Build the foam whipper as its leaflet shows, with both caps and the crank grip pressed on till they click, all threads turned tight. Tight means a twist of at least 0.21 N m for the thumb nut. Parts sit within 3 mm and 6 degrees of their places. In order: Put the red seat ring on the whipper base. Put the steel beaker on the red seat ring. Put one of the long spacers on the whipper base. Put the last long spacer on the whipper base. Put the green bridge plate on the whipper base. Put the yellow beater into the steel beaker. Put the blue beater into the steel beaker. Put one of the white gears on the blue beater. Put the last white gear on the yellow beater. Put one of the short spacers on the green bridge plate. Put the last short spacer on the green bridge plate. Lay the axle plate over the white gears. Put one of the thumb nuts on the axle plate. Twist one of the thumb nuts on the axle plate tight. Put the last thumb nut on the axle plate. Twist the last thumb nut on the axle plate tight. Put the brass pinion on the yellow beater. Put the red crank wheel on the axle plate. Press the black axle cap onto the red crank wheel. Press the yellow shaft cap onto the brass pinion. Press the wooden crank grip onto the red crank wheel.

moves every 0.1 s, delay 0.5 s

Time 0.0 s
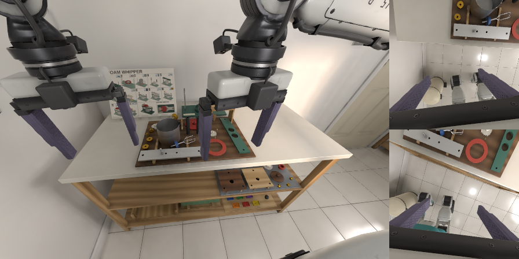C538 R523557303500600500594500533128e597503302 L447557303500600500595500533128e396502249

hold
R500498500 L500498500
R500492500e500492500 L500492500e500492500
R500485500e500484500 L500485500e500484500
R500479500e500480500 L500479500e500480500
R500475500e499478500 L500475500e501478500
R500475500e499478500 L500475500e501477500
R500479500e500479500 L500479500e500479500
R500480500e500479500 L500480500e500480500
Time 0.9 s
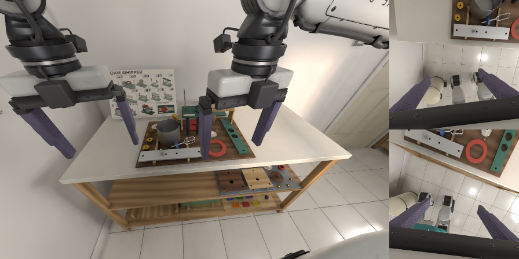C538 R523556303500600500594500533128e597503302 L447556303500600500594500533128e396501249

R500479500e500479500 L500479500e500480500
R500479500e500480500 L500479500e500479500
R500480500e500480500 L500480500e500480500
R500481500e500480500 L500481500e500480500
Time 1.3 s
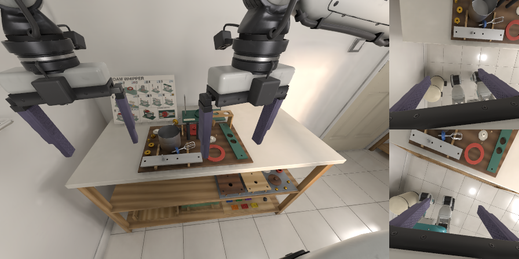C538 R523555303500600500594500533128e597503302 L447555303500600500594500533128e396502249

R500484500e501481500 L500484500e499481500
R500490500e501485501 L500490500e499485500
hold
L500500500
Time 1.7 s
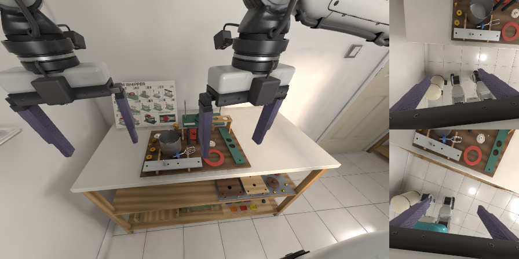C538 R523555303500600500594500533128e597503302 L447555303500600500594500533128e396502249

hold
hold
hold
R498508502500500500460 L493499490
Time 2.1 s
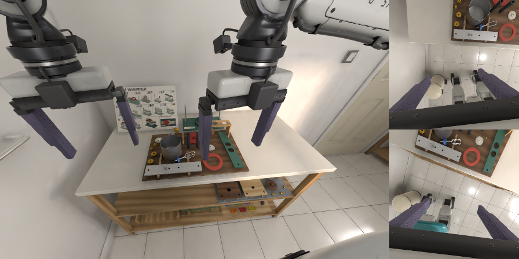C538 R523557303500600500594500533128e597503302 L447557303500600500595500533128e396502249

R496518504500501500460 L485500478
R494532505500501500460 L477500467
R493543506500501500500e497514509 L473499460
R494549506500502500500e496515510 L472499458
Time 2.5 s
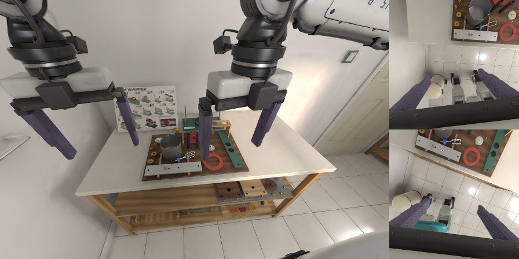C538 R523557303500600500594500533128e597503302 L447557303500600500595500533128e396501249

R494549506501502500460e495517511 L473500459
R494549506501501500460e493518511 L479500467
R493550506500501501460e492518510 L485500477
R493550507500502501500 L492500488
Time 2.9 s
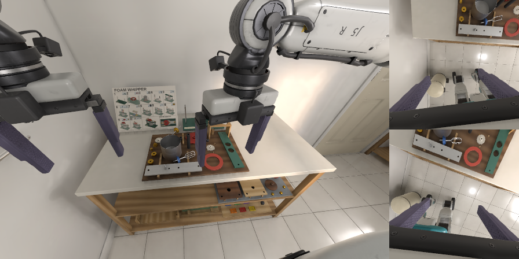C538 R521570306500600500595500532109e596507306 L438557290500600501594500533128e386504237

R493549507
R493548507501501501500
R493545508501502501500
R493535508
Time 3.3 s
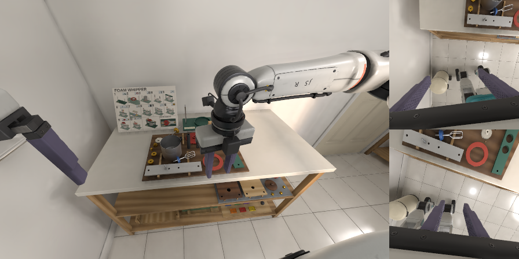C538 R518590308501600500596499529039e593513310 L430557276500600501594499533128e379507225

R493523507
R496511504
hold
hold
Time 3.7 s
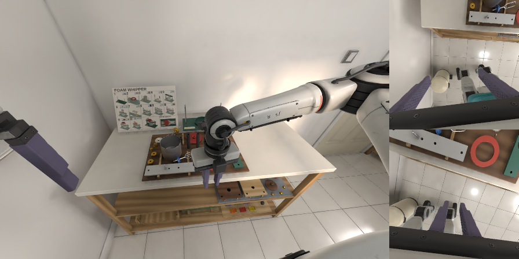C538 R515612311500600500596500527030e588523314 L428557274500600500595500533128e377509222

hold
B500500499
B500500489
B500500472
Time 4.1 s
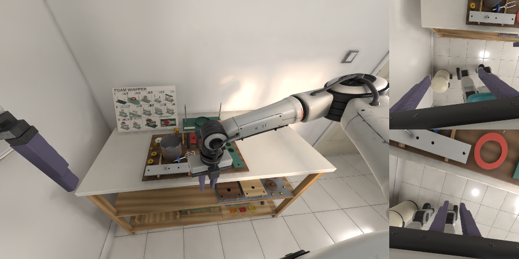C538 R513621313500600500596500526030e584529317 L428557274500600500594500533128e377508222

R501500500 B500500455
B500500448
R501500500500501500500 L501499501 B500500450
B500500462
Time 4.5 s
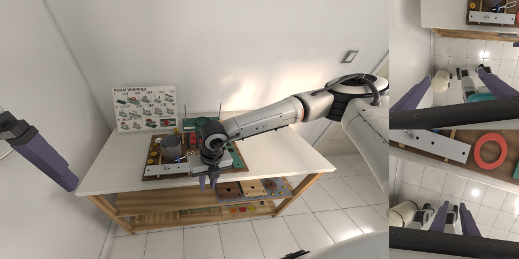C538 R513621313500600500596500526030e584529317 L428557274500600500595500533128e378509222

B500500480
R499500499 L499501499 B505500496
R498500499 B516500502
B530500502
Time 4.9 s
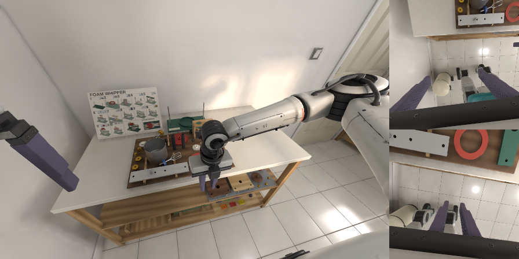C538 R513621313500600500597500526030e582529318 L428557274500600500595500533128e377508219

L499501503 B543500501
B552500500
B557500500
B559500501
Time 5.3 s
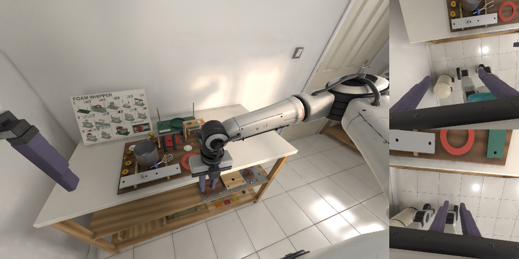C538 R513620313499600501597500525030e585529316 L428557274500600500595500533128e378508222

B557500501
B550500500
R500499500500499500500 B541500500
R501499499 B529500500
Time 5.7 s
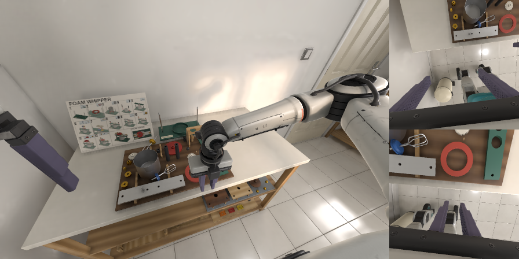C538 R513621313500600501597500525030e584529317 L428557274500600500594500533128e377509222

R501499499500500500500 B515500500
hold
hold
hold
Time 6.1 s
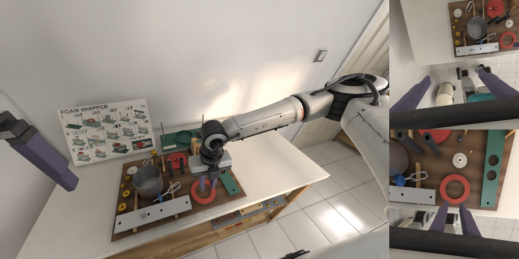C538 R513621313500600500597500526030e584529316 L428557274500600500594500533128e378508221

hold
hold
hold
hold
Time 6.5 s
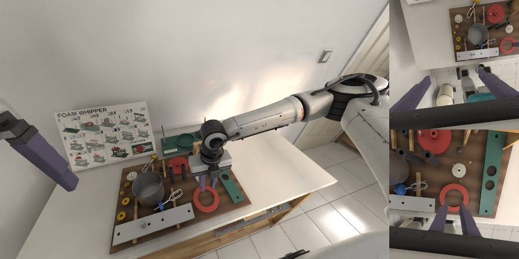C538 R513620313500600500597500526030e584529317 L428557274500600500595500533128e377509222

R500510500
R500521500
R500530500
R500534500
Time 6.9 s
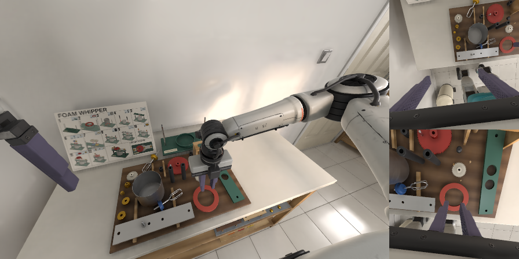C538 R513620313500600500597500526030e584529317 L428557274500600500595500533128e377509222

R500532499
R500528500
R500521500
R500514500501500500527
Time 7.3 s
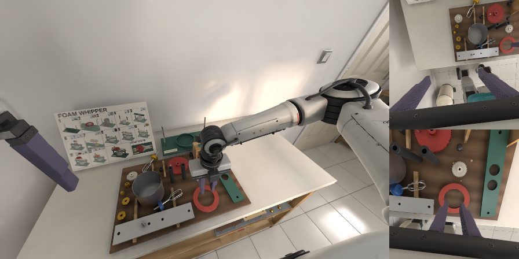C538 R513627313500600500597500526030e583531317 L428557274500600500595500533128e377508222

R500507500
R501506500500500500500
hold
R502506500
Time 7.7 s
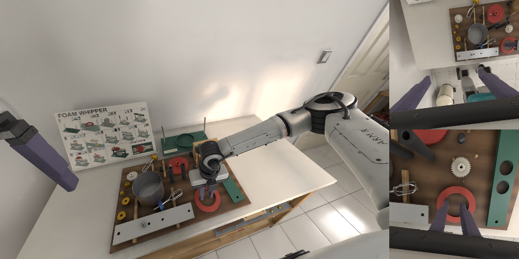C538 R513640313500600500597500526030e580539318 L428557274500600500595500533128e377509222

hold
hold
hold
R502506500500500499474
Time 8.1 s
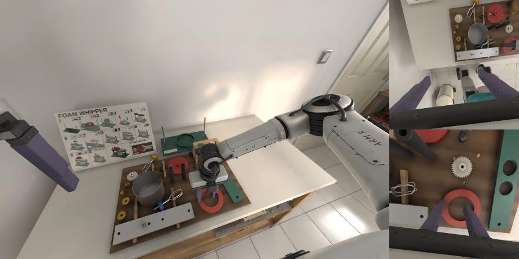C538 R512642313499600500596501526056e581541318 L428557274500600500595500533128e377509222

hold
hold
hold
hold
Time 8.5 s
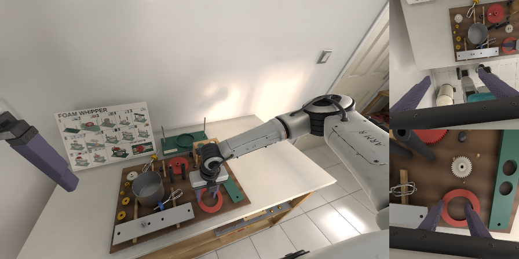C538 R512642313499600500596501526056e581541318 L428557274500600500594500533128e377509222

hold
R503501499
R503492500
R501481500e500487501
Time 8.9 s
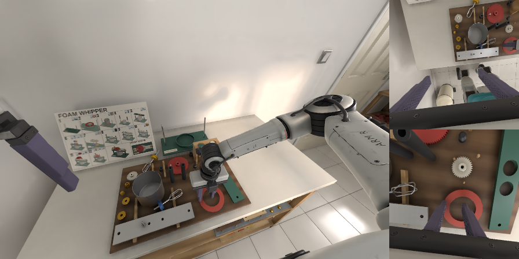C538 R512641313498600500596502527030e581541318 L428557274500600500594500533128e377509222

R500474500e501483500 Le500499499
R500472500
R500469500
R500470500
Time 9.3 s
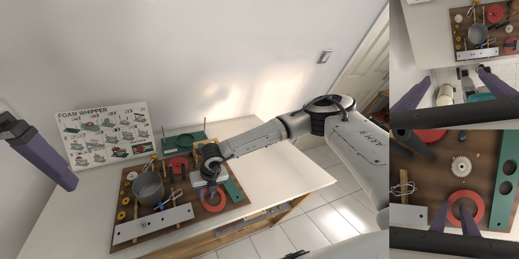C538 R513641313499600500596501526030e581541318 L428557274500600500595500533128e377508222

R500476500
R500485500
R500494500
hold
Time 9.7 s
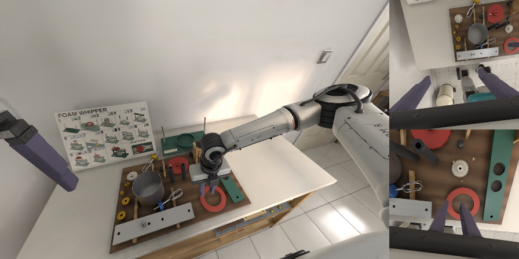C538 R513629313499600500596501526030e583534318 L428557274500600500595500533128e378508222

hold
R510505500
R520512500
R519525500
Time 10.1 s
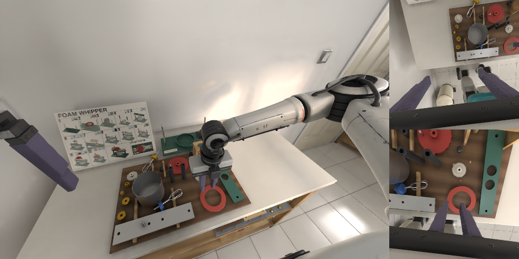C538 R513620313499600500596501526030e585529316 L428557274500600500595500533128e378508222

R512536500e501514500
R505538501e495515503
R501533501
R500525500
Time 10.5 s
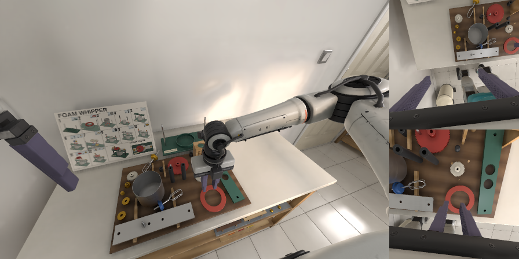C538 R516622313500600500596500526030e586530316 L428557274500600500595500533128e378508222

R501517499501500500527
R500508500
R500502500500500500500
hold
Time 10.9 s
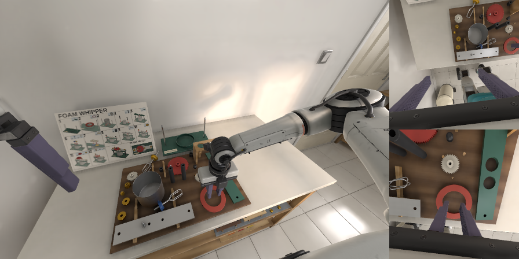C538 R520639313500600500596500526030e588539316 L428558274500600500595500533128e377509222

hold
hold
hold
hold
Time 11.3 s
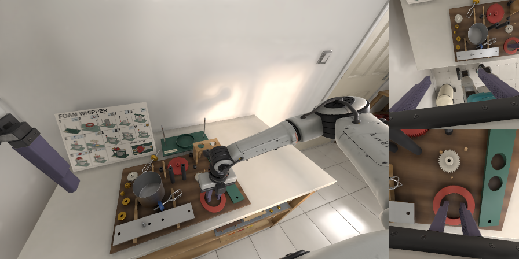C538 R520644313500600500596500526044e587541316 L428558274500600500594500533128e377509222

hold
hold
hold
hold
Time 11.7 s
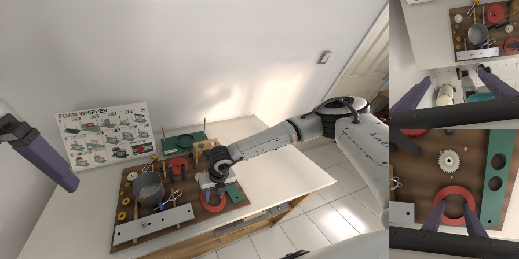C538 R520644313500600500596500526048e587541316 L428558274500600500595500533128e377509222

hold
hold
hold
hold
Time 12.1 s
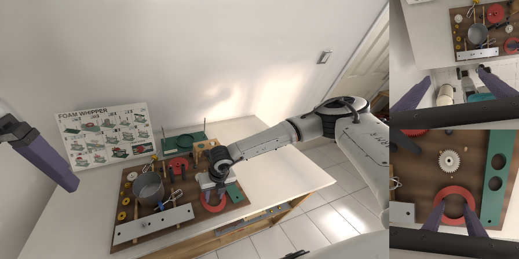C538 R520644313500600500596500526048e587541316 L428558274500600500595500533128e377509222

hold
hold
hold
hold
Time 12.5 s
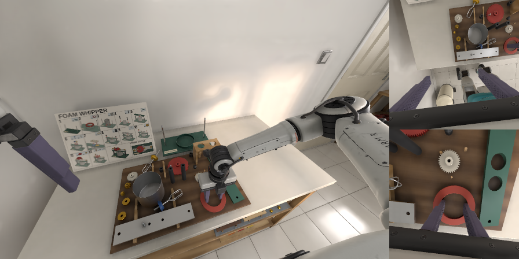C538 R520644313500600500596500526048e587541316 L428558274500600500595500533128e377509222

hold
hold
hold
hold
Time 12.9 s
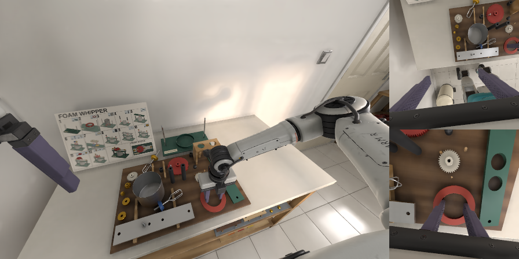C538 R520644313500600500596500526048e587541316 L428558274500600500595500533128e377509222

hold
hold
hold
hold
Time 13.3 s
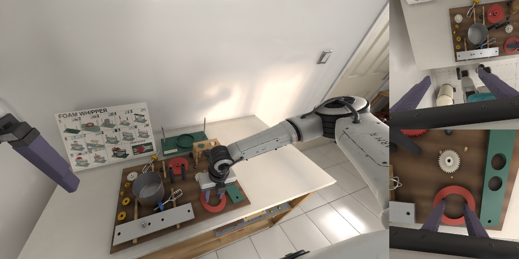C538 R520644313500600500596500526048e587541316 L428558274500600500595500533128e377509222

hold
hold
hold
hold
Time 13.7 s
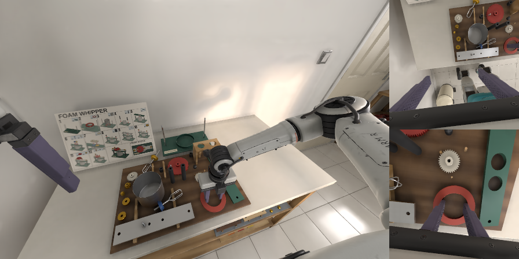C538 R520644313500600500596500526048e587541316 L428558274500600500595500533128e377509222

hold
hold
hold
hold
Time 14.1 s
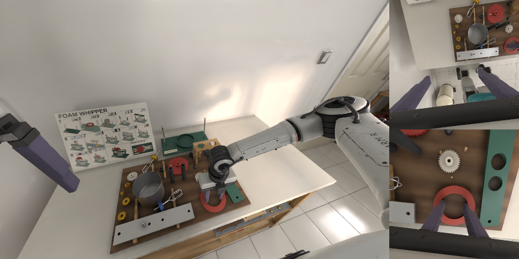C538 R520644313500600500596500526048e587541316 L428558274500600500595500533128e377509222

hold
hold
hold
hold
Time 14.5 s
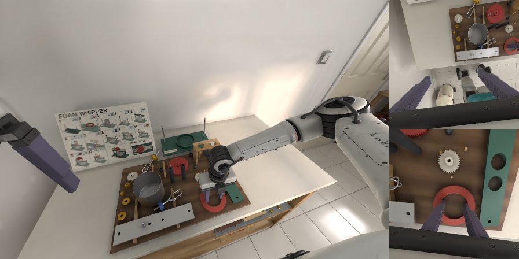C538 R520644313500600500596500526048e587541316 L428558274500600500595500533128e377509222

hold
hold
hold
hold
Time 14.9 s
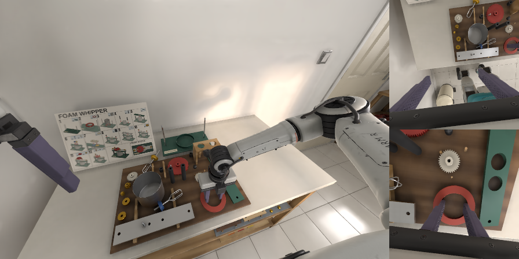C538 R520644313500600500596500526048e587541316 L428558274500600500595500533128e377509222

hold
hold
hold
hold
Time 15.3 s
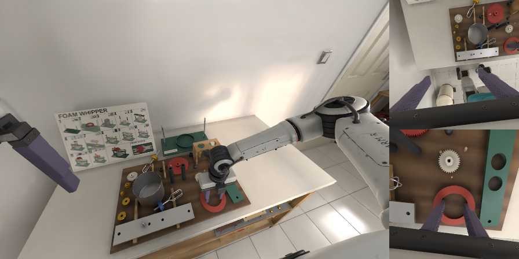C538 R520644313500600500596500526048e587541316 L428558274500600500595500533128e377509222

hold
hold
hold
hold
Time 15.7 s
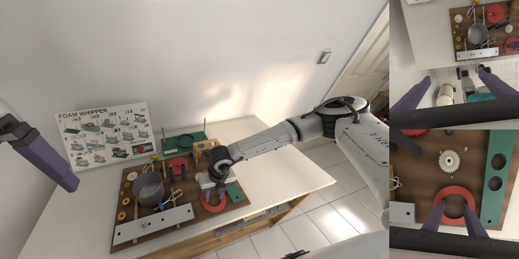C538 R520644313500600500596500526048e587541316 L428558274500600500595500533128e377509222

hold
hold
hold
hold
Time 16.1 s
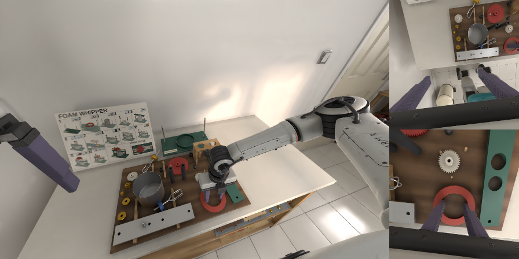C538 R520644313500600500596500526048e587541316 L428558274500600500595500533128e377509222

hold
hold
hold
hold
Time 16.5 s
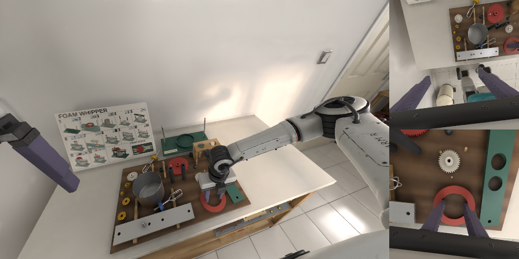C538 R520644313500600500596500526048e587541316 L428558274500600500595500533128e377509222

hold
hold
hold
hold
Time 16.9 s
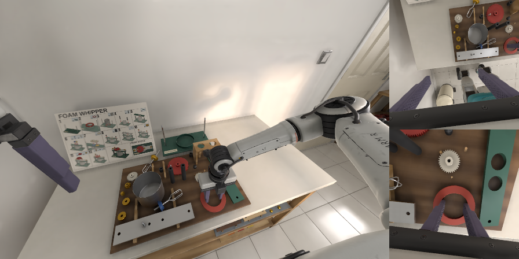C538 R520644313500600500596500526048e587541316 L428558274500600500595500533128e377509222

hold
hold
hold
hold
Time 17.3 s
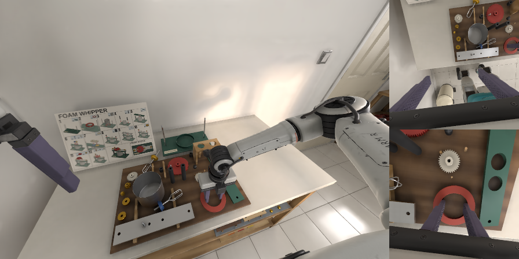C538 R520644313500600500596500526048e587541316 L428558274500600500595500533128e377509222

hold
hold
hold
hold
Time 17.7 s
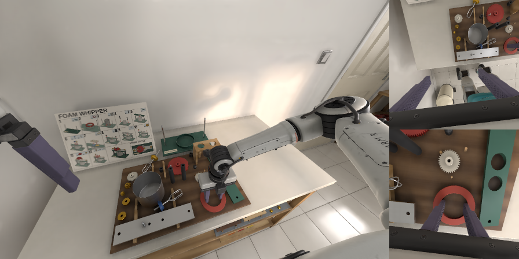C538 R520644313500600500596500526048e587541316 L428558274500600500595500533128e377509222

hold
hold
hold
hold
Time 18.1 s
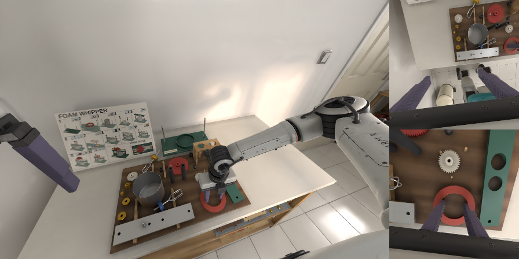C538 R520644313500600500596500526048e587541316 L428558274500600500595500533128e377509222

hold
hold
hold
hold
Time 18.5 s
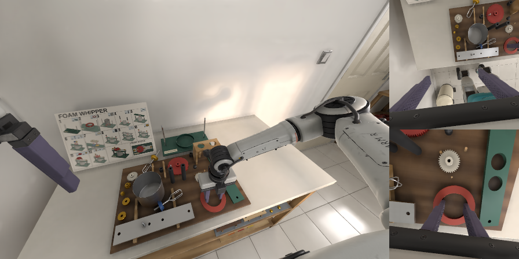C538 R520644313500600500596500526048e587541316 L428558274500600500595500533128e377509222

hold
hold
hold
hold
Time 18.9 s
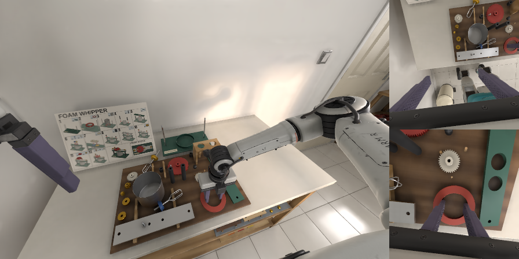C538 R520644313500600500596500526048e587541316 L428558274500600500595500533128e377509222

hold
hold
hold
hold
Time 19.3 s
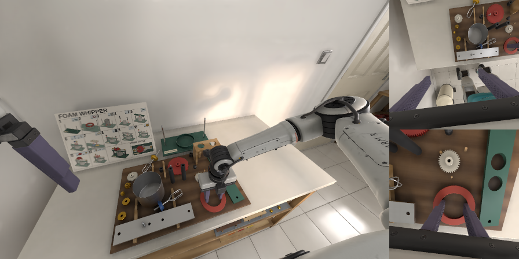C538 R520644313500600500596500526048e587541316 L428558274500600500595500533128e377509222

hold
hold
hold
hold
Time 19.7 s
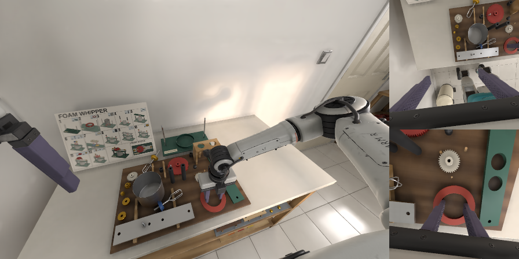C538 R520644313500600500596500526048e587541316 L428558274500600500595500533128e377509222

hold
hold
R500489500
R500477500
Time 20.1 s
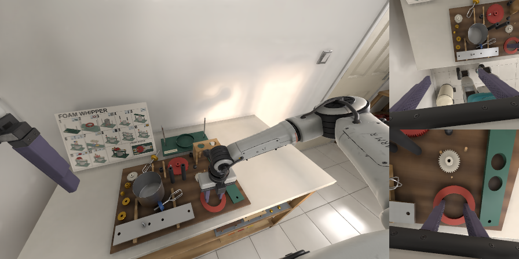C538 R520644313500600500596500526048e587541316 L428558274500600500595500533128e377509222

R502468502500503500500
R506463504500506500500
R514458512500508500500
R523457519500510500500
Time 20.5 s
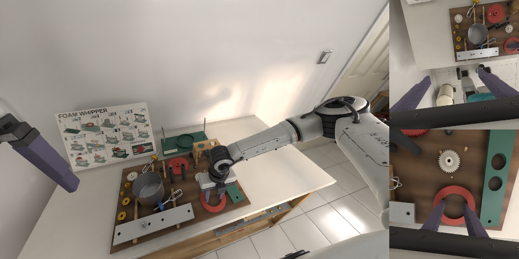C538 R520643313500600500596500526048e587541316 L428558274500600500595500533128e377509222

R528464523499511500500
R528473524499510499500
R523482520500507499500
R517488514500505499500
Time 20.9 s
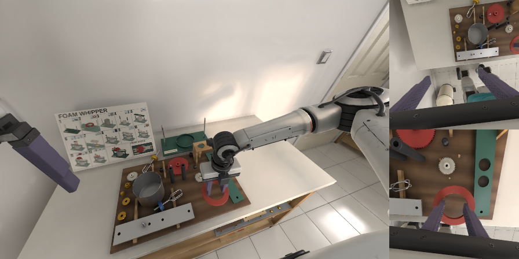C538 R522628315499600501598501521048e592535314 L428558274500600500595500533128e377509222

R509494507
R503499502
Re498496500
hold
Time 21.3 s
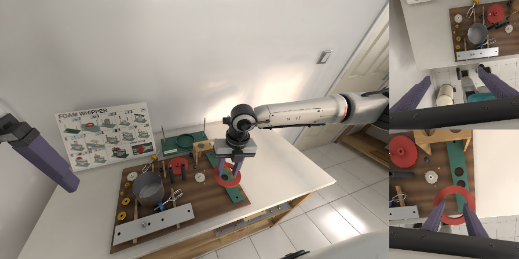C538 R535613326499600500600501505048e606529306 L428558274500600500595500533128e377509222

hold
hold
hold
hold
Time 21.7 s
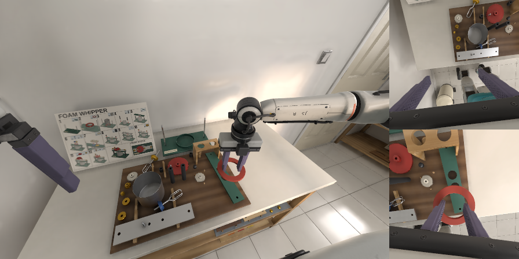C538 R537611328500600500600500502048e607527305 L428557274500600500594500533128e377508222

hold
hold
B499500501
B499500502
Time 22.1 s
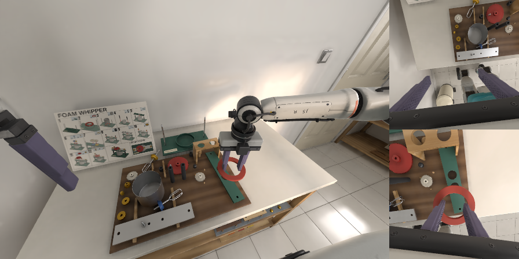C538 R537610328500600500600500502048e607526305 L428557274500600500595500533128e378508222

R500499500 B500500504
B501500506
B500500508
B500500509
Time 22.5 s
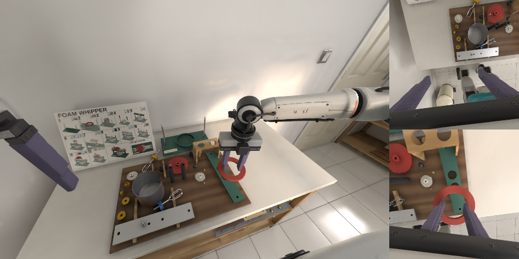C538 R537610328500600500600500502048e607526305 L428557274500600500595500533128e378508222

B500500510
B500500512
B500500513
B500500514
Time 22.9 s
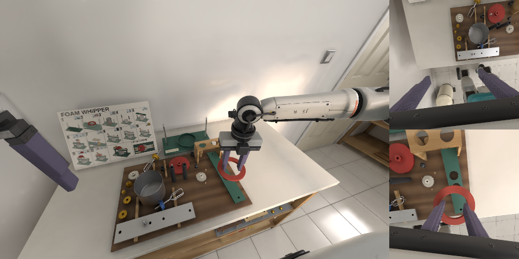C538 R537610328500600500600500502048e607526304 L428557274500600500595500533128e378508222

B500500515
B500500516
B500500516
B500500516
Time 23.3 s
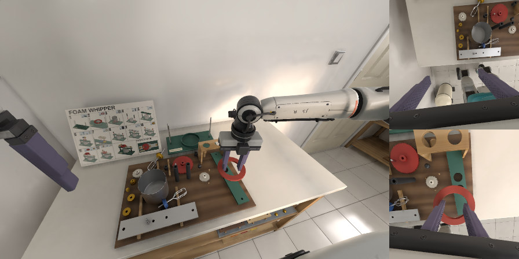C538 R537610328500600500600500502048e607526305 L428557274500600500595500533128e378508222

B500500517
B500500517
B500500517
B500500517
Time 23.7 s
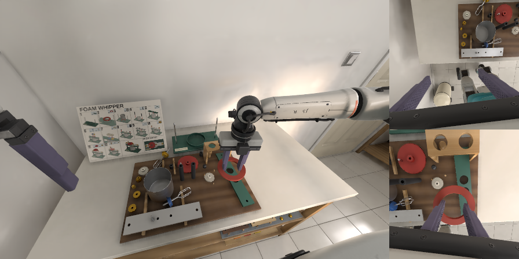C538 R537610328500600500600500502048e607526305 L428557274500600500595500533128e378508222

B500500516
B500500515
B500500515
B500500514
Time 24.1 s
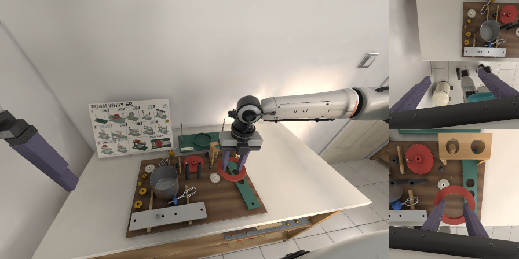C538 R537610328500600500600500502048e607526305 L428557274500600500595500533128e378508222

B500500513
B500500512
B500500510
B500500509
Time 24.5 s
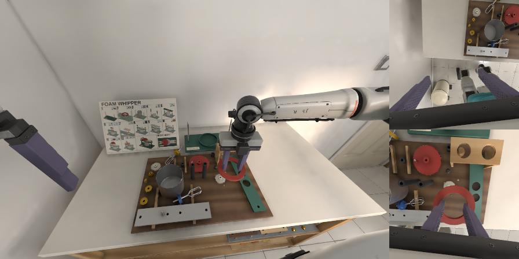C538 R537610328500600500600500502048e607526304 L428557274500600500595500533128e378508222

B500500507
B500500506
B500500504
B500500502
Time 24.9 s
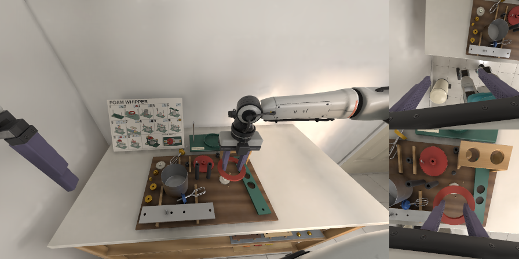C538 R537610328500600500600500502048e607526305 L428557274500600500595500533128e378508222

hold
B500500501
B500500503
B500500505
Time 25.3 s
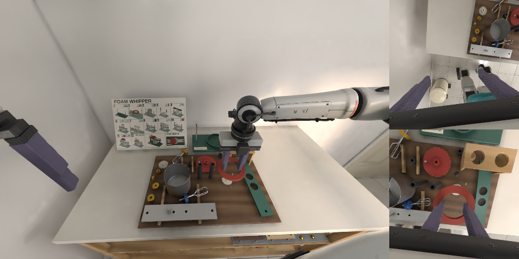C538 R537610328500600500600500502048e607526305 L428557274500600500595500533128e378508222

B500500507
B500500508
B500500509
B500500511
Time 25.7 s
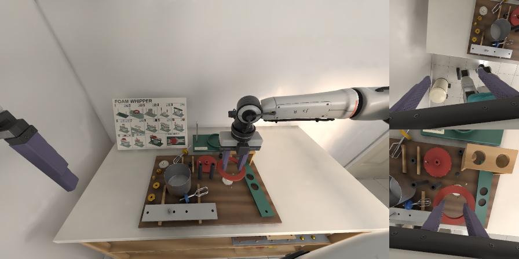C538 R537610328500600500600500502048e607526305 L428557274500600500595500533128e378508222

B500500512
B500500513
B500500514
B500500515
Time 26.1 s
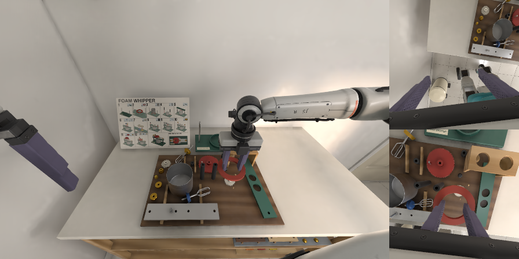C538 R537610328500600500600500502048e607526304 L428557274500600500595500533128e378508222

B500500516
B500500517
B500500517
B500500517
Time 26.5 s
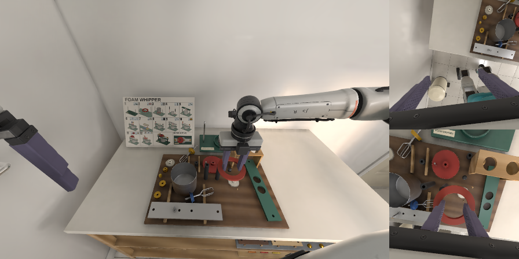C538 R537610328500600500600500502048e607526305 L428557274500600500595500533128e378508222

B500500517
B500500517
B500500516
B500500516
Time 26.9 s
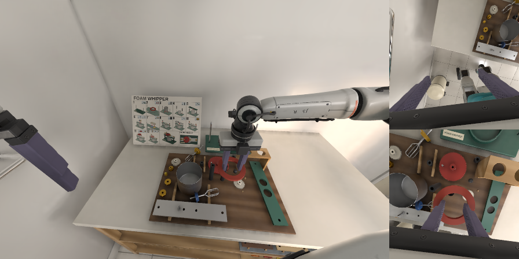C538 R537610328500600500600500502048e607526305 L428557274500600500595500533128e378508222

B500500516
B500500515
B500500513
B500500512
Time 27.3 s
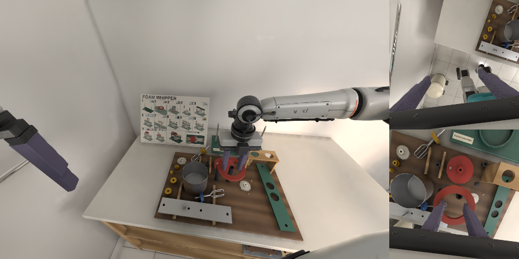C538 R537610328500600500600500502048e607526304 L428557274500600500595500533128e378508223

B500500511
B500500510
B500500508
B500500507
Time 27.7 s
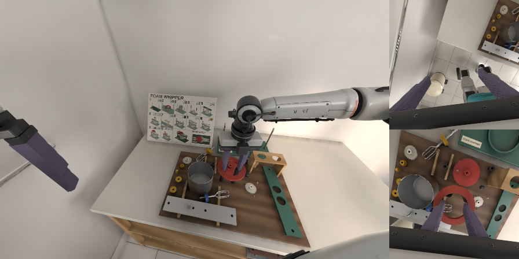C538 R537610328500600500600500502048e607526304 L428557274500600500595500533128e378508222

B500500505
B500500503
hold
B500500502
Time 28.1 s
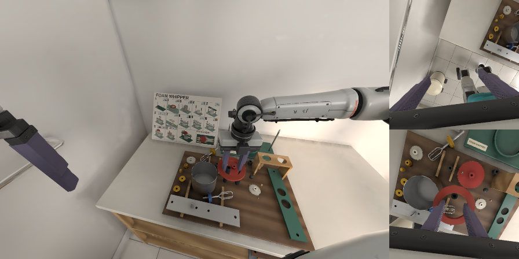C538 R537610328500600500600500502048e607526305 L428557274500600500595500533128e378508222

B500500505
B500500508
B500500511
B500500513
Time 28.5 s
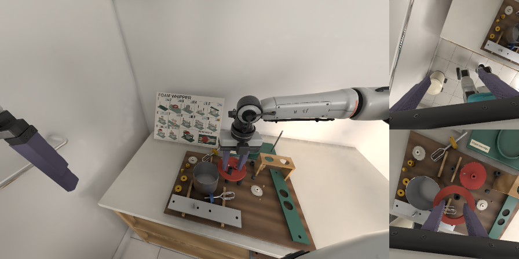C538 R537610328500600500600500502048e607526305 L428557274500600500595500533128e378508222

B500500515
B500500515
B500500514
B500500512
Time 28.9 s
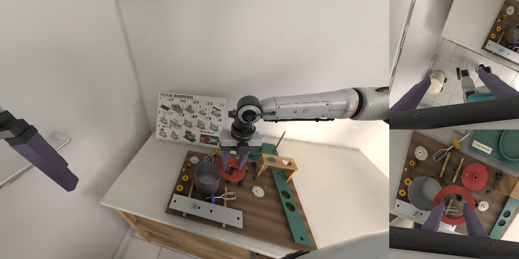C538 R537610328500600500600500502048e607526305 L428557274500600500595500533128e378508222

B500500509
B500500506
hold
hold
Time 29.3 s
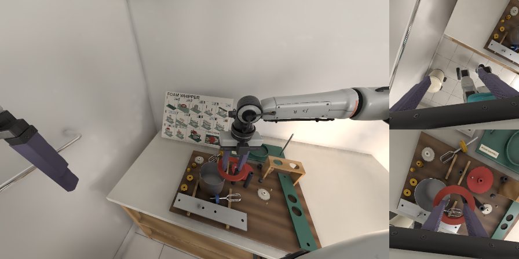C538 R537610328500600500600500502048e607526305 L428557274500600500595500533128e378508222

hold
hold
hold
hold
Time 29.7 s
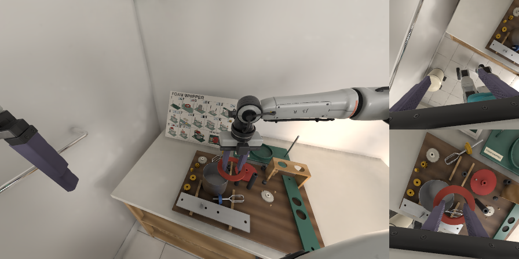C538 R537610328500600500600500502048e607526305 L428557274500600500595500533128e378508222

hold
R509498508500503500500
R520495517500506500500
R531490526500509500500
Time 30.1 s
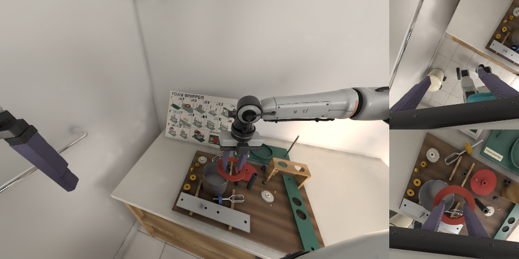C538 R537610328500600500600500502048e607526305 L428557274500600500594500533128e378508222

R539486534500511500500
R545485539500512500500
R548487540500512500500e510499490
R549489541501513500500e505499495
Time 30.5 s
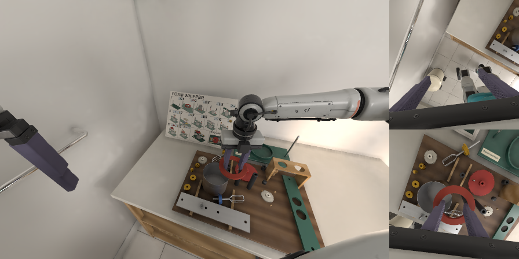C538 R540610330500600500600500499048e608526304 L428557274500600500595500533128e378508222

R549490541501513499500e500499500
R550493541500513499500e495499505
R549494542501513499500e491499509
R546496540501512499500e486500514
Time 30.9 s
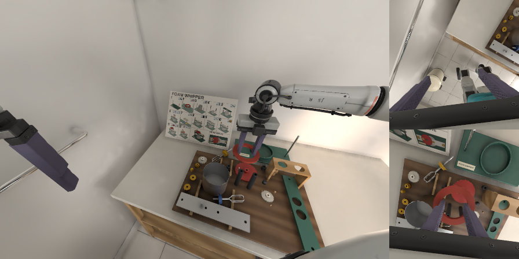C538 R560603348499600499598501480048e615528298 L428557274500600500595500533128e378508222

R542498536501510499500e483501516
R532499528501508499500e483501515
R522499520501506498500
R511500510501503498500
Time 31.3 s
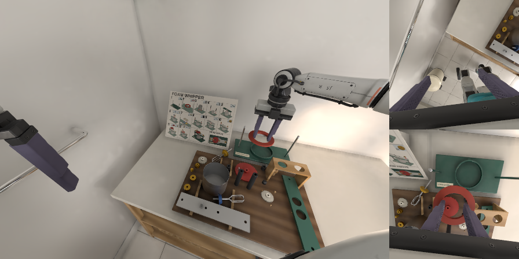C538 R579600365499600499593501463048e615527298 L428557274500600500594500533128e378508222

hold
R500500501
hold
hold
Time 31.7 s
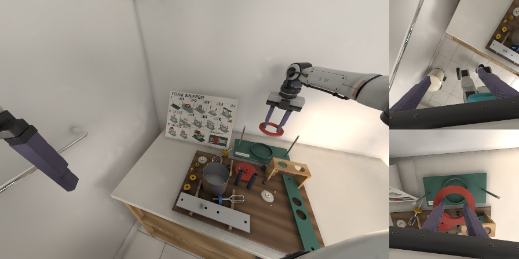C538 R596599380499600499586501449048e606528305 L428557274500600500595500533128e378508222

hold
hold
hold
hold
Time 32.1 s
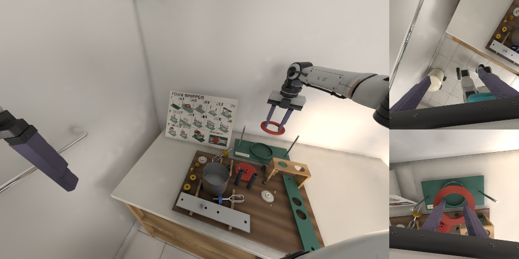C538 R597599380500600500586500448048e606528306 L428557274500600500595500533128e378508222

hold
hold
hold
hold
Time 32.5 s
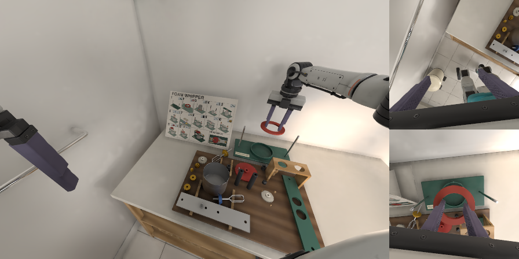C538 R597599381500600500586500448048e606528306 L428557274500600500595500533128e378508222

hold
hold
hold
hold
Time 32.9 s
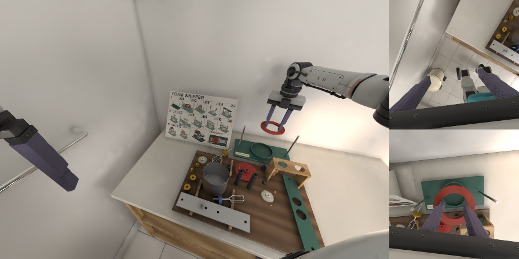C538 R597599381500600500586500448048e606528306 L428557274500600500595500533128e378508222

hold
hold
hold
hold
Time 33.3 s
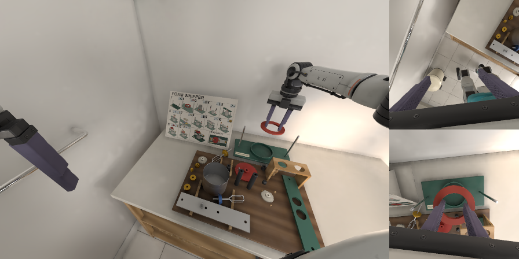C538 R597599381500600500586500448048e606528306 L428557274500600500595500533128e378508222

hold
hold
hold
hold
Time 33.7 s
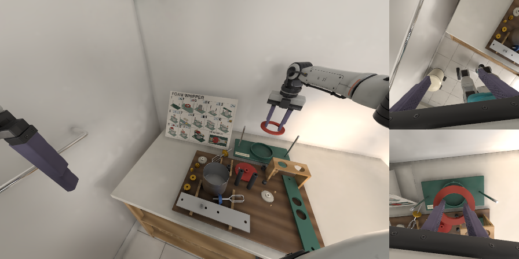C538 R597599381500600500586500448048e606528306 L428557274500600500595500533128e378508222

hold
hold
hold
hold
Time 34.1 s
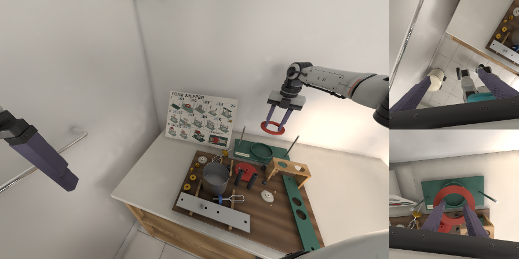C538 R597599381500600500586500449048e606528306 L428557274500600500595500533128e378508222

hold
hold
hold
hold
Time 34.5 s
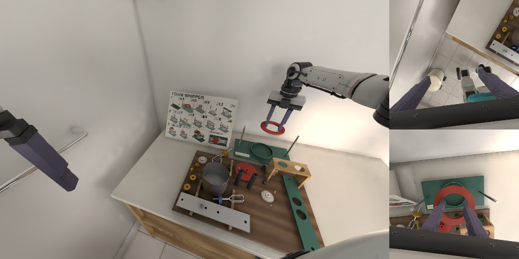C538 R597599381500600500586500448048e606528306 L428557274500600500595500533128e378508222

hold
R498512498
R497525496
R498534496
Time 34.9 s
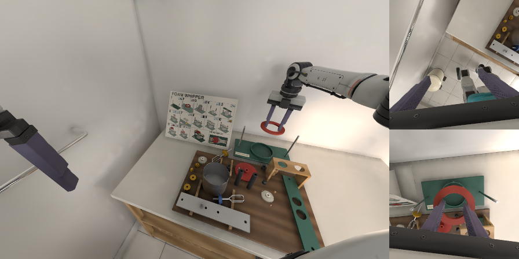C538 R597599381500600500586500449048e606528306 L428557274500600500595500533128e378508222

R499539498
R499542499
R499542500
R500540500
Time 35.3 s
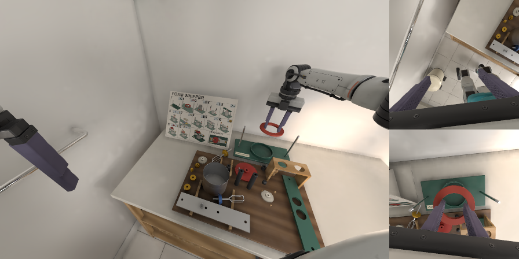C538 R596604380500600500586500449048e607530305 L428557274500600500595500533128e378508222

R500538500
R500529500
R500520501
R500514501
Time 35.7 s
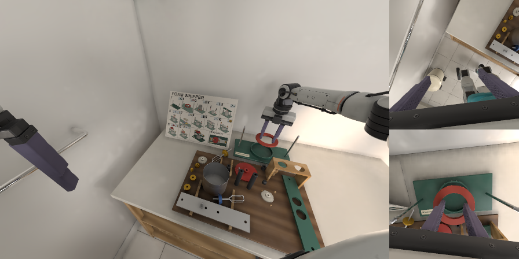C538 R596622379500600500586500448048e606537307 L428557274500600500595500533128e378508222

R500512500
R500511500
R500509500
R500505500
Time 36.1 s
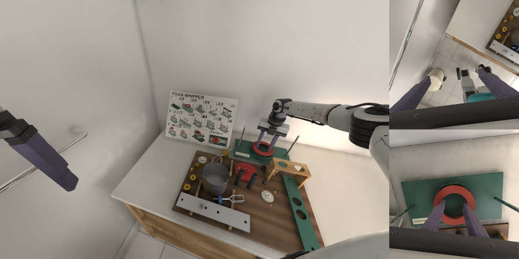C538 R596635379500600500586500449048e603542308 L428557274500600500595500533128e378508222

hold
hold
hold
hold
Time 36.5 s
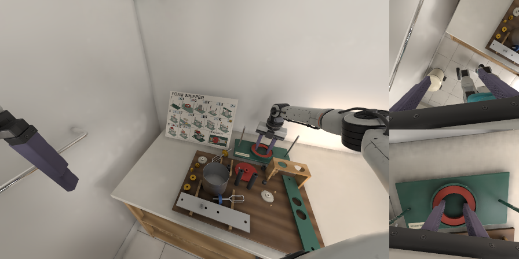C538 R596641379500600500586500449048e601546309 L428557274500600500594500533128e378508222

hold
hold
hold
hold
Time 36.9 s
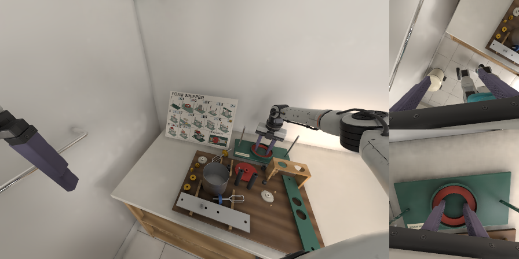C538 R596641379500600500586500449048e601546309 L428557274500600500595500533128e378508222

hold
hold
hold
hold
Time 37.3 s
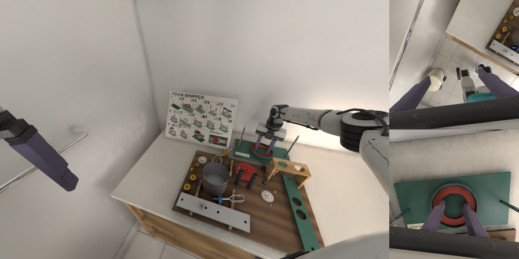C538 R596641379500600500586500449048e601546309 L428557274500600500595500533128e378508222

hold
hold
hold
hold
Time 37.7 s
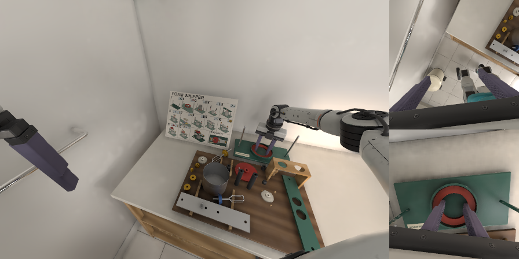C538 R596641379500600500586500449048e601546309 L428557274500600500595500533128e378508222

hold
hold
hold
hold
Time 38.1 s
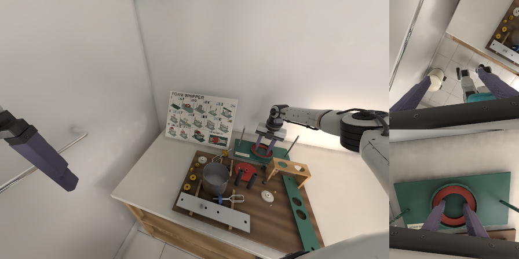C538 R596641379500600500586500449048e601546309 L428557274500600500595500533128e378508222

hold
hold
hold
hold
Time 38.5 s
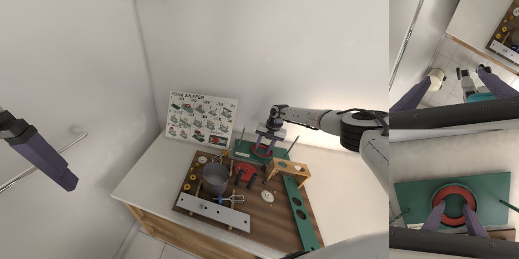C538 R596641379500600500586500449048e601546309 L428557274500600500595500533128e378508222

hold
hold
hold
hold
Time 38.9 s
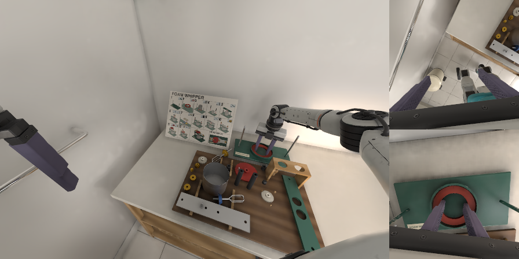C538 R596641379500600500586500449048e601546309 L428557274500600500595500533128e378508222

hold
hold
hold
hold
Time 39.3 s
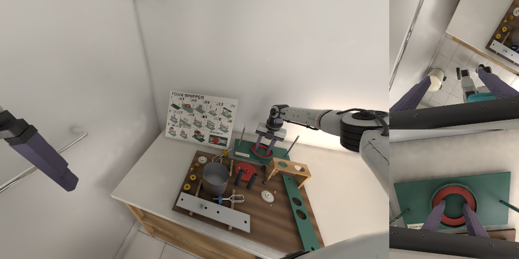C538 R596641379500600500586500449048e601546309 L428557274500600500595500533128e378508222

hold
hold
hold
hold
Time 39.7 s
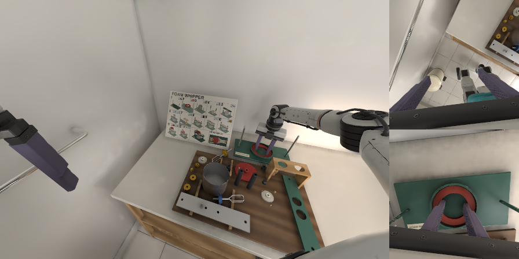C538 R596641379500600500586500449048e601546309 L428557274500600500595500533128e378508222

hold
hold
hold
hold
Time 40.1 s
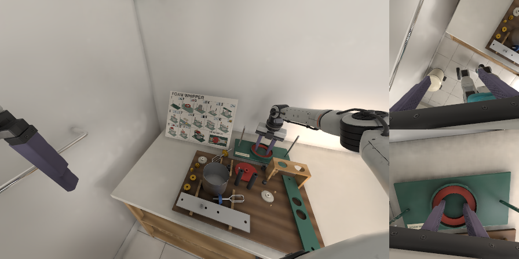C538 R596641379500600500586500449048e601546309 L428557274500600500595500533128e378508222

hold
hold
hold
hold
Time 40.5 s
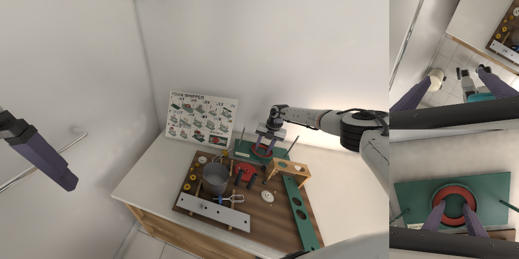C538 R596641379500600500586500449048e601546309 L428557274500600500595500533128e378508222

hold
hold
hold
hold
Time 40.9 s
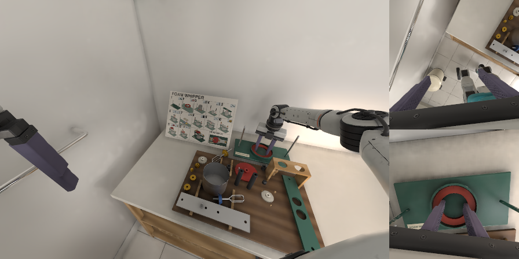C538 R596641379500600500586500449048e601546309 L428557274500600500595500533128e378508222

hold
hold
hold
hold
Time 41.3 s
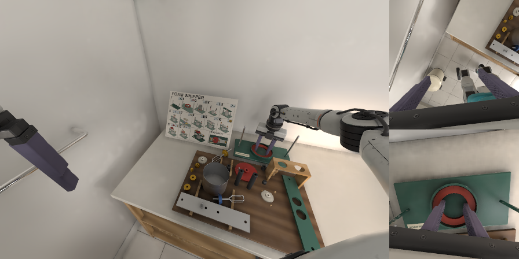C538 R596641379500600500586500449048e601546309 L428557274500600500595500533128e378508222

hold
hold
hold
hold
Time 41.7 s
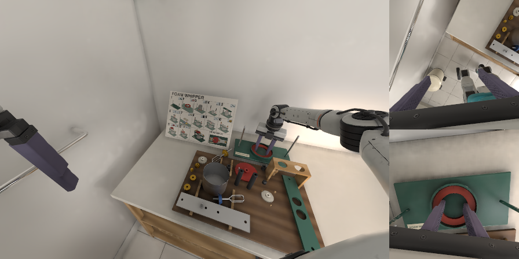C538 R596641379500600500586500449048e601546309 L428557274500600500595500533128e378508222

hold
hold
hold
hold
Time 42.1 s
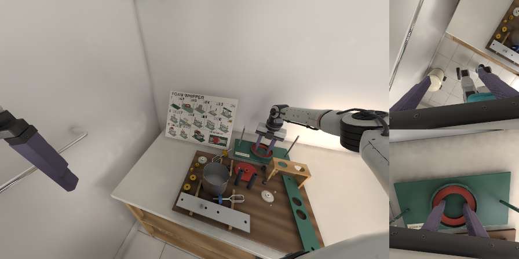C538 R596641379500600500586500449048e601546309 L428557274500600500595500533128e378508222

hold
hold
hold
hold
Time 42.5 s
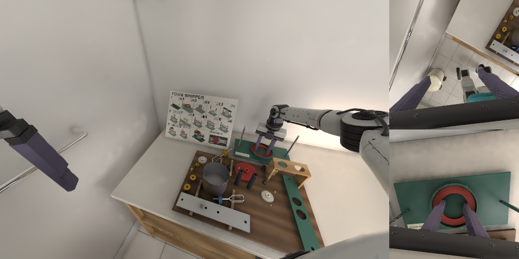C538 R596641379500600500586500449048e601546309 L428557274500600500595500533128e378508222

hold
hold
hold
hold
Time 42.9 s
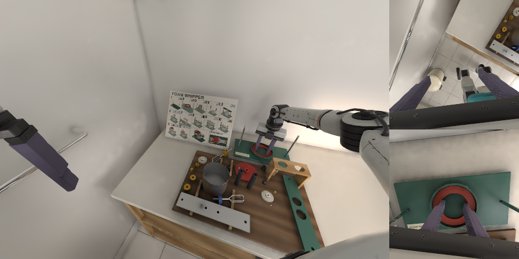C538 R596641379500600500586500449048e601546309 L428557274500600500595500533128e378508222

hold
hold
hold
hold
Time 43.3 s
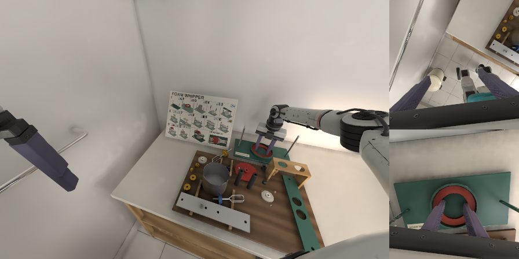C538 R596641379500600500586500449048e601546309 L428557274500600500595500533128e378508222

hold
hold
hold
hold
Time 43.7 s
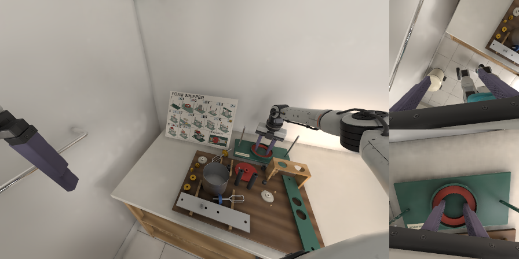C538 R596641379500600500586500449048e601546309 L428557274500600500595500533128e378508222

hold
hold
hold
hold
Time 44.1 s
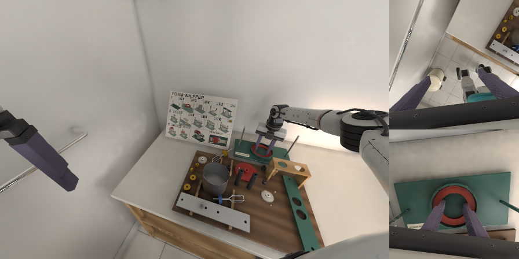C538 R596641379500600500586500449048e601546309 L428557274500600500595500533128e378508222

hold
hold
hold
hold
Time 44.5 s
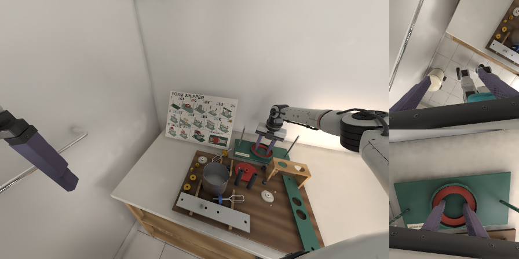C538 R596641379500600500586500449048e601546309 L428557274500600500595500533128e378508222

hold
hold
hold
hold
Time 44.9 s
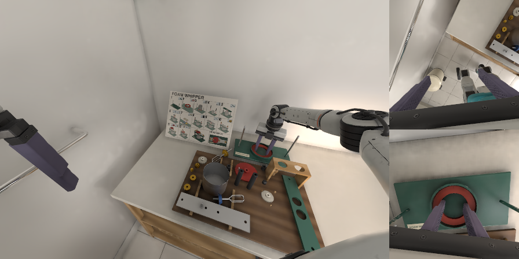C538 R596641379500600500586500449048e601546309 L428557274500600500595500533128e378508222

hold
hold
hold
hold
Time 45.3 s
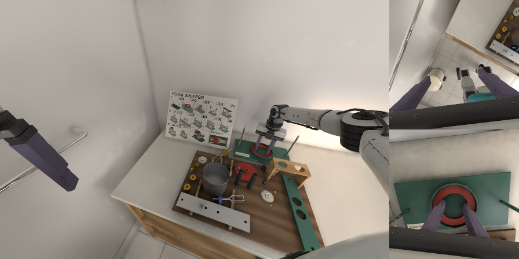C538 R596641379500600500586500449048e601546309 L428557274500600500595500533128e378508222

hold
hold
hold
hold
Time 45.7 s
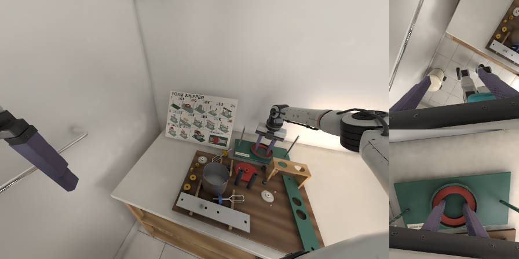C538 R596641379500600500586500449048e601546309 L428557274500600500595500533128e378508222

hold
hold
hold
hold
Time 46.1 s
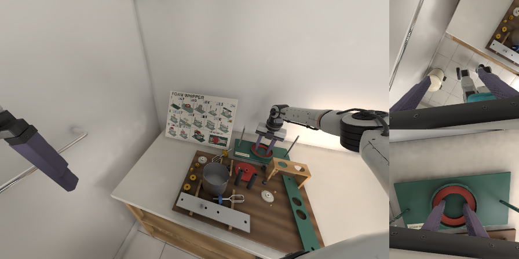C538 R596641379500600500586500449048e601546309 L428557274500600500595500533128e378508222

hold
hold
hold
hold
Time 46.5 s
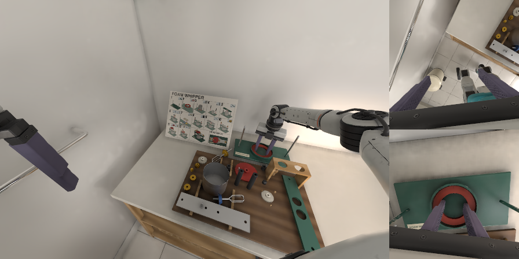C538 R596641379500600500586500449048e601546309 L428557274500600500595500533128e378508222

hold
hold
hold
hold
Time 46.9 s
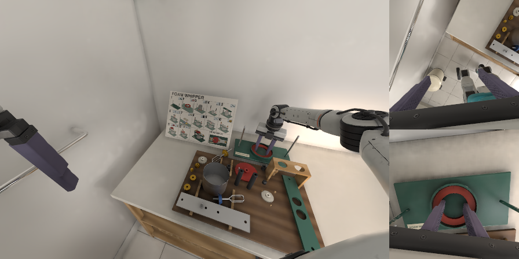C538 R596641379500600500586500449048e601546309 L428557274500600500595500533128e378508222

hold
hold
hold
hold
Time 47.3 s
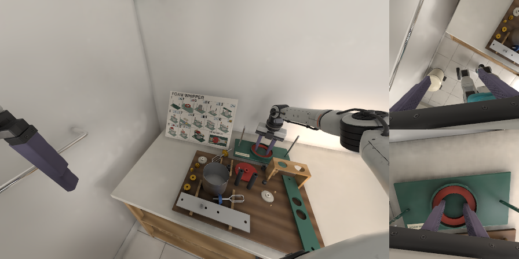C538 R596641379500600500586500449048e601546309 L428557274500600500595500533128e378508222

hold
hold
hold
hold
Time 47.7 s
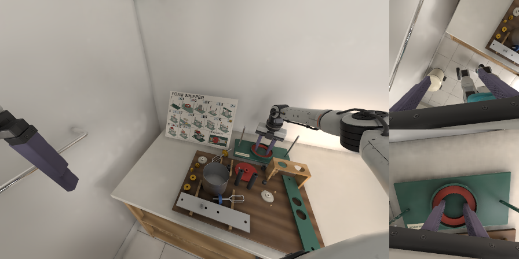C538 R596641379500600500586500449048e601546309 L428557274500600500595500533128e378508222

hold
hold
hold
hold
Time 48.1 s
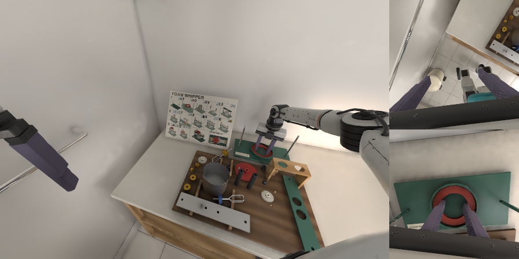C538 R596641379500600500586500449048e601546309 L428557274500600500595500533128e378508222

hold
hold
hold
hold
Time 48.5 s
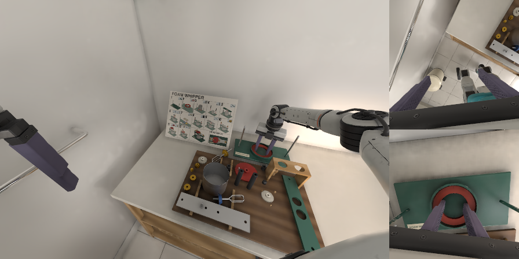C538 R596641379500600500586500449048e601546309 L428557274500600500595500533128e378508222

hold
hold
hold
hold
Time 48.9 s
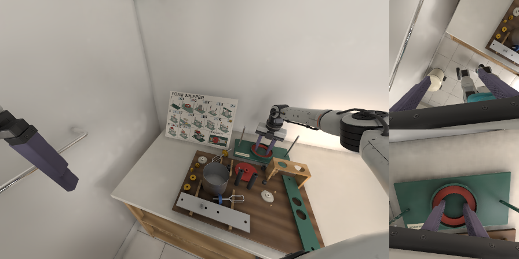C538 R596641379500600500586500449048e601546309 L428557274500600500595500533128e378508222

hold
hold
hold
hold
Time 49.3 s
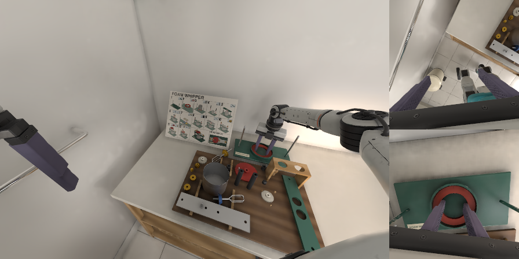C538 R596641379500600500586500449048e601546309 L428557274500600500595500533128e378508222

hold
hold
hold
hold
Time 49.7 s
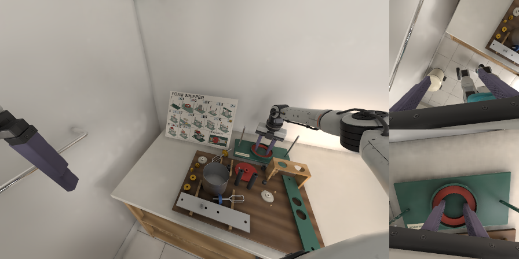C538 R596641379500600500586500449048e601546309 L428557274500600500595500533128e378508222

hold
hold
hold
hold
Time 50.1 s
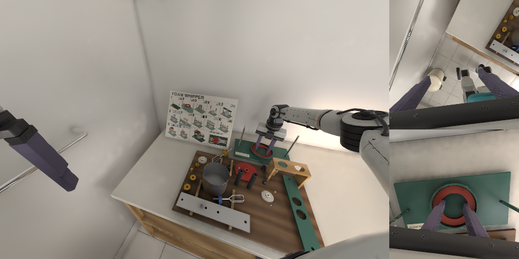C538 R596641379500600500586500449048e601546309 L428557274500600500595500533128e378508222

hold
hold
hold
hold
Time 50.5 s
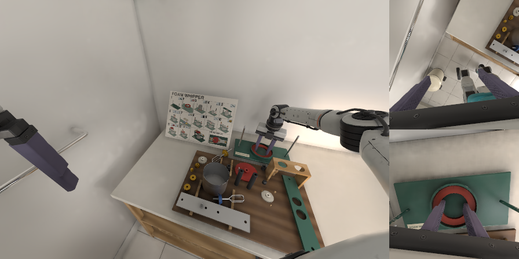C538 R596641379500600500586500449048e601546309 L428557274500600500595500533128e378508222

hold
hold
hold
hold
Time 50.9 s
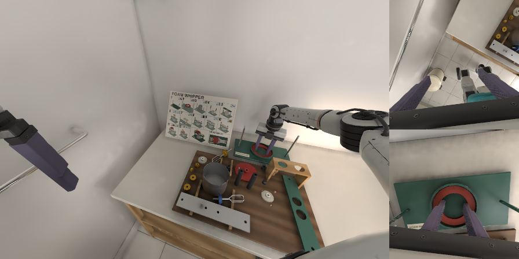C538 R596641379500600500586500449048e601546309 L428557274500600500595500533128e378508222

hold
hold
hold
hold
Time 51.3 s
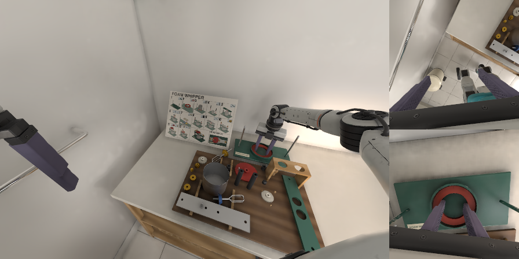C538 R596641379500600500586500449048e601546309 L428557274500600500595500533128e378508222

hold
hold
hold
hold
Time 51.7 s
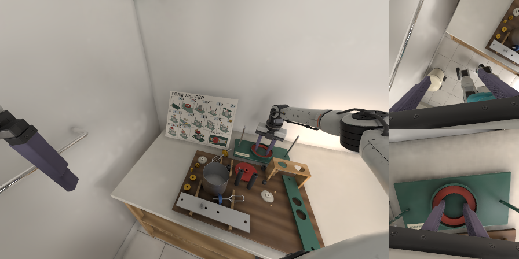C538 R596641379500600500586500449048e601546309 L428557274500600500595500533128e378508222

hold
hold
hold
hold
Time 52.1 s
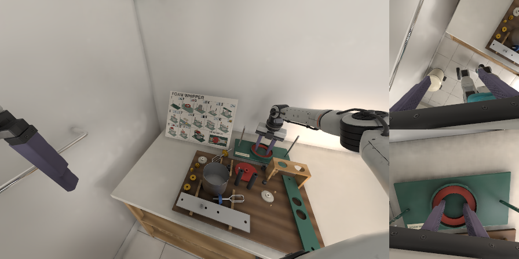C538 R596641379500600500586500449048e601546309 L428557274500600500595500533128e378508222

hold
hold
hold
hold
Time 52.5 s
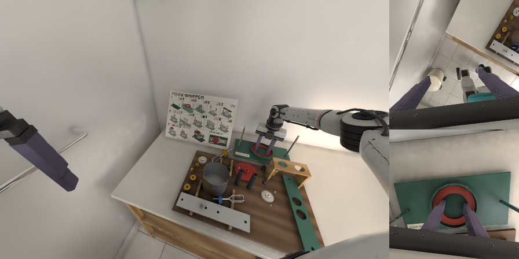C538 R596641379500600500586500449048e601546309 L428557274500600500595500533128e378508222

hold
hold
hold
hold
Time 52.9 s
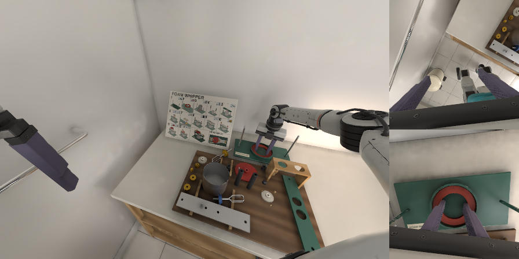C538 R596641379500600500586500449048e601546309 L428557274500600500595500533128e378508222

hold
hold
hold
hold
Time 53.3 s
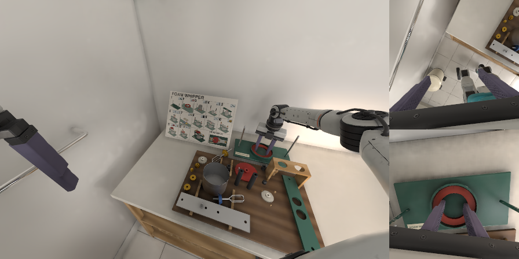C538 R596641379500600500586500449048e601546309 L428557274500600500595500533128e378508222

hold
hold
hold
hold
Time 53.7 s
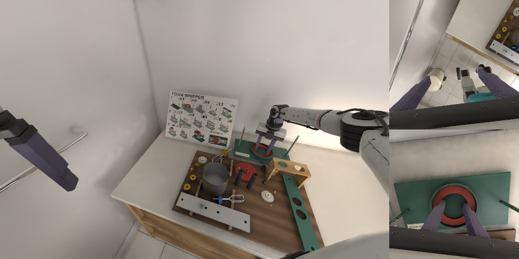C538 R596641379500600500586500449048e601546309 L428557274500600500595500533128e378508222

hold
hold
hold
hold
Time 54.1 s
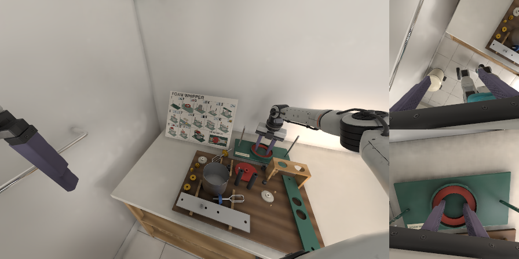C538 R596641379500600500586500449048e601546309 L428557274500600500595500533128e378508222

hold
hold
hold
hold
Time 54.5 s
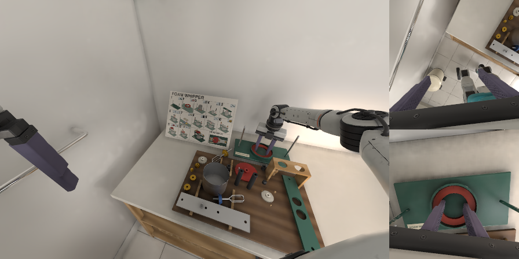C538 R596641379500600500586500449048e601546309 L428557274500600500595500533128e378508222

hold
hold
hold
hold
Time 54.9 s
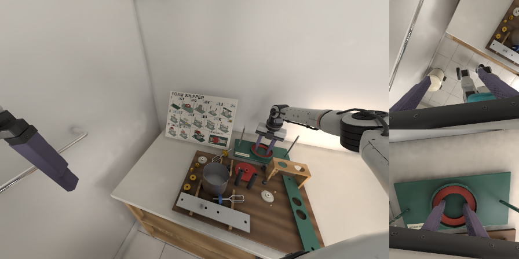C538 R596641379500600500586500449048e601546309 L428557274500600500595500533128e378508222

hold
hold
hold
hold
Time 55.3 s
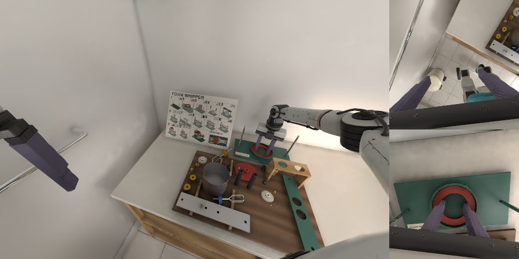C538 R596641379500600500586500449048e601546309 L428557274500600500595500533128e378508222

hold
hold
hold
hold
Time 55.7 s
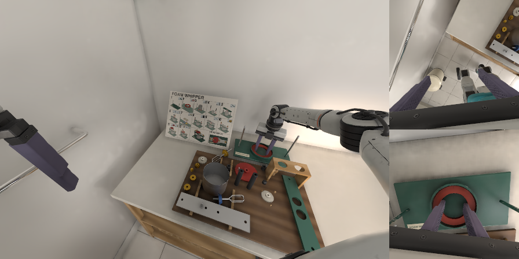C538 R596641379500600500586500449048e601546309 L428557274500600500595500533128e378508222

hold
hold
hold
hold
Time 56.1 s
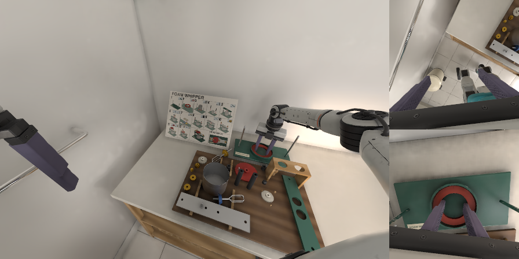C538 R596641379500600500586500449048e601546309 L428557274500600500595500533128e378508222

hold
hold
hold
hold
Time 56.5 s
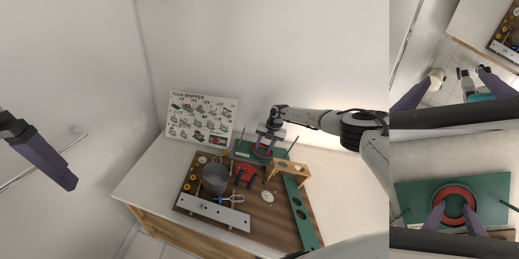C538 R596641379500600500586500449048e601546309 L428557274500600500595500533128e378508222

hold
hold
hold
hold
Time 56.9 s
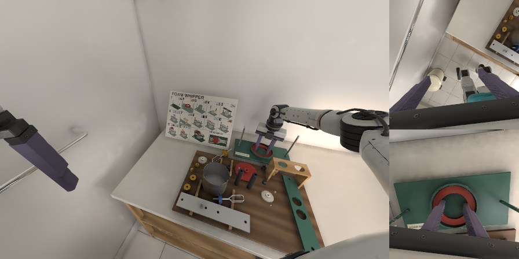C538 R596641379500600500586500449048e601546309 L428557274500600500595500533128e378508222

hold
hold
hold
hold
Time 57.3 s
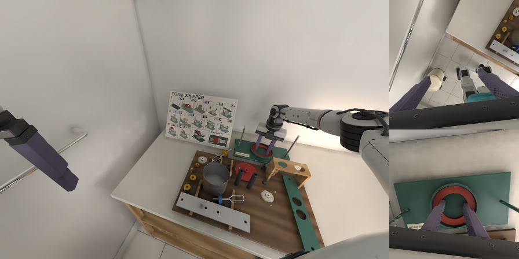C538 R596641379500600500586500449048e601546309 L428557274500600500595500533128e378508222

hold
hold
hold
hold
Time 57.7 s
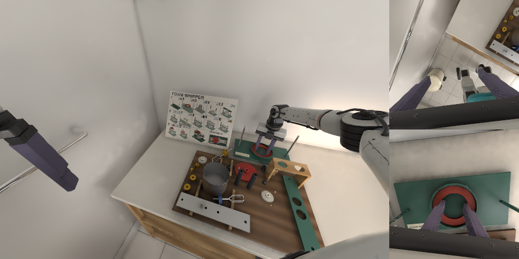C538 R596641379500600500586500449048e601546309 L428557274500600500595500533128e378508222

hold
hold
hold
hold
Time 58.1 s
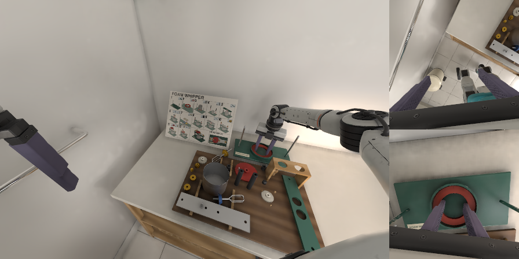C538 R596641379500600500586500449048e601546309 L428557274500600500595500533128e378508222

hold
hold
hold
hold
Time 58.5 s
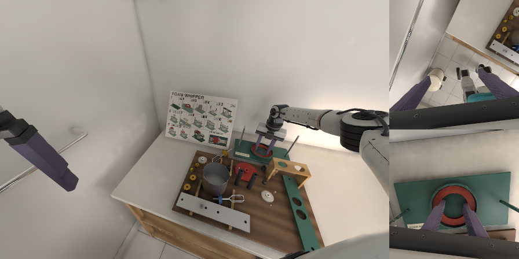C538 R596641379500600500586500449048e601546309 L428557274500600500595500533128e378508222

hold
hold
hold
hold
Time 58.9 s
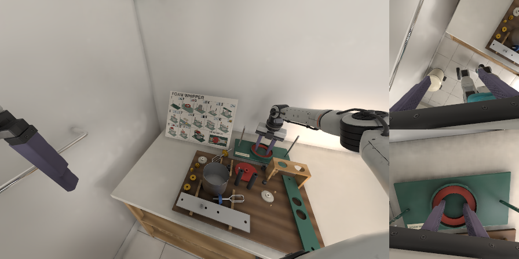C538 R596641379500600500586500449048e601546309 L428557274500600500595500533128e378508222

hold
hold
hold
hold
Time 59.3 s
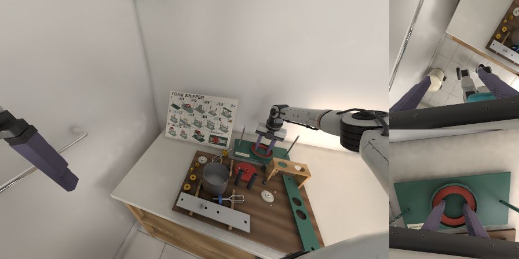C538 R596641379500600500586500449048e601546309 L428557274500600500595500533128e378508222

hold
hold
hold
hold
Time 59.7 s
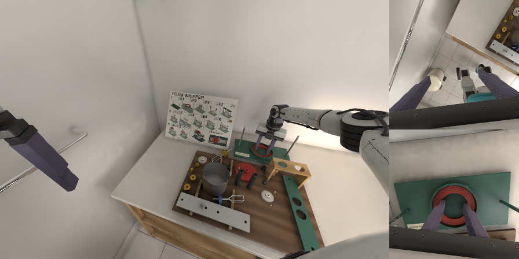C538 R596641379500600500586500449048e601546309 L428557274500600500595500533128e378508222

hold
hold
hold
hold
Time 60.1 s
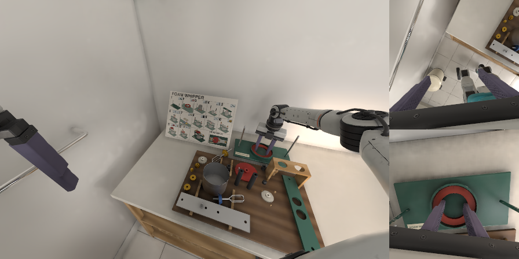C538 R596641379500600500586500449048e601546309 L428557274500600500595500533128e378508222

hold
hold
hold
hold
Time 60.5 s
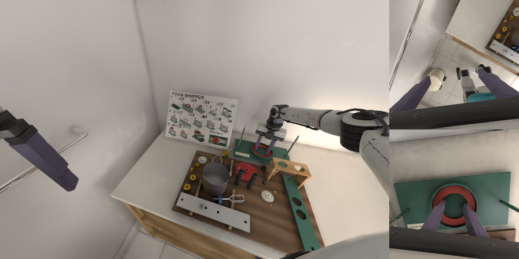C538 R596641379500600500586500449048e601546309 L428557274500600500595500533128e378508222

hold
hold
hold
hold
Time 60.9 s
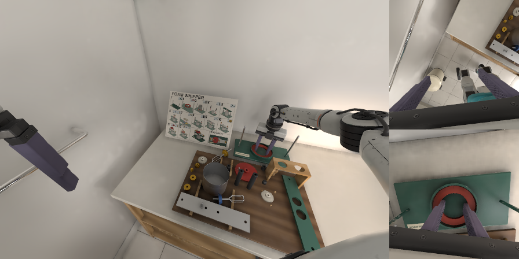C538 R596641379500600500586500449048e601546309 L428557274500600500595500533128e378508222

hold
hold
hold
hold
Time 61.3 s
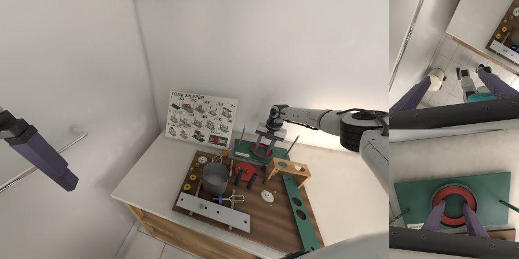C538 R596641379500600500586500449048e601546309 L428557274500600500595500533128e378508222

hold
hold
R500500500500500500490
R500500500500500500490
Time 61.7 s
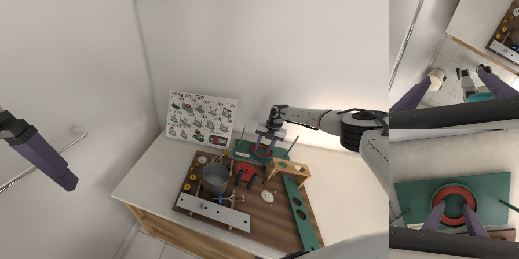C538 R596641379500600500586500449048e601546309 L428557274500600500595500533128e378508222

R500500500500500500490
hold
hold
R500500500500500500494
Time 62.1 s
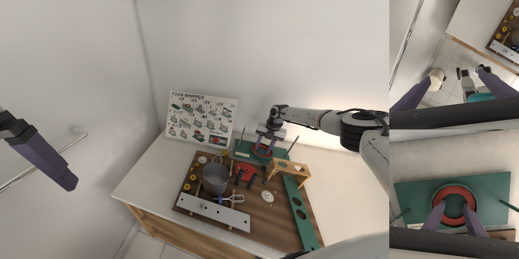C538 R596641379500600500586500449048e601546309 L428557274500600500595500533128e378508222

hold
hold
hold
hold
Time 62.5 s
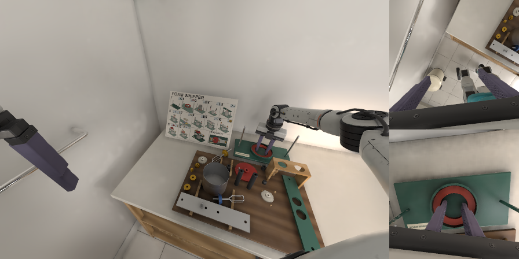C538 R596641379500600500586500448038e601546309 L428557274500600500595500533128e378508222

R500494500
R500482500
R500471499e508481497
R500466499
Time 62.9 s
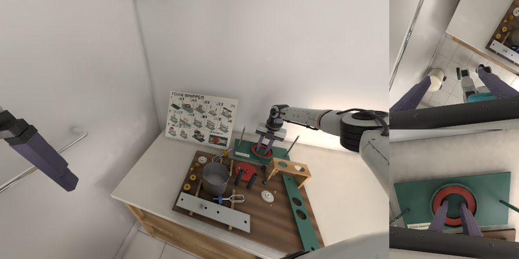C538 R596641379500600500586500449032e601546309 L428557274500600500595500533128e378508222

R500465500500500500540
R500464500499500500540
R498458498499500500540
R495450496500500500540
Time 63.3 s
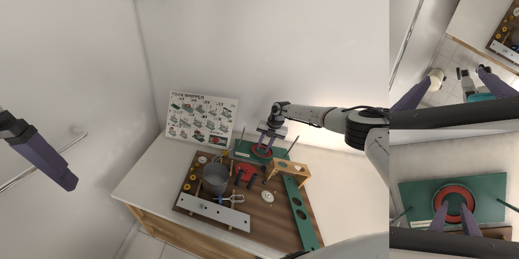C538 R596634379500600501586500449032e603542308 L428557274500600500595500533128e378508222

R490444492500501500540
R483442486499501500540
R475447479499501500540
R466454473499501500540
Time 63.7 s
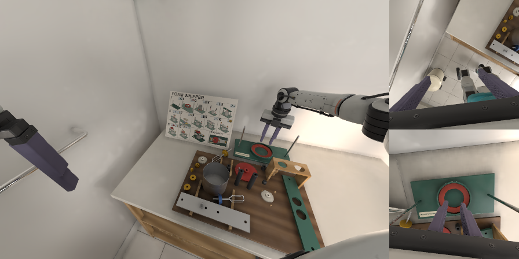C538 R596617379500600500586500449053e607534306 L428557274500600500595500533128e378508222

R460463468499501500540e507485489
R455473464499501501527
R451483461
R448491460
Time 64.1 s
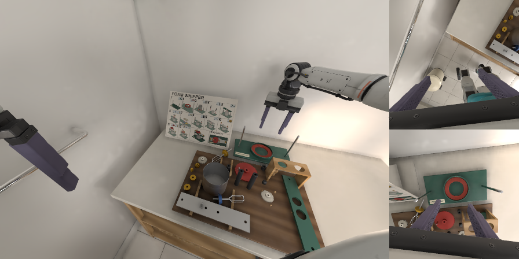C538 R590595374500600501585500448072e610527302 L428557274500600500595500533128e378508222

R448500460498501500500
R447507461e491493507
R447515462499501501500e487492510
R448521463e483493513
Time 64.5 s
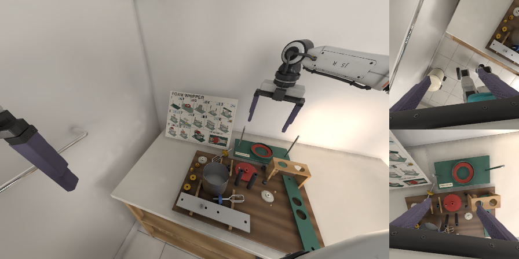C538 R570579357500600502584501446122e615521297 L428557274500600500595500533128e378508222

R450529466
R452536471498501501500
R459543480
R469549491499501502500
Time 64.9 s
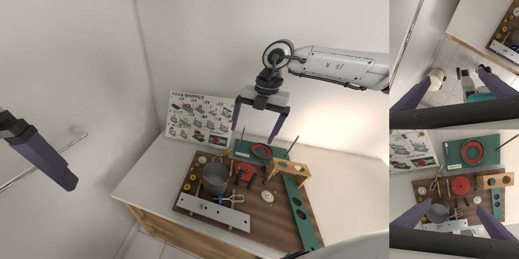C538 R547581340501600502583500445122e611518299 L428557274500600500595500533128e378508222

R481546499
R493535506e489511508
R499521507e496505503
R500509503e500505501
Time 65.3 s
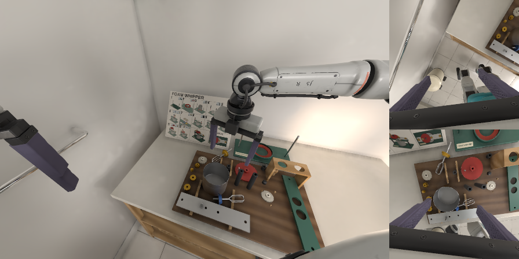C538 R528596327502600501583499444122e599518308 L428557274500600500595500533128e378508222

Re501502500
hold
hold
R500500500
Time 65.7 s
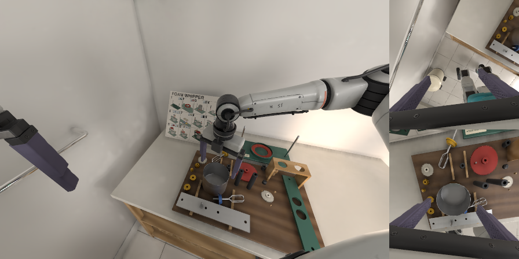C538 R523610328501600500582499443122e594523312 L428557274500600500595500533128e378508222

R500501500
R500509500
R500519500
R500526500
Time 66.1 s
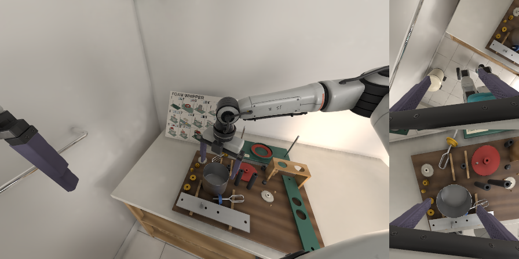C538 R523612329500600500582500443122e594524312 L428557274500600500595500533128e378508222

R500530500
R499528500
R500524500
R500519500
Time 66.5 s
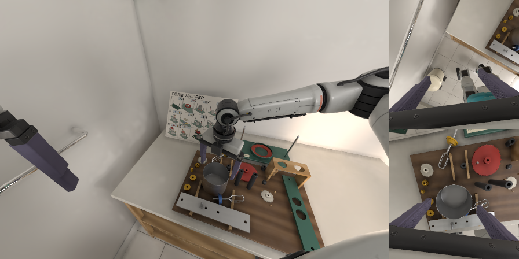C538 R523616329500600500582500443122e593526313 L428557274500600500595500533128e378508222

R500513500
R500506500
R500502500
hold
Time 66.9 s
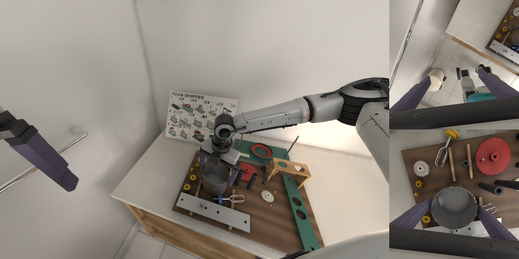C538 R523627329500600500582500443122e591530314 L428557274500600500595500533128e378508222

R500500500500500500460
R500500500500500500460
R500500500500500500460
hold
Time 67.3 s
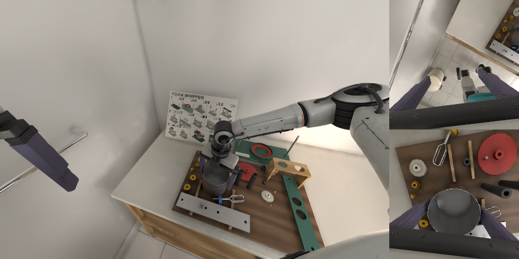C538 R523632329500600500582500443122e590533315 L428557274500600500595500533128e378508222

R500500500500500500460
R500500500500500500490
R500500500500500500490
R500500500500500500490
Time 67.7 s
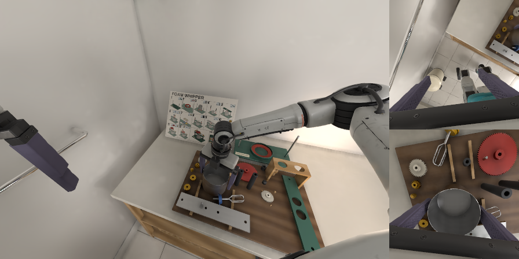C538 R523632329500600500582500443109e590533315 L428557274500600500595500533128e378508222

hold
hold
hold
hold
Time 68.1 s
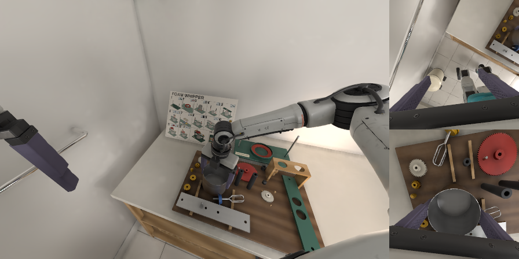C538 R523632329500600500582500443109e590533315 L428557274500600500595500533128e378508222

R500488500
R500475500
R501463501500502500500e506481495
R504455503500505500500e508478493
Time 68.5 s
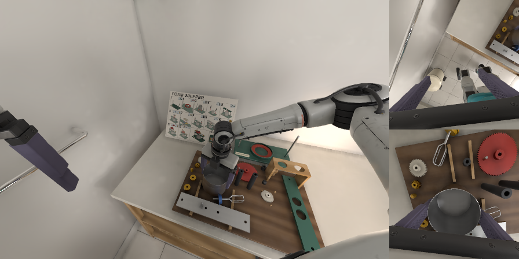C538 R523632329500600500582500443109e590533315 L428557274500600500595500533128e378508222

R510448507500507500500e514478489
R518445512500507500500
R527448518500507500500
R535455524500508499500
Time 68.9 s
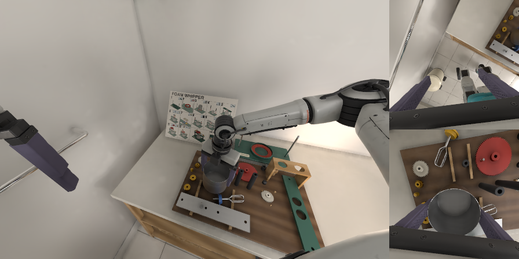C538 R523622329500600500582500442109e592528313 L428557274500600500594500533128e378508222

R543466528500508499500
R547475532500508500500
R550482534500508500500e516501487
R552488534500508499500e512501490
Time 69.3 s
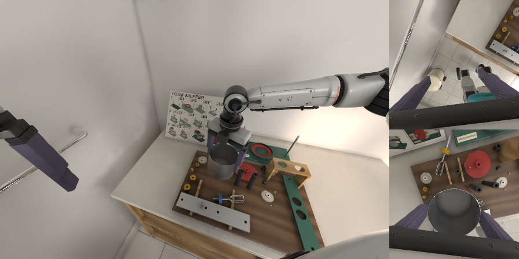C538 R531599334499600500575501434109e601520307 L428557274500600500595500533128e378508222

R553494535501508499500e509503493
R553498536501508499500e505504496
R553501536501508499500e500503501
R552503535501508499500e496503505
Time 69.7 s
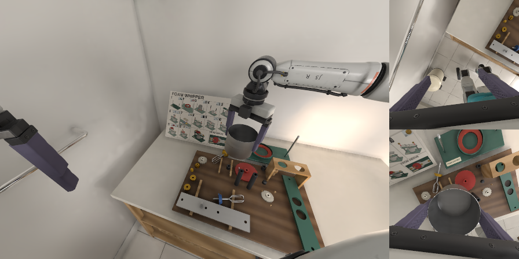C538 R548588346499600499567500426109e608520302 L428557274500600500595500533128e377508222

R549503533501507499500e492502508
R545503530501506499500
R534503523501505499500
R523502516501504498500
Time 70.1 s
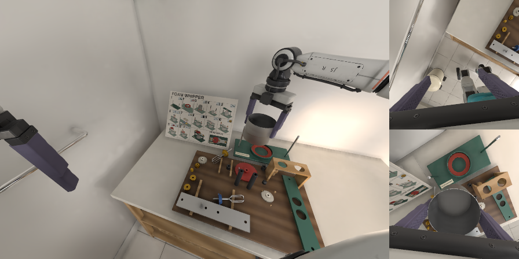C538 R571585362499600499558500419109e612521299 L428557274500600500594500533128e377508222

R512500509
hold
hold
hold
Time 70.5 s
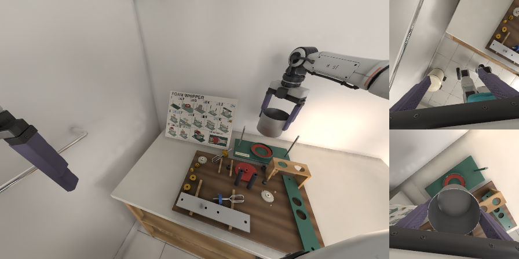C538 R593587376498600499548500413109e608523303 L428557274500600500595500533128e377508222

hold
hold
R499499500
R499499501
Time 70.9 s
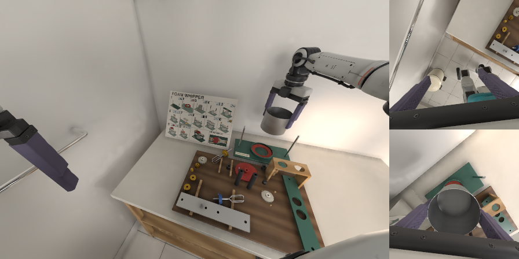C538 R596587379500600500547500412109e606523304 L428557274500600500595500533128e378508222

hold
hold
hold
R500510500
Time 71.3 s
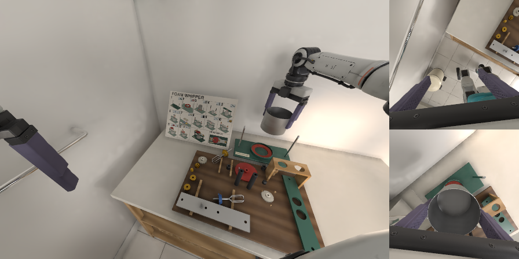C538 R596587379500600500547500412109e606523304 L428557274500600500595500533128e378508222

R501522500
R501532500
R500536501500500501500
R500538500
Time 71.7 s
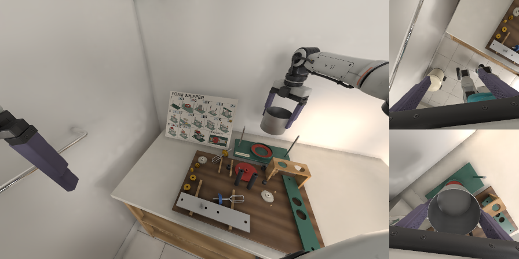C538 R596587379500600500547500412109e606523305 L428557274500600500595500533128e378508222

R501538500
R500539500
R500537500
R500530500
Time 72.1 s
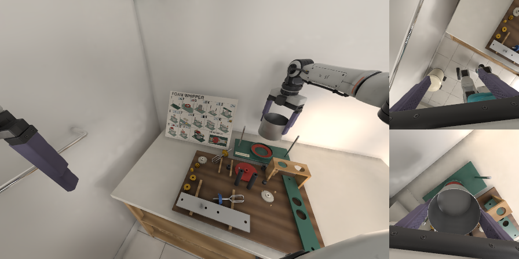C538 R596598379500600500547500412109e607526305 L428557274500600500595500533128e377508222

R500523500
R499515500
R500509500e498501502
R500507500e497500503
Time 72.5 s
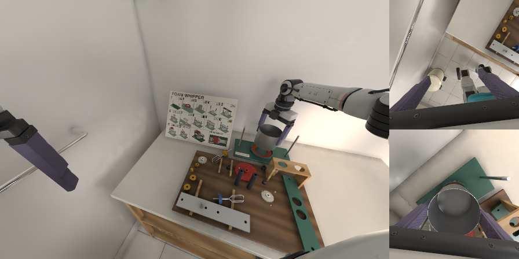C538 R596618379499600500547500412109e606535306 L428557274500600500595500533128e378508222

R500506500
hold
R500500500
hold
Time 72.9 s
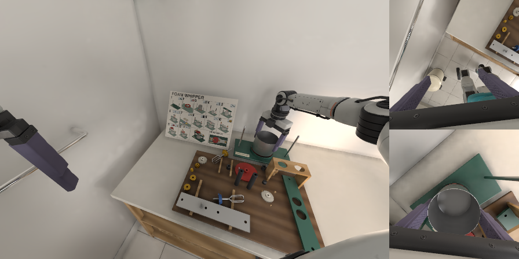C538 R596626379499600500547500412109e604538307 L428557274500600500595500533128e378508222

hold
R500500499500500500510
hold
hold
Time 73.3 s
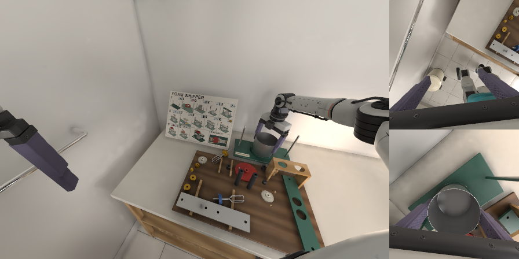C538 R596628380499600500547500412109e604539308 L428557274500600500595500533128e378508222

R500500500
R500494500
R499483500
R500474500
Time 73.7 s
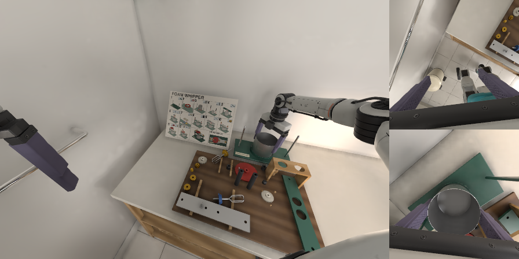C538 R596628379500600500547500412119e604539308 L428557274500600500595500533128e378508222

R501470500
R499468499500500500460
R497466498500500500460
R489469489499500500460
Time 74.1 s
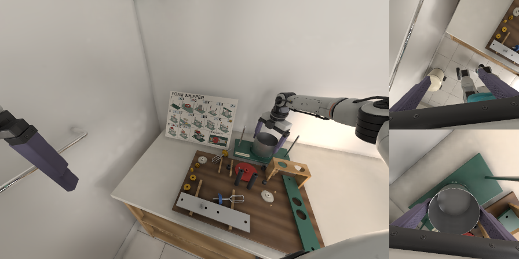C538 R596626379499600500547500412119e604538308 L428557274500600500595500533128e378508222

R476475475499500500460
R466482465500500500460
R461490459500500500460
R458496457499500500460e513497486
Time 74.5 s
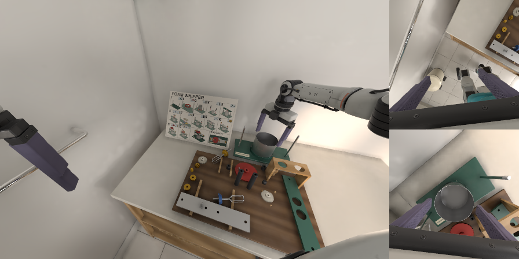C538 R595610379500600501547501412111e607531305 L428557274500600500595500533128e378508222

R457500457499500500477e508497491
R457503456e505498494
R457504456e501497498
R459504459e498498502
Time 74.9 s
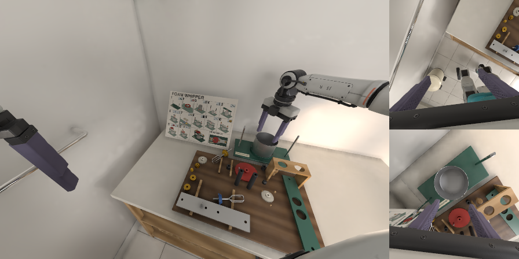C538 R584602367500600501547501412067e614528299 L428557274500600500595500533128e378508222

R462504462
R469503468
R477502476
R485501486
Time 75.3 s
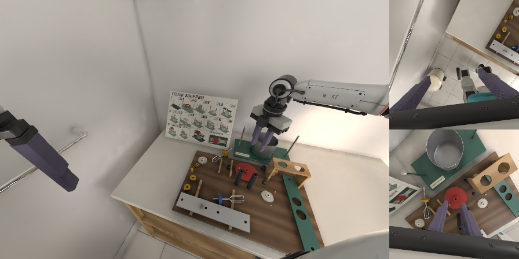C538 R564602345501600501547501412033e619527294 L428557274500600500594500533128e378508222

R494501494
hold
hold
hold
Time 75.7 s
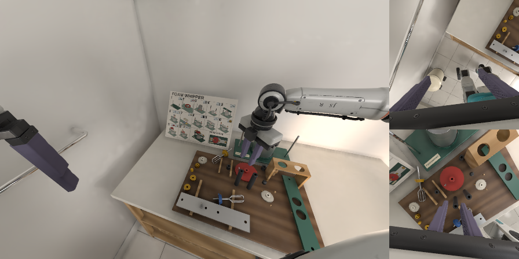C538 R551604331501600501547501412033e616526296 L428557274500600500595500533128e378508222

R500510500
R500520500
R500529500
R500533500
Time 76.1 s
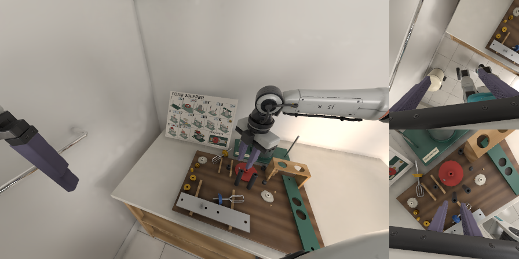C538 R549604330500600500547500412033e616526297 L428557274500600500595500533128e378508222

R500534500e496506505
R500533500
R500529500
R500525500
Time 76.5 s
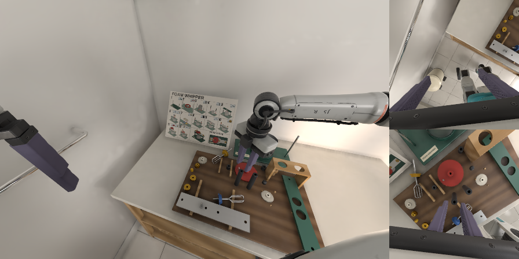C538 R549610330500600500547500412033e616528297 L428557274500600500595500533128e378508222

R500519500
R500513500
R500507500
hold
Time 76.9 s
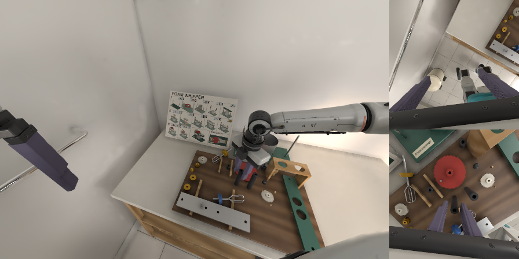C538 R549626329500600500547500412033e613532300 L428556274500600500594500533128e378508222

hold
R500500500500500500467
hold
hold
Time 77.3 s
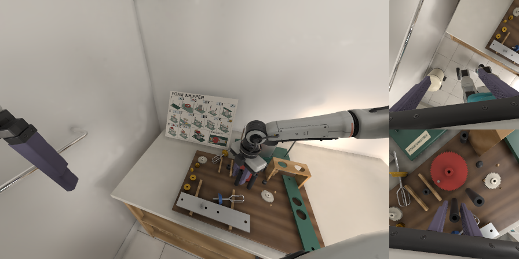C538 R549632330500600500547500412033e612534302 L428556274500600500595500533128e378508222

hold
hold
hold
hold
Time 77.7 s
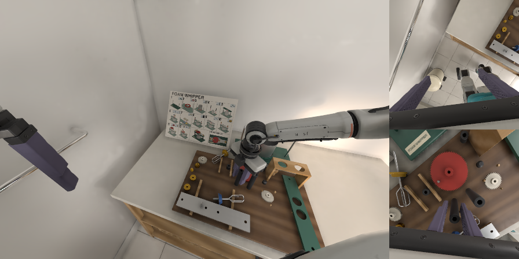C538 R549632330500600500547500412033e612534302 L428556274500600500595500533128e378508222

hold
R500488500
R500475500
R500464502500503500500
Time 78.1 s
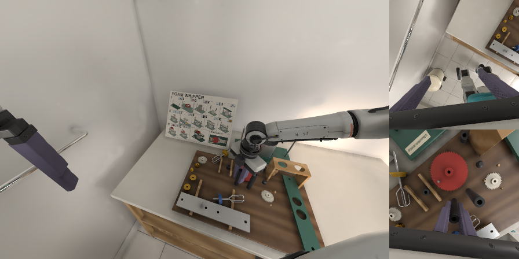C538 R549632330500600500547500412019e612534302 L428556274500600500595500533128e378508222

R501457506500506500500e504485494
R505451515499509500500
R509448525499511500500
R513452535499512500500
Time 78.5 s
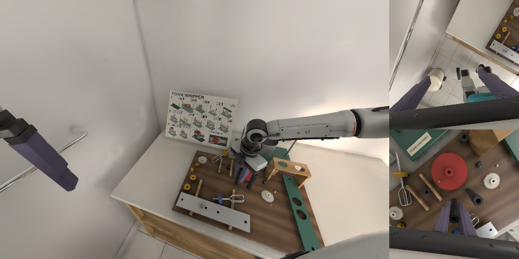C538 R549627330500600500547500412019e613532300 L428556274500600500595500533128e378508222

R516458543500512499500
R518466549500512499500
R519473553501511499500e481488514
R520479556501511499500e476490517
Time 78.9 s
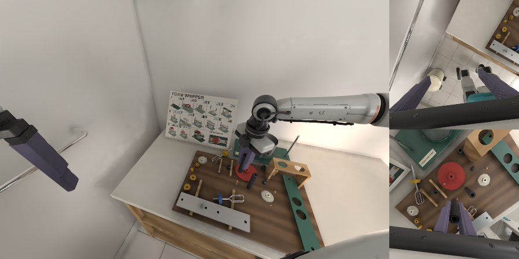C538 R551609335500600500537500407019e615528298 L428557274500600500595500533128e378508222

R521484557501511499500e471493519
R520490552501510499500e468496520
R517494547502509499500
R514497538502508499500
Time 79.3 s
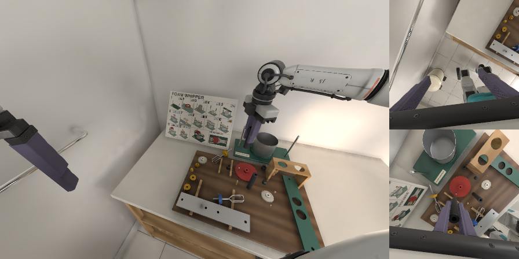C538 R557591354499600499520499402019e611523300 L428557274500600500595500533128e378508222

R511499529502506499500
R507500518
R503501507
hold
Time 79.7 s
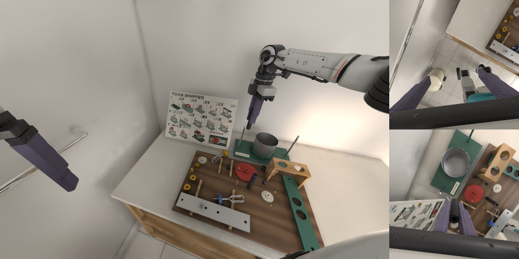C538 R565585378499600498504498400019e598520309 L428557274500600500595500533128e378508222

hold
hold
hold
R495507501
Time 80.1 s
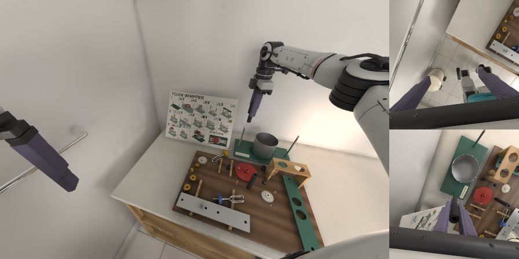C538 R569584388499600500497500400019e585522315 L428557274500600500595500533128e378508222

R491514501
R492516500
R496513500
R499510500500501500500
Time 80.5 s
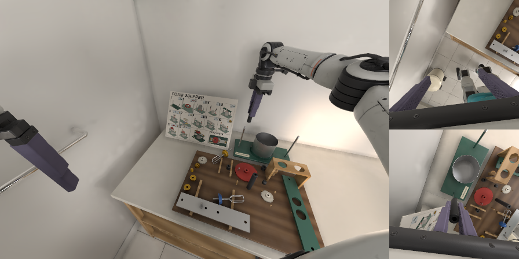C538 R569584388500600500497500400019e586522315 L428557274500600500595500533128e378508222

R500508500
R500507500
R500506500
R500504500
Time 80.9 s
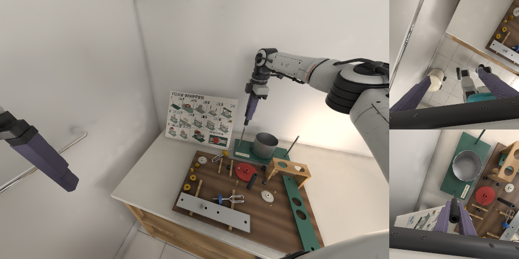C538 R566590388500600500497500400019e585524316 L428557274500600500595500533128e378508222

hold
hold
hold
R500509500
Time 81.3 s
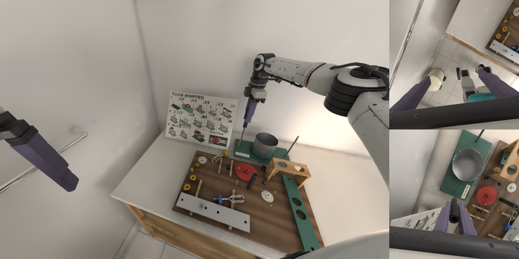C538 R566593388500600500496500400019e585525316 L428557274500600500595500533128e378508222

R500519500
R500527500
R500531501
R500533501
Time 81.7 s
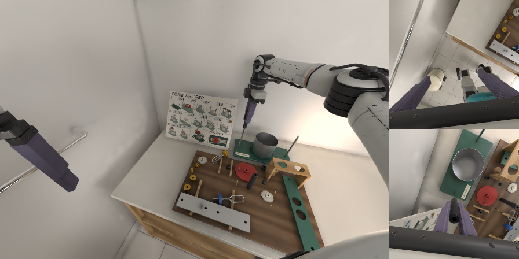C538 R566594389500600500496500400019e585526316 L428557274500600500595500533128e378508222

R500534500
R500534500
R500533500
R500532500
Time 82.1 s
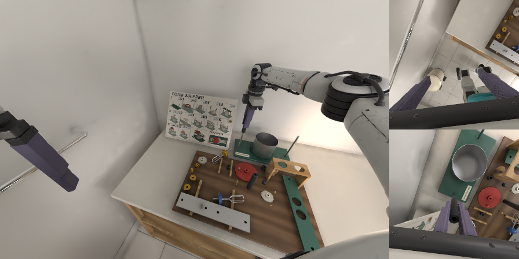C538 R566605389500600500496500400019e585531316 L428557274500600500595500533128e378508222

R500530500
R500523500
R500515500
R500507501
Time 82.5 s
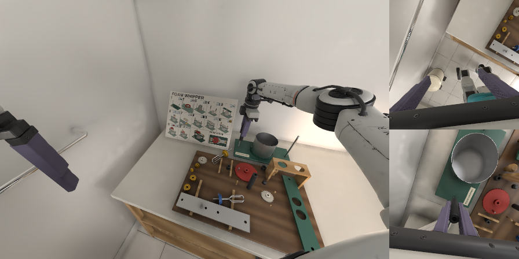C538 R566618388500600500496500400019e585536317 L428557274500600500595500533128e377508222

hold
hold
R500500500
hold
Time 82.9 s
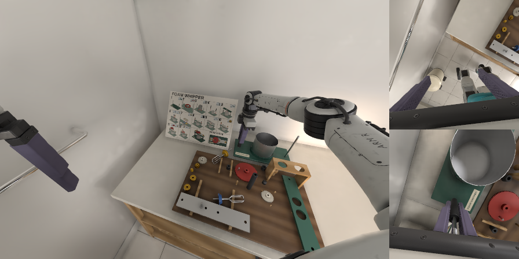C538 R566631388500600500496500400019e582544318 L428557274500600500595500533128e378508222

R500500500500500500510
hold
hold
hold
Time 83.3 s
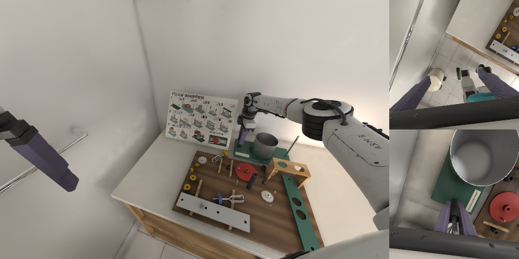C538 R566631389500600500496500400019e581544318 L428557274500600500595500533128e378508222

R500498500
R500488500
R500477500
R500470500
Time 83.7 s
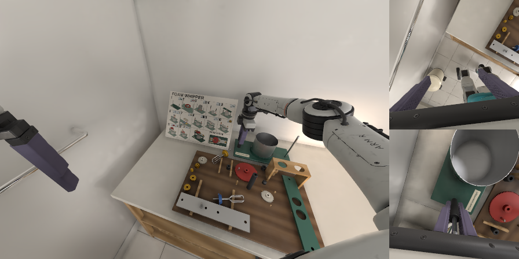C538 R566631389500600500496500400029e582544318 L428557274500600500595500533128e378508222

R500467500
R500466500
R500466500
R500465499e500480500
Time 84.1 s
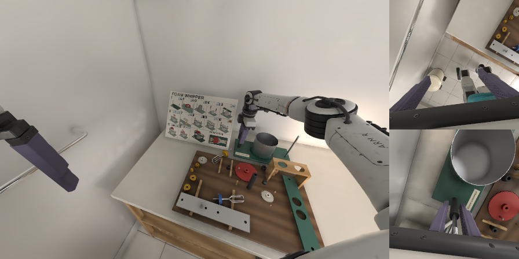C538 R566626389500600500496500400029e583541317 L428557274500600500595500533128e378508222

R500466498499500500504
R499469490
R498474480
R498486467500501500500
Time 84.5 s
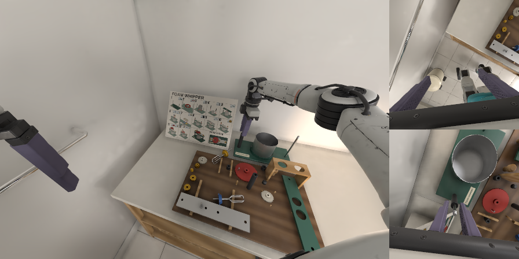C538 R566611389500600500496500400029e586534316 L428557274500600500595500533128e378508222

R497498456
R496505449
R494508443499501500500
R494511439
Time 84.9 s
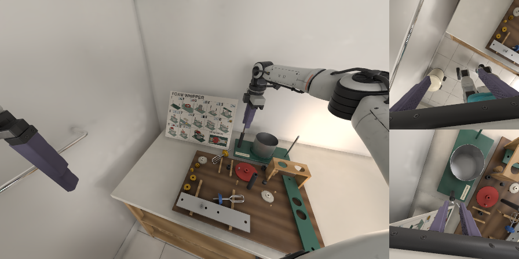C538 R566597384500600500496500400033e591525313 L428557274500600500595500533128e378508222

R495512438499501501500
R495511440498502501500
R495510444e521508476
R496508453
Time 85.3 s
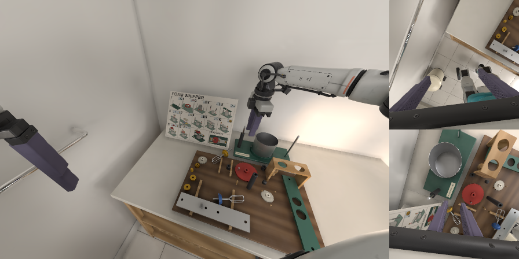C538 R565597366500600501495501400033e605524305 L428557274500600500595500533128e378508222

R497504466499501500500
R499502479
hold
R500501499
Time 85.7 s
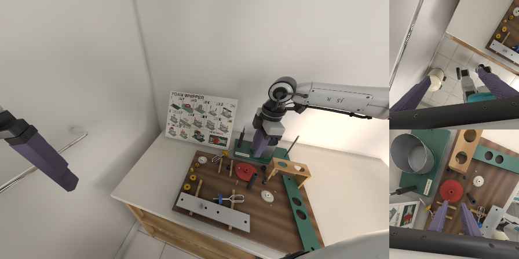C538 R563602339500600501493501400033e620528293 L428557274500600500595500533128e377508222

hold
hold
hold
R500510499
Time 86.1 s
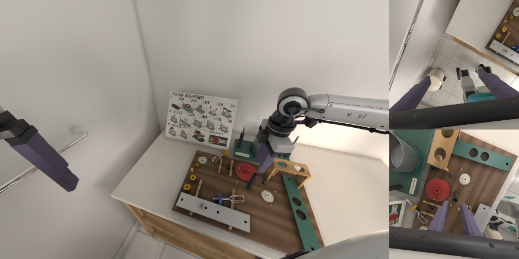C538 R562604326500600501492501400033e626531286 L428557274500600500595500533128e377508222

R500520499
R501528499
R501533500
R500534500
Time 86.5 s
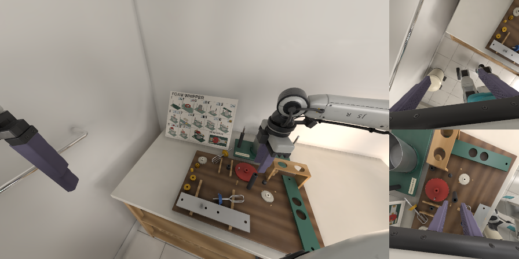C538 R562604326500600500492500400033e625531286 L428557274500600500595500533128e378508222

R500533500
R500529499
R500525500
R500519501
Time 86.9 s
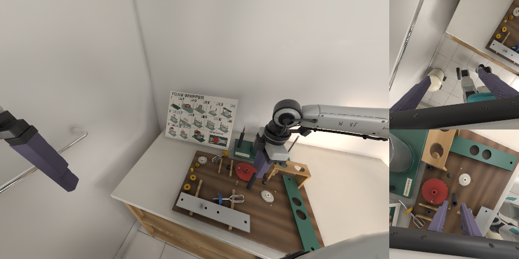C538 R562616326500600500492500400033e625533287 L428557274500600500595500533128e378508222

R500514500
R500507499
hold
R500500500
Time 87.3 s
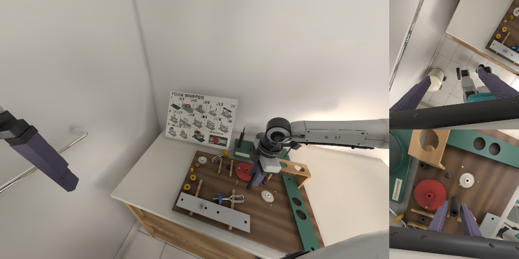C538 R562629325500600500492500400033e623535290 L428557274500600500595500533128e378508222

R500500501500500500467
hold
hold
hold
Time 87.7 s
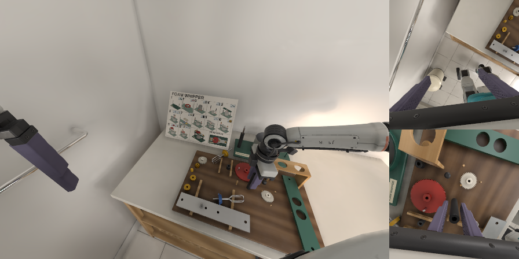C538 R562633325500600500492500400033e622536291 L428557274500600500595500533128e378508222

hold
hold
hold
hold
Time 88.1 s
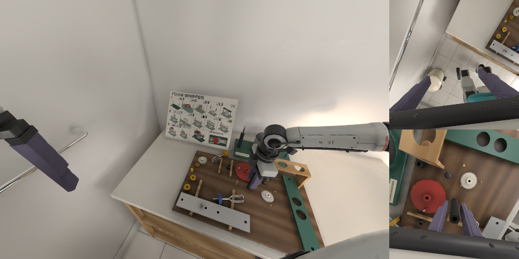C538 R562633326500600500492500400019e622536291 L428557274500600500595500533128e378508222

R500488500
R500474500500499500500
R502463502500497500500
R506456505500494500500
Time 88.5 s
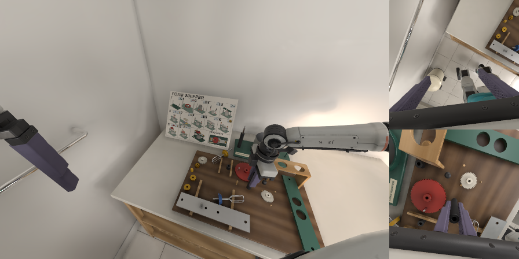C538 R562633325500600500492500400019e622536291 L428557274500600500595500533128e378508222

R516451511499492500500
R527450518499490500500
R536456524499489499500
R543463528500489499500
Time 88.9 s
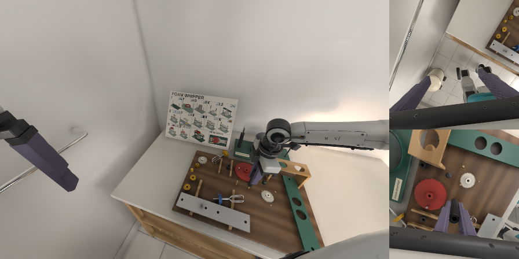C538 R563622326500600500494500400019e625535288 L428557274500600500595500533128e378508222

R547470532500490499500
R550475534500490499500
R551480535500489499500
R552484535501489499500e494491508
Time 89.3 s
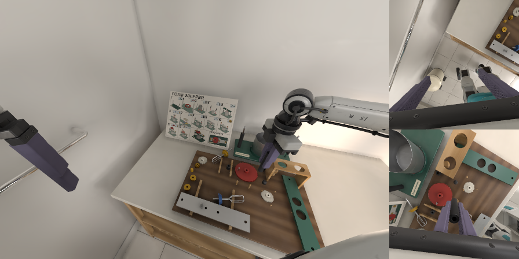C538 R573601333499600500509500400019e628534282 L428557274500600500595500533128e378508222

R554488536501490498500
R554489536501490498500
R551493534501490498500
R547496531501491498500
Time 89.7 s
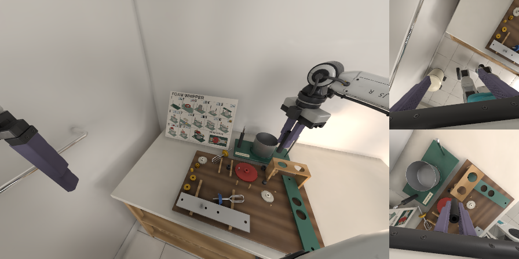C538 R592590346499600499523499403019e629533281 L428557274500600500595500533128e378508222

R537498525501493498500
R525499518501495498500
R513500510
hold
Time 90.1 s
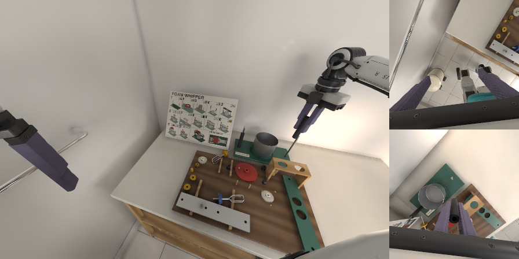C538 R614585362499600499538499408019e624529287 L428557274500600500594500533128e378508222

hold
hold
R496507498
R492514496
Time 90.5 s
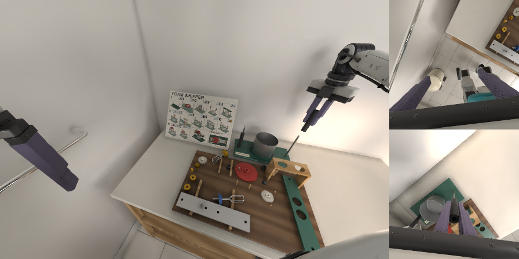C538 R628584371499600499547500412019e615526298 L428557274500600500595500533128e378508222

R494515496
R496513498
R498511499
R499508500
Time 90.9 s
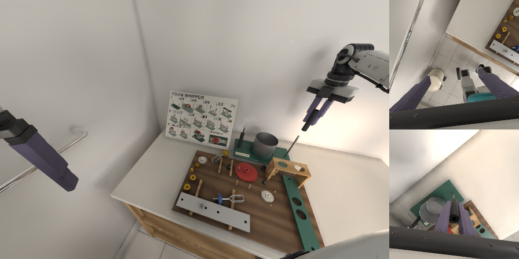C538 R628585371500600500547499412019e615526298 L428557274500600500595500533128e378508222

R500507500
R500506500
R501504500
hold
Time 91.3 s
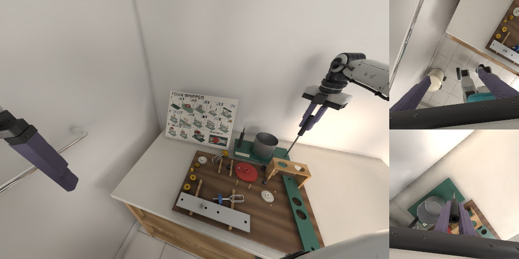C538 R626591370500600499547499412019e617529296 L428557274500600500595500533128e378508222

hold
hold
R500509500
R500519500
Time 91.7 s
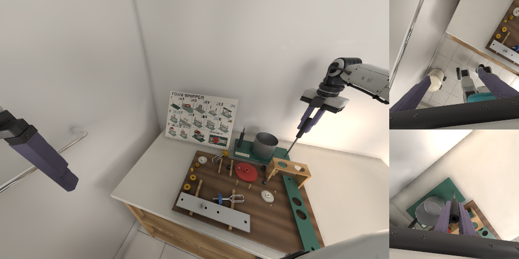C538 R626593370500600499547499412019e617529296 L428557274500600500595500533128e378508222

R500527500
R500531500e500506501
R500533500
R500533500
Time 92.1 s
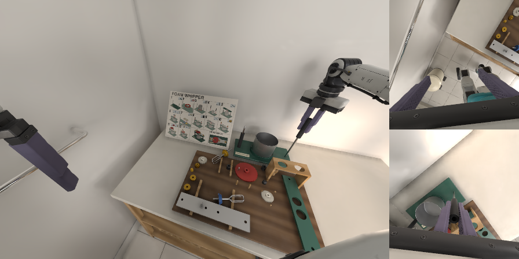C538 R626594370500600500547500412019e617529296 L428557274500600500595500533128e378508222

R500534500
R500533500
R500532500
R500530500
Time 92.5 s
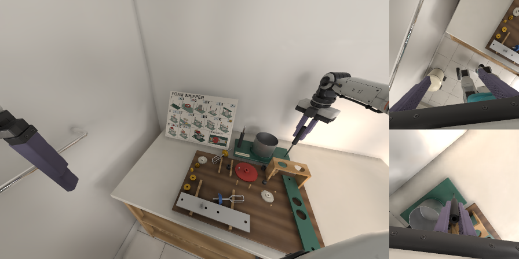C538 R626608370500600499547499412019e617533296 L428556274500600500594500533128e378508222

R501523500
R500514500
R500506500
R500502500
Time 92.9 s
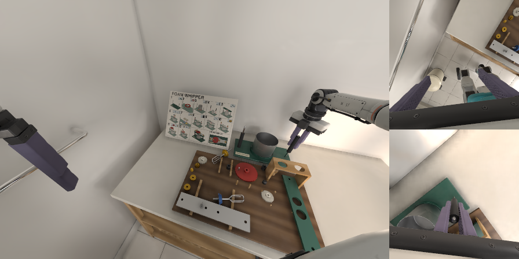C538 R626623370500600499547499412019e616538298 L428556274500600500595500533128e378508222

hold
R500500500
R500500500500500500510
hold
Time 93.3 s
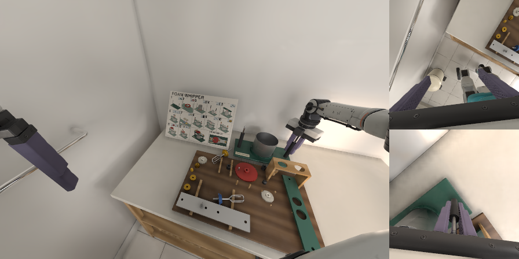C538 R626631370500600500547500412019e614541299 L428556274500600500595500533128e378508222

hold
hold
hold
hold
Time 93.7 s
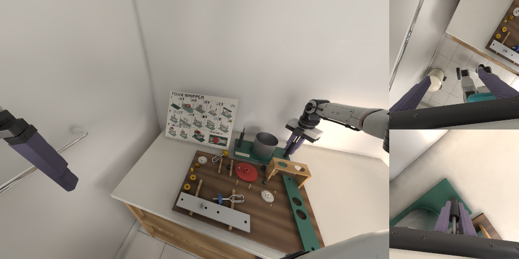C538 R626631370500600500547499412019e614541299 L428556274500600500595500533128e378508222

R500498500
R500488500
R500477500
R500470500
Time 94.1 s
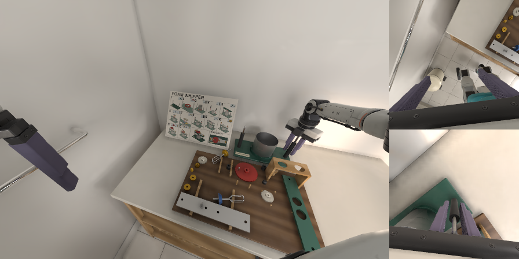C538 R626631370500600500547500412029e614541299 L428556274500600500595500533128e378508222

R500467500
R500465500
R500465500
R500466500
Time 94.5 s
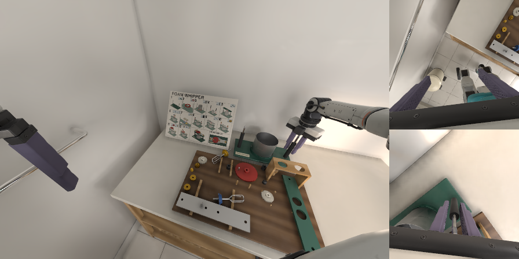C538 R626626370500600500547500412029e616539298 L428556274500600500595500533128e378508222

R499467499500501500540
R498471496499506500500e502489495
R498477492499512500500e504489495
R494487484499519500500
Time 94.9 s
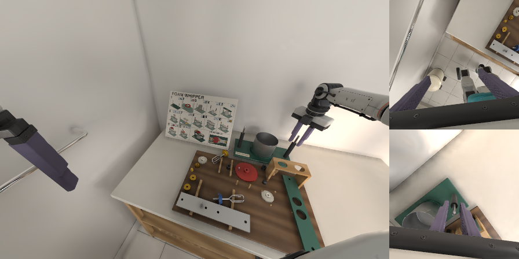C538 R626610370500600500547500412029e618534296 L428556274500600500595500533128e378508222

R492495475498524500500
R491501471498527501500
R490504471498528501500
R490506472498527501500
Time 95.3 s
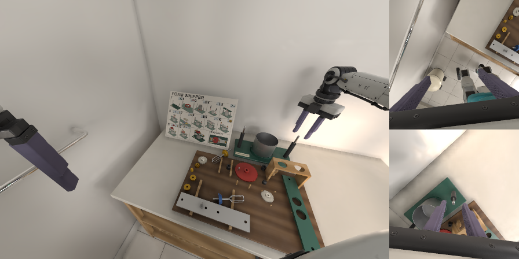C538 R626599369500600500541499409054e619531295 L428557274500600500595500533128e378508222

R489507472498527501500
R490508472499528501500
R490508472499528501500
R490509472498527502500
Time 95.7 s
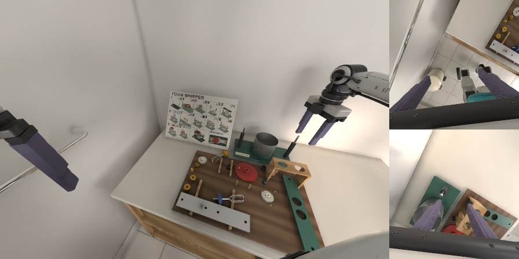C538 R622597357500600498499498400069e627533283 L428557274500600500595500533128e378508222

R490510473498527502500
R490510473499528502500
R491510473499528502500
R491511474499527502500e504515475
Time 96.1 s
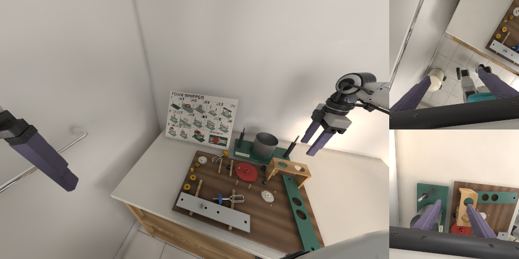C538 R617600344498600497458496409069e633538272 L428557274500600500595500533128e378508222

R490512475499527502500
R490513475499528502500
R491513474499528502500
R491513475500527502500
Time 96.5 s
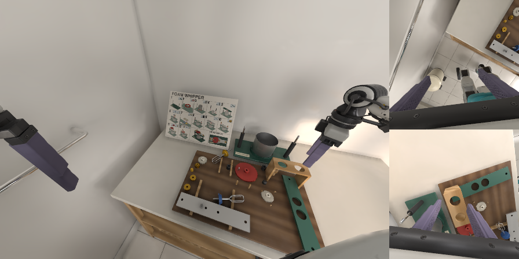C538 R613605332494600497424494435069e636542261 L428557274500600500594500533128e378508222

R491513476500527502500e498513471
R492513478500525502500e497512472
R493513481500522501500e497508476
R495511485499517501500e497507482
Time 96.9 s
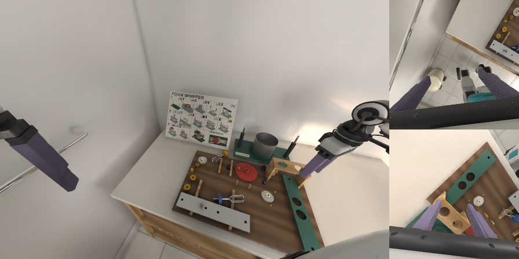C538 R609610320491600500404491472069e638548249 L428557274500600500595500533128e378508222

R496507491500511501500
R498503496500506501500
hold
hold
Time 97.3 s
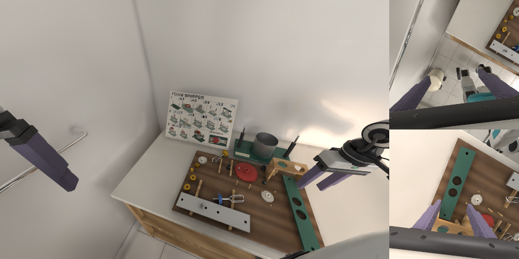C538 R606616310490599504401489510069e637553236 L428557274500600500594500533128e378508222

R500510500
R500522499
R501530500e500501500
R500534500e500502502
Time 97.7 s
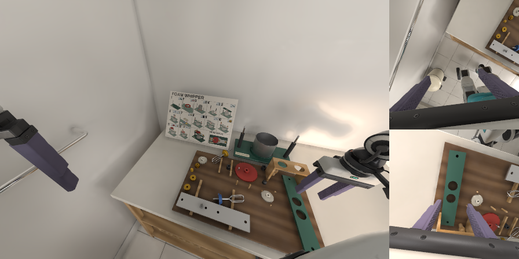C538 R605618308489599505403488521069e636554233 L428557274500600500595500533128e378508222

R500532500501500499500e500501503
R500528500e500501503
R500521500e500502503
R500514500
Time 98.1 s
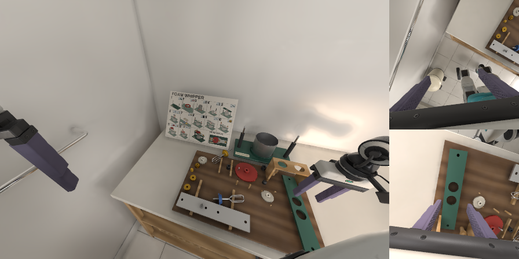C538 R605627308489599505403488521069e636554233 L428557274500600500595500533128e378508222

R500507500
hold
hold
R500500500500500500460
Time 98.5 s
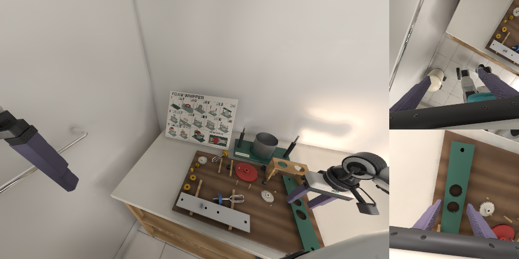C538 R605638308490599505403489521069e636554235 L428557274500600500595500533128e378508222

R500500500500500500460
R500500500500500500460
R500499500500500500460
R500500500500500500490
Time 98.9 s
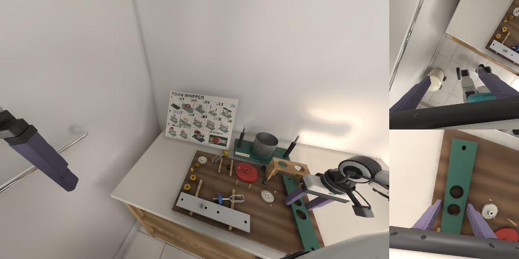C538 R605641308490599506403489521069e636554235 L428557274500600500594500533128e378508222

R500500500500500500490
R500500500500500500490
hold
hold
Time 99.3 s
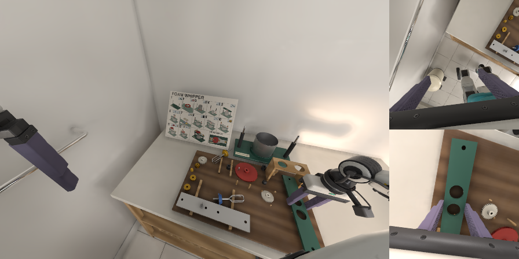C538 R605641308490599506403489521056e636554235 L428557274500600500595500533128e378508222

hold
hold
R496492498
R492485494
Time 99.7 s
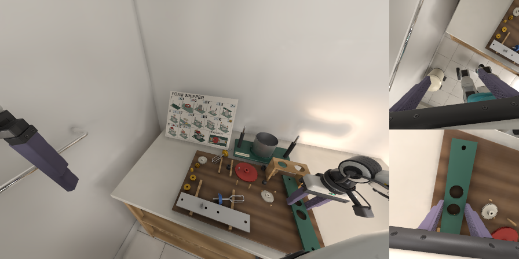C538 R605641308490599506403489521056e636554235 L428557274500600500595500533128e378508222

R492486487
R493490480e495503481
R493493476e494503476
R493494477e494500477
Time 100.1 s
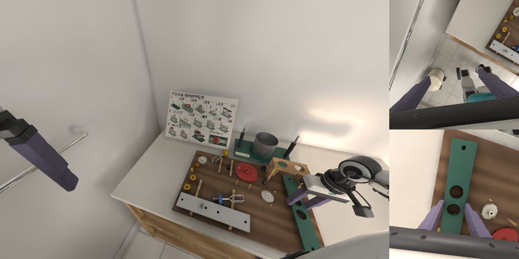C538 R605641307490599506403489521056e636554235 L428557274500600500595500533128e378508222

R494490478e494498478
R495483482e494497481
R497474488499496500500e497496488
R498464495499490500500e500495499
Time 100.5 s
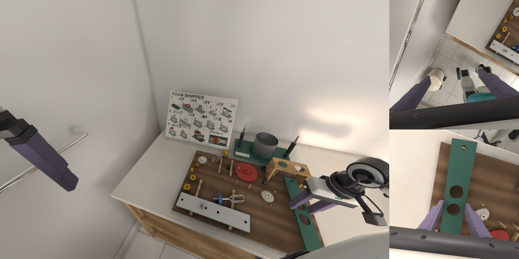C538 R601635299490599506403489521056e635555226 L428557274500600500595500533128e377508222

R497454504499484499500e505495513
R496448512499478498500e510493528
R495450524499475498500e514490544
R494455537499475498500e514488558
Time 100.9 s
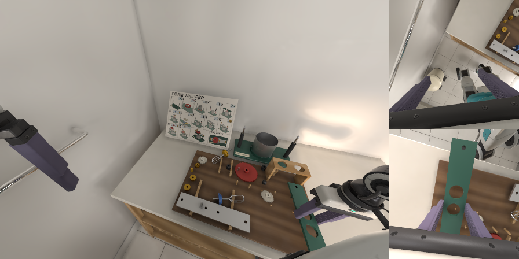C538 R599628292490599506402489518056e633553218 L428557274500600500595500533128e378508222

R493463547500475498500
R493472553501474498500
R492480556501474498500
R492485558501475498500
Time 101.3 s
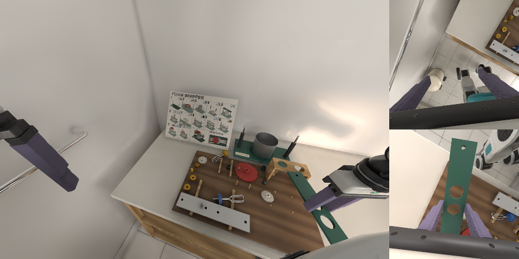C538 R598609295491600502401491492056e635552223 L428557274500600500595500533128e378508222

R493490559502475498500
R493493560502475498500
R493496561502476498500
R493498561503476498500e473486546
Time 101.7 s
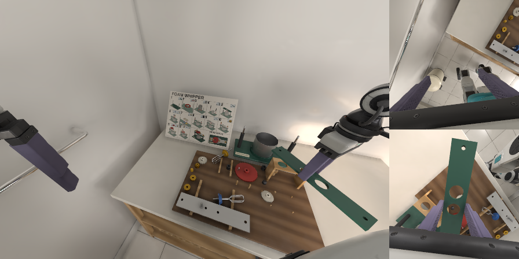C538 R595594316494600498411494454056e638544251 L428557274500600500595500533128e378508222

R494500557503477498500e472488540
R495500550503479498500e472489534
R497501538502484499500
R499500527502490499500
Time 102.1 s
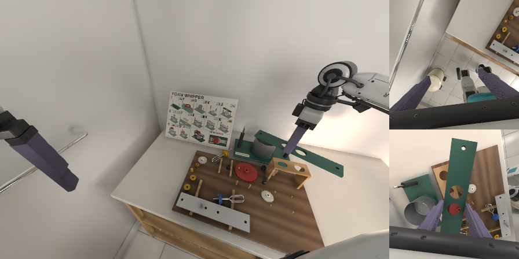C538 R590590345497600497439496421056e628534282 L428557274500600500595500533128e377508222

R500500514502495499500
hold
hold
hold
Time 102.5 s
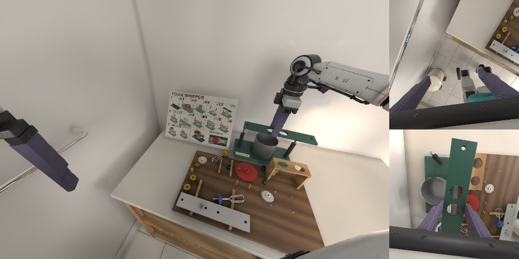C538 R587590367499600498467498405056e615529298 L428557274500600500594500533128e378508222

hold
hold
R506505508
R510511516
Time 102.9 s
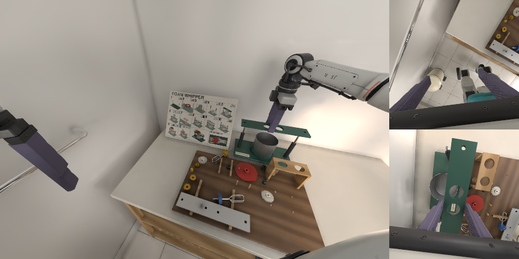C538 R586590370500600500472500404056e613529300 L428556274500600500595500533128e378508222

R512516520500501500500
R512517520
R508516514
R504513507
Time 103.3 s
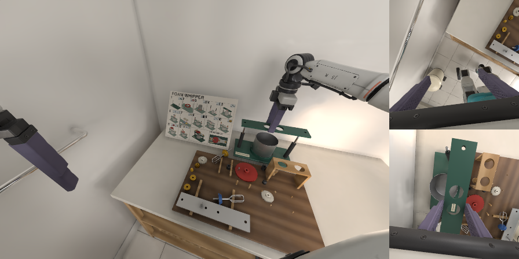C538 R587591371500600500472500404056e613529300 L428556274500600500595500533128e378508222

R502510503
R501508501
R500507500
R500507499
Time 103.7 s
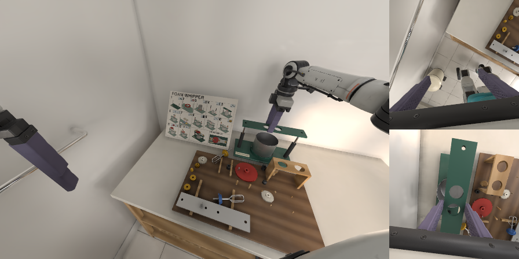C538 R592599380499600500471499404056e606532306 L428556274500600500595500533128e378508222

hold
R500500500
hold
hold
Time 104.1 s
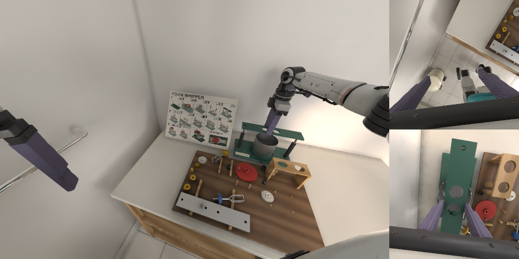C538 R592603381499600500471500404056e606533306 L428556274500600500595500533128e378508222

R500506500
R500512500
R500516500
R500518500
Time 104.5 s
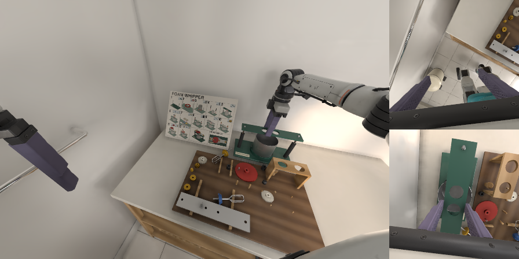C538 R592605380500600500471500404056e606534306 L428556274500600500594500533128e378508222

R500514500
R500509500
hold
hold
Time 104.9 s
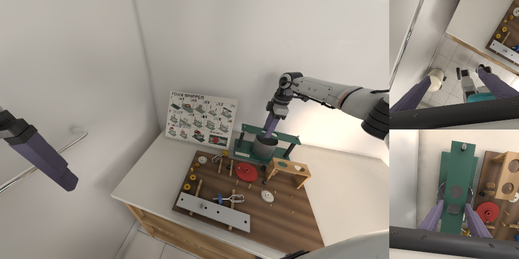C538 R592609381499600500471500404056e606536307 L428556274500600500595500533128e377508222

hold
hold
R500501500500500500510
R500501500500500500509
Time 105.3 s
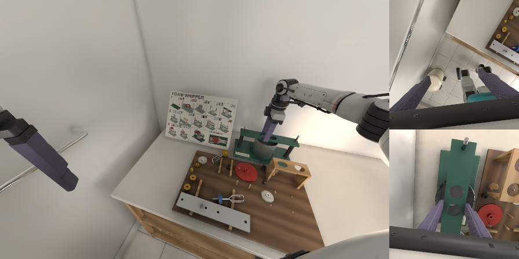C538 R593614381500600500471500404056e605538307 L428556274500600500595500533128e378508222

hold
hold
hold
hold
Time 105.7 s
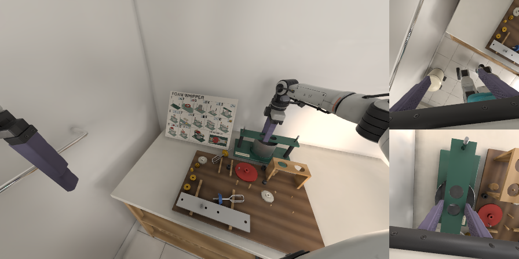C538 R592614381500600500471500404056e605538307 L428556274500600500595500533128e378508222

R500493500
R500481500
R500471500
R499467500
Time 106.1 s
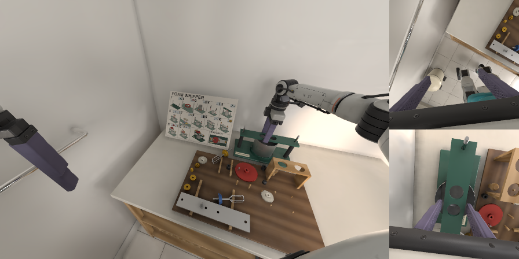C538 R592614381500600500471500404065e605538307 L428556274500600500595500533128e378508222

R499462500500500500460
R498457501500500500460
R491453503500499500460
R479451507501496500500
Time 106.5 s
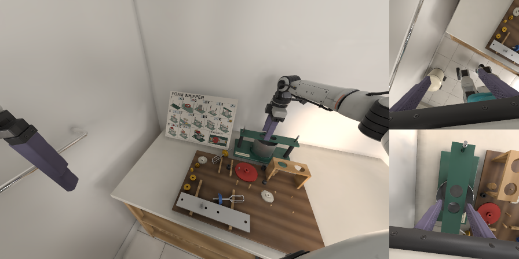C538 R593609380500600500471500404065e605536307 L428556274500600500595500533128e378508222

R468464511505490501476
R458490513509482502500e499495499
R456514512512477503500e509505495
R458528508513476505500e516513491
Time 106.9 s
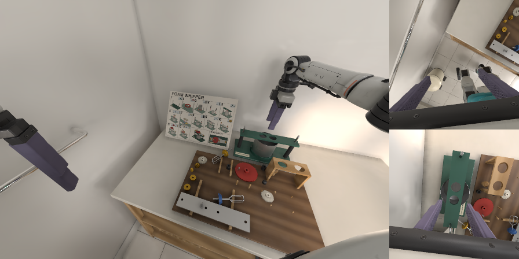C538 R591588381500600501471501404046e604528307 L428556274500600500595500533128e377508222

R461535504513475506500
R464539500512475507500
R467542496511475509500
R470543492510475510500
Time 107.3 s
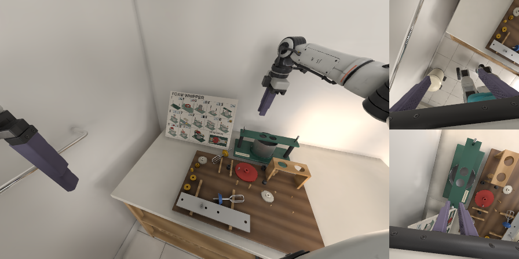C538 R574582386495599513495512401022e603526308 L428557274500600500595500533128e378508222

R473542487509476511500
R478540484508477511500
R484533485506481509500
R490524487504487507500
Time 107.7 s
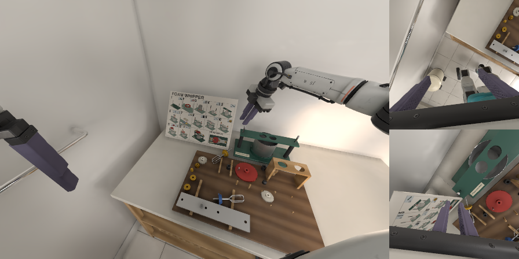C538 R557598386478594525530531410022e610534304 L428557274500600500595500533128e378508222

R495514491502492505500
hold
hold
hold
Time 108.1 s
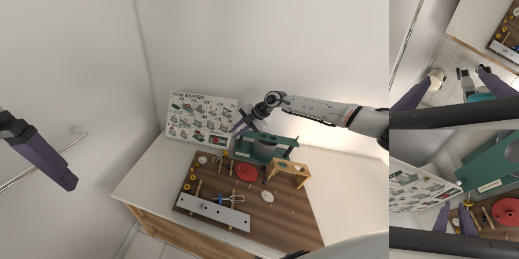C538 R547615380456586524552546428022e614543299 L428557274500600500595500533128e377508222

R500510499
R499521499500499500500
R499531499
R499534500500499501500
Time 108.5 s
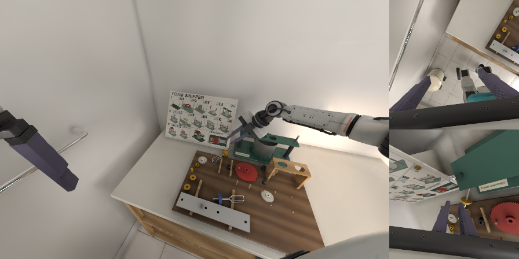C538 R546618377451584522555550433022e615545298 L428557274500600500594500533128e378508222

R500532499
R500527499e493508505
R500521500
R500514501
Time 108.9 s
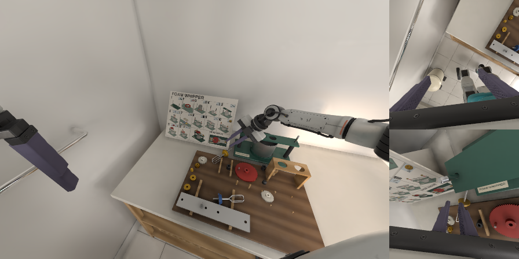C538 R546627377450584522555550433022e614548299 L428557274500600500595500533128e378508222

R501507500
R500502500
hold
R500500500500500499478
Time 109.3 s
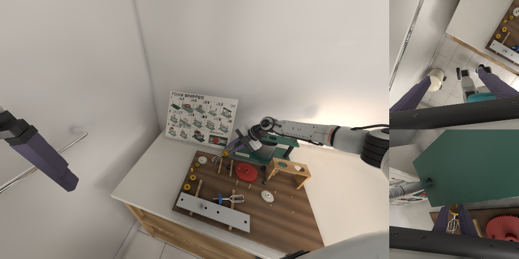C538 R546638377449584521555550434022e611552300 L428557274500600500595500533128e378508222

hold
hold
hold
hold
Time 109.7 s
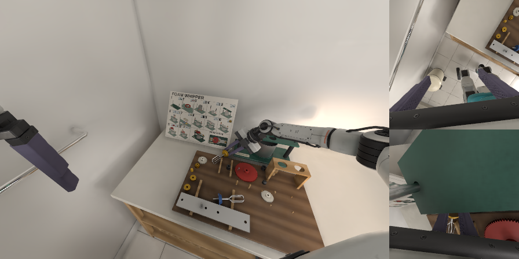C538 R546641377449584521555551434022e610553301 L428557274500600500595500533128e378508222

hold
R500489500
R500476500
R501465500
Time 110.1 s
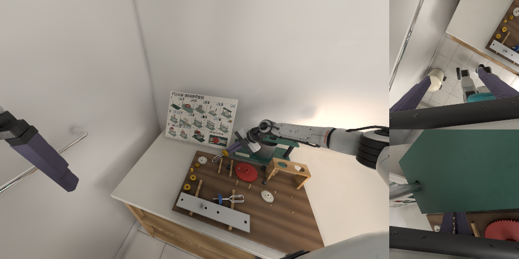C538 R546641377450584521556550434005e610553301 L428557274500600500595500533128e378508222

R503459500
R506451500
R510448500500501498500
R514456500503504489500
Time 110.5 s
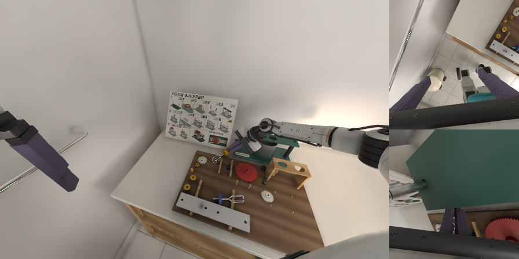C538 R546636377450584522556550434005e611551300 L428557274500600500595500533128e378508222

R517466502507507481500
R520471503509509477500
R522472503508510477500
R523471503508510477500e494486506
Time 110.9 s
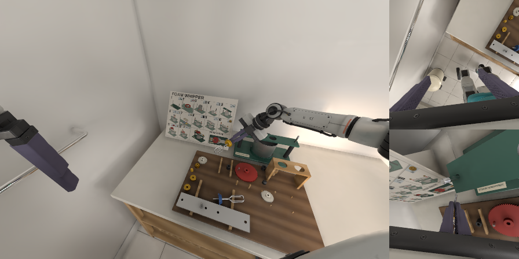C538 R548618377451584522556550434005e615546298 L428557274500600500595500533128e378508222

R525472502508510476500e491486509
R527472501508510476500e489487510
R529473500507510476500
R531474500507510475500
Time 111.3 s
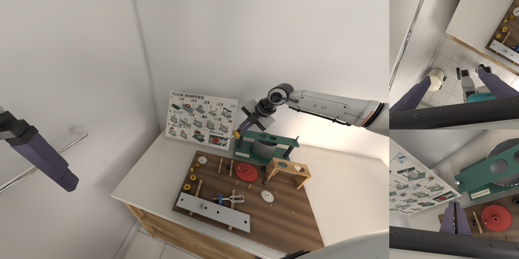C538 R556602378479591536561541432005e618538296 L428557274500600500595500533128e378508222

R532476500507510475500
R534478499507509476500
R535480498506509476500
R537484498506510475500
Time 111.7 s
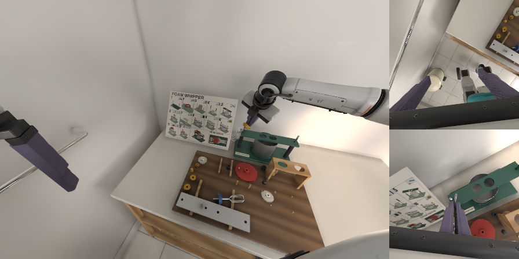C538 R568589379517586549563528427005e615532299 L428556274500600500594500533128e378508222

R536488498506510475500
R533495497505509478500e489497508
R529500497505507480500e489498508
R521503498504505485500e491503507
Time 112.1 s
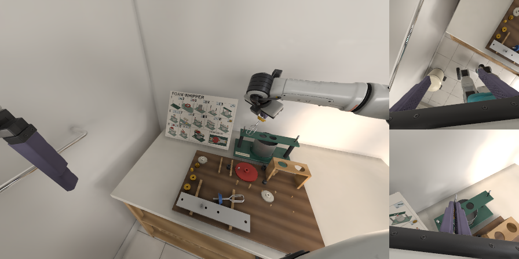C538 R583578379553566553559515421005e610529302 L428556274500600500595500533128e378508222

R512505499502504490500
R505503500
hold
R500500499500500500500
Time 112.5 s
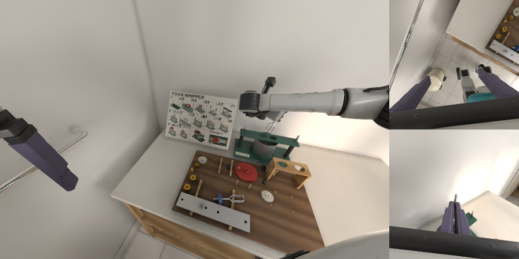C538 R599574378581534548550503413005e604528307 L428557274500600500595500533128e378508222

hold
R500501500
R500506501
R500510501
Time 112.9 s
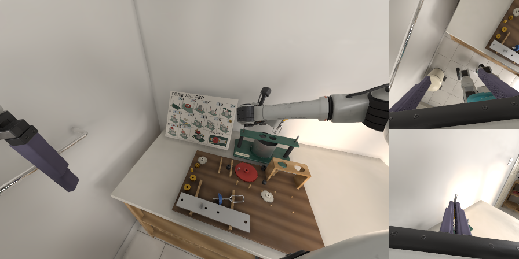C538 R603576378585526545547500412005e603530308 L428557274500600500595500533128e378508222

R500511501
R500510501
R501506501
hold
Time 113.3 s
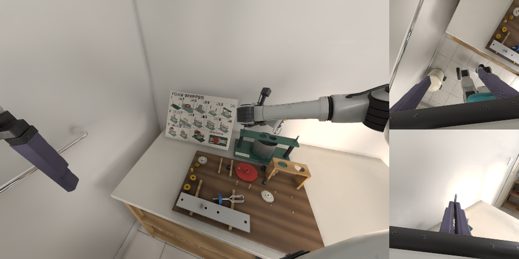C538 R603577378586525545547500412005e602530308 L428557274500600500595500533128e378508222

hold
hold
R499506499
R499512498
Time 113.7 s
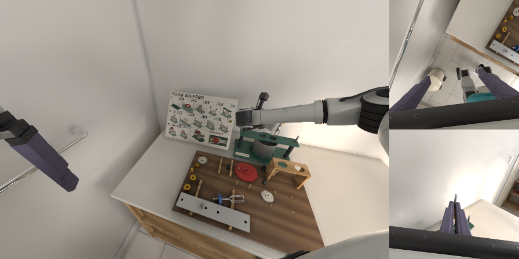C538 R603581379586525545547500412005e601532309 L428557274500600500595500533128e378508222

R500514499
R500512500
R500508500
hold
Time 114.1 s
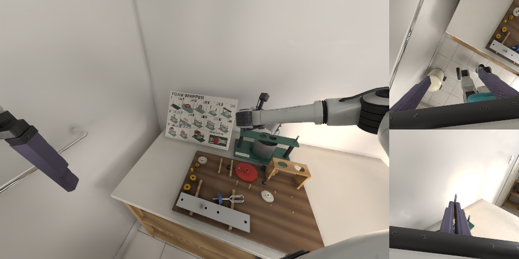C538 R603582378585525545547500412005e601533309 L428557274500600500595500533128e378508222

hold
hold
R500507500
R500515500
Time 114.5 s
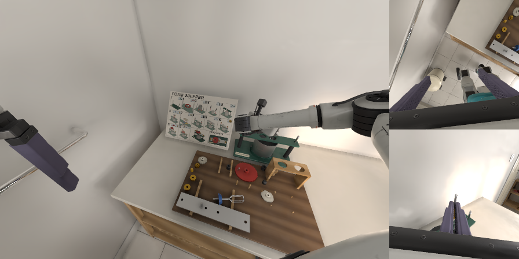C538 R603587378586525545547500412005e600535310 L428557274500600500595500533128e378508222

R500523500
R500527500
R500528500
R499526500
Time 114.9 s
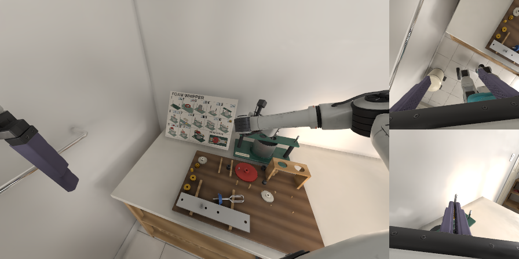C538 R603588378585526545547500412005e600535310 L428557274500600500595500533128e378508222

R500520500
R500514500
R500510500
R500509500
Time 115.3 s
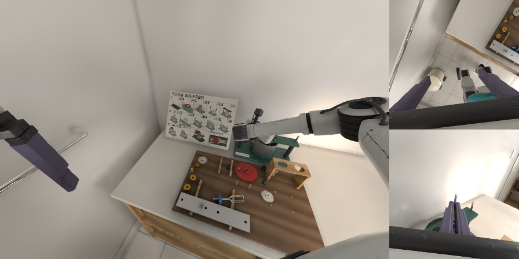C538 R603598378586525545547500411005e597539312 L428557274500600500595500533128e378508222

R500505500499500500500
hold
hold
R500501500500500500513
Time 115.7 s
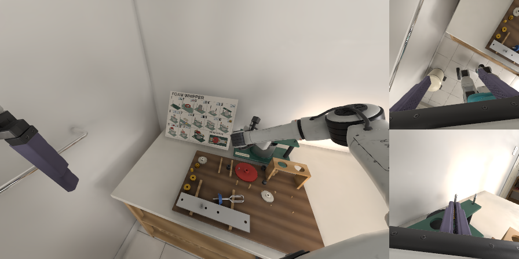C538 R603607378586525545547500412005e594545313 L428557274500600500595500533128e378508222

hold
hold
hold
hold
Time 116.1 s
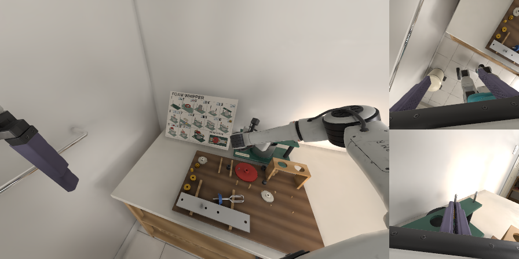C538 R603608378586525545547499412005e594545313 L428557274500600500595500533128e378508222

hold
R500493500
R500481500
R500471500
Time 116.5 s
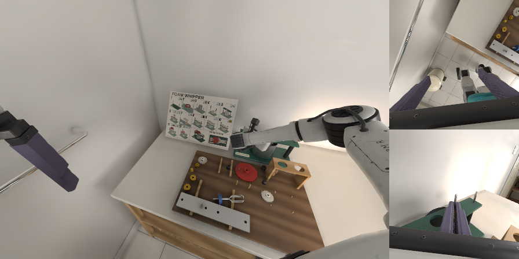C538 R603608378586525545547500412013e594545313 L428557274500600500595500533128e378508222

R500465500
R498465498500502501500
R494470495499504503500
R490479492497509506500
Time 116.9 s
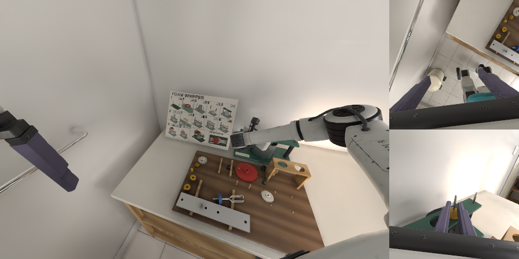C538 R603604378586525545547499412018e595543313 L428557274500600500595500533128e378508222

R486490487495515511500e486488507
R481498484495519516500e480482509
R478500483496521518500e480483508
R476500481497521518500e482484506
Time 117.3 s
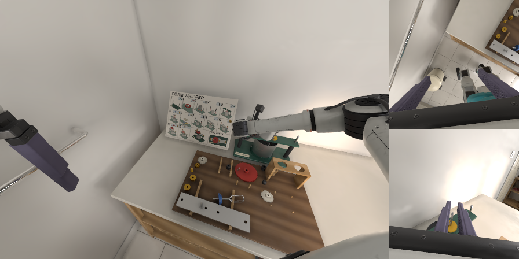C538 R601590377586528543545500411018e599536311 L428557274500600500595500533128e377508222

R475501481498521518500e484482504
R475501482500521518500e488483502
R474500483501521518500e494486499
R473500484503520518500e499486497
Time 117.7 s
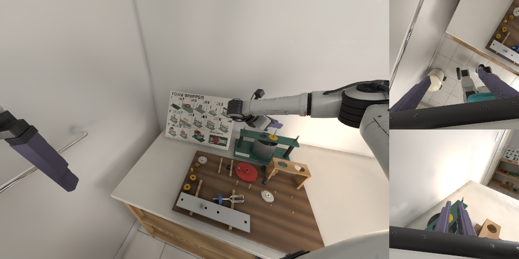C538 R595587371586546521523500403018e594531313 L428557274500600500595500533128e378508222

R473500484504520518500e506492496
R474500485505521517500e512497494
R474501486507521517500
R473501487508520517500
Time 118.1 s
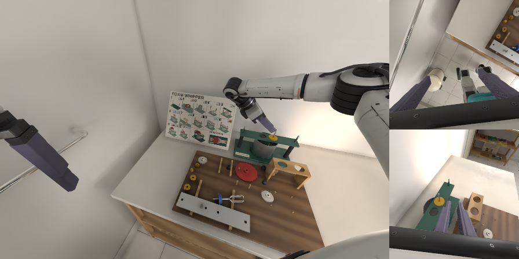C538 R583587362570571491487500401018e586522315 L428557274500600500595500533128e378508222

R473502488509520516500
R474504489510521514500
R475505490511521513500
R478506491511522509500
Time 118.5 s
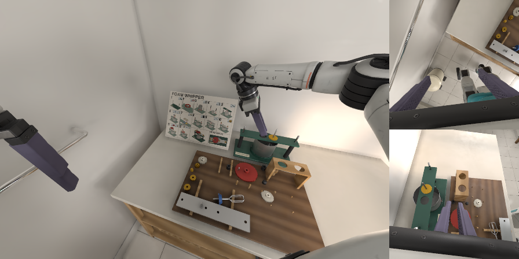C538 R571587355543588480457500410018e591520312 L428557274500600500595500533128e378508222

R480507491509525502500
R482508491507526498500
R483509491507526496500e496496502
R484511491506527495500e492495504
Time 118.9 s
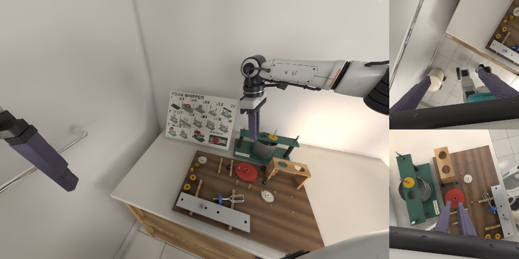C538 R561589351520597483434500425018e599521309 L428557274500600500595500533128e378508222

R485512491506527495500e490498506
R485513491505526495500e489503508
R485513491505526494500
R486514490504526493500
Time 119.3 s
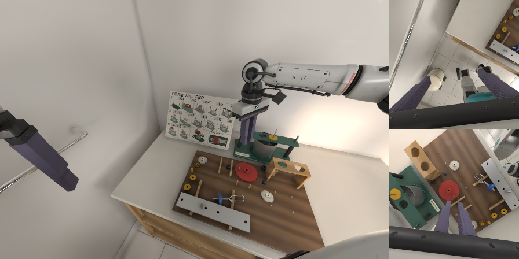C538 R552592346512599492411507455018e604522306 L428557274500600500594500533128e378508222

R486514490503526493500
R485513490502527493500
R485514489502527493500
R485514489501526492500
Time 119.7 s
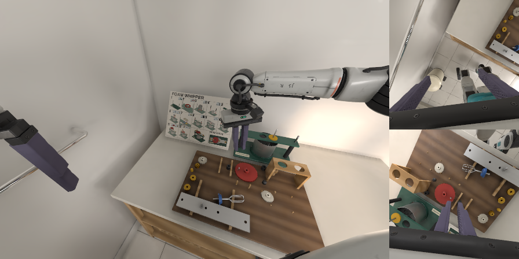C538 R545597342518598495402517495018e599521309 L428557274500600500595500533128e378508222

R486514488500526492500
R485514488499526493500
R485513488499526493500
R484513488498526492500
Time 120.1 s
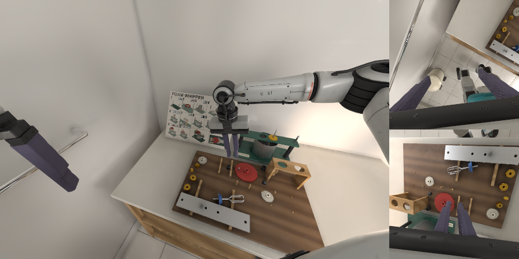C538 R539604338526596490411528535018e590522313 L428557274500600500595500533128e378508222

R483514488497526493500
R483514487496526494500e481510504
R484513487496526494500
R483512488496525494500
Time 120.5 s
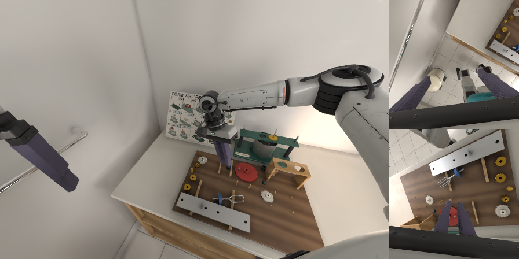C538 R532610332531593479436537567018e579525318 L428557274500600500595500533128e378508222

R484512489495523496500e489511502
R487510491496518497500
R491506494497513498500
R495503497498508499500
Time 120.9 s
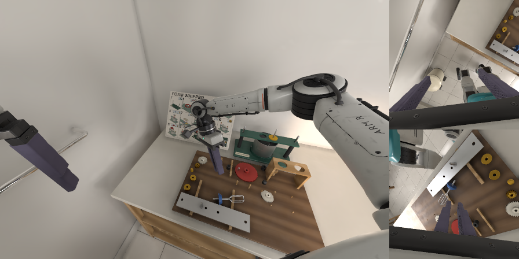C538 R524616326528587459477547585018e567531320 L428557274500600500594500533128e378508222

R498502499
hold
hold
hold
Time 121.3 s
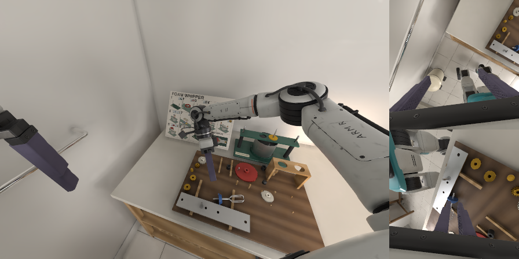C538 R518620321520582447504553585018e564535321 L428557274500600500595500533128e378508222

R502508495
R504517489
R506524484
R506528482
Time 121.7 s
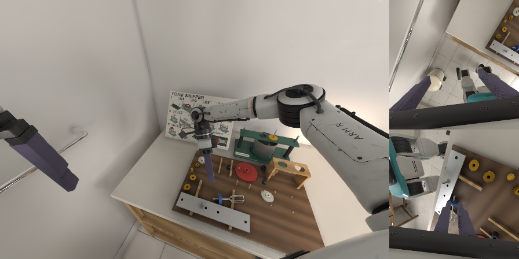C538 R518621321519582446507554584018e563536321 L428557274500600500595500533128e378508222

R506527483
R505523485
R504517489
R503512492
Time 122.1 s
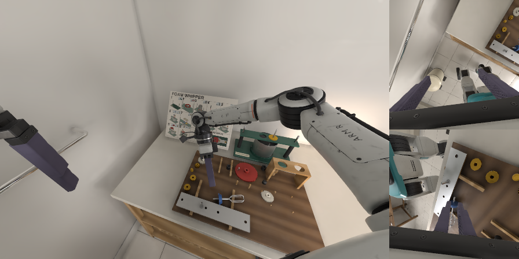C538 R519626318519582446506554584018e565537321 L428557274500600500595500533128e378508222

R501506496
hold
hold
R500500500500500500482
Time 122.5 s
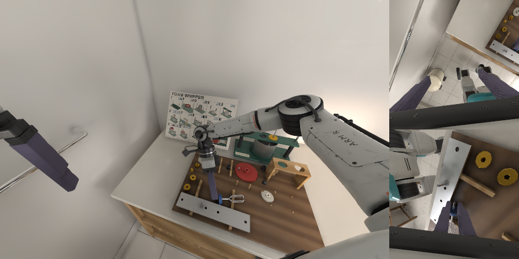C538 R522637311519582446506554584018e567542320 L428557274500600500595500533128e378508222

hold
hold
hold
hold
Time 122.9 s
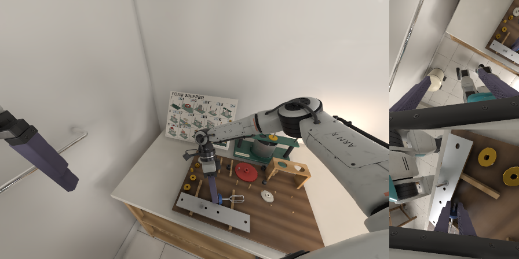C538 R522639309519582446506554584018e568544320 L428557274500600500594500533128e378508222

hold
hold
hold
R500489500
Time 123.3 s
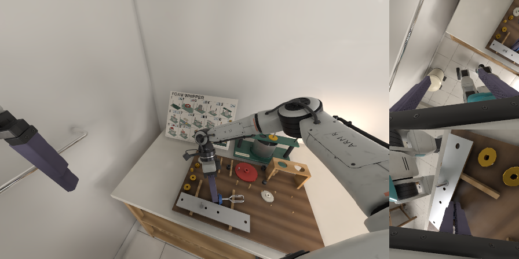C538 R522639309519582446506554584005e568544320 L428557274500600500595500533128e378508222

R500478500
R500472501
R502471501500498500500
R505475504501490502500
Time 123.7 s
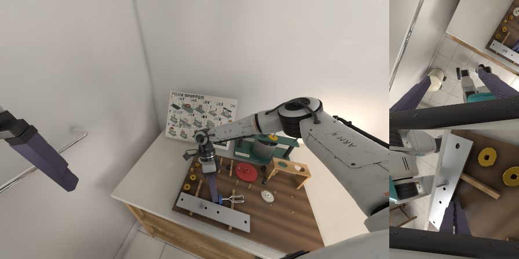C538 R522639309519582446506554584005e568544320 L428557274500600500595500533128e378508222

R508480508502482504500
R511482512502476505500
R514483515503473505500
R515485515502472506500
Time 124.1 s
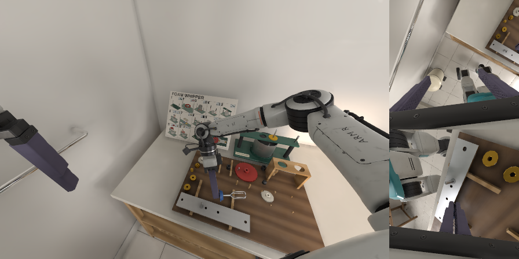C538 R522628310519583447505553585005e571537320 L428557274500600500595500533128e378508222

R514486515501472507500
R513487515501472507500
R513487514500472506500e510487496
R513486514499471506500
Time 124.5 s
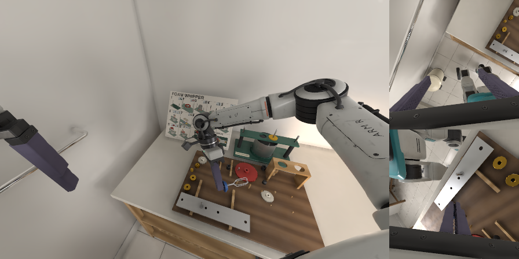C538 R527620315529586459472549583005e572531319 L428557274500600500595500533128e378508222

R512486515499472507500
R512487514498472507500
R512487514497472506500
R512486513496472505500
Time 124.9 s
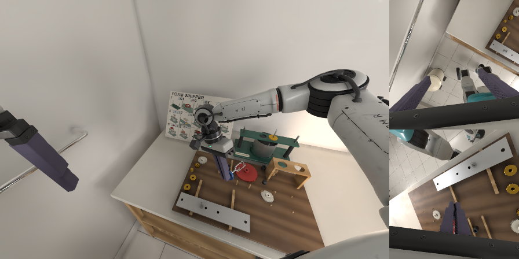C538 R532614321534590472439544566005e576527319 L428557274500600500595500533128e378508222

R512485513495471505500
R512486513494471504500
R512487513494472504500
R511486513494472503500e512493493
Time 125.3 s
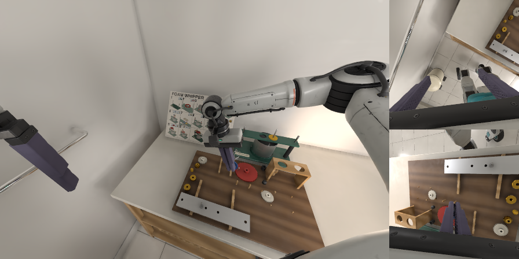C538 R538608328534593486411536526005e584523316 L428557274500600500595500533128e377508222

R512486513494472502500
R512486513494472502500
R512486513493471501500
R512486513493471500500
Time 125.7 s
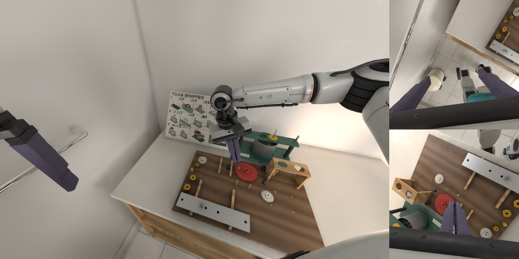C538 R544601334532594492406530482005e591521313 L428557274500600500595500533128e378508222

R512486513493472499500
R513486512493472498500
R513486512493471498500
R513485513494471497500
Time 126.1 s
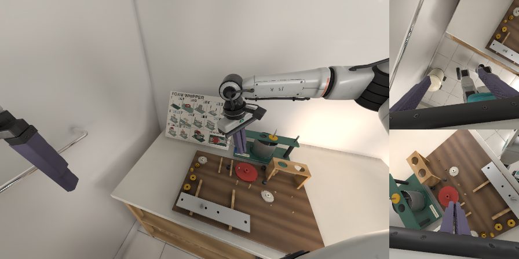C538 R549595340532595497423524441005e595519310 L428557274500600500595500533128e377508222

R513485514494472496500e503492496
R513485514494472495500
R513485514495471495500
R516485517496471494500
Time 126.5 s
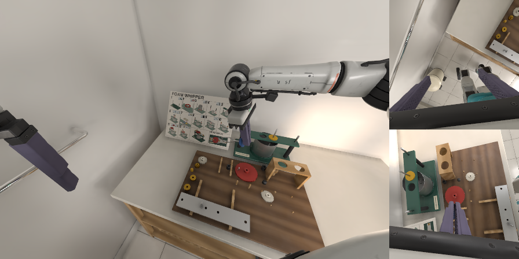C538 R554589345534594500451518415005e596519309 L428557274500600500595500533128e378508222

R518485519496472494500
R519487520497472494500
R519491521498472493500
R518495521499473491500
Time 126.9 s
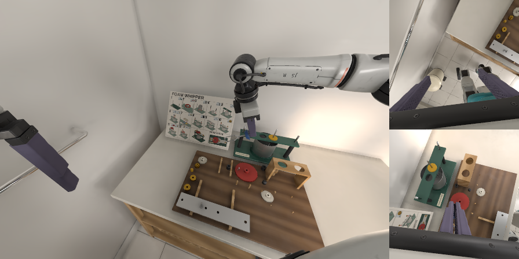C538 R559583351538592508493511401005e598516308 L428557274500600500595500533128e378508222

R518498520501477489500
R518498518507490484500e499498500
R518498515513502479500e485495509
R516498514516507476500e475497516
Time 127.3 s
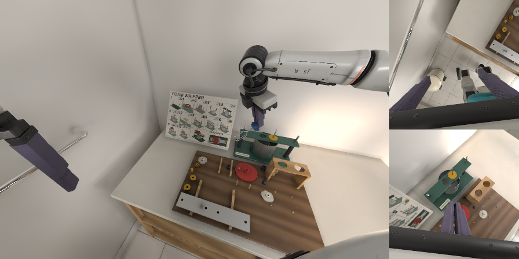C538 R568577361540589522542504409005e604516304 L428557274500600500595500533128e378508222

R516499513515508476500
R520501515514508476500
R523504518514507476500
R522504517512507477500
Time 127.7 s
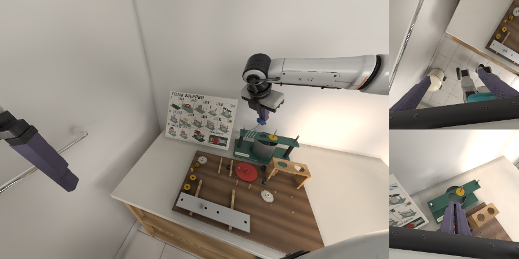C538 R575576368552578536558499419005e605516303 L428557274500600500595500533128e377508222

R518503515510506479500
R513502511507504484500
R509502507505503489500
R505501503
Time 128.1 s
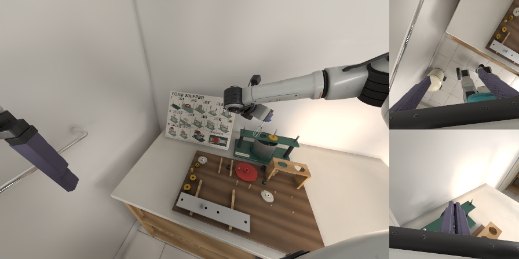C538 R584576375579544543548499412005e592517311 L428557274500600500594500533128e378508222

R501500501500500499500
hold
hold
R501508501
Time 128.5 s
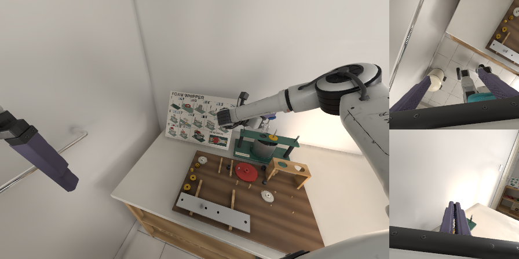C538 R591577381591513540540500408005e580525317 L428557274500600500595500533128e378508222

R501514501
R500510500
hold
R500500500
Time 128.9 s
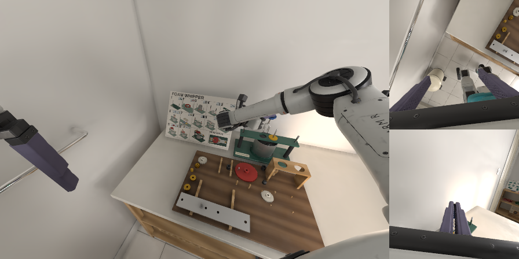C538 R591577382591510539539500408005e578526318 L428557274500600500595500533128e378508222

hold
R500501500
R500506499
R500512499
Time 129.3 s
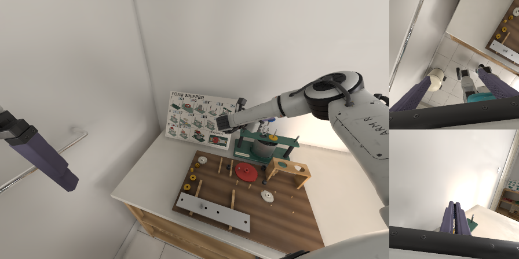C538 R591581382591510539539500408005e577529318 L428557274500600500594500533128e378508222

R500514500
R501513500
R500507500
hold
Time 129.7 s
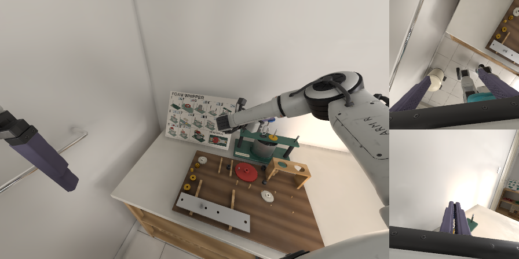C538 R592582382591511539539500408005e577529318 L428557274500600500595500533128e378508222

hold
R500500500
R500502500
R500508500
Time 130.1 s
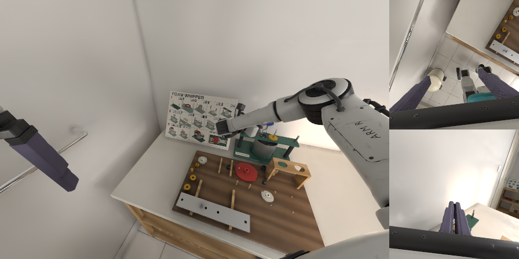C538 R592587382591510539539500408005e576532319 L428557274500600500595500533128e378508222

R500515500
R500522500
R500527500
R500528500
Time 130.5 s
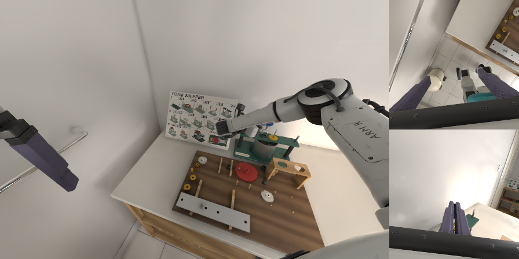C538 R592587382591511539539500408005e576533319 L428557274500600500595500533128e378508222

R500526500
R500520500
R499514500500499501500
R500510500
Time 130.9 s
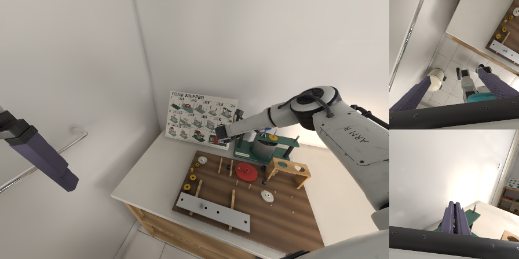C538 R592597382592510539539500408005e573539320 L428557274500600500595500533128e378508222

R500508499
R500505500
hold
hold
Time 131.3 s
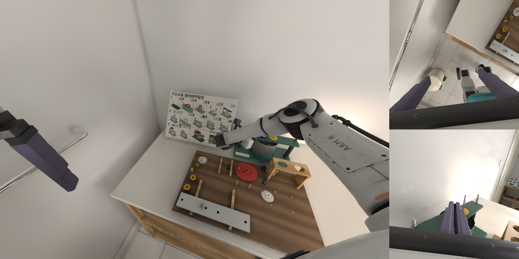C538 R592606382591511539540500408005e570546320 L428557274500600500595500533128e378508222

hold
R500501500500500500513
hold
hold
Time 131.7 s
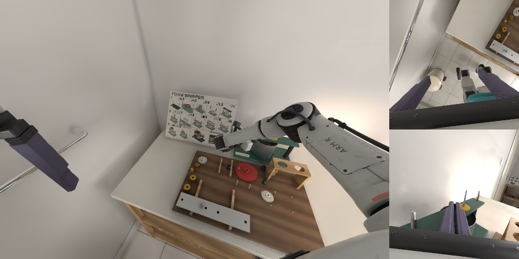C538 R592608382591511540540500408005e569547320 L428557274500600500595500533128e378508222

hold
hold
hold
R500493500
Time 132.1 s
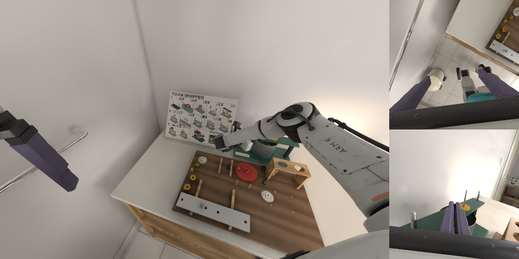C538 R592608382591511540540500408005e569547320 L428557274500600500595500533128e378508222

R500482500
R497473499499500503513
R491470498496500510500
R478477496493500517500
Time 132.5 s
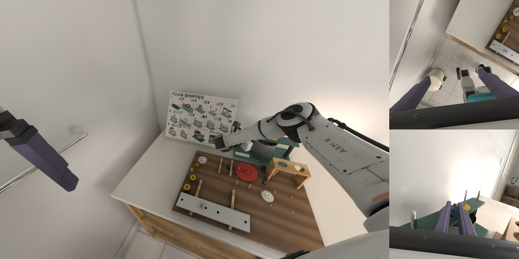C538 R592608382591511540540500408018e569547320 L428557274500600500595500533128e378508222

R460492492491500522500
R448505490489500524500
R445514490489500525500
R444520490489500526500
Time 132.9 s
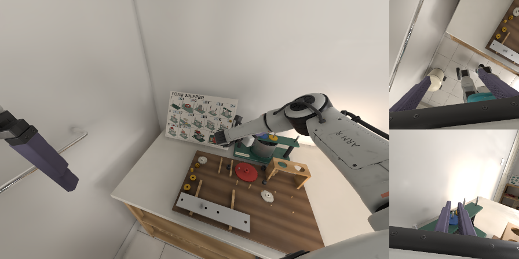C538 R590600381590515540540500408018e572541320 L428557274500600500595500533128e378508222

R444523489489500526500
R444523488489500526500
R444523488489500526500
R444523488489499526500
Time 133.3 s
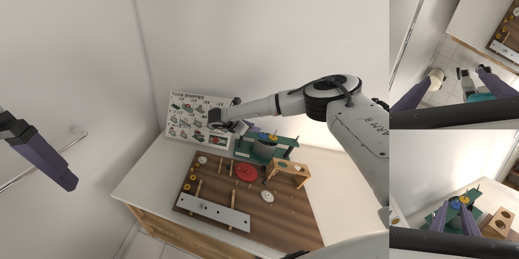C538 R572597378579550535541500409031e576530319 L428557274500600500594500533128e378508222

R443522489490499526500
R445520489490499525500
R448516489490500523500
R456511491492500519500
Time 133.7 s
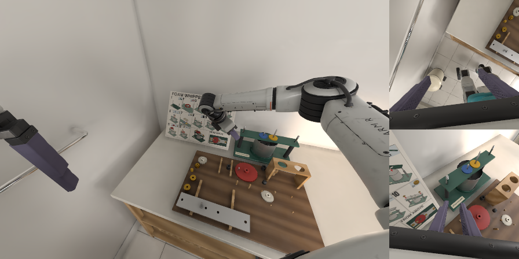C538 R547607372553582523541500409031e574531319 L428557274500600500595500533128e378508222

R468507493494499514500
R481503496496500509500
R493501499
R499500500500500501500
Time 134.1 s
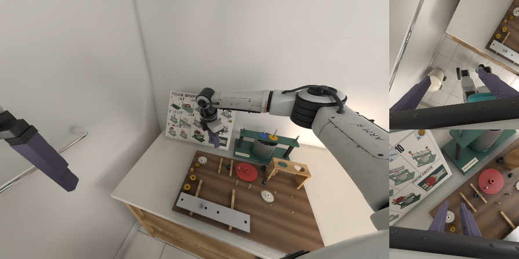C538 R520617366514599506542500409031e572538320 L428557274500600500595500533128e378508222

hold
hold
hold
hold
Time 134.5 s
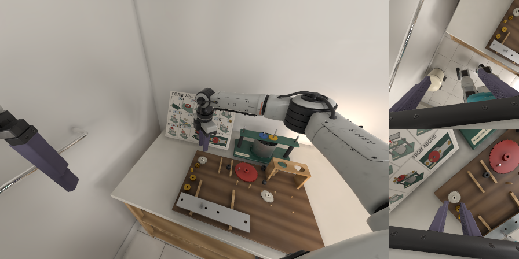C538 R510618363500600500542500409031e571541320 L428557274500600500595500533128e378508222

R501501500
hold
hold
hold
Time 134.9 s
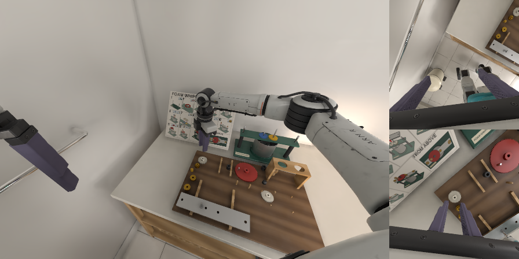C538 R510618363500600500542500409031e571541320 L428557274500600500595500533128e378508222

R500510499
R500521499
R500530499
R500534499
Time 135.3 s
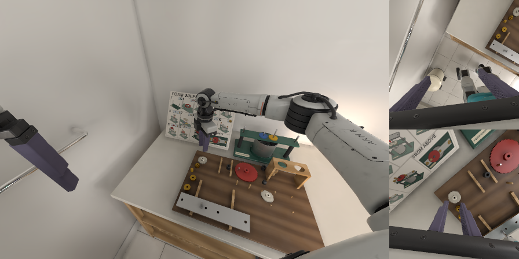C538 R511619363500600500542500409031e571541320 L428557274500600500595500533128e378508222

R501533499
R500528500
R500521500
R500514500
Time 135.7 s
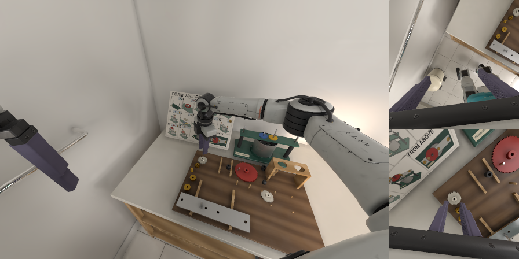C538 R511627363500600500542500409031e570545320 L428557274500600500595500533128e378508222

R500507501
R500502500
hold
R500499500500500500469
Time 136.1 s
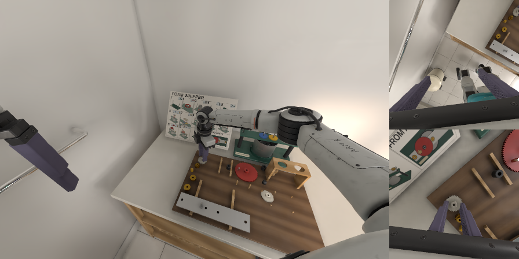C538 R511638363500600500542500409031e568550319 L428557274500600500595500533128e378508222

hold
R500500500
hold
hold
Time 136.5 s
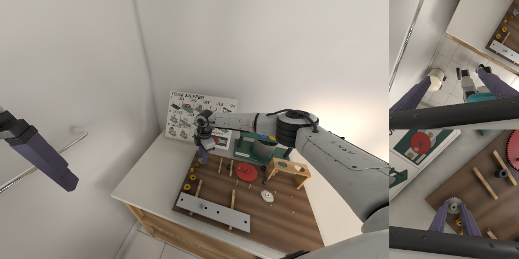C538 R511641363500600500542500409031e568552319 L428557274500600500595500533128e378508222

hold
hold
hold
R500489500
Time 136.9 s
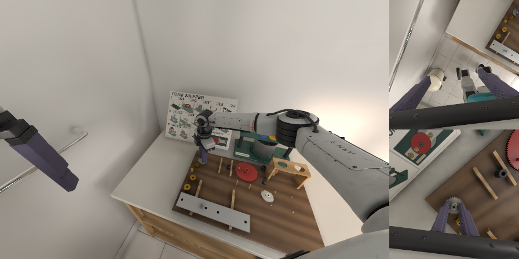C538 R511641363500600500542500409017e568552319 L428557274500600500595500533128e378508222

R501476500
R503466500500505500500
R506460500500511500500
R515454502500516500500e518474499
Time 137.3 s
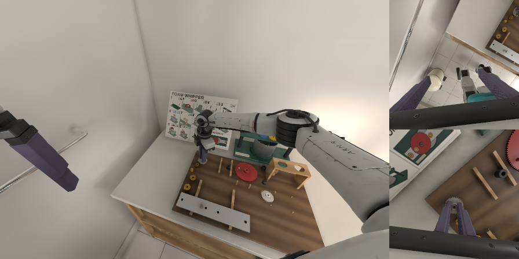C538 R511641363500600500542500409017e568552319 L428557274500600500595500533128e378508222

R525450503499519500500
R536453504499521500500
R543460505499521500500
R549467506499521500500
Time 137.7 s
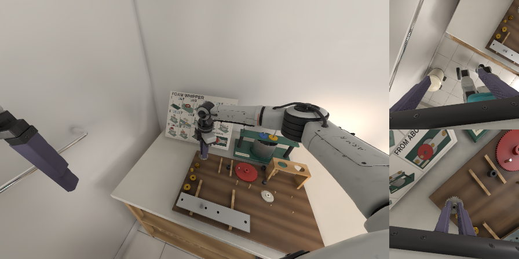C538 R512627363500600501535501406017e572545319 L428557274500600500595500533128e378508222

R553472507499521499500
R555476508500521499500
R556479508500521500500
R557483507500521500500
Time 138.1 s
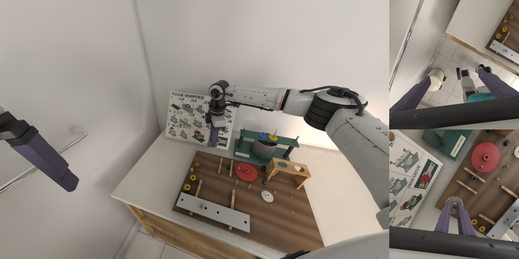C538 R524609365500600501508501400017e581537318 L428557274500600500595500533128e378508222

R559486508500521499500
R559489508499521499500
R558491508500521500500
R555493508500519499500
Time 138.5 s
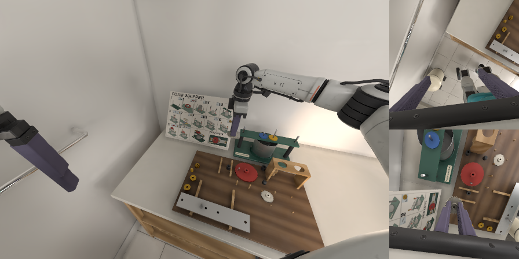C538 R548597369500600500476500403017e596532312 L428557274500600500595500533128e378508222

R550495507500517499500
R538498505500513499500e505495494
R525500503500509499500e502496498
R513499502501505499500
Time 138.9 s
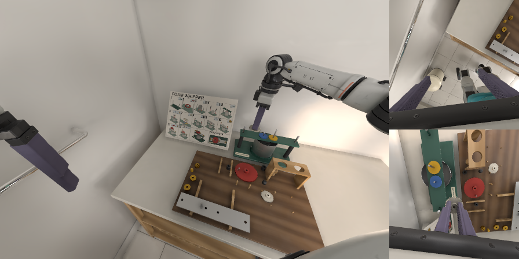C538 R577590373499600500442499418017e608531304 L428557274500600500594500533128e378508222

hold
hold
hold
hold
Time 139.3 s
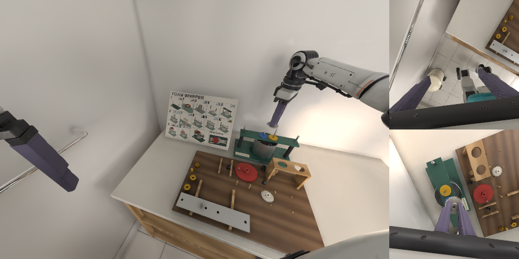C538 R594589375500600499426499432017e610530303 L428557274500600500594500533128e377508222

hold
hold
R499500501
hold
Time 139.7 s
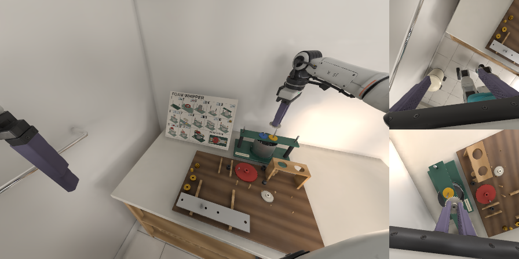C538 R596589376500600500425500433017e611530302 L428557274500600500595500533128e378508222

hold
hold
R493502508
R487506515
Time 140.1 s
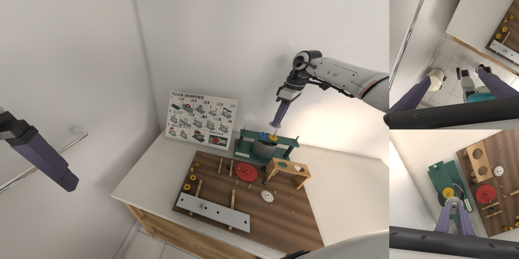C538 R595589376500600500426500433017e611530302 L428557274500600500595500533128e378508222

R488516513
R494524508500500500500
R498527503
R500524501
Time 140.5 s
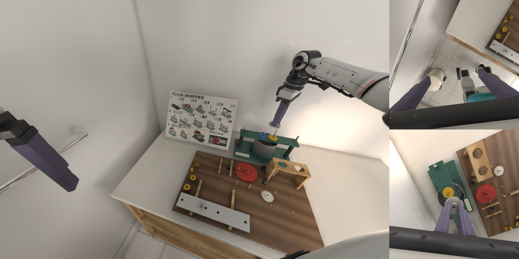C538 R594589377500600500425500433017e609530304 L428557274500600500595500533128e377508222

R500517500
R500511500
R500509500
R500508500
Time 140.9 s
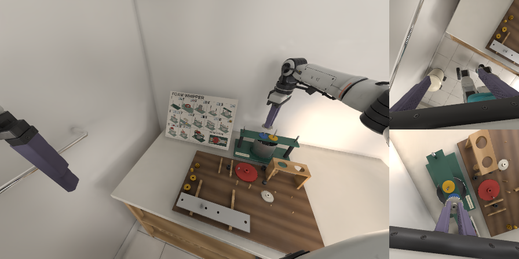C538 R591599381500600500426500433017e604533307 L428557274500600500595500533128e377508222

R500504500
hold
hold
R500500500
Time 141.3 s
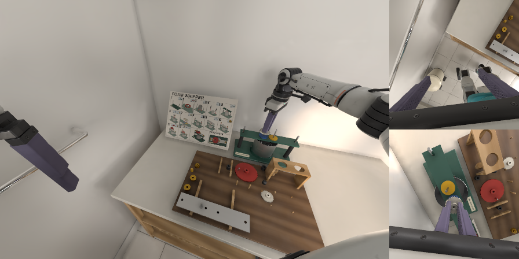C538 R591605381500600500426500433017e605536307 L428557274500600500595500533128e378508222

R500501500
R500504500
R500508500
R500509500
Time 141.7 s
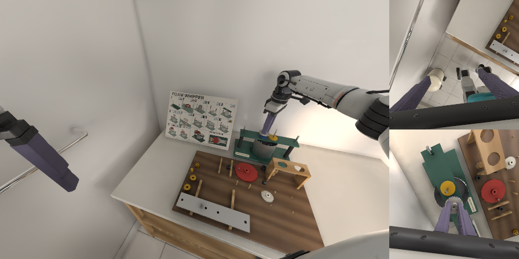C538 R591606381500600500426500433017e605536307 L428557274500600500595500533128e378508222

R500507500
R500504500
hold
R500500500
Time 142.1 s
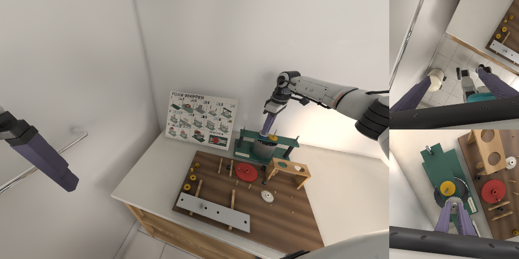C538 R591608381500600500426500433017e605537307 L428557274500600500595500533128e378508222

hold
R500500500500500500510
hold
hold
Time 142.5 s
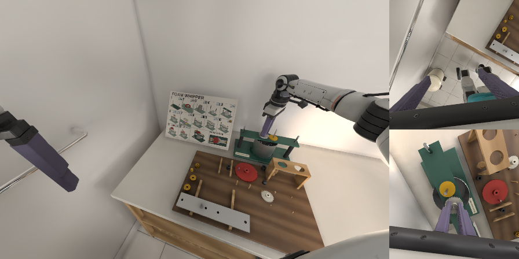C538 R591610381500600500426500433017e605538307 L428557274500600500595500533128e378508222

hold
R500498500
R500488500
R499478497500500500504
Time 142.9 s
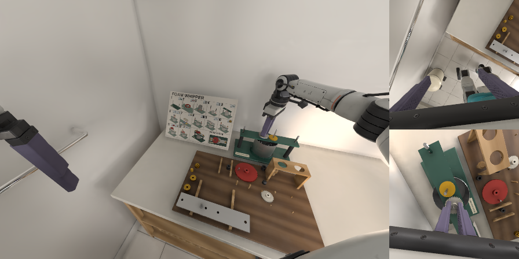C538 R591610381500600500426500433017e604538307 L428557274500600500595500533128e378508222

R496476483
R494482466
R492494452
R489504444
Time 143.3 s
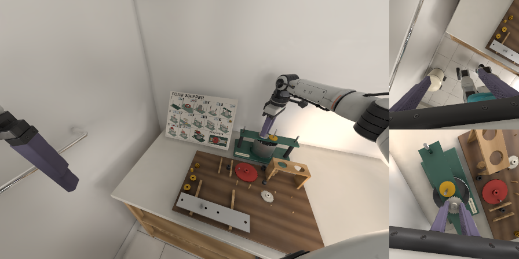C538 R591609381500600500426500433027e605537307 L428557274500600500595500533128e378508222

R488512440499501501500
R488516439
R488519439
R488522439498501500500
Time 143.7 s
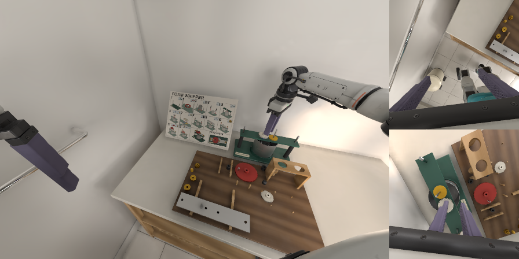C538 R589600371500600501426501433031e612534301 L428557274500600500595500533128e378508222

R488524443
R489524450
R492521462499500501500
R495516474
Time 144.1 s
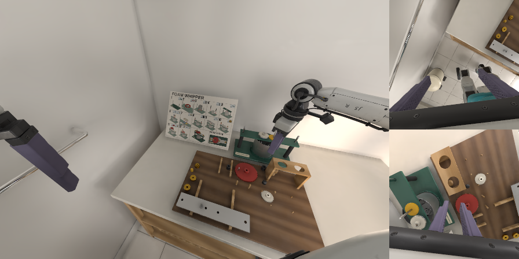C538 R584607341500600501425501434031e629537280 L428557274500600500595500533128e377508222

R498509486
hold
hold
hold
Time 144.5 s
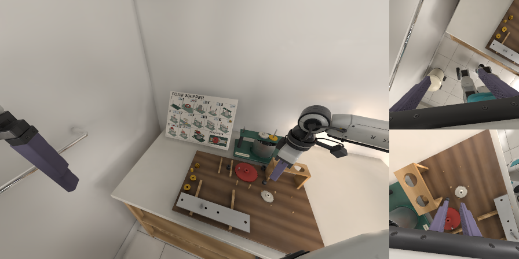C538 R580616320500600501424501434031e634538269 L428557274500600500594500533128e378508222

R499510500
R499521499
R500530499
R500534500
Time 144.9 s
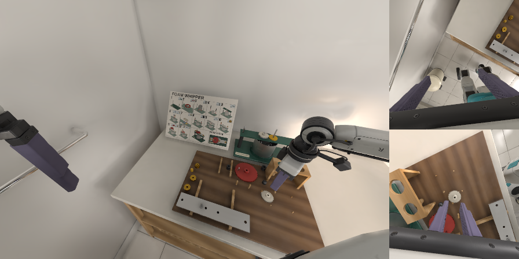C538 R579619316500600500424500435031e635538267 L428557274500600500595500533128e378508222

R500532500
R499527499
R500521500
R500514500
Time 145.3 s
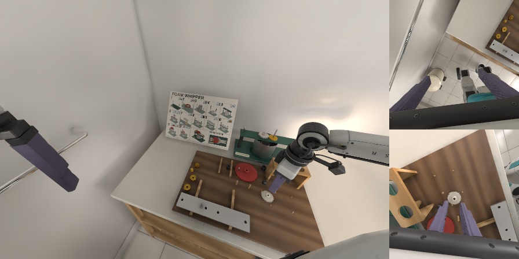C538 R579627316500600500424500435031e634539269 L428557274500600500595500533128e378508222

R500507500
R500502500
hold
R500500500500501500469
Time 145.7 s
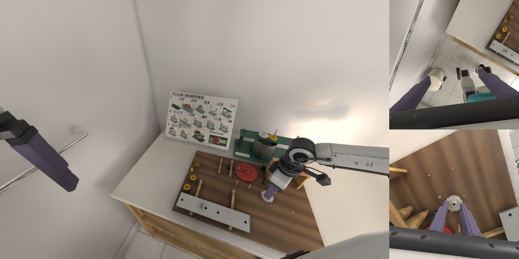C538 R579639315500600499424500435031e633540273 L428557274500600500595500533128e378508222

hold
R500499500500500500500
hold
R500500500
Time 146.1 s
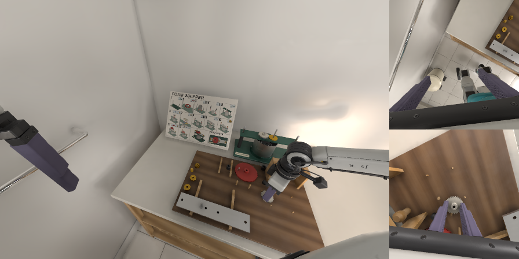C538 R579641316500600500424500435031e632541274 L428557274500600500595500533128e378508222

hold
hold
hold
hold
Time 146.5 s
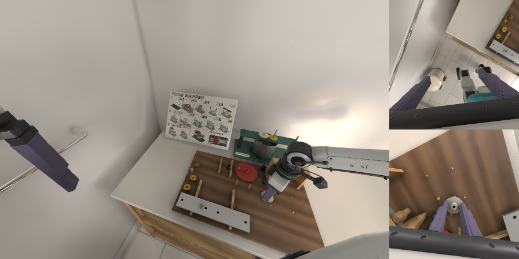C538 R579641316500600500424500435031e632541274 L428557274500600500595500533128e378508222

hold
R500489500
R500477500
R500468501500499500500
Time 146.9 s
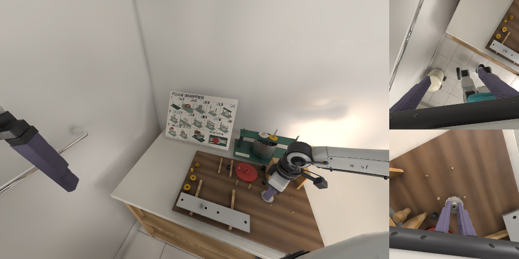C538 R579641316500600500424500435017e632541274 L428557274500600500595500533128e378508222

R501462503500497500500
R505455509500495500500
R509451517499495500500
R513452525499494500500
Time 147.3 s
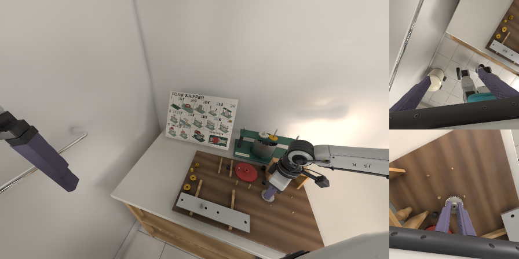C538 R579636316500600500424500435017e633540272 L428557274500600500595500533128e378508222

R516456533499494499500
R520462539500494499500
R522467543500494500500
R524473546500494500500
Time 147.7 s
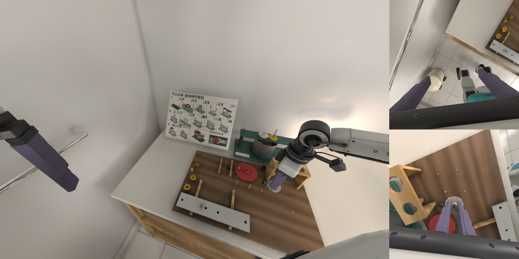C538 R580620319499600501428500431017e635538268 L428557274500600500595500533128e378508222

R525477548501494499500
R526482550501494499500
R526486551501494499500e479493533 Le500500500
R525491548501495499500
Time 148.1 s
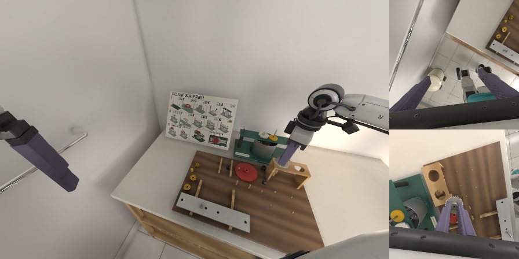C538 R588601334499600500434499425017e633537272 L428557274500600500595500533128e378508222

R522493543501495498500
R517497532502496498500
R512499522
R508500512501499499500
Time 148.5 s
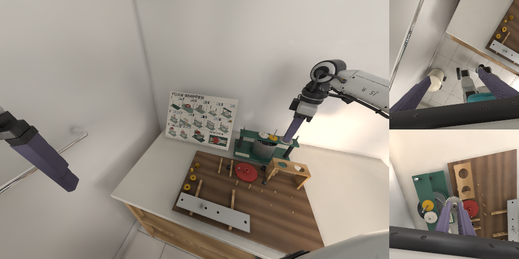C538 R599591355498600498442498419017e626537285 L428557274500600500595500533128e378508222

hold
hold
R500501500
hold
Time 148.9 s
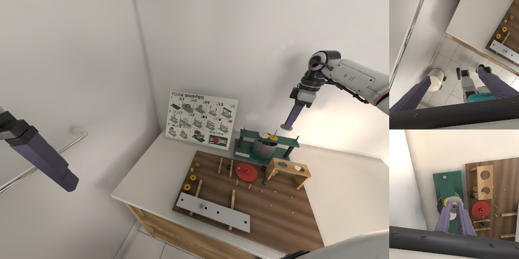C538 R607588373499600499447499415017e614534299 L428557274500600500594500533128e378508222

hold
R491502506
R483505511
R485511510
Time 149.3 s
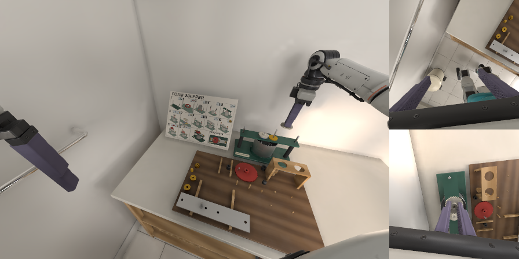C538 R608589374500600500448499415017e613533300 L428557274500600500595500533128e378508222

R492517506
R498516502
R500511501
R500508500
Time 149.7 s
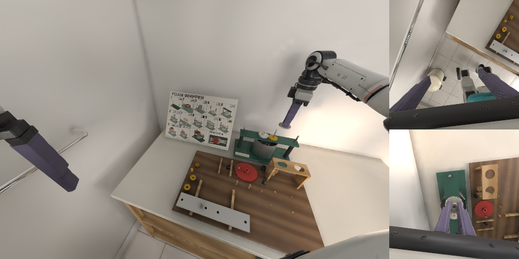C538 R604590376500600499448499415017e611534303 L428557274500600500595500533128e377508222

R500507500
R500505500
hold
hold
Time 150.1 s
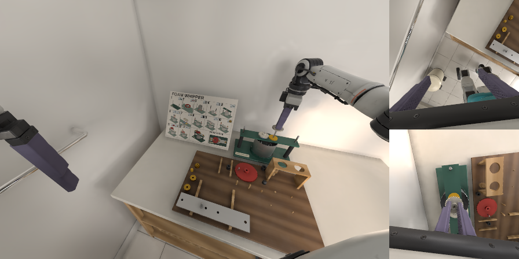C538 R602596378500600499448499415017e609535304 L428557274500600500595500533128e377508222

hold
R500507500
R500515500
R500521500
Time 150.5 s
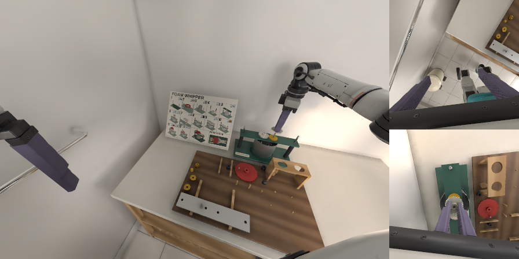C538 R602598378500600499448499415017e610537303 L428557274500600500595500533128e377508222

R500522500
R500518500
R500511500
R500505500
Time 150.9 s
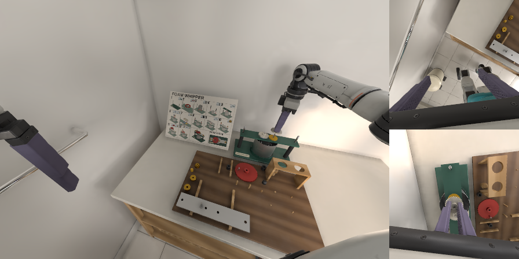C538 R602602378500600499448499415017e610538303 L428557274500600500595500533128e378508222

hold
hold
R500500500500500500510
hold
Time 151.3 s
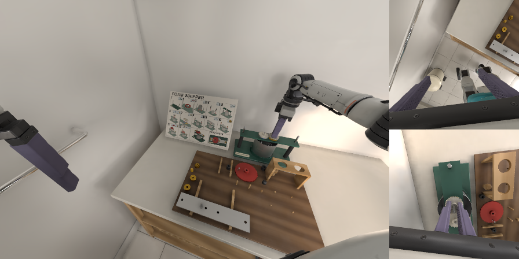C538 R602609378500600499448499415017e610541303 L428557274500600500595500533128e377508222

hold
hold
R500499500
R500489500
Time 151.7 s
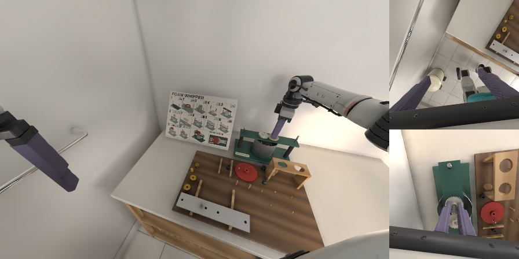C538 R602610378500600499448499415017e610541303 L428557274500600500595500533128e378508222

R500478500
R500471500
R499469498500501500506
R495470490500503500500
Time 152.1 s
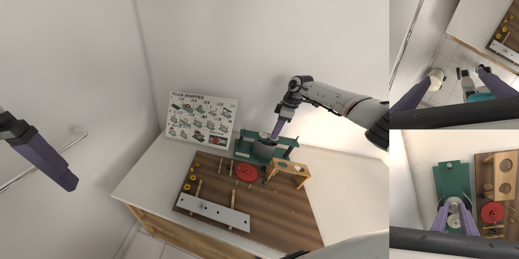C538 R602610378500600499448499415027e610541303 L428557274500600500595500533128e378508222

R489475480500505500500
R481491467500508500500
R476511457499510500500
R478529457499511500500
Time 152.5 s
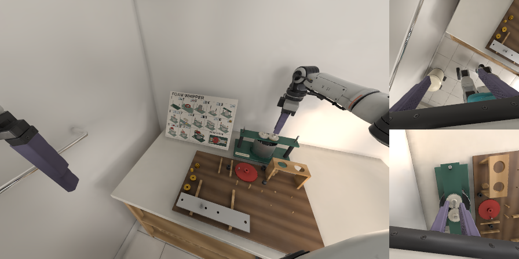C538 R602600378500600500447500415027e610538303 L428557274500600500595500533128e378508222

R481541463499511501500
R485547474499510501500
R491546484499509501500
R496537492499507501500
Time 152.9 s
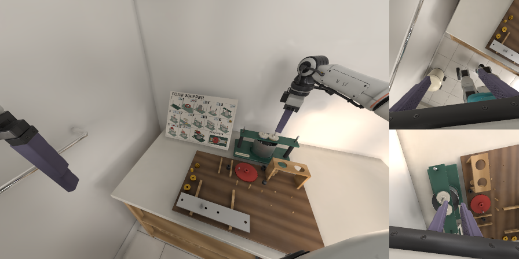C538 R596593366500600501439501420033e617536297 L428557274500600500595500533128e378508222

R498526497500505500500
R499513499
hold
hold
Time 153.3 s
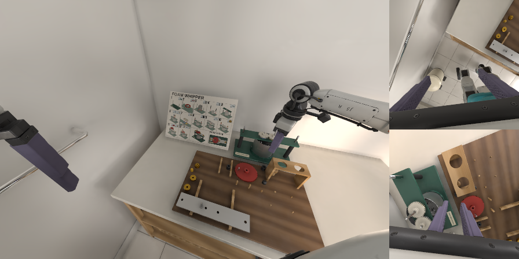C538 R588613352500600500427500432033e625540286 L428557274500600500595500533128e378508222

hold
R500510500e500498501
R500521500
R500529500500500501500
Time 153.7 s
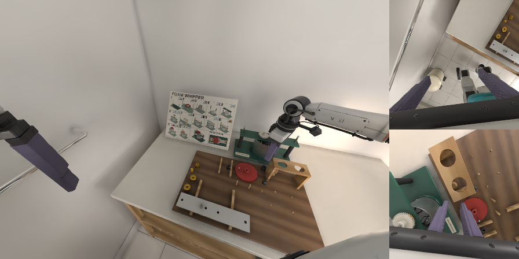C538 R588620351501600500424500436033e625541286 L428557274500600500595500533128e378508222

R501534500
R501533500
R500528500
R500521500
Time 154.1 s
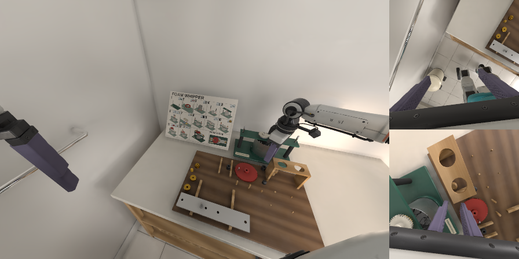C538 R588624351500600500424500435033e625541287 L428557274500600500595500533128e378508222

R500514500
R500507500
hold
hold
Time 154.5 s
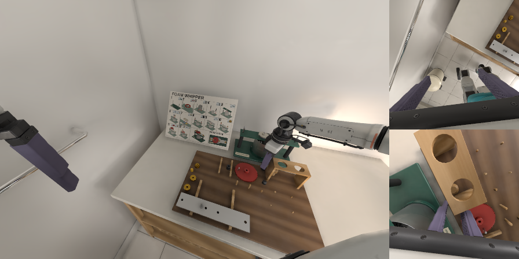C538 R588638351500600500424499436033e623545289 L428557274500600500595500533128e378508222

R500500500500500500467
hold
hold
hold
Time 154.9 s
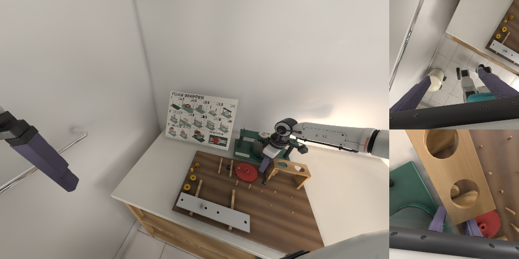C538 R588642351500600500424500435033e622546290 L428557274500600500595500533128e378508222

hold
hold
hold
hold
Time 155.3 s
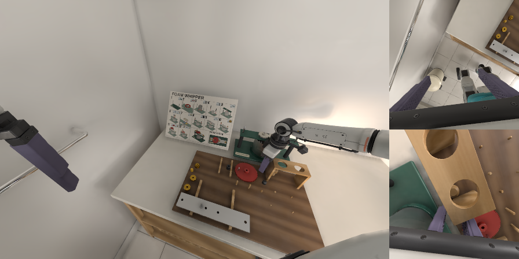C538 R588642351500600500424500435018e622546290 L428557274500600500594500533128e378508222

R500488500
R500476500
R500466501
R498459503
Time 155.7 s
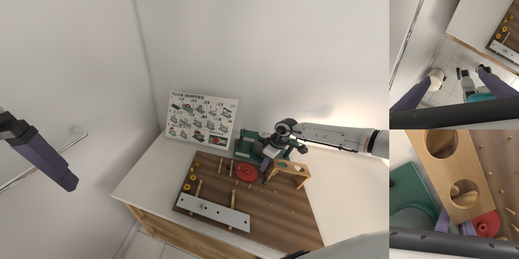C538 R588642351500600500424500435018e622546290 L428557274500600500595500533128e378508222

R495451509499499500500
R492447516
R487449524500498500500e486490521
R482453532500498500500e478488529
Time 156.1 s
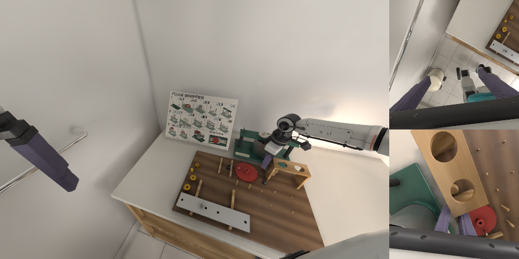C538 R588633351500600500424500435018e624544288 L428557274500600500595500533128e378508222

R479460539
R476469544500499499500
R476478545500498499500
R477486542
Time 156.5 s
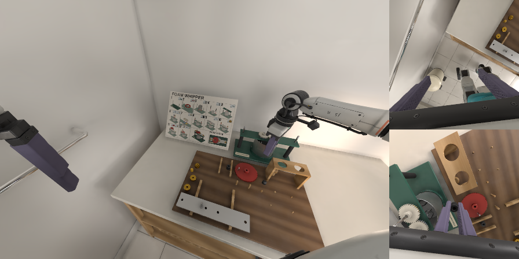C538 R585613356499600500424499434018e623541289 L428557274500600500595500533128e378508222

R482493534502499500500
R489497524
R495500513
hold
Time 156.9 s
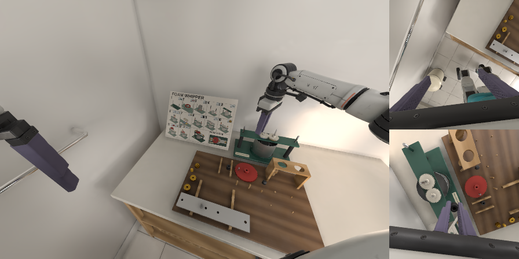C538 R575597373499600499426498433018e609536304 L428557274500600500595500533128e377508222

hold
hold
R497506504
R494512507
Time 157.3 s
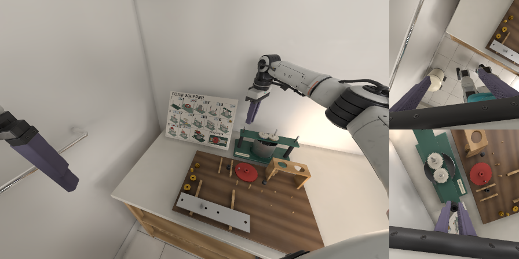C538 R568594386499600500427499432018e590534315 L428557274500600500595500533128e378508222

R495515505
R498514502
R500511500
R500508500
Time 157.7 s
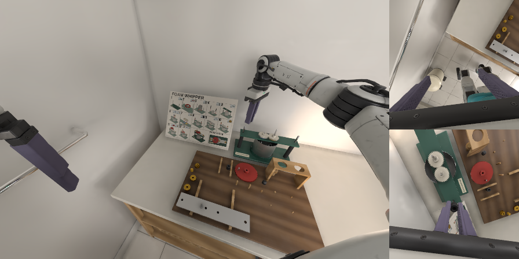C538 R567595387499600500427499432018e589534315 L428557274500600500595500533128e377508222

R501507500
R500507500
R500504500
hold
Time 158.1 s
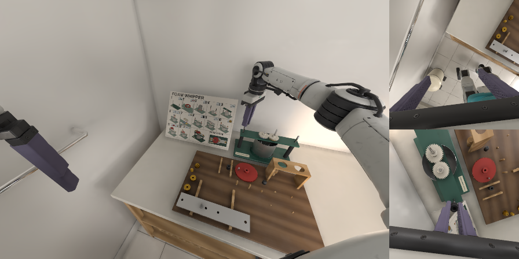C538 R566601388499600500427499432018e587537316 L428557274500600500595500533128e377508222

hold
R500505500
R500512500
R500516500
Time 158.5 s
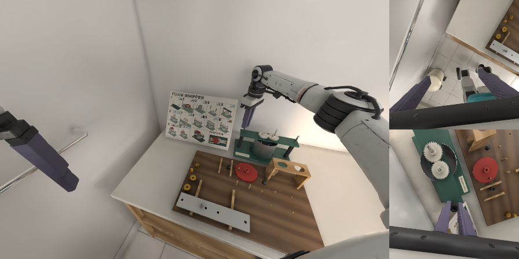C538 R566603388499600500427499432018e587538316 L428557274500600500595500533128e377508222

R500516500
R500513500
R500509500
hold
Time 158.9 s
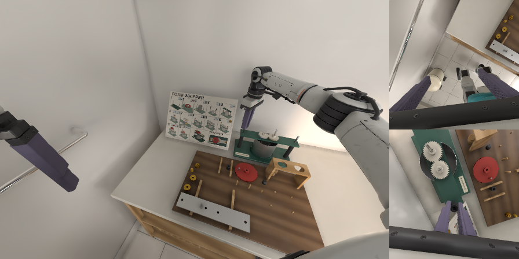C538 R566606388499600500427499432018e587539316 L428557274500600500595500533128e378508222

R500501500
hold
hold
R501500500499500500511
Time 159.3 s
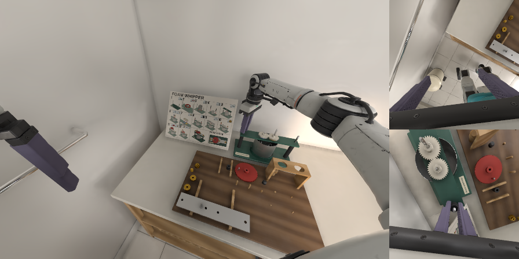C538 R566612388499600500427499432018e587542316 L428557274500600500595500533128e378508222

hold
hold
hold
hold
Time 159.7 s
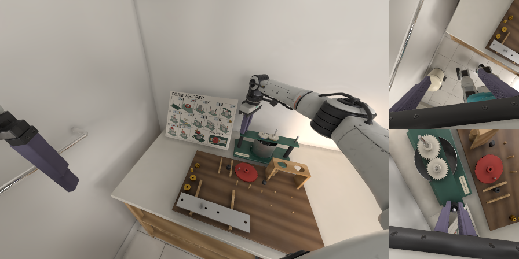C538 R566612388499600500427499432018e587542316 L428557274500600500595500533128e378508222

hold
R499494500
R499482500
R500471500500499499504
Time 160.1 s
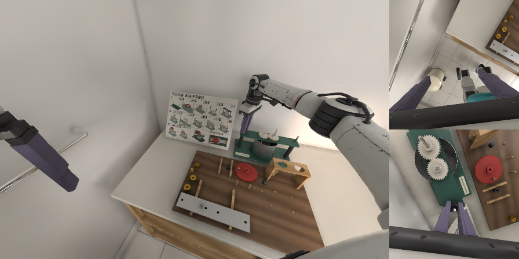C538 R566612388499600499427499432026e586542316 L428557274500600500595500533128e378508222

R500466500
R496467493498496498500
R489471480495491495500
R482488468494488493500
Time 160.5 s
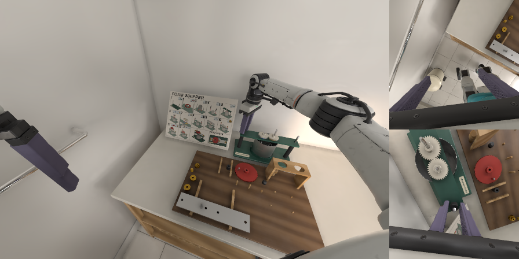C538 R566608388499600499427499432029e587540316 L428557274500600500595500533128e377508222

R476515461493486492500
R475535458493486491500
R475542458493486491500
R476541460493486492500
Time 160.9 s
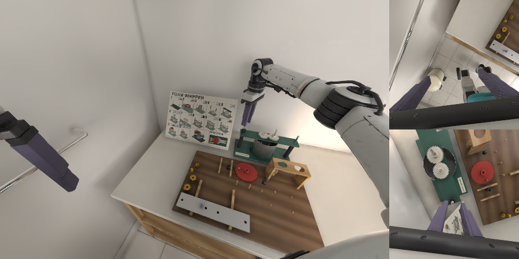C538 R564594384504600496432500426033e587534316 L428557274500600500595500533128e377508222

R477537463494487492500e490513503
R480529468496489493500e490508503
R484518475497492495500
R490508484498496498500
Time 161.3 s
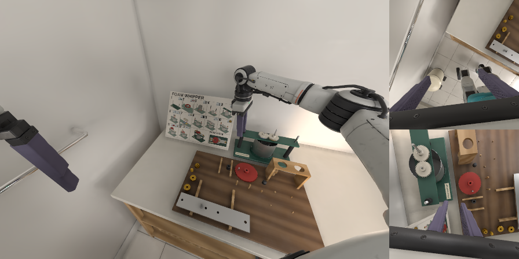C538 R554605366519598490450501414033e589538315 L428557274500600500595500533128e378508222

R496503493
R500501498499500500500
hold
hold
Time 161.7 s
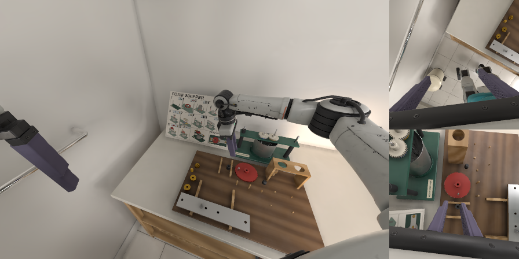C538 R546617353531595489464501407033e586542316 L428557274500600500594500533128e378508222

R500510501
R500521501
R500530500
R499534501
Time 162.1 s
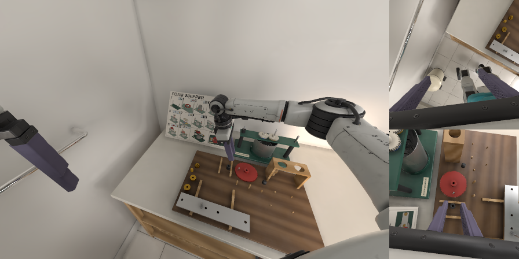C538 R544619350532594488466500406033e584543317 L428557274500600500595500533128e377508222

R499533501
R500528500
R500521500
R500514500
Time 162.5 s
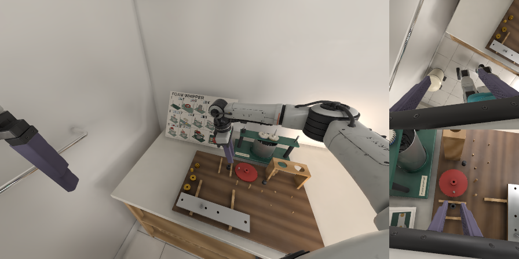C538 R544627351532594488466499406033e583547317 L428557274500600500595500533128e378508222

R500507500
hold
R500501500501500500467
hold
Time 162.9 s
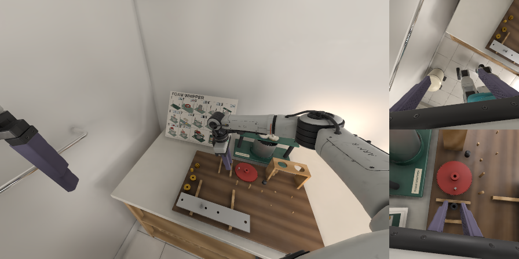C538 R544638351532594488466499406033e581552317 L428557274500600500595500533128e378508222

hold
hold
hold
hold
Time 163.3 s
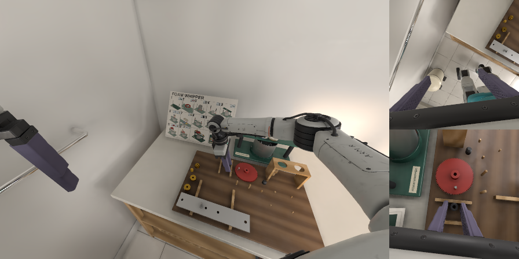C538 R544641351532594489466500406033e580553317 L428557274500600500595500533128e378508222

hold
hold
R500490500
R500477500
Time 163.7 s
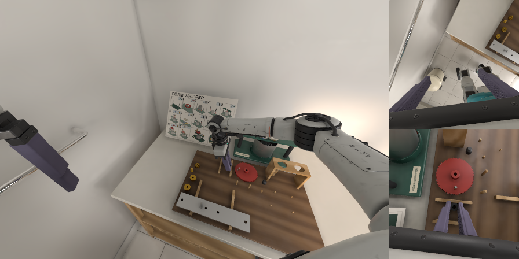C538 R544641351532594489466500406019e580553317 L428557274500600500595500533128e378508222

R502467501500499500500
R506462502499497500500
R514456504499496500500
R525452506500496500500
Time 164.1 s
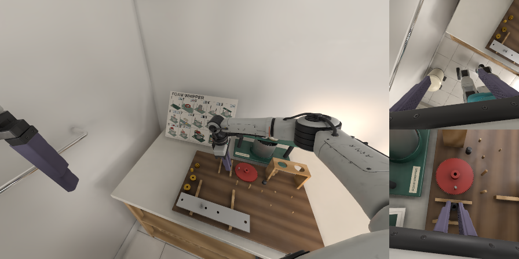C538 R544641350532594488466500406019e580553317 L428557274500600500595500533128e378508222

R536456507500495500500
R543462509499495499500
R549468511499495499500
R552474511500495499500
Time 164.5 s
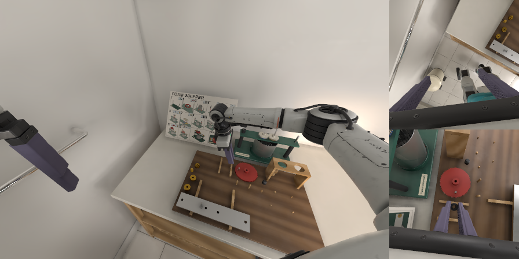C538 R547622352532594490470500405019e586545316 L428557274500600500595500533128e378508222

R554479511500495499500
R555482512500495499500
R557485512500495500500
R557488512500495500500
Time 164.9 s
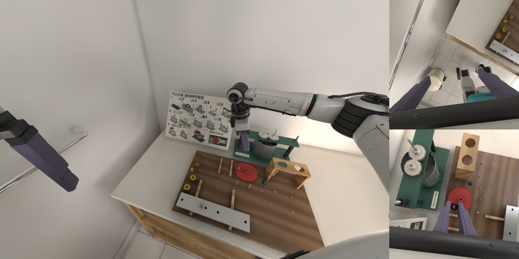C538 R563606355533594492477500403019e596539312 L428557274500600500595500533128e377508222

R557490513501495499500e515494486
R557492513501495499500
R553494511500495499500
R547496510500496499500
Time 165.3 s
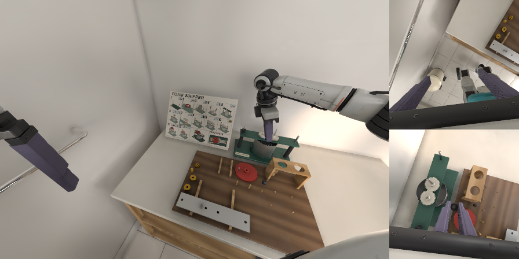C538 R587597361533594495484500401019e608535305 L428557274500600500595500533128e378508222

R536497509501497499500
R524499505501498499500
R512500503
R504500501
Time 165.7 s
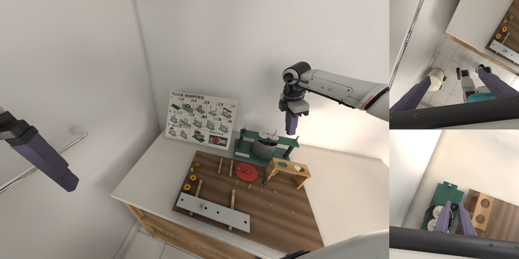C538 R612593367534594497492500400019e615533299 L428557274500600500595500533128e378508222

R500500500500499500500
R499500500
hold
R499502500
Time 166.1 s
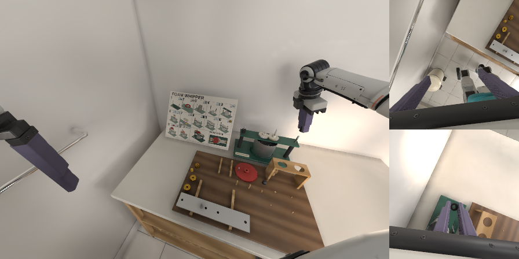C538 R627592370534594499496500400019e617533297 L428557274500600500595500533128e377508222

R499510500
R500518500
R500518500
R500513500
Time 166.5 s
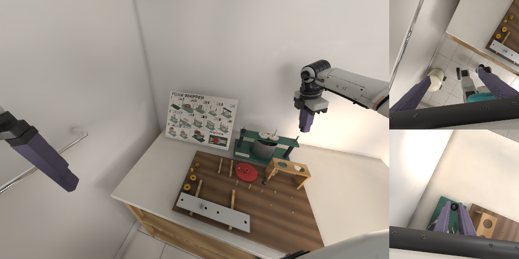C538 R627592370534594499497500400019e617533297 L428557274500600500595500533128e378508222

R500510499
R500508500
R500505500
hold
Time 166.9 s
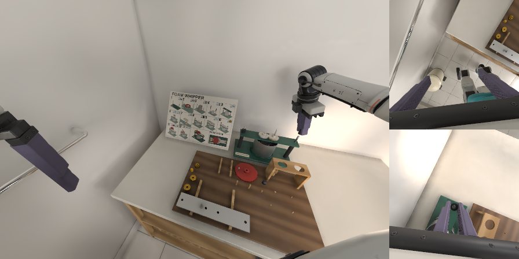C538 R626598370534594499496500400019e617535297 L428557274500600500595500533128e377508222

hold
hold
R500505500
R500511500
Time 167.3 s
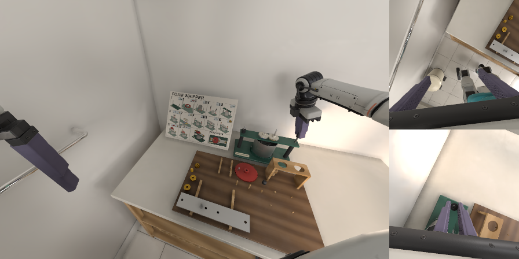C538 R626602370534594499496500400019e617536297 L428557274500600500595500533128e377508222

R500515500
R500516501
R500514500
R499509500
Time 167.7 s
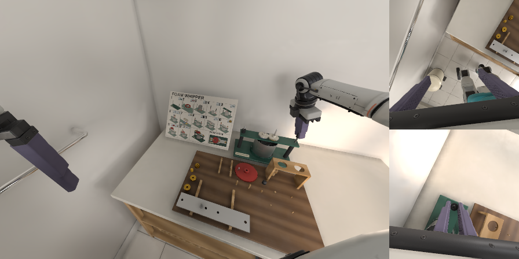C538 R626603370534594499496500400019e617536297 L428557274500600500595500533128e378508222

R499504500
hold
R500500500
hold
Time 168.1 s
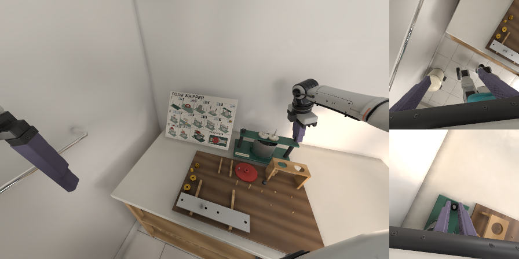C538 R626609370534594499496500400019e617538297 L428557274500600500595500533128e378508222

R500500500500500500510
hold
hold
hold
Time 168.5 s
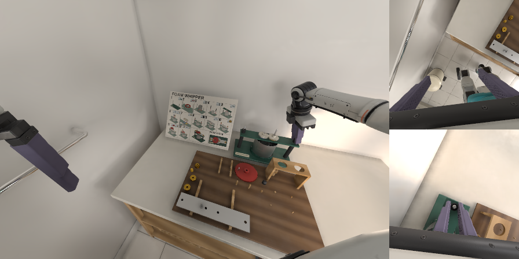C538 R626611370534594499496500400019e617539297 L428557274500600500595500533128e378508222

R500498500
R500488500
R500477500500500500540
R497472498500501500500
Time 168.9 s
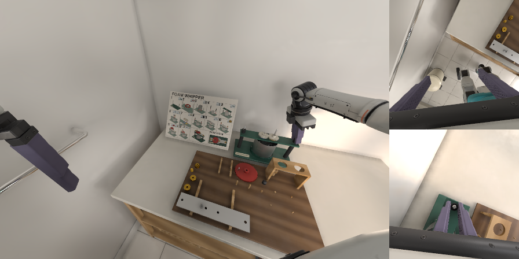C538 R626611370534594499496500400026e617539297 L428557274500600500595500533128e378508222

R491472494500501501500
R475484483500502503500
R458497473500503504500
R450505468499503504500
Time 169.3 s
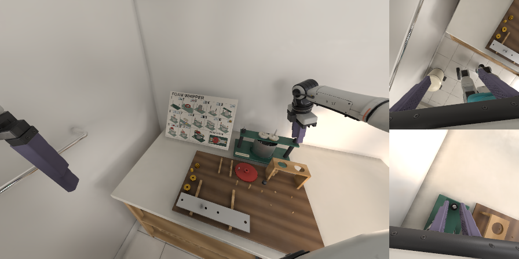C538 R626605370534594499497501400050e617537297 L428557274500600500595500533128e378508222

R447510467499504505500e506500491
R446513466500504506500e504499494
R446513466500504506500
R446514466500504506500
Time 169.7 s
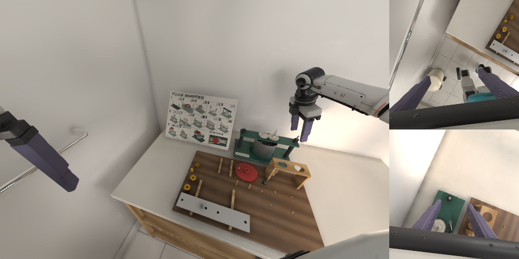C538 R615598363531595499494501400069e620536293 L428557274500600500595500533128e377508222

R446514466499504506500
R446514466499504505500
R446515466500504505500
R446514466500503506500
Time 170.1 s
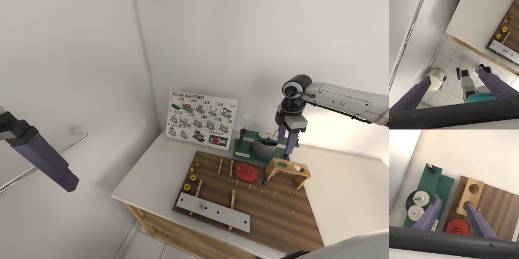C538 R595602350525597499489501401069e623535290 L428557274500600500594500533128e377508222

R446513467500503506500e488501516
R446514467500504506500
R446513467500504506500
R446512466501504506500
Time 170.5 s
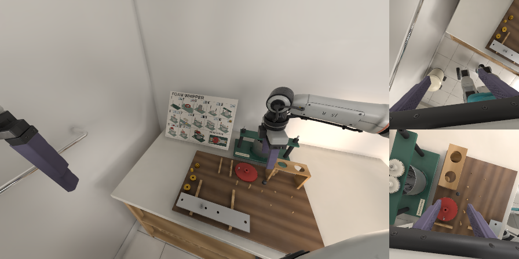C538 R572607335518598498483501401069e621537292 L428557274500600500595500533128e378508222

R446511467501503506500
R449509469500503505500e465505525
R455506472500503504500
R466503478501502504500
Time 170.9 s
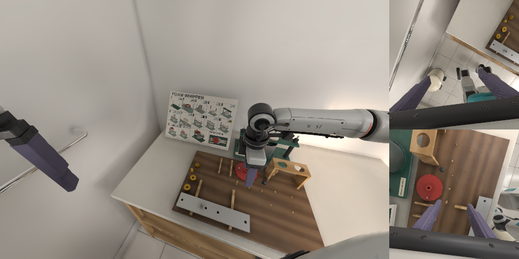C538 R549613319511599498478501402069e615538299 L428557274500600500595500533128e378508222

R477502485501501503500
R488501493500501502500
hold
R499500500
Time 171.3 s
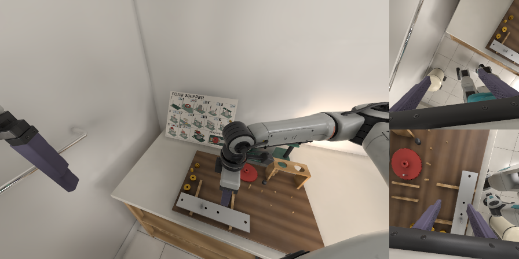C538 R527618305504600499473500404069e601542310 L428557274500600500595500533128e378508222

hold
R500502500
R500510500
R500520500
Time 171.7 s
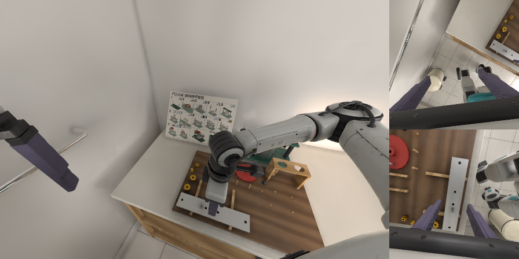C538 R518618299500600500471500404069e591543314 L428557274500600500595500533128e378508222

R500529501
R499534501
R499533500
R500528500
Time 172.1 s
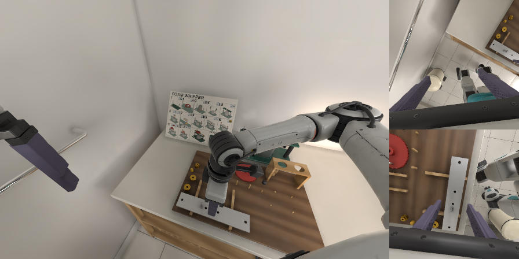C538 R518620299500600500471500404069e591545314 L428557274500600500595500533128e378508222

R501521500
R500514500
R500507500
hold
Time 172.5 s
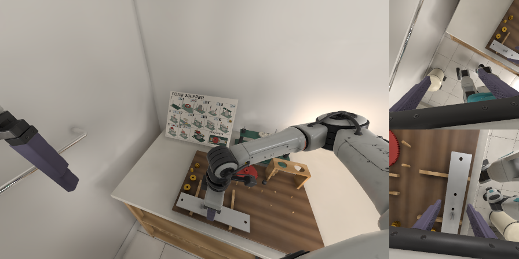C538 R518632299500600500471500404069e590550314 L428557274500600500595500533128e378508222

hold
R500500500500500500460
R500500500500500500460
R500500500500500500460
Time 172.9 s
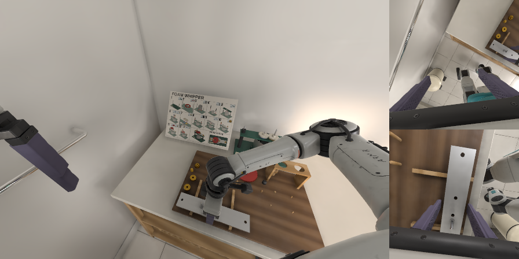C538 R518641300500600500471500404069e589555313 L428557274500600500595500533128e378508222

hold
R500500500500500500460
R500500500500500500490
R500500500500500500490
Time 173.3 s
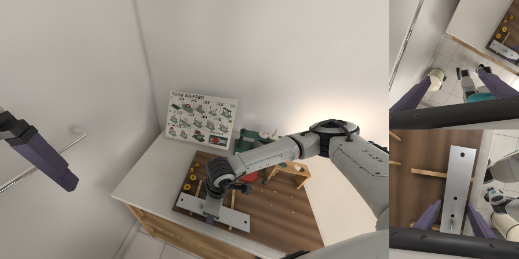C538 R518641299500600500471500404069e589555313 L428557274500600500595500533128e378508222

R500500500500500500490
hold
hold
hold
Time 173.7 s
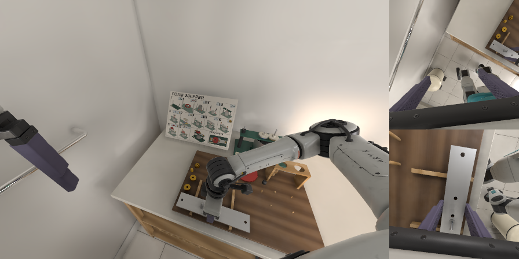C538 R518641299500600500471500404056e589555313 L428557274500600500595500533128e378508222

hold
R500488500
R500476500e502484503
R501466502e503481502
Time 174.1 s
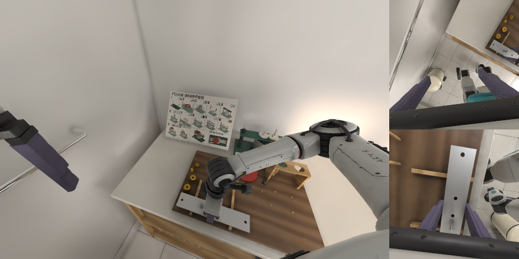C538 R518641299500600500471500404056e589555313 L428557274500600500595500533128e378508222

R504459505e509478500
R511454512
R519452519
R526455526
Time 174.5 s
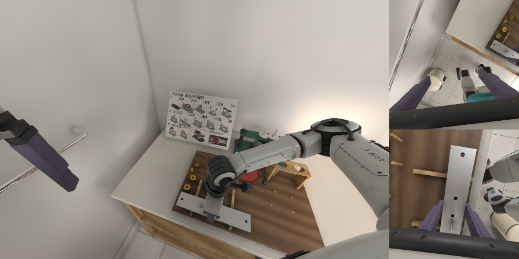C538 R518636299500600500471500404056e590552314 L428557274500600500595500533128e377508222

R532461531
R536467535
R538472537
R539476539
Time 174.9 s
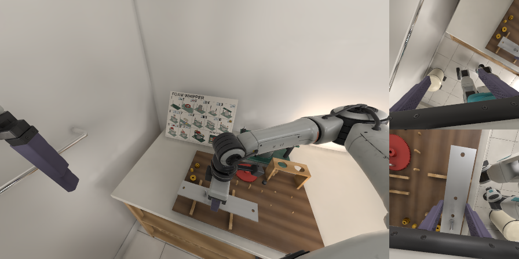C538 R523616305500600500471500404056e597542311 L428557274500600500595500533128e378508222

R540479540
R541482541
R542485541
R542488542e506495493
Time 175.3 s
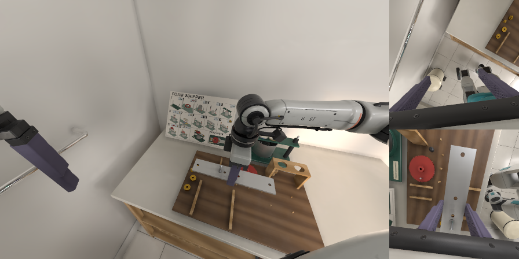C538 R538601320500600500471499404056e611536302 L428557274500600500595500533128e377508222

R542489542
R543491542
R542493542
R539495540
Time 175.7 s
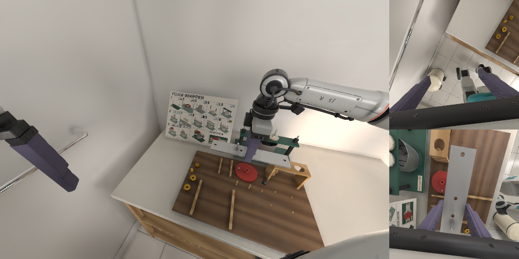C538 R553594336499600499471499404056e616535297 L428557274500600500595500533128e377508222

R535496536
R526498527
R518499519
R509499510
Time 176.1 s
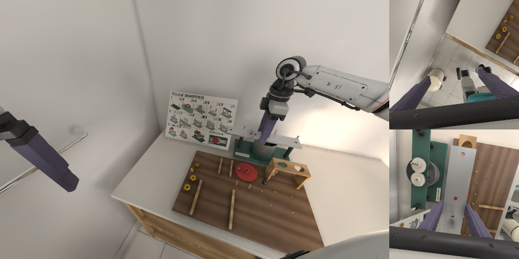C538 R574589357499600499471499404056e617534297 L428557274500600500595500533128e377508222

R502499503
hold
hold
R506505507
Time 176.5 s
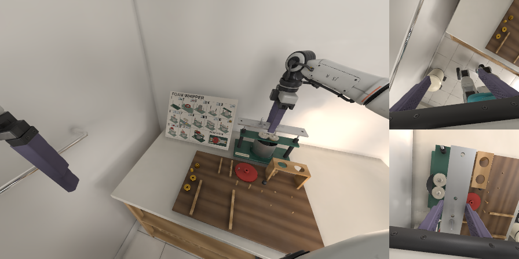C538 R585588368499600499471499404056e614533300 L428557274500600500595500533128e377508222

R513510514
R517514517
R518516517
R514516514
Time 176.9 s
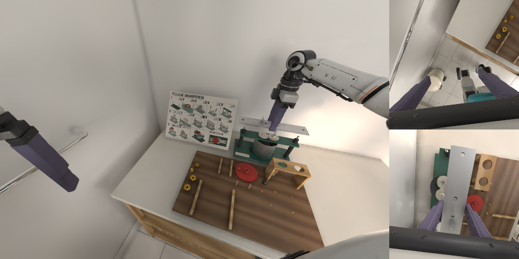C538 R587588370500600500471500404056e613533301 L428557274500600500595500533128e377508222

R509515509
R504511504
R501508501
R499507500
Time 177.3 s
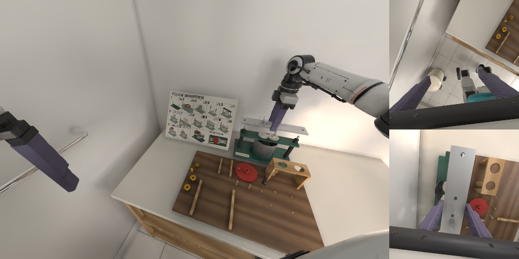C538 R592593376500600499471499404056e610534303 L428557274500600500595500533128e377508222

R499507499
R500507500
R500507500
R500507500
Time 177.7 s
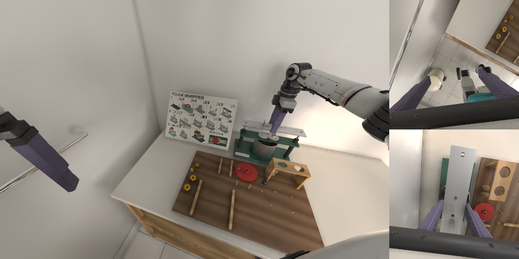C538 R596600380500600500471500404056e607536305 L428557274500600500595500533128e377508222

R500506500
R500504500
hold
hold
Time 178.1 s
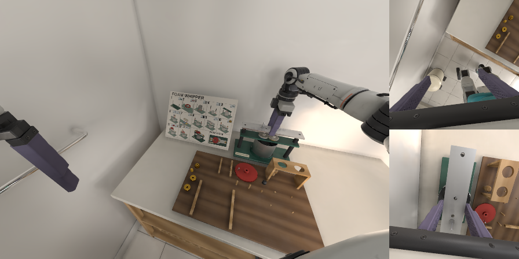C538 R596603380500600500471500404056e607537305 L428557274500600500595500533128e377508222

hold
R500502500
R500505500
R500506500
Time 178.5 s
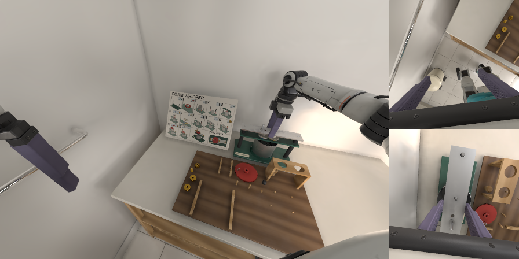C538 R596606379500600500471500404056e607538305 L428557274500600500595500533128e377508222

R500505500
R500506500
hold
hold
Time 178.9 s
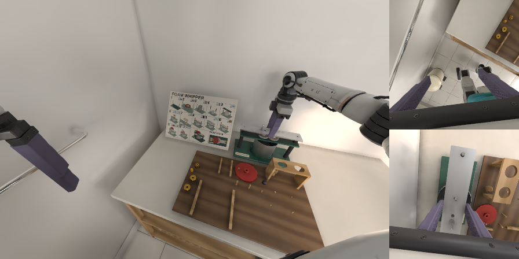C538 R596607380500600500471500404056e607539305 L428557274500600500595500533128e377508222

R500501500
R500497500
R500496500
R500496500
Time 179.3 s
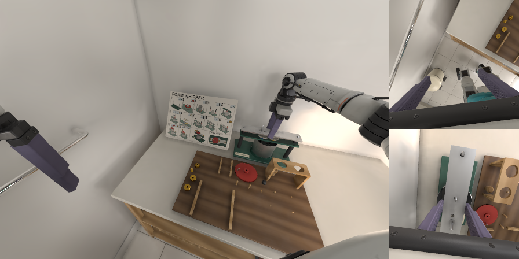C538 R596607380500600500471500404056e607539306 L428557274500600500595500533128e378508222

hold
hold
hold
R500499499
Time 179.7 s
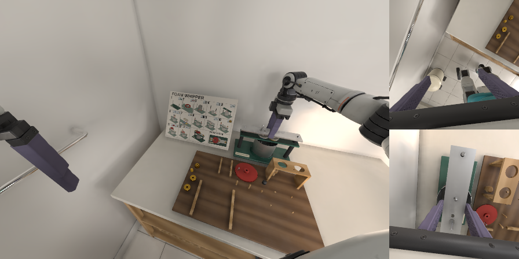C538 R596607379500600500471500404056e607539305 L428557274500600500594500533128e377508222

R500500499
R500502500
R500504500
R499505500
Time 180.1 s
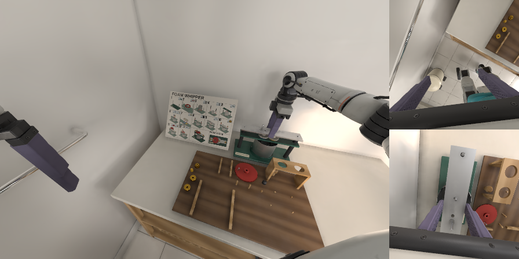C538 R596606379500600500471500404056e607539305 L428557274500600500595500533128e377508222

R500503499
hold
hold
hold
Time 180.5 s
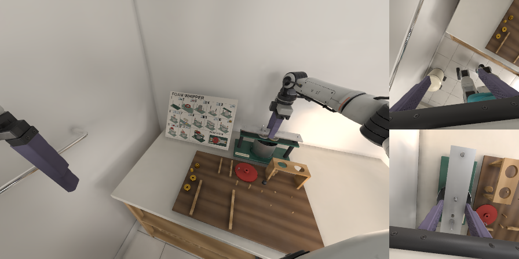C538 R596607379500600500471500404056e608539305 L428557274500600500595500533128e377508222

hold
R500500500500500500510
hold
hold
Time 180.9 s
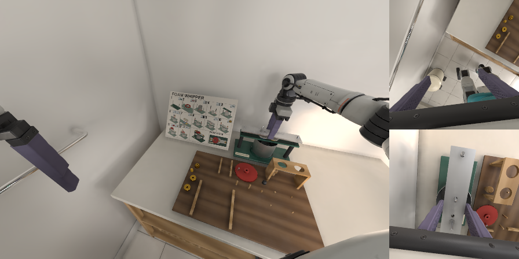C538 R596608379501600500471500404056e608539305 L428557274500600500595500533128e377508222

hold
R500498500
R500488500
R500477500500500501476e500488500 Le500500499
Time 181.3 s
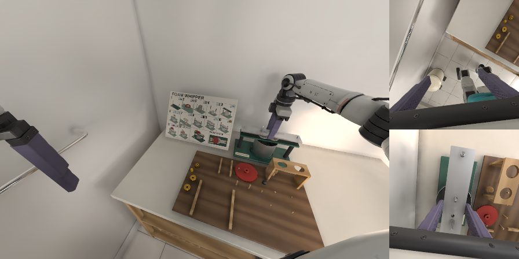C538 R596608379501600500471500404057e607539305 L428557274500600500595500533128e377508222

R500469500
R497466499
R482470493
R466478486
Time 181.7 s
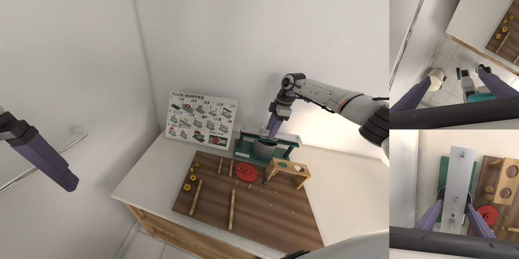C538 R596607379501600500471500404066e607539305 L428557274500600500595500533128e377508222

R454493480
R447508477500501500500
R444517476
R443520476499501500500
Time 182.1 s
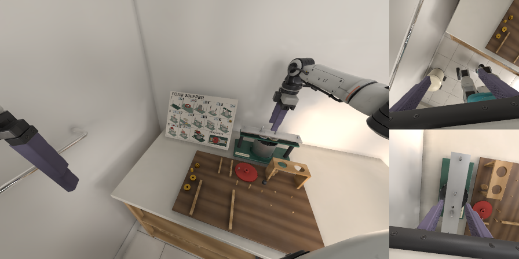C538 R592592378500600500471500404042e608533305 L428557274500600500595500533128e378508222

R444523476499501501500
R445524476499501501500e487506510
R445524476e483504512
R445524476
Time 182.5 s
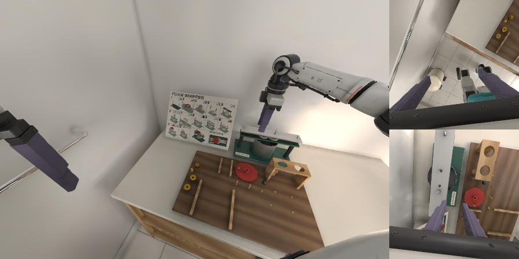C538 R574592369501600501470501405042e610533303 L428557274500600500595500533128e378508222

R445523477500501501500
R445523477
R445522476500501501500
R445520476
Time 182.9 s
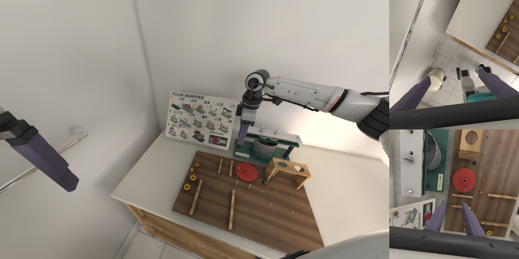C538 R546604357501600500469500405042e603537308 L428557274500600500595500533128e378508222

R448517478
R453514480
R463508484500501501500e470502507
R474504489
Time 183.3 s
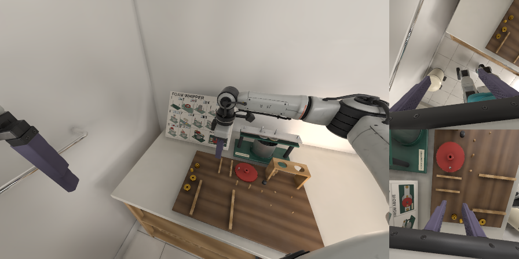C538 R525613347501600500468500405042e594540313 L428557274500600500595500533128e378508222

R487500495
hold
R500500500
hold
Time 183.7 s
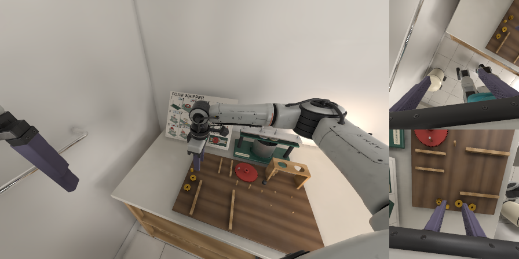C538 R501620336500600500467500406042e574544319 L428557274500600500595500533128e378508222

R500502500
R500510500
R501520500
R501529500
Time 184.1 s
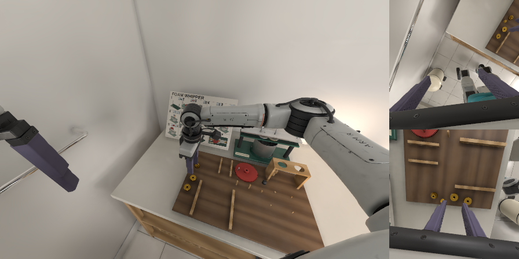C538 R498620335500600500466500406042e571544320 L428557274500600500595500533128e378508222

R501534500
R501533500
R500528500
R500521500
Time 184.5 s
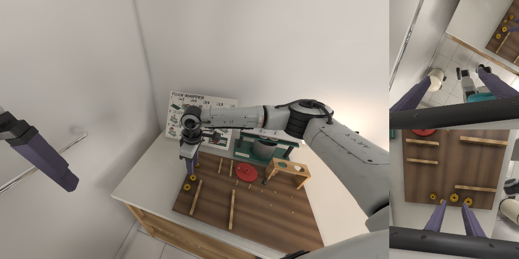C538 R498623335500600500467500406042e571545320 L428557274500600500595500533128e378508222

R500514500
R500507500
hold
R500500500
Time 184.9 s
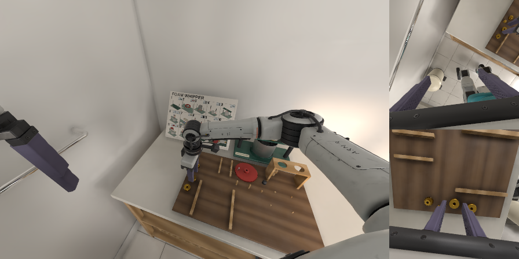C538 R498639335500600500467500406042e570553319 L428557274500600500595500533128e378508222

R500500500500500500460
R500500500500500500460
R500500500500500500460
hold
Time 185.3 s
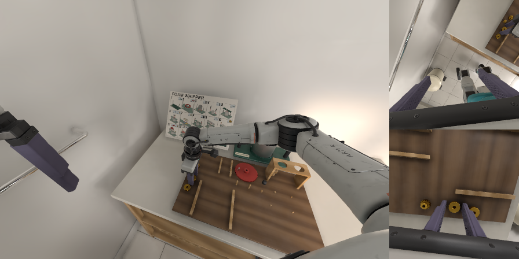C538 R498643335500600500467500406042e569555318 L428557274500600500595500533128e378508222

R500500500500500500468
hold
hold
hold
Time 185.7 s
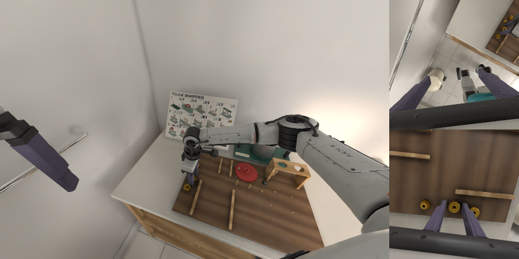C538 R498643335500600500467500406031e569555318 L428557274500600500595500533128e378508222

hold
hold
R500488500
R500475501500499500500
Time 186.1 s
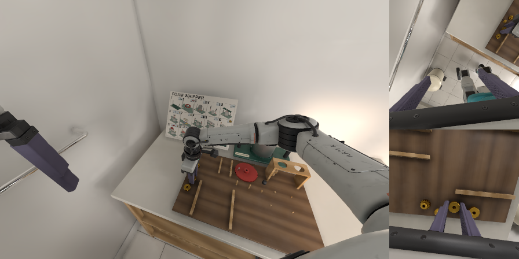C538 R498643335500600500467500406029e569555318 L428557274500600500595500533128e378508222

R502465503500495500500
R505459504500491499500
R514454511500487499500
R524452518499483500500
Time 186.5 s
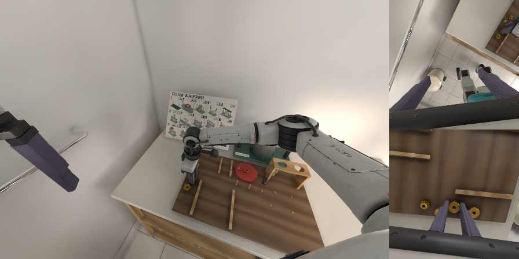C538 R498642335500600500467500406029e569555318 L428557274500600500595500533128e378508222

R533457525499482500500
R539464529500482500500
R543470532500482499500
R545475534500482499500
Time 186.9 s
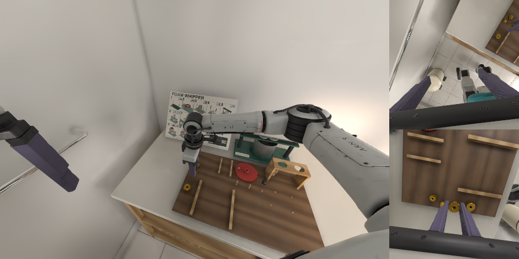C538 R500626337500600501476501403029e572548319 L428557274500600500595500533128e378508222

R546480535500482500500
R547483536500482500500
R548485537500482499500
R547488537501482499500
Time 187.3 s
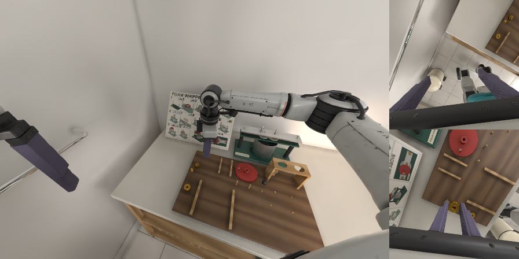C538 R518606350500600500507500400029e585538317 L428557274500600500595500533128e378508222

R548491537501482499500
R548493537501482499500
R545495535501482499500
R541496532501484499500
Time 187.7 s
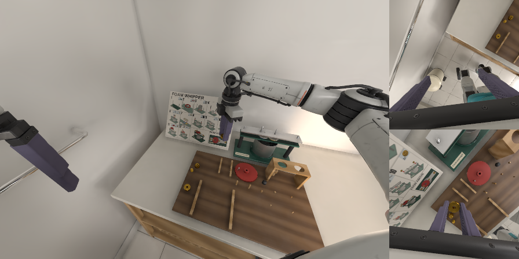C538 R538598367499600499534499406029e592535314 L428557274500600500595500533128e377508222

R531498525501488499500
R520499517501492499500
R510500509501496499500
hold
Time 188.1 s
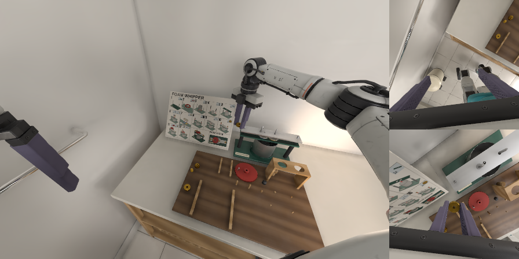C538 R559595383499600499558499419029e589534315 L428557274500600500594500533128e377508222

hold
R500500500
R499501500
R494505495
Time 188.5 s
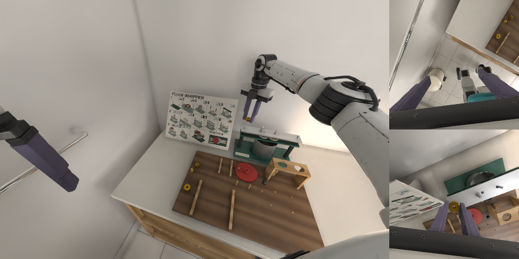C538 R569594391499600499568500427029e583533317 L428557274500600500595500533128e378508222

R490511491
R493514493
R497515498
R499513500
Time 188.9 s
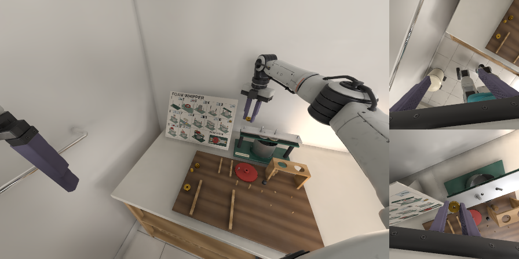C538 R569594391500600500568500427029e582533318 L428557274500600500595500533128e378508222

R500509500
R500507500
R500507500
R500505500
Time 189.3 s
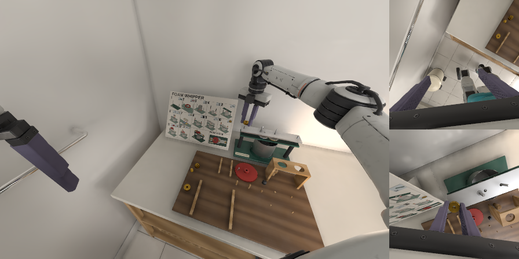C538 R566599388500600500568500427029e586535316 L428557274500600500595500533128e377508222

hold
hold
R500501500500522500500
R500501500500545500500
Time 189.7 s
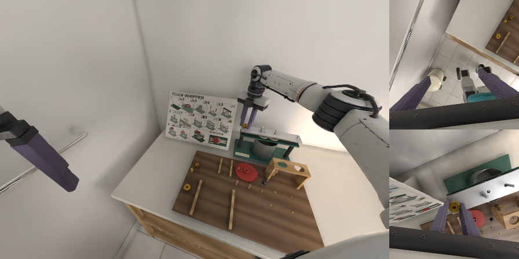C538 R566604388500600499568500427029e586538316 L428557274500600500595500533128e378508222

R500501500500553500500
R500501500500553500500e500497500 Le500500500
R500501500500553500500
R500501500500553499500
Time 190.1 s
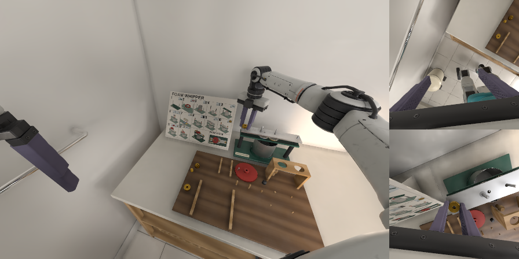C538 R566604388500600500558500418029e586538316 L428557274500600500595500533128e378508222

R500501500500553500500
R500501500500553500500
R500501500500553500500
R500501500500553500500
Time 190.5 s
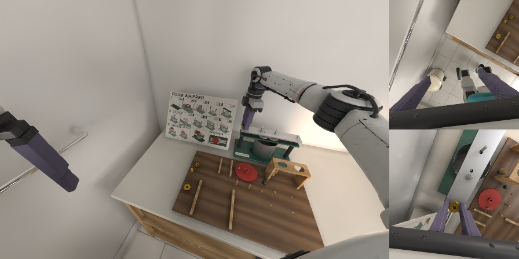C538 R566604388500600500490500400029e587537316 L428557274500600500595500533128e378508222

R500501500499553500500
R500501500499553500500
R500501500500554500500
R500501500500553500500
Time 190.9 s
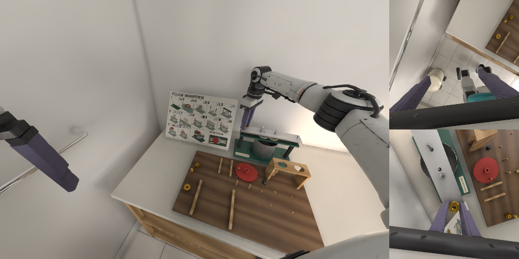C538 R566604388500600500415500447029e587537316 L428557274500600500595500533128e378508222

R500501500500553499500
R500501500500553499500
R500501500500553500500
R500501500500553500500
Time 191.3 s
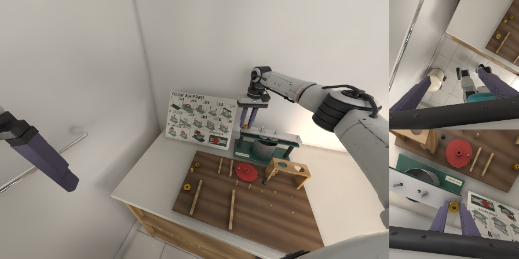C538 R566604388499600500403500526029e587537316 L428557274500600500595500533128e378508222

R500501500499553500500
R500501500499553500500
R500501500500554500500
R500501500500554500500e500497500 Le500500500
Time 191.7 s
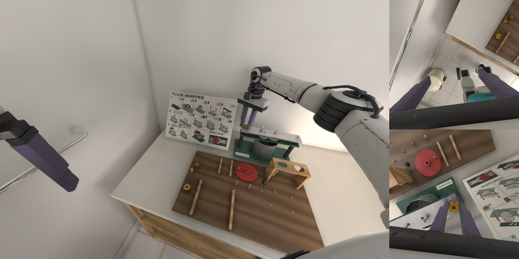C538 R566604388500600500453500588029e587538316 L428557274500600500595500533128e378508222

R500501500500553500500
R500501500500549500500
R500501500500530500500
R500501500500510500500
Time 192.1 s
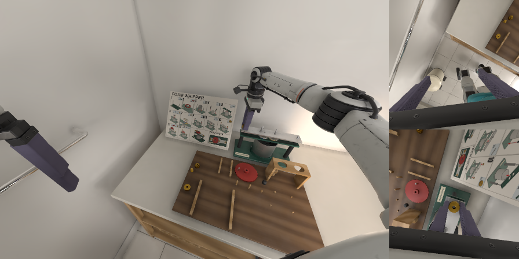C538 R566604388500600500522500598029e587538316 L428557274500600500595500533128e378508222

hold
hold
R500501500500500500510
hold
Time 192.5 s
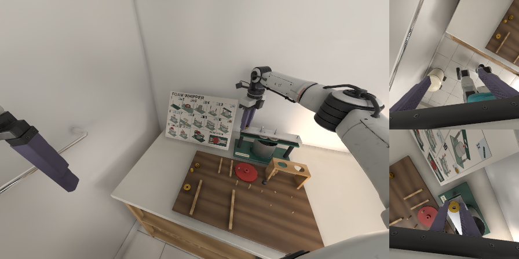C538 R566604388500600500584500555029e587537316 L428557274500600500595500533128e378508222

hold
hold
R500500500500487500500
R500500500500465500500
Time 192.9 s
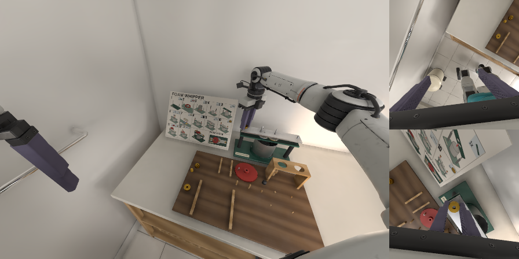C538 R566604388500600500585500553029e587537316 L428557274500600500595500533128e378508222

R500500500500451500500
R500500500500447500500
R500500500500446500500
R500500501500446500500
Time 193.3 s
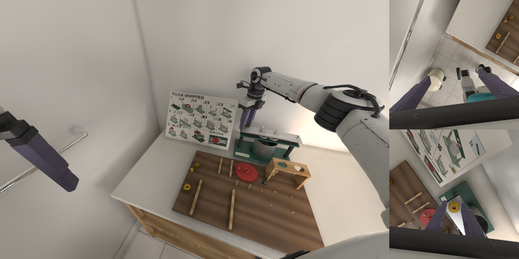C538 R566605388500600500580500560039e587537316 L428557274500600500595500533128e378508222

R500500501500446500500
R500500500500445500500
R499500500500445500500
R499500500500446500500
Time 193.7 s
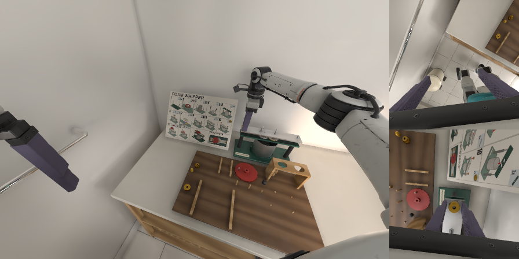C538 R566605388500600500514500599039e587537316 L428557274500600500595500533128e378508222

R500500500500446501500
R500500500500446501500
R500500500501446500500
R500500500501446500500
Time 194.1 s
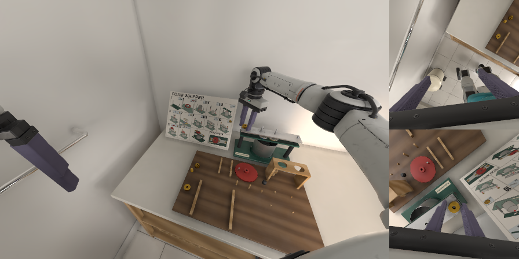C538 R566605388500600499436501577039e586537316 L428557274500600500595500533128e378508222

R501500500500446500500
R500500500500446500500
R500500500500446500500
R501500500500446500500
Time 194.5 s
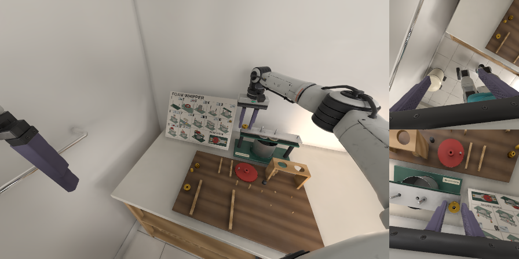C538 R566605388500600499401500514039e586538316 L428557274500600500595500533128e378508222

R500500500500446500500
R500500500500445500500
R500500500499445500500
R500500500499446500500
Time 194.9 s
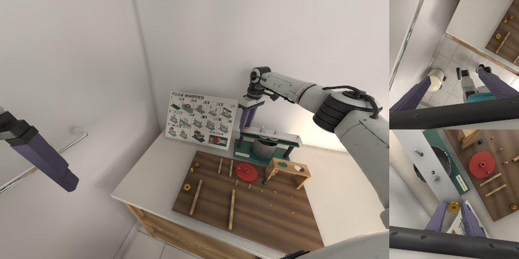C538 R566605388500600500430500429039e587538316 L428557274500600500595500533128e378508222

R500500500500446501500
R500500500500446500500
R500500500500446500500
R500500500500446500500
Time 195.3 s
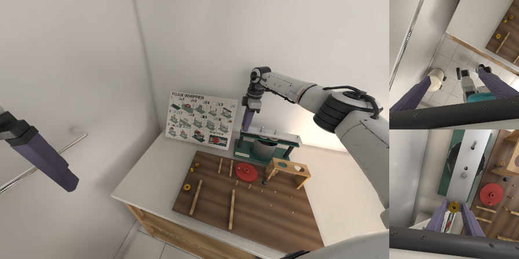C538 R566605388500600500506500400039e587538316 L428557274500600500595500533128e378508222

R500500500500446500500
R500500500500446500500
R500500500500458500500
R500500500500480500500
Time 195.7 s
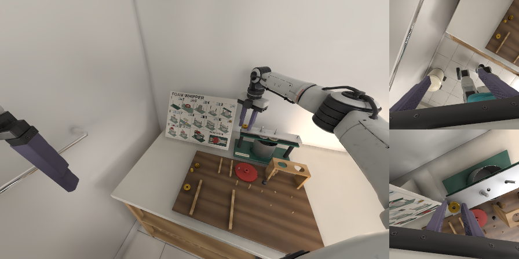C538 R566605388500600500571500430039e587538316 L428557274500600500595500533128e377508222

hold
hold
R500500500500501500461
hold
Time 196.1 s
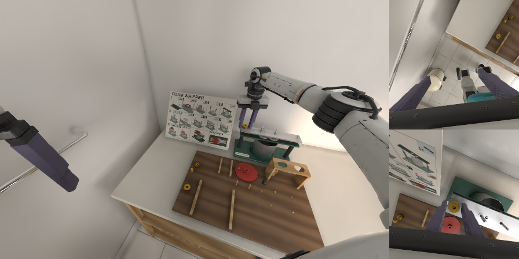C538 R566605388500600500600500503039e587538316 L428557274500600500595500533128e378508222

R500499500500500500500
hold
R500500500500504500500
R500500500500523500500
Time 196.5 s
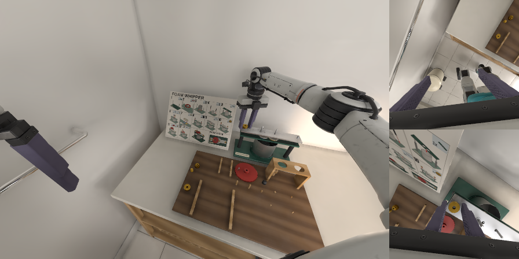C538 R566605388500600500599500512039e587538316 L428557274500600500595500533128e378508222

R500500500500544500500e499496500 Le500500500
R500500500500552500500
R500500500500554500500
R500500500500554500500
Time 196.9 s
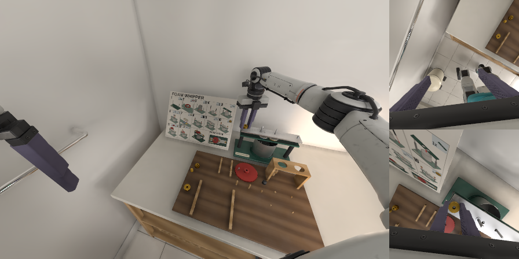C538 R566605388500600500599500512028e587538316 L428557274500600500595500533128e378508222

R500500500500554500500
R500500500500554500500
R500500500500555500500
R500500500500555500500
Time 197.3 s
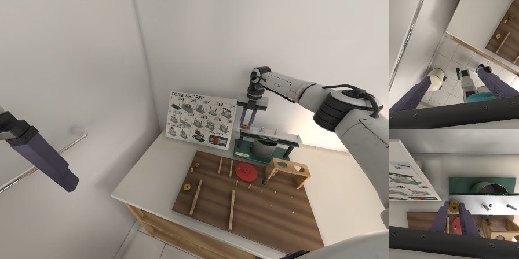C538 R566605388500600500586500449027e587537316 L428557274500600500595500533128e378508222

R500500500500554500500
R500500500500554500500
R500500500499554500500
R500500500499554500500
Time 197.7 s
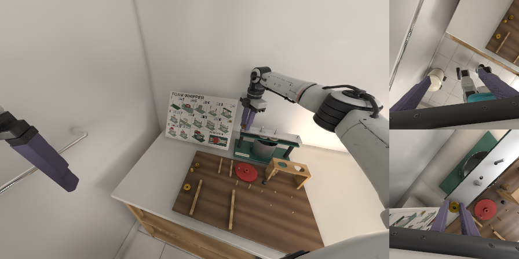C538 R566605388500600500509500400027e587537316 L428557274500600500595500533128e378508222

R500500500500554500500
R500500500500555500500
R500500500500555500500
R500500500500554500500
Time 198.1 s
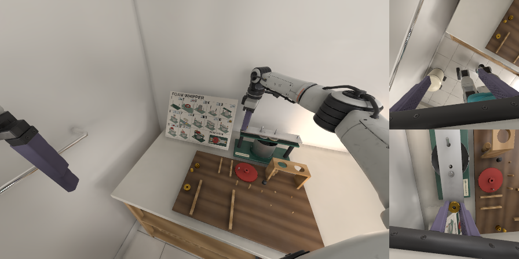C538 R566605388500600500433500426027e587538316 L428557274500600500595500533128e378508222

R500500500500554500500
R500500500500554500500
R500500500499554500500
R500500500499554500500
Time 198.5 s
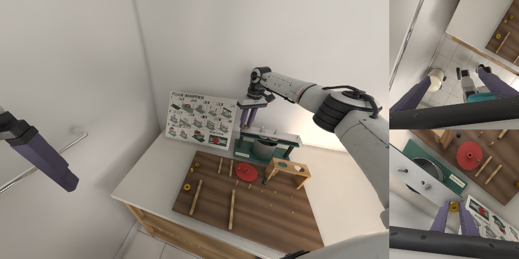C538 R566605388500600500400500501027e587538316 L428557274500600500595500533128e378508222

R500500500500555500500
R500500500500555499500e500496501
R500500500499554500500
R500500500500554500500
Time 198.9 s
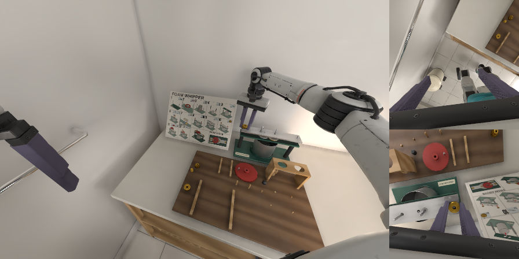C538 R566605388500600500433500574027e587538316 L428557274500600500595500533128e378508222

R500500500500554500500
R500500500499554500500
R500500500499551500500
R500500500500531500500
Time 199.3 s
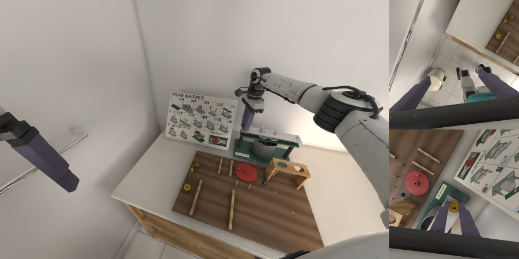C538 R566606388500600500510500599027e587538316 L428558274500600500595500533128e377508222

R500500500500510500500
hold
hold
R500500500500500500512
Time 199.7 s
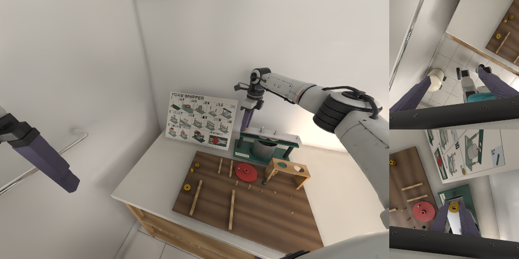C538 R566606388500600500573500568027e587538316 L428558274500600500595500533128e377508222

hold
hold
hold
R500500500500488500500
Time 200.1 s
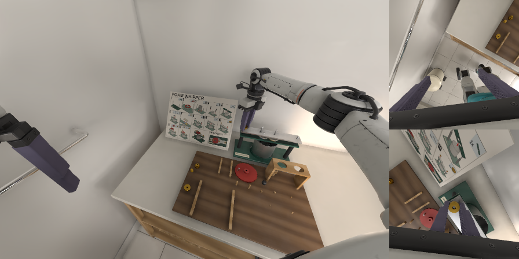C538 R566606388500600500584500554027e587538316 L428558274500600500595500533128e377508222

R500500500500466500500
R500500500500450500500
R500500500500446500500
R500500500500446500500
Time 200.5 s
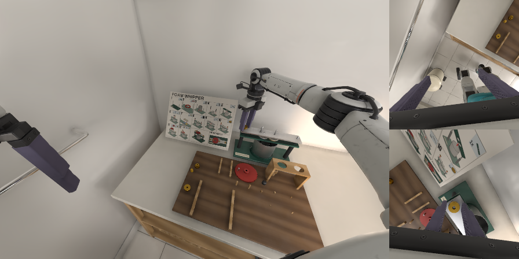C538 R566606388500600500584500554039e587538316 L428558274500600500595500533128e377508222

R500500500500446500500
R500500500500446500500
R500500500500446500500
R500500501500446500500
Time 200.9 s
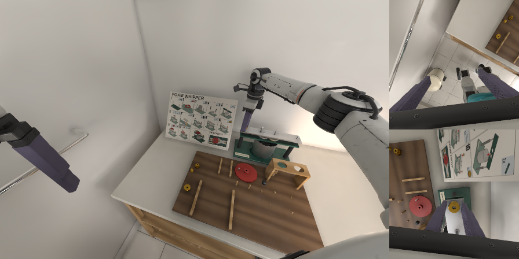C538 R566606388500600500534500594039e587538316 L428558274500600500595500533128e377508222

R500500501500446500500
R500500500500445500500
R500500500500445501500
R500500500500446501500
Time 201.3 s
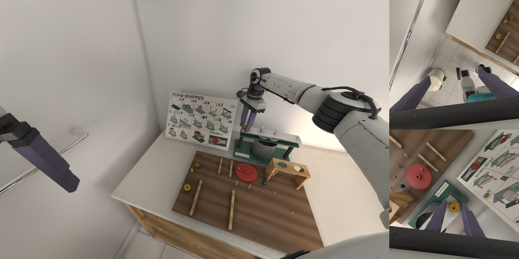C538 R566605388500600499453500588039e587538316 L428558274500600500595500533128e377508222

R499500500501446500500
R500500500501446500500
R500500500500446500500
R500500500500446500500
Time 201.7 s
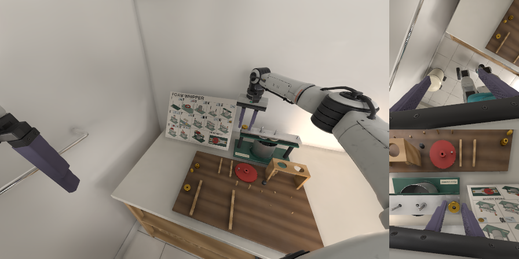C538 R566605388500600499403500524039e586538317 L428558274500600500595500533128e377508222

R500500500500446500500
R501500500500446500500
R500500500499446501500
R500500500499446500500
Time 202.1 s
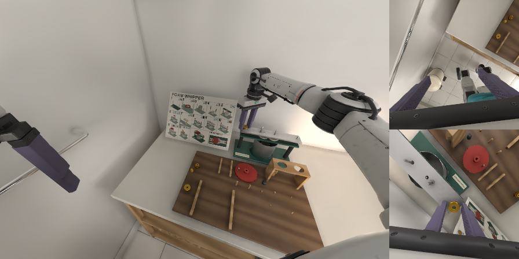C538 R566605388500600500417500444039e587538316 L428558274500600500595500533128e377508222

R499500500500446500500
R500500500500446500500
R500500500500446500500
R500500500500446500500
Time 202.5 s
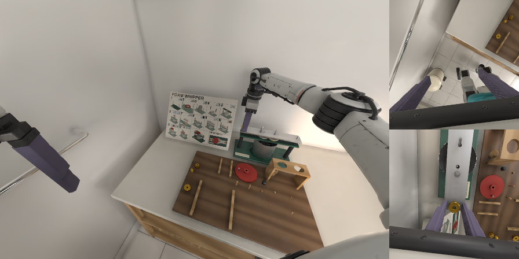C538 R566605388500600500475500403039e587538316 L428558274500600500595500533128e377508222

R500500500500446501500
R500500500500445500500
R500500500500446500500
R500500500500459500500
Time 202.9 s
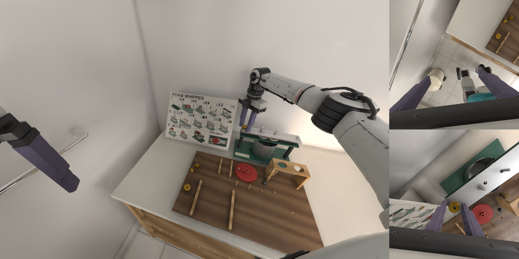C538 R566605388500600500563500422039e586539316 L428558274500600500595500533128e377508222

R500500500500480500500
hold
hold
hold
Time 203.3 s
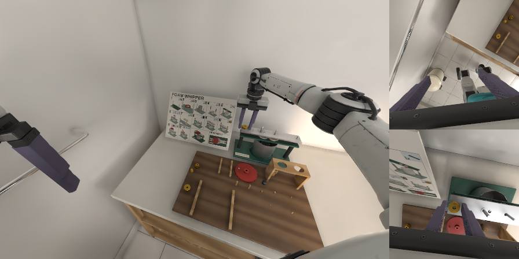C538 R566605388500600500600500495039e587539316 L428558274500600500595500533128e377508222

R500500500500500500461
hold
hold
hold
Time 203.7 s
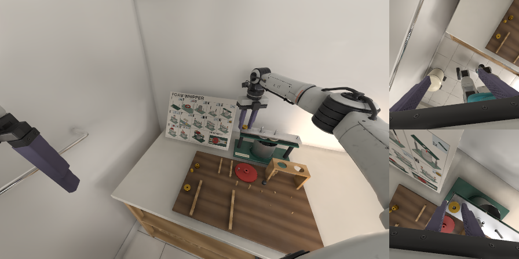C538 R566605388500600500599500513039e587539316 L428558274500600500595500533128e377508222

hold
hold
R500500500500513500500
R500500500500535500500
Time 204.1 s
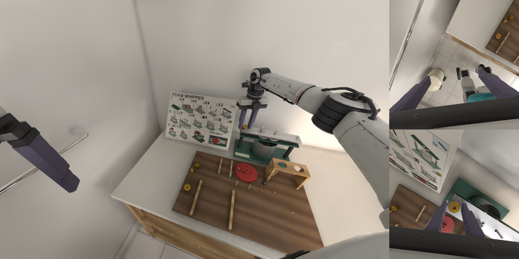C538 R566605388500600500599500513039e587539316 L428558274500600500595500533128e377508222

R500500500500549500500
R500500500500554500500
R500500500500555500500
R500500500500554500500e499496500 Le501500500
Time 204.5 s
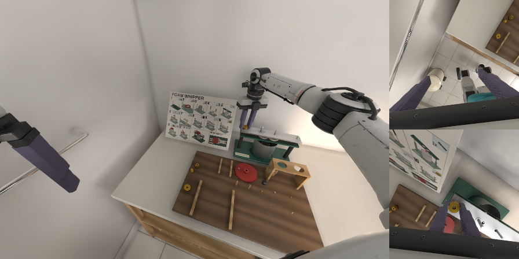C538 R566605388500600500600500505029e587539316 L428558274500600500595500533128e377508222

R500500500500554500500
R500500500500554500500
R500500500499554500500
R499500500499554500500
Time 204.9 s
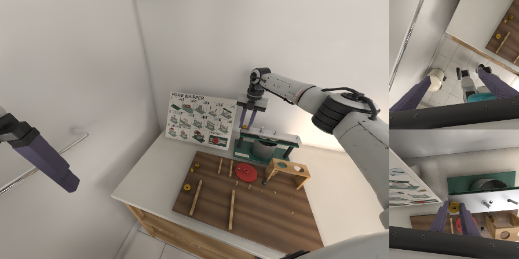C538 R566606388500600500573500432029e587539316 L428558274500600500595500533128e377508222

R499500500500555500500
R499500500500554500500
R500500500500554500500
R500500500500554500500
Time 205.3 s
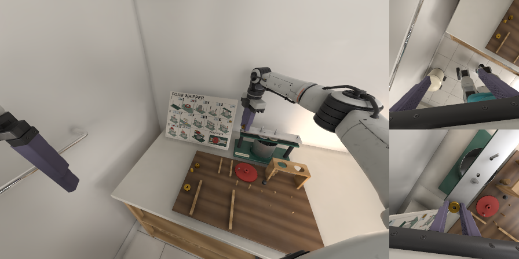C538 R566605388500600500510500400029e587537316 L428557274500600500595500533128e378508221

R500500500500554500500
R500500500500555500500
R500500501500555500500
R500500501499554500500
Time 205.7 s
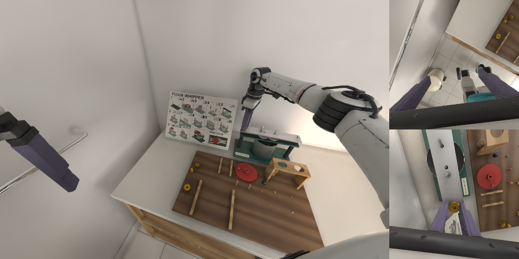C538 R566605388500600500425500434029e587538316 L428557274500600500595500533128e378508221

R500500501499554500500
R500500500500554499500
R500500500500554499500
R500500500500555499500
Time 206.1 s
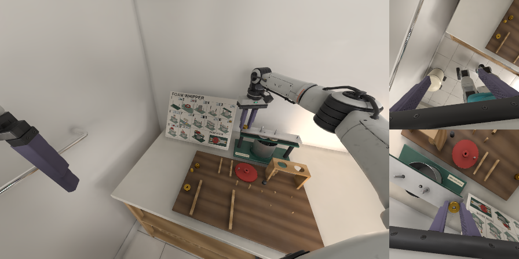C538 R566605388499600500400499501029e587538316 L428557274500600500595500533128e378508221

R500500500500555499500
R500500500500554500500
R500500500500554500500
R500500500500554500500e498496501 Le500500499
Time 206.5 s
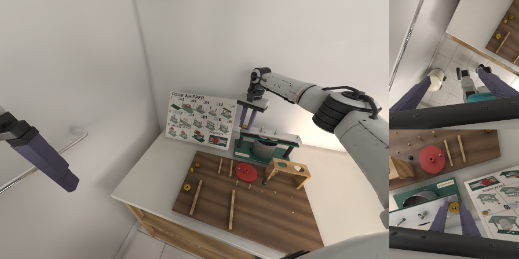C538 R566605388499600500441500581029e587538316 L428557274500600500595500533128e378508221

R500500500500554500500
R500500500500555500500
R500500500499542500500
R500500500499519500500
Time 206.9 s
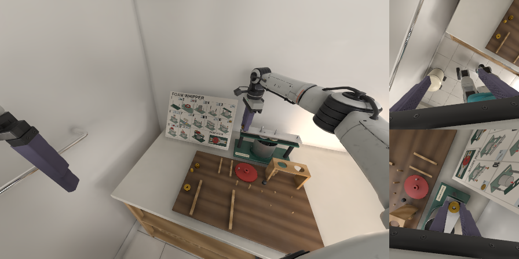C538 R566605388500600500510500599029e587538316 L428557274500600500595500533128e378508221

R500500500500505500500
hold
hold
R500500500500500500510
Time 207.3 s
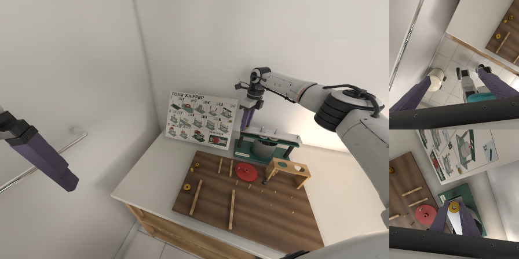C538 R566605388500600500579500561029e587537316 L428557274500600500595500533128e378508221

hold
hold
hold
hold
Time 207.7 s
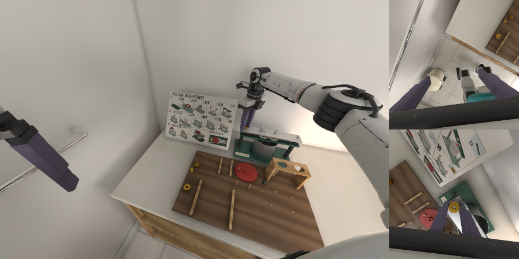C538 R566605388500600500585500553029e587537316 L428557274500600500595500533128e378508221

hold
R500500500500487500500
R500500500500465500500
R500500500500451500500
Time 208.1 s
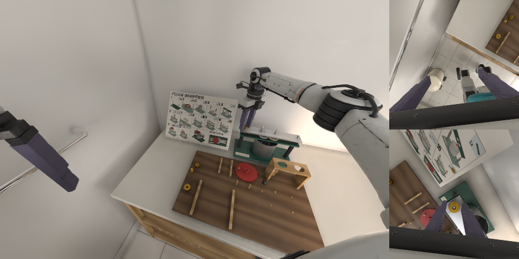C538 R566605388500600500585500553039e587537316 L428557274500600500595500533128e378508221

R500500500500447500500
R500500500500446500500
R500500500500445500500
R500500500500445501500
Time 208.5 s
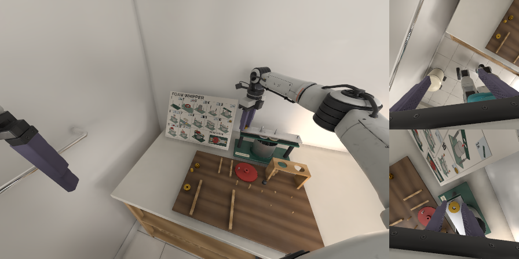C538 R566605388500600500569500573039e587537316 L428557274500600500595500533128e378508221

R500500500500446501500
R500501500500446500500
R500501500500446500500
R500500500500446500500
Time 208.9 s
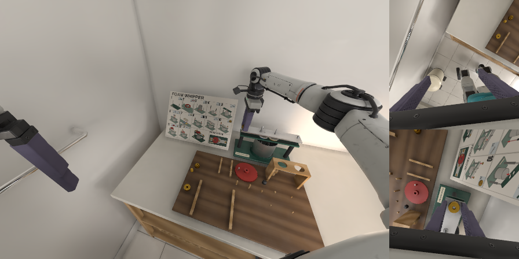C538 R566605388500600500493500600039e587537316 L428557274500600500595500533128e378508221

R500499500501446500500
R500500500501446501500
R500500501500446501500
R500500500500446500500
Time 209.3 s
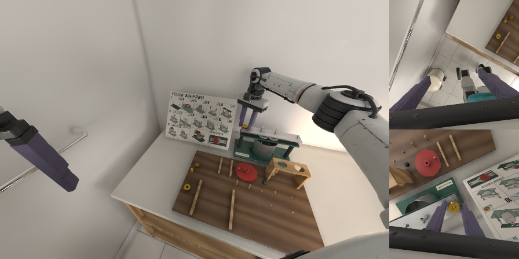C538 R566605388500600499421500562039e586538316 L428557274500600500595500533128e378508221

R499500500500445500500
R500500500500445500500
R500500500500446500500
R500500500500446500500
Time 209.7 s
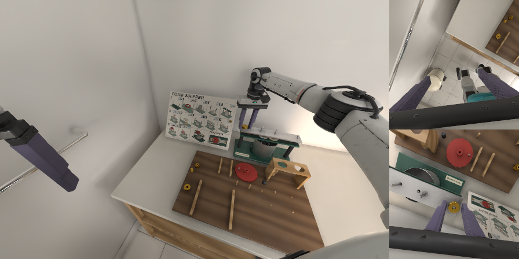C538 R566605388499600500401499484039e587538316 L428557274500600500595500533128e378508221

R500500500500446500500
R500500500500446500500
R501500500500446500500
R501500500500446500500
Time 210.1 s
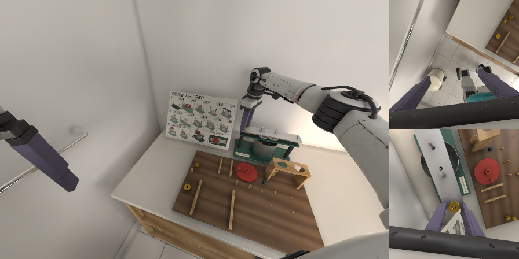C538 R566605388500600500446500416039e586538316 L428557274500600500595500533128e378508221

R500500500500446500500
R500500500500446500500
R500500500500446500500
R500500500500446500500
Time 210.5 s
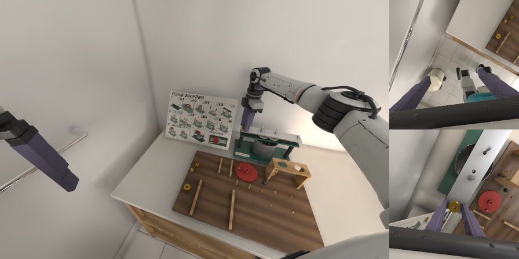C538 R566605388500600500526500404039e587538316 L428557274500600500595500533128e378508221

R500500500499446500500
R500500500499458500500
R499500500500480500500
hold
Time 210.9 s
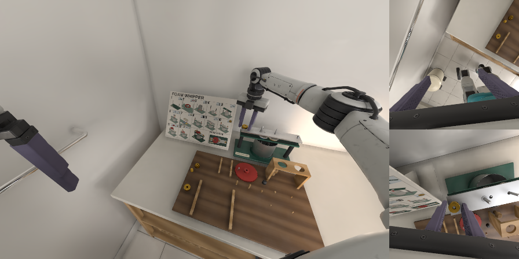C538 R566605388500600500589500455039e587538316 L428557274500600500595500533128e378508221

hold
hold
R500500500500500500461
hold
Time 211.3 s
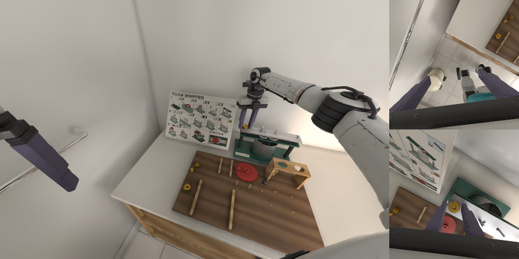C538 R566605388500600499599500511039e586538316 L428557274500600500595500533128e378508221

hold
hold
hold
hold
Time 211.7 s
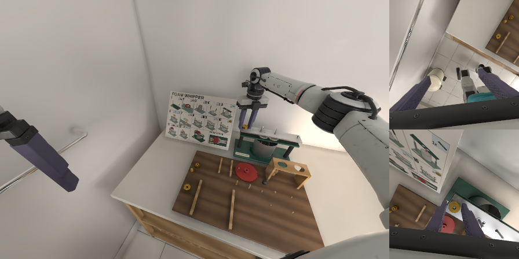C538 R566605388500600500599500512039e587538316 L428557274500600500595500533128e378508221

R500500500500513500500
R500500500500535500500
R500500500500549500500e500497501
R500500500500553500500 Le499503502
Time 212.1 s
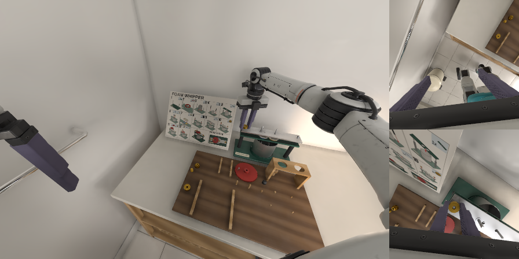C538 R566605388500600500599500512028e587538316 L428557274500600500595500533128e378508221

R500500500500554500500
R500500500500554500500
R500500500500546500500
R500500500500532500500
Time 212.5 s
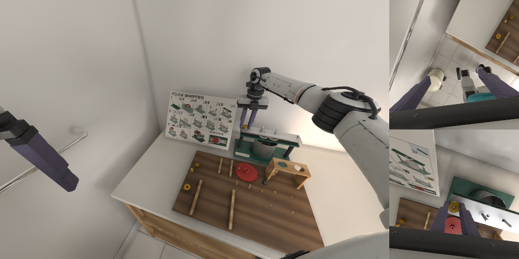C538 R566605388500600500597500477028e587538316 L428557274500600500595500533128e378508221

R500500500500522500500
R500500500500518500500
R500500500500517500500
R500500500500518500500
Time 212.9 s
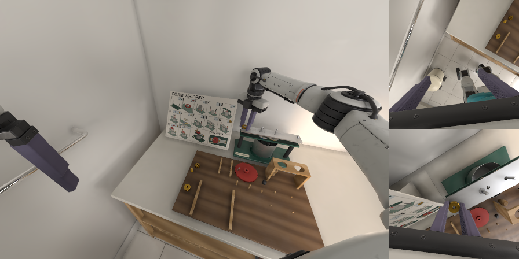C538 R566605388500600500545500410028e587538316 L428557274500600500594500533128e377508222

R500500500500526500500
R500500500500541500500
R500500500500551500500
R500500500500554500500
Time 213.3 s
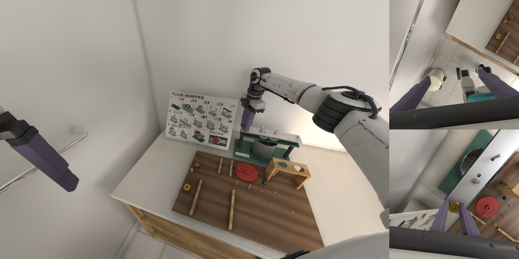C538 R566605388500600500518500402028e587538316 L428557274500600500594500533128e377508222

R500500500500554500500
R500500500499554500500
R500500500499554500500
R500500500500554500500
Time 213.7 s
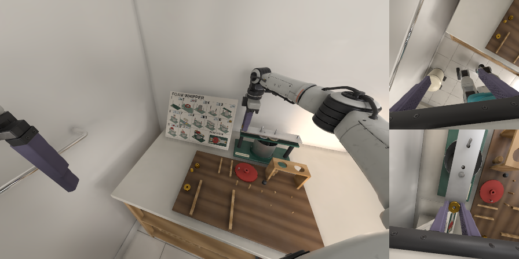C538 R566605388500600500468500405028e587538316 L428557274500600500595500533128e377508222

R500500500500554499500e502497500
R500500500500554499500
R500500500500554500500
R500500500500554500500
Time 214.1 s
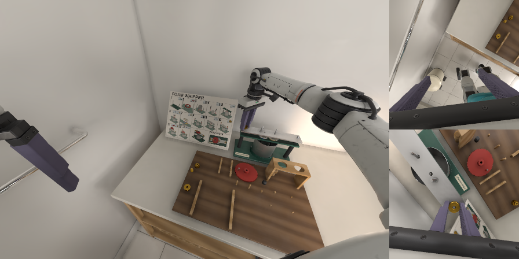C538 R566605388500600499405499470028e586538316 L428557274500600500595500533128e378508222

R500500500500555500500
R500500500500555500500
R500500500500554500500
R500500500500554500500
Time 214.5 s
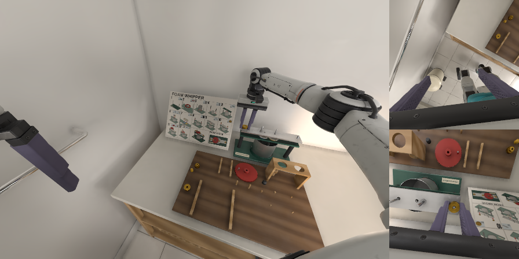C538 R566605388500600500409500540027e587538316 L428557274500600500595500533128e377508222

R499500500500546500500
R499500500500531500500
R500500500500521500500
R500500500500518500500
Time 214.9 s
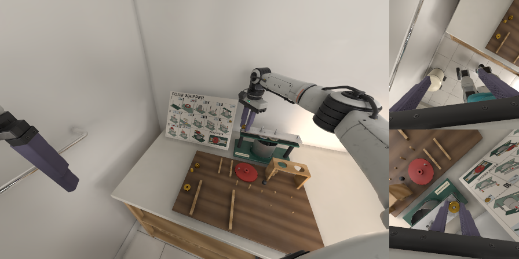C538 R566605388500600500469500595027e587538316 L428557274500600500595500533128e377508222

R500500500500518500500
R500500500500518500500
R499500500500526500500
R500500500500541500500
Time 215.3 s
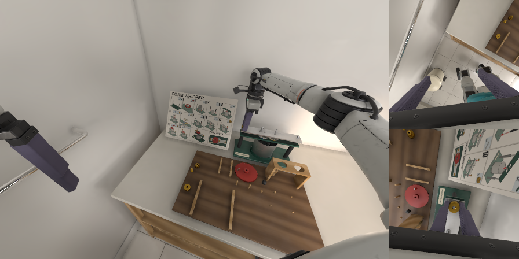C538 R566605388500600500532500595027e587538316 L428557274500600500595500533128e377508222

R500500500499538500500
R500500500499519500500
R500500500500505500500
hold
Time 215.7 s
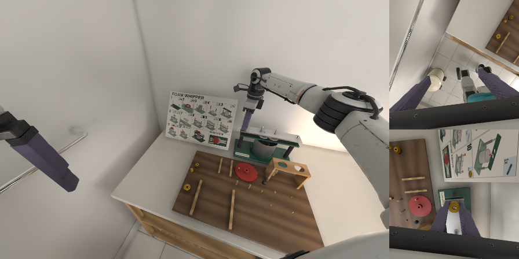C538 R566605388500600500555500583027e587538316 L428557274500600500595500533128e377508222

hold
R500500501500500500512
hold
hold
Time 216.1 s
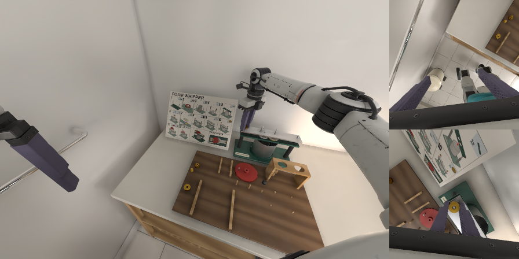C538 R566605388500600500584500554027e587538316 L428557274500600500595500533128e377508222

hold
hold
hold
R500500499500488500500
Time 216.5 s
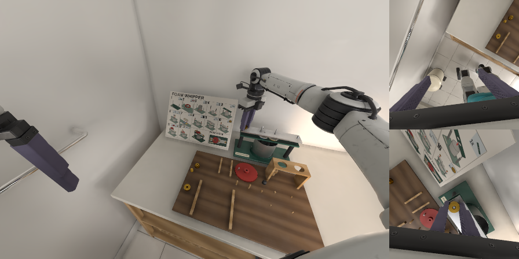C538 R566606388500600500585500553027e587538316 L428557274500600500595500533128e377508222

R500500499500466500500
R500500500500452500500
R500500500500448500500
R500500500500447500500
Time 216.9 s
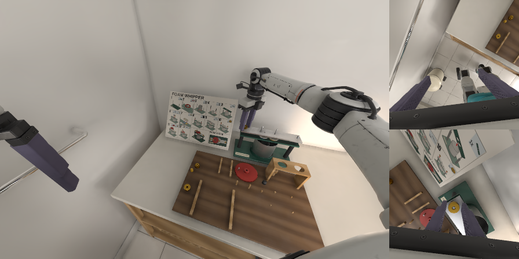C538 R566605389500600500585500553039e586538316 L428557274500600500595500533128e377508222

R500500500500447500500
R500500500500447500500
R500500500500447500500
R500500500500448501500
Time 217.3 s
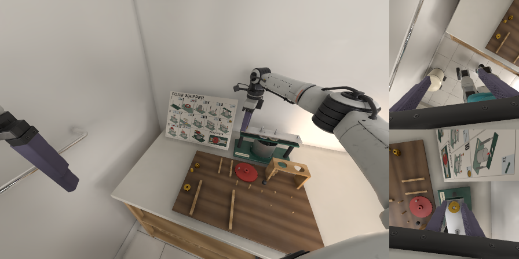C538 R566605388500600500536500593039e587538316 L428557274500600500595500533128e377508222

R500500500500448501500e501497500
R500500500500447500500
R500500501501447500500
R499500500500447500500
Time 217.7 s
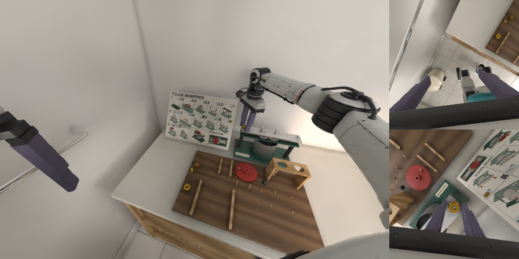C538 R566605388500600499466501594039e586538316 L428557274500600500595500533128e377508222

R500500500500448500500
R500500500500448501500
R500500500500447501500
R500500500500447500500
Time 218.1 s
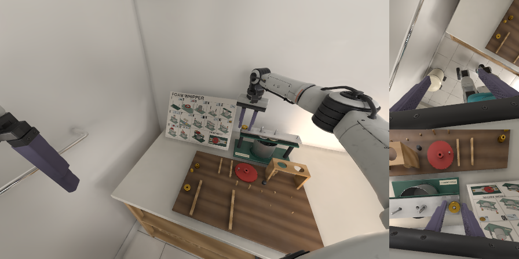C538 R566606388500600499408500540039e586538316 L428557274500600500595500533128e377509222

R500500500500447500500
R500500500500448500500
R500500500500448500500
R500500500500447500500
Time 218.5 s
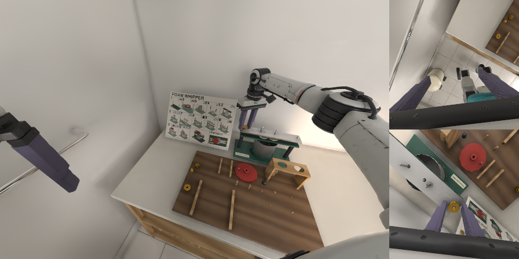C538 R566606388500600500408500461039e587538316 L428557274500600500595500533128e377509222

R500500500500447500500
R501500500500447500500
R501500500500448500500
R500500500500448500500
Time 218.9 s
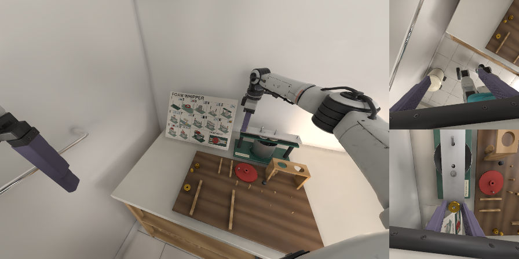C538 R566606388500600500474500403039e587538316 L428557274500600500594500533128e377509222

R500500500500447500500
R500500500499459500500
R500500500499481500500
hold
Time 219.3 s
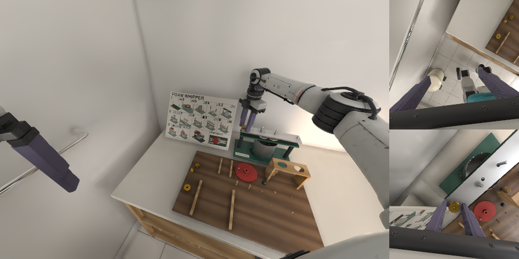C538 R566606388500600500544500410039e587538316 L428557274500600500595500533128e377509222

hold
R500500500500500500461
hold
hold
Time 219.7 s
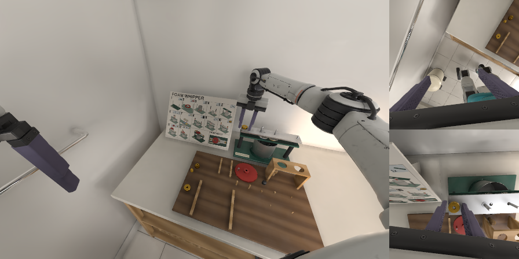C538 R566606388500600499590500456039e586538316 L428557274500600500595500533128e377509222

hold
R500500500500504500500
R500500500500523500500
R500500500500543500500
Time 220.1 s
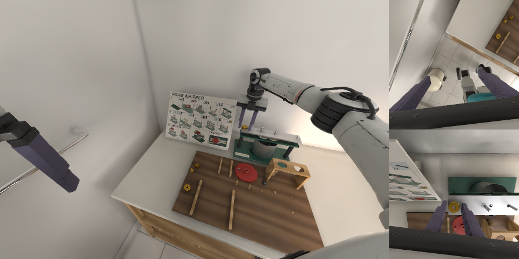C538 R566606388500600499591500458029e586538316 L428557274500600500595500533128e377509222

R500500500500552500500
R500500500500554499500
R500500500500554499500
R499500500500553500500
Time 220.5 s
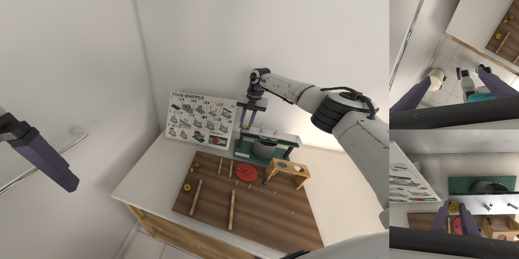C538 R566606388500600499583500444029e586539316 L428557274500600500595500533128e377509222

R499500500500553500500
R499500500500554500500
R500500500500554500500e501496500 Le501500500
R500500500500553500500
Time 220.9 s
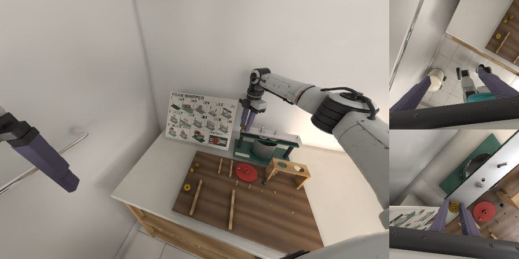C538 R566606388500600499517499401029e586539316 L428557274500600500595500533128e377509222

R500500500500553500500
R500500500500552500500
R500500500500542500500
R500500501500532500500
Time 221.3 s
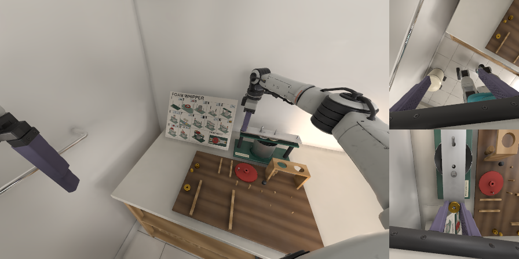C538 R566606388500600499439499421029e586538316 L428557274500600500595500533128e377508222

R500500501500527499500
R500500501500526499500
R500500500500526500500
R500500500500526500500
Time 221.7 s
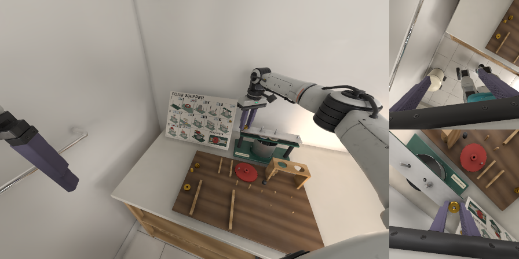C538 R566605388499600500403499477029e587537316 L428557274500600500595500533128e378508222

R500500500500526500500
R500500501500526500500
R500500500500527500500
R500500500500526500500
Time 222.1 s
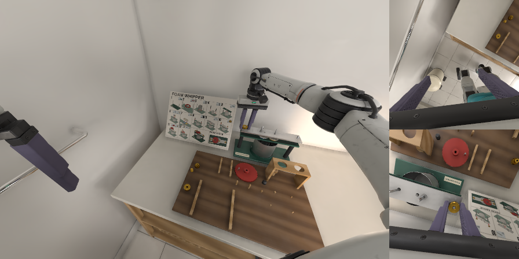C538 R566606388500600500403500524029e587538316 L428557274500600500595500533128e378508222

R500500500500519500500
R500500500500512500500
R499500500500509500500
R500500500500509500500
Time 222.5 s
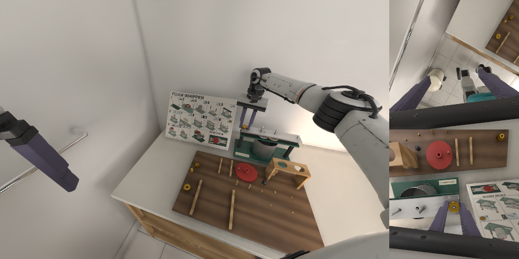C538 R566606388500600500419500559029e587538316 L428557274500600500595500533128e378508222

R500500500500509500500
R500500500500509500500
R500500500500515500500
R500500500500522500500
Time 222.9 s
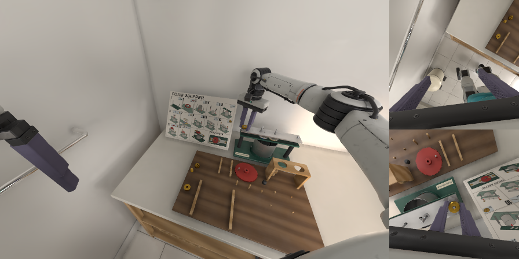C538 R566606388500600500435500576028e587538316 L428557274500600500595500533128e378508222

R500500500500494500500
hold
R500500500500493500500
hold
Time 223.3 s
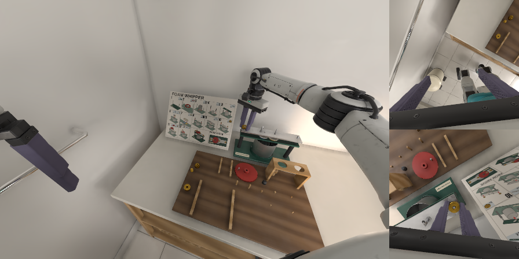C538 R566606388500600500449500586027e587538316 L428557274500600500595500533128e377508222

hold
R500500500500503500500
R500500500500508500500
R500500500500511500500
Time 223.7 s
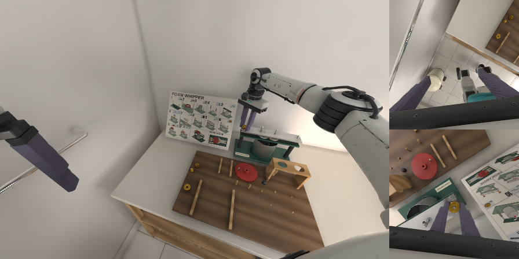C538 R566605388500600500445500583027e587538316 L428557274500600500595500533128e378508222

R500500500500511500500
R500500500500508500500
hold
hold
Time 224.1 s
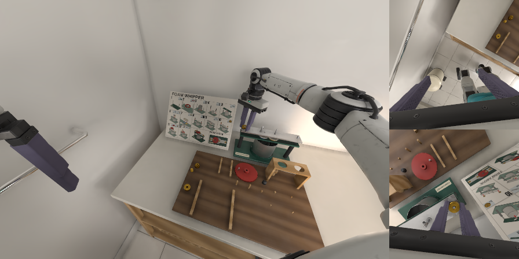C538 R566606388500600500449500586027e587538316 L428557274500600500595500533128e378508222

hold
hold
R501500500
hold
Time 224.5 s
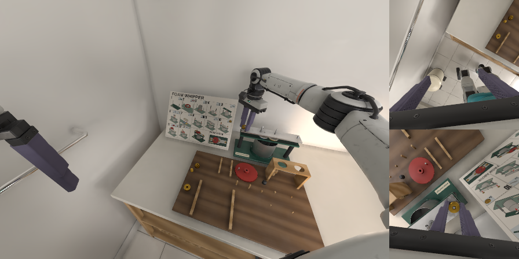C538 R566606388500600500457500590027e587538316 L428557274500600500595500533128e378508222

hold
R501500500500505500500
R501500500500508500500
R501500500500510500500
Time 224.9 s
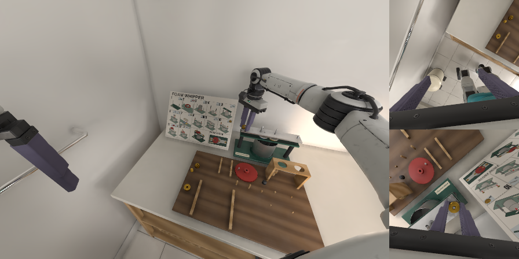C538 R566605388500600500457500590027e587538316 L428557274500600500595500533128e378508222

R501500500500510500500
hold
hold
R500500499500502500510
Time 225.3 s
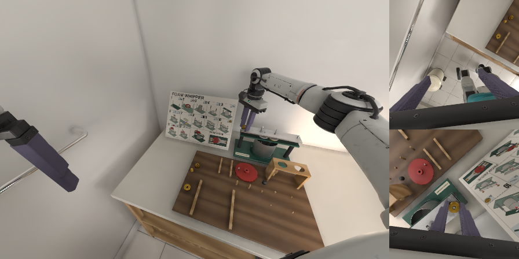C538 R566605388500600500461500592027e587538316 L428557274500600500595500533128e378508222

hold
hold
hold
hold
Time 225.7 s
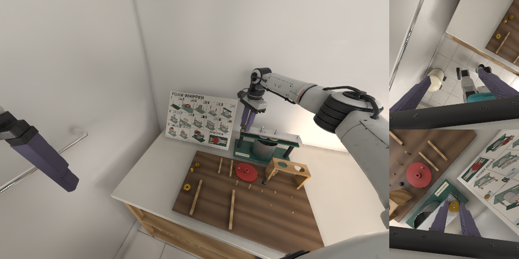C538 R566605388499600500469500595028e587538316 L428557274500600500595500533128e378508222

hold
R499498500
R499488500
R498478499500498500503
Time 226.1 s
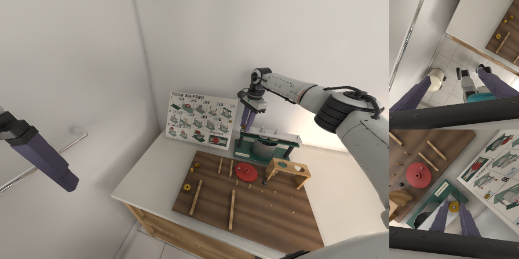C538 R566606388500600500470500595038e588538316 L428557274500600500595500533128e378508222

R491472493500492500500
R482473484500486500500
R469486474500481500500
R459501466499477500500
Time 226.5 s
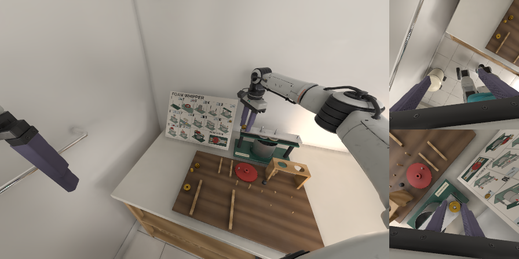C538 R566605388500600500470500595038e588538316 L428557274500600500595500533128e378508222

R456512462499476500500
R455517462499476500500
R456520462499476500500
R456521463499476500500
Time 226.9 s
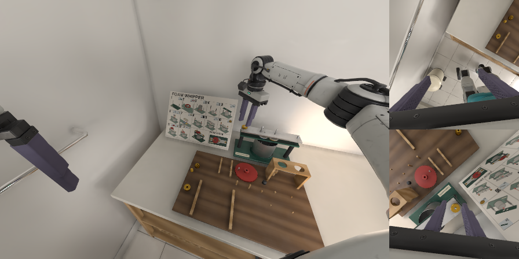C538 R560593383500600501456499590041e590533315 L428557274500600500595500533128e378508222

R456522463499477501500e491506505
R456522463499477501500
R457522463500476500500
R457522464500476500500
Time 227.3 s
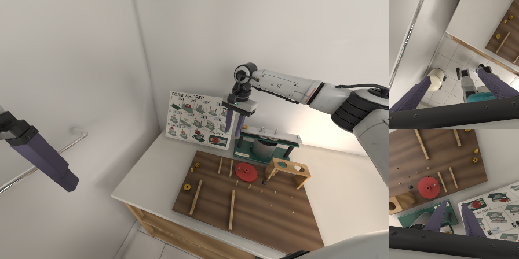C538 R539600364500600501423500564041e594536313 L428557274500600500595500533128e377508222

R456521463499476501500
R457519464499477501500
R460516466500479501500
R464512469500481500500
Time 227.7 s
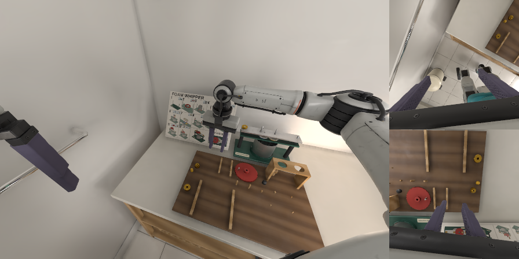C538 R520610347501600501405500533041e588539316 L428557274500600500595500533128e378508222

R472507476500485500500
R480503484500490501500e484500502
R490501492499495501500e492499501
Re499500500
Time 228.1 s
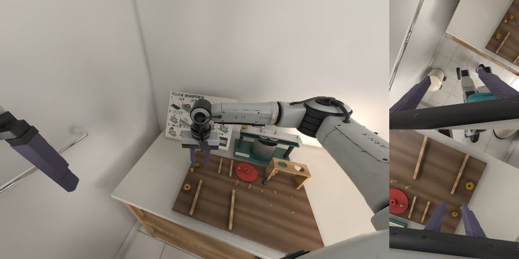C538 R501618331500600501400500498041e575544319 L428557274500600500595500533128e378508222

R500500500500500500500
hold
R500502500
R500510500
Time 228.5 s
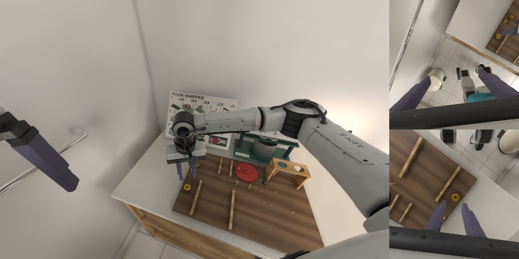C538 R492620323500600500402500481041e567545320 L428557274500600500595500533128e378508222

R500520500
R500529500
R500534500
R500533499
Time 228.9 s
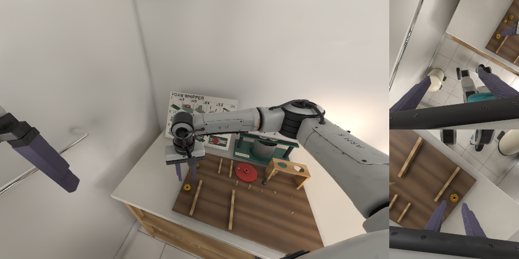C538 R492621323500600500402500481041e567545320 L428558274500600500595500533128e377508222

R500528500
R500521501
R500515500
R500507500
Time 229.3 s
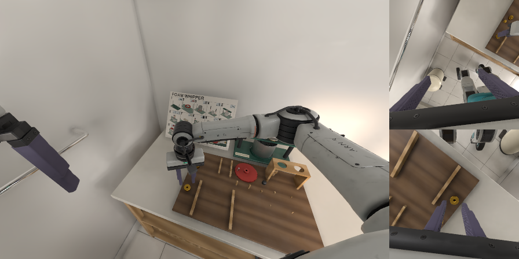C538 R492633323500600500402500481041e566552319 L428557274500600500595500533128e377508222

hold
hold
R500500500500500500460
hold
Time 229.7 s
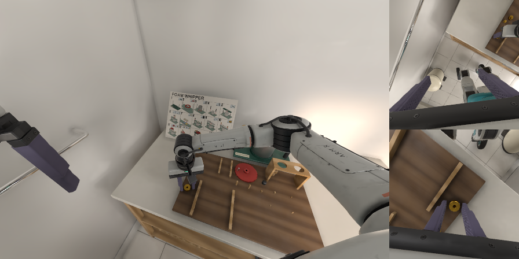C538 R492643323500600500402500481041e565557318 L428557274500600500595500533128e377508222

hold
hold
hold
hold
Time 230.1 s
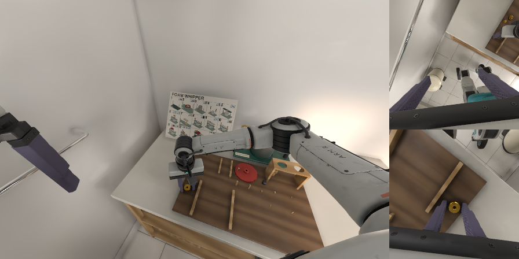C538 R492643323500600500402500481041e565557318 L428557274500600500595500533128e377508222

hold
hold
R500488500
R501476500
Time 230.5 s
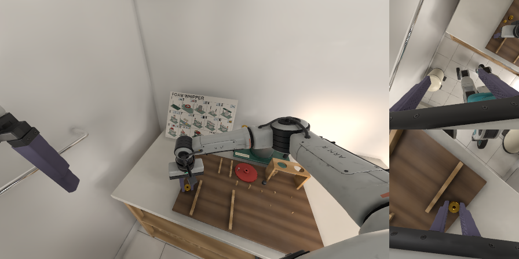C538 R492643323500600500402500481028e565557318 L428557274500600500595500533128e377508222

R504467501500494500500
R510461503500488500500e514477503
R522458507500482500500e524473501
R534459511499478500500
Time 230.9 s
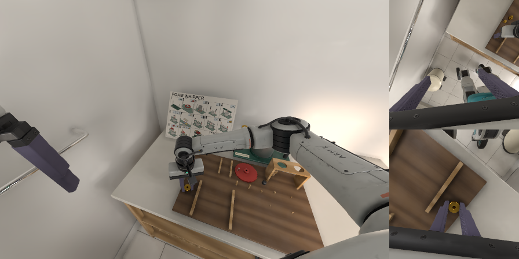C538 R492641323500600500402500481028e565556318 L428557274500600500595500533128e377508222

R543464515499477500500
R550470517500477499500
R553475518500477499500
R553479519500476499500
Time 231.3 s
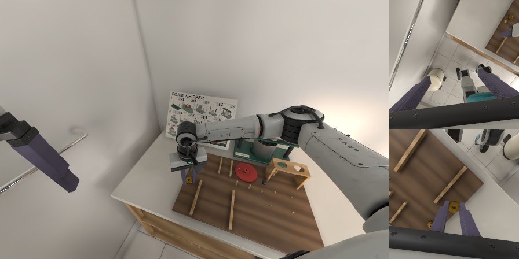C538 R496627324499600501405500469028e569549319 L428557274500600500594500533128e378508222

R554482519500476499500
R555484519500476499500
R556486519500476499500
R556488520500477499500
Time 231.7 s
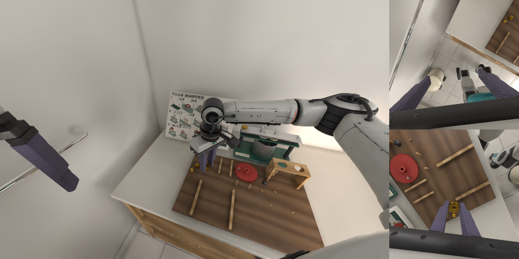C538 R518610332499600501425500434028e592539314 L428557274500600500595500533128e377508222

R557490520500477499500
R557491520500476499500
R556491519500476500500e517496481
R556492519500476499500
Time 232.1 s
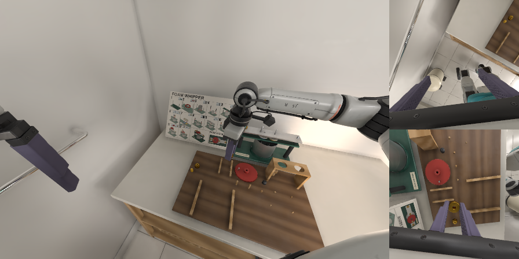C538 R543603341499600500454500411028e609537304 L428557274500600500595500533128e377508222

R557493520501476499500
R557495520500476499500
R557495520500476499500
R557496520501476499500
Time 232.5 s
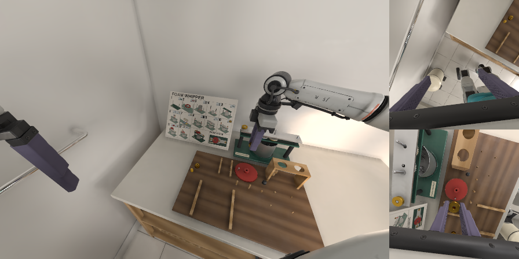C538 R568599351499600500488500401028e619536295 L428557274500600500595500533128e377508222

R557496520501476499500
R556497520501476499500
R552498519501478499500
R547498518501480499500
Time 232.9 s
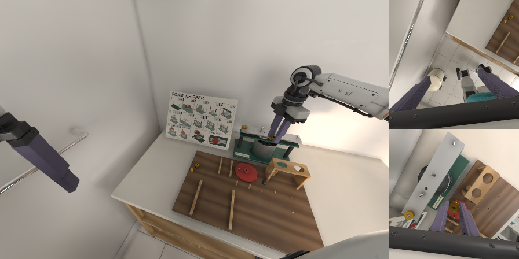C538 R593596360499600499524500403028e622536291 L428557274500600500595500533128e377508222

R536499514501484498500
R524499510501489498500
R512499506
R503500502500498499500
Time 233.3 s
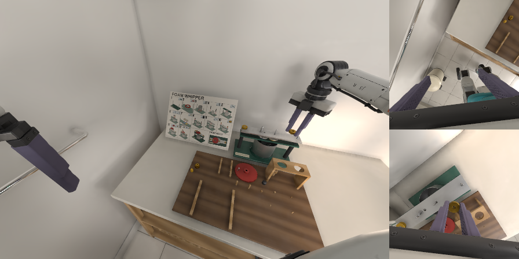C538 R618595369498600500556501417028e619536294 L428557274500600500595500533128e377508222

hold
hold
hold
hold
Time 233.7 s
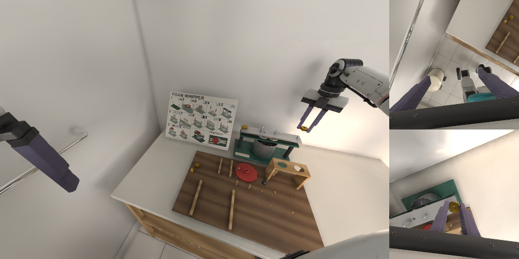C538 R629594373499600500569501428028e615535299 L428557274500600500595500533128e377508222

R493504495500501500500
R488510490
R492514491
R497515496
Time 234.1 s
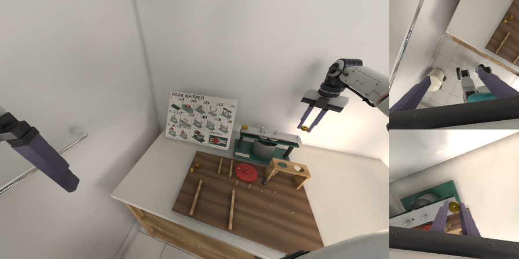C538 R629595373500600500570500429028e614535300 L428557274500600500595500533128e377508222

R498513500
R500510500
R500508500
R500507500
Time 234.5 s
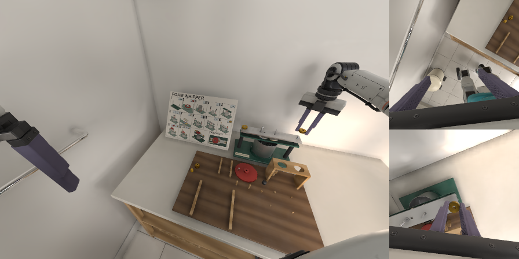C538 R626598370500600500569500428028e618536295 L428557274500600500595500533128e377508222

R500504500
hold
hold
R500501500500522500500e500496500 Le501500500
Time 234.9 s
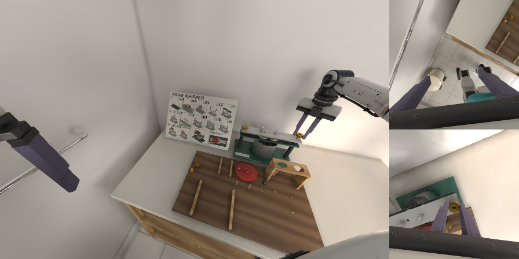C538 R626603370500600500569500428028e619538295 L428557274500600500595500533128e377508222

R500501500500545500500
R500501500500553500500
R500501500500553500500
R500501500500553500500
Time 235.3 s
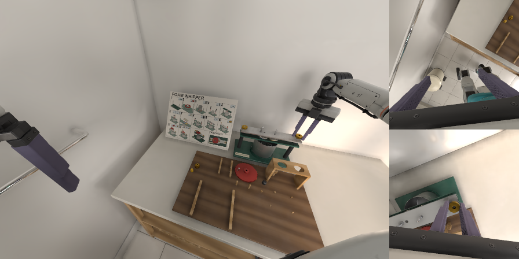C538 R626604370500600500570500428028e619538295 L428557274500600500595500533128e378508222

R500501500500553501500
R500501500500553501500
R500501500500553500500
R500501500500553500500
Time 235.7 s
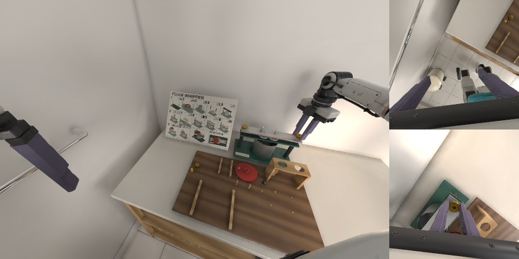C538 R626604370500600500512500401028e619537295 L428557274500600500595500533128e378508222

R500501500500553500500
R500501500500552500500
R500501500500552500500
R500501500500553501500e500497500 Le500500500
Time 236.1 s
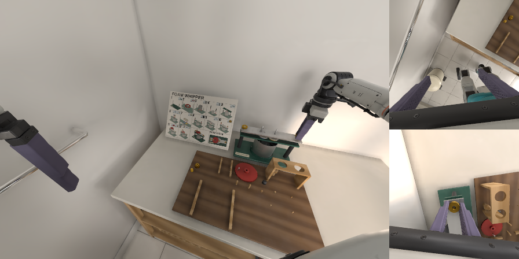C538 R626604370500600500436500423028e619537295 L428557274500600500595500533128e378508222

R500501500500553501500
R500501500500553500500
R500501500500553500500
R500501500500553501500
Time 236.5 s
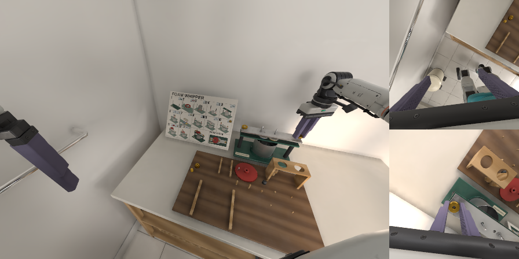C538 R626604370500600500400500493028e619538295 L428557274500600500595500533128e378508222

R500501500500553501500
R500501500500553500500
R500501500500553500500
R500501500500553500500
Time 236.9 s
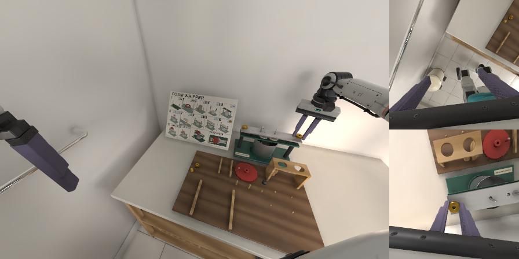C538 R626604370500600500426500568027e619537295 L428557274500600500595500533128e378508222

R501501500500553500500
R501501500500553501500e500497500 Le500500500
R500501500500553500500
R500501500500553500500
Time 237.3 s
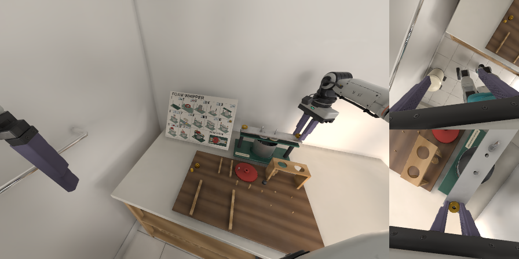C538 R626604370500600500509500600027e619537295 L428557274500600500595500533128e378508222

R500501500500549501500
R500501499500530501500
R500501499500511500500
hold
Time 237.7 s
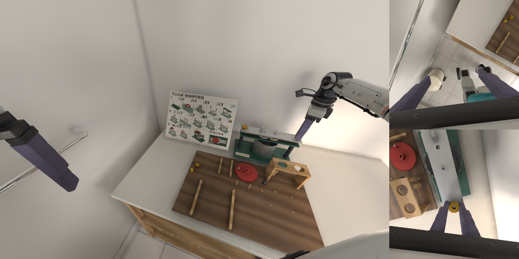C538 R626604370500600500579500562027e619537295 L428557274500600500595500533128e378508222

hold
R500500500500500500500
hold
hold
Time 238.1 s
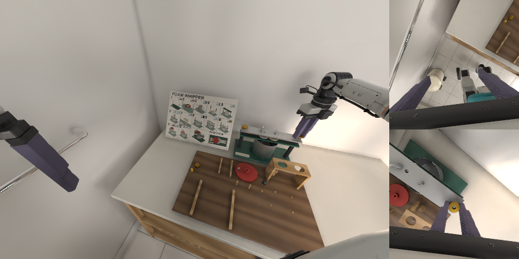C538 R626604370500600501598500518027e619537295 L428557274500600500595500533128e378508222

hold
R500500500500500500512
hold
hold
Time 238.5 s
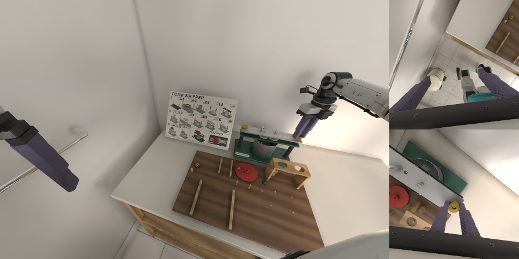C538 R626604370500600501598500518027e619537295 L428557274500600500595500533128e378508222

hold
hold
hold
R500500500500498500500
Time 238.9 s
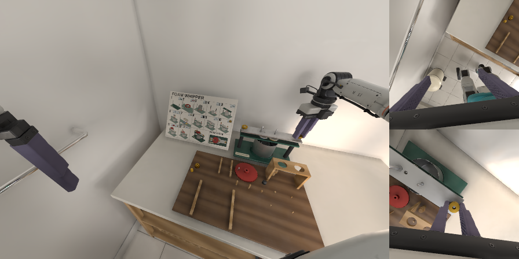C538 R626604370500600501598500518027e619537295 L428557274500600500595500533128e378508222

R500500500500480500500
R500501500500459500500
R500501499500448500500
R500500499500446500500
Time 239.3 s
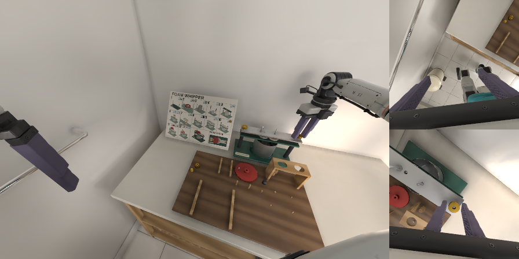C538 R626604370500600501598500518039e619537295 L428557274500600500595500533128e378508222

R500500500500446500500
R500500501500446500500
R500500500500445499500
R500500500500445499500
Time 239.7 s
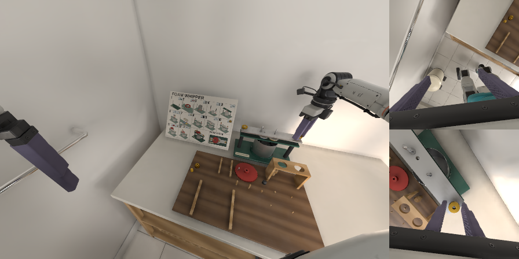C538 R626605370500600501583500556039e619537295 L428557274500600500595500533128e378508222

R501500500500446500500
R500500501500446500500
R500500500500446500500
R500500500500446500500e501497500
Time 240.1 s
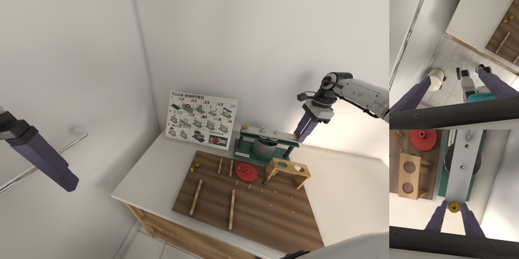C538 R626604370500600500503500600039e619538295 L428557274500600500595500533128e378508221

R500500500501446500500
R500500500501445500500
R500500500500445500500
R500500500500446500500
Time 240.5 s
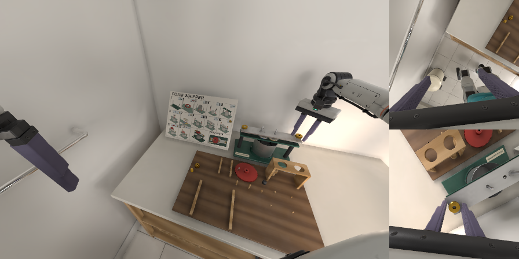C538 R626604370500600500435500576039e618538295 L428557274500600500595500533128e378508222

R500500500500446500500
R501500500500446500500
R500500500500446500500
R500500500500446500500
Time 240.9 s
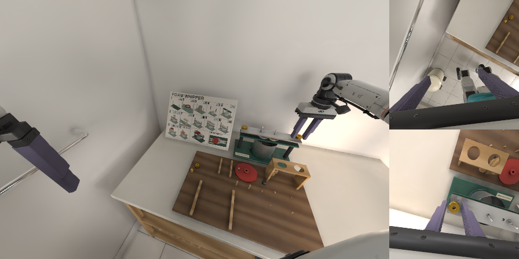C538 R626605370500600501400500503039e619538295 L428558274500600500595500533128e377508222

R500500500500446500500
R500500500500446500500
R499500500500445500500
R499500500500445500500e501497500
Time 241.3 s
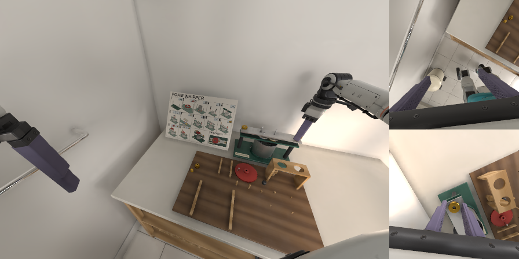C538 R626605370500600500431500428039e619538295 L428558274500600500595500533128e377508222

R500500500500446500500
R501500500501446500500
R500501500500446500500
R500500500500447499500
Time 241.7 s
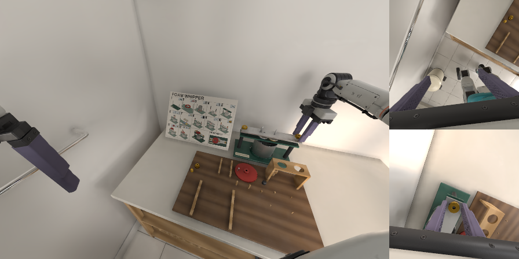C538 R626605370499600500517500402039e619539295 L428558274500600500595500533128e377508222

R500500500500464499500
R500500500500487500500
R500500500500498500500
hold
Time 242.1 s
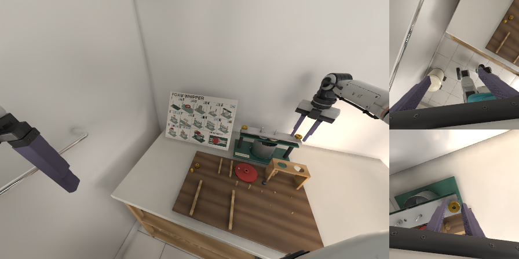C538 R626605370499600500585501447039e619538295 L428558274500600500595500533128e377508222

R500500500500500500461
hold
hold
hold
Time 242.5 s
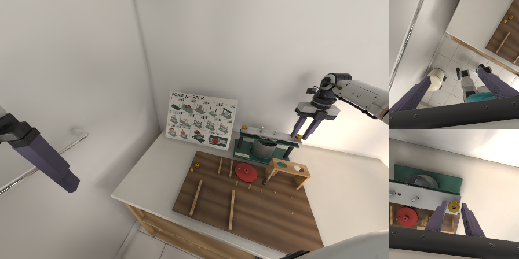C538 R626605370500600500597500477039e619538295 L428558274500600500595500533128e377508222

R500500500500502500500
R500500500500519500500
R500500500500541500500
R500500500500552500500
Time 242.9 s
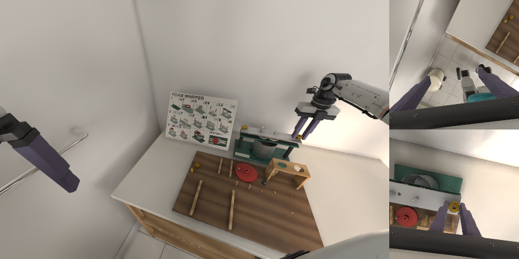C538 R626605370500600500597500477029e619538295 L428558274500600500595500533128e377508222

R500500500500554500500
R501500500500554500500
R501500500500554500500e500497500 Le501500500
R501500500500555500500
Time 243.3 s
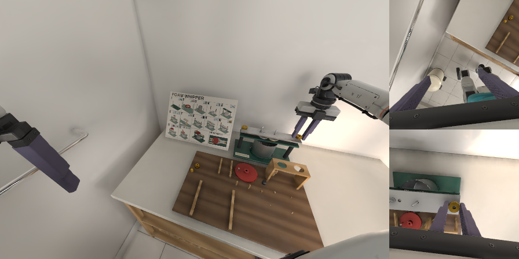C538 R626605370500600500585500448029e619539295 L428558274500600500595500533128e377508221

R501500500500555501500
R501500500500554500500
R501500500500554500500
R501500500500555500500
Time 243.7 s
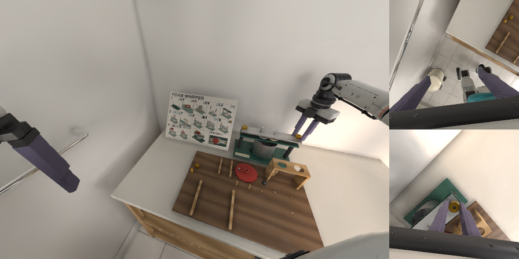C538 R626605370500600500519500402029e619538295 L428557274500600500595500533128e378508221

R501500499500555500500
R501500499500554500500
R500500499500554500500
R500500499499555500500
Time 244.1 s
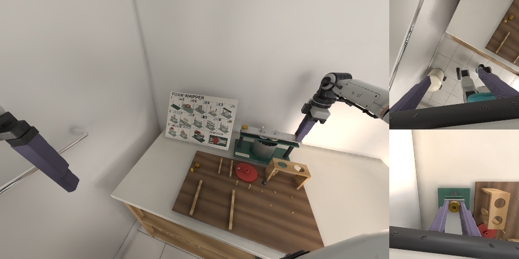C538 R626605370500600500449500414029e619538295 L428557274500600500595500533128e378508221

R500500499499555501500e500497502
R500500499500554500500
R500500499500554500500
R500500499500554500500
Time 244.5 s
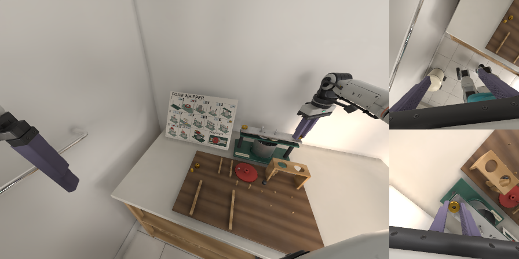C538 R626605370500600501402500481029e619538295 L428557274500600500595500533128e378508221

R500500499500554500500
R500500499500555501500
R500500500500555501500
R500500500500554500500
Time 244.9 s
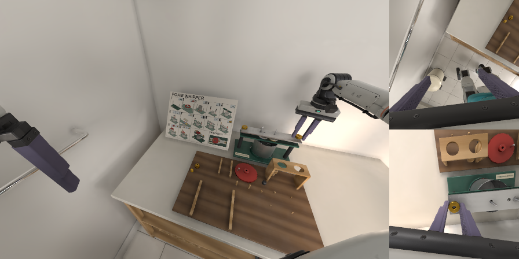C538 R626605370500600501420500560029e619538295 L428558274500600500595500533128e378508221

R500500500500554500500
R500500500500555501500
R500500500500555501500e499497501 Le501500500
R500500500500554500500
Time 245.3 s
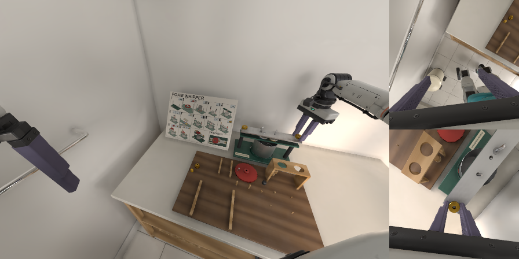C538 R626605370500600500502500600029e619538295 L428558274500600500595500533128e378508221

R500500500499553500500
R500500500499536500500
R500500500500513500500
hold
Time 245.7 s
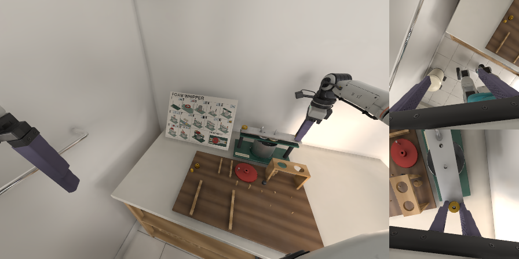C538 R626605370500600501568500573029e619539295 L428557274500600500594500533128e378508221

hold
R500500500500500500510
hold
hold
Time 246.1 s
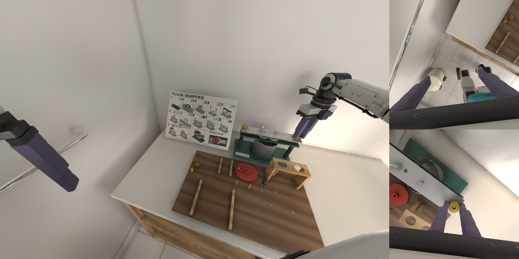C538 R626605370500600500598500519029e619538295 L428557274500600500595500533128e378508221

hold
hold
hold
R500500500500492500500
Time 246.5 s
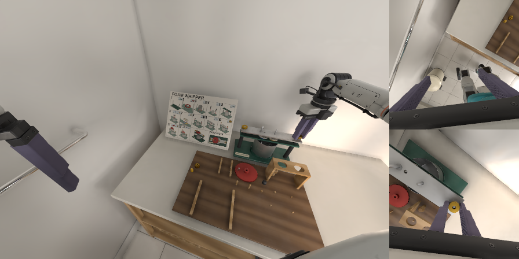C538 R626605370500600500598500519029e619538295 L428557274500600500595500533128e378508221

R500500500500470500500
R500500500500452500500
R500500500500447500500
R500500500500446500500
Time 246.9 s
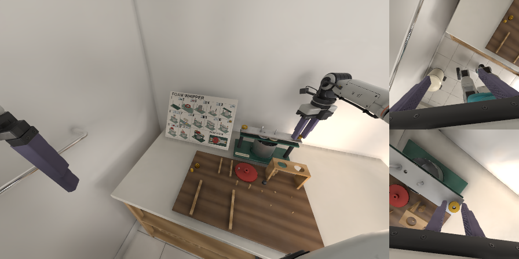C538 R626605370500600500598500519039e619538295 L428557274500600500595500533128e378508221

R500500500500446500500
R500500500500446500500
R500500501501446500500
R500500501501446500500
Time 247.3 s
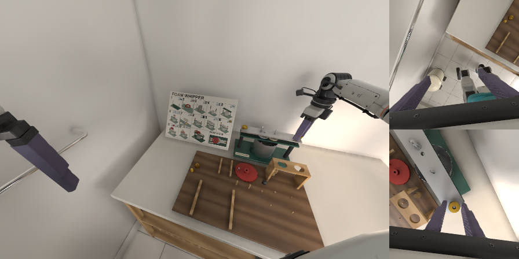C538 R626605370500600500569500572039e619538295 L428557274500600500595500533128e378508221

R501500500500446499500e501497500
R500500500500446499500
R499500500500445500500
R500500499500445500500
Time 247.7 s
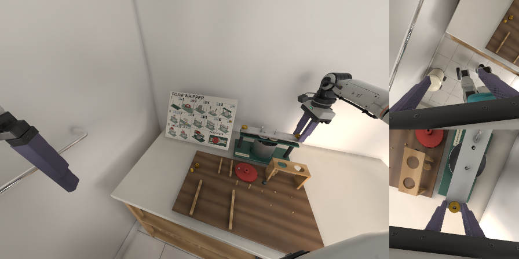C538 R626605370500600500493500600039e619538295 L428557274500600500595500533128e378508221

R501500500500446500500
R501500500500446500500
R500500500500446500500
R500500500500446500500
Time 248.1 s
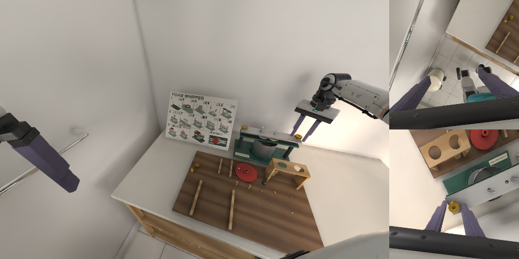C538 R626605370500600500428500570039e619538295 L428558274500600500595500533128e378508221

R500500500500446500500
R499500500500446500500
R499500500500446500500
R500500500500446500500
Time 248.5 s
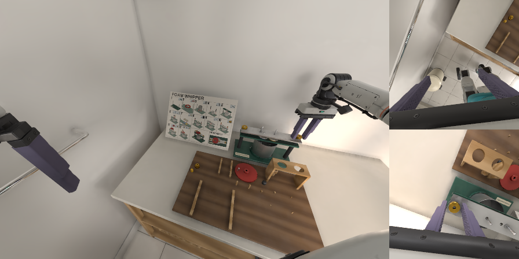C538 R626605370500600500401500483039e619539295 L428558274500600500595500533128e378508221

R501500500500446500500e500496501 Le501500500
R501500500500446500500
R500499500500446500500
R500500500500446500500
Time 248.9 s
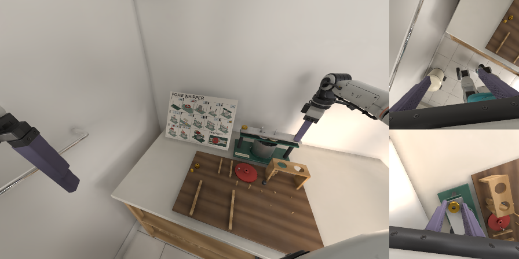C538 R626605370500600500446500416039e619539295 L428558274500600500595500533128e378508221

R500501500500446500500
R500500500500446500500
R499500500500445500500
R500500500500454499500
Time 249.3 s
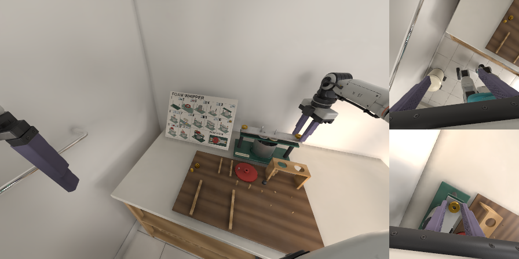C538 R626605370500600500526500404039e619537295 L428557274500600500595500533128e378507221

R500500500500476499500
hold
hold
R500500500500500500461
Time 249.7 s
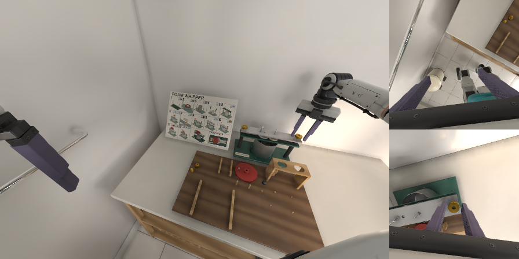C538 R626605370499600500589501455039e619538295 L428557274500600500595500533128e378507221

hold
hold
hold
hold
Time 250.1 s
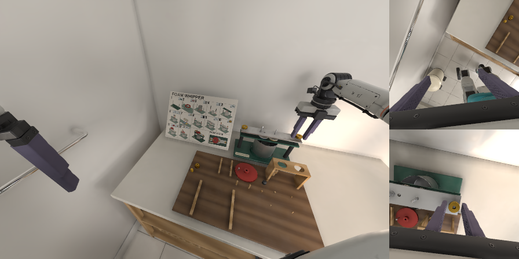C538 R626605370500600500597500475039e619538295 L428557274500600500595500533128e378507221

hold
R500500500500502500500
R500500500500519500500
R500500500500540500500
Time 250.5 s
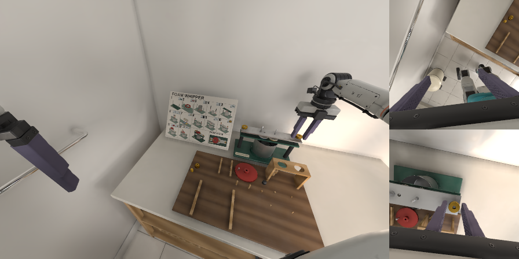C538 R626605370500600500597500475029e619538295 L428557274500600500595500533128e378507221

R500500500500551500500
R500500500500554500500
R500500500500554501500
R501500500500553501500e501497500
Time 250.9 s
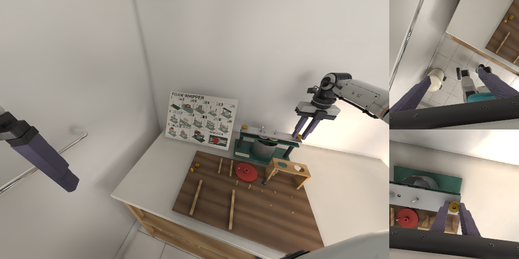C538 R626605370500600500593500463028e619538295 L428557274500600500595500533128e378507221

R501500500500542500500 Le499504502
R501500500500528499500
R500500500500520500500
R500500500500518500500
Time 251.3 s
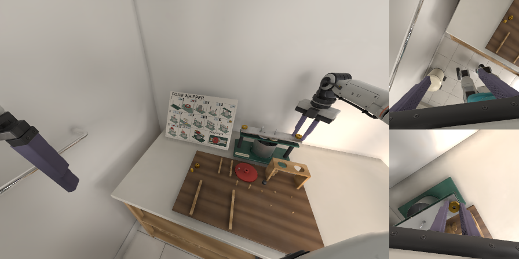C538 R626605370500600500538500408028e619538295 L428557274500600500595500533128e378507221

R500500500500518500500
R500500500500519500500
R500500500500530500500
R500500500500544500500
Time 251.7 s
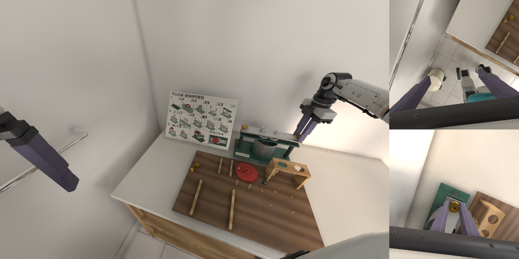C538 R626605370500600500493500400027e619538295 L428557274500600500594500533128e378508222

R500500500500552500500e501497500
R500500500500554500500
R500500500500554500500
R500500500500554500500
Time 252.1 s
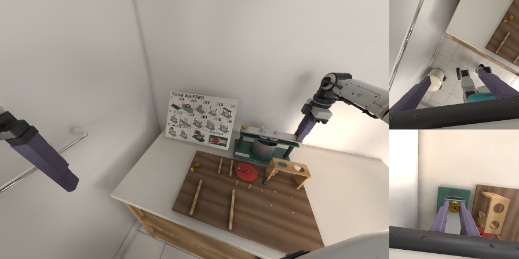C538 R626605370500600500462500407027e619538295 L428557274500600500594500533128e378508222

R500500500500554500500
R500500500500554500500
R500500500500555500500
R500500500500554500500
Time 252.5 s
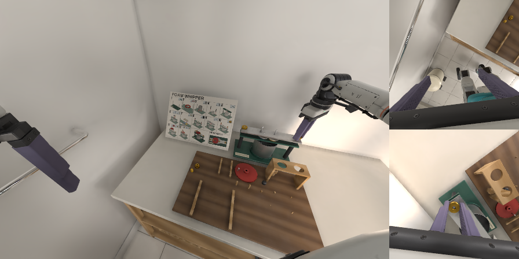C538 R626606370500600500404500471027e619538295 L428558274500600500595500533128e377508222

R500500500500542500500
R500500500500527500500
R501500500500519500500
R501500500500518500500
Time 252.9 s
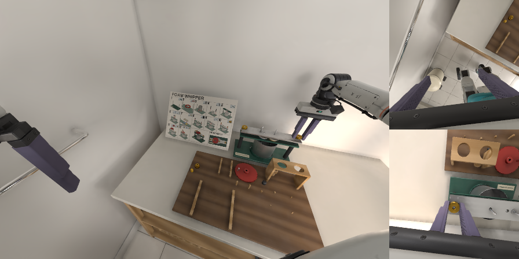C538 R626606370500600500415500552027e619539295 L428558274500600500595500533128e377508222

R501500500500518500500
R501500500500519500500
R501500500500530500500e501497500
R501500500500545500500
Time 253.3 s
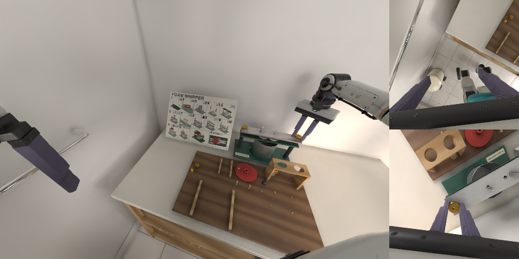C538 R626606370500600500449500586027e619539295 L428558274500600500595500533128e377508222

R501500500500552500500
R501500500500553500500
R501500500500542500500
R501500500500527500500
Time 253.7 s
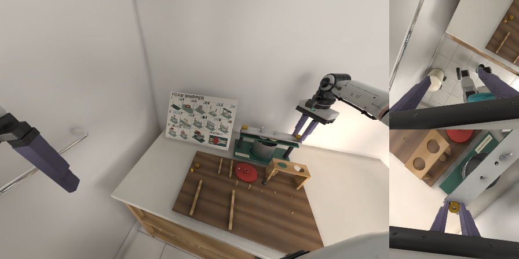C538 R626606370500600500482500598027e619538295 L428558274500600500595500533128e377508222

R501500500500520500500
R501500499500518500500
R501500499500518500500
R500500499500519500500
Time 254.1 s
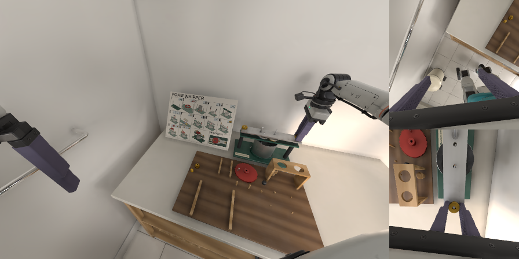C538 R626606370500600500553500585027e619539295 L428558274500600500595500533128e377508222

R500500499500530500500
R500500499500543500500
R500500499500534500500
hold
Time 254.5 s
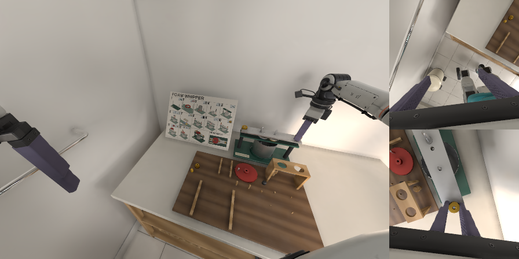C538 R626606370500600500576500565027e619539295 L428558274500600500595500533128e377508222

R500500499500502500500
hold
R500500499500500500512
hold
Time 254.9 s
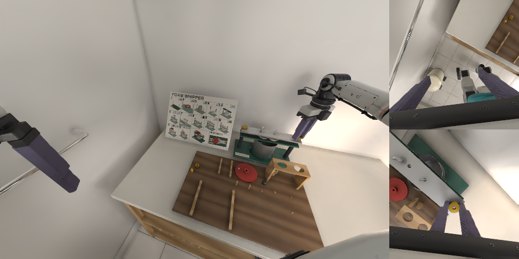C538 R626606370500600500597500524027e619539295 L428558274500600500595500533128e377508222

hold
hold
hold
R500500500
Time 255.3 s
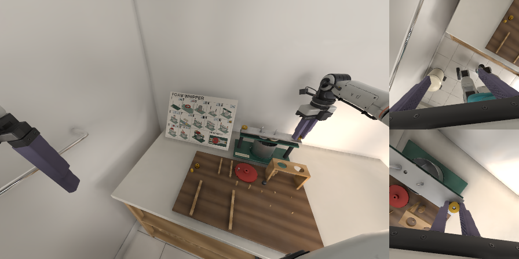C538 R626606370500600500598500518027e619539295 L428558274500600500595500533128e377508222

R500500501500498500500
R500500501500481500500
R500500500500459500500e500496500 Le501500500
R500500500500448500500
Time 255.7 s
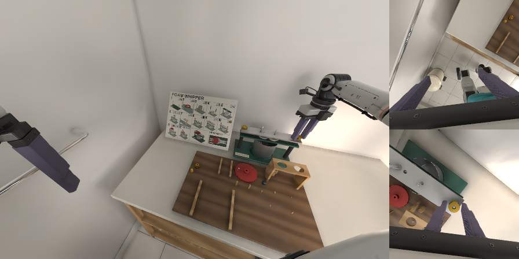C538 R626606370500600500598500518039e619539295 L428558274500600500595500533128e377508222

R500499500500446500500
R500500500500446500500
R500501500500446500500
R500500500500446500500
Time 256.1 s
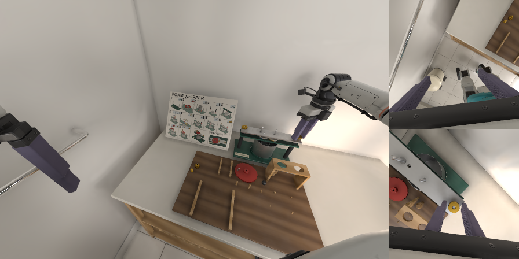C538 R626606370500600500588500548039e619538295 L428557274500600500595500533128e377508222

R499500500500445500500
R500500500500445500500
R500500500501446500500
R500500500501446500500
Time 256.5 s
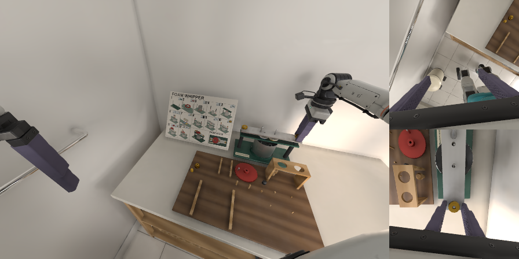C538 R626605370500600500524500597039e619538295 L428557274500600500595500533128e378508222

R500500500500446500500
R500500500500446499500
R500500500501446500500
R501500500500446500500e501497500
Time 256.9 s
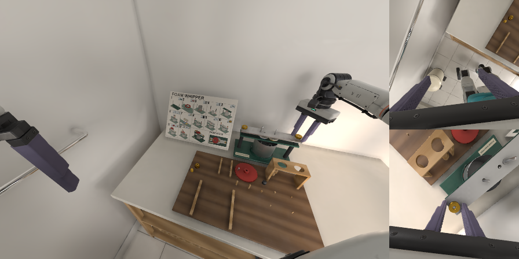C538 R626605370500600500444500583039e619538295 L428557274500600500595500533128e378508221

R501500500500446500500
R499500501500446500500
R500500500500446500500
R500500500500446500500
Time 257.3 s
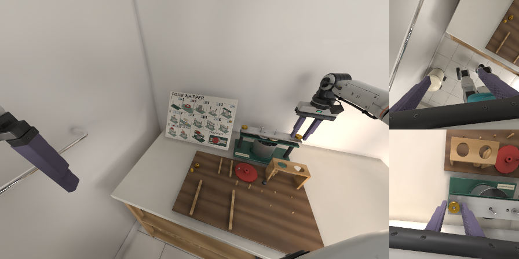C538 R626605370500600500403500524039e619538295 L428557274500600500595500533128e378508221

R500500499500446500500
R500500500500446500500
R500500500500446500500
R500500500500446500500
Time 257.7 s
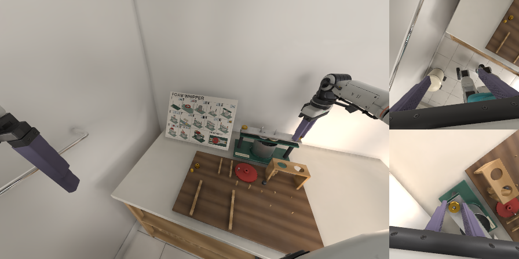C538 R626606370500600500417500444039e619538295 L428558274500600500595500533128e378508221

R500500500500445500500
R500500500500445500500
R500500500500446500500
R500500500500446500500e501497500
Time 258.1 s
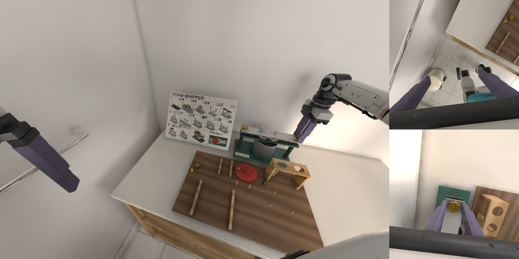C538 R626606370500600500496500400039e619539295 L428558274500600500595500533128e378508221

R500500500500447500500
R500500500501465500500
R500500500500487500500
R500500500
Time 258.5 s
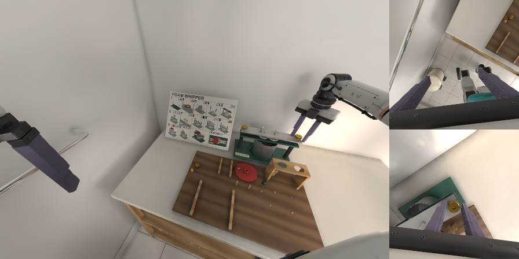C538 R626606370499600500564500423039e619539295 L428558274500600500595500533128e377508221

hold
hold
hold
R500500500500500500461
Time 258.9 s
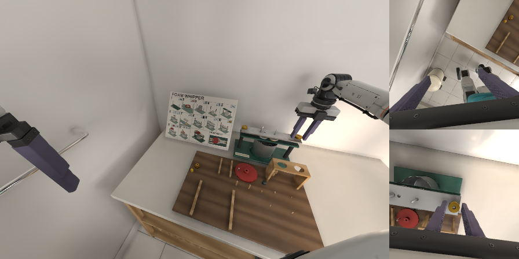C538 R626606370499600500597501475039e619538295 L428557274500600500595500533128e377508222

hold
hold
hold
hold
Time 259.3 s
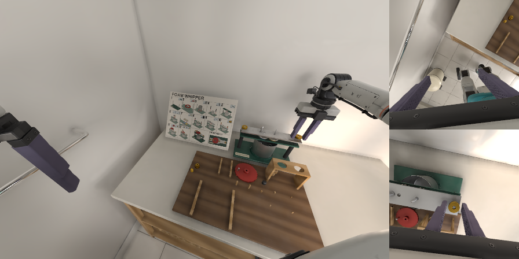C538 R626606370499600500597501475039e618538295 L428557274500600500595500533128e378508222

hold
R500500500500508500500
R500500500500530500500
R500500500500548500500
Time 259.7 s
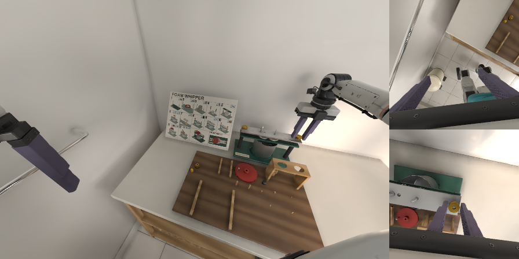C538 R626606370499600500597501475029e618538295 L428557274500600500595500533128e378508221

R500500500500553500500
R500500500500554500500
R500500500500554500500
R501500500500554500500
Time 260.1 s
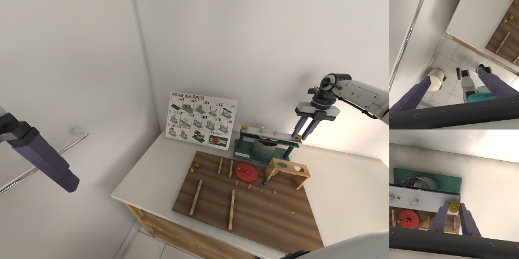C538 R626606370499600500590501456029e618538295 L428557274500600500595500533128e377508222

R501500500500555500500
R500500500500549500500
R500500500500534500500e499496501 Le501500500
R500500500500523500500
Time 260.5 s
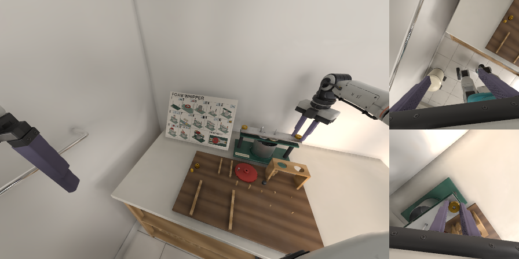C538 R626606370500600500528501404029e619539295 L428557274500600500595500533128e378508221

R500500500500519500500
R500500500500518500500
R500500500500518501500
R500500500500523501500
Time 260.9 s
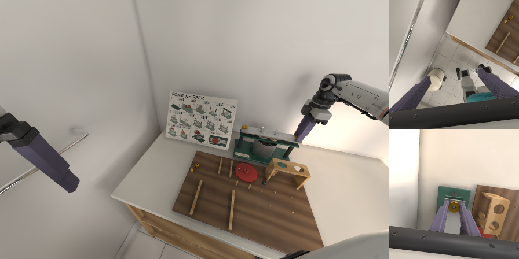C538 R626606370500600501464501407029e619539295 L428557274500600500595500533128e377508221

R500500500499537500500
R500500499499549500500
R500500499500554500500
R500500500500555500500
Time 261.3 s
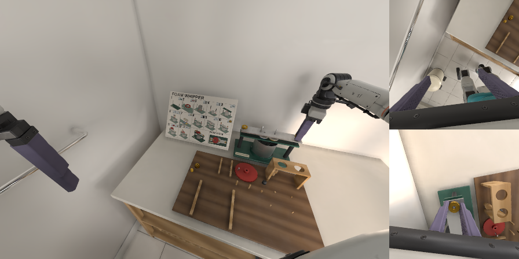C538 R626605370500600501436500424029e619538295 L428557274500600500595500533128e378508221

R500500500500554500500
R500500500500554500500
R500500499500555501500
R500500499500549501500
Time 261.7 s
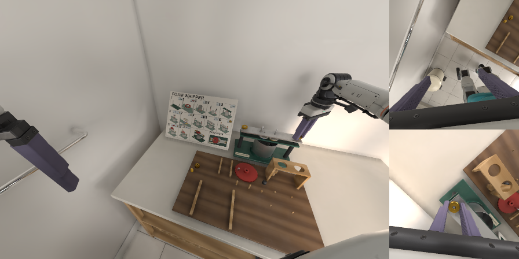C538 R626605370500600500402500482029e619538295 L428557274500600500595500533128e378508221

R500500500500534500500
R500500500500522500500
R500500500500518500500
R500500500500518500500
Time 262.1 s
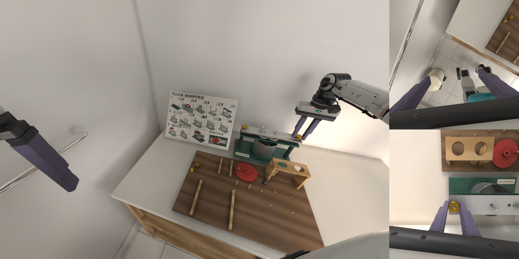C538 R626605370500600500421500561029e619538295 L428557274500600500595500533128e378508221

R500500500500518500500e501497500
R500500500500524500500
R500500500500538500500
R500500500500549500500
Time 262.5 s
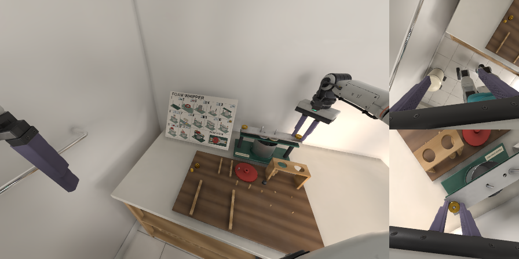C538 R626605370500600500449500586029e619538295 L428557274500600500595500533128e378508221

R500500500500553500500
R500500500500554500500
R500500500500555501500
R500500500500555501500
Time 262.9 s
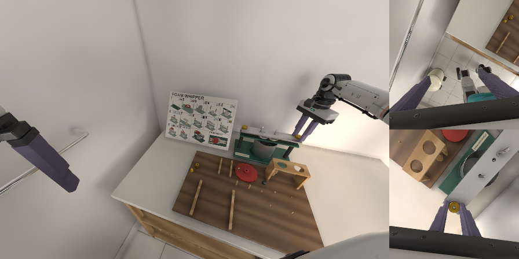C538 R626606370500600500492500600029e619538295 L428557274500600500595500533128e378508221

R500500500500554500500
R500500500500545500500e499497501 Le501500500
R500500500500525500500
hold
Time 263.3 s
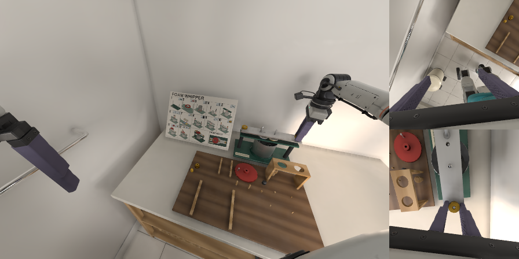C538 R626606370500600500560500580029e619538295 L428557274500600500595500533128e378508221

hold
R500500500500500500510
hold
hold
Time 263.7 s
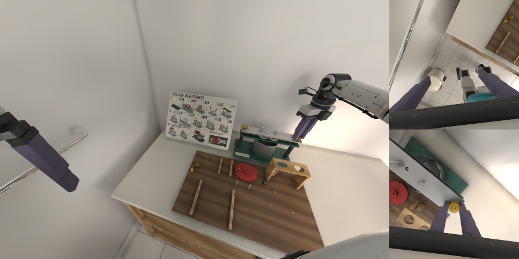C538 R626605370500600500598500519029e619537295 L428557274500600500594500533128e378507221

hold
hold
hold
R500500500500498500500
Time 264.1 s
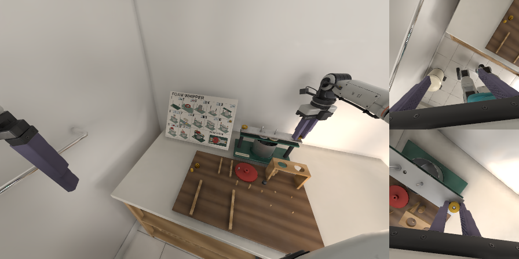C538 R626605370500600500598500518029e619537295 L428557274500600500595500533128e378507221

R500500500500481500500
R500500500500460500500
R500500500500450500500
R500500500500448500500
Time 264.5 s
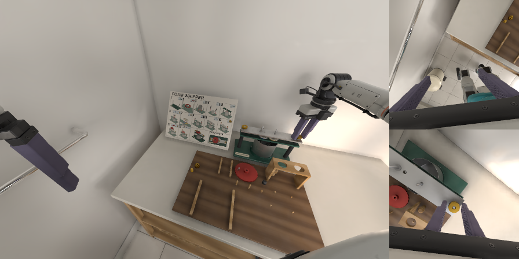C538 R626605370500600500598500518039e619537295 L428557274500600500595500533128e378507221

R500500500500447500500
R500500500500447500500
R500500500500447500500
R500500500500447499500
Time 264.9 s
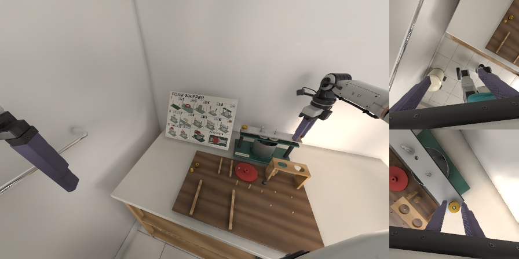C538 R626605370500600500577500563039e619538295 L428557274500600500595500533128e378507221

R500500500501447499500
R500500500500448500500
R501500500500448500500e499497501 Le500500500
R500500501500447500500
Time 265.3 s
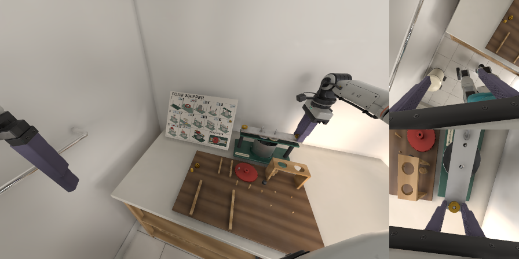C538 R626605370499600500507500600039e619538295 L428557274500600500595500533128e378507221

R500500500500447500500
R500500499500447500500
R500500500500447500500
R500500500500447500500
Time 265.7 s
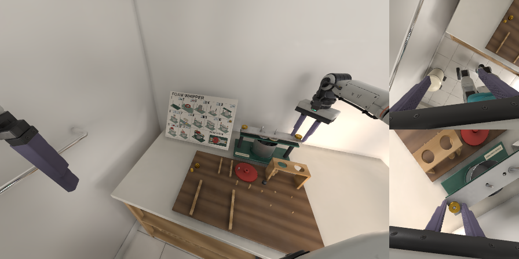C538 R626605370500600500440500580039e619538295 L428557274500600500595500533128e378507221

R500500500500447500500
R500500500500448500500
R500500500500448500500
R500500500500447500500
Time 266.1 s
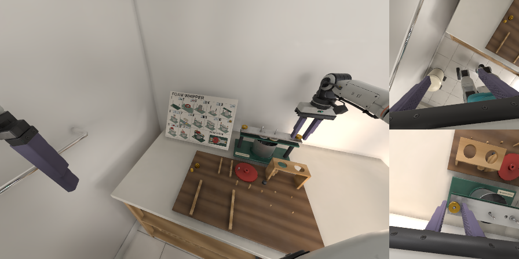C538 R626605370500600500401500511039e619538295 L428557274500600500595500533128e378507221

R500500500500447500500
R500500500500447500500e500497500 Le500500500
R500500500500447500500
R500500500500449500500
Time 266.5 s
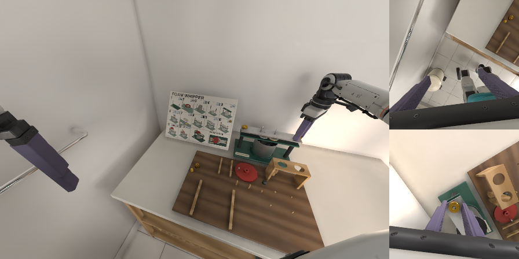C538 R626605370500600500430500428039e619538295 L428557274500600500595500533128e378507221

R500500500500466500500
R500500500500487500500
hold
hold
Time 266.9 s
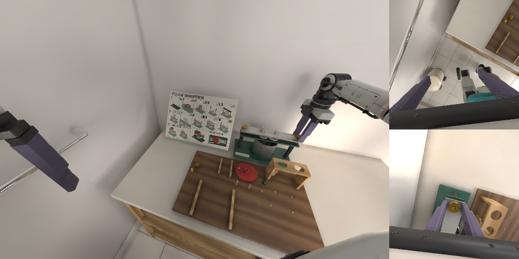C538 R626605370500600500494500400039e619538295 L428557274500600500595500533128e378507221

R500500500500500500461
hold
hold
hold
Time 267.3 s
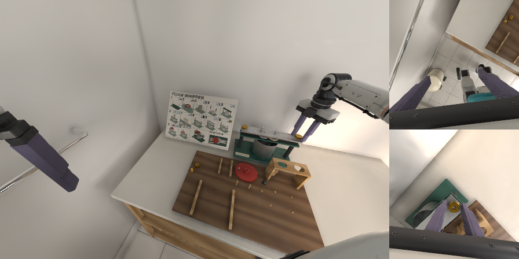C538 R626605370500600500535500406039e619538295 L428557274500600500595500533128e378507221

hold
hold
R500500500500509500500
R500500500500530500500
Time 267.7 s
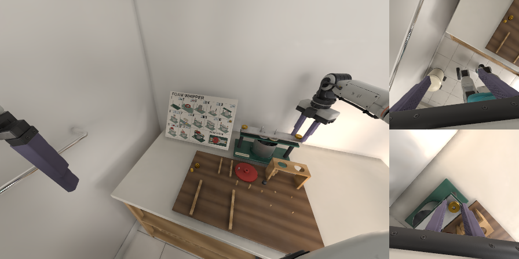C538 R626605370500600500535500406039e619538295 L428557274500600500595500533128e378507221

R500500500500547500500
R500500500500553500500
R500500500500553501500
R500500500500553501500
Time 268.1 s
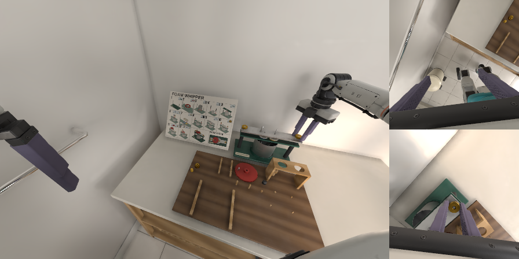C538 R626605370500600500533500406029e619538295 L428557274500600500595500533128e378507221

R500500500500554500500
R500500500500554500500
R500500500500554500500e500497500 Le500500500
R500500500500554500500
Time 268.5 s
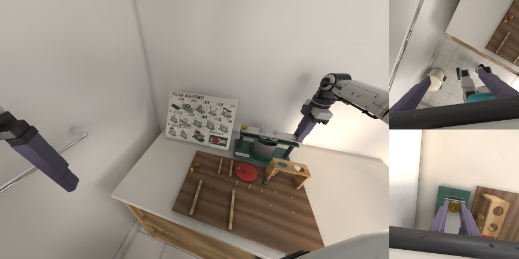C538 R626605370500600500464500407029e619538295 L428557274500600500595500533128e378507221

R500500500500549500500
R500500500500538501500
R500500500500530501500
R500500500500527500500
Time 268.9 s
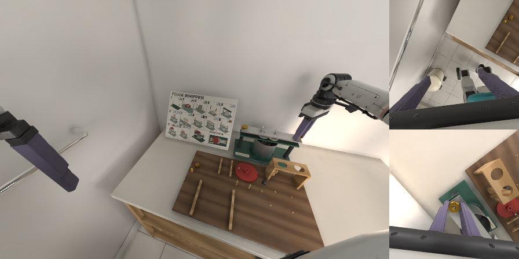C538 R626606370500600501407500463029e619538295 L428557274500600500595500533128e378507221

R500500500500526500500
R500500500500526500500
R500499500500524500500
R500499500500517500500
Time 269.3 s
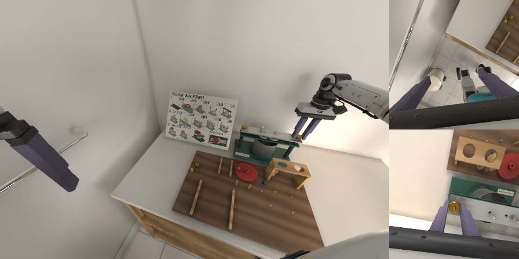C538 R626606370500600500404500528029e619538295 L428557274500600500595500533128e378507221

R500500500500511500500
R500500500500509500500
R500500500500509500500
R500500500500509500500
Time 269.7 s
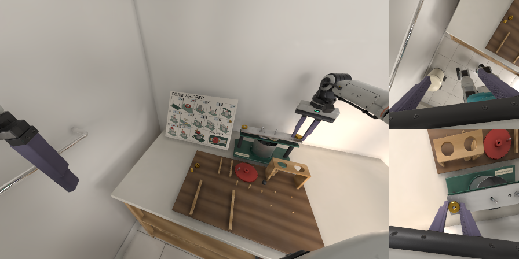C538 R626606370500600500425500566030e619538295 L428557274500600500595500533128e378507221

R500500500500511500500
R500500500500518500500
R500500500500524500500
R500500500500526500500
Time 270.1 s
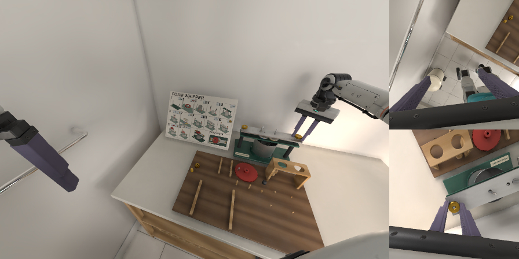C538 R626606370500600500435500576029e619538295 L428557274500600500595500533128e378507221

R500500500500527500500
R500500500500527500500
R500500500500494500500
hold
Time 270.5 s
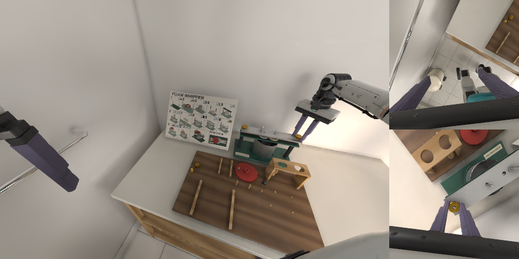C538 R626605370500600500458500591027e619538295 L428557274500600500595500533128e378507221

hold
hold
hold
R500500500500505500500
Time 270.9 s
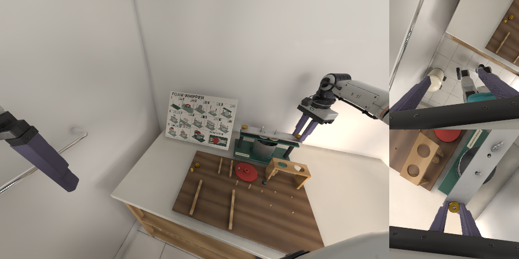C538 R626605370500600500476500597028e619538295 L428557274500600500595500533128e378507221

R500500500500509500500
R500500500500512500500
R500500500500512500500
hold
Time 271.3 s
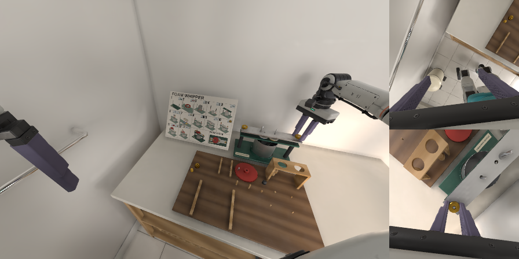C538 R626605370500600500471500596027e619538295 L428557274500600500595500533128e378507221

R500500500500503500500
hold
hold
R500500500500505500500
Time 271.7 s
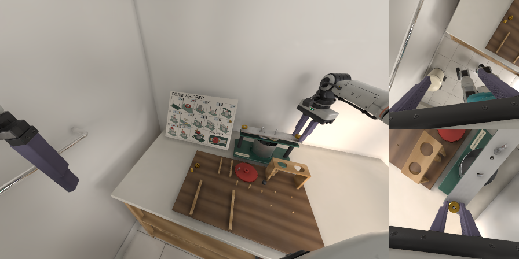C538 R626605370500600500482500598028e619538295 L428557274500600500595500533128e378507221

R500500500500508500500
R501500500500509500500
R501500500500509500500
R500500500500506500500
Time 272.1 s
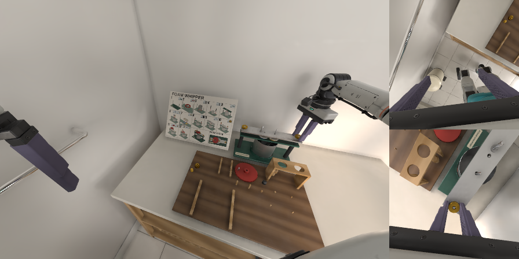C538 R626605370500600500486500599028e619539295 L428557274500600500595500533128e378507221

hold
hold
R500500500500504500500
R500500500500508500500
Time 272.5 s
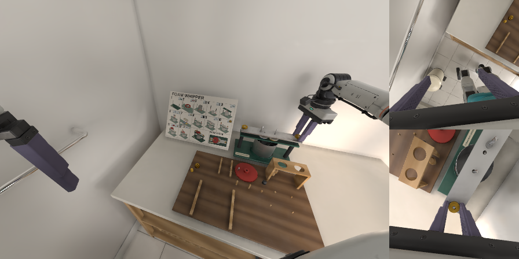C538 R626605370500600500496500600029e619539295 L428557274500600500595500533128e378507221

R500500500500509500500
R500500500500509500500
hold
R500500500500502500500
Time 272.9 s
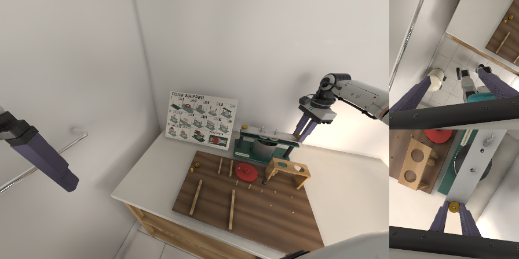C538 R626605370500600500501500600029e619539295 L428557274500600500595500533128e378507221

hold
hold
R500500500500504500500
R500500500500508500500
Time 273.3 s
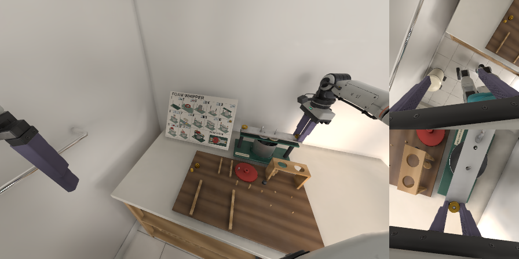C538 R626605370500600500512500599029e619539295 L428557274500600500595500533128e378507221

R500500500500509500500
R500500500500508500500
R500500500500505500500
hold
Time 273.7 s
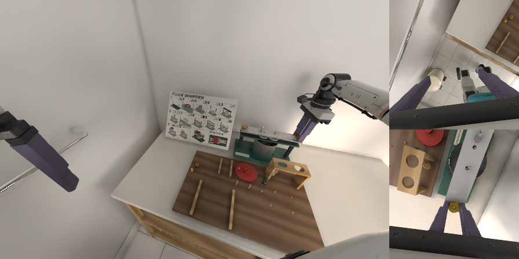C538 R626605370501600500514500599029e619539295 L428557274500600500595500533128e378507221

hold
R500500500500504500500
R500500500500508500500
R500500500500509500500
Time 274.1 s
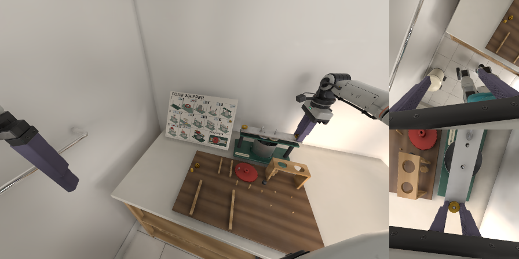C538 R626605370501600500525500597029e619539295 L428557274500600500595500533128e378507221

R500500500500508500500
R500500500500505500500
hold
hold
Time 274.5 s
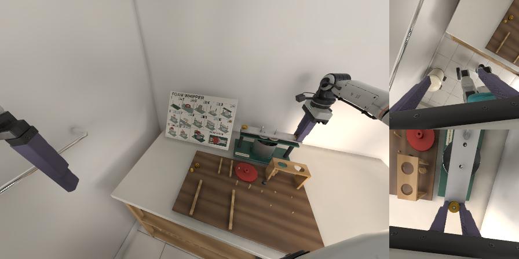C538 R626605370501600500531500595029e619539295 L428557274500600500595500533128e378507221

R500500500500511500500
R500500500500522500500
R500500500501525500500
R500500500501526500500
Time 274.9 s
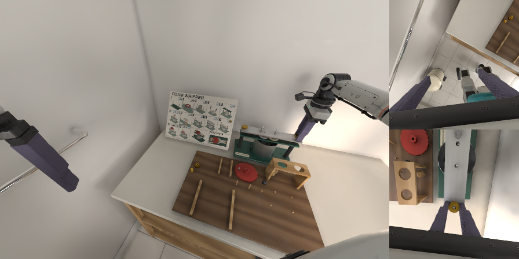C538 R626605370501600500538500592028e619539295 L428557274500600500595500533128e378507221

R501500500500520500500
R500500500500492500500
hold
hold
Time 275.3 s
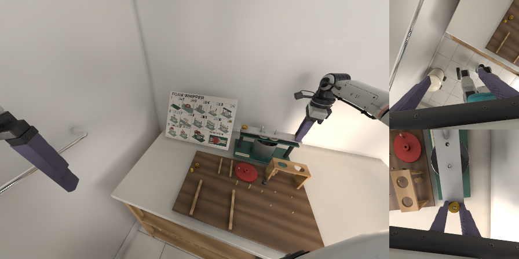C538 R626605370501600500560499580029e619539295 L428557274500600500595500533128e378507221

hold
hold
R500500500500504500500
R500500500500509500500
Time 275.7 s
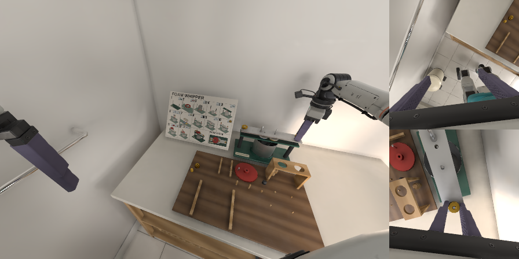C538 R626605370500600501563499578029e619539295 L428557274500600500595500533128e378507221

R500500500500511500500
R500500500500511500500
R500500500500507500500
R500500500500503500500
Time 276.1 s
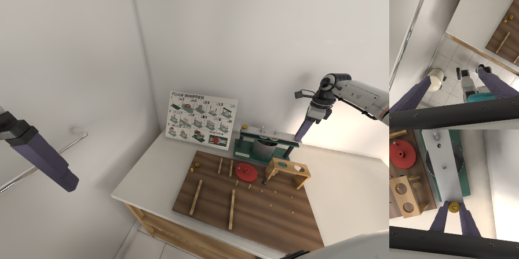C538 R626605370500600501563499578028e619539295 L428557274500600500595500533128e378507221

hold
hold
R500500500500504500500
R500500500500508500500
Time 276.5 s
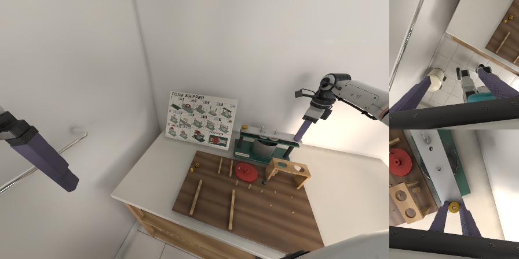C538 R626605370500600501573499568029e619539295 L428557274500600500595500533128e378507221

R500500500500509500500
R500500500500509500500
hold
R500500500500502500500
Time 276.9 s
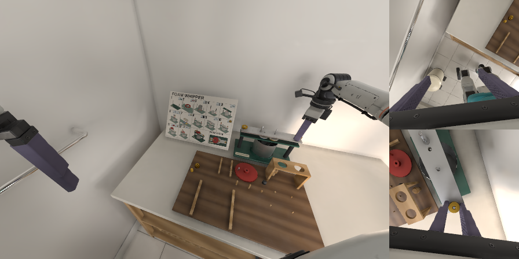C538 R626605370501600501575499566029e619539295 L428557274500600500595500533128e378507221

hold
hold
R500500500500504500500
R500500500500508500500
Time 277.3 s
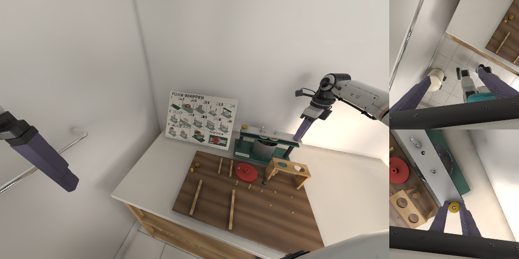C538 R626606370501600500582499558029e619539295 L428557274500600500595500533128e378507221

R500500500500509500500
R500500500500508500500
R500500500500505500500
hold
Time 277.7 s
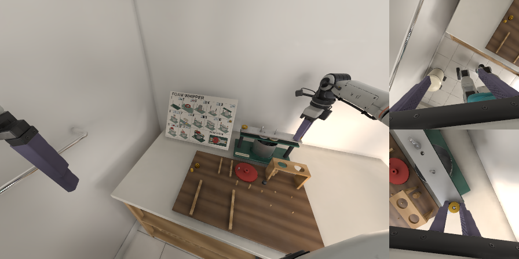C538 R626606370501600500583499556029e619539295 L428557274500600500595500533128e378507221

hold
R500500500500504500500
R500500500500507500500
R500500500500508500500
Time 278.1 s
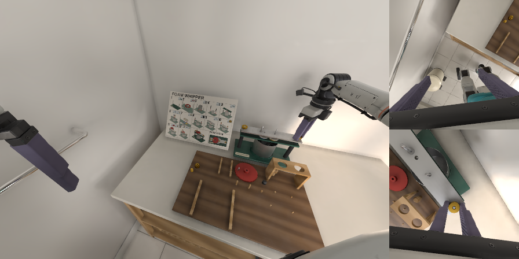C538 R626606370501600500588499547029e619539295 L428557274500600500595500533128e378507221

R500500500500508500500
R500500500500505500500
hold
hold
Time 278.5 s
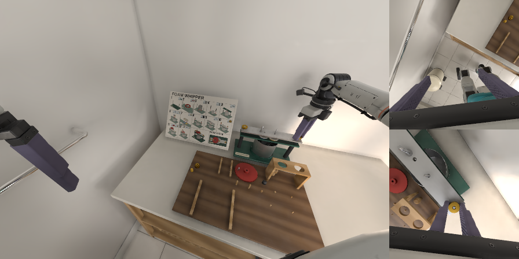C538 R626606370501600500591499541028e619539295 L428557274500600500595500533128e378507221

R500500500500500500512
hold
hold
hold
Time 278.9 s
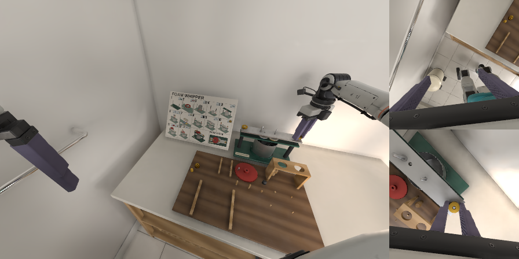C538 R626606370501600500594499534027e619539295 L428557274500600500595500533128e378507221

hold
hold
R500500500500488500500
R500500500500467500500
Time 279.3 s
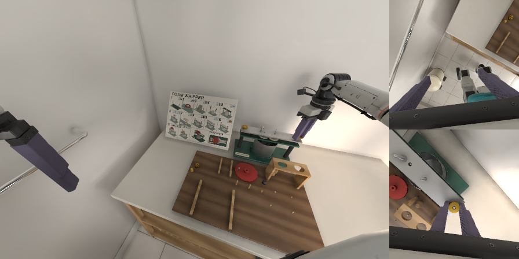C538 R626606370501600500594499534037e619539295 L428557274500600500595500533128e378507221

R500500500500454500500
R500500500500450500500
R500500500500449499500
R500500500500449499500
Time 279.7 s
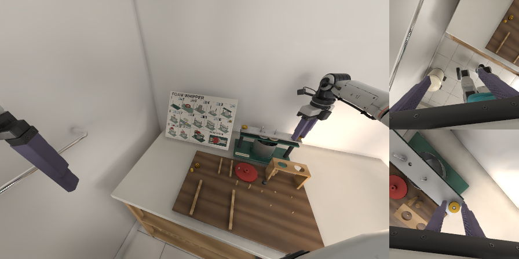C538 R626606370501600500593499536039e619539295 L428557274500600500595500533128e378507221

R500500500500449500500
R500500500500449500500
R500500500500449500500
R500500500500450500500e501497500
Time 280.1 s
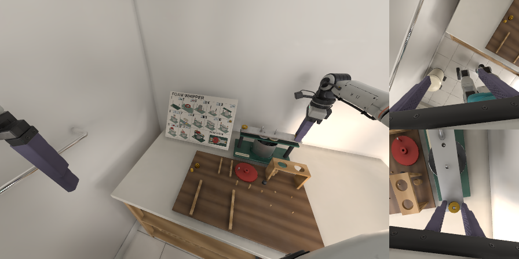C538 R626605370501600501539499592039e619540295 L428557274500600500595500533128e378507221

R500500500500450499500
R500500500500449499500
R500500500500461500500
R500500500500482500500
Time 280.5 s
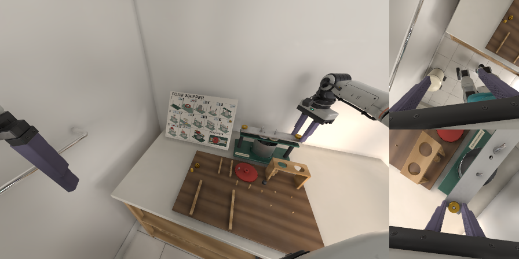C538 R626605370500600501463499593039e619540295 L428557274500600500595500533128e378507221

hold
R500500500500500500500
hold
hold
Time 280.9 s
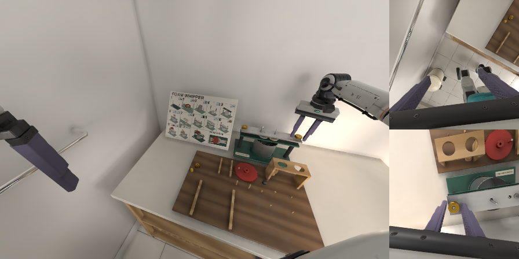C538 R626605370500600501411500547039e619539295 L428557274500600500595500533128e378507221

R500500500500500500461
hold
hold
hold
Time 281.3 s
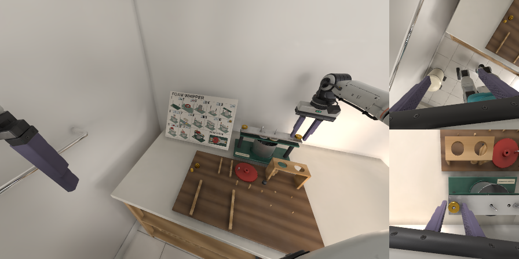C538 R626605370500600501410500543039e619539295 L428557274500600500595500533128e378507221

hold
hold
R500500501500506500500
R500500501500516500500
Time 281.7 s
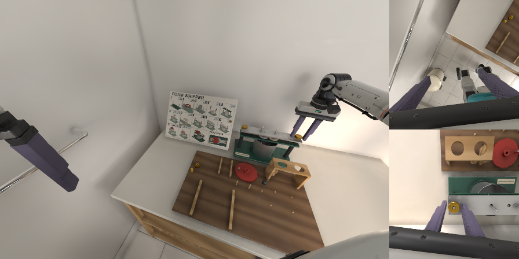C538 R626605370500600501410500543039e619539295 L428557274500600500595500533128e378507221

R500500500500524500500
R499500500500527500500
R500500500500491500500
R500500500500479500500
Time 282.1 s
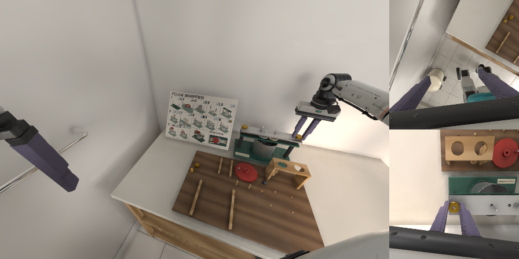C538 R626605370501600501410500544027e619539295 L428557274500600500595500533128e378507221

hold
hold
hold
R500500501500505500500
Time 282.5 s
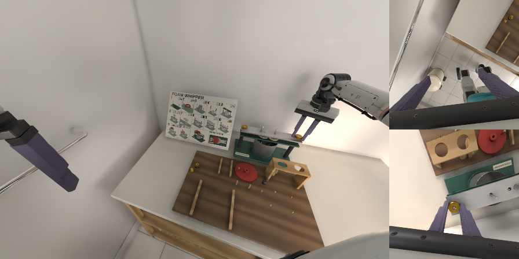C538 R626605370501600501425500566029e619539295 L428557274500600500595500533128e378507221

R500500500500509500500
R500500500500511500500
R500500500500511500500
R500500500500508500500
hold
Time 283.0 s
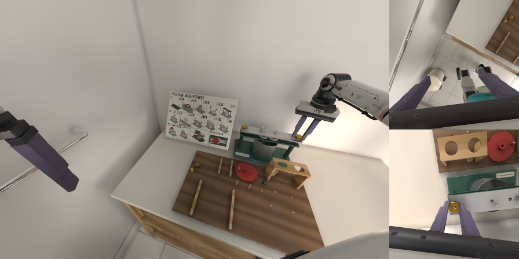C538 R626605370501600501416500554028e619539295 L428557274500600500595500533128e378507221

hold
R500500500500504500500
R500500500500508500500
R500500500500510500500
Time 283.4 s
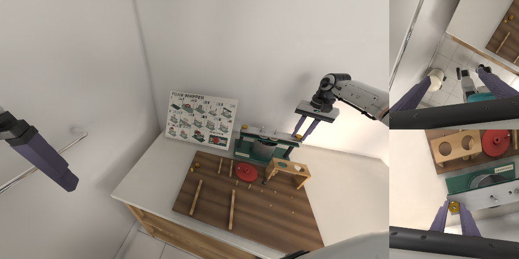C538 R626605370501600501424500565029e619539295 L428557274500600500595500533128e378507221

R500500500500509500500
hold
R500500500500502500500
hold
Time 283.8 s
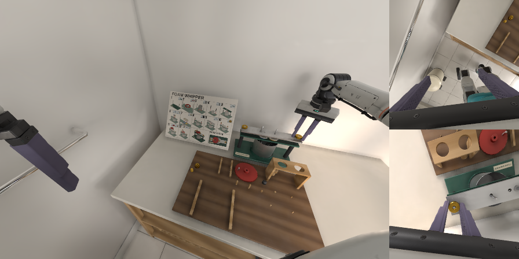C538 R626605370501600501426500567029e619539295 L428557274500600500595500533128e378507221

hold
R500500500500504500500
R500500500500508500500
R500500500500509500500
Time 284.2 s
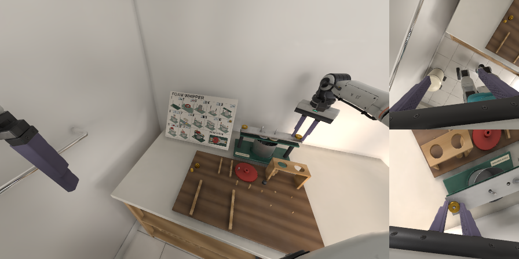C538 R626605370501600501434500575029e619539295 L428557274500600500595500533128e378507221

R500500500500509500500
hold
hold
R500500500500504500500
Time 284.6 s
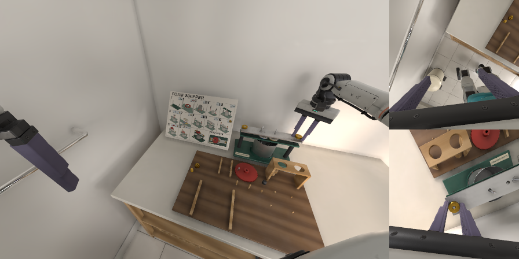C538 R626605370501600501437500577029e619539295 L428557274500600500595500533128e378507221

R500500500500508500500
R500500500500509500500
R500500500500508500500
R500500500500505500500
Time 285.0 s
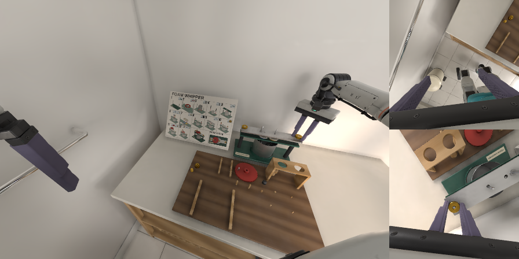C538 R626605370501600501444500583029e619539295 L428557274500600500595500533128e378507221

hold
hold
R500500500500504500500
R500500500501507500500
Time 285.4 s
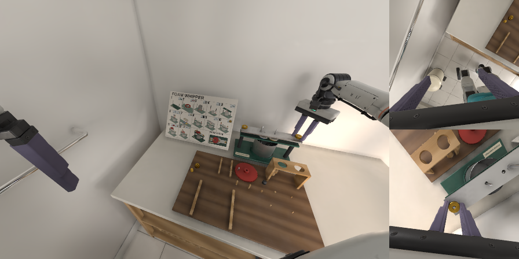C538 R626605370501600500453500588029e619540295 L428557274500600500595500533128e378507221

R500500500501508500500
R500500500500508501500
R500500501500505501500
hold
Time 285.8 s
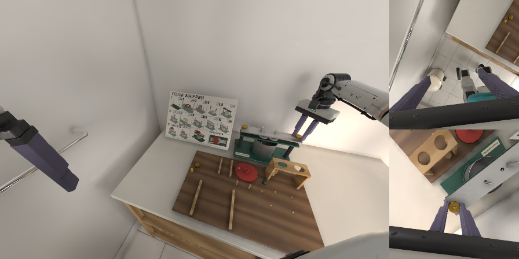C538 R626605370501600500457500590028e619540295 L428557274500600500595500533128e378507221

hold
R500500500500511500500
R500500500500522500500
R500500500500527500500
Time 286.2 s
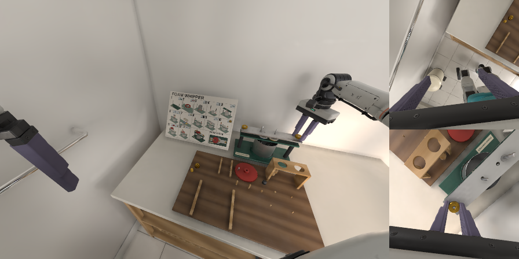C538 R626605370500600501468499595027e619540295 L428557274500600500595500533128e378507221

R500500500500498500500
hold
hold
hold
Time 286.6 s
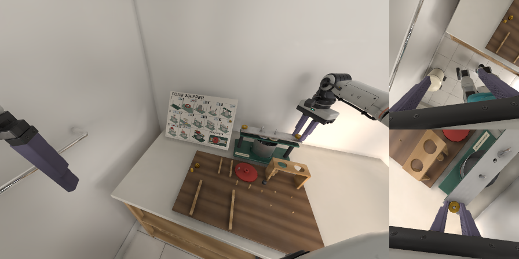C538 R626605370501600501483499599029e619540295 L428557274500600500595500533128e378507221

hold
R500500500500504500500
R500500500500509500500
R500500500500511500500
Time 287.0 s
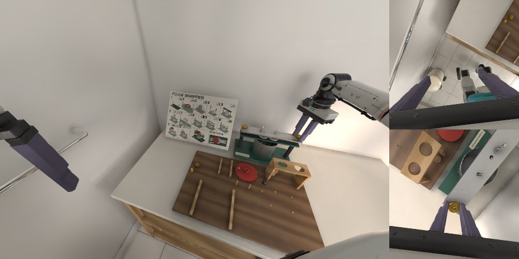C538 R626605370500600500481500598028e619540295 L428557274500600500595500533128e378507221

R500500500500511500500
R500500500500507500500
R500500500500503500500
hold
hold
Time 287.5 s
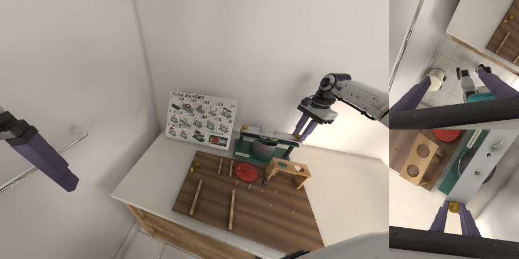C538 R626605370500600500489500599029e619540295 L428557274500600500595500533128e378507221

R500500500500505500500
R500500500500508500500
R500500500500509500500
R501500500500509500500
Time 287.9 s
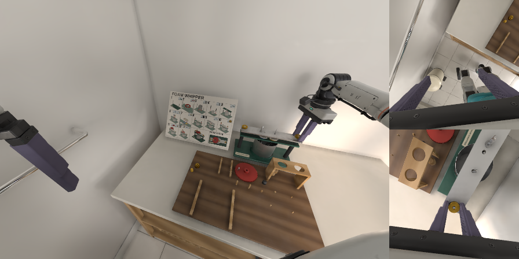C538 R626605370501600500496500600029e619540295 L428557274500600500595500533128e378507221

hold
R500500500500502500500
hold
hold
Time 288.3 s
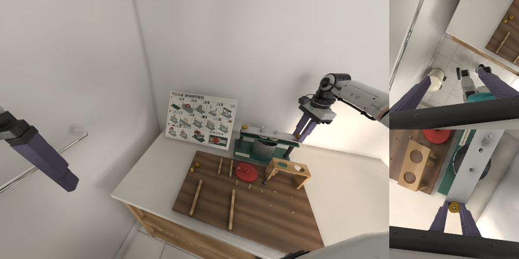C538 R626605370501600500503500600029e619540295 L428557274500600500595500533128e378507221

R500500500500501500510
R500500500500501500508
hold
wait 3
R500493500500500500491
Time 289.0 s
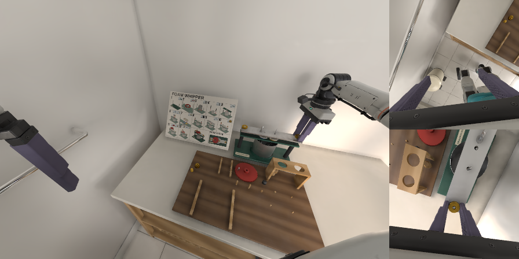C538 R626605370501600500510500600029e619540295 L428557274500600500595500533128e378507221

R500482500
R491472499501499500500
R476466498501498500500
R460477495499497500500
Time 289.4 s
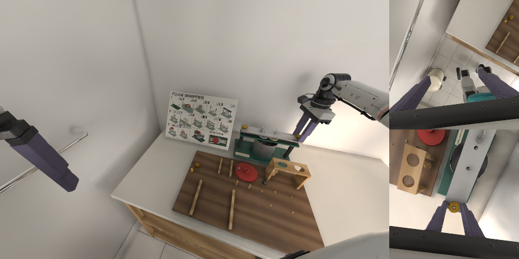C538 R626605370501600500510500599037e619540295 L428557274500600500595500533128e378507221

R446494494499496500500
R439505493499496500500
R436511492499496501500
R436514492499496501500
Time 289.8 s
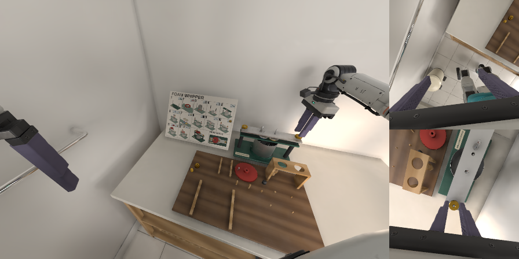C538 R623597370501600501509499600028e619538295 L428557274500600500595500533128e378507221

R437517492499496501500e490502511
R437518493500496501500
R438517493500496501500
R438518492499496501500
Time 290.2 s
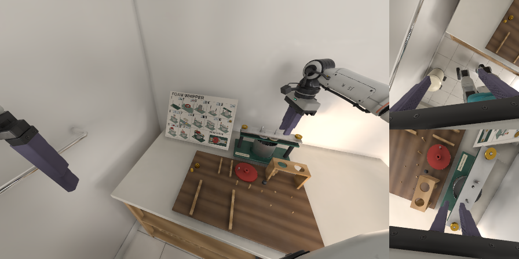C538 R595595366501600501502499600028e619538295 L428557274500600500595500533128e378507221

R438518493499496501500
R439518493500496501500
R439518493500495501500
R438517493500496500500
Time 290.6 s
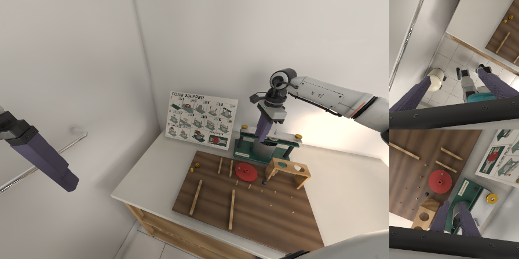C538 R568603362501600501496499600028e612540302 L428557274500600500595500533128e378507221

R438516493500496500500
R440514493500496501500e459504516
R443511493500496501500e458504513
R453507494501497501500e464505509
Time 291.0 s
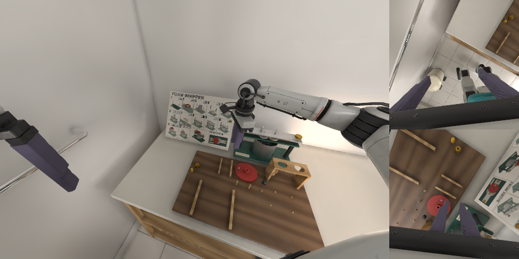C538 R544610359500600500491500600028e602543308 L428557274500600500595500533128e378507221

R466505496501498501500
R480502498
R491500499500499500500
hold
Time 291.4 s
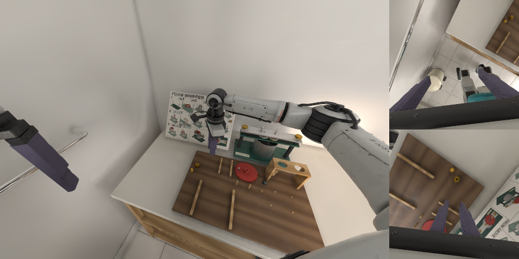C538 R517616355501600500485500599028e584547317 L428557274500600500594500533128e378507221

hold
hold
R500510500
R500522500
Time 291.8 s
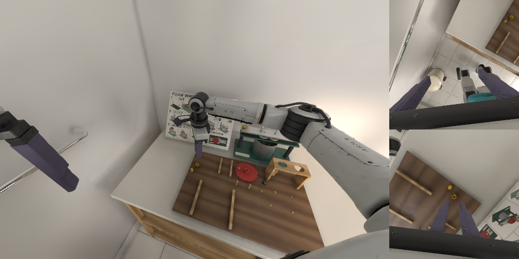C538 R503618353500600500482500598028e570548319 L428557274500600500595500533128e378507221

R500530500
R500534500
R500532499
R500528499
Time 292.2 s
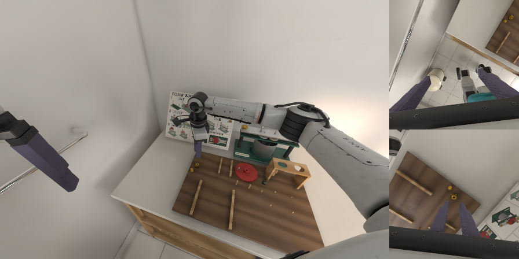C538 R503618353500600500481500598028e570548319 L428557274500600500595500533128e378507221

R500521500
R500514501
R500507500
hold
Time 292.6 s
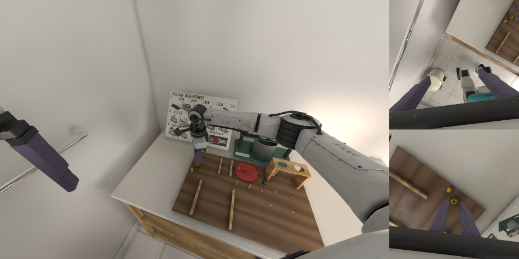C538 R503632353501600500481500598028e569554318 L428557274500600500595500533128e378507221

R500500500
R500500500500500500472
hold
hold
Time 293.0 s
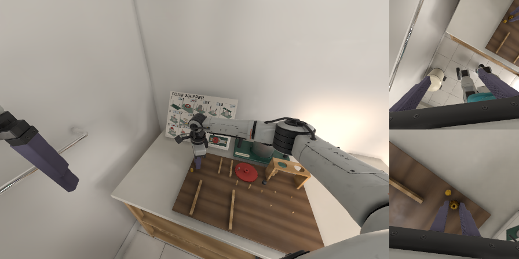C538 R503640353500600500481500598028e568558317 L428557274500600500595500533128e378507221

hold
hold
hold
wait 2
R500489500
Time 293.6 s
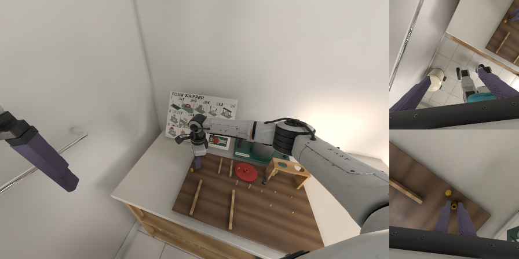C538 R503641353500600500481500598014e568559317 L428557274500600500595500533128e378507221

R500477500
R502466501
R506461501
R516455504
R526452506
R536455508499499500500
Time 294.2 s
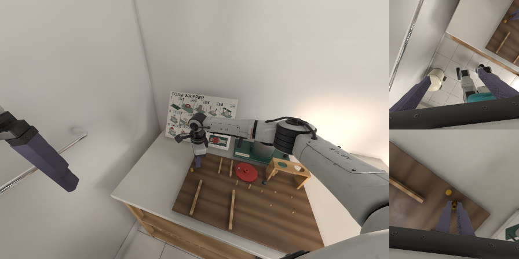C538 R503637353500600500481500598014e568558317 L428557274500600500595500533128e378507221

R543461510
R548468511500499500500
R551472511
R553476512
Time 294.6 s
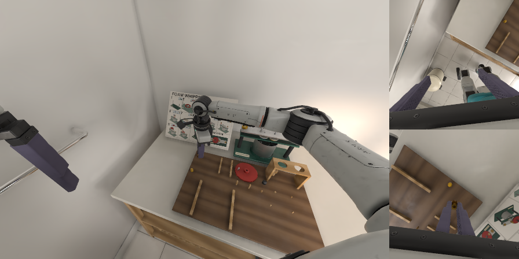C538 R508619354500600501481499598014e573550319 L428557274500600500595500533128e378507221

R555480513499499499500
R556484513
R556486513e524491486
R557487513
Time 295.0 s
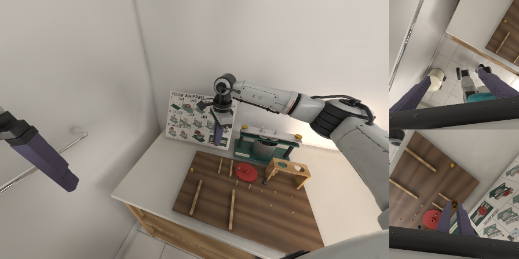C538 R528602359500600501480499598014e587542316 L428557274500600500595500533128e378507221

R558489513501499499500
R558491513
R557493513500499500500
R553495512
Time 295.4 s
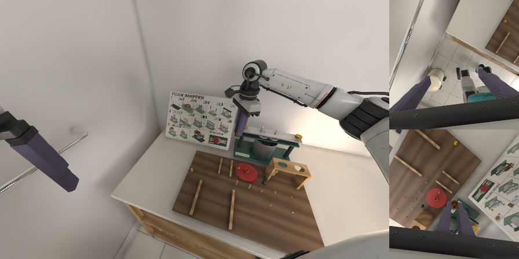C538 R555593366500600500479500598014e602538309 L428557274500600500595500533128e378508221

R547496511
R536498509
R524499506501499499500
R512500503
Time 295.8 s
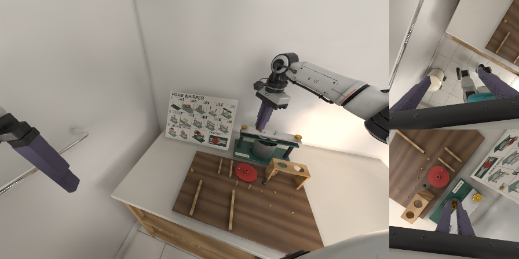C538 R581590372500600500477500597014e609536304 L428558274500600500595500533128e378508221

hold
hold
hold
hold
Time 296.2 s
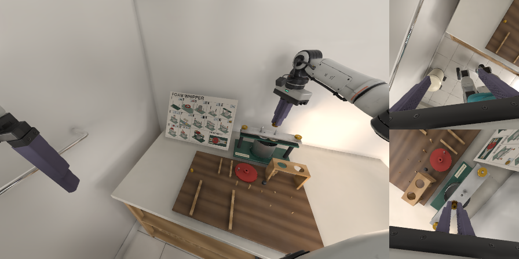C538 R598589376499600500477500597014e610535304 L428558274500600500595500533128e378508221

hold
R506504502
R512509504
R509514503
R503515501
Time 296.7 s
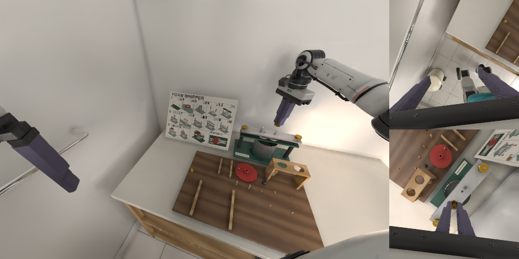C538 R598589377500600500476500597014e610535303 L428558274500600500595500533128e378508221

R501512500
R500509500
R500507500
R500506500
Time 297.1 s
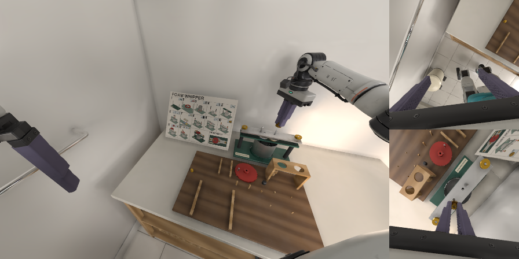C538 R602591378500600500477500597014e609536304 L428558274500600500595500533128e378508221

R500504500
hold
hold
hold
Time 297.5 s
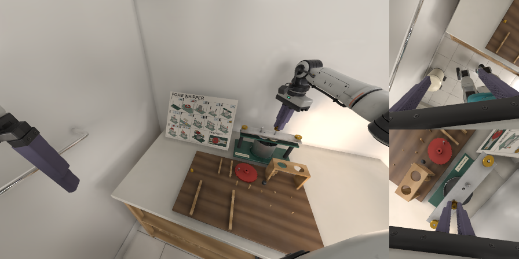C538 R602597378500600500476500597014e610538303 L428558274500600500595500533128e378508221

R500506500
R500512500
R500513500
R500510500
R500505500
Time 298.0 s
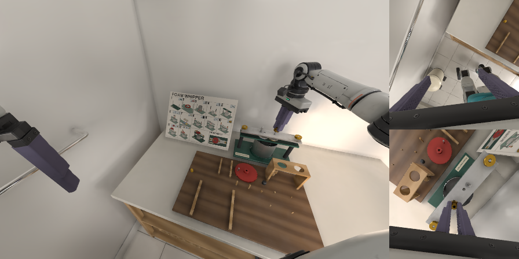C538 R602598378500600500476500597014e610538303 L428558274500600500595500533128e378508221

hold
hold
R500500500500501500510
hold
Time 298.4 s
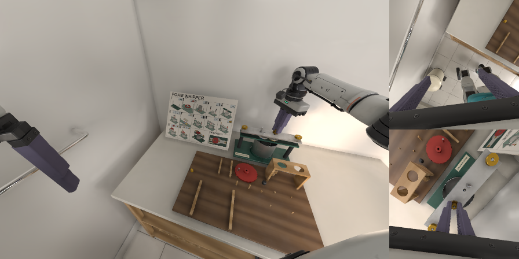C538 R602602378500600500476500597014e610540303 L428558274500600500595500533128e378508221

hold
hold
hold
hold
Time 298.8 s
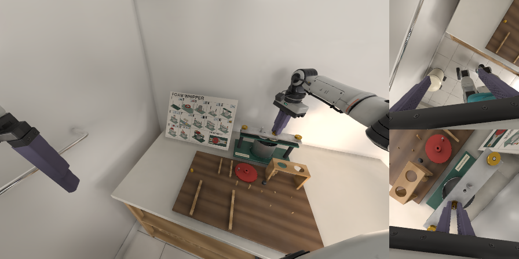C538 R602604378500600500477500597014e610540303 L428558274500600500595500533128e378508221

R500498500
R500490500
R499480499500499500511
R495474496500497500500
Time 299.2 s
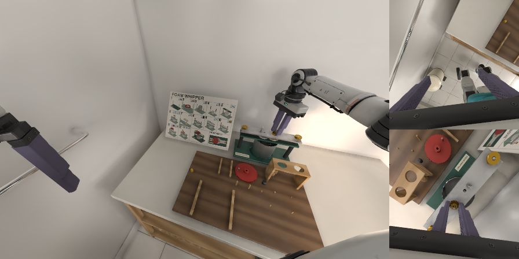C538 R602604378500600500477500597024e610540303 L428558274500600500595500533128e378508221

R489477490500495499500
R477496481500493500500
R466517473499490500500
R463529470499489500500
R463534470499489501500
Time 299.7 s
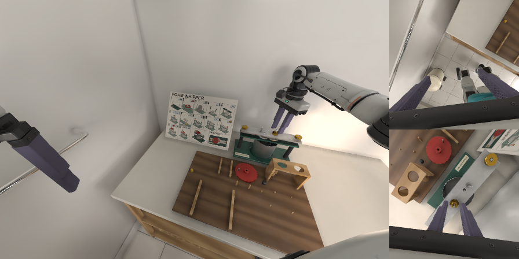C538 R602599378500600500477500597035e610539303 L428558274500600500595500533128e378508221

R464535469499489501500
R464534470500489501500e507504492
R466529472500490501500
R469523475499491501500
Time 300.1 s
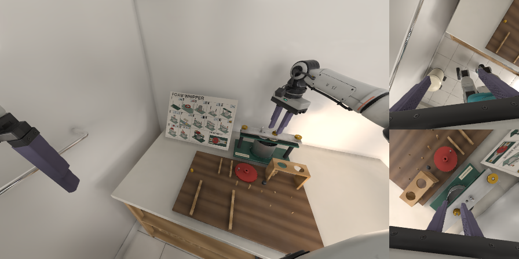C538 R592597370501600501466500594035e615539299 L428558274500600500595500533128e378508221

R475516480499493501500
R483509486499495501500
R491503493
hold
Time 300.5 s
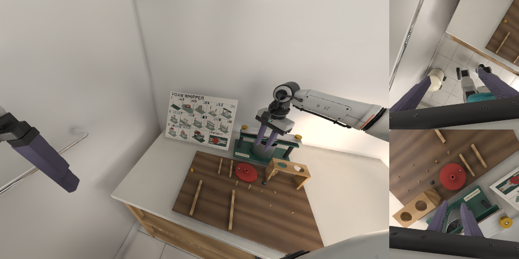C538 R576611356501600501451500587035e619542294 L428557274500600500594500533128e378508221

hold
hold
R500510499
R500521498
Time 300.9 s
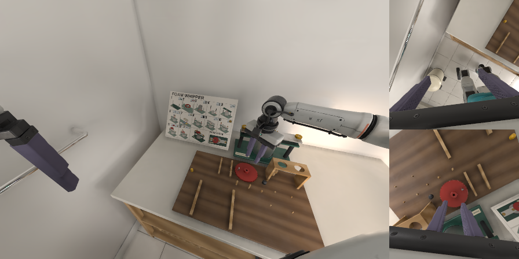C538 R566618347500600500441500581035e619543294 L428557274500600500595500533128e378507221

R500530498
R499534499
R499532500
R500528500
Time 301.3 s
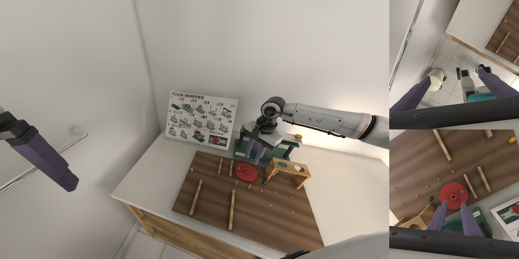C538 R565619346500600500441500581035e619544294 L428557274500600500595500533128e378507221

R500521500
R500514500
R500507500
hold
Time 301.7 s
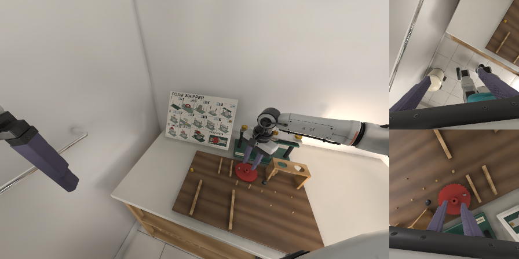C538 R565631346500600499441500581035e618547295 L428557274500600500595500533128e378507221

hold
R501500500500500500465
hold
R500500500
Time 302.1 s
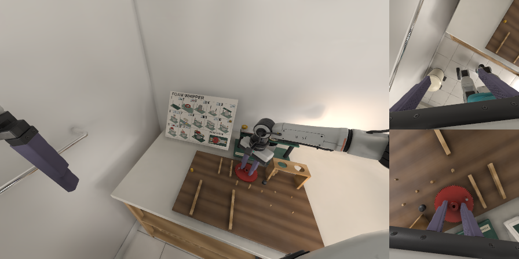C538 R565641346500600500441500581035e616550296 L428557274500600500595500533128e378507221

hold
hold
hold
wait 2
R500488500
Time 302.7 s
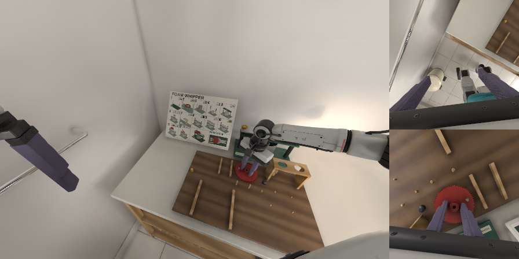C538 R565641346500600500441500581030e616550296 L428557274500600500595500533128e378507221

R500476500
R501466501500501500500
R501459503500502500500
R503450506500503500500e503485499
R505445511500503500500e500484502
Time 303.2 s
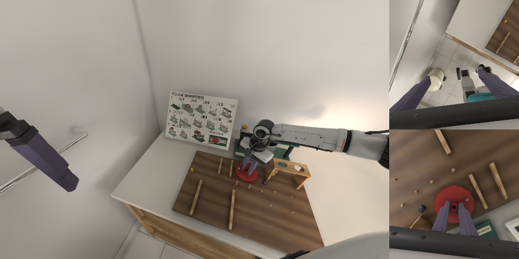C538 R565641345500600499441500581023e616550296 L428557274500600500595500533128e378507221

R509444519499504500500e495487507
R512448527499504499500e491488511
R515454534500503499500e487488515
R518461540500504500500
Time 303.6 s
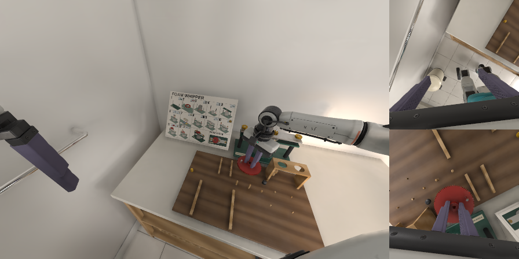C538 R566621347500600500443499582023e619544294 L428557274500600500595500533128e378507221

R519470542500504500500
R519480541501503499500
R516489533
R511495524501501499500
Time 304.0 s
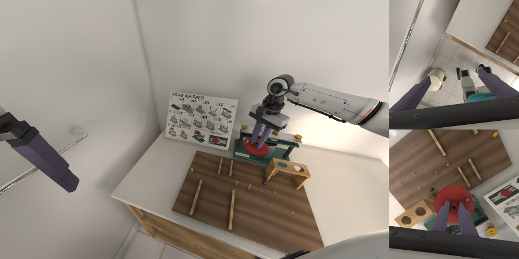C538 R571598358500600499448500585023e615539299 L428557274500600500594500533128e378508221

R506499513501501499500
hold
hold
hold
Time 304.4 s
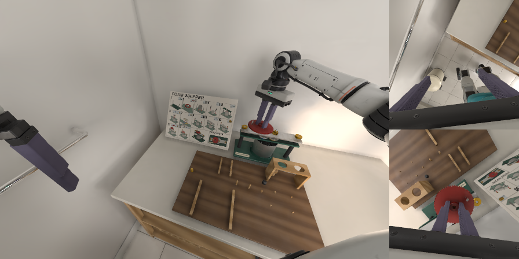C538 R577588374499600499452501588023e607536305 L428557274500600500595500533128e378507221

R510502505
R518505510
R516511509
R510517506
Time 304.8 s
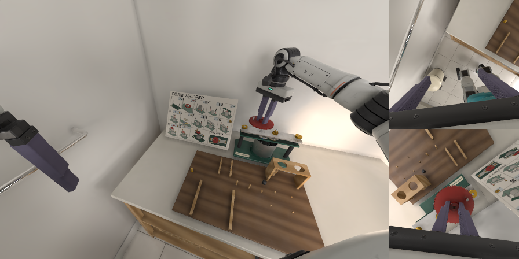C538 R579588379500600499452500588023e602534309 L428557274500600500595500533128e378507221

R505516503
R501511501
R500508500
R500508499
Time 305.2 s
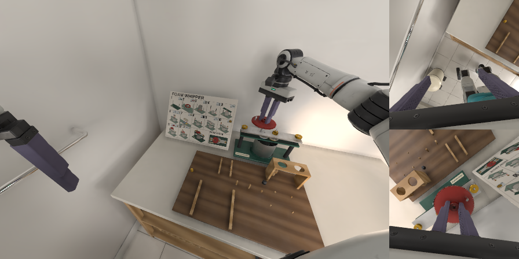C538 R585590382499600499453501588023e601535310 L428557274500600500595500533128e378507221

R501505500
hold
hold
R500507500
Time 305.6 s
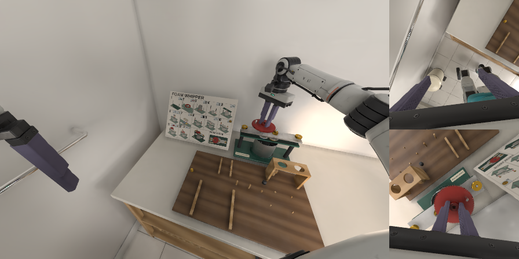C538 R586596383500600499452500588023e601537310 L428557274500600500595500533128e378507221

R500513500
R500514500
R500511500
R500506500
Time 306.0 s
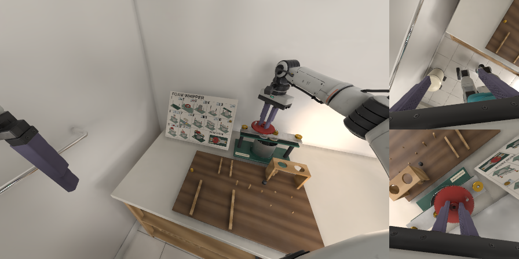C538 R586597382500600499452500588023e601538309 L428557274500600500595500533128e378507221

hold
hold
R500500500500500500510
R500500500500500500508
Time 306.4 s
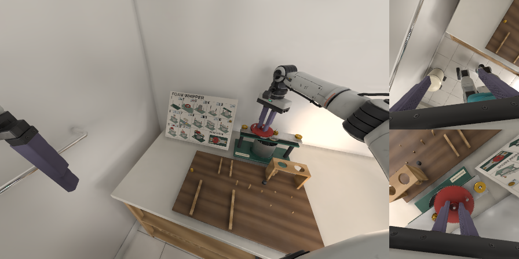C538 R586603382500600499453500588023e602540309 L428557274500600500595500533128e378507221

hold
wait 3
R500494500
R500482500
R499473495500499500500
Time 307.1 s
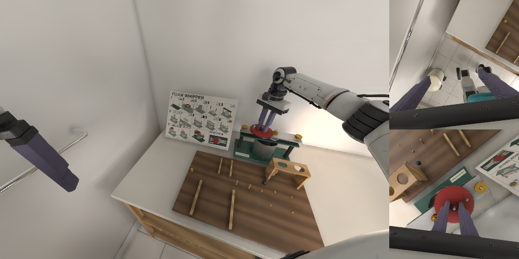C538 R586603382500600500453500588033e602540309 L428557274500600500595500533128e378507221

R498470485500496500500
R498478470500493500500
R497491454500490500500
R495503444500489500500
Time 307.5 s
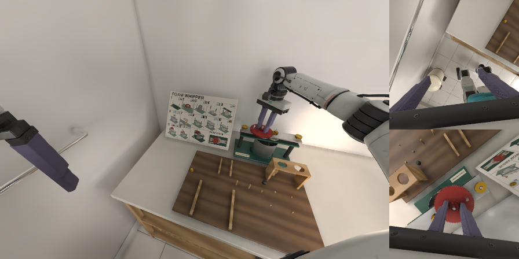C538 R586601382500600499453500588031e601539309 L428557274500600500595500533128e378507221

R494513440499488500500
R494522440498487501500
R494531443498487501500
R495539450499488501500
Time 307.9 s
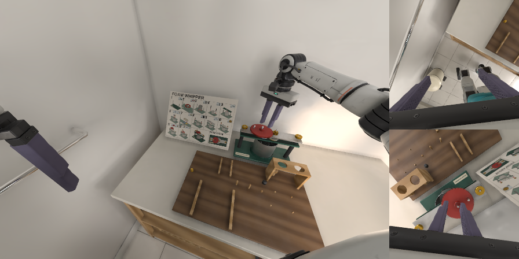C538 R585591375500600500447500585031e608536305 L428557274500600500595500533128e378507221

R496545462499488501500
R498544475499489501500
R499536487499492500500
R500524494499496500500
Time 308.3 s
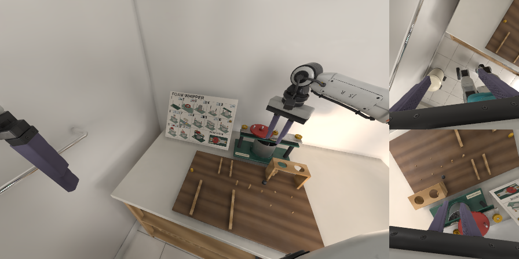C538 R583597347501600501431500572031e627539283 L428557274500600500595500533128e378507221

R499511498
hold
R500500500
hold
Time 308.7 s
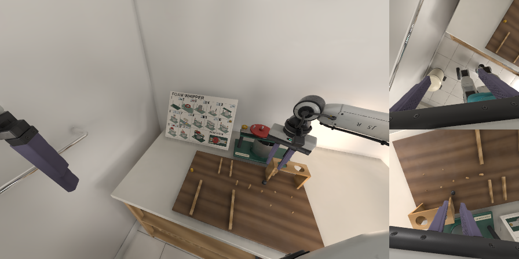C538 R582614333500600501420500561031e631539276 L428557274500600500595500533128e378507221

R500504500500499500500
R500513500
R500523500
R500531499
R500534499
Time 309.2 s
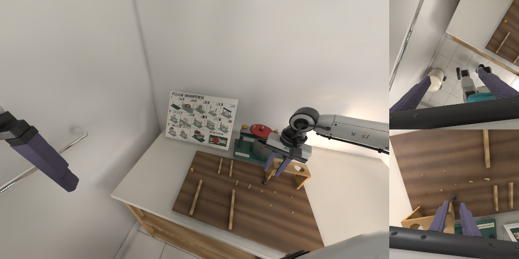C538 R582620332500600500418500558031e631540276 L428557274500600500595500533128e378507221

R500531500
R500525500
R500519500
R500512500
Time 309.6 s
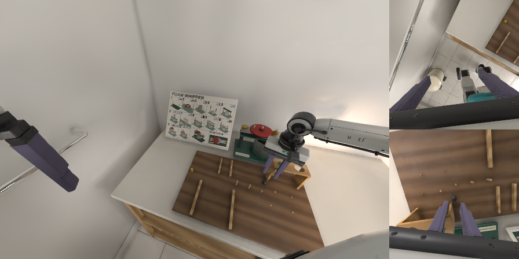C538 R582628332500600500418500557031e630541278 L428557274500600500595500533128e378507221

R500505500
R500501500
hold
R500500500500500500469
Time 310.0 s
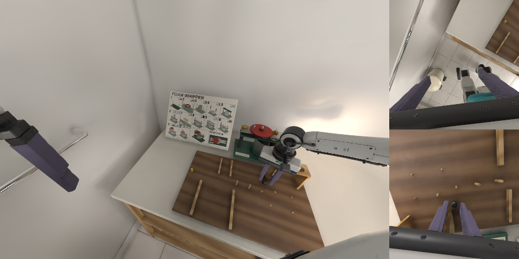C538 R582641331500600500418500557031e629544281 L428557274500600500595500533128e378507221

hold
hold
hold
hold
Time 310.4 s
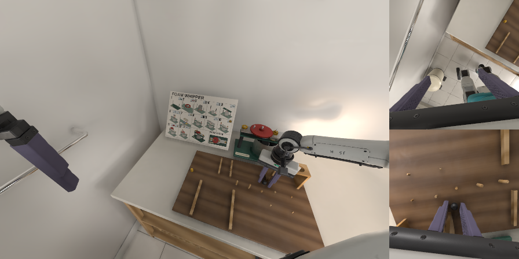C538 R582643331500600500418500557031e629544281 L428557274500600500595500533128e378507221

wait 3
R500488500
R500475500
R500464500
R500456502
R499448504499499500500
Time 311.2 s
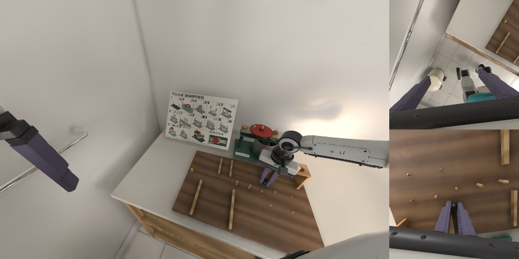C538 R582643331500600500418500557017e628544281 L428557274500600500595500533128e378507221

R497442508
R496441515500499500500
R496444524500498500500e491494519 Le500500500
R496452536
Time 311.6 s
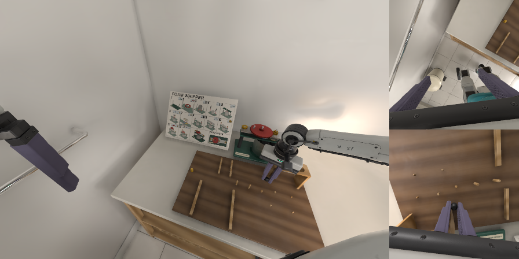C538 R582630331500600501418500557017e631541277 L428557274500600500595500533128e378507221

R497461547499499500500
R501476555
R505487560501499499500
R509495558502498499500
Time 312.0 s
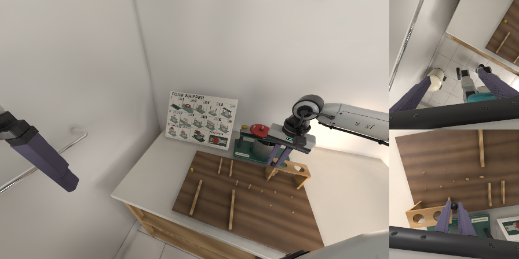C538 R581608335500600501417499556017e630539278 L428557274500600500595500533128e378507221

R511498553
R511500540
R508501527
R505501515
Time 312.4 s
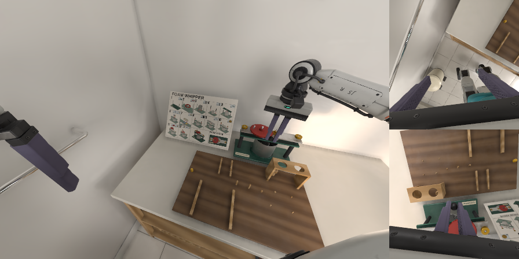C538 R580590358499600498416500554017e616537297 L428557274500600500595500533128e378507221

R502501506501499499500
R501501501
hold
hold
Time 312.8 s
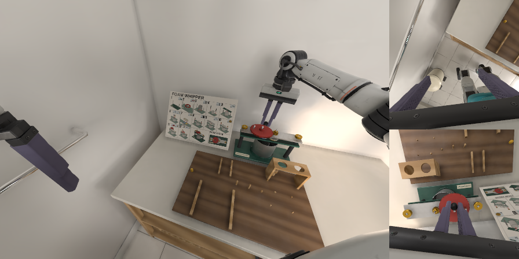C538 R584589378499600499415500553017e604535308 L428557274500600500595500533128e378507221

hold
R503508504
R505516507
R503517505
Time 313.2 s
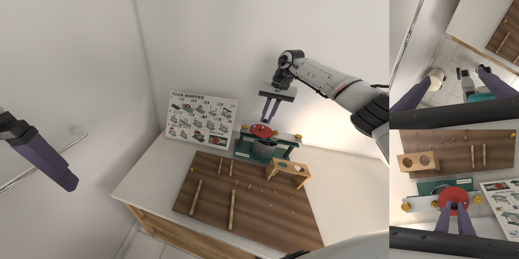C538 R585589380500600500415500552017e603535308 L428557274500600500595500533128e378507221

R500515502
R500511500
R500508500
R500505500
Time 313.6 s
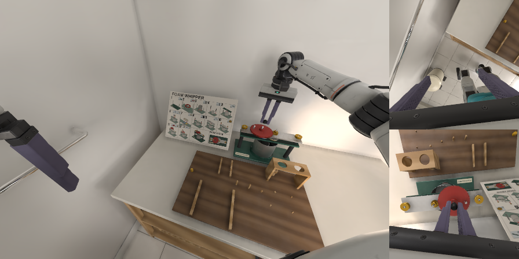C538 R586593382500600500415500552017e602536309 L428557274500600500595500533128e378507221

hold
hold
hold
R500503500
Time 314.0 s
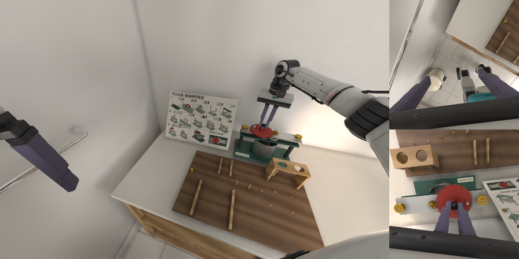C538 R586598382500600500415500552017e602538309 L428557274500600500595500533128e378507221

R500506500
R500507500
R500509500
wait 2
R501503500
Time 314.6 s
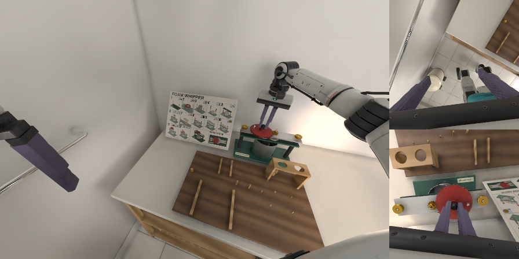C538 R586599382500600500415500552017e602539309 L428557274500600500595500533128e378507221

R501498500
R501497500
hold
R500497500500501500500
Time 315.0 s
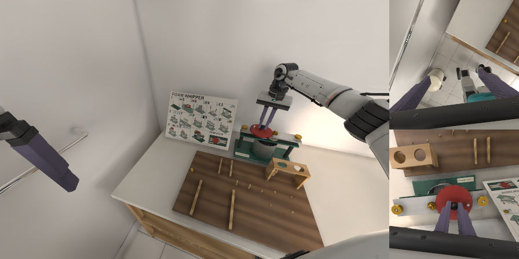C538 R586600383500600501415500552017e602539309 L428557274500600500595500533128e378508222

hold
hold
R500498500
R501500500500500500510
hold
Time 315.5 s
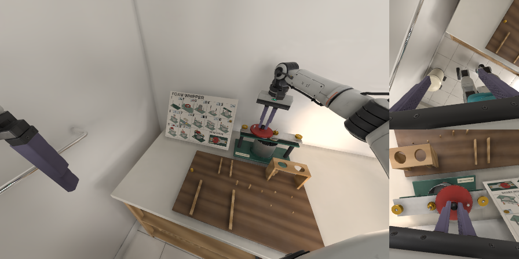C538 R586599382500600500415500552017e602539309 L428557274500600500594500533128e378507221

hold
R500500500
R499499500
R499489500
R498479499
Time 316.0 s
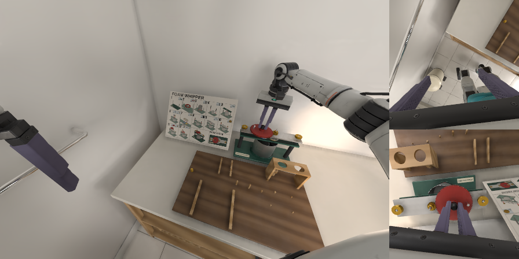C538 R586599382500600500415500553023e602539309 L428557274500600500595500533128e378507221

R489473495
R476475491e500487500
R461490486e501496499
R451506481500501500500e501505500
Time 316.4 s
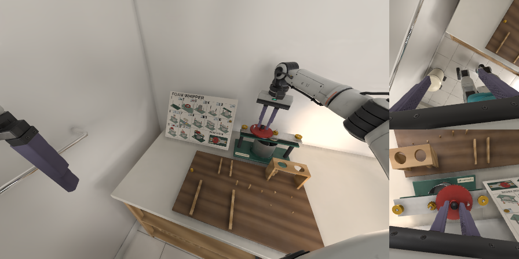C538 R586597382500600500415500553027e601538309 L428557274500600500595500533128e378507221

R447517480
R447521480499501500500
R447524480499501501500
R448525480
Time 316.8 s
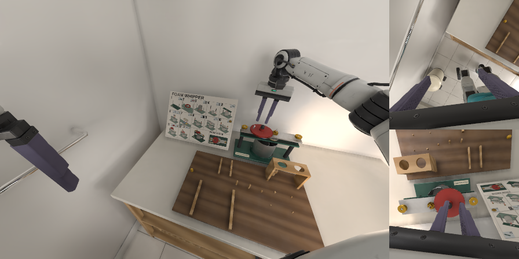C538 R578588380500600500415500553027e602534309 L428557274500600500594500533128e378507221

R449525480500501501500
R449525481
R449525481500501500500
R449525481
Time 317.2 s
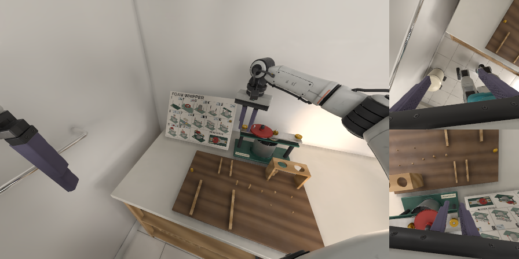C538 R553597369501600500416500554027e599539311 L428557274500600500595500533128e378507221

R448523480
R448522481500501501500
R452519482e466507508
R457514484
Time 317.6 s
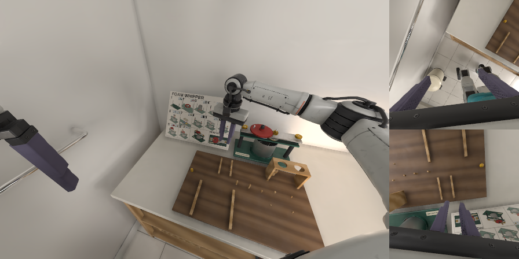C538 R530608360501600500417500555027e590544315 L428557274500600500595500533128e378507221

R466507487
R477504491
R488502495
hold
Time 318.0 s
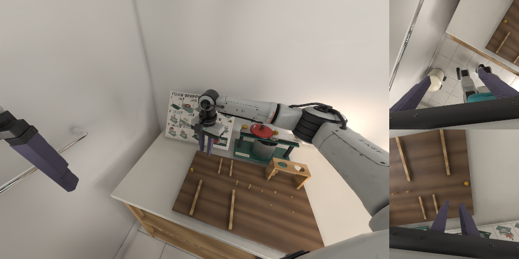C538 R507618351501600500417500556027e575549319 L428557274500600500595500533128e378507221

hold
hold
R500510501500501500500
R500521501
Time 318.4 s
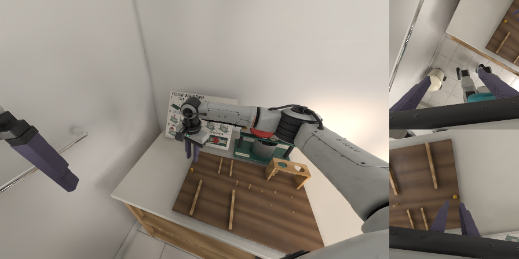C538 R497620346500600500417500556027e567550319 L428557274500600500595500533128e378507221

R500530500
R500533501
R501532500
R501528500
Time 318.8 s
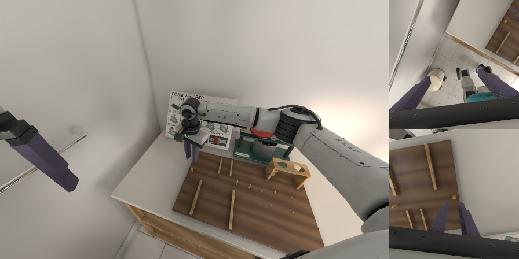C538 R496622347500600500418500557027e567551319 L428557274500600500595500533128e378507221

R500521500
R500514500
R500507500
hold
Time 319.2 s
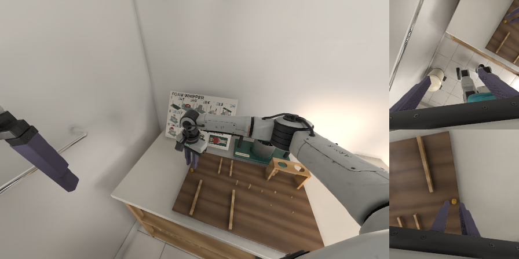C538 R497634347500600500418500557027e565556318 L428557274500600500595500533128e378507221

hold
R500500500500500500473
hold
hold
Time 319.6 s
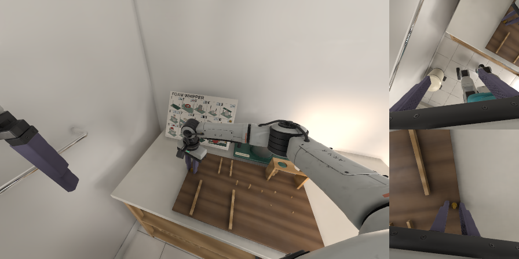C538 R497642347500600500418500557027e564560317 L428557274500600500595500533128e378507221

hold
hold
hold
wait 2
R500488500
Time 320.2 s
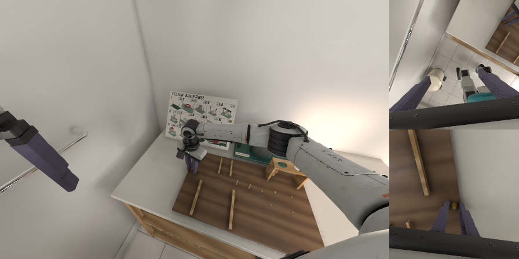C538 R497643347500600500418500557014e564560317 L428557274500600500595500533128e378507221

R501475500500501500500
R503464501500505500500
R507457502499510500500
R520452506499514500500
R532452509499517500500
R542457511499518500500
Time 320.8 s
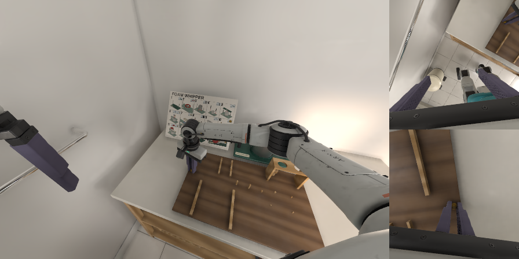C538 R496641346500600500418500557014e565559317 L428557274500600500595500533128e378507221

R549463513499518499500
R554469515500519499500
R556474516500519499500
R557478516499518500500
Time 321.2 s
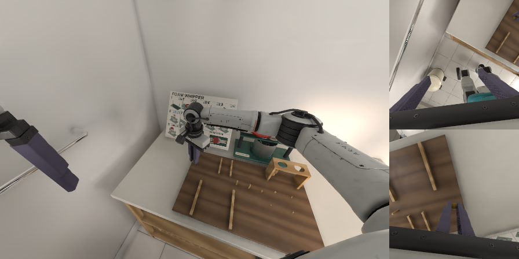C538 R501622348500600501427499568014e571551319 L428557274500600500595500533128e378507221

R558482517499518500500
R559485517500518499500
R560487517500518499500e524490486
R560488517500518499500
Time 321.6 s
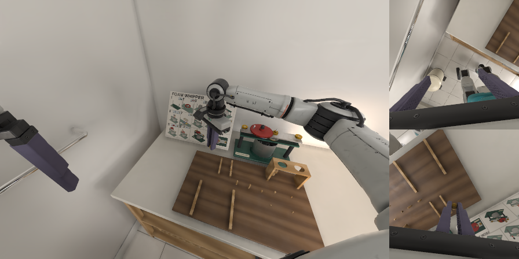C538 R522605354500600501449499586014e587544316 L428557274500600500595500533128e378507221

R561490518500518499500
R561492518501519499500
R560493517501518499500
R557495516500517499500
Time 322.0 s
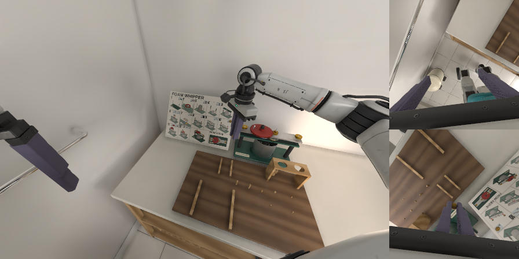C538 R551596363500600500478500598014e603539308 L428557274500600500595500533128e378508221

R551497515500516499500
R539498512501512499500
R527499508501507499500
R514500504501504499500
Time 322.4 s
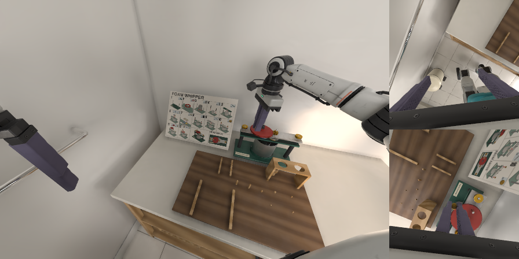C538 R575592370500600500504500600014e608537305 L428557274500600500595500533128e378507221

hold
hold
hold
R503508499
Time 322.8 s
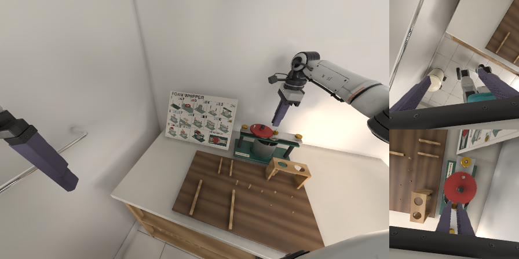C538 R598590377499600500528500596014e608536304 L428557274500600500595500533128e378507221

R506516499
R505517499
R501514500
R499511500
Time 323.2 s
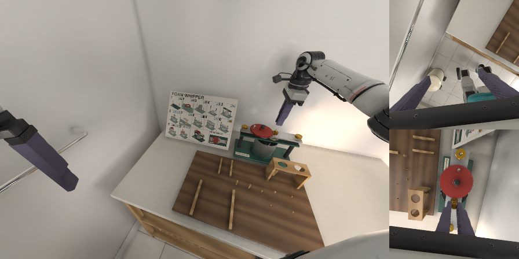C538 R600590378500600500530500595014e609536304 L428557274500600500595500533128e378507221

R500508500
R501504500
hold
R500500500
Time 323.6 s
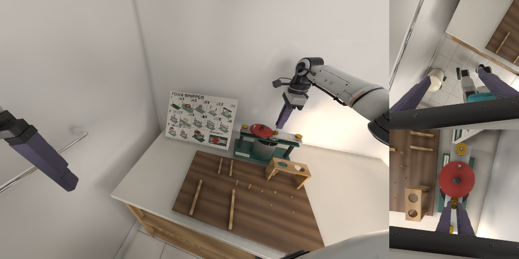C538 R602595378500600500530500595014e610538303 L428557274500600500595500533128e378507221

hold
R500501500
R500503500
R500506500
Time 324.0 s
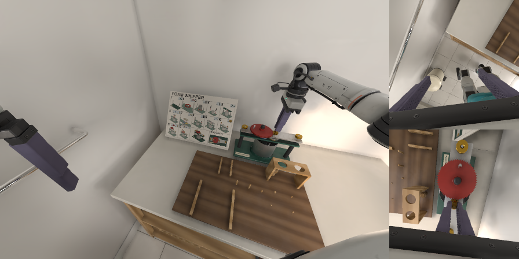C538 R602599378500600500530500595014e610539303 L428557274500600500595500533128e378507221

R500507500
R500509500
R500509500499499500500
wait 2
R501502500499500500500
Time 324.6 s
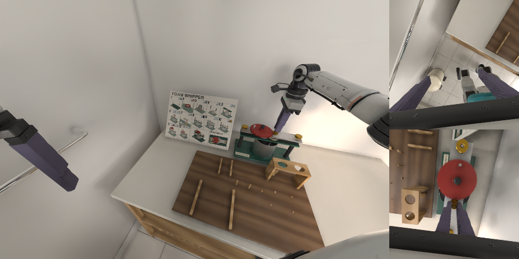C538 R602600378500600501530499595014e610539303 L428557274500600500595500533128e378507222

R501496500
R500495500
hold
hold
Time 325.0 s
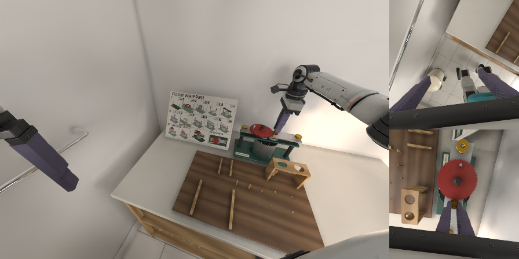C538 R602600378500600501529499596014e610540304 L428557274500600500595500533128e378507222

hold
R500499500
R500501500500500500510
hold
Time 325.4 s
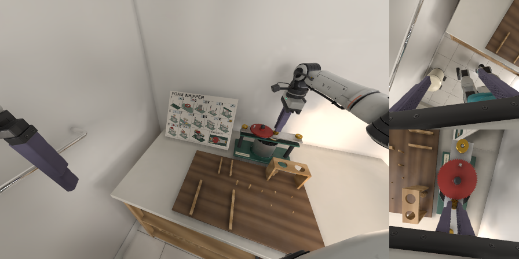C538 R602599378500600500529500596014e610539303 L428556274500600500594500533128e378507221

hold
R500501500
R500499500
R500489500
R499479500500500500508
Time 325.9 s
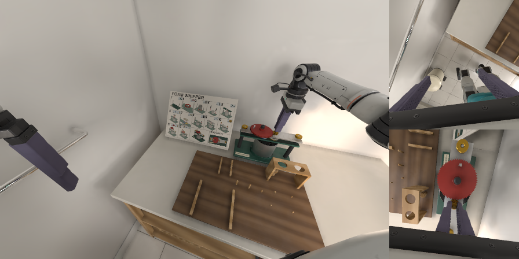C538 R602599378500600500529500596014e610539303 L428557274500600500595500533128e378507221

R496477499501501503500
R494480499502501506500
R496488499
R499496500
hold
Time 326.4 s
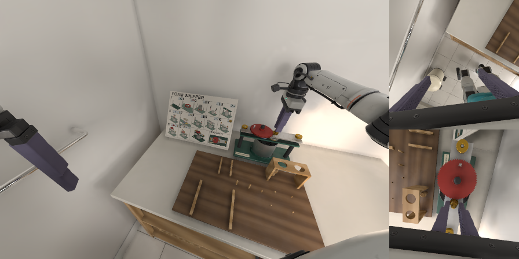C538 R602596378500600500529500596031e609538304 L428557274500600500595500533128e378507221

hold
B500500499
B500500493
B500500482
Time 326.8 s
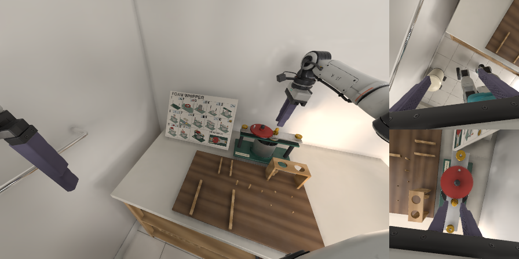C538 R600589378495600502530500595032e610536303 L428557274500600500595500533128e378507221

B500500469
R502501499 B500500457
L501500501 B500500446
R502500499 B500500438
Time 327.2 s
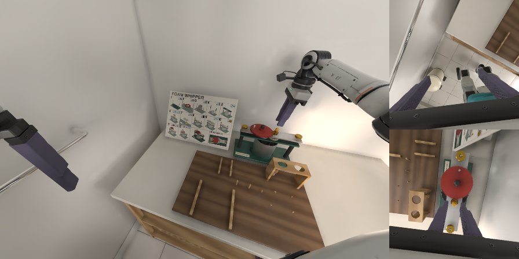C538 R600589378495600502530500595032e611536303 L428557274500600500595500533128e378507222

B500500432
B500500428
B500500426
B500500427
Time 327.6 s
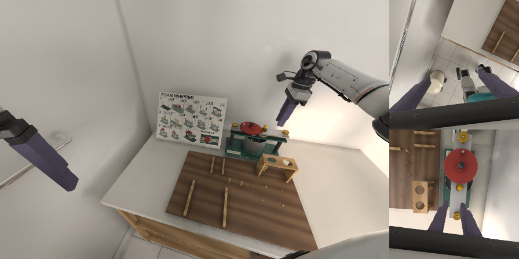C538 R600589377495600502530500595032e613536300 L428557274500600500595500533128e378507224

B500500431
B500500436
L500500500 B500500443
B500500453
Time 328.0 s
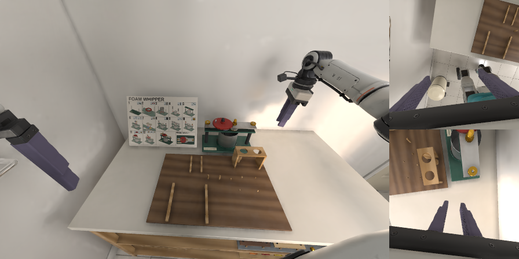C538 R601589377495600502530500595032e613536299 L428557274500600500595500533128e378507225

R499500500 B500500465
R498500501500500500500 L499500499 B500500477
B500500489
R498500501
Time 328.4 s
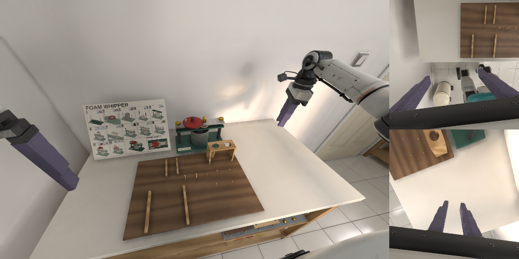C538 R601589377495600502530500595032e613536300 L428557274500600500595500533128e378507224

R499500500
hold
hold
R489499497501501504500
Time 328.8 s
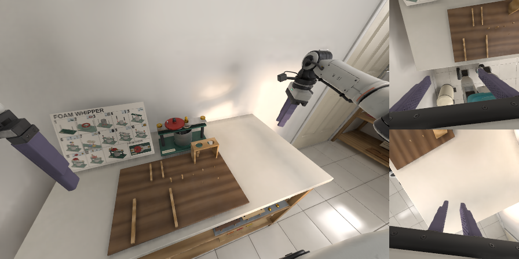C538 R600589377494600502530500595032e611536303 L428557274500600500595500533128e378507222

R476499495503501508500
R465507492505502513500
R456518490506502517500
R451526489507503520500
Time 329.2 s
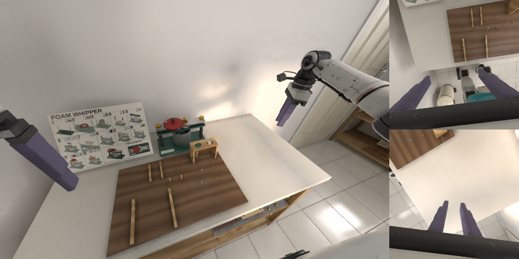C538 R600589378494600502530500595032e611536303 L428557274500600500595500533128e378507221

R449529489508503522500
R449531488509503522500
R450531489509503522500
R451531489509503523500
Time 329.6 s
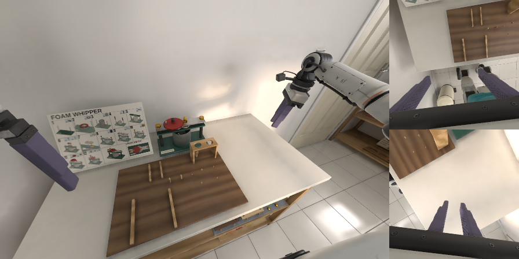C538 R591590375483598506532500595032e615538299 L428557274500600500595500533128e378507221

R450530489509503522500
R450529489510503522500
R451527489510503521500
R455524490509503519500
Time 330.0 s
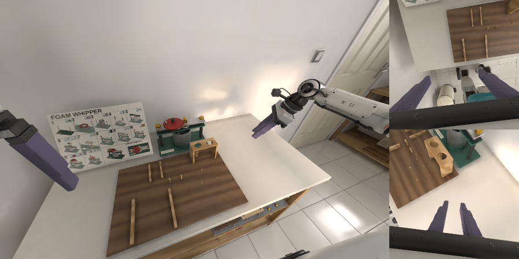C538 R569603370455588518536499593032e625543287 L428557274500600500595500533128e378507221

R460518491509503516500
R469512492507502512500
R478505494504502508500
R489501497502501505500
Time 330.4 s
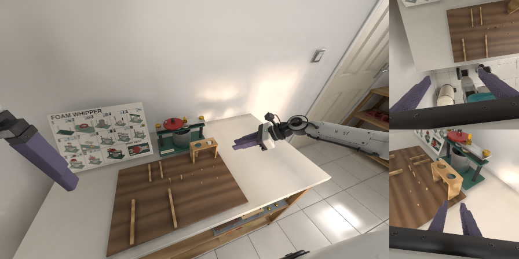C538 R544618364428561532541500591032e627550282 L428557274500600500594500533128e378507221

R496500499501500502500
hold
R500500500
R499501500
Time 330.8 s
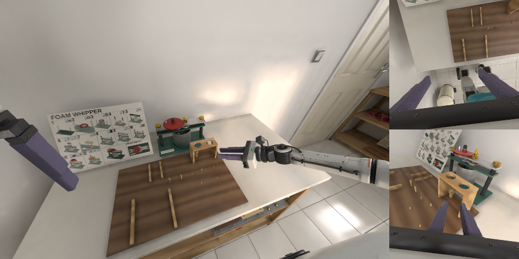C538 R529624360418542540544500590032e625560281 L428557274500600500595500533128e378507221

R493503503
R486506506
R480508509
R478510511
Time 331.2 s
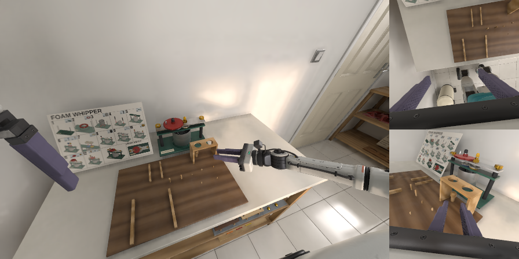C538 R526624359417538541545500590032e624564280 L428557274500600500595500533128e378507221

R478510511
R478511511
R479510511
R482508510
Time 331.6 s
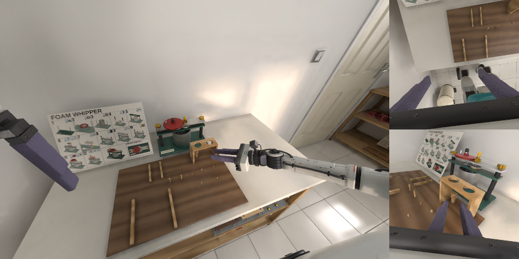C538 R522626361417538541544500590032e622566282 L428557274500600500595500533128e378507221

R485507508
R488506506
R494503504
R498501501
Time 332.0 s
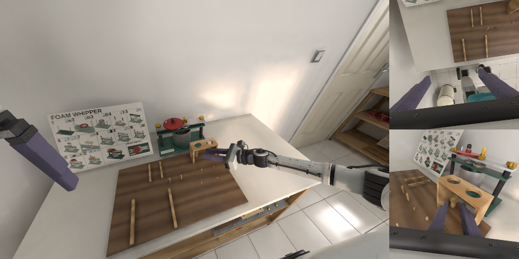C538 R511631365417537541544500590032e615572288 L428557274500600500595500533128e378507221

hold
hold
R497501502
R494503504
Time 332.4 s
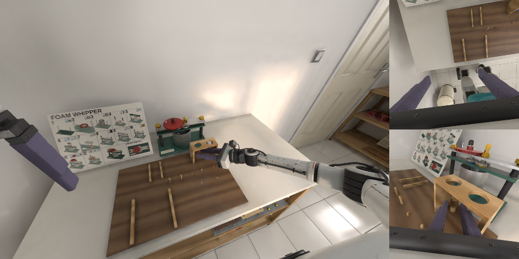C538 R505634369417538541544500590032e608575292 L428557274500600500595500533128e378507221

R492504504
R493503503
R494503503
R495503503
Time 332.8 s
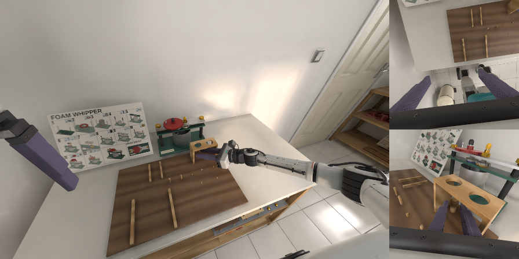C538 R505634369417538541544500590032e608575292 L428557274500600500595500533128e378507221

hold
hold
R500500500500500500468
hold
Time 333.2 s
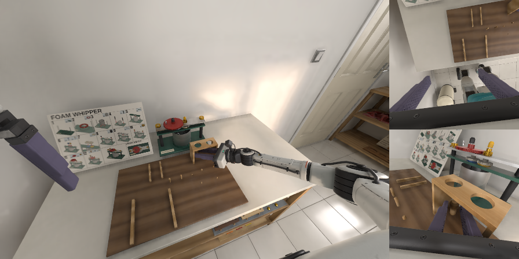C538 R502635370417538541544500590032e605577294 L428557274500600500595500533128e378507221

hold
hold
hold
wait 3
R508495496
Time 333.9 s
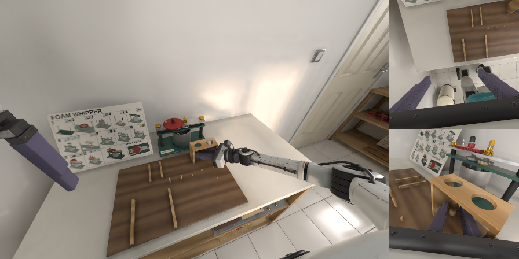C538 R501636371417538541544500590027e604577294 L428557274500600500595500533128e378507221

R516490492
R521489490
R521490489
R521490489
R521490488
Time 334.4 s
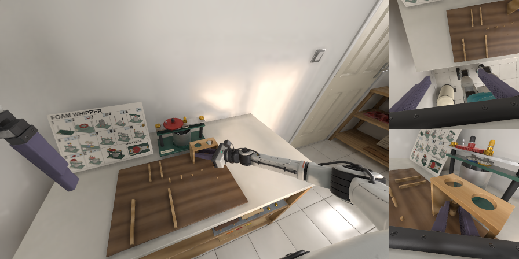C538 R501636371417538541544500590025e604577294 L428557274500600500595500533128e378507221

R521490489
R521490489
R521489489
R520487489
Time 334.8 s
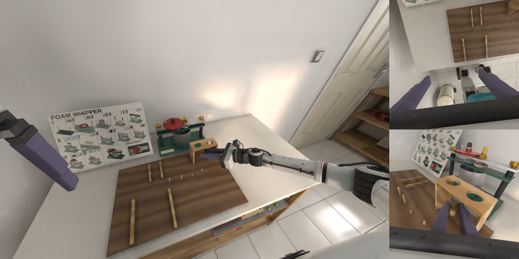C538 R510631366417538541545500589025e612573290 L428557274500600500595500533128e378507221

R517481491
R513473494500500500500
R508465497500505500500
R503463500500509500500
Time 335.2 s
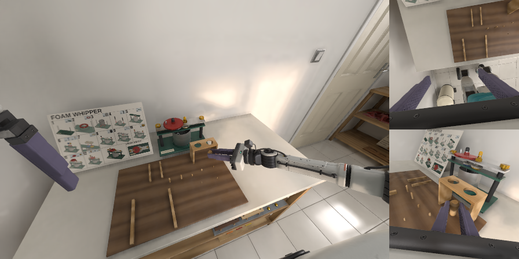C538 R521626361417538541545500589025e621566283 L428557274500600500595500533128e378507221

R496471504500509500500
R491480507500508500500
R489483508500508501500
R489484507501508501500
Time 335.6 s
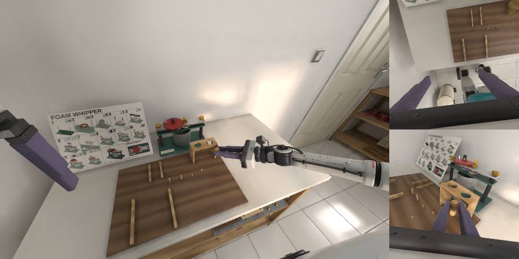C538 R527614358419538544548500588025e628555278 L428557274500600500594500533128e378507221

R489485506500507500500
R489485506500507500500
R478482513500513500500
R462477522500520500500
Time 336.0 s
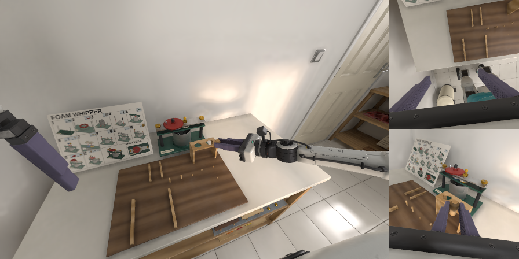C538 R524603360425538555559500581025e629548280 L428557274500600500595500533128e378507221

R452478526500523499500
R450481528500524500500
R449484528500525500500
R448487527500525500500
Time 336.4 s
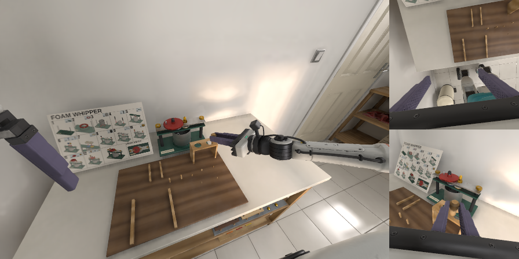C538 R517596364434537565570500571025e625547286 L428557274500600500595500533128e378507222

R449490526501525500500
R450492525501524501500e398505517
R454494522501522501500
R460495518500518500500
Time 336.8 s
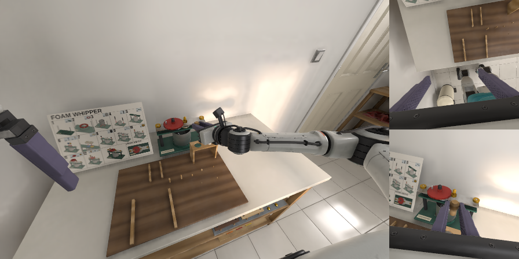C538 R499589374457538582589500546025e606554304 L428557274500600500595500533128e378507221

R466498516500516501500
R472499513501513501500
R479500509501509500500
R489500506500505501500
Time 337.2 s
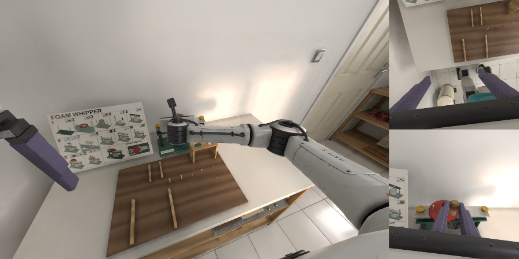C538 R474584386494538592600500507025e553559317 L428556274500600500595500533128e378507221

R497501503500501501500
hold
hold
hold
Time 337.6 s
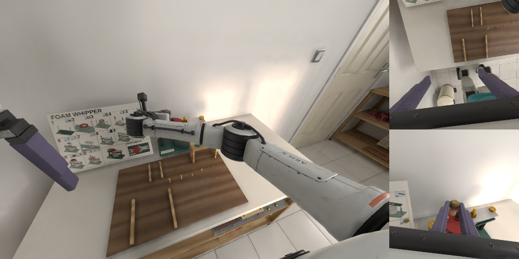C538 R461583391513538592599499486025e525556309 L428557274500600500595500533128e378507221

hold
hold
R499501500
hold
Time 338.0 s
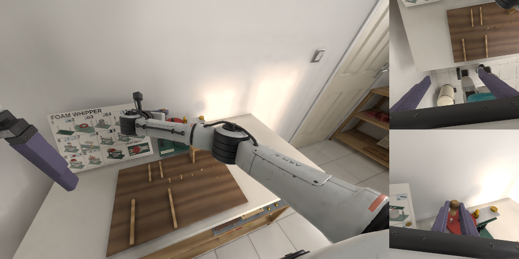C538 R460584392514538592599500485025e523556308 L428556274500600500595500533128e378507221

hold
hold
R501509502
R502518503
R501518502
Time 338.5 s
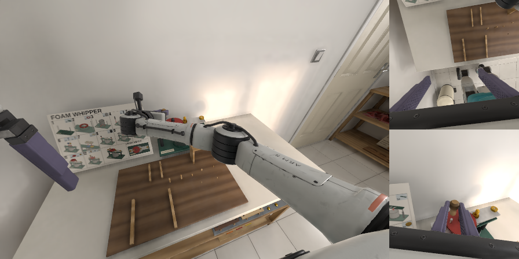C538 R460584392514538592599500485025e523556308 L428556274500600500595500533128e378507221

R500513500
R500510500
R500508500
R500505500
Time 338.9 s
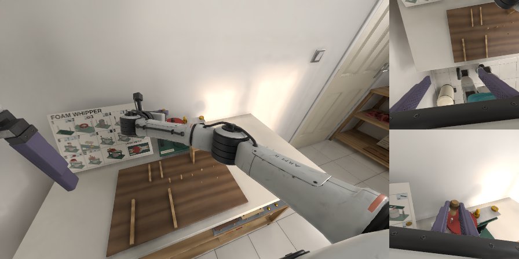C538 R460585392514538592599500485025e522557308 L428556274500600500595500533128e378507221

hold
hold
R500505499
R500510499
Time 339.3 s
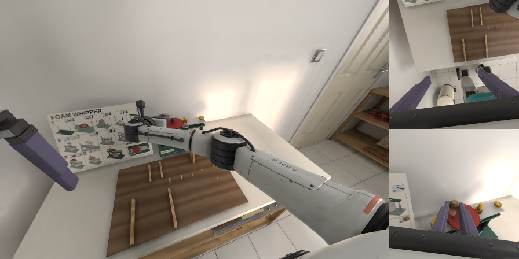C538 R460592393514538592599500485025e522560306 L428556274500600500595500533128e378507221

R500511500
R500508500
R500509499
R500511500
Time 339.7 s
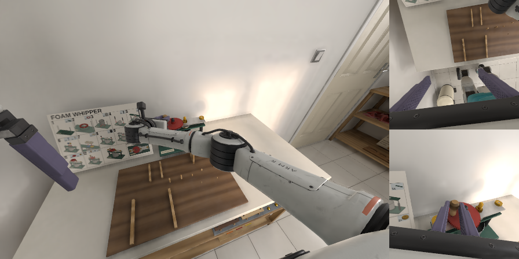C538 R460593393514538592599500485025e522561306 L428556274500600500595500533128e378507221

R500512500
hold
hold
hold
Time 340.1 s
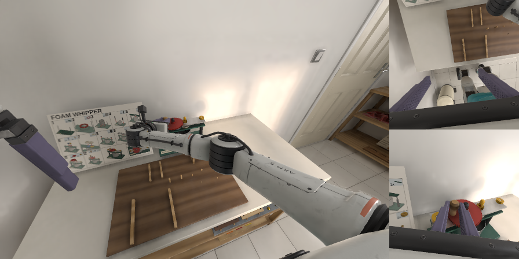C538 R460596393514536592599500485025e521562305 L428556274500600500595500533128e378507222

R501505500
R501500500e502494505
R501495500
R501491500
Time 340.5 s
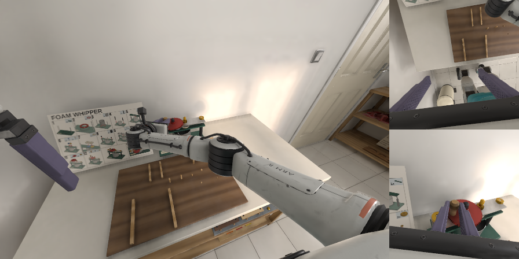C538 R460597393514535593599500485025e520563305 L428557274500600500595500533128e378507222

R500492500
hold
hold
R500499500
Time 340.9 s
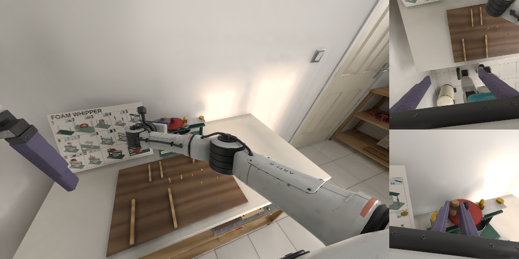C538 R460596392514537592599500485025e522561306 L428557274500600500594500533128e378507221

R499503500501500499510
R499503499501500499500
R500503499
hold
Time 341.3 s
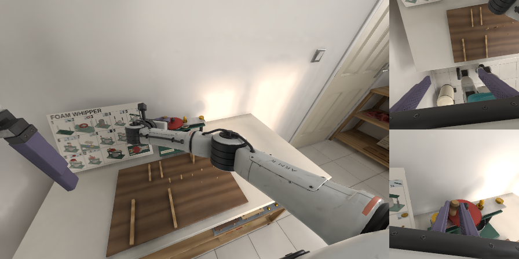C538 R461595392513539591599501485025e522560306 L428556274500600500595500533128e378507221

hold
hold
R500499499
R499491495
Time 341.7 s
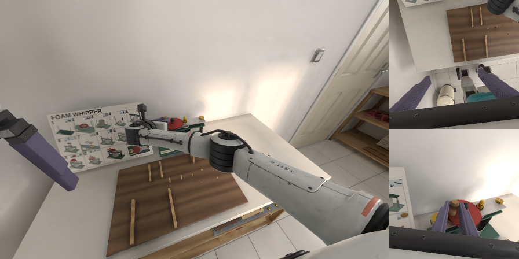C538 R460596393514538592599500485025e521561305 L428556274500600500595500533128e378507221

R499481490500500500525
R499476487
R500474485
R502471479
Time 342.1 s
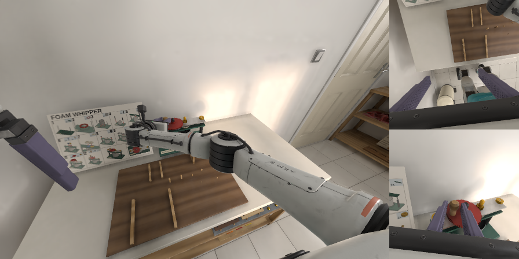C538 R460596392514538592599500485035e521561306 L428556274500600500595500533128e378507221

R505468473
R507466469e509487508
R508466469e507485507
R506473474
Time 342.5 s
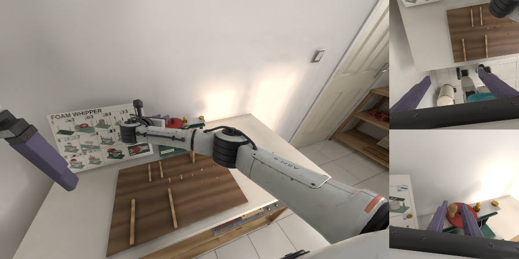C538 R460586387513538592599500486056e524558308 L428556274500600500595500533128e378507221

R505481482
R502490491
hold
R500500500
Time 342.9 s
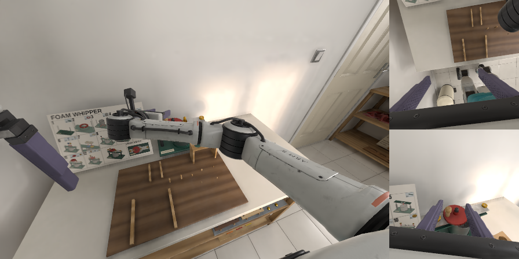C538 R462573375513538592599500486060e528555311 L428557274500600500595500533128e378507221

hold
hold
hold
hold
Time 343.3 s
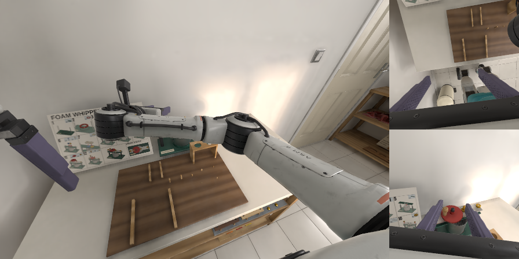C538 R464566369513538592599500486060e529552312 L428557274500600500595500533128e378507221

hold
hold
hold
hold
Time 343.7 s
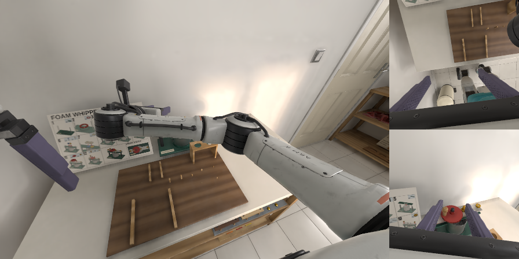C538 R464566369514538592599500485060e529552312 L428557274500600500594500533128e378507221

hold
hold
hold
hold
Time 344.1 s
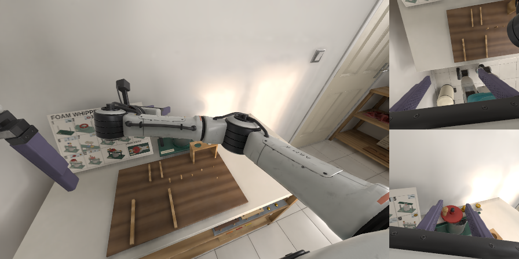C538 R464566369514538592599500485060e529552312 L428557274500600500595500533128e378507221

done
